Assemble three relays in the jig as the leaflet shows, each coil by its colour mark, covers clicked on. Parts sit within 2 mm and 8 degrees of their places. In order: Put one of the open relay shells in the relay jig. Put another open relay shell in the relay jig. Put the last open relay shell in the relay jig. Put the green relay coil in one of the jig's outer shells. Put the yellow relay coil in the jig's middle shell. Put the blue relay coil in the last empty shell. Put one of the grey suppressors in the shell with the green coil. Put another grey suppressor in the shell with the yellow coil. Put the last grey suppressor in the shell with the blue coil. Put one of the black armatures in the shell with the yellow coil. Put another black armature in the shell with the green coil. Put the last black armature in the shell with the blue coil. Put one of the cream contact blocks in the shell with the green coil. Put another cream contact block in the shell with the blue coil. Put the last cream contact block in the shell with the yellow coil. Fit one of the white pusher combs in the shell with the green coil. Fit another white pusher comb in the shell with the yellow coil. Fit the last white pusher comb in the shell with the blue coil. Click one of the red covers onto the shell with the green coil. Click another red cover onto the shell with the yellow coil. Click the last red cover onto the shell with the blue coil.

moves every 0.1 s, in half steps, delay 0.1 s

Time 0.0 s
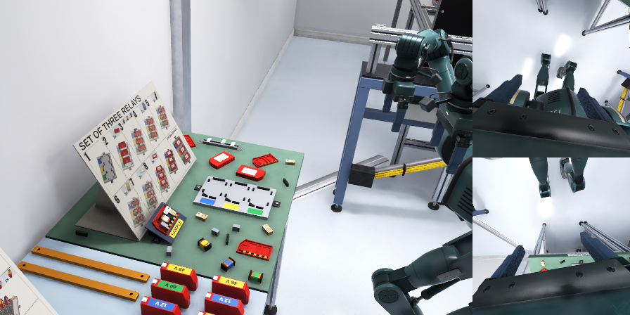C533 R618641520500600500492500400110e661603579 L629633461499600501508499600110e650602391

hold
B503501500
B511502500
B522504500
B533506500
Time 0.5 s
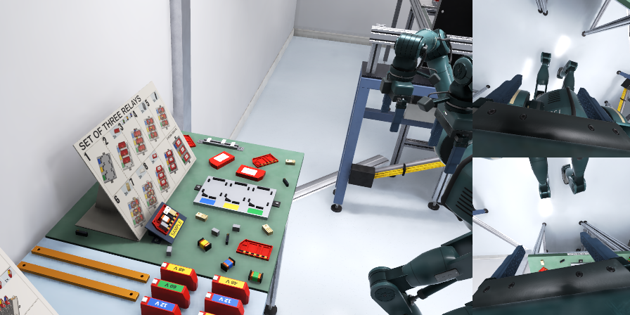C533 R614641520500600500492500400110e657603578 L625633460499600501508499600110e645602391

B542508500
B551510500
B558511500
B563512501
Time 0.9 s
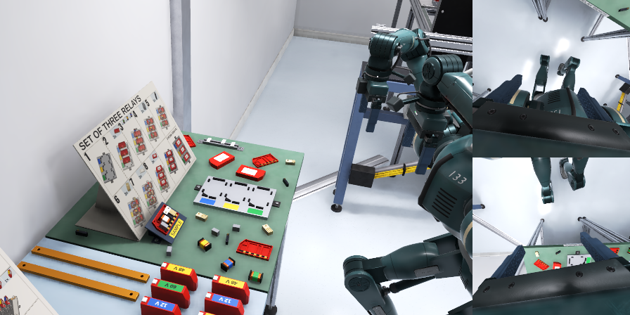C533 R593641518500600500492500400110e636603576 L604633458499600501508499600110e624602388

B566513501
B567513500
B567513500
B565513500
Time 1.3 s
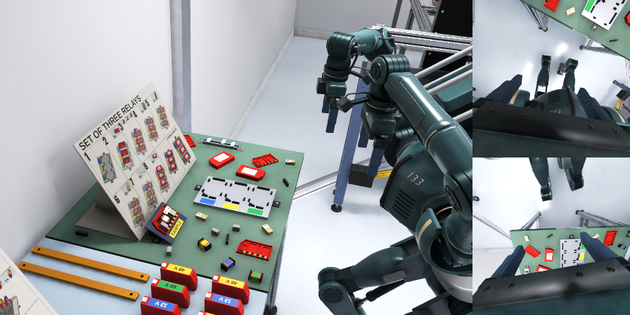C533 R564641514500600500492500400110e608603573 L576633454499600501508499600110e596602385

B561512500
B555511500
B548509500
B539507500
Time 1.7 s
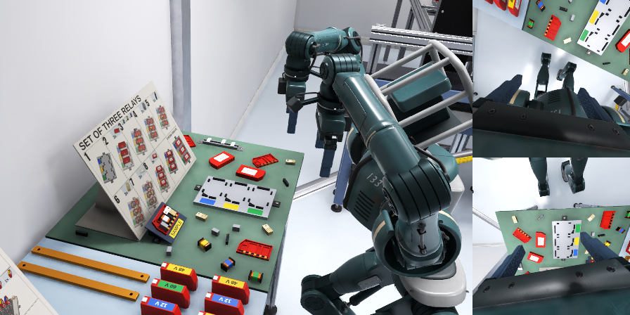C533 R540641511500600500492500400110e583603570 L551633451500600501508499600110e572602382

B529505500
B518504500
B508502500
hold
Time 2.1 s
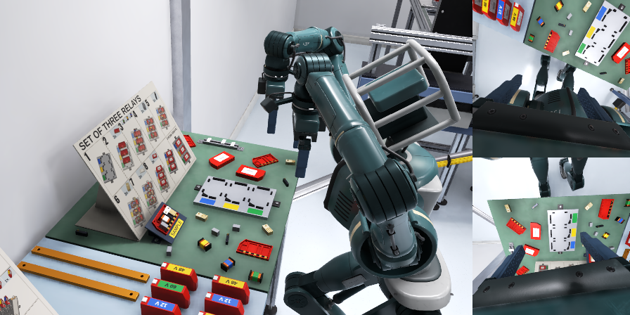C533 R531641510500600500492500400110e574603569 L542633450500600501508499600110e563602381

hold
hold
hold
R500508504500510500460 L495514497500502500460
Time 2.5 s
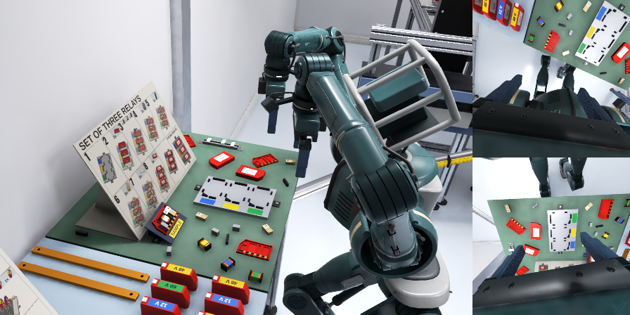C533 R531641510500600500492500400110e575603569 L543633450499600501508499600110e563602381

R501516510500524500460 L490532494500504500460
R503532520500544500460 L478562485500508500460
R505548528500564500462e506522533 L471588479500510500465e477534468
R506562538500586500500e499538550 L464608475500512500500e474540465
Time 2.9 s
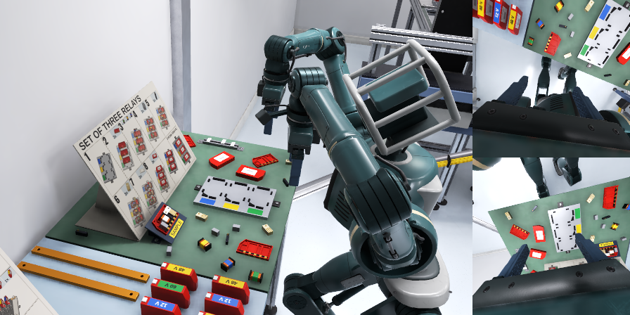C533 R532647514500600500462500407082e576605573 L539645448500600501513499599078e559607377

R507572545500600500500e499544555 L459614475500514500500e470544467
R506576550500608500500e503548555 L459618475500514500500e467548470
R506578550500610500500e506552554 L460620473500514500500e467550472
R507578548500610500500e512548548 L460618473500514500500e470552476
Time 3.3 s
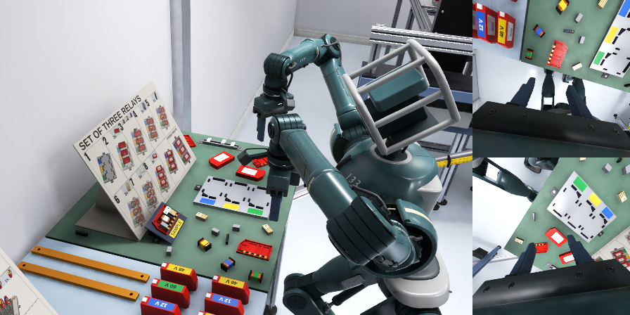C533 R533663524500600500409500459062e577615585 L530670442500600500523500597061e553616370

R507578548500610500500e511552545 L462614474500514500500e470550481
R507576548500610500500e510560547 L467604477500512500500e473546487
R507578548500610500500e515560543 L473590482500508500500e478538490
R507576548500608500500e518558538 L485564489500506500500
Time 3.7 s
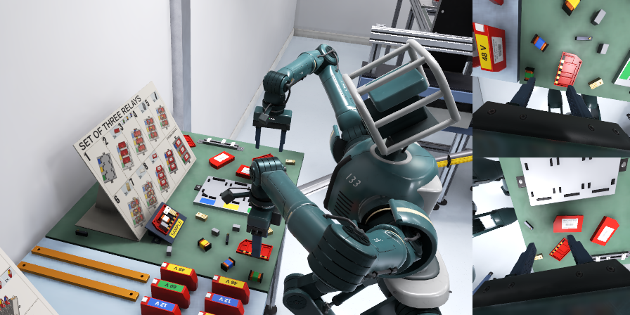C533 R535680534500600500407500536062e579627594 L522692437501600500531500595061e547626367

R508572543500602500500e517558535 L494538494
R507564536500584500500e514554528 L498518499
R505558528500562500500e509548521
R503542515502536501500e504534514 L500502500
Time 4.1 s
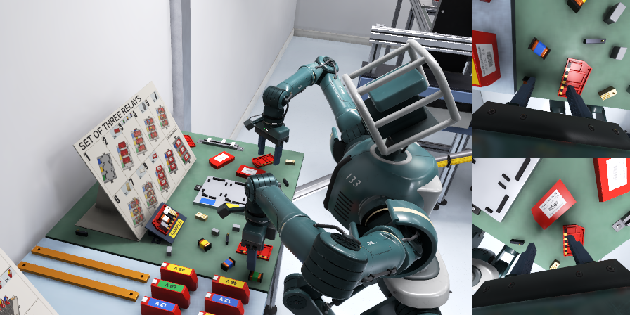C533 R536694542500600499445501584062e583638601 L522698437501600500532500595061e545628367

R502526505502516501500e500516504
R499514502
hold
R500502500
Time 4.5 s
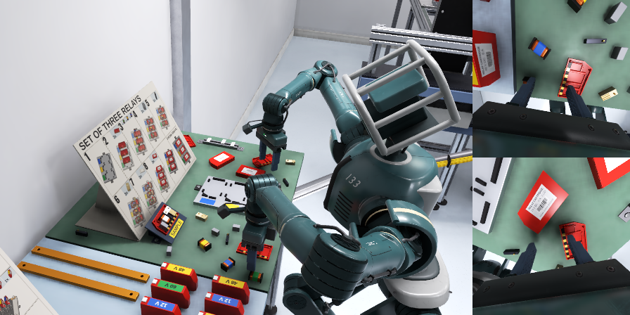C533 R536698543500600500451500587062e583641601 L522698437500600500532500595061e545628367

hold
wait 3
R499488502 L500488500
R499476506 L500474504
R494466522 L500464521500498500500
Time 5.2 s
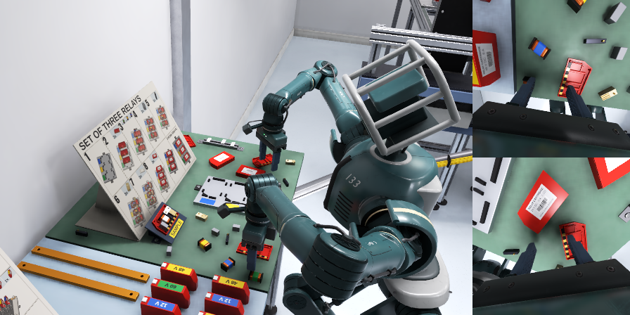C533 R536696543500600500451500587062e583640601 L522696437500600500532500595061e546628367

R491466541 L501464539
R490484554498498499500 L503482552500496500500
R491506552 L502504554e473478551
R494518535501498498500 L500518537500498500500e479488537
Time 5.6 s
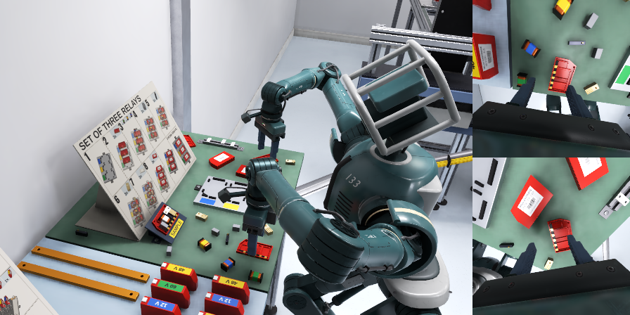C533 R534692552500600499450501587062e589645604 L522691445500600500530500595061e542623375

R497518514 L500518516
R499512502 L501512503
R500506500 L500506500
hold
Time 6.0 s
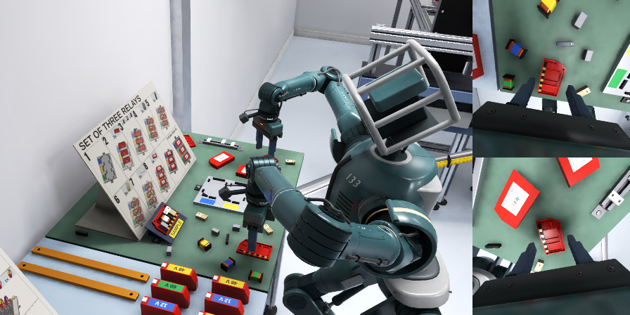C533 R534695555501600500450500587062e589646605 L522694449500600500530500596061e540623378

hold
hold
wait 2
R500510500
R500522500
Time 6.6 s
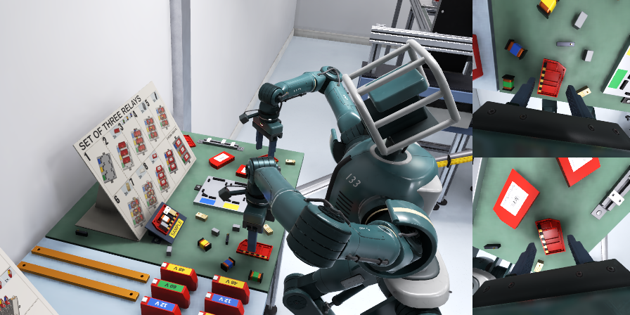C533 R534695555500600500450500587062e589647605 L522694449500600500530500596061e540623378

R500532500
R500534500
R500526500
R502516501500500500479
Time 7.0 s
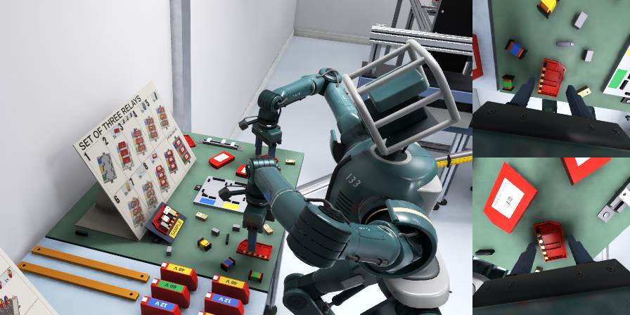C533 R534702555501600500450500587062e589649605 L522694449500600500530500596061e540623377

hold
hold
hold
hold
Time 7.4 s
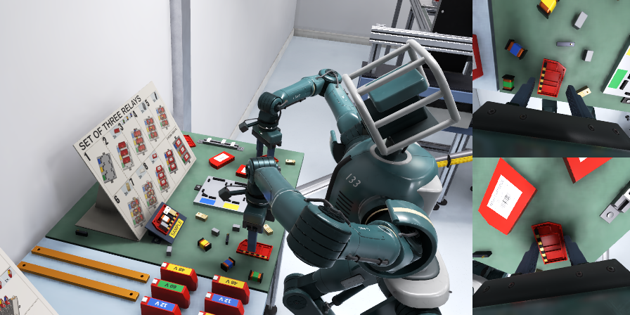C533 R534703555501600500450500587049e589649605 L522694449500600500530500596061e540623377

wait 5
R500496500
R500484500
R498468496500498500500
R491452483500492500500
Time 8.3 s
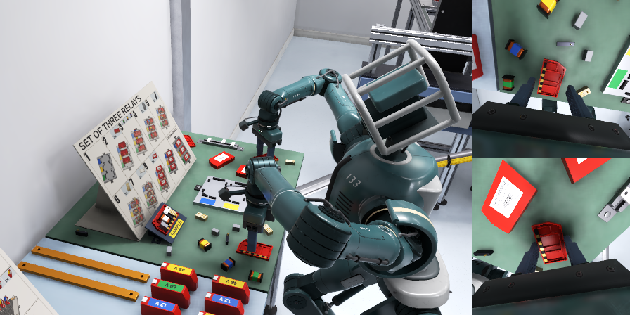C533 R534699555500600500450500586049e589648605 L522694449500600500530500596061e540623377

R483444465500484500500
R468456431500470500500
R455476401500456500500
R446494384500450500500
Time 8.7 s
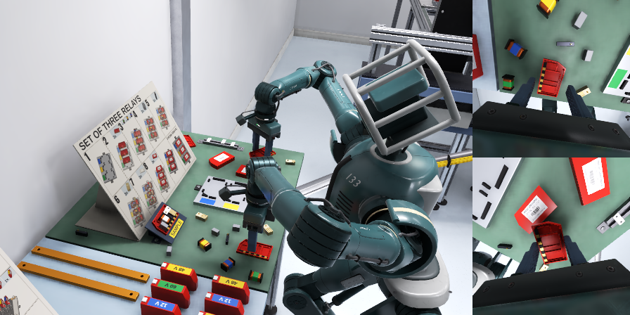C533 R527690542501600501433500574049e576637598 L522694449500600500530500596061e540623378

R443500381497448501500
R445502382497448501500e401464414
R446504384497448501500
R453510396499454502500
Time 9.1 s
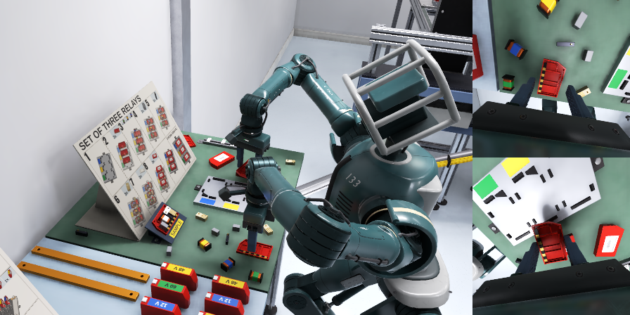C533 R517690520501600500413500549049e559630585 L522694449500600500530500596061e540623378

R462518417499464502500
R476522449499478502500
R488522477498488499500
R494516494
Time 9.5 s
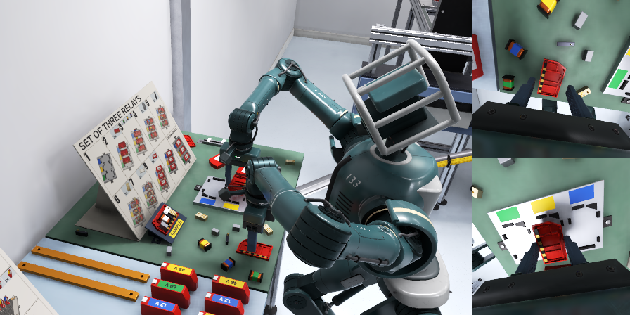C533 R510694505501600500404500527049e545630570 L522694449500600500530500596061e540623378

R498510499
hold
hold
hold
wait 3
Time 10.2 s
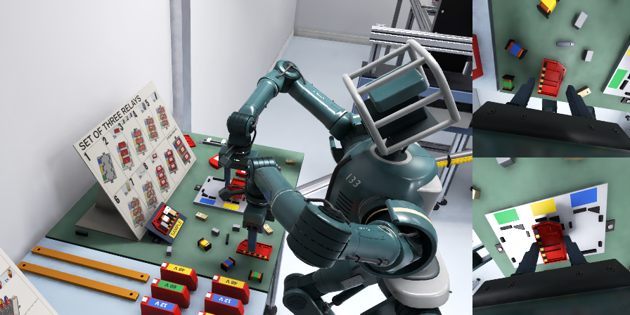C533 R510695505501600500404501527049e545631570 L522694449500600500530500596061e540623377

R499508502
R499516502
R502518501
R500512500499502502500
R500510500
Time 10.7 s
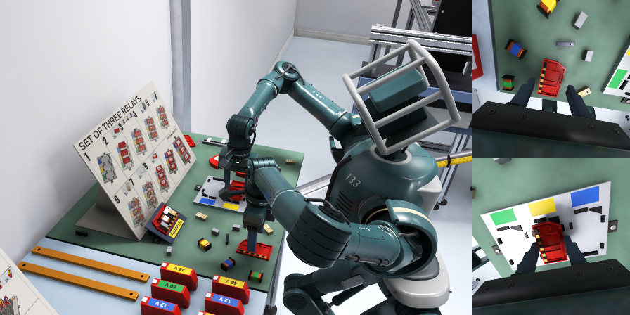C533 R510698505501600500404501527049e544632570 L522694449500600500530500596061e540623377

R500510500500500500500
R500508500
hold
hold
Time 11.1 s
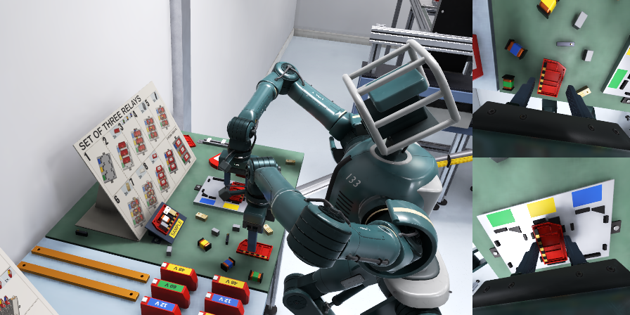C533 R510699505500600500404500527049e544633570 L522694449500600500530500596061e540623377

R500502500500500500510 L501510498
R500502500500500500507 L501522498
L500532500
R500496500 L502534501
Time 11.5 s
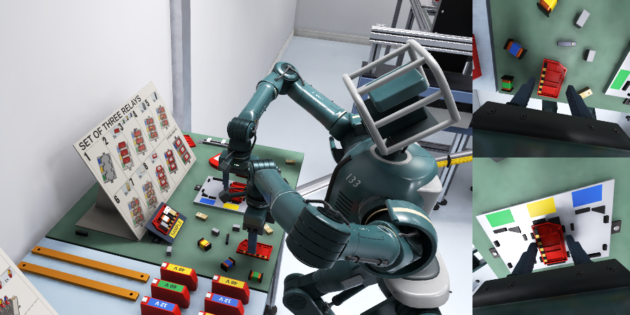C533 R510700505500600500404500527056e544633570 L522697449500600500530500596061e539625378

R500482500 L503526499
R499468502500502500506e510480499 L500514500500498500479
R495460509500510500500 L500504500
R491462520500522500500
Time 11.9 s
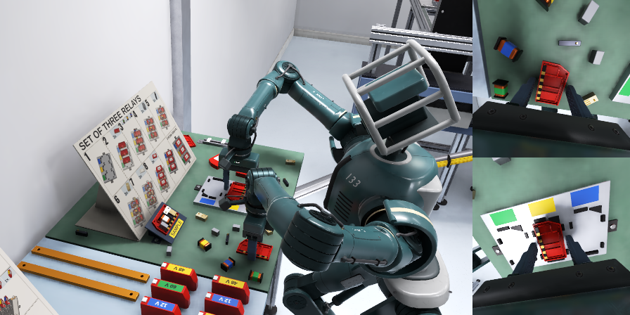C533 R510695505500600500404500529062e546630570 L522702449500600500529500596055e538626378

R481474546500546500500 L500500500
R469486572500574500500
R460494595500596500500
R454498605500610500500e534500538 L500496500
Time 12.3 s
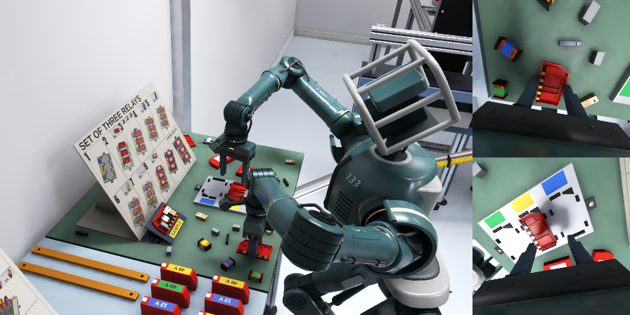C533 R506691514500600500418500557062e549629575 L522702449500600500529500596049e538626378

R454500610502614501500e532498532 L500482500
R454500610502616501500e526502526 L501466503500498500500
R453500611502616501500e520504521 L500450516500486500500
R450500612500616500500e512510516 L503442536498470499500
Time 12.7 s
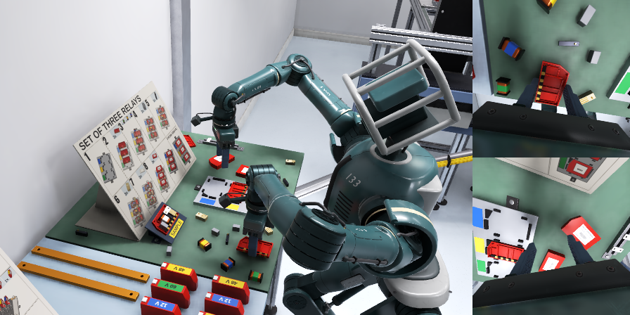C533 R496690540500600500496500600062e557630583 L522697449500600500527500596049e539623378

R446500612500614500500e501522514 L507456568498440499500e499450571
R442502610502610501500 L509478597499412502500e492444603
R426502605502594501500 L511494619499394502500e494446628
R414500591502574501500 L511500626502388501500e502456634
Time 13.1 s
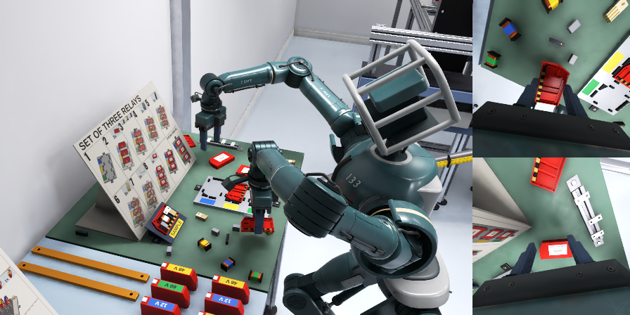C533 R484690563500600500571500571062e555633583 L524689465500600499478501598049e539612398

R414506571502550501500 L513502620502392501500e512466629
R424510553502532501500 L511500610502402501500e521474618
R445514533500518500500 L510504595502414501500
R466520515500508500500 L507512582502426501500
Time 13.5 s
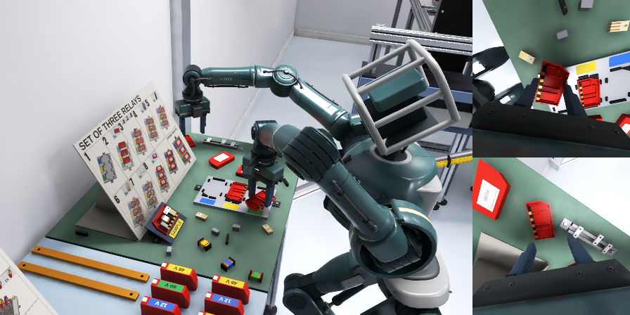C533 R468691578500600500591500542062e541640571 L527690489500600499417501557049e542607424

R484520505502502501500 L504520558502448501500
R493512501 L503522531500470500500
L502520513500488500500
L501512503
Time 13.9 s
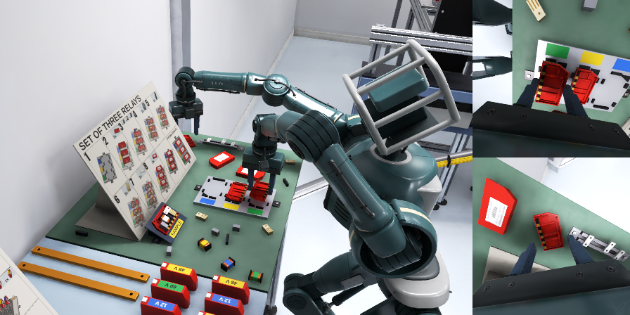C533 R465694580500600500592500540062e539643569 L528693500500600500404500528049e543607433

L500506500
hold
hold
hold
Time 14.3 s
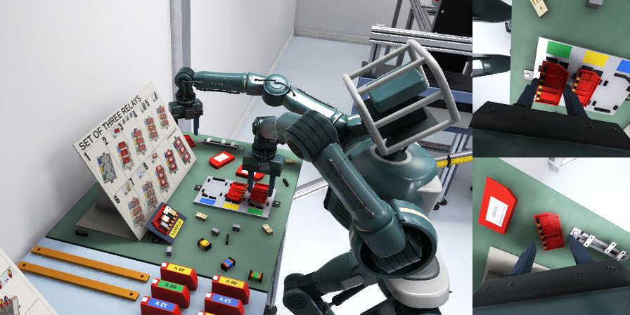C533 R465695579500600500591500540062e539643569 L528695500500600500404501526049e543608434

hold
L502510501
L502520504
L501520503
L500512500
L501508498
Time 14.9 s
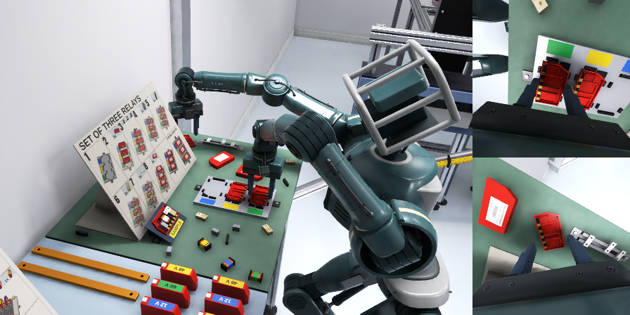C533 R465695579500600500591500540062e539643569 L528698501500600500404501526049e542609435

L500510500
hold
L500504500
L500504500500500500500
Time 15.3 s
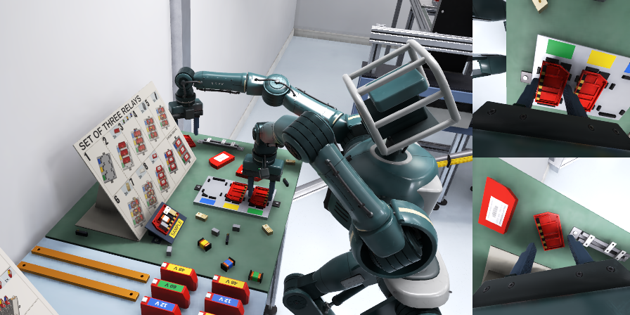C533 R465694579500600500591500540062e539643569 L528699501500600500404500526049e542609435

hold
hold
R500512500 L500502500498500499510
R502522501 L500502500498500499507
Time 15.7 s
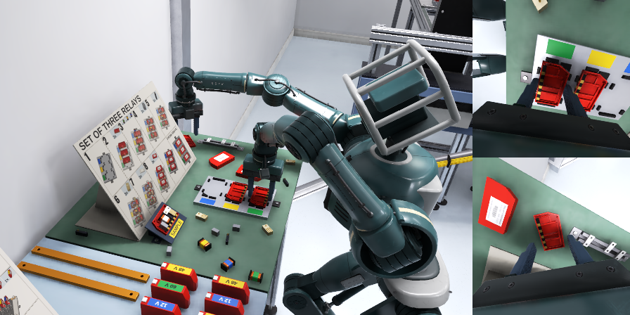C533 R465695579500600500591500540062e539643569 L528699501500600500404500526050e542609435

R501532503
R501534503 L500496500
R500526500 L500484500
R500516500500500500479 L499472497500500500488e512486491
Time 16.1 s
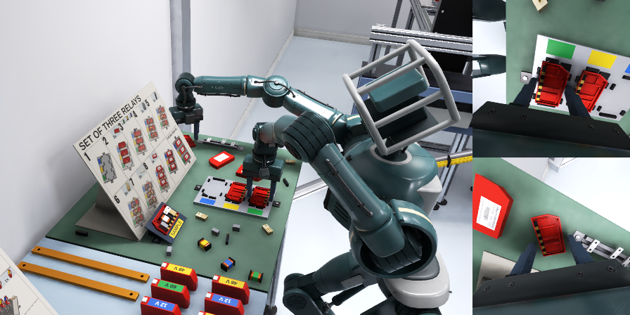C533 R465701580500600500592500540062e539645571 L528699500500600500404500526056e542609435

L500462488
L499460474
L494472441
L491484410
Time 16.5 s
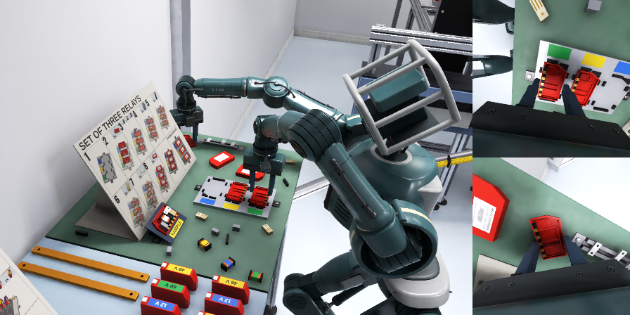C533 R465702580500600500592500540049e539646571 L528691497500600500404500527044e545605428

L490494388500502500500e511482400
R498500499 L491498382e516486394
R500486500500500500490 L491500378e520494392
R504470498 L492502376e515512380
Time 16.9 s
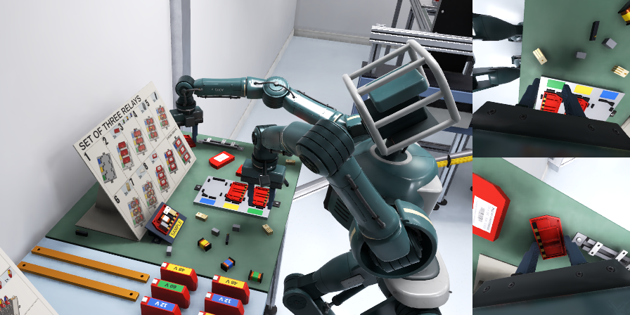C533 R465702580500600500592500540049e539646571 L526690476500600500404500527044e546603412

R518448492500496500500 L492500376498502499500e508534369
R539440488500490500500 L491502378e504560360
R562456480500482500500e562464561 L491502389e511566375
R581478470498474499500e574480572 L492502401e521562394
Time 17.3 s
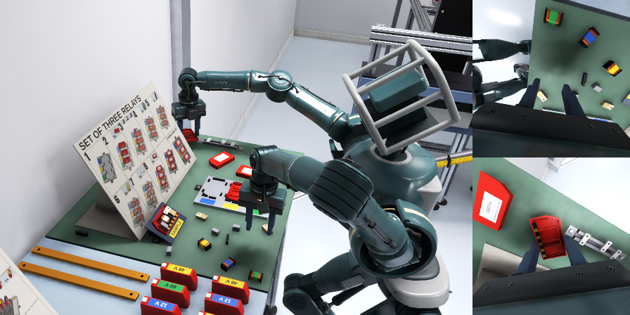C533 R470692578500600501589500545049e547638578 L524690448500600501404500528044e549613378

R588492458498462499500 L491504410498502499500e526560409
R583494434498438499500 L493510415e526564418
R568498412499412497500 L495516428e521562434
R543500400501394498500 L496518454e513542461
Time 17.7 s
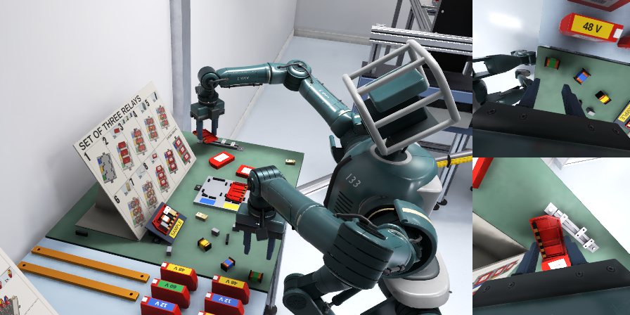C533 R488690567499600500568500574049e560635588 L522691429501600501404500529044e555626360

R520502396499386497500 L497516480
R507502394498384499500 L498510495
R506502393498384499500 L498506499
R507500394498386499500
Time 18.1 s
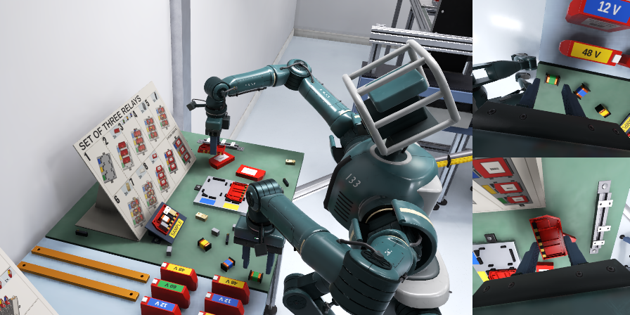C533 R492690545500600500492500600049e554635583 L522694425501600500404501529044e555629358

R506502396498386499500e460494457
R506502396500386500500
R506506404500396500500
R505516422498414499500
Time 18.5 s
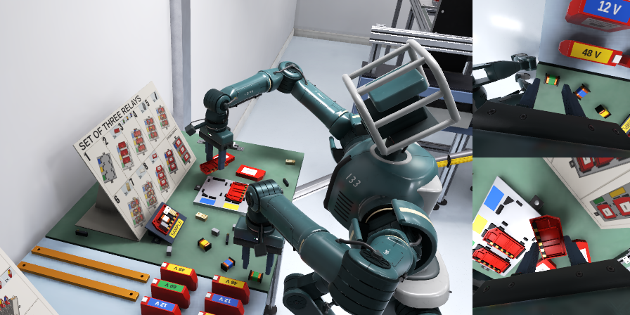C533 R493690523500600501421500561049e545635573 L522694425500600500404500529044e555629359

R504526445497438501500
R502528469499466502500
R500524488500488500500
R501516498
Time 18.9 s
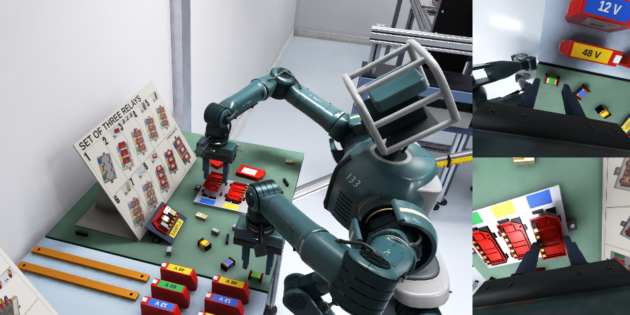C533 R493695513500600500404500527049e541638570 L522694425501600500404501529044e555629359

hold
R500502500
hold
hold
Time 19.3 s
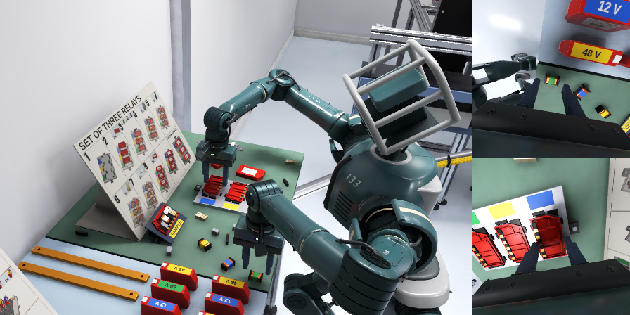C533 R493697512500600500404500527049e541638570 L522694425500600500404500529044e555629359

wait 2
R500502500
R500504500500498500500
R500506500
R500510500
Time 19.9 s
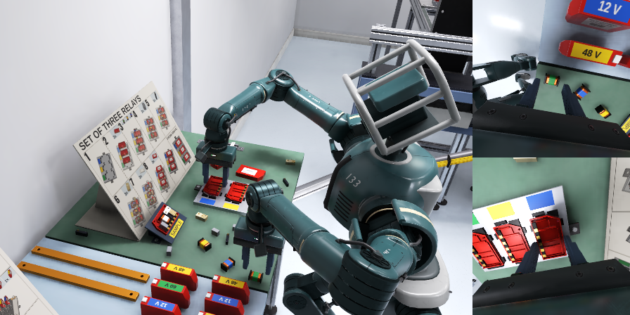C533 R493697512500600500404500527049e541639570 L522694425501600500404500529044e555629359

R500512500
R500512500
hold
R500504500
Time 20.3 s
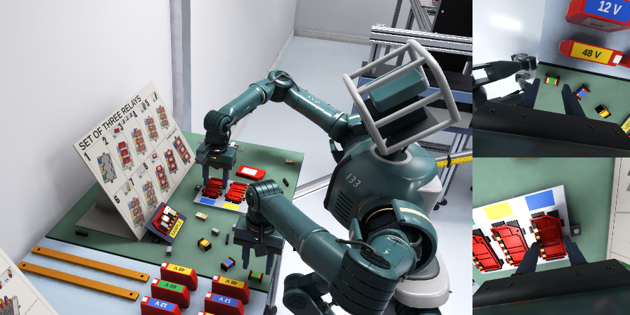C533 R493699512500600500404500527049e541639570 L522694425500600500404500529044e555629359

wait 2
R500502500500500500510 L498516499
R500500500500500500507 L498532499e490520494
L498532499e488526493
R500496500 L500522500500500500479e491524492
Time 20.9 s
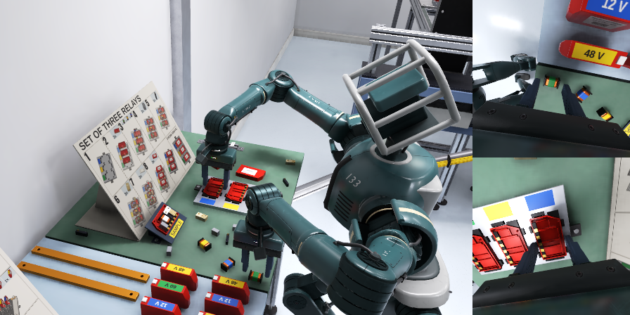C533 R493699513500600500404500527056e541640570 L522699425501600500404501529044e553632358

R500486500 Le496512495
R498474499500502500488 L501504498
R494462499500506500500
R485456498500514500500 L500500500
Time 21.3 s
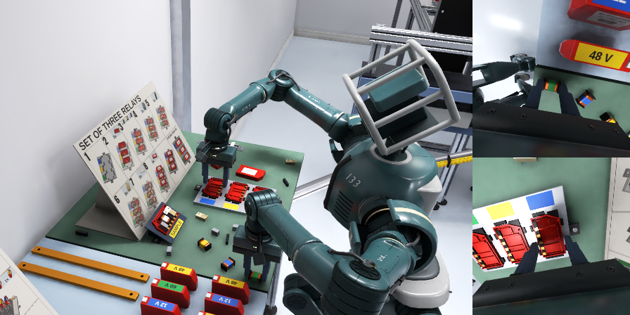C533 R493696512500600500404500528044e541638569 L522701425501600500404501529031e553634357

R463458497500532500500e493476471
R445464496500548500500 L500496500
R441470494500552500500 L498486499500500500490
R450478495500544500500 L498470503
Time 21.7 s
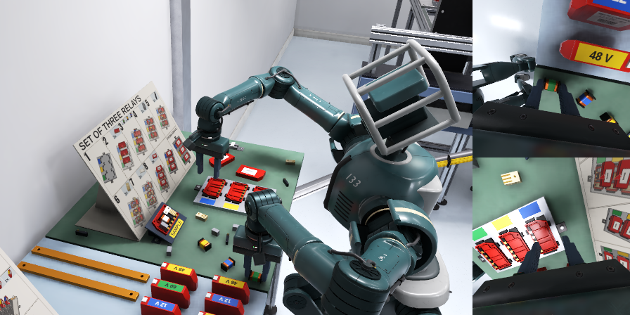C533 R485687512500600500414500551044e538634562 L522700425501600500404501529031e553633357

R467488497500530500500 L501454519501500503500
R481494501500518500500 L502444540
R490498501 L506454575501500503500e470448557
R495498502502504501500 L507474605501498503500e454442585
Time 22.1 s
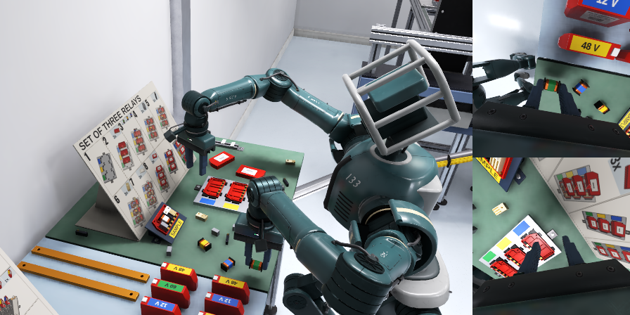C533 R478684511500600500426501567044e537634558 L522690431499600500404499529031e550626364

L507492621502498505500e447446601
L509498622e449458607
L510500625502498504500e456464611
L508500624504498505500e464472615
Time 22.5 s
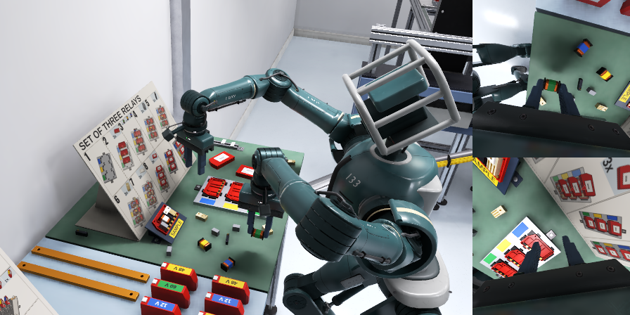C533 R478684511500600500427500568044e537633557 L524688456497600500404497528031e540616387

L508500624504498505500e472480615
L508500624504500505500e480488617
L509504622502500505500e486494618
L508506615502498505500e493500611
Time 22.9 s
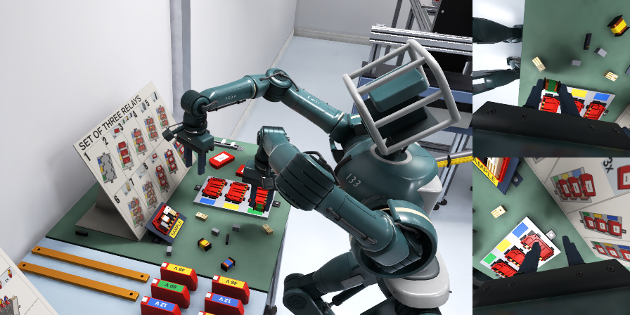C533 R478684511500600501427500568044e537634557 L526688481493600501404493527031e535613412

L504516590502498504500e495506587
L501526558503500502500
L500528528
L500524509
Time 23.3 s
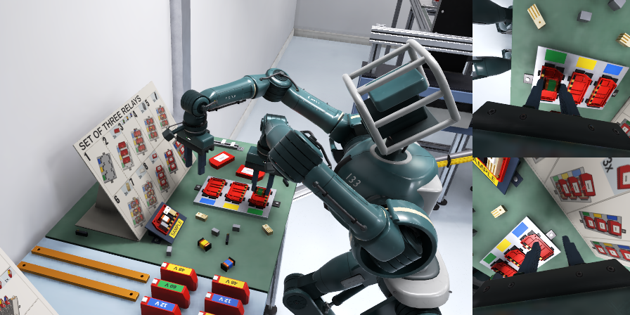C533 R478684511500600500427500568044e537633557 L527692498491600502404491526031e534615425

L500516500
hold
L500502500
hold
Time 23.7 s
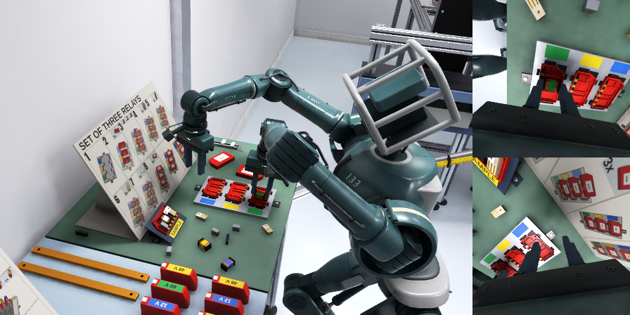C533 R478684511500600500427500568044e537633557 L527695498491600503404491526031e534616426

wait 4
L499502502
L499504502
L500506500
hold
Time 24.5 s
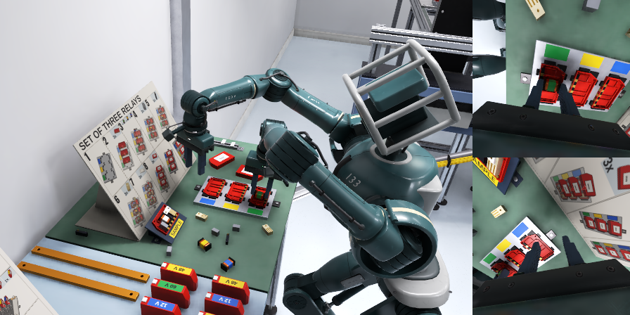C533 R478684511500600500427500568044e537633557 L527696499491600503404491526031e534616426

L503504499
hold
L503504499499500497500
L500504500498500492500
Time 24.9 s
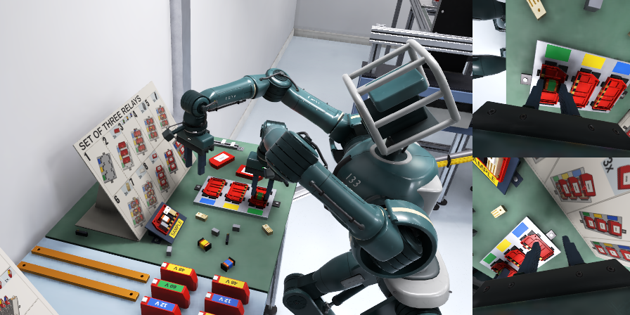C533 R478684511500600500427500568044e537633557 L528696499492600502404491526031e533616426

L500504500496500486500
L499506502497500489500
L497506501498500492500
hold
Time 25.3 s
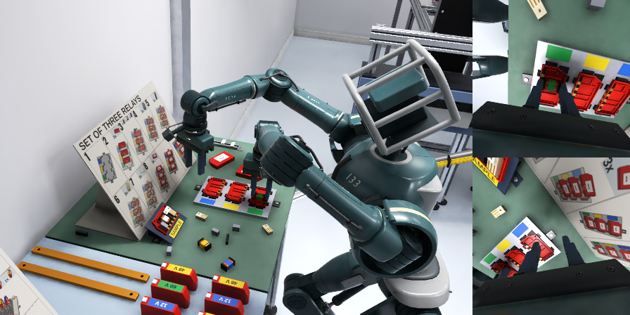C533 R478684511500600500427500568044e537633557 L528697499500600500404500527031e531620427

hold
hold
L500502500499500502510
L500502500499500502507
hold
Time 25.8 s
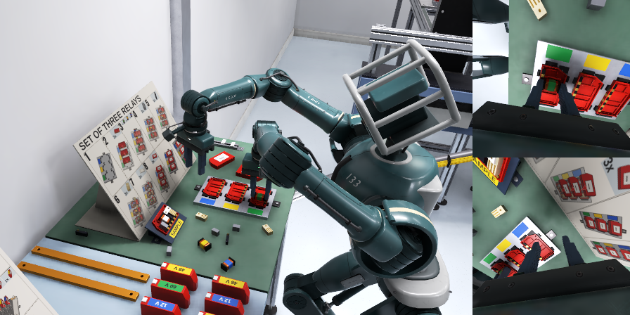C533 R478684511500600500427500568044e537633557 L528697499501600500404501527037e531620427

L498496499
L498484499
L498472496502498501506
L494468478500492500500
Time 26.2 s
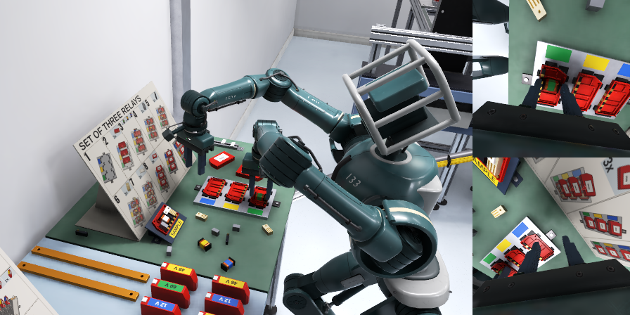C533 R478684511500600500427500568044e537633557 L527695498500600500404500527038e531619426

L489470455500484500500
L480476422500474500500
L472484395500466500500e517480401
L469490379500460500500e524484392
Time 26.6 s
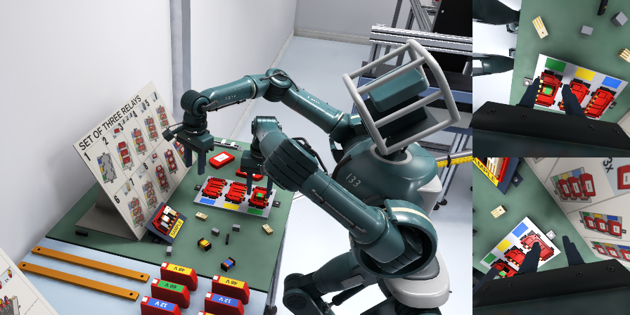C533 R478684511500600500427500568044e537633557 L524689486500600500401500512044e534615411

R499500497 L469492379500460500500e529492392
R503502486 L469492377498460499500e533502392
R506504469 L469492377498458499500e538508397
R511506440 L469494377498458499500e542512402
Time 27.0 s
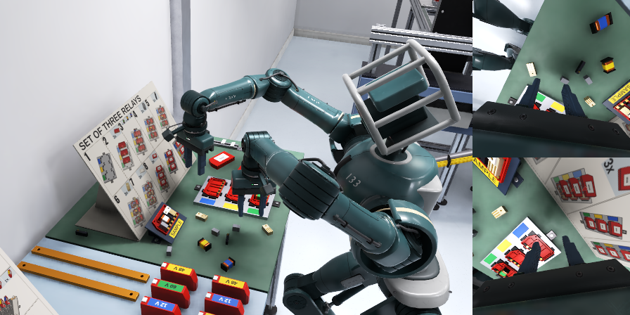C533 R478684509500600500427500568044e536633556 L517688461500600501401500483044e541615388

R514508414 L469494377498460499500e545516408
R519512394 L469492377498460499500e544530410
R520512383 L467492376497458501500e541546411
R522512379 L467492376497458501500e537562415
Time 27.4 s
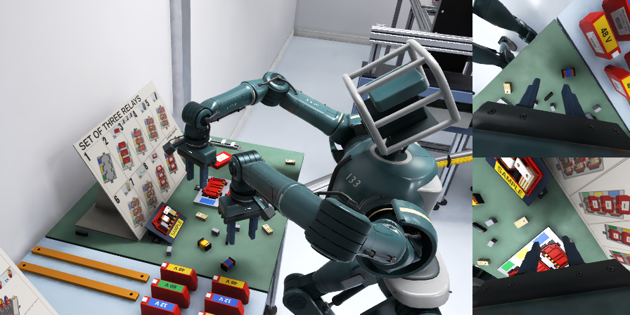C533 R481686491500600501427500568044e532633542 L511686435500600501411501455044e550621368

R521512381 L469494379498460499500e537558427
R521514381 L472494392498464499500e533548445
R520514383 L476494413497472501500e522542462
R519518398497500501500 L482496442497482501500
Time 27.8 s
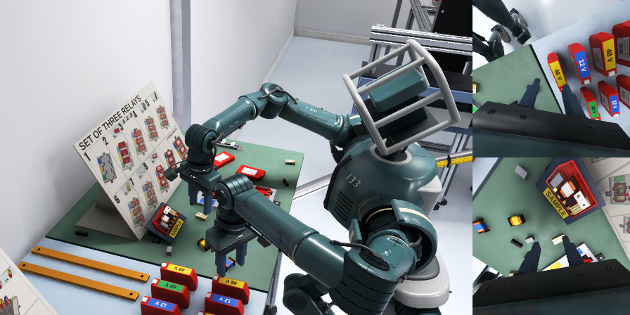C533 R486689465500600501427500568044e531636522 L505684411500600501427501432044e557633355

R516520419 L490498465498488499500
R509522452 L495500484
R504520477 L497498494
R498514495500500500500 L498498499499498502500
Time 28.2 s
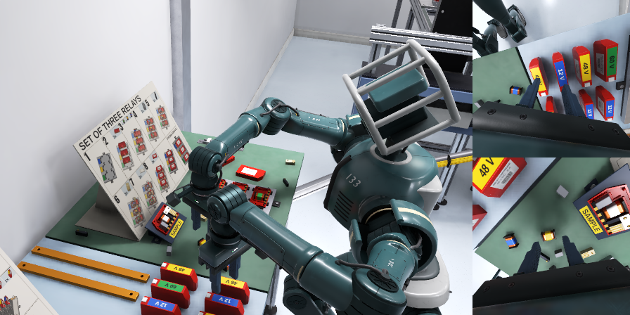C533 R488693451500600500427500568044e531638512 L503684405501600500432501427044e558635354

R500508500 L500500500
L500500500500500500500
R500500500
hold
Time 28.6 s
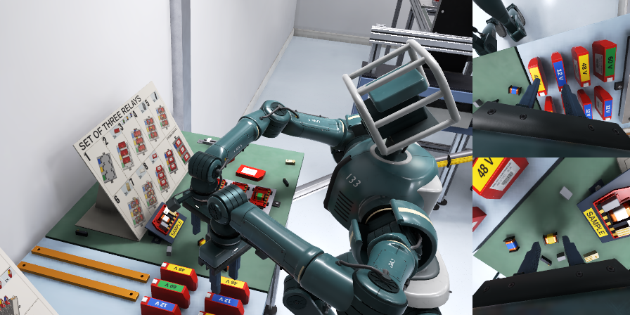C533 R488695450500600500427500568044e531640512 L503684404500600500432500426044e558635354

hold
hold
R502510501
R502518501
R502526501
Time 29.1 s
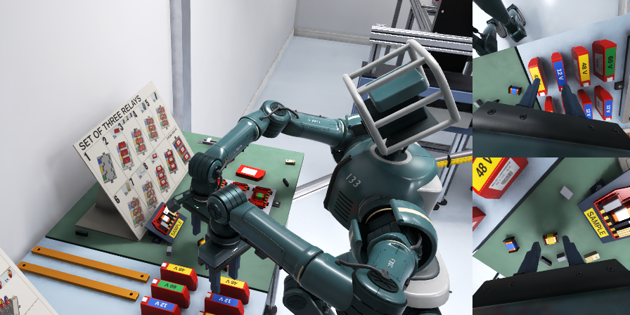C533 R488696450500600500427500568044e531640512 L503684404500600500432500426044e558635354

R502526501
R500520500
R500512500500500500479
R500506500
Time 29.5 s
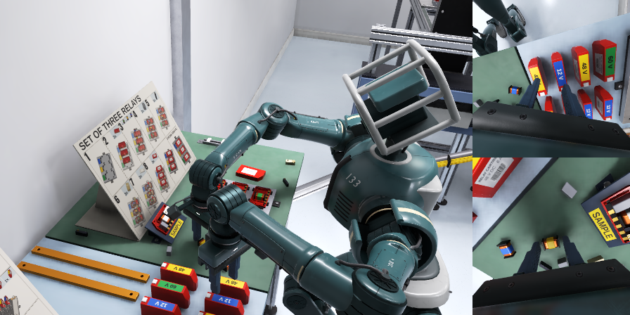C533 R489700450500600500427500568044e530642512 L503684404500600500432500427044e558635354

hold
hold
hold
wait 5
R500496500
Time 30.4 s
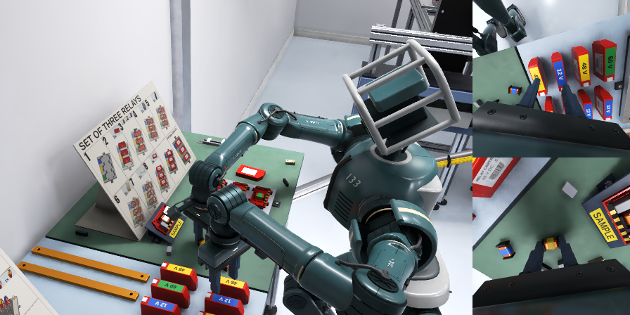C533 R489701450500600500427500568031e530642513 L503684404500600500432500427044e558635354

R500486500
R501472503
R506454515500496500500
R512444532502492501500
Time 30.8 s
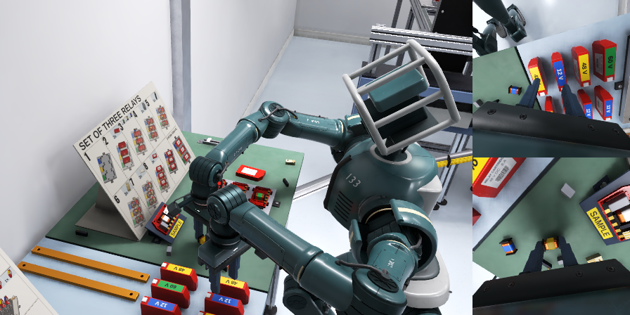C533 R489697451500600500427500568031e531641513 L503684404500600500432500427044e558635354

R525454562502484504500 L500500500
R536472591502476504500
R542488609502472504500e513464622
R544496612503472502500
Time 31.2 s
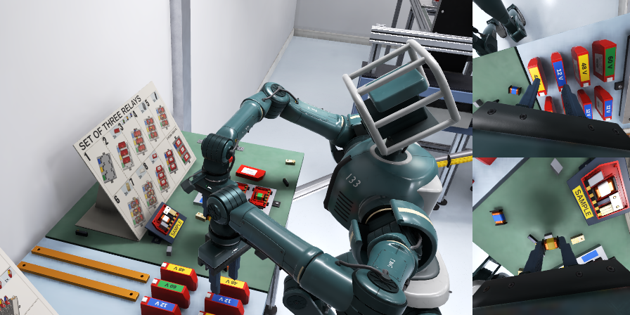C533 R495689466497600501418497557031e532633527 L503684404500600500432500427044e558635354

R544500612505472503500
R543500611504470505500
R542504609502472504500
R540508601502474504500
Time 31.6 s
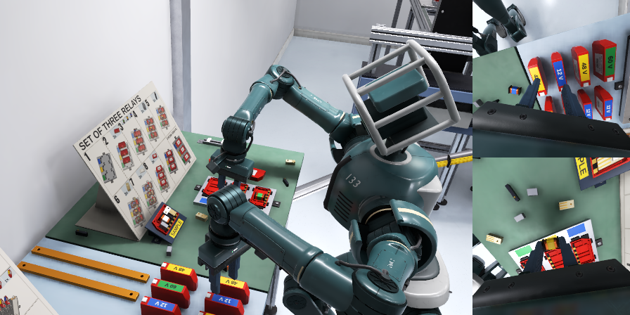C533 R504688489493600502408492539031e537629553 L503684404500600500432500427044e558635354

R528518576503480502500
R517526547502488501500e520508541
R509528521
R503522506500498500500
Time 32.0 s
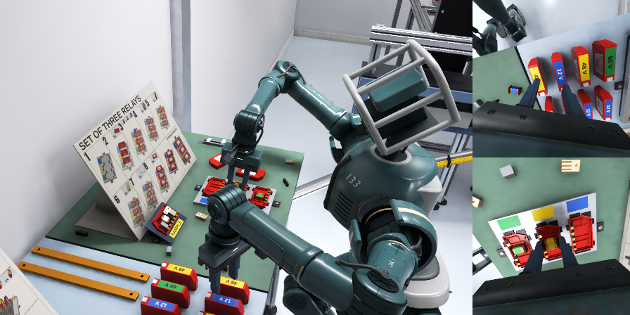C533 R509693503491600502404490527031e544631570 L503684404500600500432500427044e558635354

R502516501
R500508500
hold
hold
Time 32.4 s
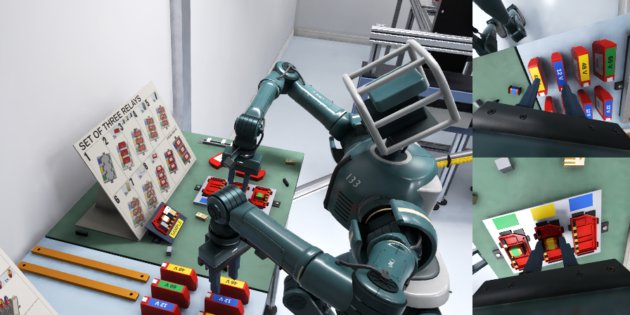C533 R509695503491600502404491527031e544632570 L503684404500600500432500427044e558635354

hold
R500500500
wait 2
R500504500
R500506500
R500506500
R500504500
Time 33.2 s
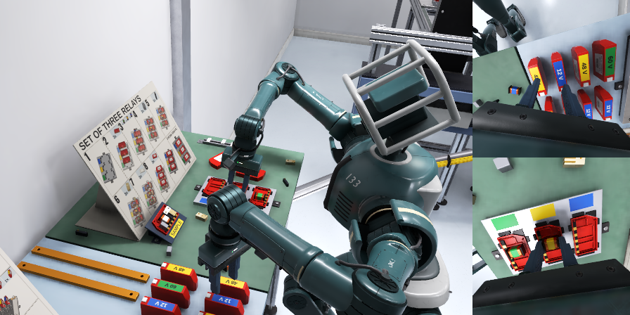C533 R509696503491600502404491527031e544632570 L503684404500600500432500427044e558635354

R502504501
R503504499499500497500
R501504498498500492500
R498504499496500486500
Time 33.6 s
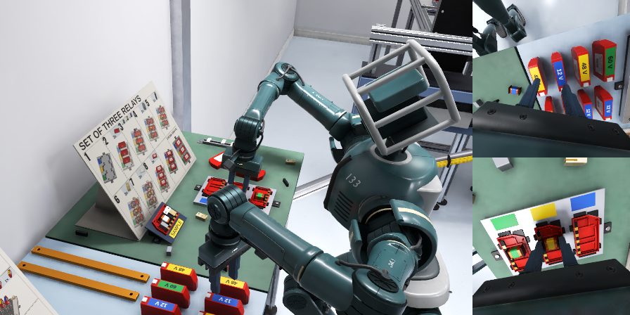C533 R510697503493600502404493527031e543633570 L503684404500600500432500427044e558635354

R499504502498500487500
R497504501498500492500
R500504500
hold
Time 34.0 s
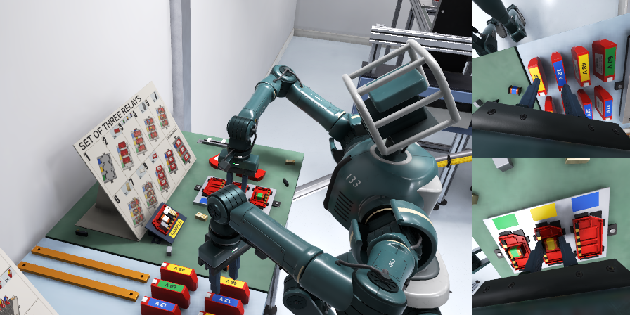C533 R509698503500600500404500527031e542635570 L503684404500600500432500427044e558635354

hold
R500502500500500500510 L502500513
R500502500500500500507 L501500531
L504500558
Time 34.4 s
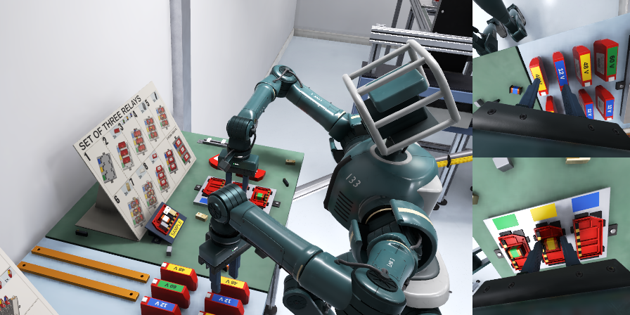C533 R509698503500600500404500527038e542635570 L503684407500600500432500427044e557634355

R500496500 L507500582
R500484500 L507508601e455464555
R503470502500500500494 L507518605
R524464502 L507534585
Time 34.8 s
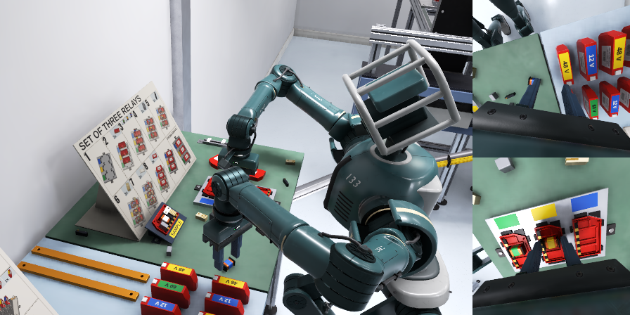C533 R510695503500600500404500527032e543634570 L504686427500600500432500427044e548627366

R549462498500498500500 L503546555
R584464497500494500500 L501540526
R609468498500492500500e536470522 L501526510
R611476499500492500500e535470520 L502514501
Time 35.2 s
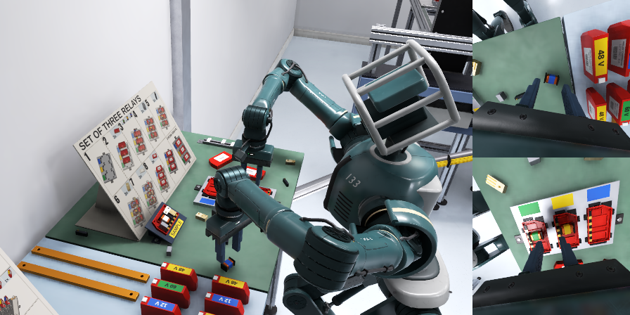C533 R522688503500600500403500524032e547631572 L505693434501600500432500426044e543628370

R595482499501492498500
R566488501 L498504499
R539492499
R521496500
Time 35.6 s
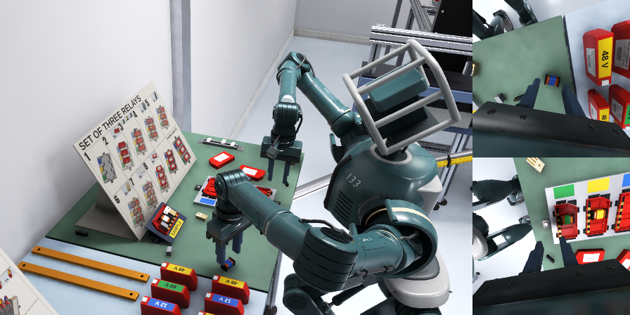C533 R540684502500600500402500520032e553625576 L505695434500600500432500426044e542628370

R510500499
R503500499500498500500
hold
hold
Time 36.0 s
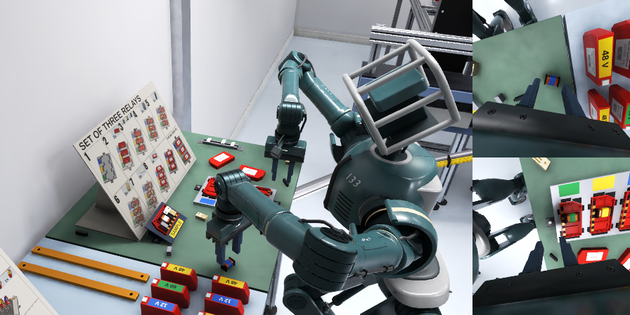C533 R542684502500600500402500519032e553625576 L505695434500600500432500426044e542628370

hold
L499514497
L499530497
L499532497
L500522500500500500479
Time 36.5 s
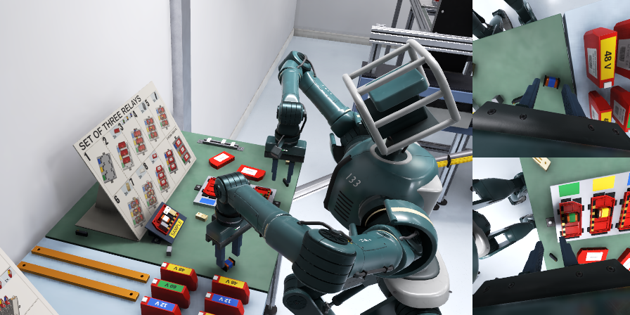C533 R542684502500600500402500519032e553625576 L505698434500600500432500426044e541630370

L500510500
L500504500
hold
hold
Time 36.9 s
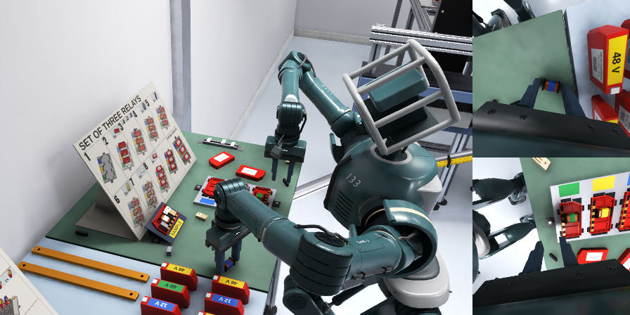C533 R542684502500600500402500519032e553625576 L505700434500600500432500426044e541631370

hold
hold
hold
hold
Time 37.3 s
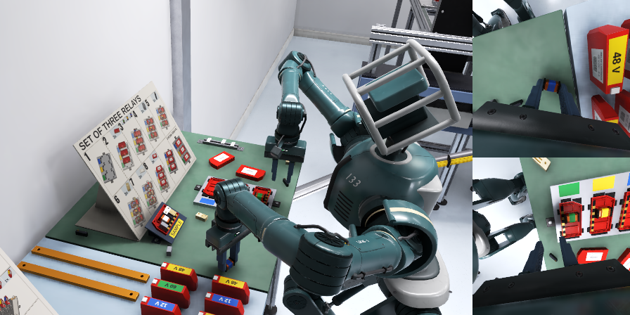C533 R542684502500600500402500519032e553625576 L505700434500600500432500426031e541631370

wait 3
L500496500
L500484500
L500470504
L496452519499508502500e502474517
L493444540499518502500e494468535
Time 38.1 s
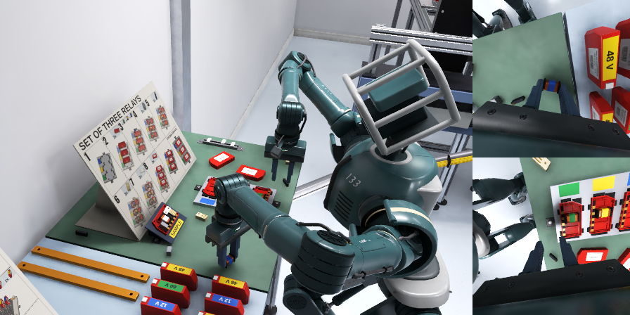C533 R542684502500600500402500519032e553625576 L505696434500600500432500427031e542630370

L487454575499532502500e473472563
L482476605498544503500e454482589
L478492621498550503500e448490604
L478500623498552503500
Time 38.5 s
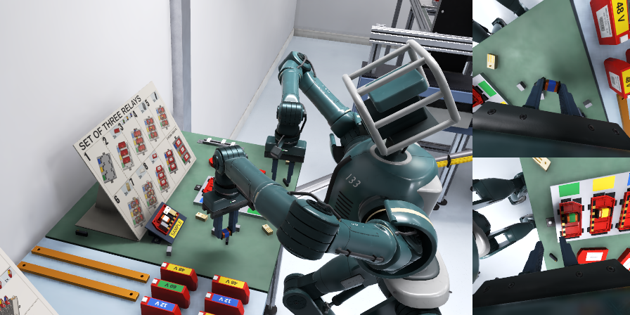C533 R542684502500600500402500519032e553625576 L501688455498600498413497451031e534623388

L479502626500554504500
L479500626500554504500
L479500626502554505500
L477502625501552507500
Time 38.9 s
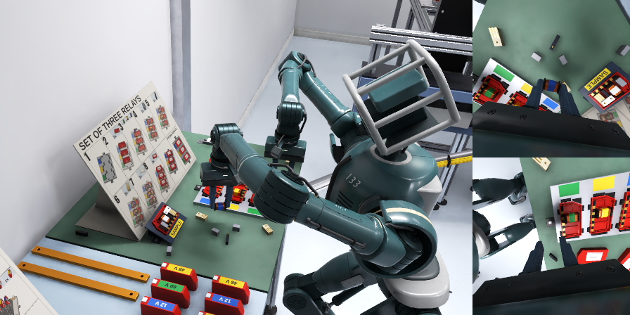C533 R542684502500600500402500519032e553625576 L497688482495600499401495488031e526627412

L478504621501550507500
L480506613502548505500e498526605
L483514587502538504500e503524580
L488524558502526504500
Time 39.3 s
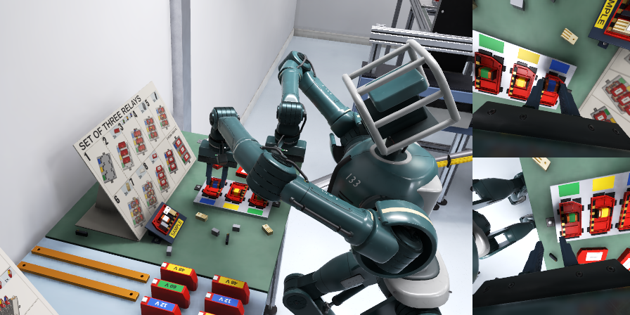C533 R542684502500600500402500519032e553625576 L494689504492600501403492521031e525632433

L491530527
L495526509
L498516499500500500500
L498508499
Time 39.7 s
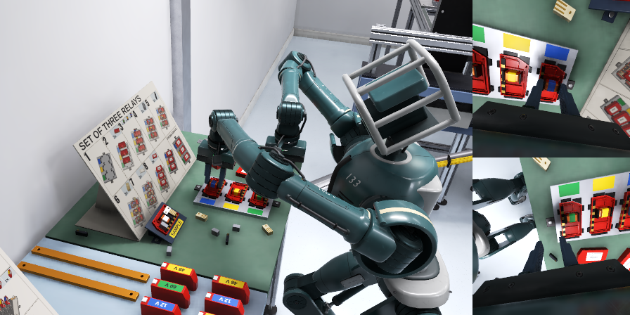C533 R542684502500600500402500519032e553625576 L493695508491600502404491526031e525635437

hold
L500500500
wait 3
L500502500
L501504498
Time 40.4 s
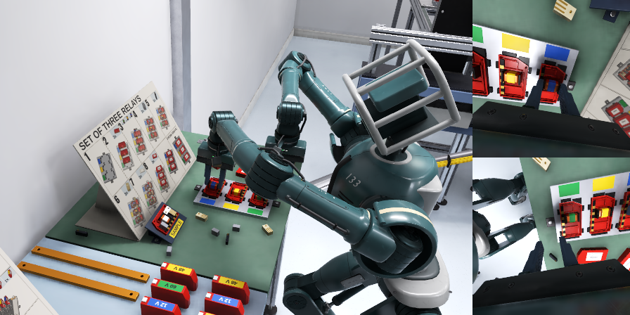C533 R542684502500600500402500519032e553625576 L493695508491600502404491526031e525636437

L501504498500498500500
L503504499
hold
L503504499499500497500
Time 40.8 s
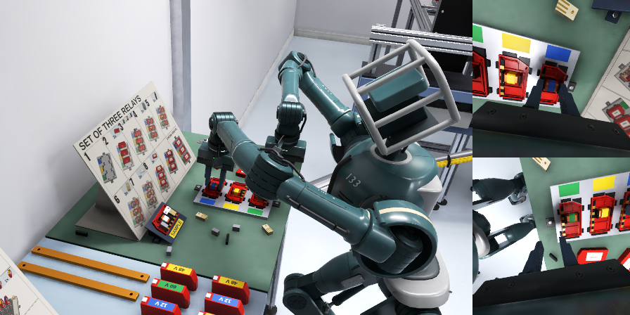C533 R542684502500600500402500519032e553625576 L493696508491600502404491525031e524636436

L500504500498500492500
L500506500496500486500
L499506502498500487500
L499504502498502492500
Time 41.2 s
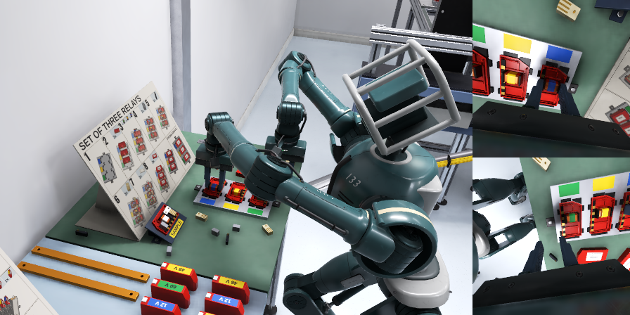C533 R542684502500600500402500519032e553625576 L493697508499600501403498525031e524639439

hold
L500502500500500500500
hold
hold
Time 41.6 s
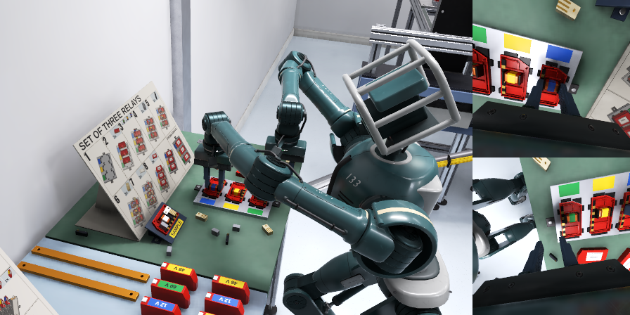C533 R542684502500600500402500519032e553625576 L493697508500600500403500526031e524639439

L500502500500500500510
L500502500500500500507
hold
hold
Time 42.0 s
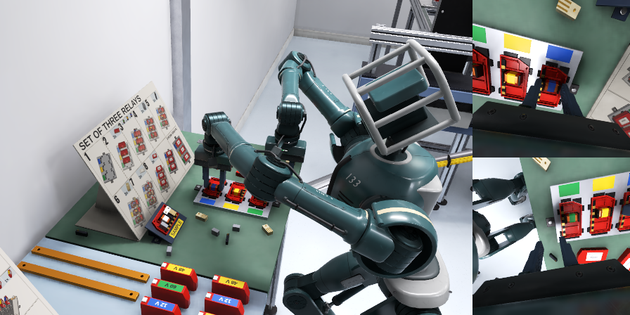C533 R542684502500600500402500519032e553625576 L493697508500600500403500526038e524639439

hold
L498498499
L498496499
L500486500
L499474497500500500494
L494468483500508500500
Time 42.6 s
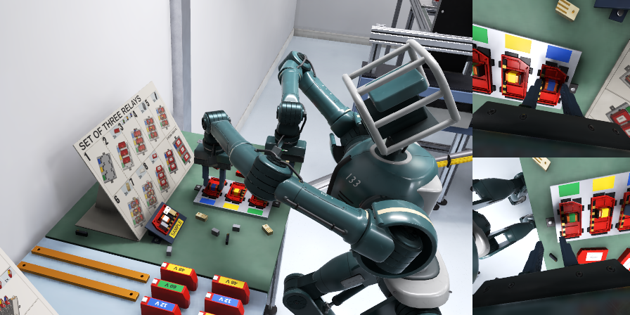C533 R542684502500600500402500519032e553625576 L493694508500600500403500526038e525638439

L488468461500518500500
L478476430500530500500
L471484405500542500500
L465490391501548498500
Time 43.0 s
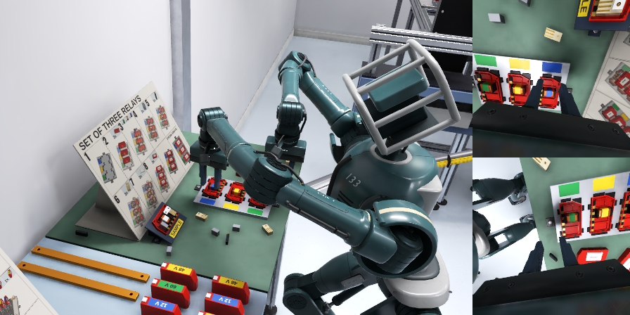C533 R542684502500600500402500519032e553625576 L488689494499600500411499545032e523635427

L465492384499550497500
L465492384498552499500
R498500499 L465492384498552499500e506502412
R492502491 L465492384500552500500e510502418
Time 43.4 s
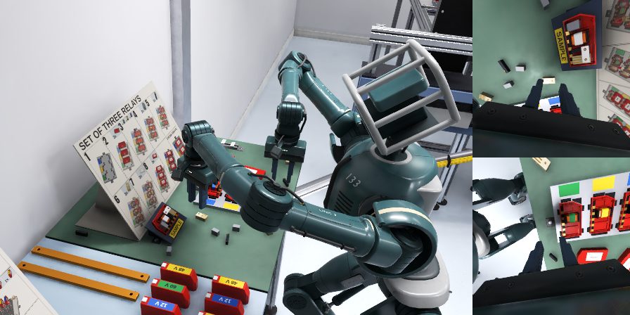C533 R542684502500600500402500519032e553625576 L481687470500600500434500575032e522636407

R481504478 L465492384501552498500
R461508455 L463492383498552499500
R441512437 L463492383498552499500
R427514422e450500419 L464492385498552499500
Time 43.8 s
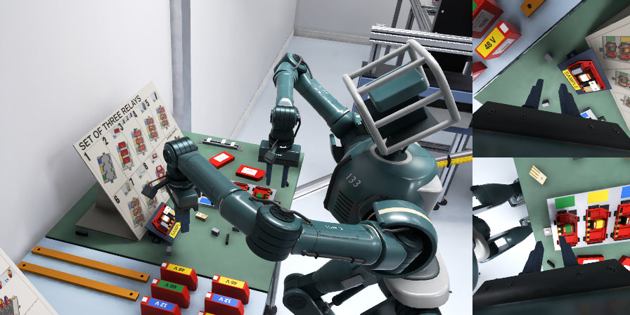C533 R534686494500600500402500519032e546625567 L473685445500600500466500594032e525638391

R422516414e450504410 L465492391500550500500
R418516410e453510404 L471494405500542500500
R420518413e458518407 L478496425500534500500
R431522427e467522420 L485498453498522499500
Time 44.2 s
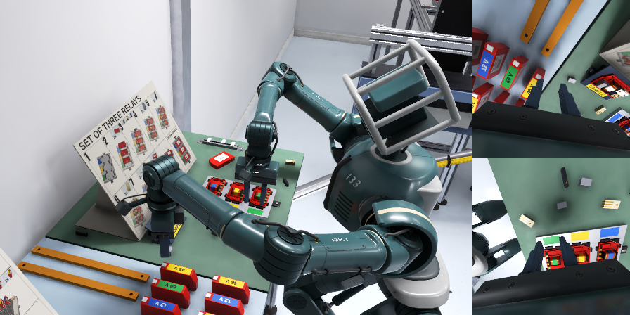C533 R517689476501600501402500519032e536627547 L467684425500600501497499600032e528641382

R446524442e476522436 L491498472498512499500
R465522464e486518460 L495498488500506500500
R484520484e493512484 L498498495
R496514495
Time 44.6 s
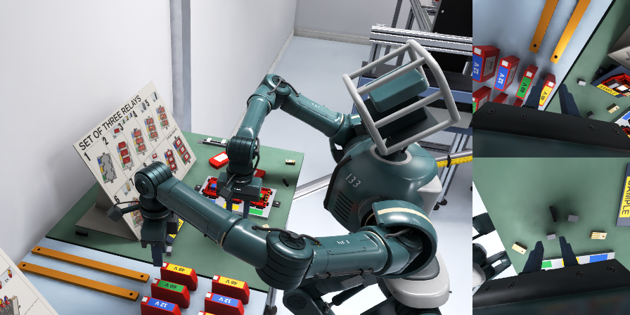C533 R509694467500600501402500519032e533631538 L466684421500600501503499600032e528641381

hold
R500502500
hold
L500500500
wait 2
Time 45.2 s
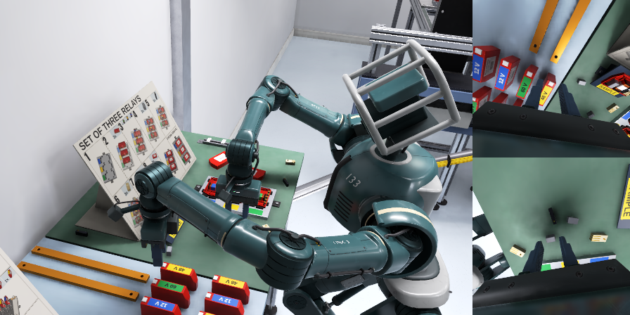C533 R509695467500600500402500520032e532632538 L466684421500600501503499600032e528641381

R501516498
R501528498
R501530498
R500520500
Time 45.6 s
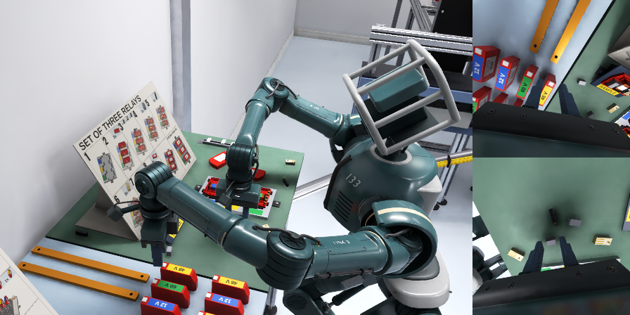C533 R509699467500600500402500519032e532633537 L465684421500600501503499600032e528641381

hold
hold
R500500500
R500500500498500499479
hold
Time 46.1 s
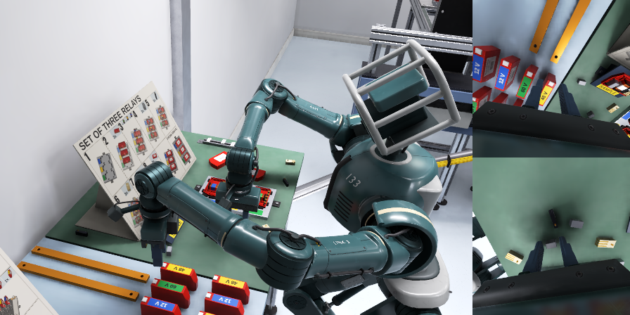C533 R509700467500600500402500519032e531634537 L466684421500600501503499600032e528641381

hold
hold
hold
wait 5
R500492500
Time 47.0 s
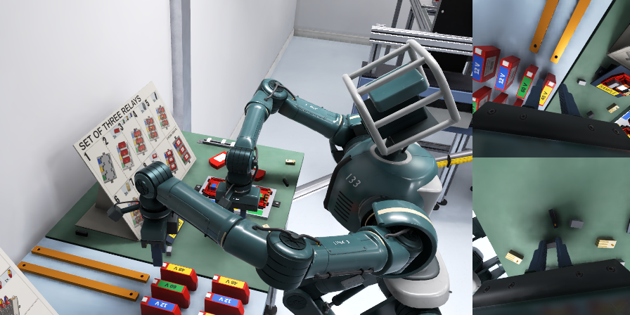C533 R509700467500600500402500519019e531634538 L466684421500600501503499600032e528641381

R500480500
R505462507502502501500
R512446519501502503500
R527446541501504507500 L500500500
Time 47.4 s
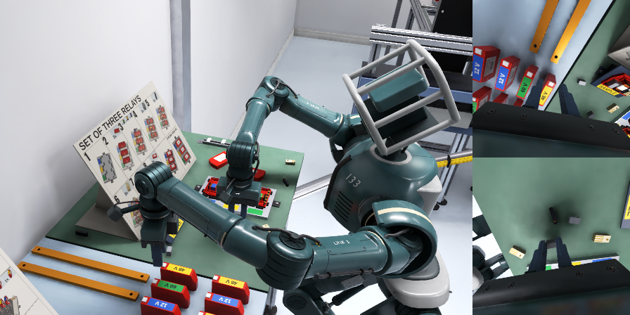C533 R510693468499600500402499520019e533631540 L465684421500600501503499600032e528641381

R547464571503506511500
R560484589505508512500e545464587
R562498593505508512500e547472587
R552510575503506511500e540484571
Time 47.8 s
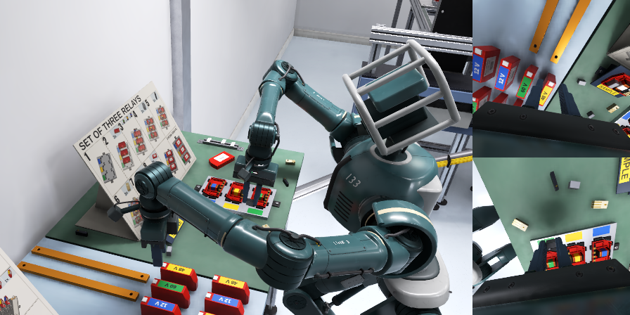C533 R522688485490599502404490525019e542623556 L465684421500600501503499600032e528641381

R537524553503504506500
R520530530
R507526511
R501518503500500500500
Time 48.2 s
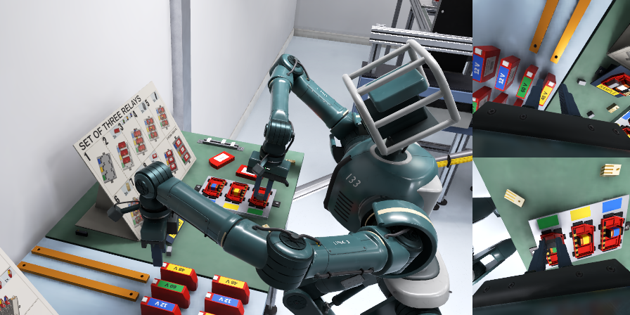C533 R527693492487599504405487527019e545623563 L465684421500600501503499600032e528641381

R500510500
R500504500
hold
hold
hold
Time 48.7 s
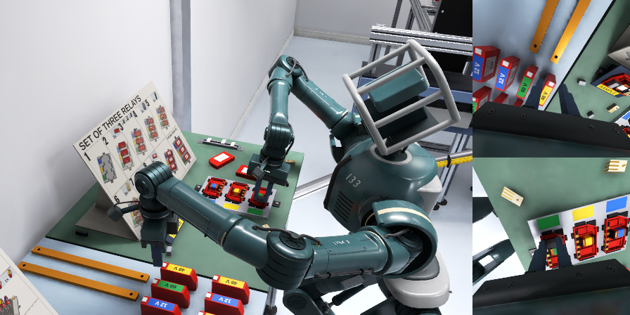C533 R527695492487599504405486527019e544625563 L465684421500600501503499600032e528641381

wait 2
R501504498500502500500
R501506498
R501508498
hold
R502504501
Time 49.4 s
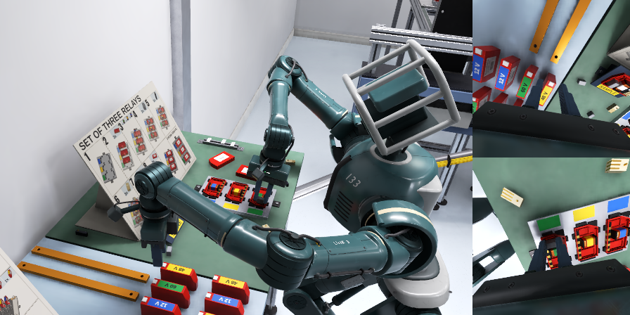C533 R527696492487599504405487527019e544625562 L465684421500600501503499600032e528641381

R502502501499500497500
R500504500495500488500
R498504499495500481500
R497504501496500482500
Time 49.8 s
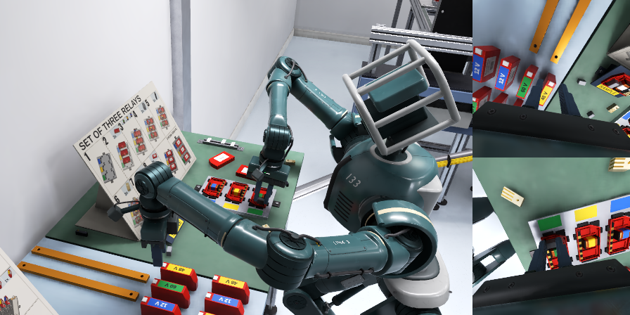C533 R527697492492600502404492528019e543627564 L466684421500600501503499600032e528641381

R497504501497500489500
R500504500498500495500
hold
hold
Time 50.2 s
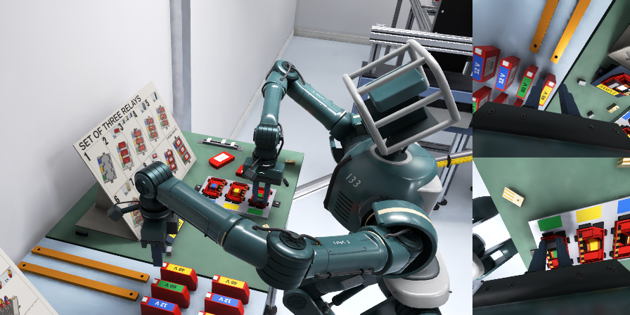C533 R527697492500600500404500528019e542629564 L465684421500600501503500600032e528641381

R500502500500500500510 L501500514
R500502500500500500507 L501500535
L504504566
R500498500 L507510589
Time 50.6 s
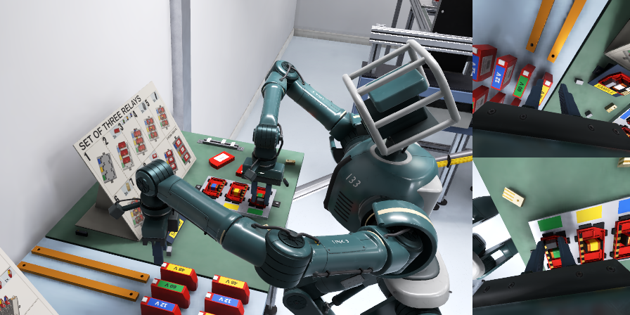C533 R527697492500600500404500528026e542629564 L466684426500600500503500600032e527641385

R500488500 L507530589
R496476502500502500506 L505546572500502500500
R480468511500504500500 L502546540e491508520
R458468522500506500500 L502532517e496506507
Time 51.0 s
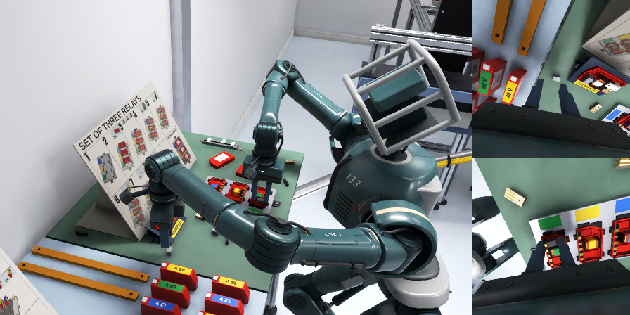C533 R526694493500600500404500528032e543628565 L467691443500600500504500600032e523643393

R431474537500510500500 L501516503
R411482548500514500500e505508516 L500510500500500500500
R400488556500516500500e500510512
R396490558502516501500e495512504
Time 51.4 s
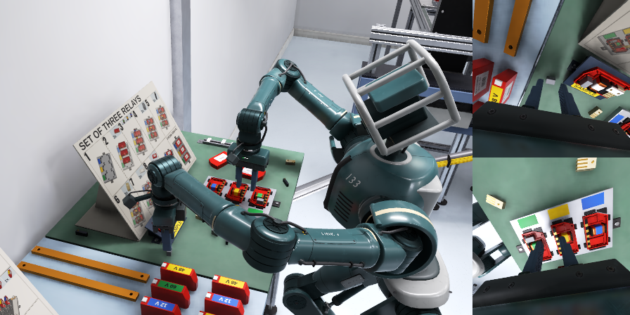C533 R511688501501600500407501536032e544630568 L467694444500600500503500600032e523644393

R394490557501516503500e489516496
R394490557501516503500e486512488
R397490556500516500500
R400490556502516501500
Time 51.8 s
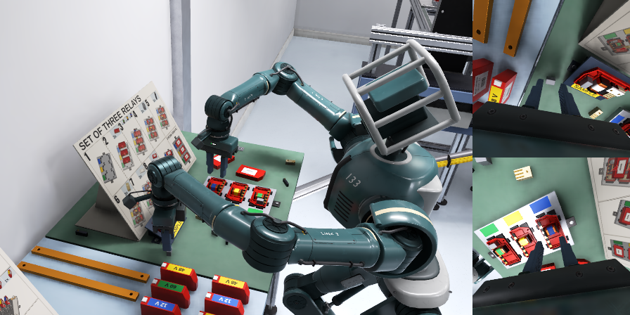C533 R489686514500600500412500547032e541633566 L467694444500600500503500600032e523644393

R411492548502514501500
R428494537501510503500
R454496524501506503500
R474496513
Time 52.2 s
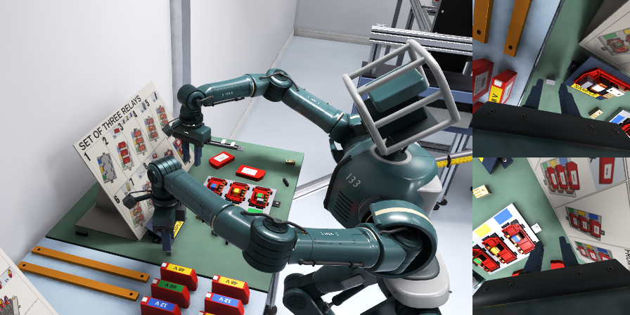C533 R472685523500600500416501555032e537636560 L467694444500600500503500600032e523644393

R488498505500502500500
R493500501
hold
hold
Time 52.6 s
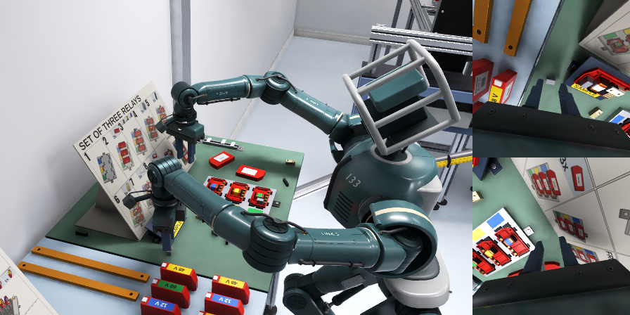C533 R470684524501600500417501556032e536636558 L467694444500600500503500600032e523644393

hold
hold
L501514498500498500500
L499528497
L499528497
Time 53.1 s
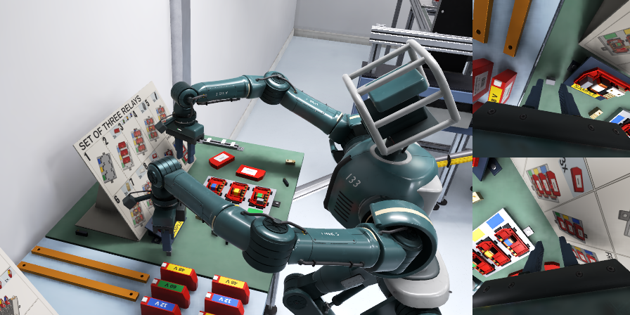C533 R470684524500600500417500556032e536636558 L467695444500600500503500600032e523644393

L500518500500500500479
L502508501
L500504500
hold
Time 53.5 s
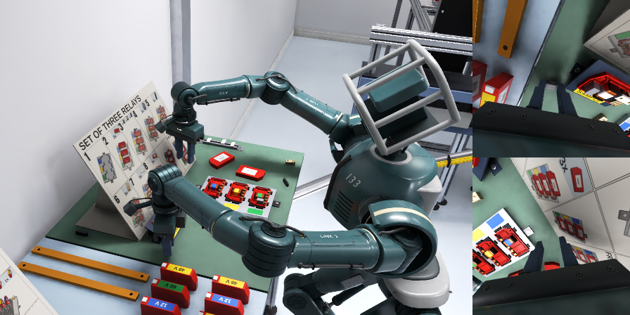C533 R470684524500600500417500556032e536636558 L467699443500600500503500600019e522646392

hold
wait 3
L500498500
L500486500
L502472501500498500500
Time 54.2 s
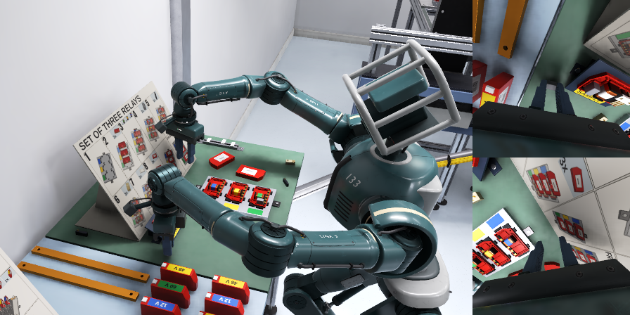C533 R469684524500600500417500556032e536636558 L467698443500600500503500600019e522646392

L509454512502492501500
L521444528502482501500
L541454553503464502500
L558474576504446500500
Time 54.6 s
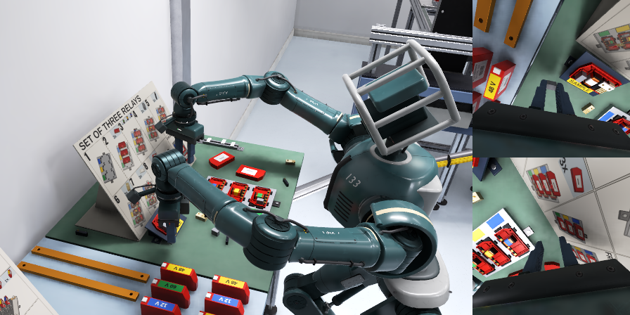C533 R470684524500600500417500556032e536636558 L472689449499600502488498599019e523641393

L569490590506436501500
L575496595508434502500e502472524
L578500594507432504500e505466532
L577500596507432504500
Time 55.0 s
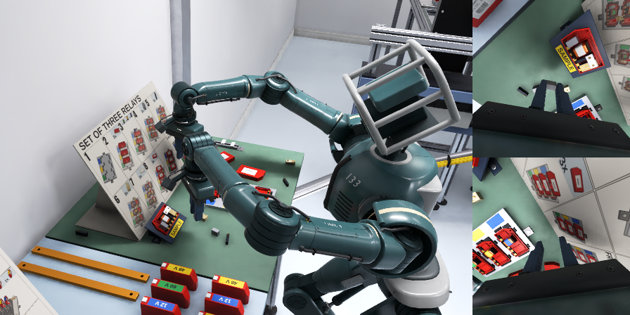C533 R470684524500600500417500556032e536636558 L487687469496600505444494583019e524635399

L575500595506432506500
L575498595506432506500
L572502589504436505500
L562506581504442505500
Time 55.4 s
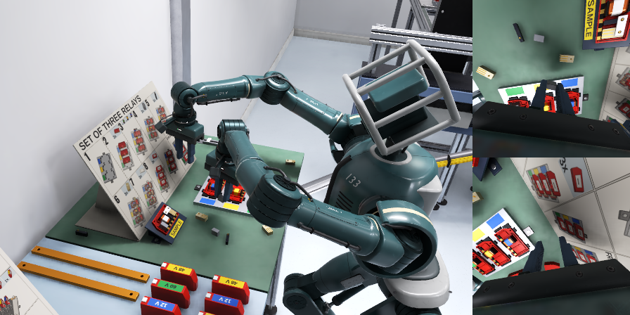C533 R470684524500600500417500556032e536636558 L503688488490599505413489547019e525628412

L544516560502456504500
L529524537502472504500
L513528517e503498520
L504522505
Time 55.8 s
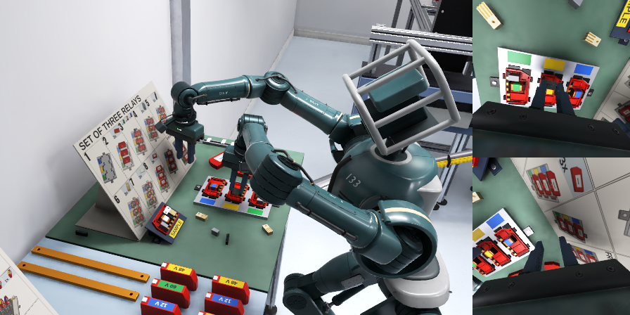C533 R469684524500600500417500556032e536636558 L510692497486599504405486526019e526626421

L500514500
L500508500
hold
hold
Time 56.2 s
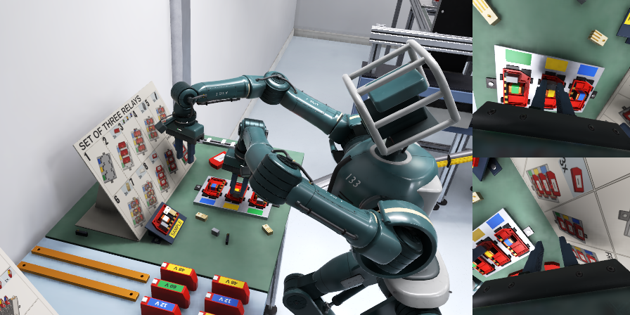C533 R469684524500600500417500556032e536636558 L510694498486599504405486527019e526627422

L498500499500498500500
hold
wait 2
L501502498
L500502496
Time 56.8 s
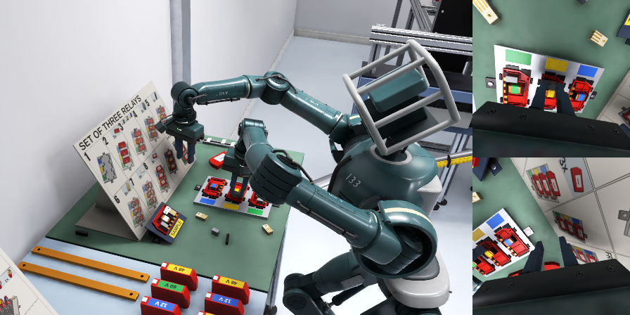C533 R469684524500600500417500556032e536636558 L510694497486599504404486526019e526627422

L499504497500498500500
L500504500
L502506501
L503506499
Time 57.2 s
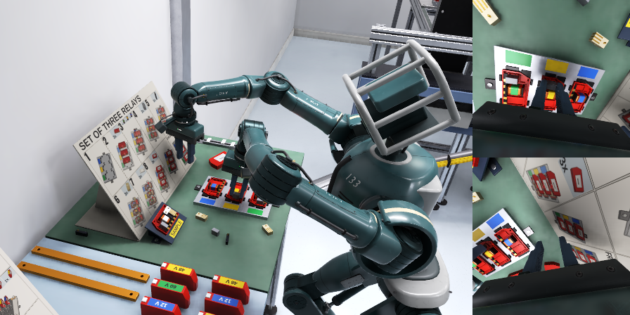C533 R470684524500600500417500556032e536636558 L510695497486599504404486525019e526627421

L503506499499500497500
L503506499498500495500
L503508499496502486500
L502510501495502481500
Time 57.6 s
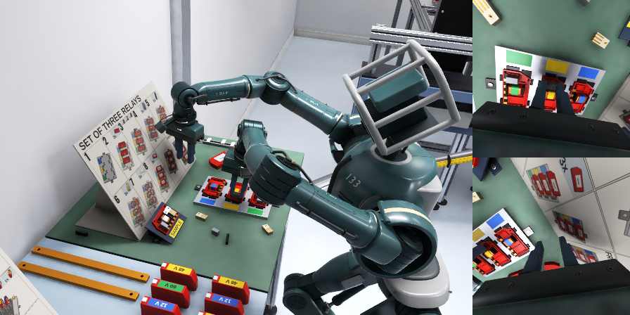C533 R470684524500600500417500556032e536636558 L510695497488599503404488525019e526627421

L500512500495500481500
L500514500496500486500
hold
hold
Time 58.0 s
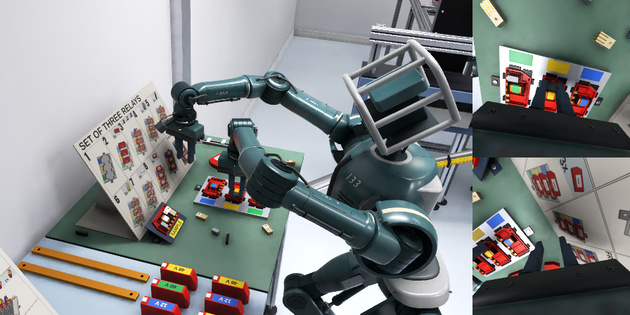C533 R470684524500600500417500556032e536636558 L510695497499600500403499525019e524631423

L500502500
L500494500500500500500
L502494501504500514500
L504496500508500527500
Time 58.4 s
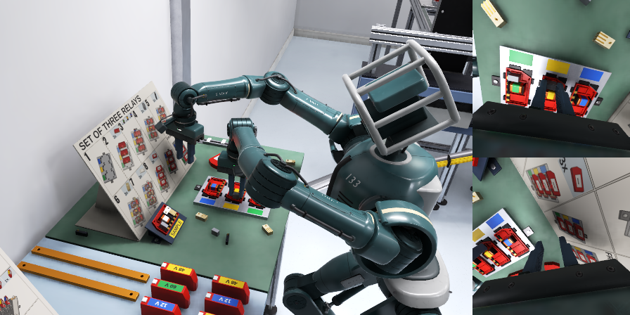C533 R469684524500600500417501556032e536636558 L510695497496600501403496525019e525630423

L503500499506502522500
L500504500
L500506500
L502506501
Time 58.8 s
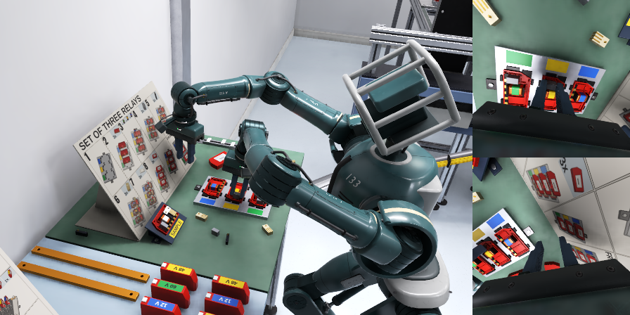C533 R469684524500600500417500556032e536636558 L510695497487599504404486526019e526627421

L503504499
L501504498498500495500
L500504500496500486500
L500504500495500481500
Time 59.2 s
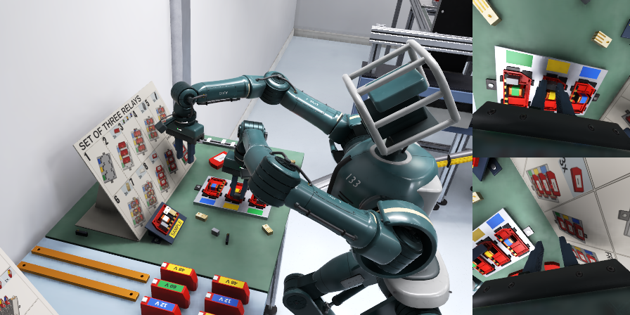C533 R470684524500600500417500556032e536636558 L511696497491600503404491526019e525629422

L500506500495500484500
L500506500497500489500
L500506500498500495500
hold
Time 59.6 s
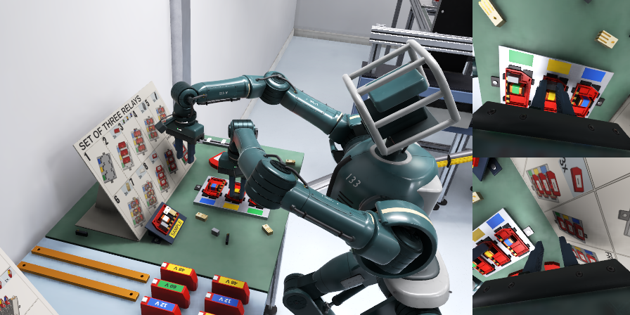C533 R470684524500600500417500556032e536636558 L510696497500600501403500526019e524631423

hold
L500504500498500499510
L500502500498500499507
L500500500
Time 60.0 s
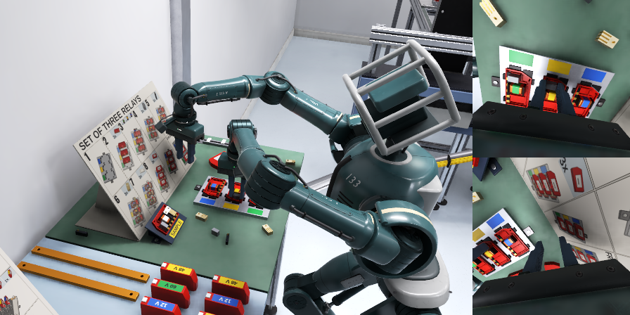C533 R469684524500600500417500556032e536636558 L510696497501600500403501526027e524632424

L500494500
L500484500
L502476497500502500518
L511470481500518500500
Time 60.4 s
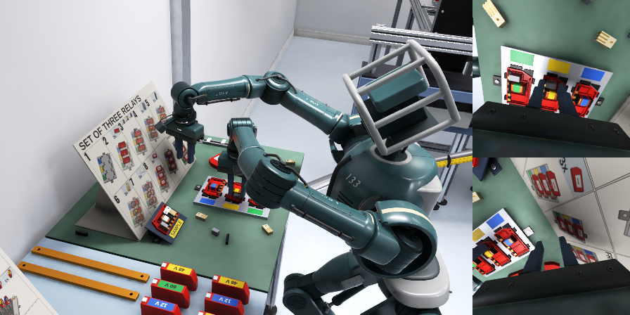C533 R469684524500600500417500556032e536636558 L511693497500600500404500526029e524631423

R501500498 L522470462500536500500
R506502485 L535474437502558501500e507484431
R513502468 L546482418500576500500e506492412
R526506439 L556484405500590500500e509502399
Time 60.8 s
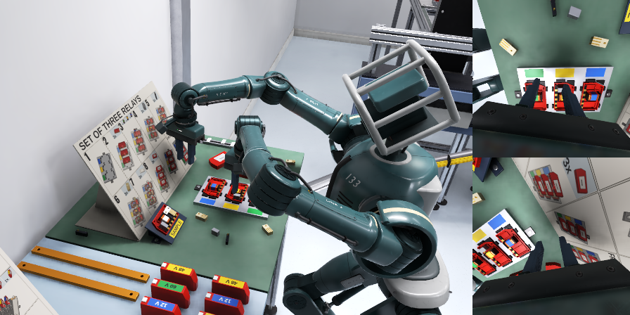C533 R471685521500600500417500556032e536636558 L517688485499600500421499561044e525628410

R536508412 L560484398499596497500e513512395
R545512392 L560484398499596497500e520518396
R549510385 L556486405499588497500e523522407
R551512382 L546490423498572499500e522520425
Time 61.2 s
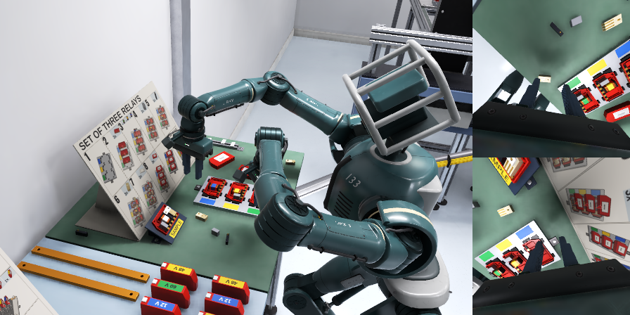C533 R478686503500600500417500556032e535634554 L528685466500600501470499595044e528630393

R551512382 L533494441498556499500e518516444
R548512382 L522496462498536499500
R547514384 L512498479498520499500
R545518397 L508498491498510499500
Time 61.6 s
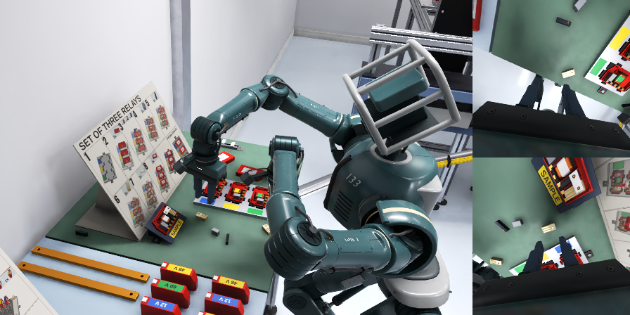C533 R489689475500600500417500556032e532633537 L535684455499600500506500600044e532634380

R537520415
R524522445 L501500498
R511522472 L500500500500500500500
R502516492
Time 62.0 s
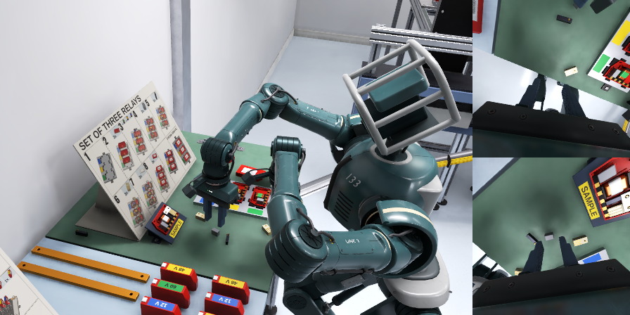C533 R495694463500600500417500556032e531634528 L535684454500600500508500600044e532634379

R501508498
hold
R499500502
hold
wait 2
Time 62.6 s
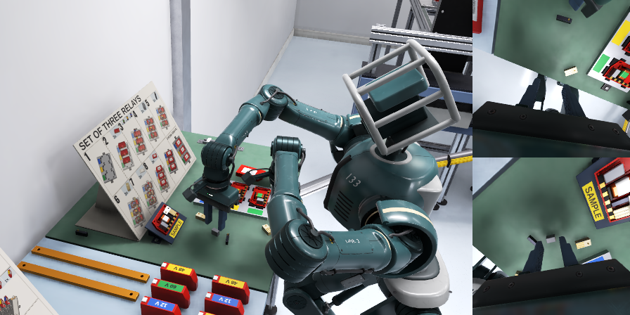C533 R495695462500600500417500556032e531635528 L535684454500600500508500600044e532634379

R500514500
R500528500
R500530500
R500522500500500500479
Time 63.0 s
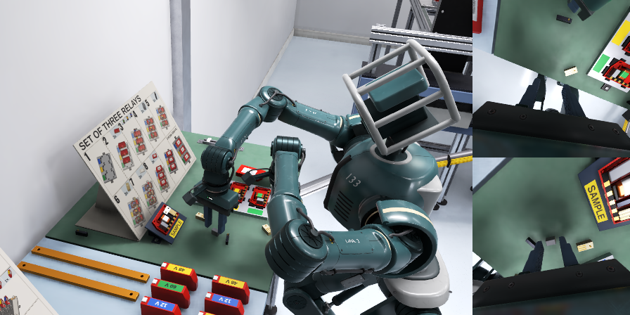C533 R495699462500600500417500556032e530637528 L535684454500600500508500600044e532634379

hold
hold
hold
R500500500
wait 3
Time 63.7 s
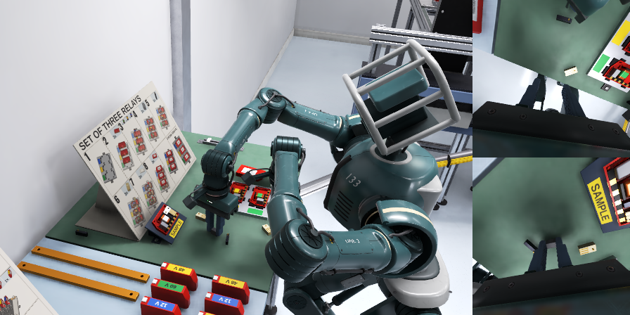C533 R495700462500600500417500556019e530637528 L535684454500600500508500600044e532634379

R500496500
R500484500e506484497
R501466503500498500500e509478500
R499450522501494503500
R496442548502490504500
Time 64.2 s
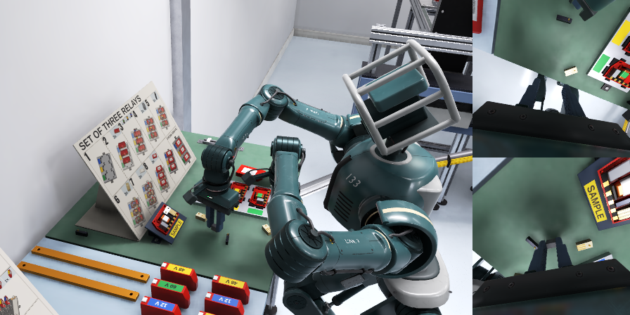C533 R495694464499600500416499554019e531633529 L535684454500600500508500600044e532634379

R493456586505482507500 L500500500
R491478614506474510500
R489494629506470510500
R492502624506472510500
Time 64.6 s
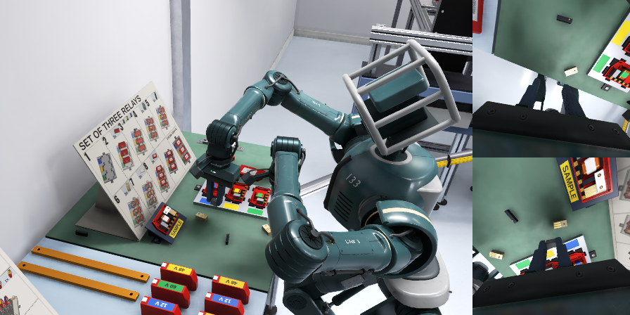C533 R493688486492600502408492539019e535630549 L535684454500600500508500600044e532634379

R493514602504478509500
R495522573503484506500e522506558
R497528537502490504500
R500526512
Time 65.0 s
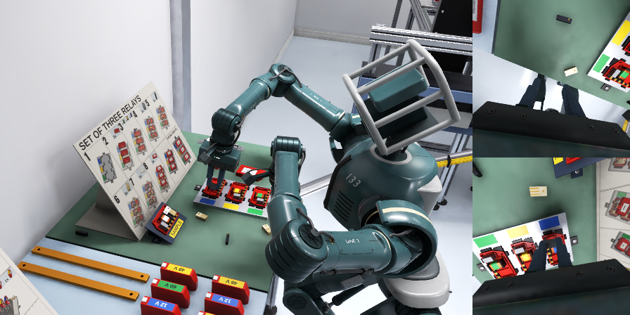C533 R492692502487599503405486527019e540631563 L535684454500600500508500600044e532634379

R500518500
R500510500
hold
hold
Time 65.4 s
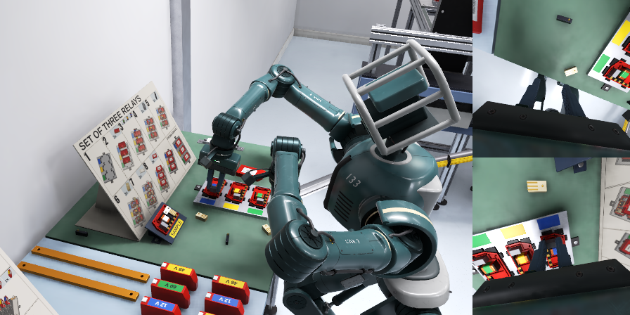C533 R492695502486599504405486527019e540632563 L535684454500600500508500600044e532634379

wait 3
R500504500
R500506500
R500508500
R501506498
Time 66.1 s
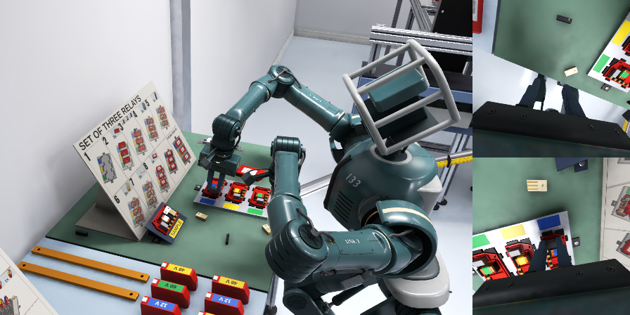C533 R492696502487599504405486527019e539633563 L535684454500600500508500600044e532634379

R503504499501502498500
R503502499500500496500
R500502500495500488500
R498504499495500481500
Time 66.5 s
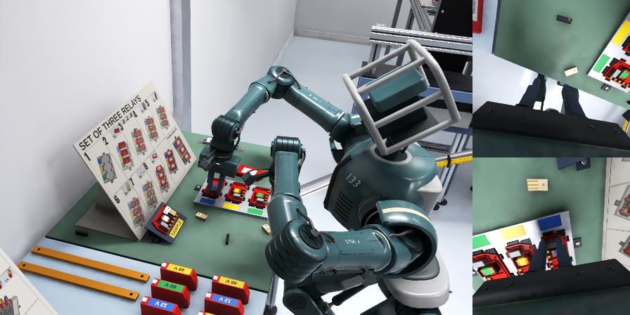C533 R493696502490600503404490527019e539634562 L535684454500600500508500600044e532634379

R497506501495500484500
R497504501497500489500
R499504502498500495500
hold
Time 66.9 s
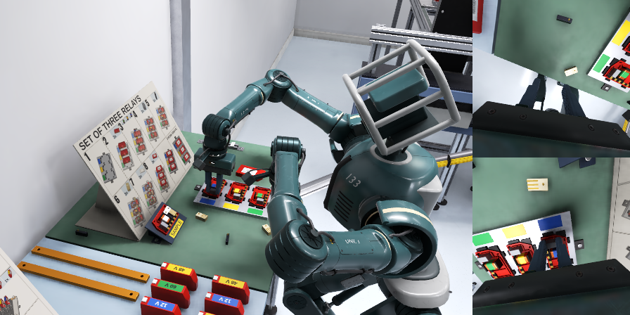C533 R492697502500600500404500527019e537636561 L535684454500600500508500600044e532634379

hold
R500502500500500500510 L488502500
R500502500500500500507 L471506502
L447512504
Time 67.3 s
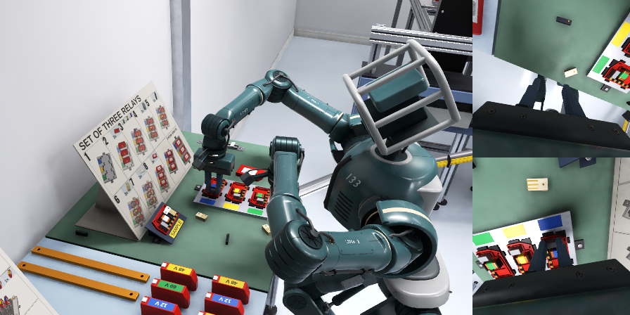C533 R492697502500600500404500527026e537636561 L532684455500600500508500600044e532635379

R500498500 L425518506
R500488500 L407522505e484520512
R498476503 L400524506e483518518
R493468521 L414528506e484520516
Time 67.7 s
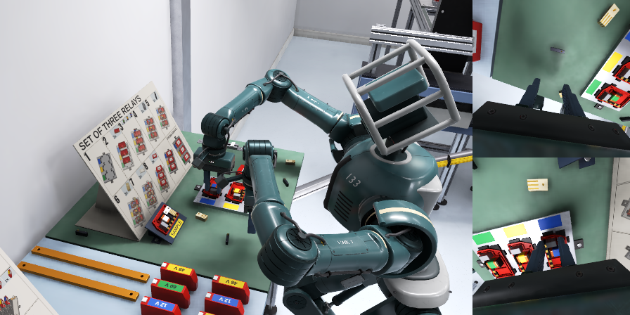C533 R492695502500600500404500527026e537636561 L517688456500600500508500600044e529638381

R485466547 L435530505e487518515
R475468576 L463524504
R468474597 L485518503
R464480608 L497510501
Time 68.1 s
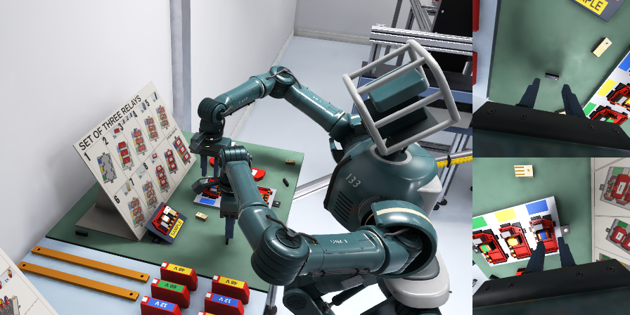C533 R488688517500600500404500527026e542635568 L505693457500600500508500600044e526642384

R464482608 L500506500
R470486593
R476488574e513500517
R483492550
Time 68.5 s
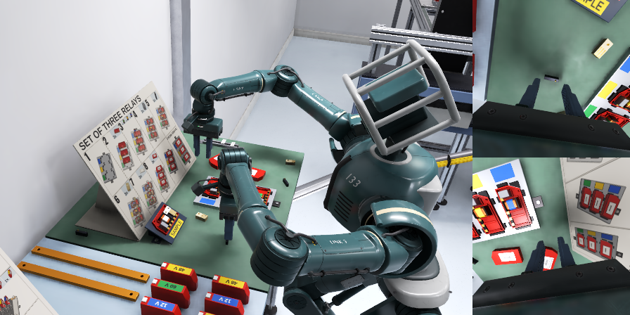C533 R481685536500600499404500527026e545636575 L505694457500600500508500600044e526642384

R490494529
R497498514
R499500506
R499500502
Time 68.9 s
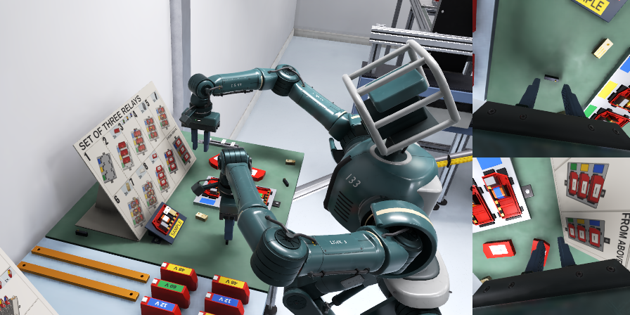C533 R480684541500600500404500527026e546636575 L505694457500600500508500600044e526642384

hold
hold
L500510500
L500520500
L498528499
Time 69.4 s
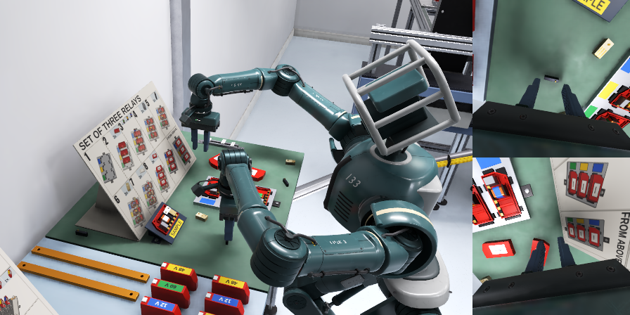C533 R480684541500600500404500527026e546636575 L505696457500600500508500600044e526643384

L498528499
L500522500
L500514500501500498479
hold
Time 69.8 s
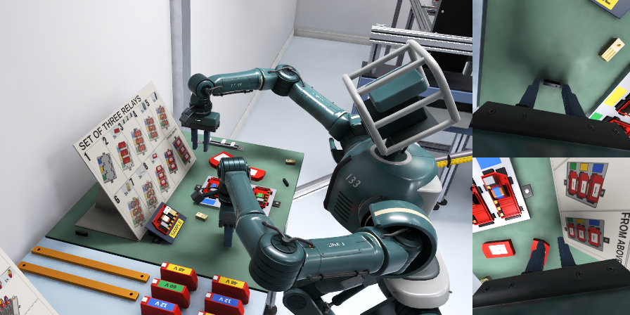C533 R480684541500600500404500527026e546636575 L505701457500600500508500600039e526646384

L500500500500500500500
hold
hold
hold
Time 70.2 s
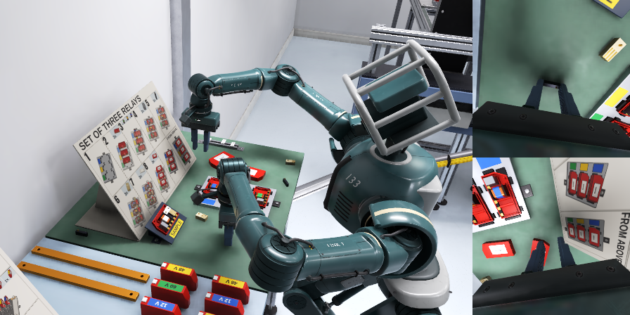C533 R480684541500600500404500527026e546636575 L505701457500600500508500600031e526646384

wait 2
L500498500
L500486500500500500490
L501470503
L502454513500492500500
L503444527500478500500
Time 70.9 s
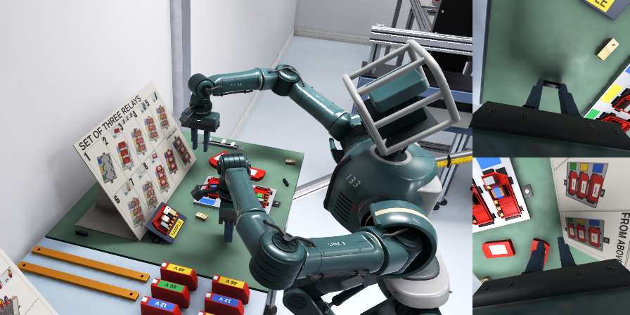C533 R480684541500600500404500527026e546636575 L505695458500600500506500600031e526643385

L506454559503454502500
L510474588504434500500e487462571
L512490608506418501500e485468588
L513496615507410504500e489470597
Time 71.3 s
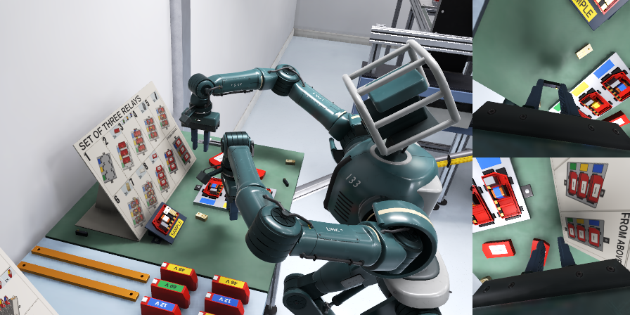C533 R480684541500600500404500527026e546636575 L507688474499600502463497593031e523636399

L514500621506406506500e495472605
L514500618506408506500e504474610
L512504608504418505500e512480605
L511508591503430506500e514486593
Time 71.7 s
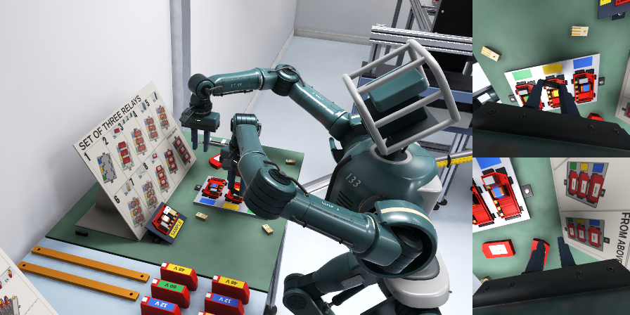C533 R480684541500600500404500527026e546636575 L510689498494600503415493552031e524631422

L508516567503448506500
L504524541502468504500
L499528518502484501500
L500524504
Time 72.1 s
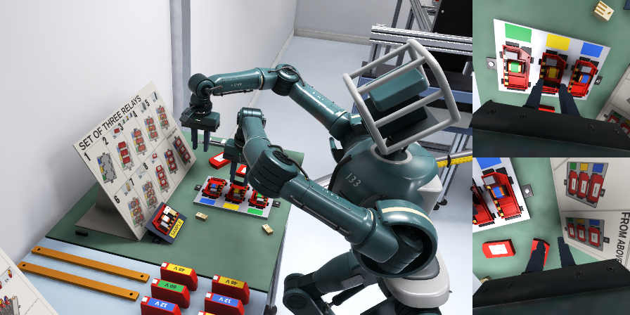C533 R480684541500600500404500527026e546636575 L511693508491600502404490526031e525631432

L501514498
L500506500
hold
L500502500
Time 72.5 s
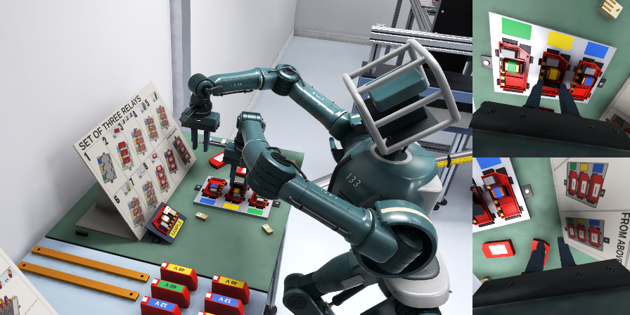C533 R480684541500600500404500527026e546636575 L511695508491600503404490526031e525632432

hold
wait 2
L500502500
L501506498
L501508498
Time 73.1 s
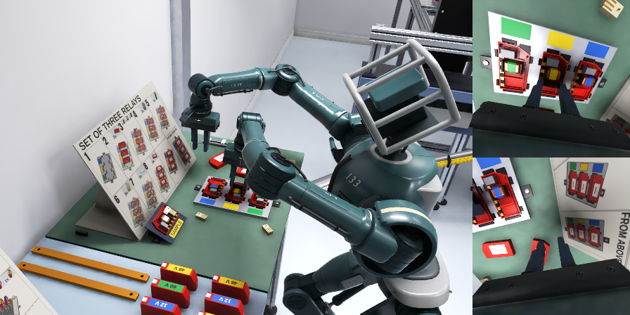C533 R480684541500600500404500527026e546636575 L512696508491600503404490526031e525632432

L501506498
L503502499
L503502499499500497500
L502502501498500492500
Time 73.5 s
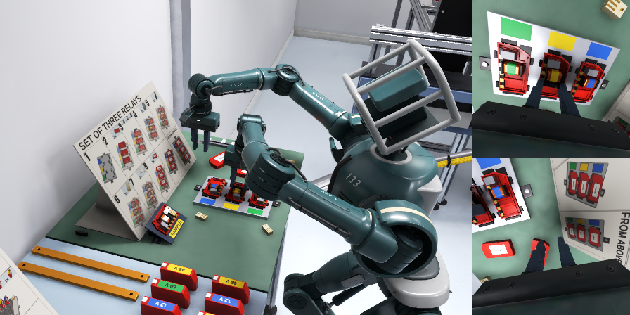C533 R480684541500600500404500527026e546636575 L512697508491600503404491526031e525633432

L502506501496500486500
L500506500496500486500
L500506500498500492500
hold
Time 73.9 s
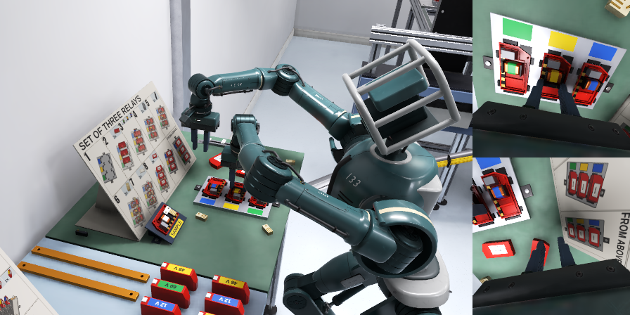C533 R480684541500600500404500527026e546636575 L512698508500600500404499526031e524636434

L500502500
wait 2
L500502500498500499510
L500502500498500499507
R500498500 L500500500500500500500
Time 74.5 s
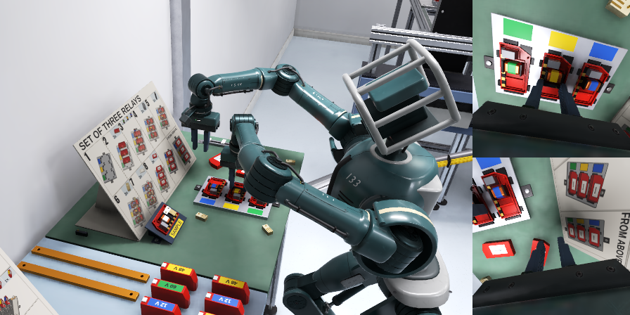C533 R480684541500600500404500527026e546636575 L512698508500600499404500526038e524636434

hold
hold
hold
L500492500
L500476500
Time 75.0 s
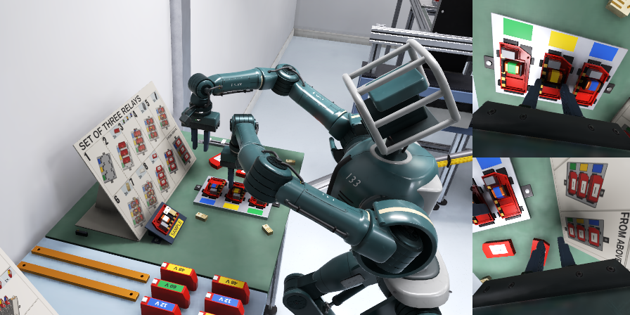C533 R480684541500600500404500527026e546636575 L512697508500600500404500526038e524636434

L500466488
L505464466
L510470434
L514478402
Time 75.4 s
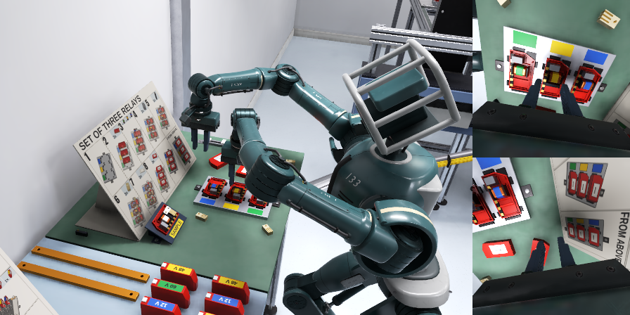C533 R480684541500600500404500527026e546636575 L513690501500600500404500526038e524632426

L517484381
L520488371e516484371
L520490371e525490371
L519492368e532500374
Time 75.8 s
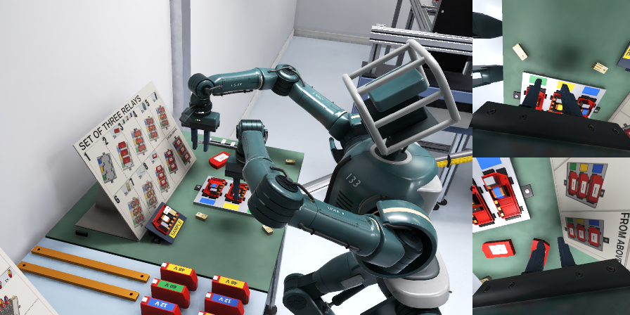C533 R480684541500600500404500527026e546636575 L517687475499600501404499526038e527628400

L519492368e541508374
L519492368e551516377
L519490368e561524380
L519490368e571530386
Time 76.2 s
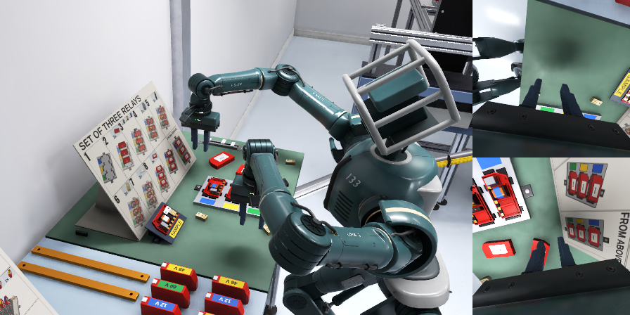C533 R480684541500600500404500527026e546636575 L520685448499600501404499526038e537632374

L519492377499500497500e575534400
L516492390e572536417
L513494416
L508496445
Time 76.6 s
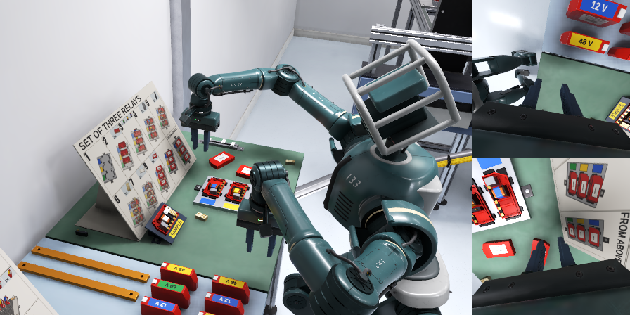C533 R480684540500600500404500527026e546636575 L524684425500600501403500526038e552639355

L503498470
L501500487
L498500495
L499500497
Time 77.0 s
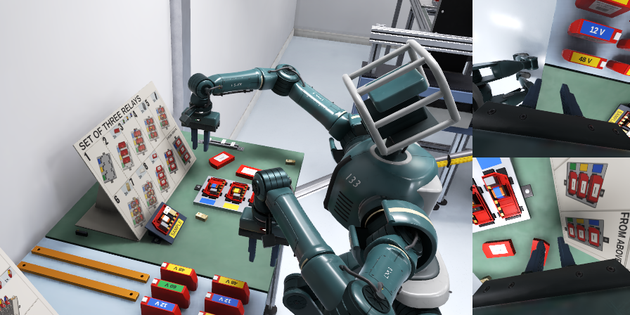C533 R480684541500600500404500527026e546636575 L524684421500600500404500526038e555641353

hold
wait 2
B500500497
B502501488
B506502474
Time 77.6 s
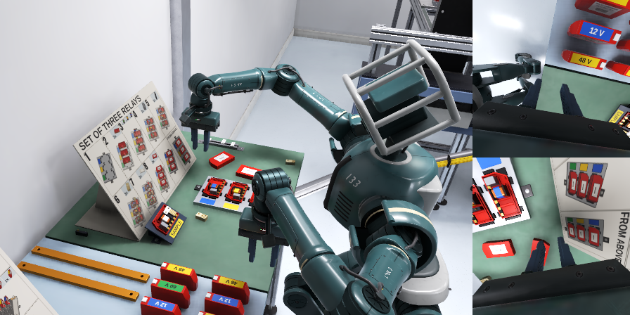C533 R481684541500600500404500528026e547636576 L524684421500600500404500527038e553641354

B510502460
B514503448
B516503438
B517504431
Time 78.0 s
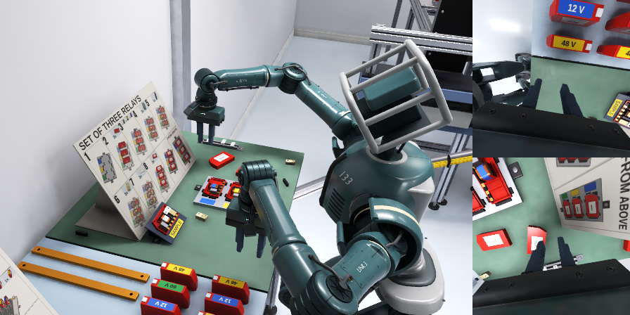C533 R486684556500600500408500540026e557636583 L514684432500600500408500539038e531641362

B518504425
B519504423
B520504423
B519504426
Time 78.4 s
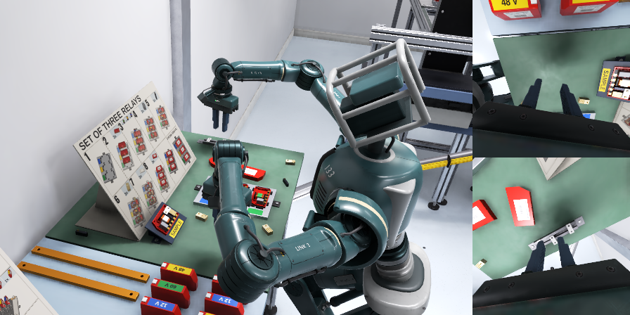C533 R499684581500600500419500559026e575636592 L499684453500600500418500558038e501641382

B517504432
B515503440
R500500500 B512503450
B509502462
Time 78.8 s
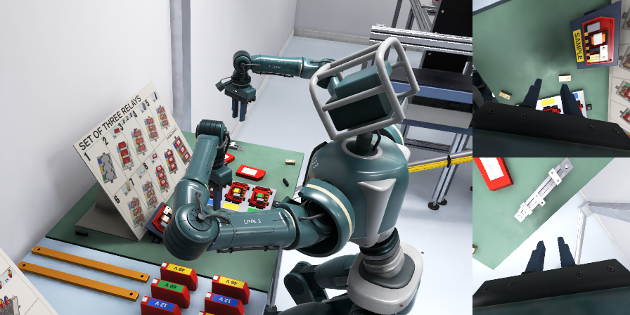C533 R515684600500600500432500573026e591636596 L490684475500600500431500572038e480641403

B506502475
B503501489
hold
hold
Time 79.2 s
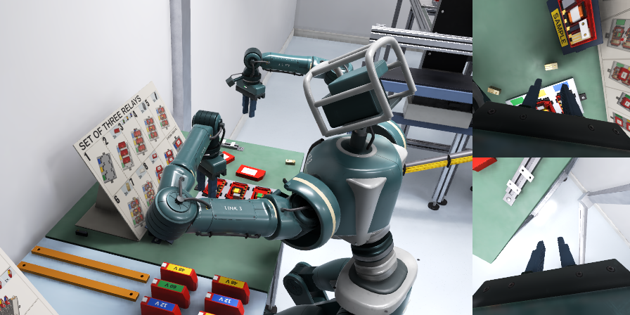C533 R521684605500600500437500577026e595636596 L489684482500600500436500577038e475641408

hold
hold
R505502487500502500518 L490500490501494498506
R511502469500504500500 L476500477502488497500
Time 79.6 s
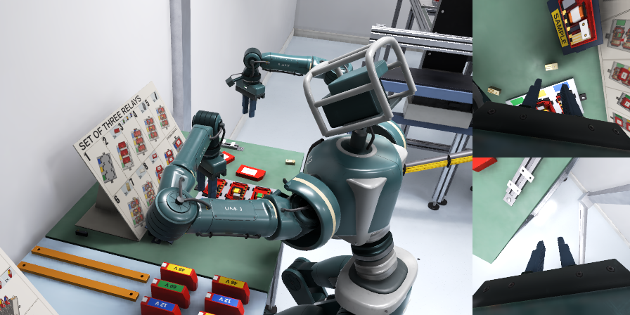C533 R521684605500600500437500577028e595636596 L489684481500600500435500576038e475641407

R521502443500508500500 L454500456500476496500
R529504420500510500500 L433500439501466494500
R538508400500514500500 L415502427501458494500
R541508390500514500500 L405504421503456495500
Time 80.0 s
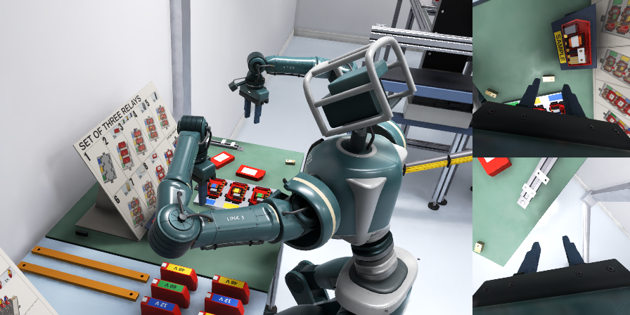C533 R526685592500600500441500581044e601635597 L477683471504600502422502562044e480649396

R543508387498516499500e519480495 L400508421505456496500
R543508384498516499500e509476492 L400508421507456499500
R543510384498516499500e501476489 L402510422511458501500
R543510384498514499500e492476486 L403510424512458502500
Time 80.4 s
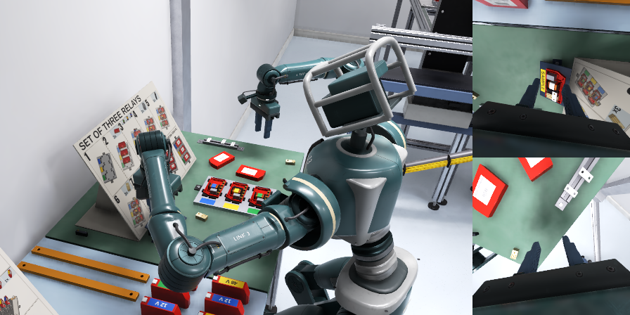C533 R534687568500600501451499587044e603630596 L457685455506599509406502534044e486657386

R543510384498514499500e483472481 L401512428513458501500
R542508386498516499500e474468476 L399514436515460502500
R542508386498516499500e466464471 L394524456513464501500
R542510388498514499500e460462466 L392532480510472499500
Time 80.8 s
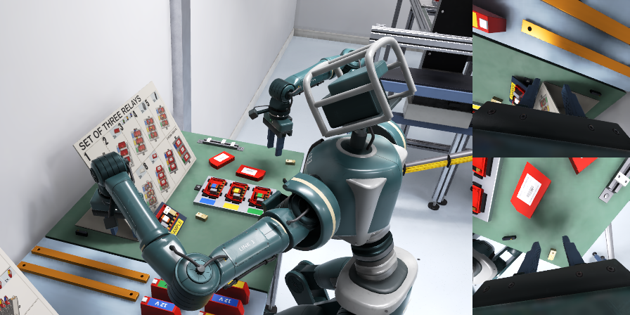C533 R543689544500600501461499592044e598623591 L436688440502598521400501506044e488660383

R536516403498512499500e458466465 L401532508504484500500
R527520423498510499500 L416526526500496500500
R518520453498506499500 L438514548495514502500
R508518477498504499500 L455504564492526502500
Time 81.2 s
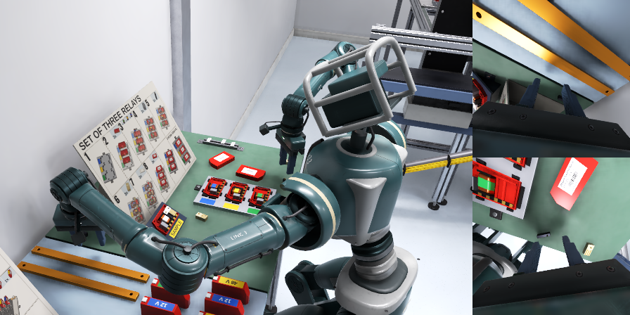C533 R550692525500600501468499595044e590618584 L417694442502597524400503497044e479655395

R502514492 L467498571491532504500e459470580
R499508497 L471500567493530505500e468476574
L478500547494522506500e478484554
L485502531496514502500
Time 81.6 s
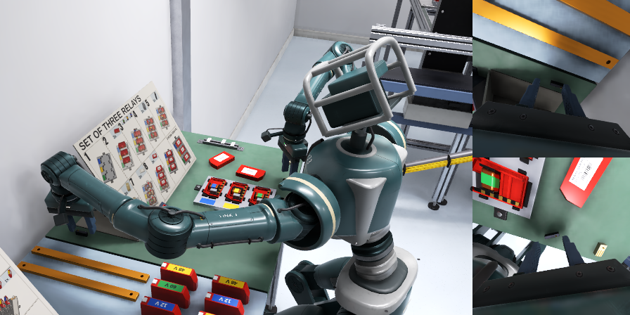C533 R550694523500600500470500595044e589618583 L410694456504598517402501518044e472650410

R500500500 L492502514497508501500
L499504506
hold
hold
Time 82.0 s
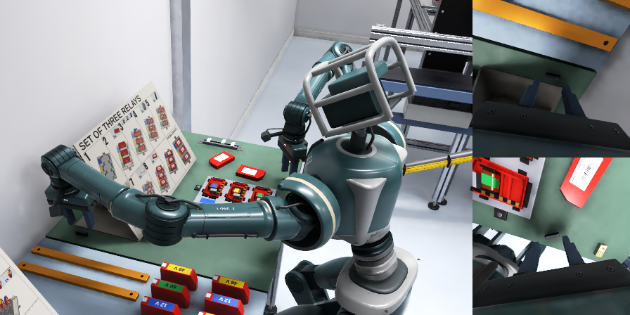C533 R550695523500600500470500595044e589618584 L409694458504599515403501523044e471649413

hold
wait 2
R499510502
R501520503
R501528503
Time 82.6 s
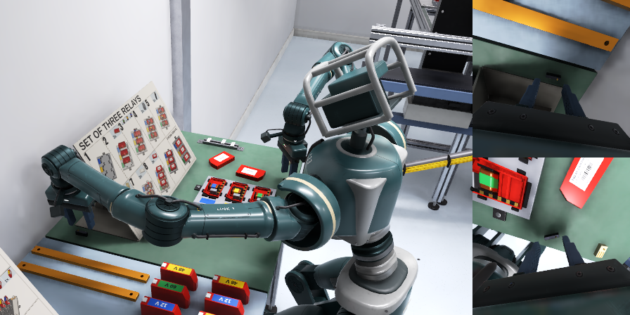C533 R550697524500600500470500595044e588619584 L409695458504599515403501523044e471650413

R499528502
R499522502
R500514500499500502479
hold
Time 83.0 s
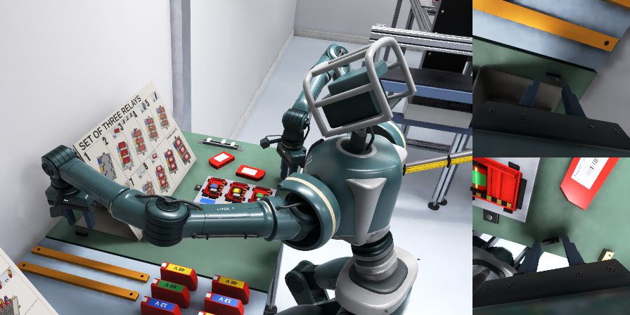C533 R550701524500600500470500595042e587621584 L409695458504599515403501523044e471650413

R500502500500500500500
hold
hold
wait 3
R500496500500500500490
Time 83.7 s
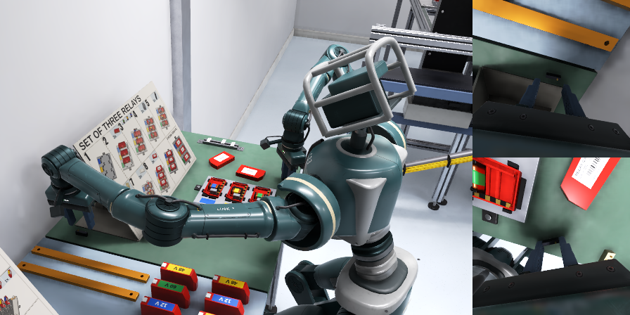C533 R550702524500600500470500595031e586621584 L409695458504599515403501522044e471650413

R500486500
R498470499500498500500
R492452493502490501500
R480442482502474501500e496478482
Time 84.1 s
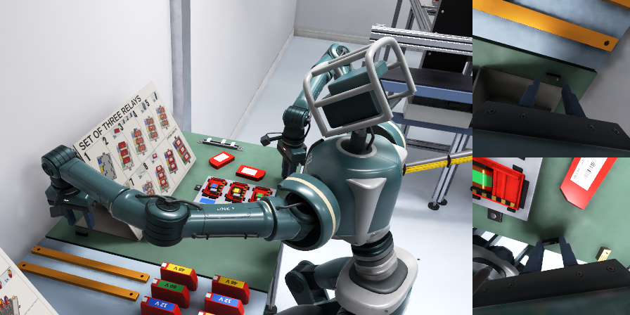C533 R550696523500600500467500594031e588619584 L409694458504599515403501523044e471650413

R460454461503448502500
R442474444507424504500
R432492434508410507500
R430500433505410507500
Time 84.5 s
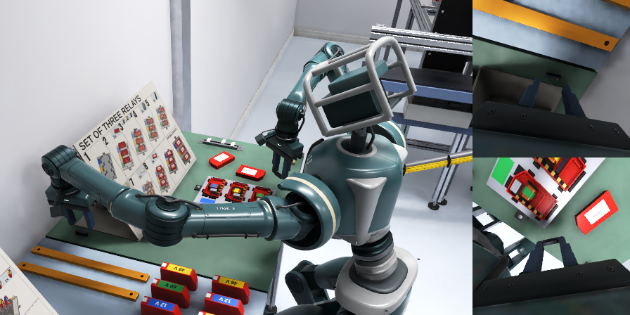C533 R539689513496600504426495567031e576618576 L409695458504599515403501522044e471649413

R440504443503424506500
R455508458502442505500e457516471
R474512474500464504500
R486514488498482503500
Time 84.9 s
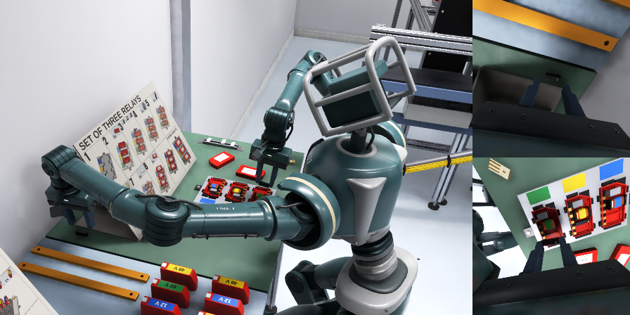C533 R529690504492600503405491529031e565622569 L409694458504599515403501522044e471649413

R495512497499494502500
R500506500
hold
hold
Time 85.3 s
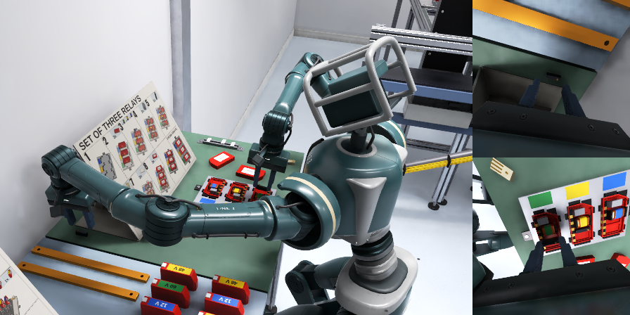C533 R528692503491600502404490527031e564623569 L409695458504599515403501523044e471649413

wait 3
R499514502
R498528503
R499524502
R500512500
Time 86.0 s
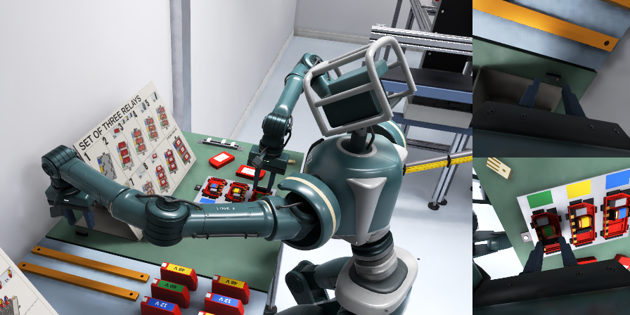C533 R528696504491600502404490527031e563625569 L409695458504599515403501522044e471649413

R500506500
R502506501
R503504499
R503502499499500497500
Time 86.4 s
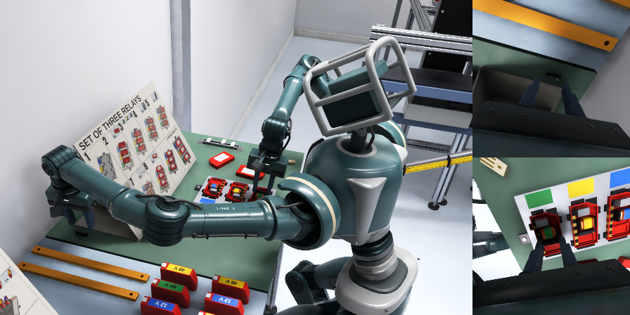C533 R528697504491600502404490527031e563625569 L409695458504599515403501523044e471649413

R501502498498500492500
R500504500496500486500
R497506501496500486500
R497504501498500492500
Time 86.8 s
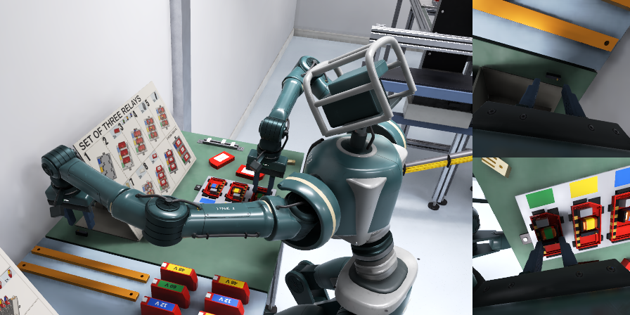C533 R528698504498600500404497527031e561628569 L409695458504599515403501523044e471649413

R500502500
R500502500
hold
hold
R500502500500500500510 L497516501
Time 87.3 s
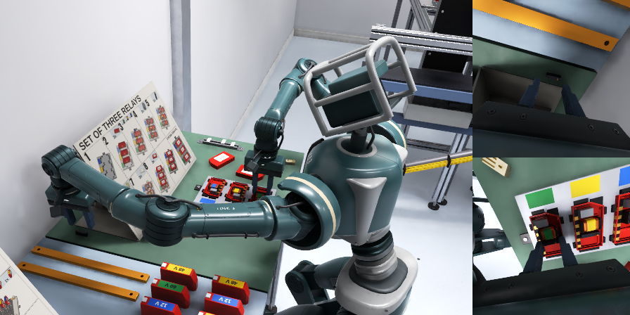C533 R528698504500600500404500527031e561628569 L409694458504599515403501523044e471649413

R500502500500500500507 L496528502
L497528501
R500498500 L500520500501500503479
R500484500
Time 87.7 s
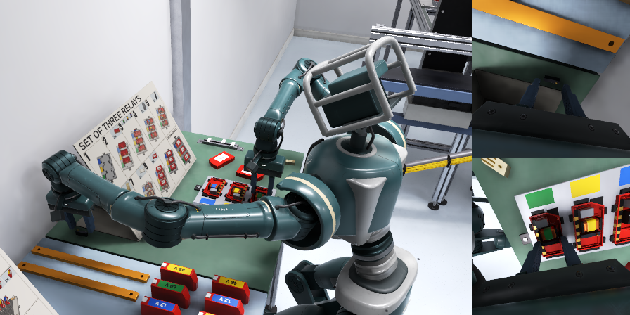C533 R528698504500600500404500527038e561628569 L408699459504599515403501522044e471651412

R501470503500500500506 L498504499500500500500
R510466519
R520470539500496500500
R538478567500492500500
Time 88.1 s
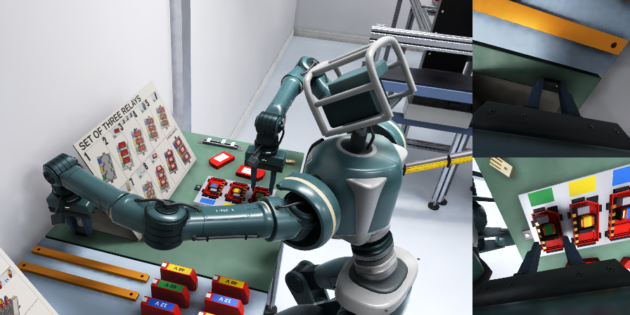C533 R530692506500600500404500527044e566626573 L408700459504599515403500523031e471651412

R553490592500490500500e583506577 L500496500
R561496608500490500500e602514583 L500484500
R563500612501490498500 L501470498500498500500
R565502613501490498500 L503466490501496498500
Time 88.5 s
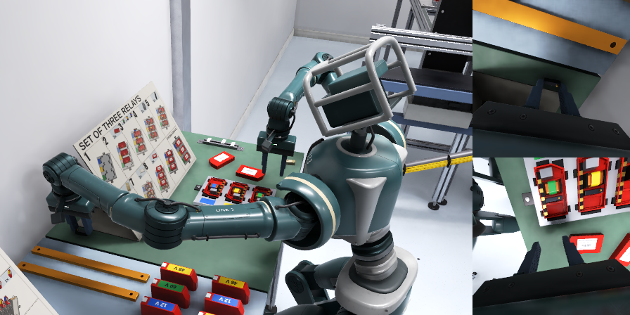C533 R541690525499600499402499520044e586630590 L408698459504599515403500522031e471650413

R563502612501490498500 L507468476504494498500
R556506600503490499500 L509474452506490497500
R546512581503492499500e597534527 L515482433508486493500
R530518552 L520484424509484492500
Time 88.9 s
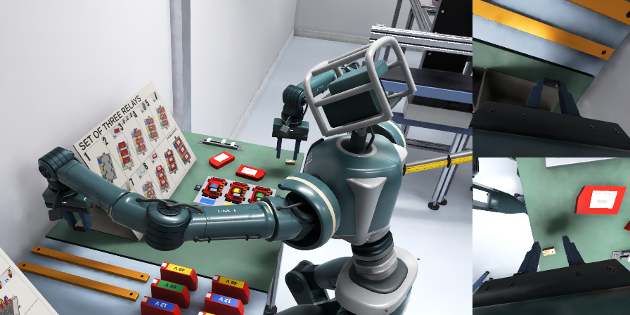C533 R553691547500600500401500513044e610639600 L410692451504598519401501517031e474650406

R515518527501498498500 L529482432508484493500
R504514509501498498500 L551480458507488499500
R501508503 L574478487505492503500
L591474510503494506500
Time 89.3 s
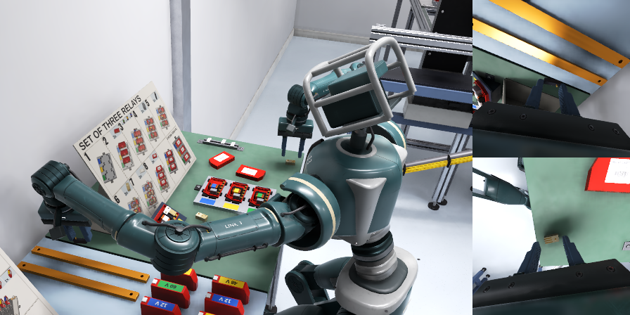C533 R556694552500600500401500511044e613641601 L416689440505597525400504507031e479653395

L598474521502496508500
L597478532501498507500
L593484543500498504500
L586492560498500503500
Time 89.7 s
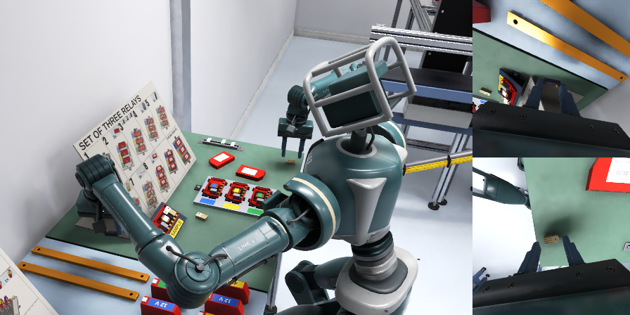C533 R556695552500600500401500511044e613641601 L436684443498596526400497504031e488660383

L579498572498502503500
L576500577498504503500
L574500581496504502500
L575504584496504502500e475466532
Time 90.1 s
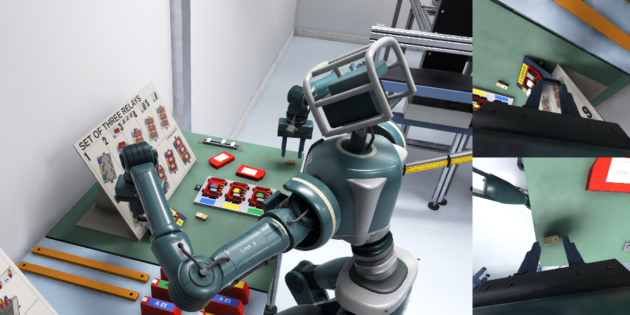C533 R556695552500600500401500511044e613641601 L455683459495597524400494505031e487658384

L573508587496506502500
L570508588498510503500
L570514592497512501500
L567514593497512501500
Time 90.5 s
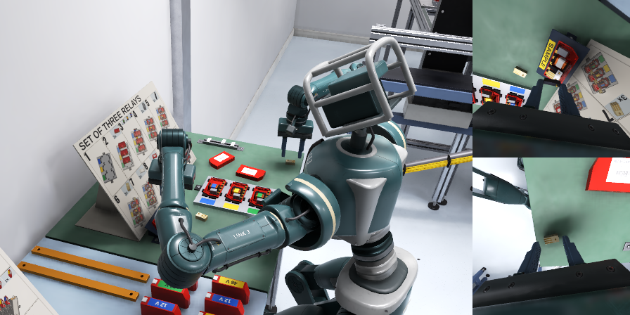C533 R556695552500600500401500511044e613641601 L470684477494597522401491510031e480650395

L568514596496512502500e462448587
L567514600496512502500e466446605
L566516602497514501500e473450613
L561516599498514499500e480462613
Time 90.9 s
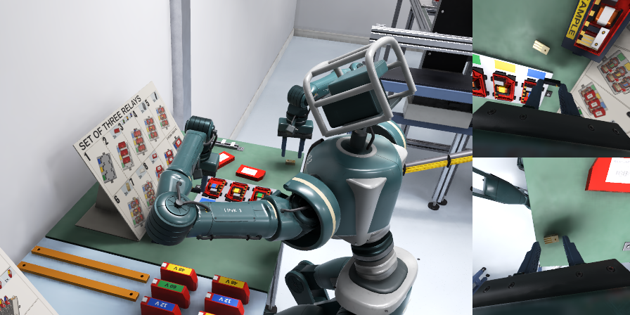C533 R556695552500600500401500511044e613641601 L484687497494598518402490519031e473639416

L552514587500510500500e490470602
L536512562500506500500
L521510535500504500500
L508508514
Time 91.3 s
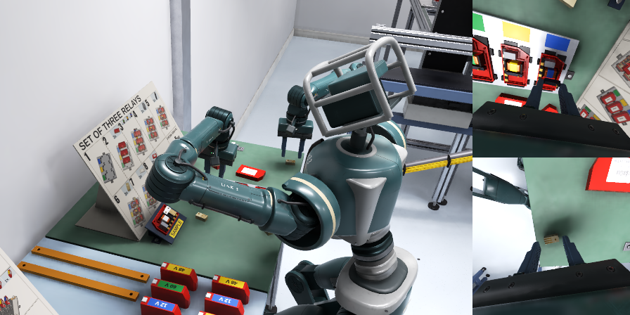C533 R556695552500600500401500511044e613641601 L494690513495598517404491525031e472634432

L502504505
L499502502
hold
hold
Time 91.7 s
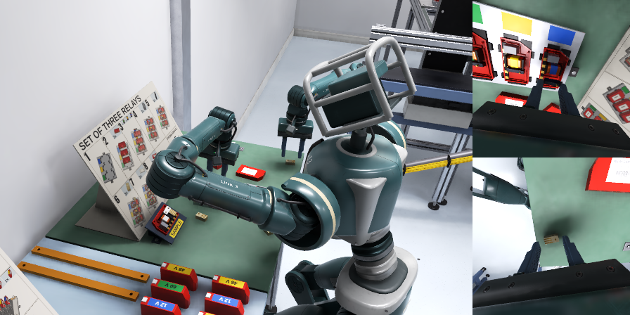C533 R556695552500600500401500511044e613641601 L494691514495598518404491526031e471635433

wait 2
L500514500
L500526500
L500524500
L500512500
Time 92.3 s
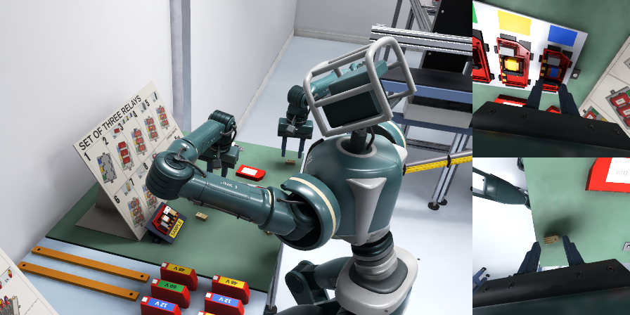C533 R556695552500600500401500511044e613641601 L494695514495598518404491526031e471636434

L500506500
L501504498
L503504499
L503502499499500497500
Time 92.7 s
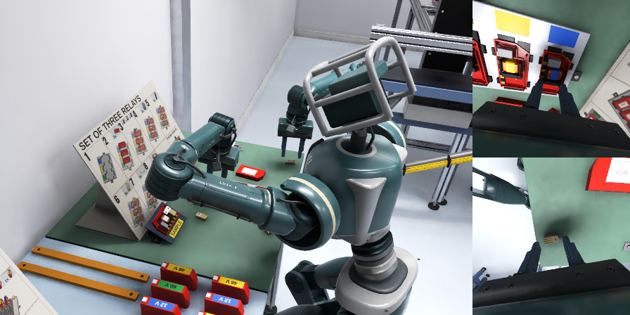C533 R556695552500600500401500511044e613641601 L495696514495598518404491526031e471637434

L502504501498500492500
L500504500496500486500
L498506499497500489500
L498504499498500492500
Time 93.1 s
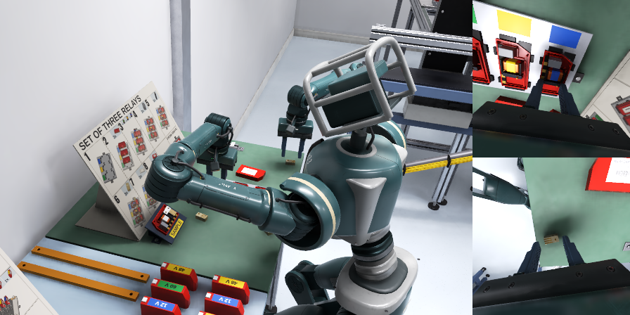C533 R556695552500600500401500511044e613641601 L495697514502599516403498526031e470638433

L500504500
hold
hold
R500510500 L500502500500500500510
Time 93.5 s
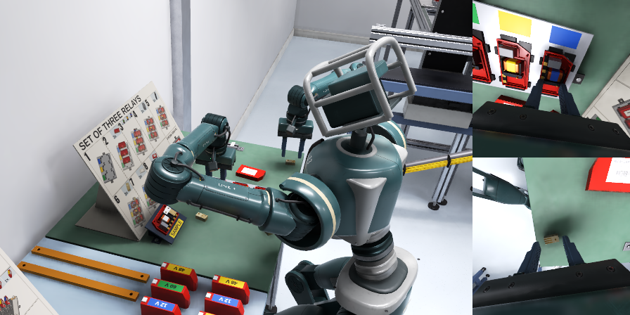C533 R556695552500600500401500511044e613641601 L495697514504599515403500526031e470639433

R501520503 L500502500500500500507
R501528503
R500530500 L500498500
R501522498 L500488500
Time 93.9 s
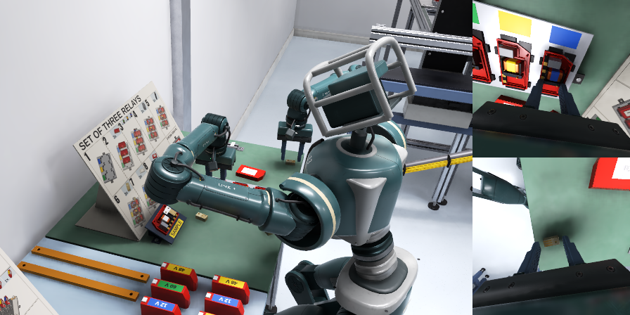C533 R556700553500600500401500511044e613643601 L495697514504599515403500526036e470639433

R500512500499498502479 L496474502
R500506500 L483460513
R500502500500500500500 L469454526
L456458537
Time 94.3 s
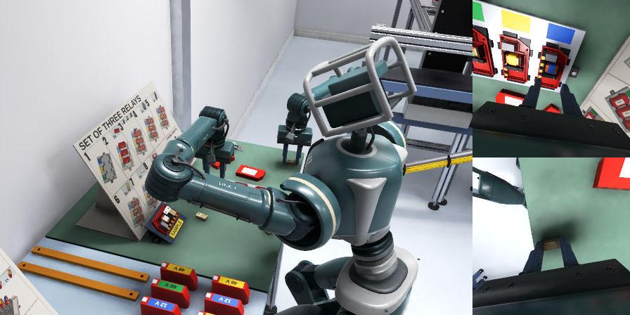C533 R556701553500600500401500510031e613644602 L491689516504599515403500526038e471637435

L451466539e506486531
L463478529
R500498500 L476488518
R500484500 L488494509
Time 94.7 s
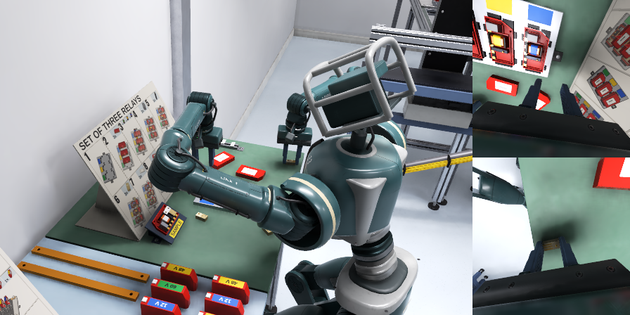C533 R556701553500600500401500511031e613644602 L484684522504599515403500526038e471635439

R497468498
R488450481502502501500
R475442458501504503500e458450481
R457454425500508504500
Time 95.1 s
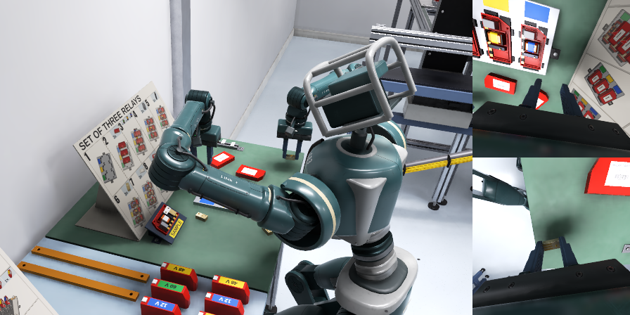C533 R554692549499600500401499512031e609638600 L483684523504599515403500526038e471635440

R443478401500510504500
R435494387501512507500
R433498386501512507500e381456430
R433502386501512507500e390460419 L500500500
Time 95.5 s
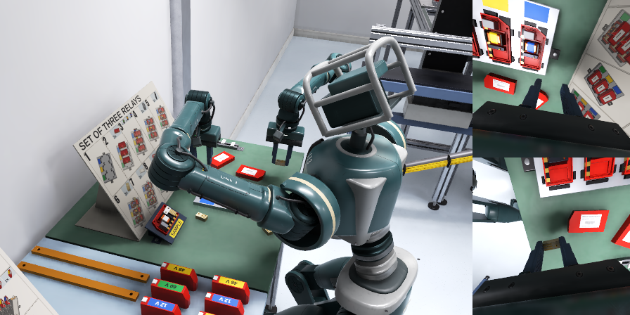C533 R541689527495600502402495520031e584628588 L483684523504599515403500526038e471635440

R436506390501512507500e401470414
R447514410499508506500e422486426
R462522437499506506500
R479528468
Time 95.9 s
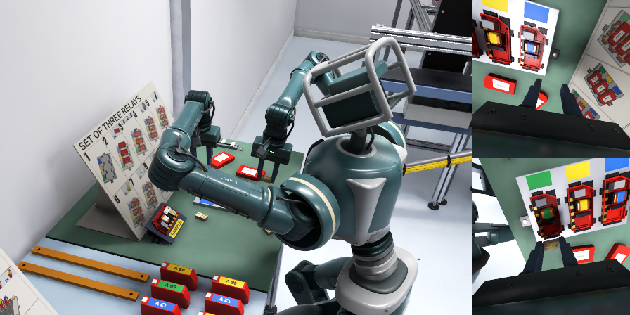C533 R530691508491600503404491526031e567624572 L483684523504599515403500526038e471635440

R493528489
R500518500
R500510500
hold
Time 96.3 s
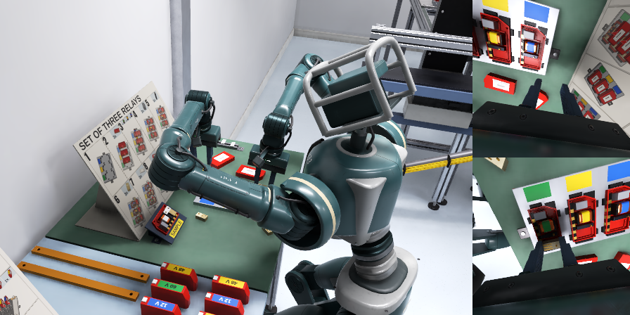C533 R529695506490600503404490527031e565625571 L483684523504599515403500526038e471635440

hold
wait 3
R500502500
R500506500
R503508499
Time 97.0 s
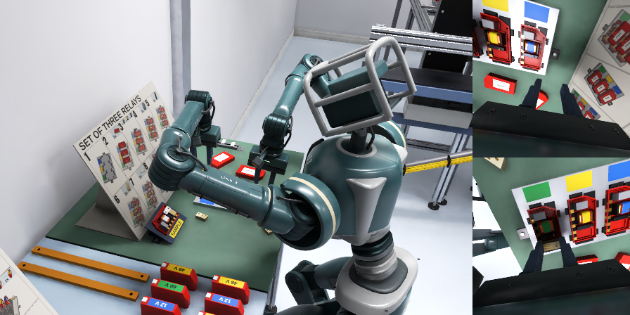C533 R529696506490600503404490527031e565625571 L483684523504599515403500526038e471635440

R503506499
R503504499498500499500
R501502498498500496500
R500502500498500492500
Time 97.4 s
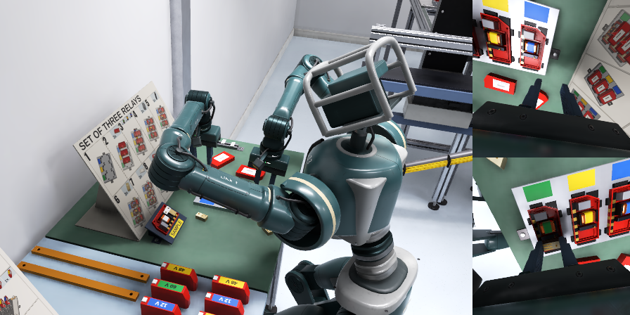C533 R529697506492600502404491527031e564626571 L483684523504599515403500526038e471635440

R500504500498498487500
R500506500498498487500
R498504499498500492500
hold
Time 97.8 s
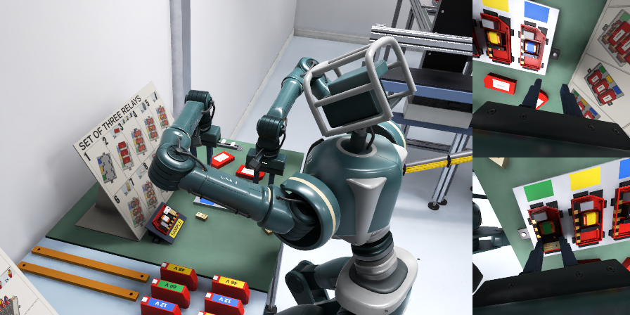C533 R529698506499600500404499526031e563629571 L483684523504599515403500526038e471635440

R499504502
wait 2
R500502500500500500510
R500502500500500500507
hold
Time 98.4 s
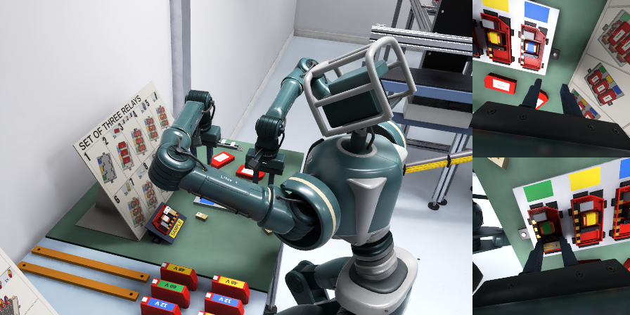C533 R529698506500600500404500526040e563629572 L483684523504599515403500526038e471635440

hold
hold
R499498502
R499490502
R500478500
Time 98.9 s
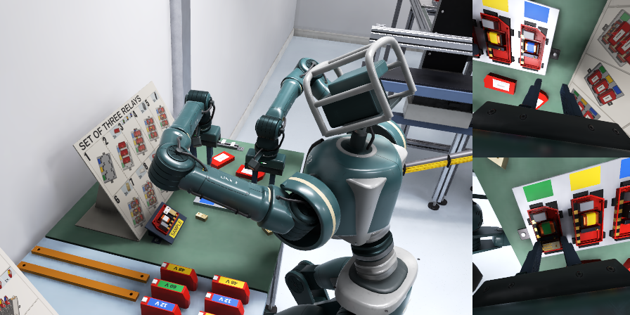C533 R529697506500600500404500526038e563629572 L483684523504599515403500526038e471635440

R500462500
R500446500
R500444500
R500458500
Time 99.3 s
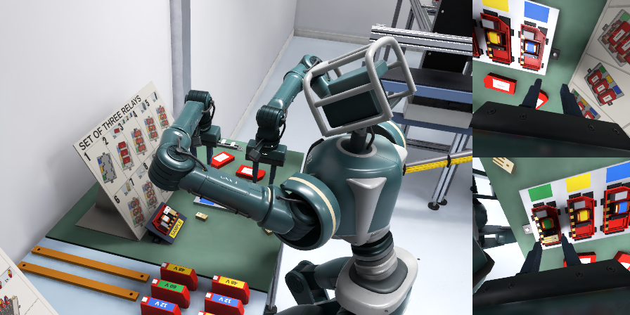C533 R529687506499600500404499526038e565625572 L483684523504599515403500526038e471635440

R500478500
R500490500
R498496499
hold
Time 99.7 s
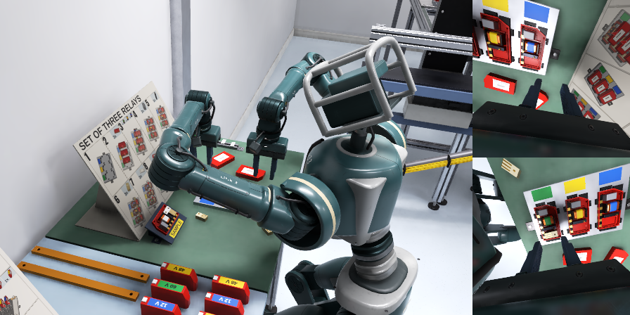C533 R529684506499600500404500526038e566624571 L483684523504599515403500526038e471635440

R500500500
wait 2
B500500503
B500499510
B500497521
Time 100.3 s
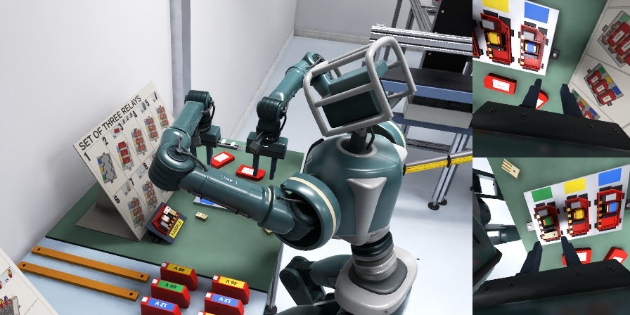C533 R529684506500600500403500525038e565624571 L482684522504599515403500525038e472635439

B500495533
B500493544
B501492553
B501492561
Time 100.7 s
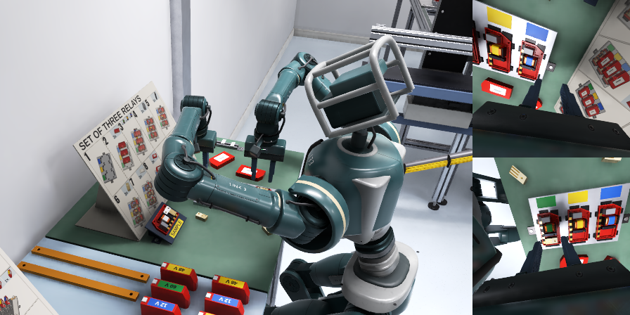C533 R527684500500600500401500513038e555624570 L479684511502599516401500513038e478635427

B501491568
L500500500 B501490574
B501489579
B501489581
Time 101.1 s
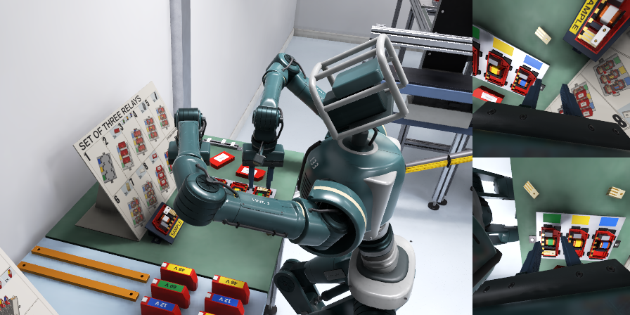C533 R525684490500600500400500492038e538624564 L476684490499599516400500492038e493635408

B501488582
B501489580
B501489577
B501490573
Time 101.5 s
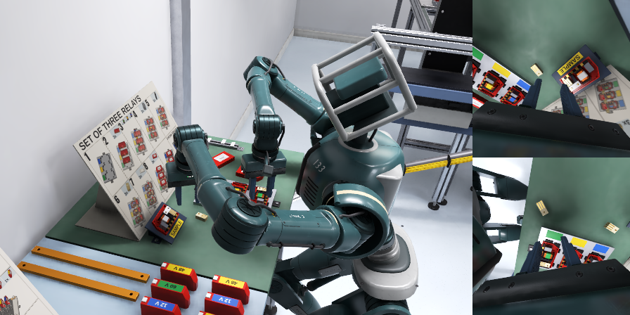C533 R525684480500600500404500472038e525624556 L477684470495599515404500471038e508635395

B501490568
B501492561
B500493552
B500494542
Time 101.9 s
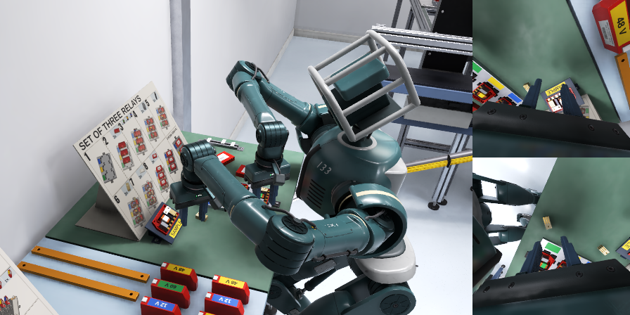C533 R528684470500600500412500452038e509624543 L483684450492599514412500452038e532635382

B500496531
B500497520
B500499509
hold
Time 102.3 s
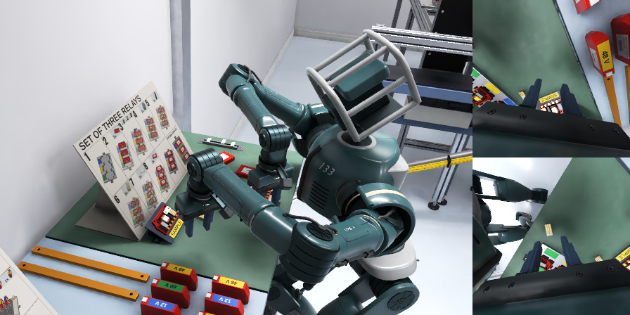C533 R529684467500600500416500446038e506624538 L485684445491599514416500446038e539635380

hold
hold
hold
L509498489
L519494474498500499500
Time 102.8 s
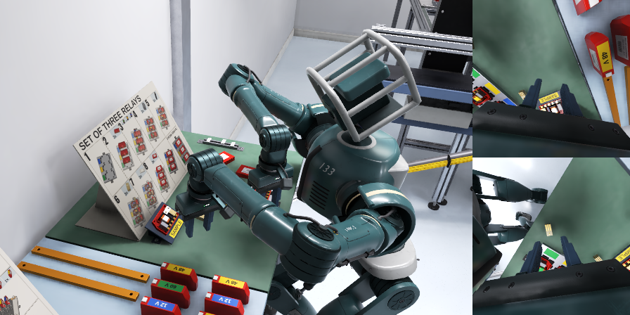C533 R529684467500600500415500447038e506624538 L485684444492599513416500446038e539635379

L538488453495500497500
L556484433493500496500
L576482423492500493500
L590480427492500493500
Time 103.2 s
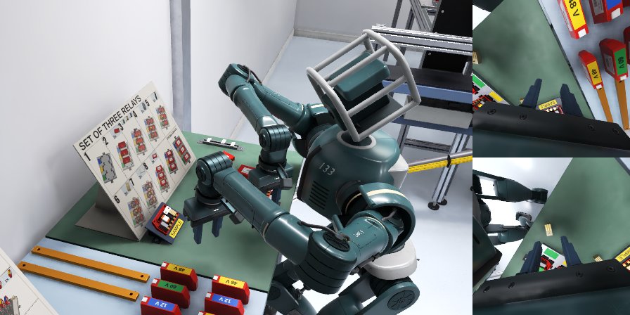C533 R529684467500600499415500447038e506624538 L495681433493599510416500446038e550636370

L603478439491500492500e580506456
L609478454490500494500e578504464
L602482470490500494500
L586486482492500493500
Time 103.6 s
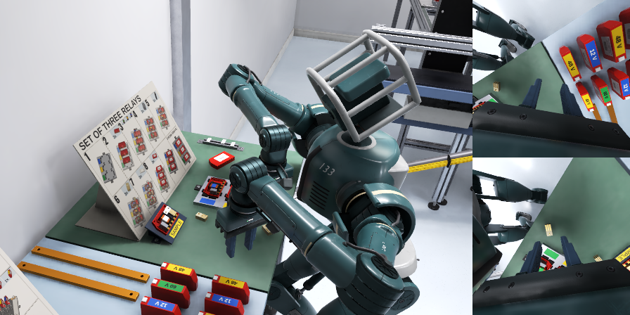C533 R529684467500600499415500447038e506624538 L516677421497600503416499446038e566638362

L558490491
L534494496498500496500
L517496498
L507498499
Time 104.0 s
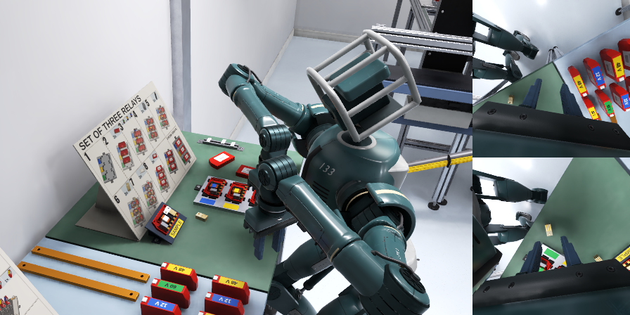C533 R529684467500600500415500447038e506624538 L527675420499600501416500446038e570639360

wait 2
L500500500
hold
R497500501500502500506
R489502503500508500500
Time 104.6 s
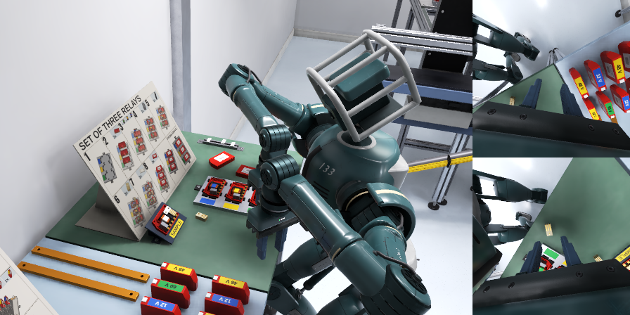C533 R529684467500600500415500447043e506624538 L528675419500600500416500446038e571639360

R475504507500516500500
R450508511500532500500
R428510514500550500500
R403514521500566500500 L500500500
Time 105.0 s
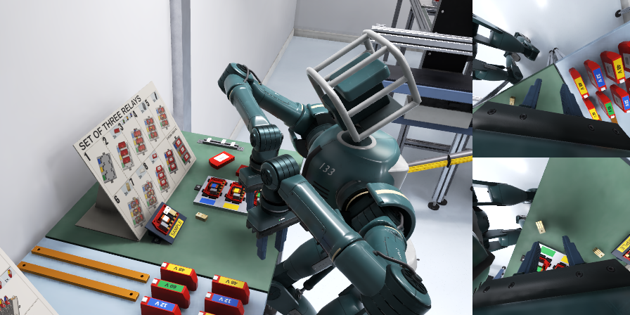C533 R519685469500600500405500468044e505625543 L528675419500600500416500446038e571639360

R388516524500576500500 L502500501500502500506
R382516525500580500500 L501502510500508500500
R387516526500578500500e498506520 L500506521500520500500
R405520522500564500500 L501514539500538500500
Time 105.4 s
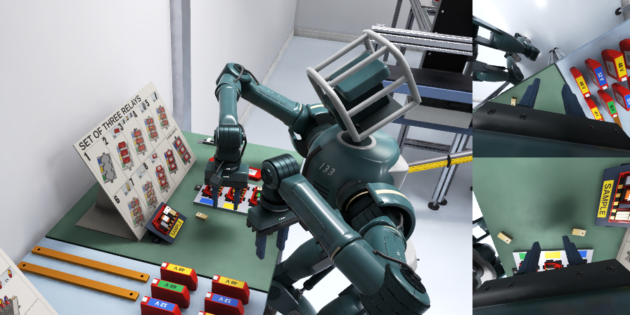C533 R496689475501600500403501523044e504628549 L528676421500600500412500452044e569638361

R428522517502548501500 L504518558500558500500
R458524509501530503500 L506524579500578500500e440472533
R482520504499514502500 L506530595500594500500e423470546
R495514502 L505534604500604500500e409476559
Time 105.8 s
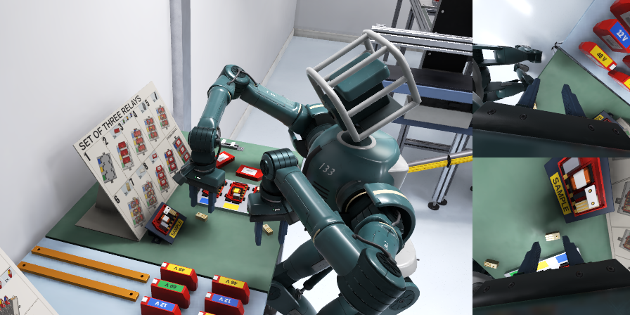C533 R485693477500600500411500547044e503630550 L529681437500600499400500504044e557633368

L506534607503606499500e403488569
R500502500 L507532605503602499500e406492578
L506532595503594499500e416500579
L504532578503576499500
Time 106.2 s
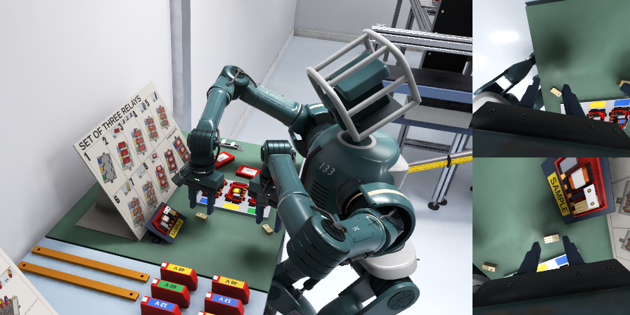C533 R485694477500600499411500546044e502630550 L530688459500600499429500570044e537631384

L502532557502556501500
L500526532502532501500
L501520514502514501500
L500512504
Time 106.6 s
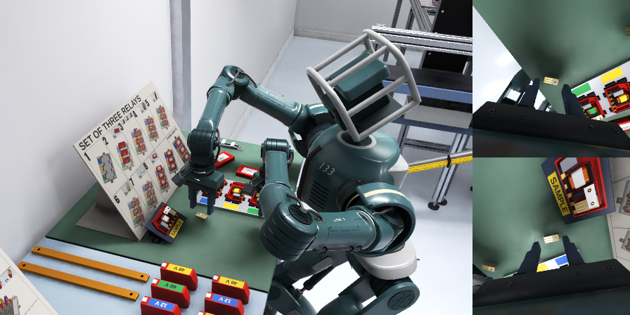C533 R485694477500600499411500546044e503630550 L531693467500600500451500587044e530634391

L500506500500500500500
hold
L500502500
hold
hold
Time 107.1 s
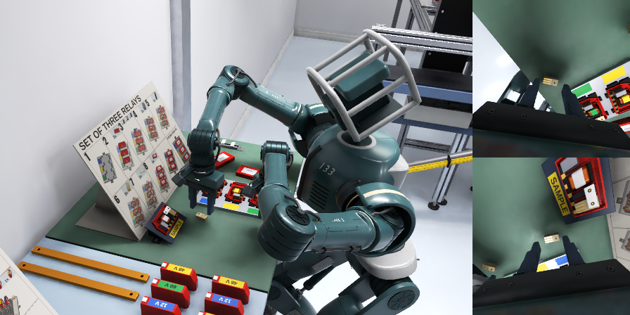C533 R485694477500600499411500546044e503630550 L531694467500600500451500587044e529634392

hold
R498510499
R498520499500502500500
R498530499
R498530499
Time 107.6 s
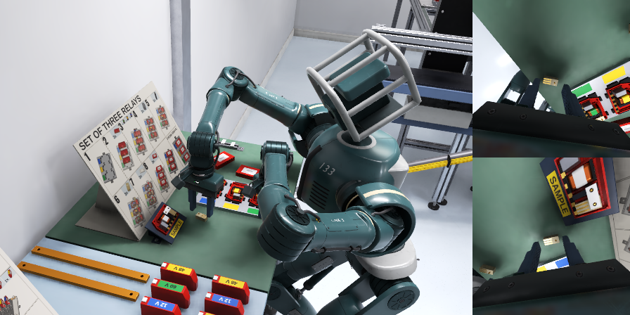C533 R485698477500600499412500547044e502632549 L531694467500600500451500587044e529634392

R500522500
R500512500500500500479
R500506500
hold
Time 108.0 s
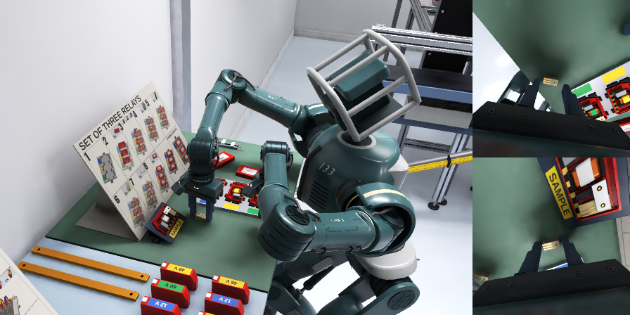C533 R484701477500600499412500547033e501633549 L531694467500600500451500587044e529634392

hold
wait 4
R500496500
R500486500
R501470503
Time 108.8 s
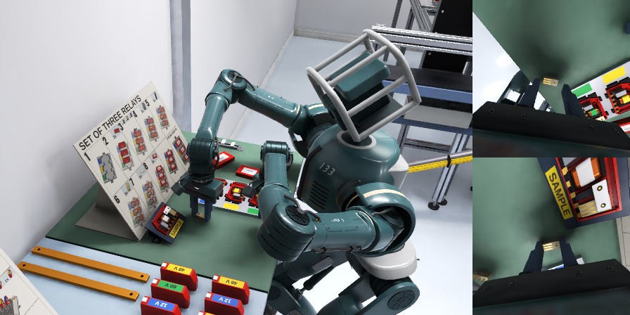C533 R485701477500600500412500547031e501633549 L531694467500600500451500587044e529634391

R505452516502498501500
R509442537502494504500
R519454573502488504500
R525474602503484506500
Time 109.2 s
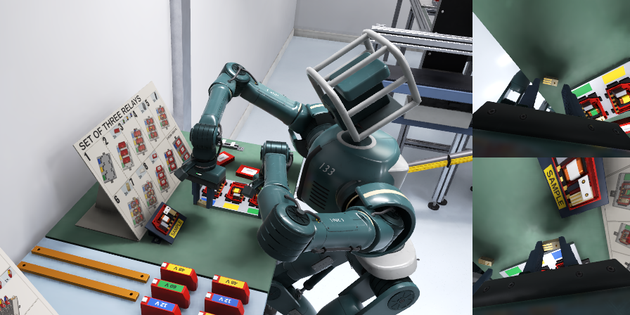C533 R487690485498600501410498543031e505628557 L531694467500600500451500587044e529634391

R529490615503482506500e538492611
R532498614503482506500
R529506604503484506500
R522510584504486505500
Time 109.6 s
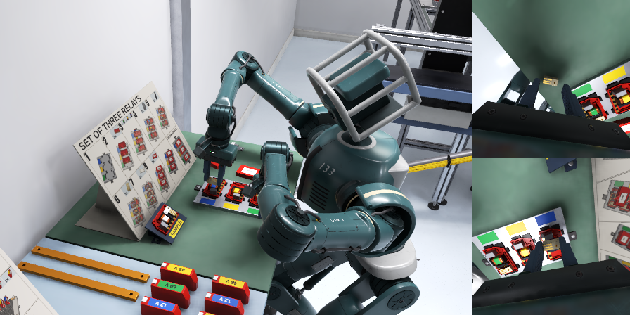C533 R493689508492600501405492531031e513628580 L531694467500600500451500587044e529634391

R513514551
R507514525502496501500
R502512508
R501506503
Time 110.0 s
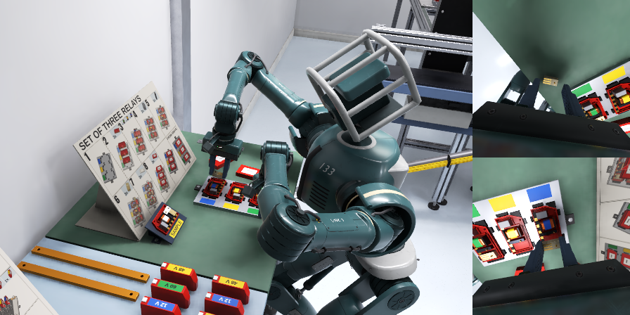C533 R495692516491600502404490527031e516631587 L531694467500600500451500587044e529634391

hold
hold
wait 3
R498514499
R496526500500498500500
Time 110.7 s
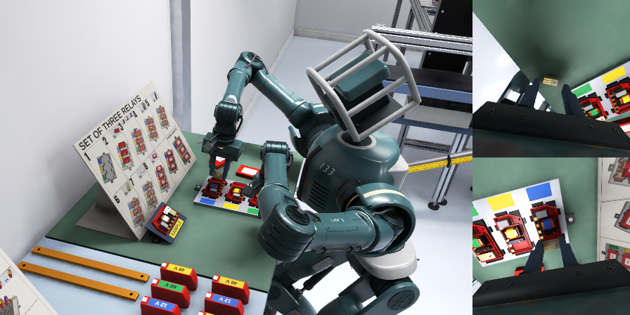C533 R495693516491600502404490527031e516631587 L531694467500600500451500587044e529634392

R496524500
R498514499
R501506498
R503504499
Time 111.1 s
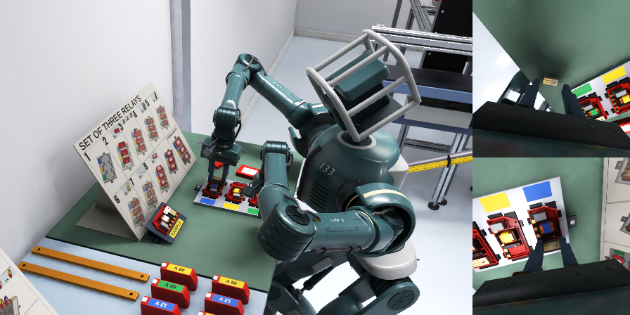C533 R494697515491600502404490527031e515633587 L531694467500600500451500587044e529634392

hold
R503502499499500497500
R501504498498500492500
R500506500496500486500
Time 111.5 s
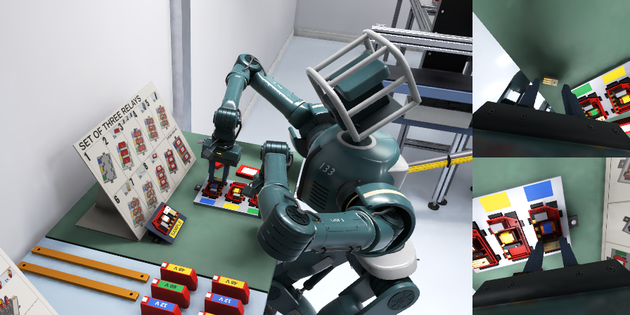C533 R494697515493600502404493527031e514634587 L531694467500600500451500587044e529634392

R500506500496500486500
R500504500498500492500e500500500
hold
hold
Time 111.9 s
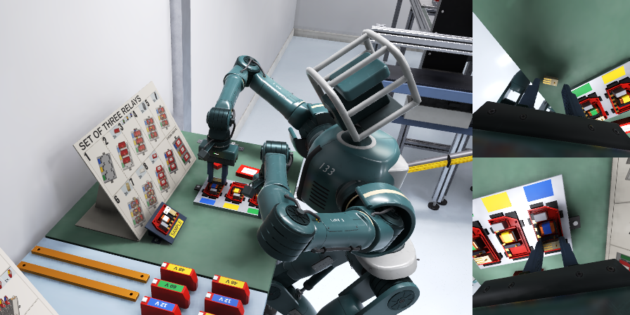C533 R494698515499600500404499527031e514634587 L531694467500600500451500587044e529634392

R500502500501500498510 L500510500
R500502500501500498507 L503520499
R498502499500500500500 L503528499
R500496500 L503528499
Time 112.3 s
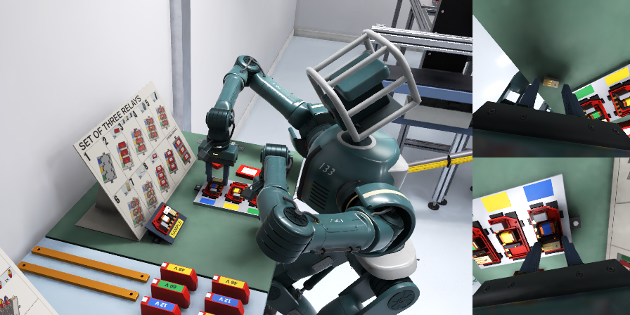C533 R494698515500600500404500527038e514634587 L531698467500600500451500587044e528636392

R500484500 L500522500
R500470504500500500486 L500514500500498500479
R504466525
R510470552
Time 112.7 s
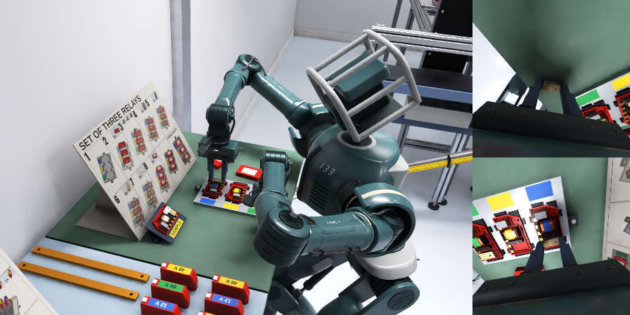C533 R494694516500600500404500527025e515633587 L531701467500600500450500587033e528638392

R517480588
R521490613
R524498628e593554596
R526500632e600564587 L500498500
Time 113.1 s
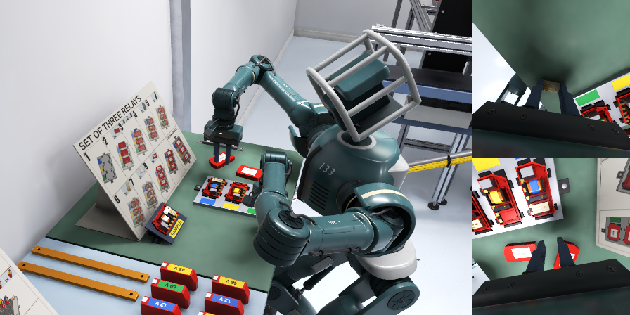C533 R499690539500600499404500527024e531641607 L531701467500600500450500587031e528638392

R526500632502502501500e604576575 L500486500500500500490
R525502631 L499472502
R523506621 L493454512500494500500
R520510603 L486444529502484501500e503462527
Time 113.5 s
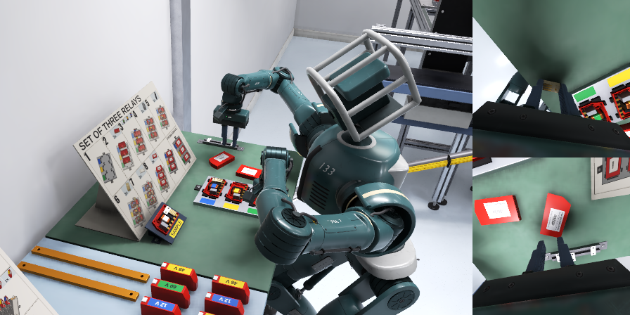C533 R505691566500600499404500527024e552658620 L531696468500600501449500586031e528635392

R513516570 L473454560502470504500e489456556
R506520538 L461472588502456504500e476462583
R501516514 L455490603504448505500e472472599
R500508504 L452498609506446506500e479476603
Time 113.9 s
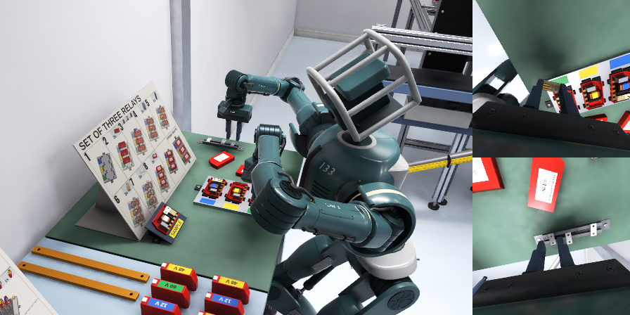C533 R507695575500600499404500527024e560665621 L524689484498600502426497568031e525627408

L452500609505446507500
L454502605505448507500
L461506588503456506500
L469508567503464506500
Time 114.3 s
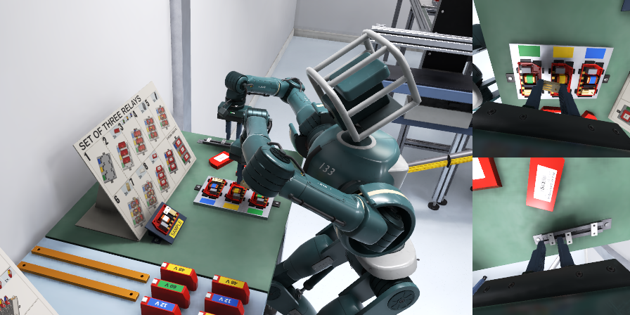C533 R507695576500600500404500527024e560665621 L515689506493600502407492537031e522624429

L480512539502478504500
L491514520502490501500
L496512507
L499508502
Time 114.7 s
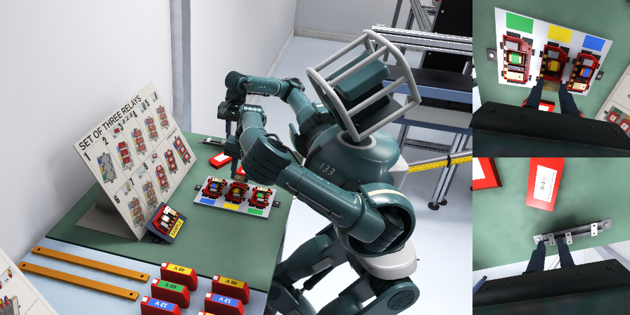C533 R507695576500600500404500527024e560665621 L512691511491600503404491527031e522625435

hold
hold
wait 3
L501514498
L501526498499498502500
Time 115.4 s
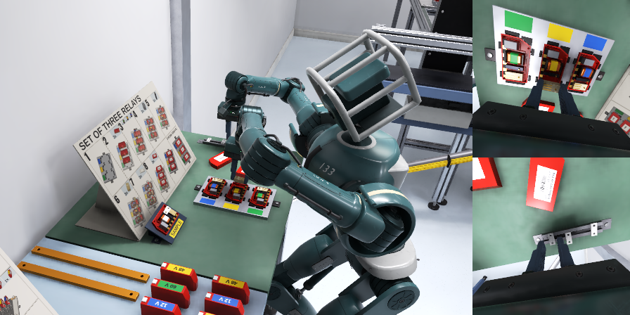C533 R507695576500600500404500527024e560665621 L512692511491600503404491527031e521626435

L501524498
L502512501
L502506501
L502506501
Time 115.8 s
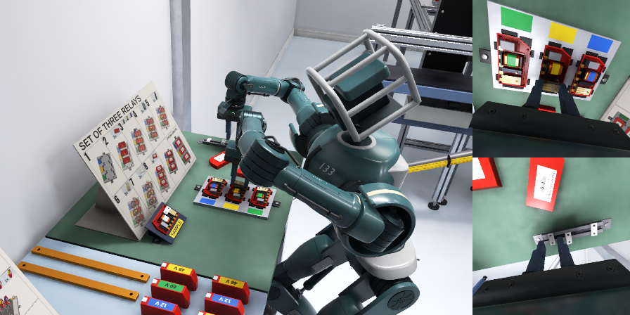C533 R507695576500600500404500527024e560665621 L512696511490600502404490526031e521627436

L501504498501500498500
L501502498500500496500
L501502498498500492500
L500506500495500488500
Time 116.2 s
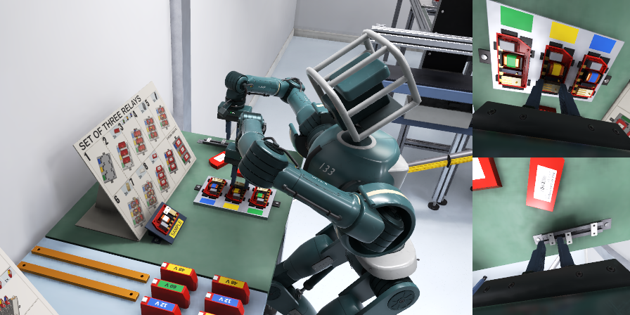C533 R507695576500600500404500527024e560665621 L513697511493600502404492526031e520628436

L500506500497500489500
L500506500498500492500
hold
hold
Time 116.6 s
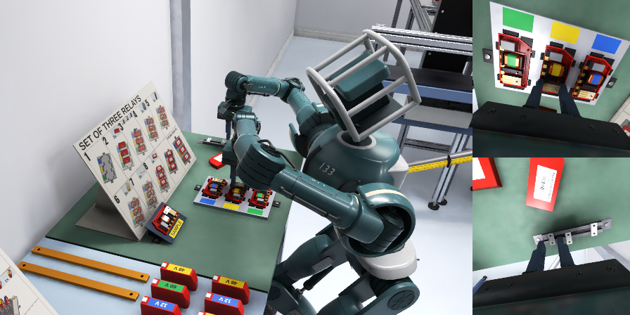C533 R507695576500600500404500527024e560665621 L513698511500600500403500526031e519630437

L500502500500500500500
hold
R500504500 L500502500500500500510
R499516502 L500502500500500500507
R499526502500498500500
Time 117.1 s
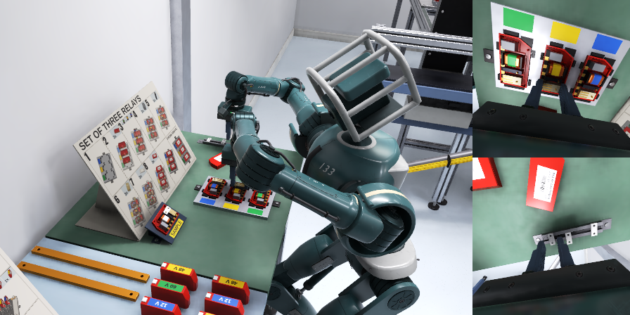C533 R507695576500600500404500527024e560665621 L513698511500600500404500526037e519630437

R500526500 L497498501
R500518500500498500482 L497496501
R500510500500500500500 L500486500
L502474497500500500540
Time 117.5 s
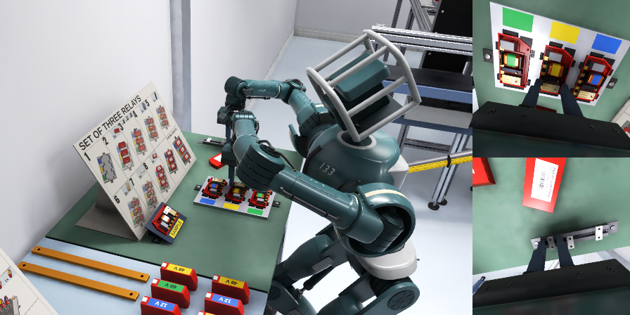C533 R506700576500600500403500526013e562667622 L512697511500600500404500526038e519630437

L504466481500500500540
L506466462500500500540
L513474429500500500538
R500498500 L517482401e518480402
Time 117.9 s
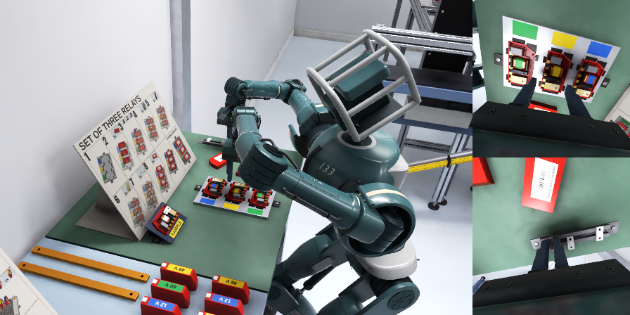C533 R507700576500600500404500526011e562667622 L513691505500600500404500526065e521627428

R500484500 L519488385e527484387
R500468496 L521490378
R505458475 L522492377
R515458449 L522492379
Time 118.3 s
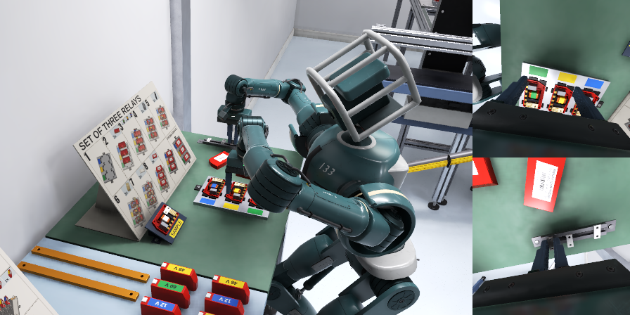C533 R507696575500600500404500527011e559665621 L517688481499600501404499526090e528625403

R525470415 L522492379
R532484387 L522492377e572520389
R536496376e426422468 L522494377e581524394
R537500374e420412455 L521494378e588534401
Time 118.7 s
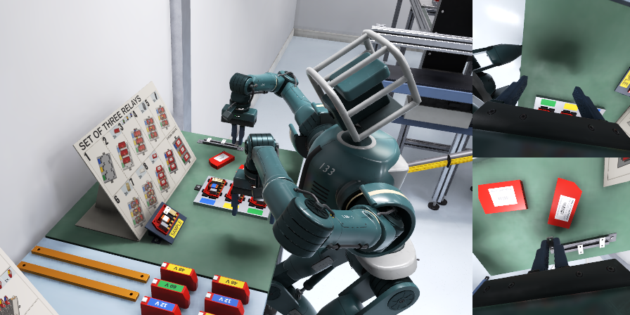C533 R512690556499600501404499526011e546652617 L522686456499600501404499526090e542630380

R539502375e415408438 L521492378e595544409
R537502374e413410418 L521492381e598548420
R537502374497500498500e414412401 L521494394e590546438
R536502376e420420386 L516496415e575542457
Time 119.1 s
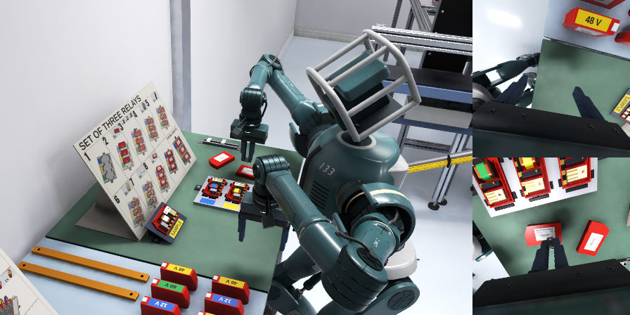C533 R519690530499600501404499527011e528632600 L526685431499600501403499526090e563640363

R533506385e434434385 L509496443e549528475
R528510401 L504498465e527514488
R518516436 L501498482
R509518468
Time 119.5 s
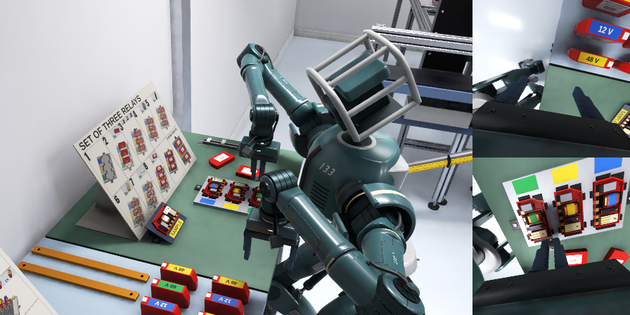C533 R525691509500600501404499527011e518622582 L528684420499600501404499526090e569643359

R501514489 L501500498
R499508497
hold
hold
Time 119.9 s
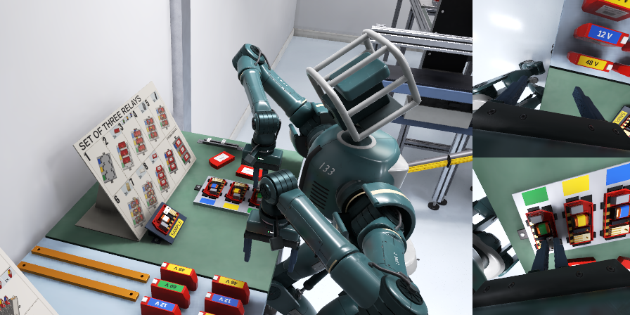C533 R526694505500600500404500527011e515622577 L528684419499600500404500526090e570644359

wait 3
R501500498
R502502497
R501504498
R500506500
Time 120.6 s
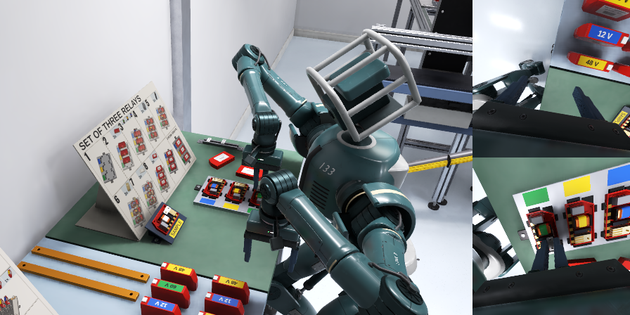C533 R527695505500600500404500527011e515622577 L528684419500600500404500526090e570644359

R500508500
R500508500
R500506500
R500504500
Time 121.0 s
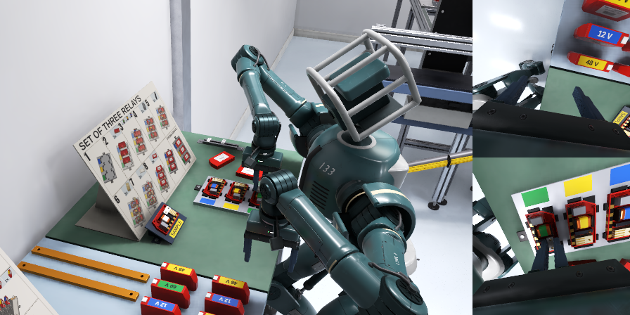C533 R526696505500600500404500527011e515622576 L528684419500600500404500526090e570644359

hold
hold
R500502500501500498510
R500502500501500498506
hold
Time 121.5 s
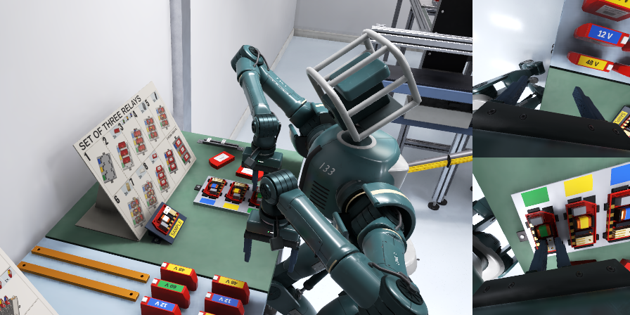C533 R526696505500600500404500527021e515622576 L528684419500600500404500526090e570644359

hold
R500498500
hold
R500492500
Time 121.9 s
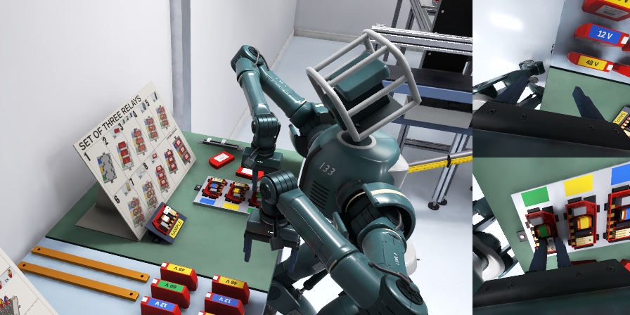C533 R526696505500600500404500527017e514622576 L528684419500600500404500526090e570644359

R499482502
R493476517499500502507
R484476541
R471482571
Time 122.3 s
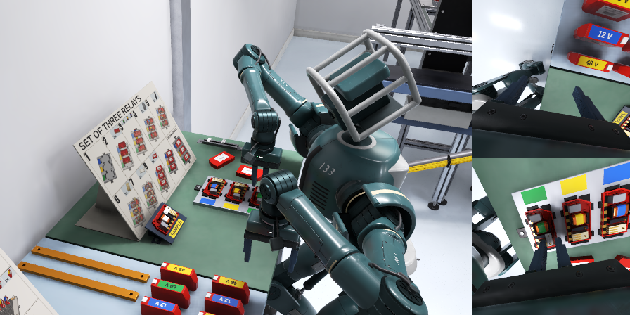C533 R525692509500600500404500527024e518623582 L528684419500600500404500526090e570644359

R463490594
R457496609e566562606
R457500613e575570600
R455500612e575574584
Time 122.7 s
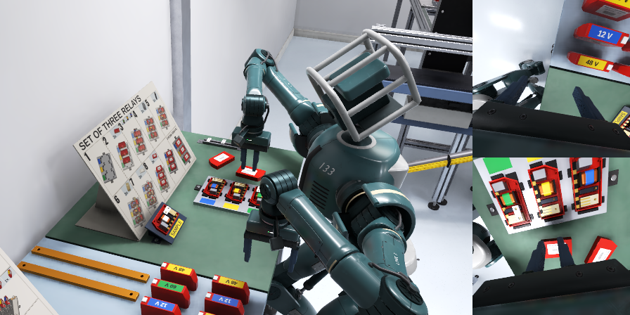C533 R517690530500600499404500527024e531636604 L528684419500600500404500526090e570644359

R455500612e573574569
R455500612
R456500615
R456500615
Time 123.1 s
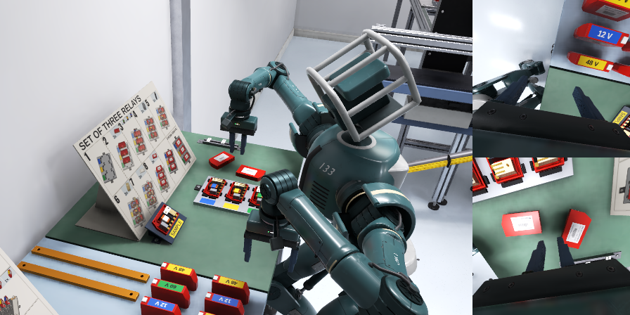C533 R508690554500600499404501526024e546652617 L528684419500600500404499526090e570644359

R454500614
R457504604
R464512588503500502500
R476516562
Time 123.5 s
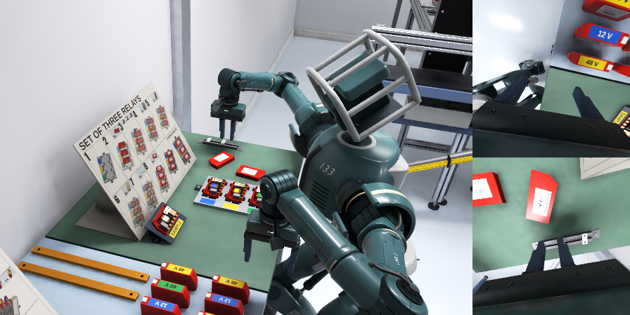C533 R500692575500600499404501526024e555661620 L528684419500600500404500526090e570644359

R486516533
R493514512
R496510502
hold
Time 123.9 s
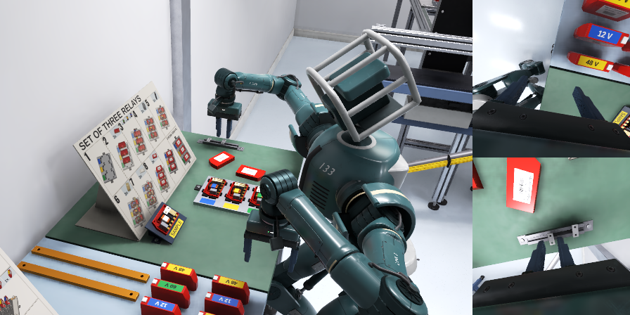C533 R498695579500600500404500526024e556662621 L528684419500600500404500526090e570644359

hold
R500500500
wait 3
R502514501
R502526501
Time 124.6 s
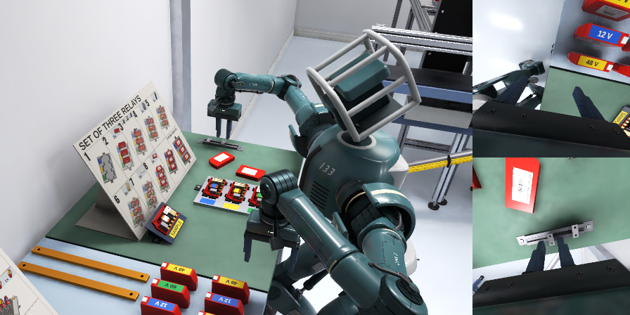C533 R498696580500600500404500526024e557663621 L528684419500600500404500526090e570644359

R502528501
R500518500500500500482
R500510500
hold
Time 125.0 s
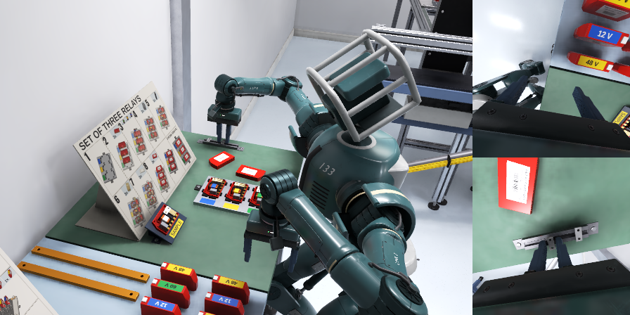C533 R498700580500600500404500527015e558664621 L528684419500600500404500526090e570644359

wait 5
R500498500
R500486500
R501470498
R504458477
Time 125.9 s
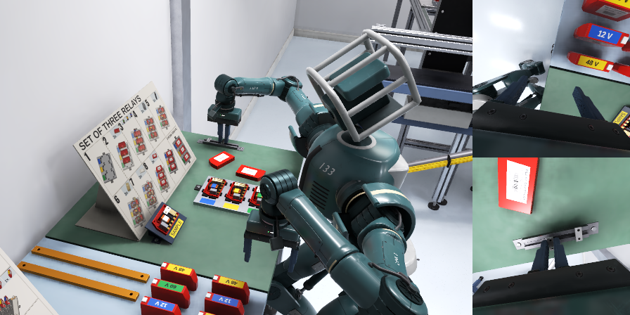C533 R498698580500600500404500526012e557663621 L528684419500600500404500526090e570644359

R507456451
R513468416
R517486388e444442477
R520496376
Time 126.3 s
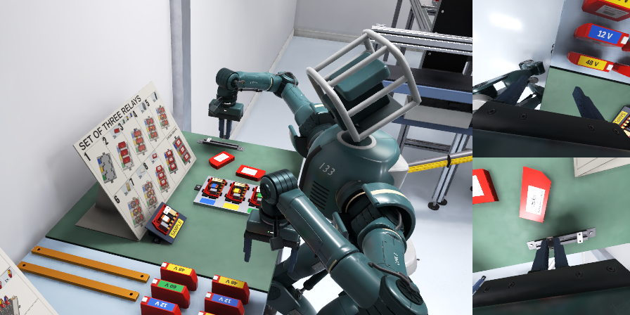C533 R500690567500600500404500526012e548655618 L528684419500600500404500526090e570644359

R521498374498500499500
R522502372
R522502372e421428432
R522502372e421428416
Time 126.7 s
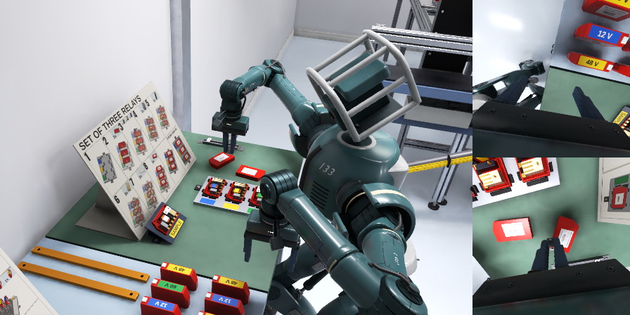C533 R504690540500600501404500526012e531640606 L528684419500600500404500526090e570644359

R521502374e424436407 L500500500
R518508386e435452408
R515512405
R509514439
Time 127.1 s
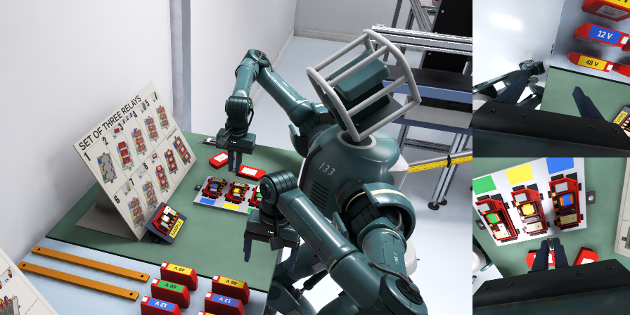C533 R508691516500600501404499526012e518628587 L528684419500600500404500526090e570644359

R504516468
R501514489
hold
R500504500
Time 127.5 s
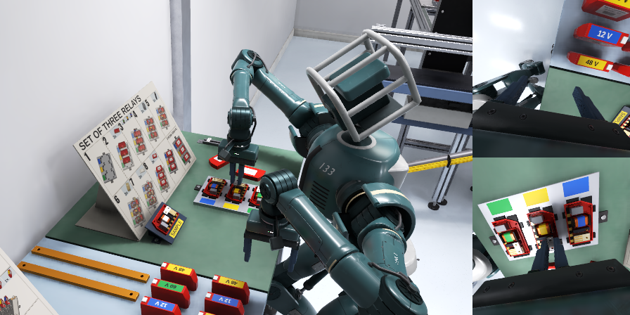C533 R509694510500600500404500526012e515628583 L528684419500600500404500526090e570644359

hold
hold
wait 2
R498500499500502500500
R498502499
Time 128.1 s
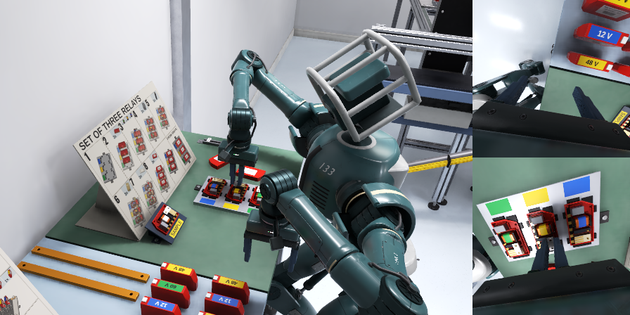C533 R509694510500600500404500527012e515628583 L528684419500600500404500526090e570644359

R500506500
R500508500
R500508500
R500508500
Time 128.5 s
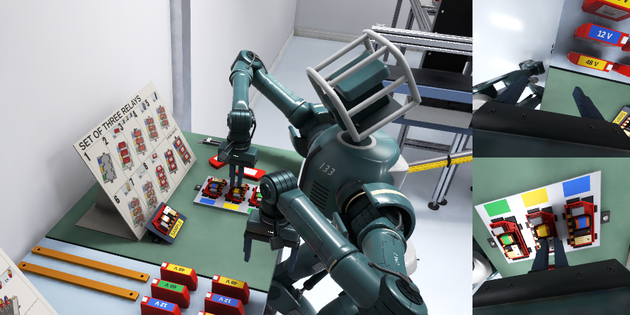C533 R509696509500600500404500527012e514629583 L528684419500600500404500526090e570644359

R502506501
hold
hold
R500504500501500498510
R500502500501500498505
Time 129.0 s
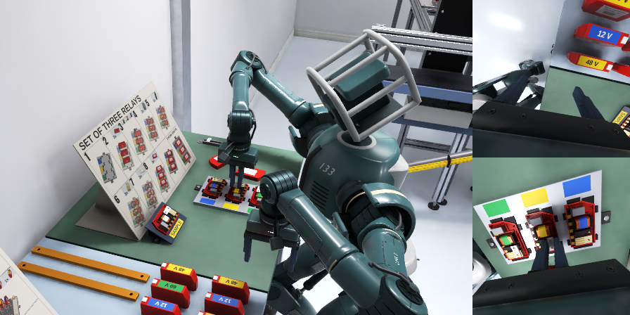C533 R509696509500600500404500527012e514629583 L528684419500600500404500526090e570644359

R500500500
R499494502
R498484503
R497476510498500499507
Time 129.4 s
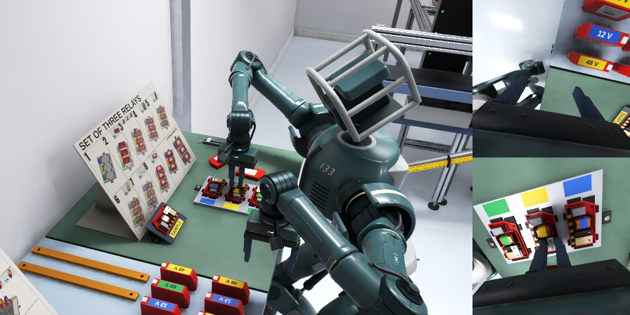C533 R509695510500600501404500527017e515629583 L528684419500600500404500526090e570644359

R488474537
R475480569e541516565
R465488598
R458494614501500503500
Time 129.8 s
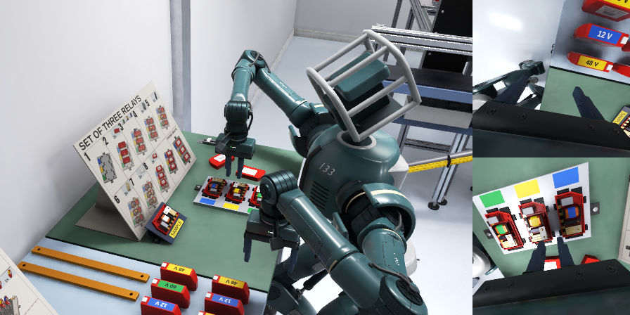C533 R505691520501600499404501527024e522633595 L528684419500600500404500526090e570644359

R456500622
R458500623
R458500623e564552557
R456500622e559544545
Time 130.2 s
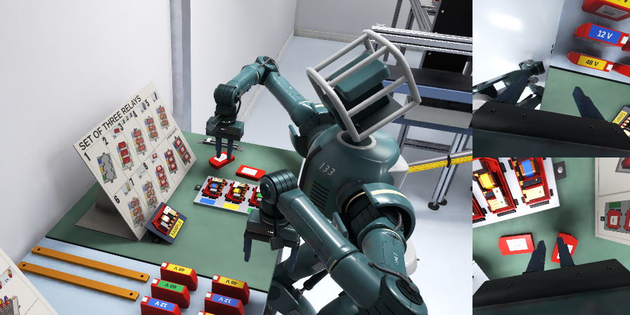C533 R497690545500600499404500527024e536645611 L528684419500600500404500526090e570644359

R455500624
R457502620
R461506609
R467512591
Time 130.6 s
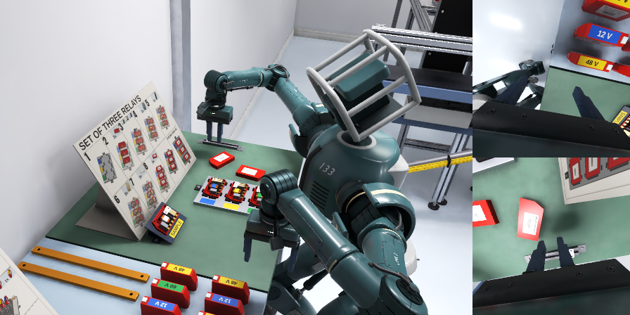C533 R489691567500600499404501527024e544652616 L528684419500600500404500526090e570644359

R478516559
R489518531
R496514511
R498508503
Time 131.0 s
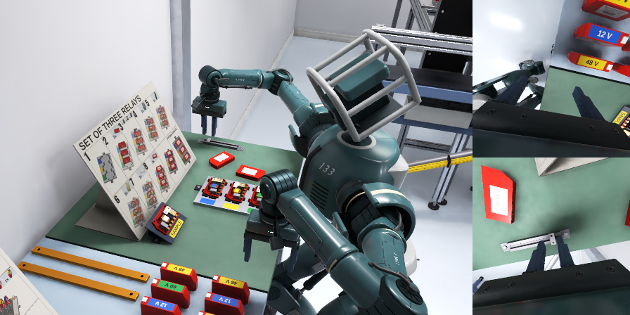C533 R485694581500600499404501527024e548656618 L528684419500600500404500526090e570644359

hold
hold
hold
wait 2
R500514500
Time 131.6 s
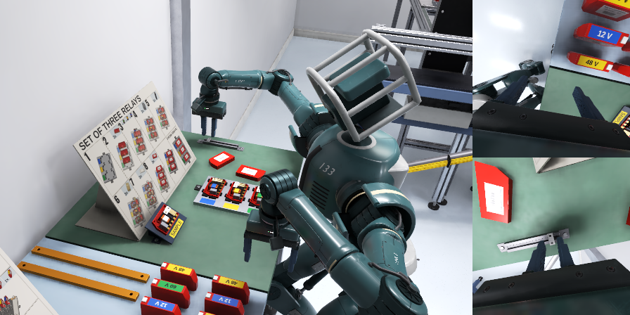C533 R485695581500600500404500527024e548656618 L528684419500600500404500526090e570644359

R500528500
R500528500
R500520500500500500483
R500510500
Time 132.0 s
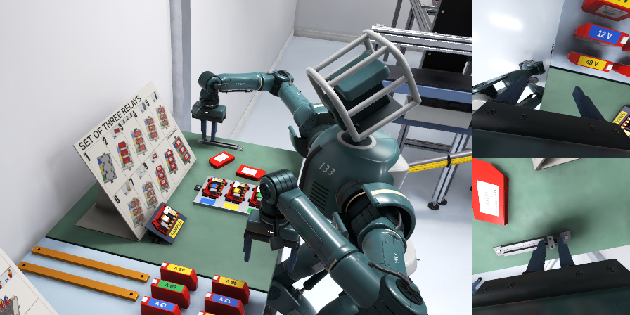C533 R485699581500600500404500527024e548657618 L528684419500600500404500526090e570644359

hold
hold
hold
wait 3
R500496500
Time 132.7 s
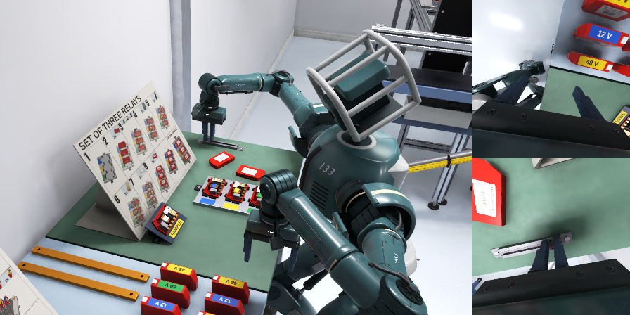C533 R485700581500600500404500527012e549658618 L528684419500600500404500526090e570644359

R500486500
R499472497
R502460480
R505456455
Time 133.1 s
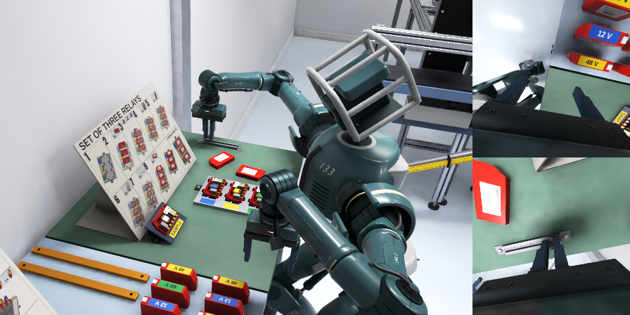C533 R485695580500600499404500527012e547656618 L528684420500600500404500526090e570644359

R509468420e465458480
R512484394
R515494380
R515500375
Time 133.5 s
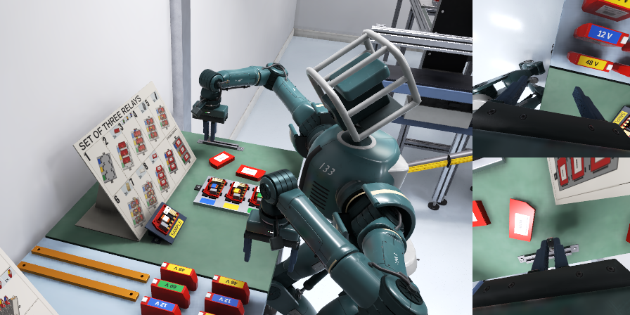C533 R486690563500600500404500527012e541649615 L528684419500600500404500526090e570644359

R514502377
R513500376e434450438
R514500374498498499500e435448429
R514502377e437454421
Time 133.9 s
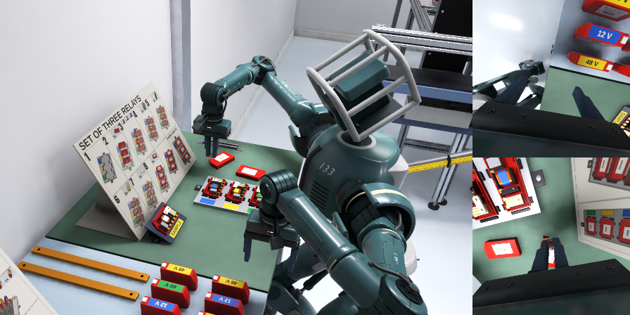C533 R489690534500600501404500527012e524637600 L528684419500600500404500526090e570644359

R513508392
R511512412
R506516444
R501516473
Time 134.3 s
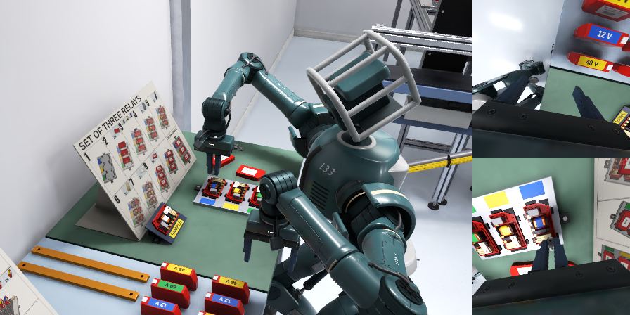C533 R492692516500600501404500527012e515632586 L528684419500600500404500526090e570644359

R499512493
R499508497
R500504500
hold
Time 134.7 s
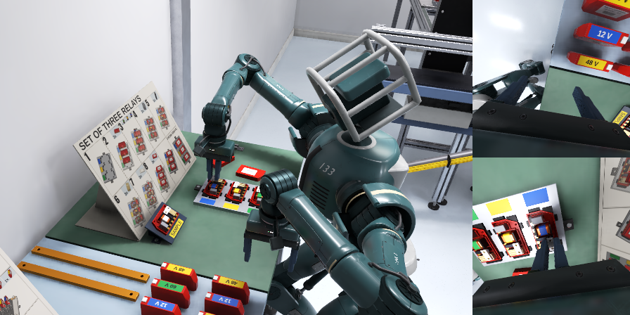C533 R492694514500600500404500527012e514633585 L528684419500600500404500526090e570644359

hold
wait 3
R501502498
R501504498
R500506500
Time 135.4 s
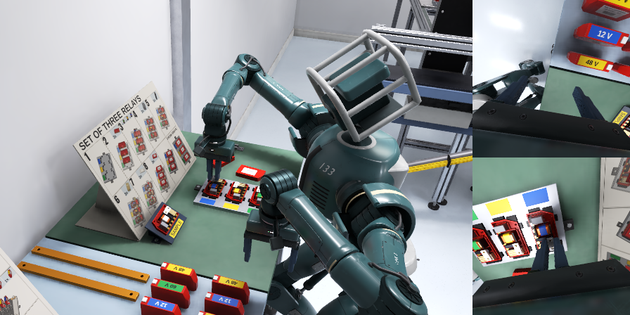C533 R492695514500600500404500527012e514633585 L528684419500600500404500526090e570644359

R500508500
R500510500
R500508500
hold
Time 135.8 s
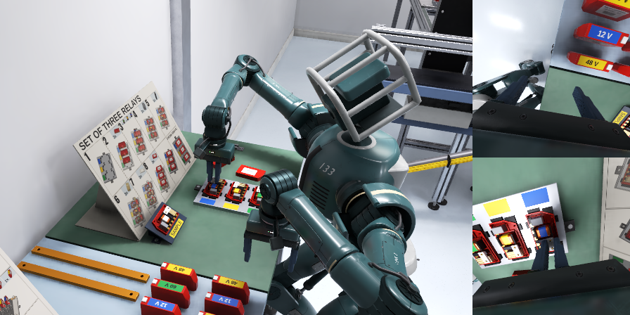C533 R492696514500600500404500526012e514633585 L528684419500600500404500526090e570644359

hold
R500502500500500500510
R500502500500500500505
R500500500
R500496500
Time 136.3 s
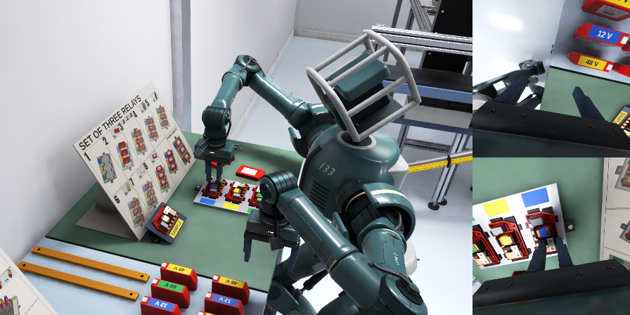C533 R492696514500600500404500527017e513634585 L528684419500600500404500526090e570644359

R500486500
R500478504500502500540
R503474527500510500540
R505478551500520500540
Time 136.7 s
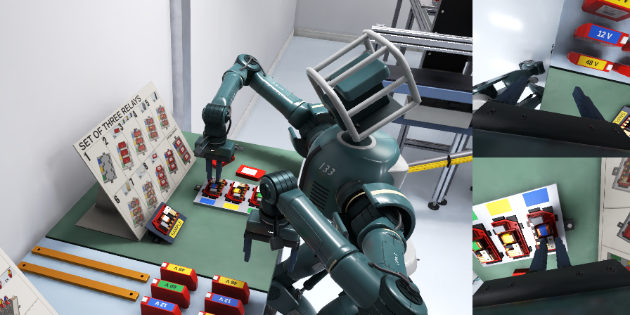C533 R492694515500600500404500527020e514633586 L528684419500600500404500526090e570644359

R509486581500530500533e552510566
R512494601500536500500e566522579
R513498611500540500500e573536583
R512502608501540498500e571546574
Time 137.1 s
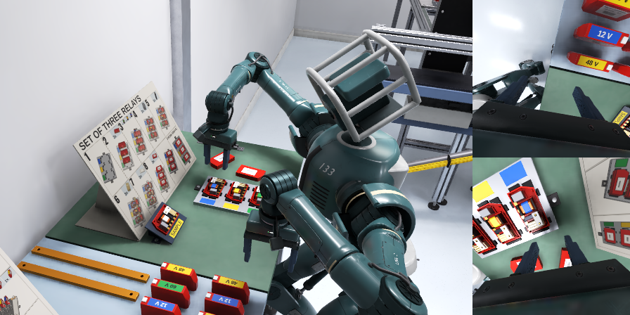C533 R494690533500600499413500548061e528637603 L528684419500600500404500526090e570644359

R511508591501534498500e562546558
R510516568503524499500e546538540
R505516540502514501500
R502516517
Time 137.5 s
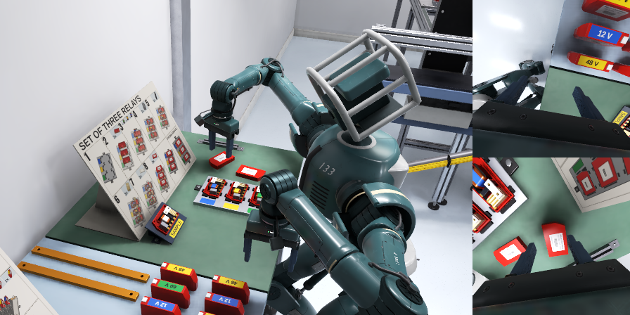C533 R496693550500600499425500566062e539646612 L528684419500600500404500526090e570644359

R500512504
R499508502
hold
R500500500500502500500
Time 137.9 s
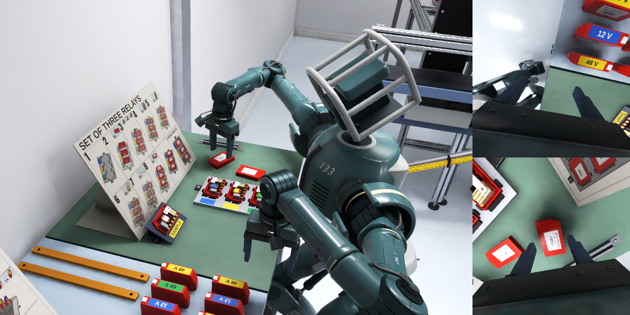C533 R496695551500600500426500567062e539647613 L528684419500600500404500526090e570644359

hold
hold
hold
R500510500
R500522500
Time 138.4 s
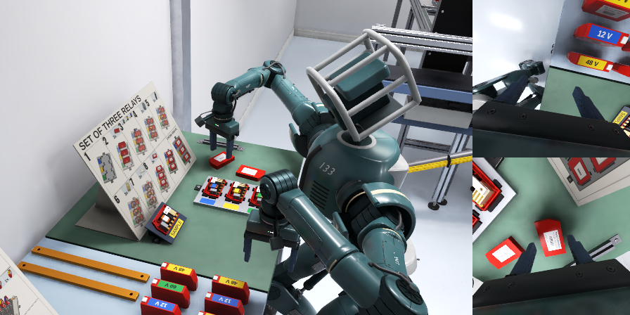C533 R496695551500600500426500568062e539647613 L528684419500600500404500526090e570644359

R500530500
R500532500
R500526500
R500516500500500500479
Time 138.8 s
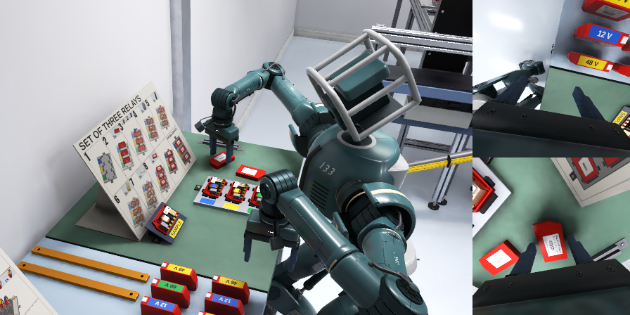C533 R496700551500600500426500568062e539648613 L528684419500600500404500526090e570644359

hold
hold
hold
hold
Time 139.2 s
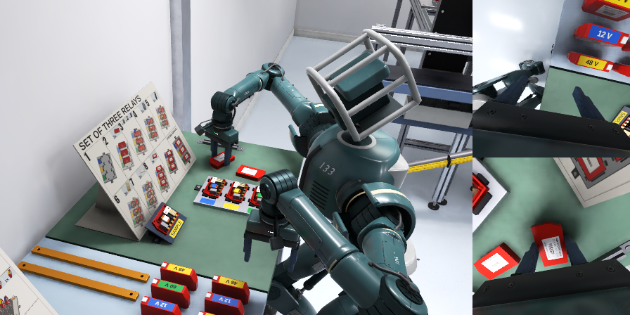C533 R496702551500600500426500568049e539649613 L528684419500600500404500526090e570644359

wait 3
R500498500
R500486500
R501472498
R507454488500498500500
R518444473501494498500
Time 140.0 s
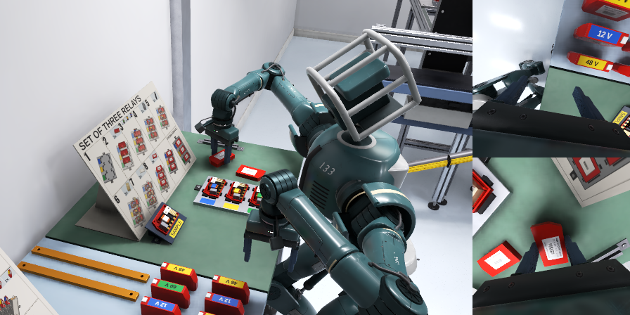C533 R497698551500600500426500568049e538647613 L528684419500600500404500526090e570644359

R534454444501484498500e477456476
R551472418500478500500e468446463
R560488403500474500500
R563496398498472499500
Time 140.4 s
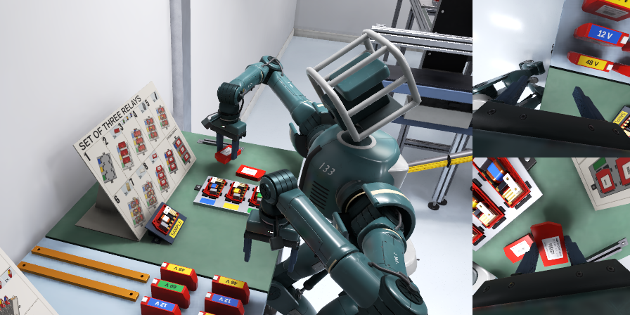C533 R503690540500600500420500560049e534640608 L528684419500600500404500526090e570644359

R563502398499472497500
R563502398498474499500e447442415
R563504398498474499500e451442403
R561504401498474499500e455452396
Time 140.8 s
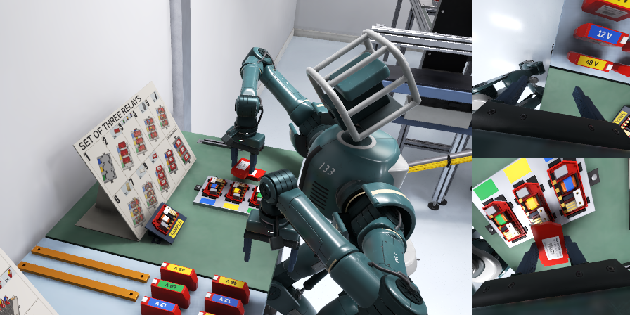C533 R517690516499600501409499541049e520625587 L528684419500600500404500526090e570644359

R552512417498478499500e461468407
R538520437497482498500e471482426
R522524464e482496455
R508522486498496499500
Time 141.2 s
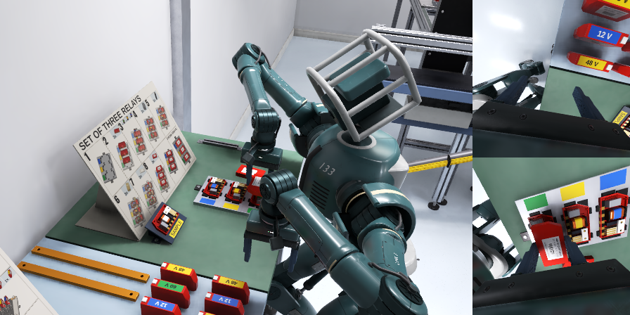C533 R527692501500600500404500527049e514620571 L528684419500600500404500526090e570644359

R501514498
R500506500
hold
R500502500
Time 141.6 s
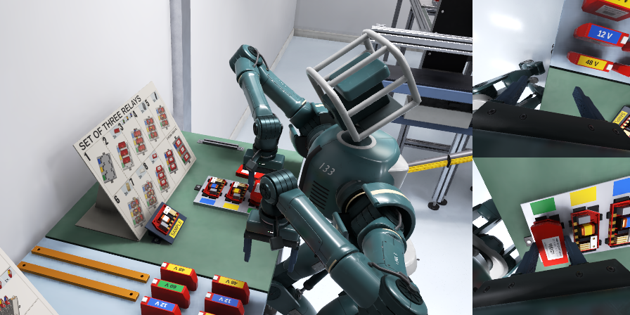C533 R527695500500600500404500527049e513620571 L528684419500600500404500526090e570644359

hold
hold
hold
R499502497
hold
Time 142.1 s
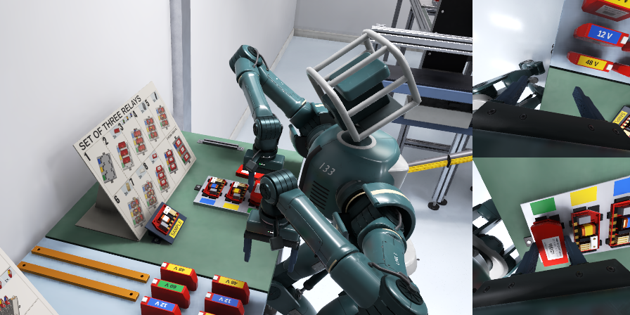C533 R527695500500600500404500527049e513621570 L528684419500600500404500526090e570644359

R499506497
R498510499
R500512500
R500512500
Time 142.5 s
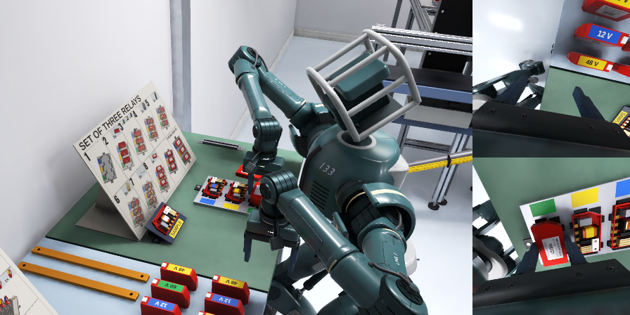C533 R527697499500600500404500527049e512621570 L528684419500600500404500526090e570644359

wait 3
R502510501
R502512501
R502516501
R502518501
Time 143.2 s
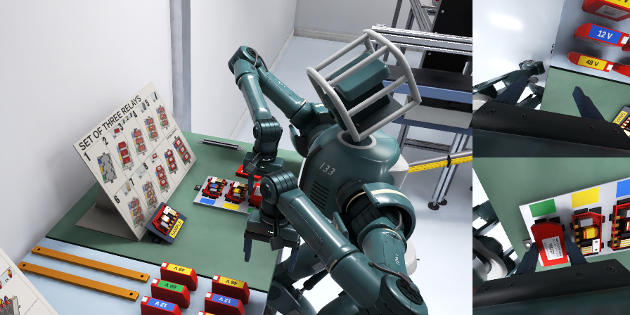C533 R527697499499600500404500527049e512621570 L528684419499600500404500526090e570644359

R500518500
R500516500
R500510500
R500502500
R500496500
R500492500
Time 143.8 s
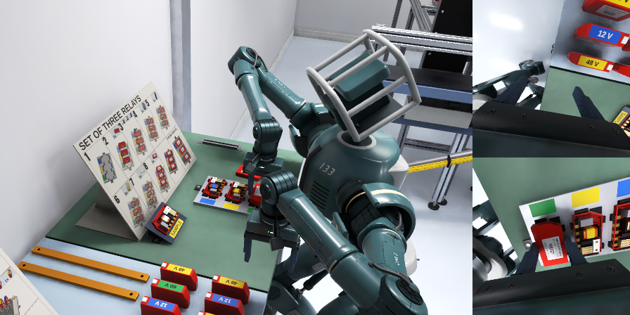C533 R527697499500600500404500527049e512621570 L528684419500600500403500526090e570644359

R500490500
hold
hold
hold
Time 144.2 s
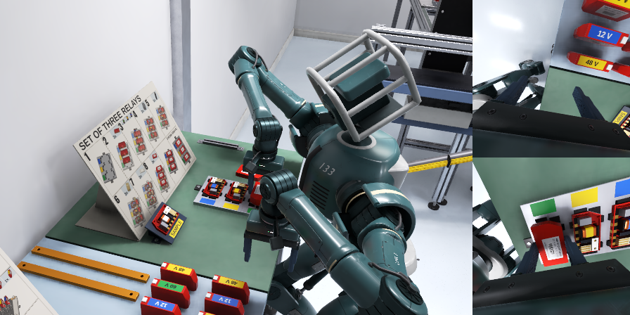C533 R527696499500600500404500527049e513621570 L528684419500600500404500526090e570644359

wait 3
R500504500
R500506500
R500508500
R500506500500500500510
R500502500500500500507
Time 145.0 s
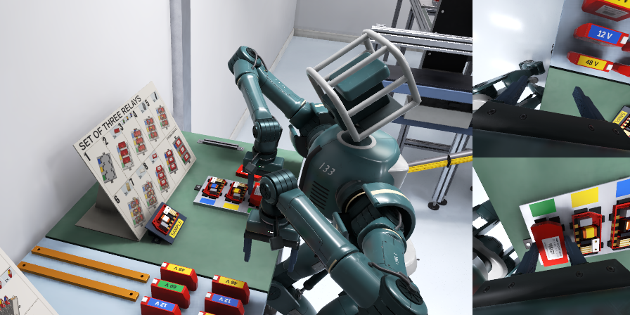C533 R527697499500600500404500527050e512622570 L528684419500600500404500526090e570644359

hold
R500500500
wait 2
R500498500
R500486500
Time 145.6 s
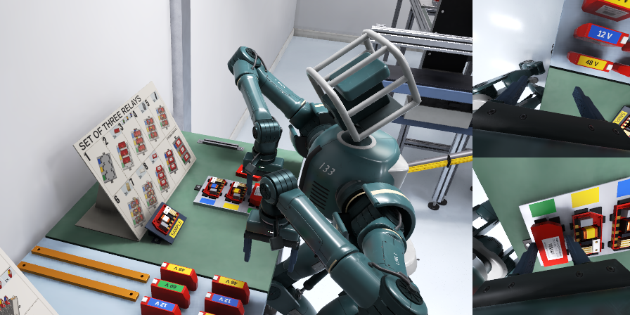C533 R527697499500600500404500527056e512622570 L528684419500600500404500526090e570644359

R499474502500498500506
R498468512498486499500
R496470528497468501500
R491480548493440501500e519532575
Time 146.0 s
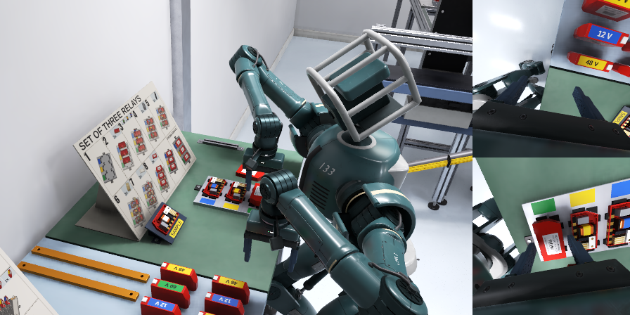C533 R527692501500600499402500520062e514622575 L528684419500600500404500526090e570644359

R489490565491418500500e525554597
R486496577489404499500e534574607
R485500583490398497500e543582603
R485502583491396495500e549576588
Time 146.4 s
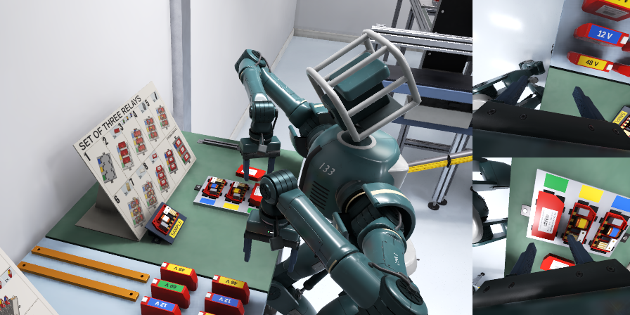C533 R525690513502600493405500469062e519632591 L528684419500600500404500526090e570644359

R488504578492402493500e550566570
R489508565495418493500e539548545
R491516548498438495500
R495518529499462497500
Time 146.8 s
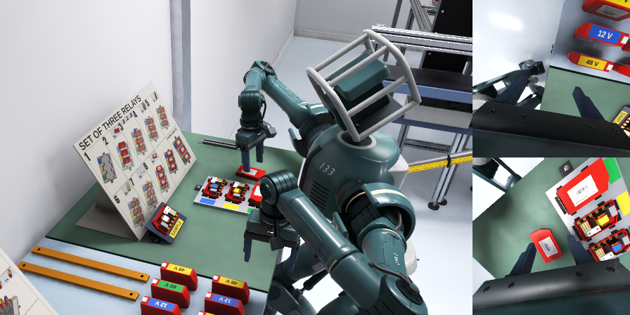C533 R522691530513599492450500413062e530648608 L528684419500600500404500526090e570644359

R498518512500482500500
R498512503
R500508500
hold
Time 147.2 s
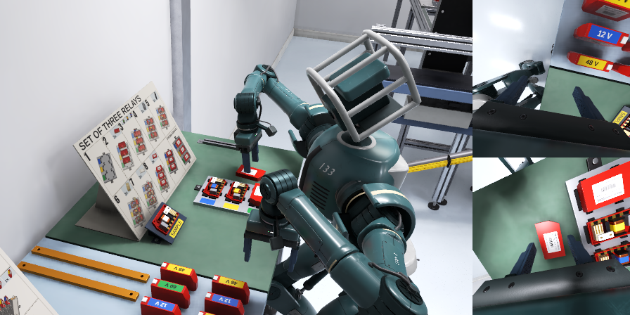C533 R522694533514599494462500408062e531649609 L528684419500600500404500526090e570644359

hold
hold
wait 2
R500510500
R501522503
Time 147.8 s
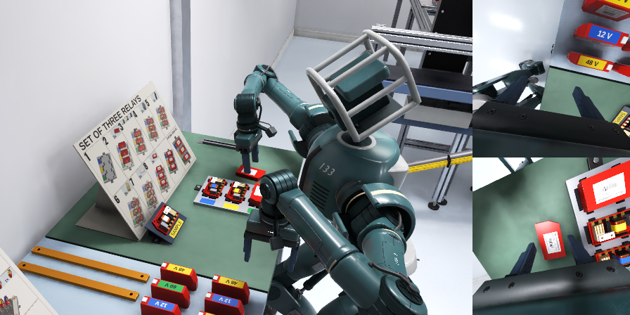C533 R522695533514599494462500408062e531650609 L528684419500600500404500526090e570644359

R501530503
R502532501
R500524500
R500514500500498500479
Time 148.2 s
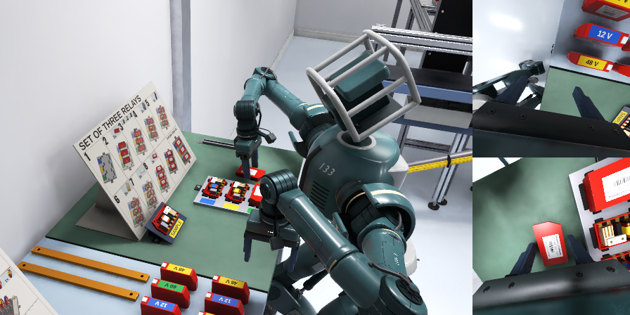C533 R522701534514599494462500408062e531652610 L528684419500600500404500526090e570644359

hold
R500502500500500500500
hold
R500500500
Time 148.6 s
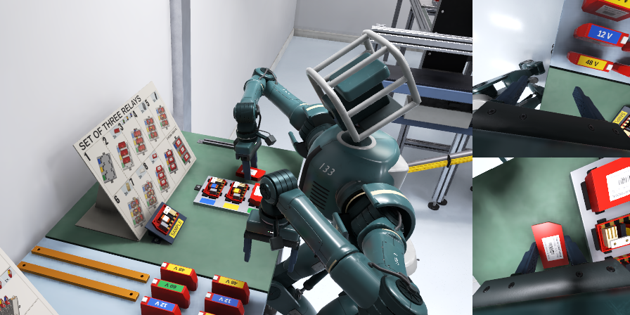C533 R522702534514599494462500408049e531653610 L528684419500600500404500526090e570644359

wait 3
R500498500
R500486500
R498470499500502500500
R496450491500512500500
R493440480500528500500e490466485
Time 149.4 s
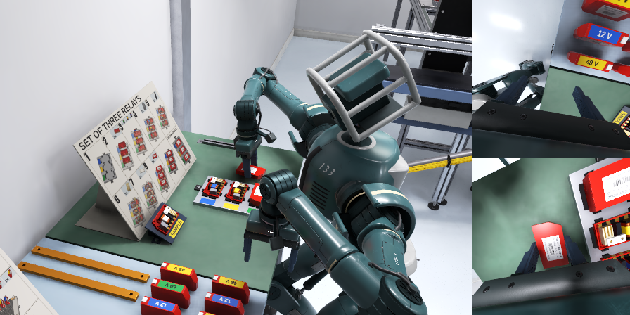C533 R522698533514599494461500408049e531650609 L528684419500600500404500526090e570644359

R484452459500556500500e479460477
R476474441501582498500e467460465
R471490429499600497500e462462458
R469498425500606500500e462460453
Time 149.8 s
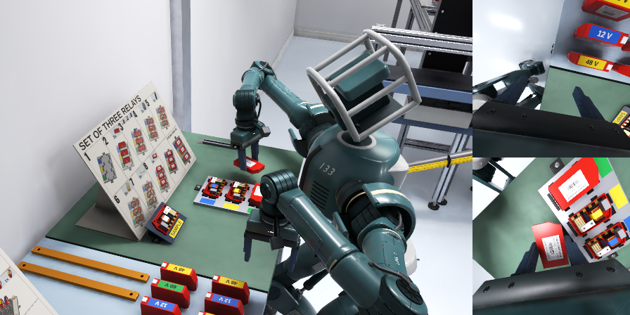C533 R518689524511599489424501435049e524642602 L528684419500600500404500526090e570644359

R469502425499606502500e463458447
R471504429499602502500e466458442
R476512441499586502500e471466447
R482520455497564501500e477478455
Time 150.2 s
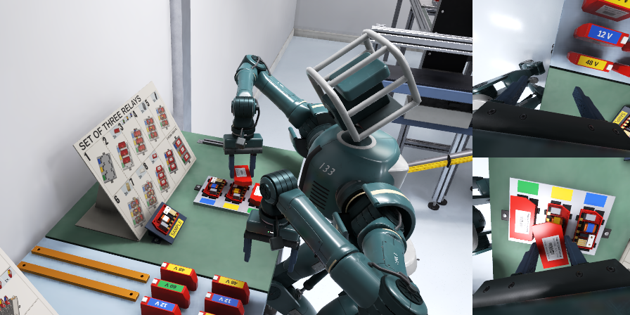C533 R512690509500599485400500504049e517633590 L528684419500600500404500526090e570644359

R489524475497536501500
R496522491500514500500
R501516498500504500500
R500508500
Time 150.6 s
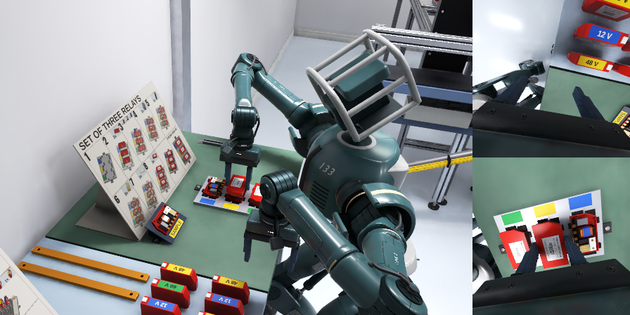C533 R510694504496599485404500527049e515633586 L528684419500600500404500526090e570644359

hold
hold
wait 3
R502502501
R502504501
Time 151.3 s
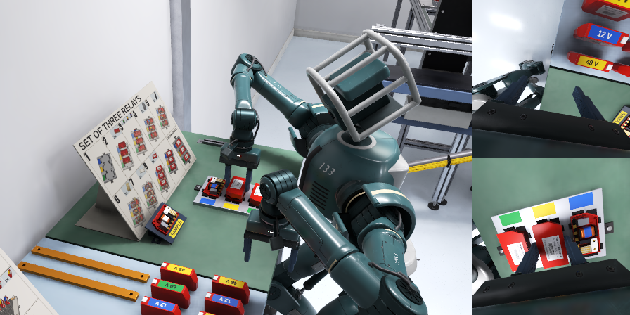C533 R510695504496599485404500527049e515633587 L528684419500600500404500526090e570644359

R502506501
R500510500
R500512500
R500512500
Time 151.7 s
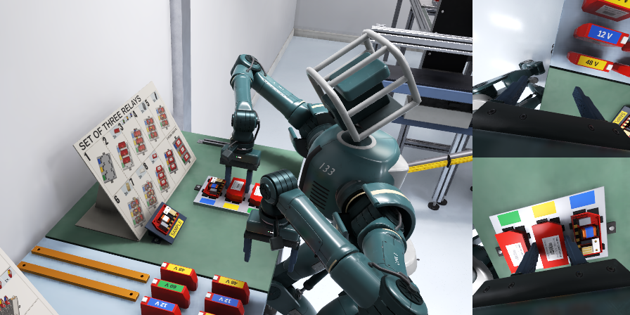C533 R510697504496599485404500527049e514633587 L528684419500600500404500526090e570644359

hold
R500508500
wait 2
R500510500
R500514500
R500516500
R500520500
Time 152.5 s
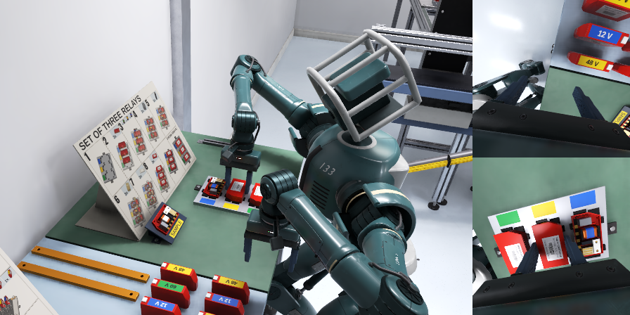C533 R510697504495599485404500527049e514634587 L528684419499600500404499526090e570644359

hold
hold
R502510501
R502504501
R500498500
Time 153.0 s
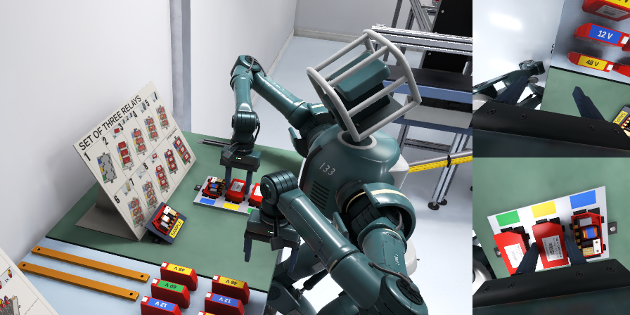C533 R510697504495599485404500527049e514634587 L528684419500600500404500526090e570644359

R500492500
R500492500
R500494500
hold
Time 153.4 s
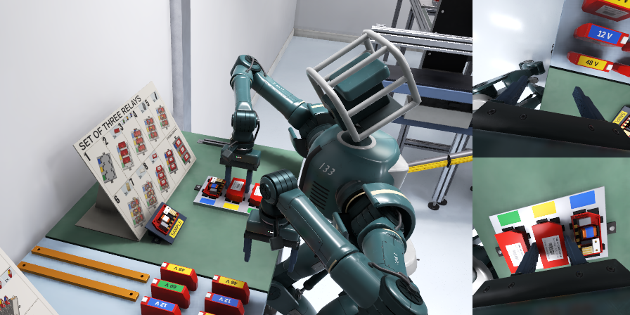C533 R510696504496599485404500527049e514634587 L528684419500600500404500526090e570644359

hold
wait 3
R500494500
R500488500
R500490500
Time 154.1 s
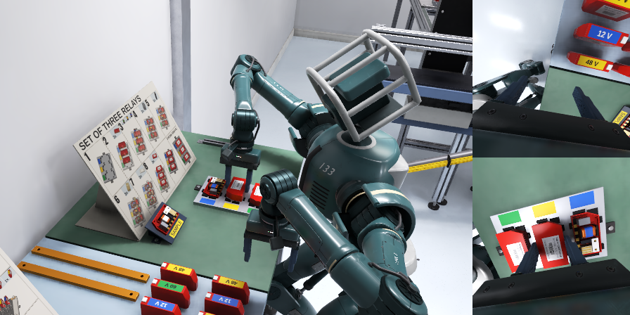C533 R510695504496599485404500527049e515633587 L528684419500600500404500526090e570644359

hold
R500502500
R500508500
R500512500
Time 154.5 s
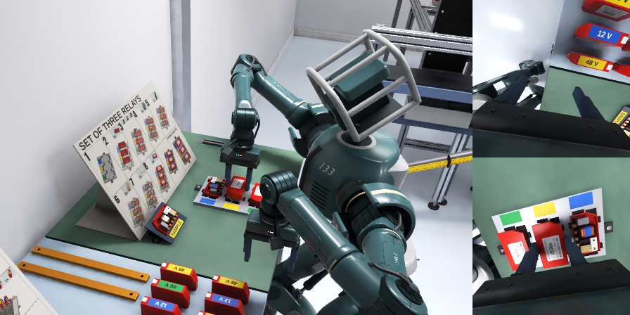C533 R510695504496599485404500527049e514633587 L528684419500600500404500526090e570644359

R500510500
R500508500
R502506501
R502506501
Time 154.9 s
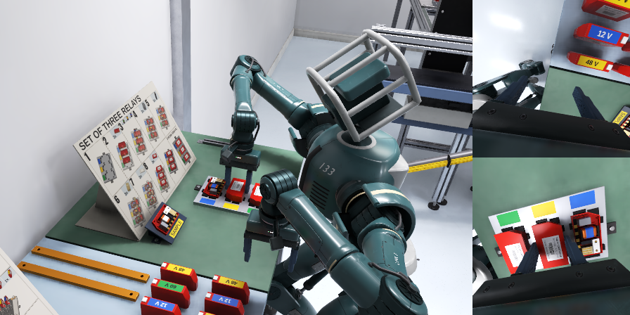C533 R510697504496599485404500527049e514634587 L528684419500600500404500526090e570644359

R500506500
R500508500
R500512500
R500516500
R500520500e498502496
R500522500e498502496
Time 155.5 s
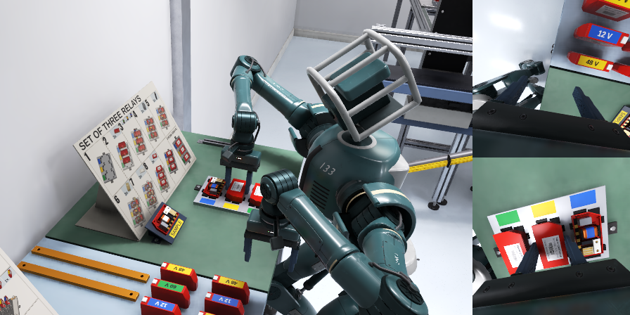C533 R510697504495599485404500527049e514634587 L528684419499600500404499526090e570644359

R500520500
R500512500
R500504500
R500496500
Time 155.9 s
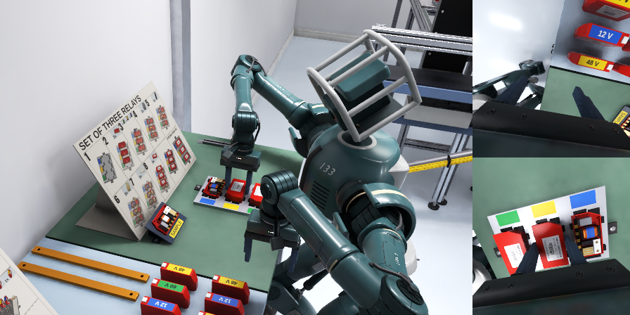C533 R510697504495599485404500527049e514634587 L528684419499600500404500526090e570644359

R500492500
R500492500
R500494500
hold
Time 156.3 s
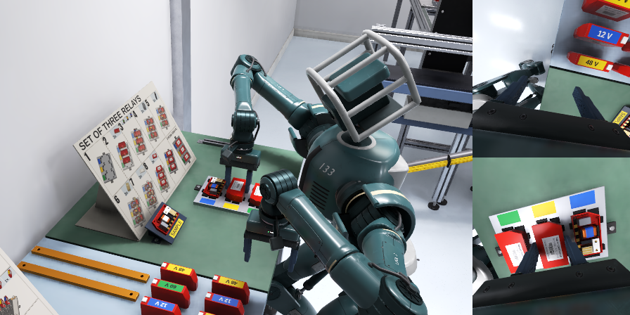C533 R510696504496599485404500527049e515633587 L528684419500600500404500526090e570644359

hold
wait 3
R500494500
R500490500
R500490500
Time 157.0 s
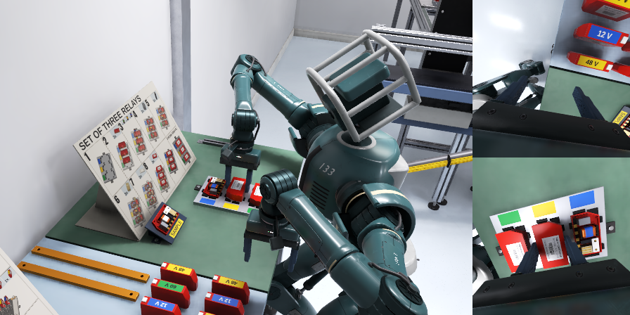C533 R510695504496599485404500527049e515633587 L528684419500600500404500526090e570644359

hold
R500502500
R500508500
R500512500
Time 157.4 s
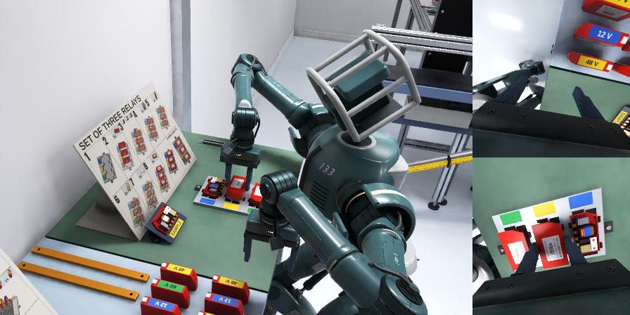C533 R510695504496599485404500527049e515633587 L528684419500600500404500526090e570644359

R500510500
R500508500
R501508498
R501506498
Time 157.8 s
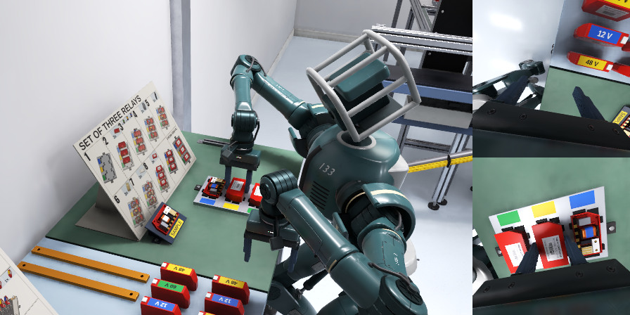C533 R510697504496599485404500527049e514634587 L528684419500600500404500526090e570644359

R500506500
R502508501
R502512501
R502518501
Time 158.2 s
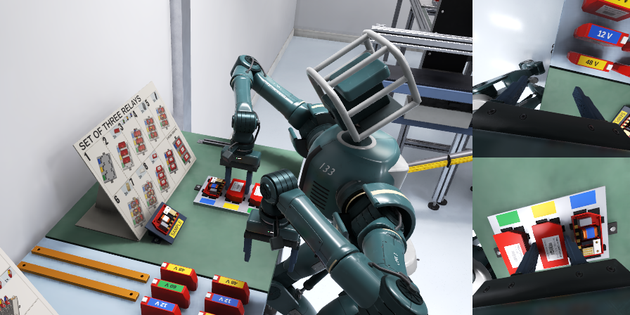C533 R510697504495599485404500527049e514634587 L528684419499600500404500526090e570644359

R502524501
hold
R502522501
R502514501
R502504501
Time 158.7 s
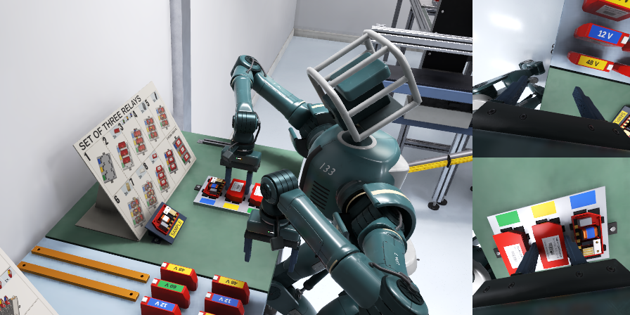C533 R510698504495599484404499527049e514634587 L528684419499600500404499526090e570644359

R502496501
R502492501
R500490500
hold
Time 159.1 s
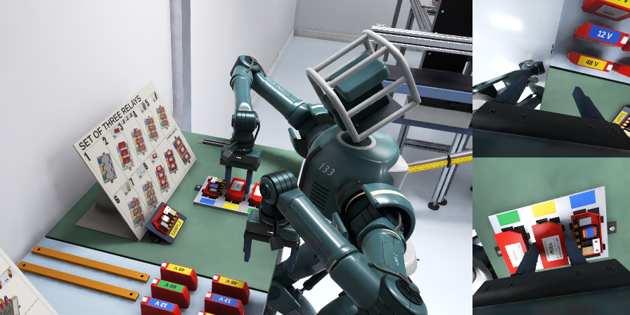C533 R510696504496599485404500527049e514634587 L528684419500600500404500526090e570644359

hold
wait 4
R500504500
R500506500
R500506500e501496498
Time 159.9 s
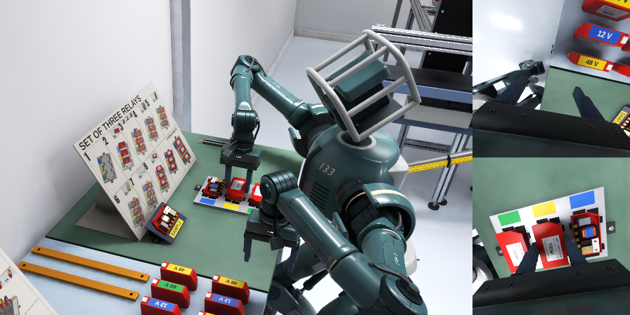C533 R510697504496599485404500527049e514634587 L528684419500600500404500526090e570644359

R500506500500500500510
R500504500500500500507
hold
hold
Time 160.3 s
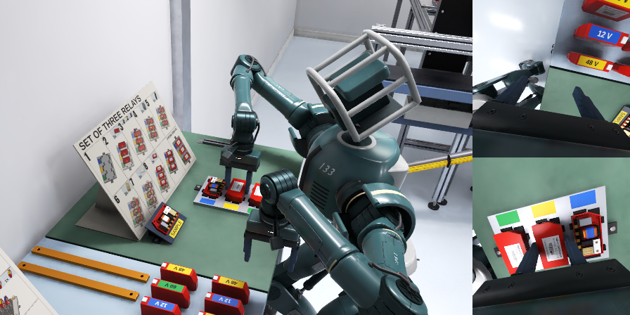C533 R510697504496599485404500527049e514634587 L528684419500600500404500526090e570644359

hold
hold
hold
R500498500
R500496500
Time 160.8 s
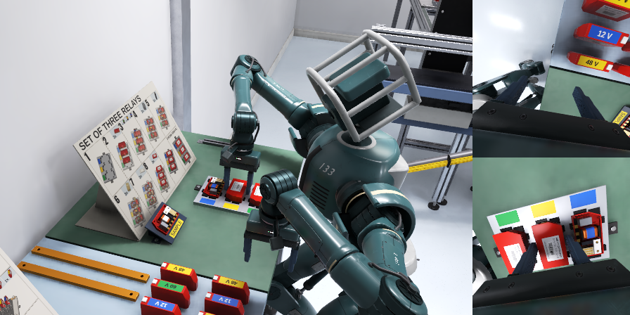C533 R510698504496599485404500527056e514634587 L528684419500600500404500526090e570644359

R500484500
R499472502500502500506
R491466516500518500500
R482470536503538499500
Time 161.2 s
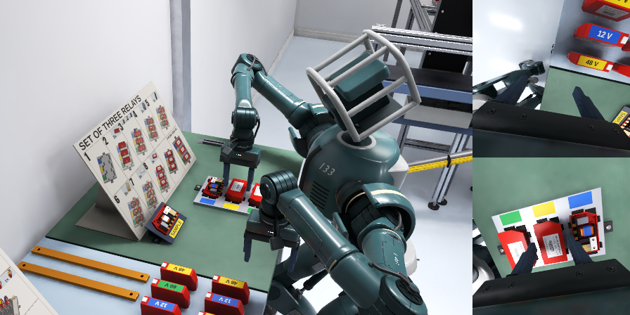C533 R509693505495599485405500532062e516632588 L528684419500600500404500526090e570644359

R467480562503564499500
R457492584504588498500e546506553
R449498598505604496500e549510555
R445500605505612496500e548516550
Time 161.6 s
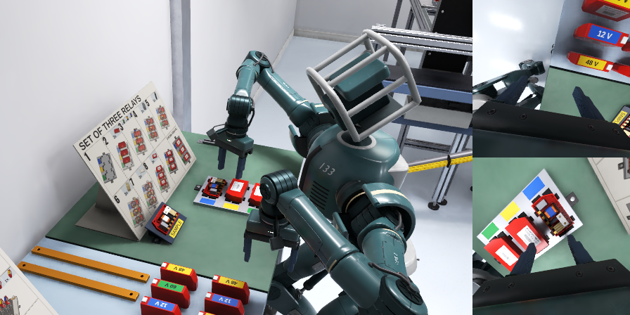C533 R502690519491599491432501573062e522633596 L528684419500600500404500526090e570644359

R444500606503614495500e543524545
R443500608503616495500e537526540
R445500609503616495500e532524532
R442500610500616496500e527522525
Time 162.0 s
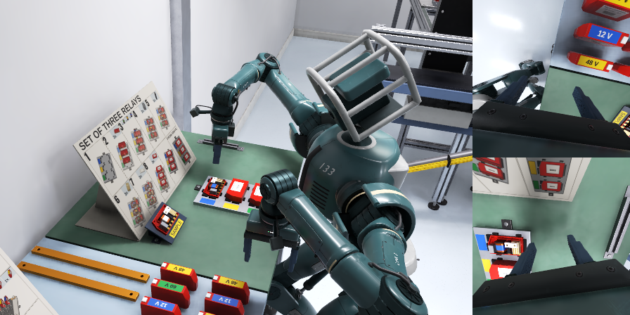C533 R490690544492600501518501598062e534639607 L528684419500600500404500526090e570644359

R443500608500616496500e524522523
R442500610498616495500e518518517
R441500609498616496500e512514511
R435500606497614498500e504508505
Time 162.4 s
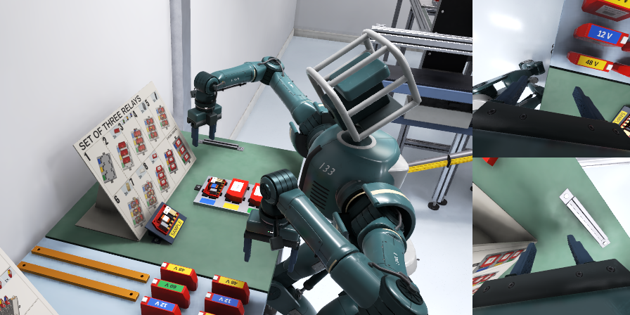C533 R478690567498600503586500552062e538643611 L528684419499600500404499526090e570644359

R419502594498604499500e482494487
R398502578498588499500
R381500557499568502500
R374502539499552502500
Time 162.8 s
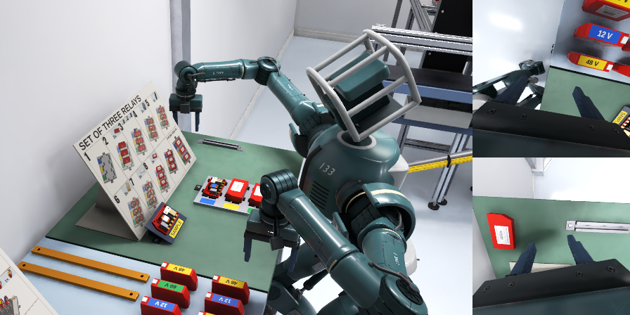C533 R459690584501600500599499489062e530641605 L528684419500600500404500526090e570644359

R383508528499538502500
R402516523501526503500
R435522518501514503500
R465522513
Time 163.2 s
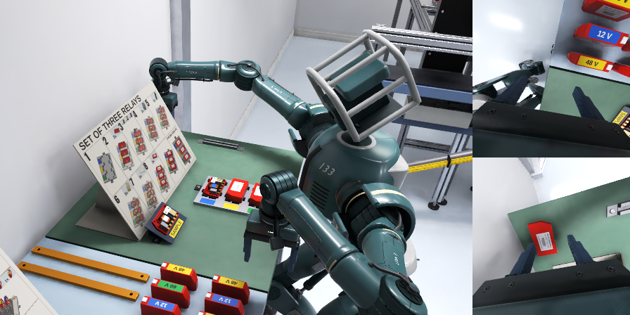C533 R439693590501600499595499467062e514642591 L528684419500600500404500526090e570644359

R484514507
R494506503
hold
R498502499
hold
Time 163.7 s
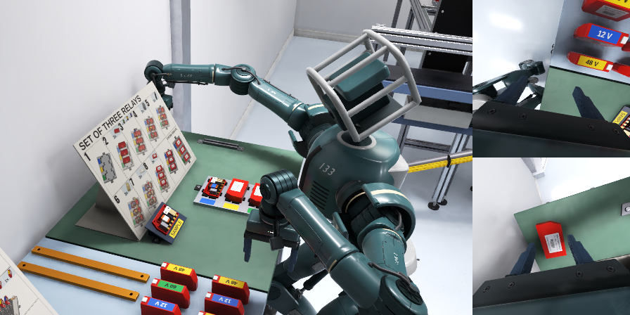C533 R437695591500600500595500468062e512643589 L528684419500600500404500526090e570644359

hold
R500500500
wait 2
R502510501
R503522502
R503532502
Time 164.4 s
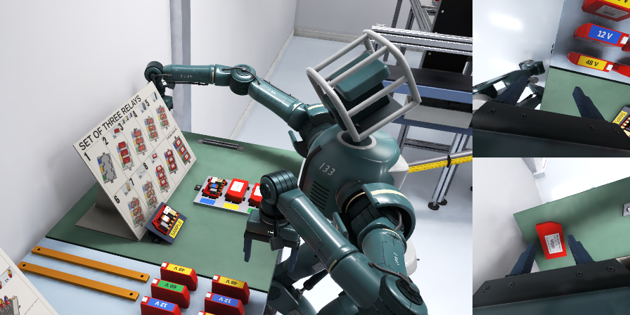C533 R438697591500600500595500468062e512644590 L528684419500600500404500526090e570644359

R502532501
R500524500
R500514500500502500479
hold
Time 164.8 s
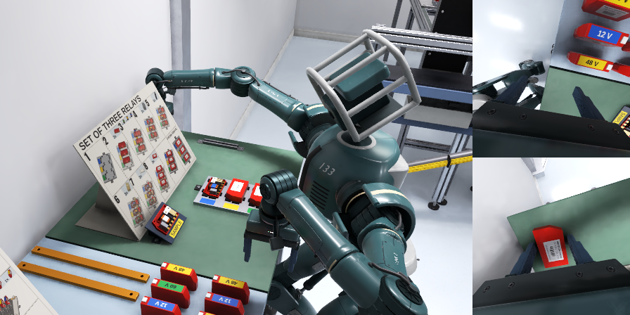C533 R438702591500600500595500467058e513646591 L528684419500600500404500526090e570644359

R500502500500500500500
hold
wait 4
R500498500
R500486500
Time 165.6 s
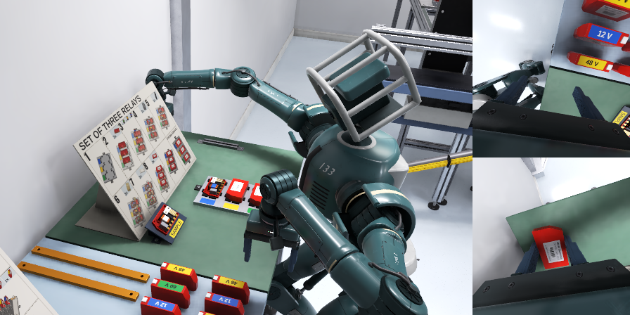C533 R438702591500600500595500467049e512646591 L528684419500600500404500526090e570644359

R501470498
R507452492
R513446485500498500500
R528456479500486500500
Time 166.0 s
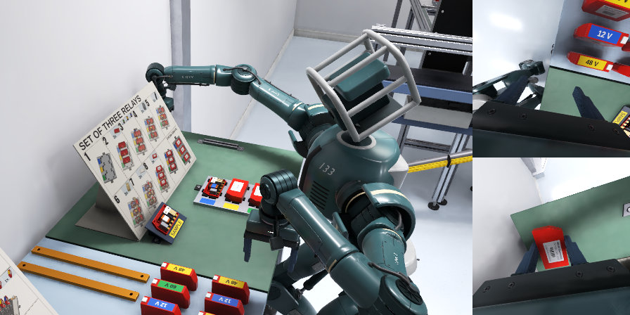C533 R439694590500600500595500468049e514642591 L528684419500600500404500526090e570644359

R543472476500470500500e539476533
R567486471500446500500
R590494463501424498500
R604498458499410497500
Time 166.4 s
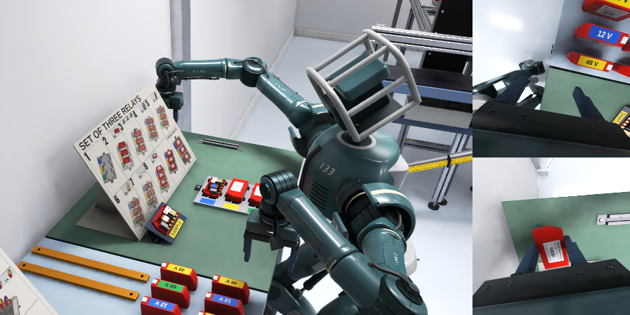C533 R452690583499600501600500504049e525640601 L528684419500600500404500526090e570644359

R612498456499402497500
R616500453499396497500
R617500451498394499500
R610500443499394497500e549526532
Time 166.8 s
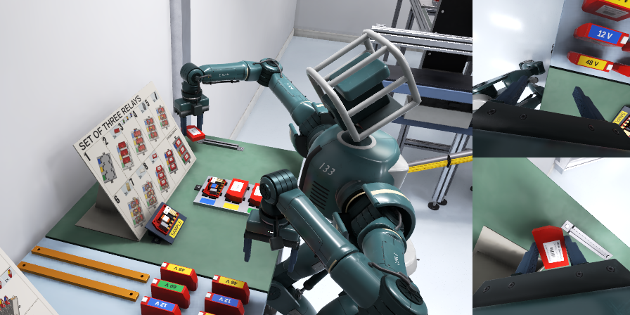C533 R476690573499600500571500570049e539646613 L528684419500600500404500526090e570644359

R598500432499392497500e528512516
R571500411501392498500e498488496
R544500394501392498500e465464473
R520500380499396497500e438448451
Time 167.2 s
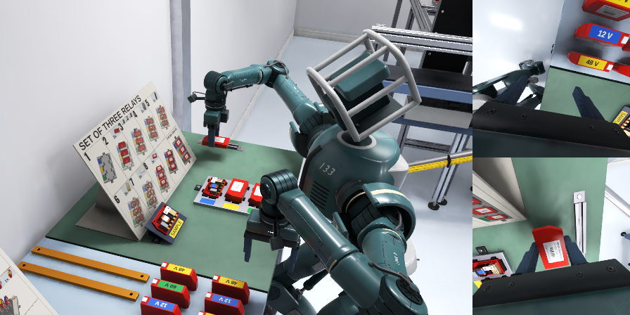C533 R491690556499600501501499600049e539644612 L528684420500600500404500526090e570644359

R505502374499400497500e425446437
R499502371498402499500e422450426
R499500371497402498500e423460417
R500500374497404498500e427470410
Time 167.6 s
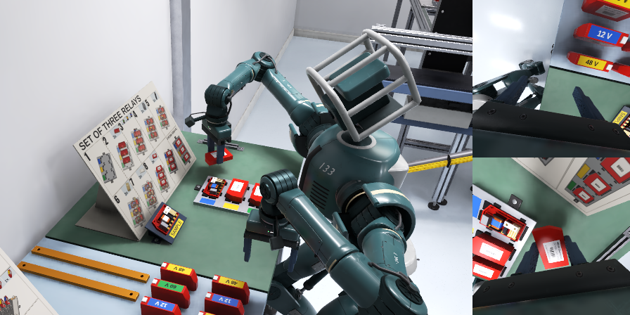C533 R492690530500600501435499576049e524634597 L528684419500600500404500526090e570644359

R500504383498412499500e432480409
R500512403498428499500e445492423
R500518427498444499500e458500440
R500522456498468499500
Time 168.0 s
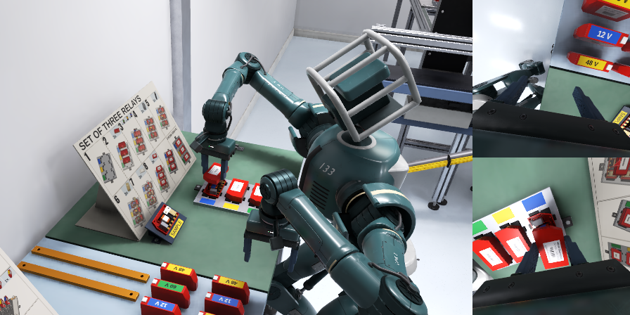C533 R492692510500600501405500532049e512631581 L528684419500600500404500526090e570644359

R499522481497488501500
R500516496
R500508500500500500500
hold
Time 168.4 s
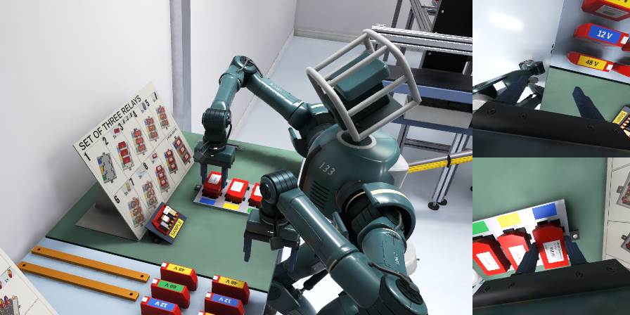C533 R492695508500600500404500527049e510632580 L528684420500600500404500526090e570644359

R498502499
hold
R500500500
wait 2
R500502500
R500504500
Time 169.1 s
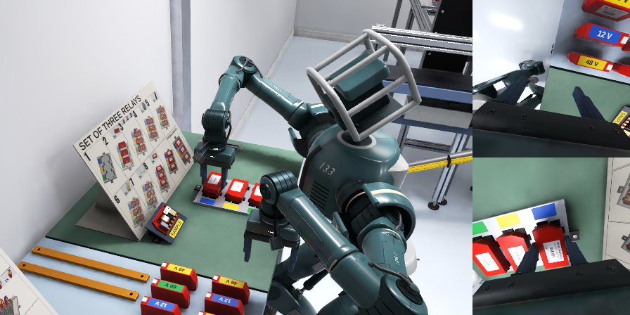C533 R492695507500600500404500527049e510632579 L528684419500600500404500526090e570644359

R500506500
R500508500
R501512498
R501512498
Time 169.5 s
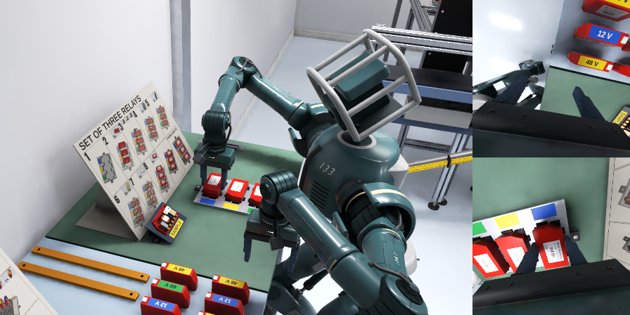C533 R492697507500600500404500527049e510633579 L528684419500600500404500526090e570644359

R500508500
R500508500
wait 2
R500510500
R500512500
R500516500
R500518500
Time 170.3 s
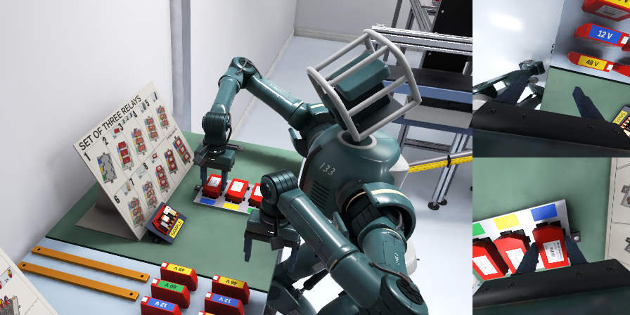C533 R492697507500600500404500527049e510633579 L528684419499600500404499526090e570644359

hold
R500516500
R500510500
R500502500
R500496500
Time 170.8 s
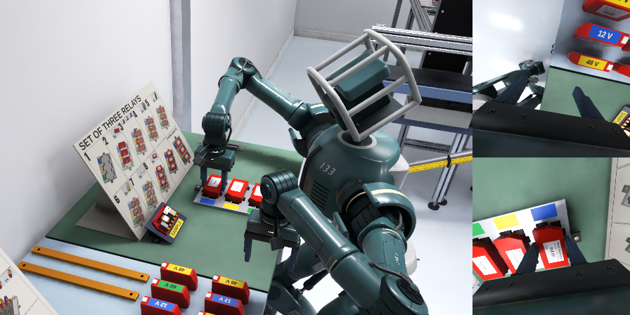C533 R492697507500600500404500527049e510634579 L528684419500600500404500526090e570644359

R500492500
R500490500
hold
hold
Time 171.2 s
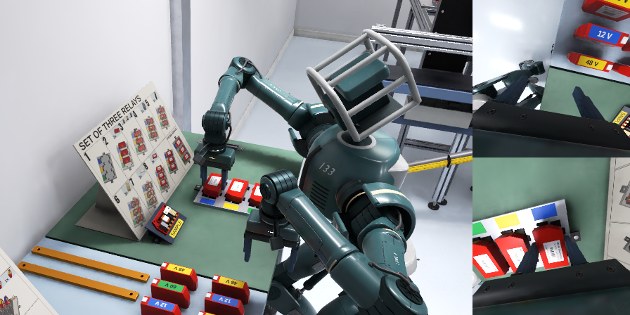C533 R492696507500600500404500527049e510633579 L528684419500600500404500526090e570644359

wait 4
R500502500
R500506500
R500508500
R500506500500500500510
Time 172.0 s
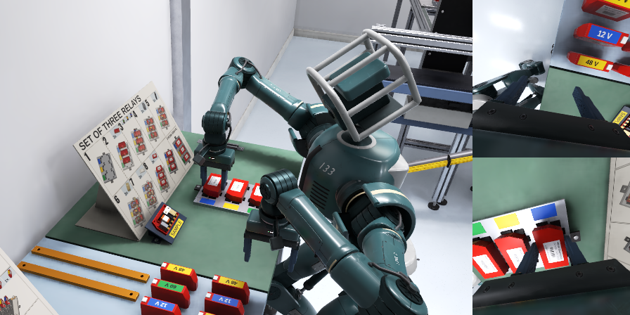C533 R492697507500600500404500527049e510633579 L528684419500600500404500526090e570644359

R500502500500500500507
hold
hold
hold
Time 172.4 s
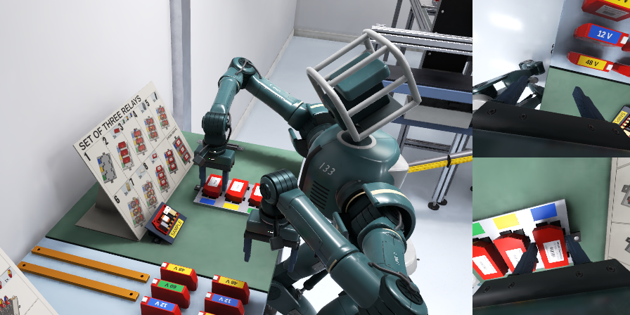C533 R492697507500600500404500527056e510634579 L528684419500600500404500526090e570644359

hold
R500498500
R500488500
R501474503500500500534
R505464519
R510458543
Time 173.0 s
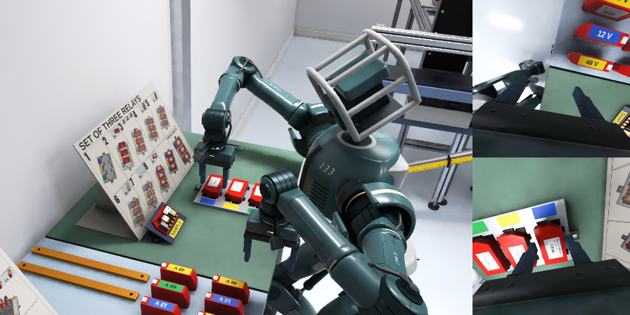C533 R492693509500600500404500527067e511632581 L528684419500600500404500526090e570644359

R519460573e548498566
R522462595e563508584
R526464609e572522591
R527466614e577532587
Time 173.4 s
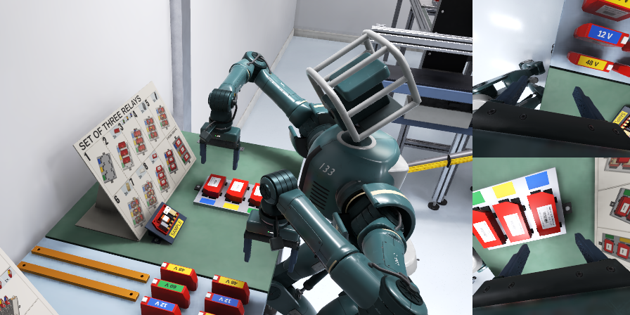C533 R497684527500600500404500527090e523634597 L528684419500600500404500526090e570644359

R527466614
R527468610
R524472596
R518478577
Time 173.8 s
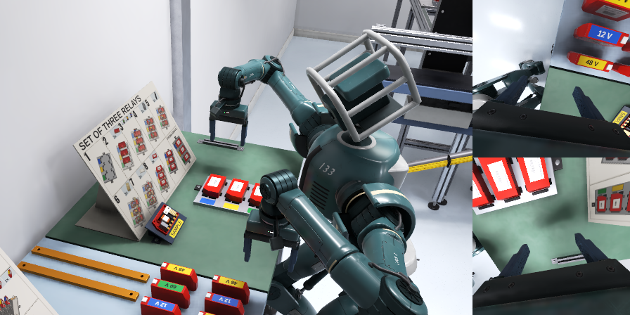C533 R503678549500600499404500527090e539644612 L528684420500600500404500526090e570644359

R512484553
R506490531
R503496515
R501498507
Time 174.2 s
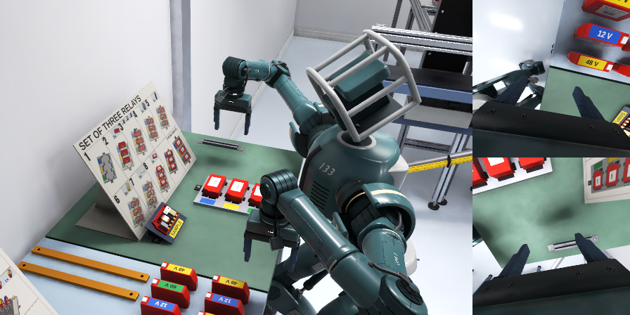C533 R505675557500600500404500527090e544648615 L528684419500600500403500526090e570644359

hold
hold
hold
hold
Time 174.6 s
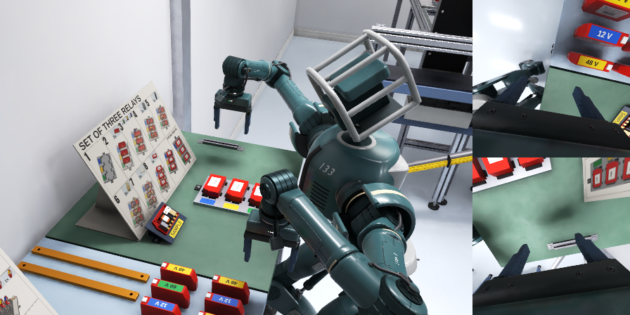C533 R505675558500600500404500527090e544648615 L528684419500600500404500526090e570644359

hold
hold
hold
hold
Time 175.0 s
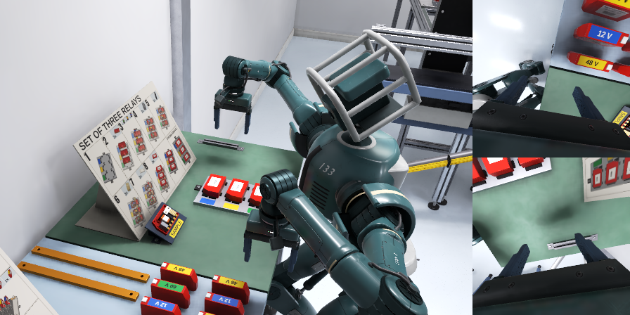C533 R505675558500600500404500527090e544648615 L528684419500600500404500526090e570644359

done
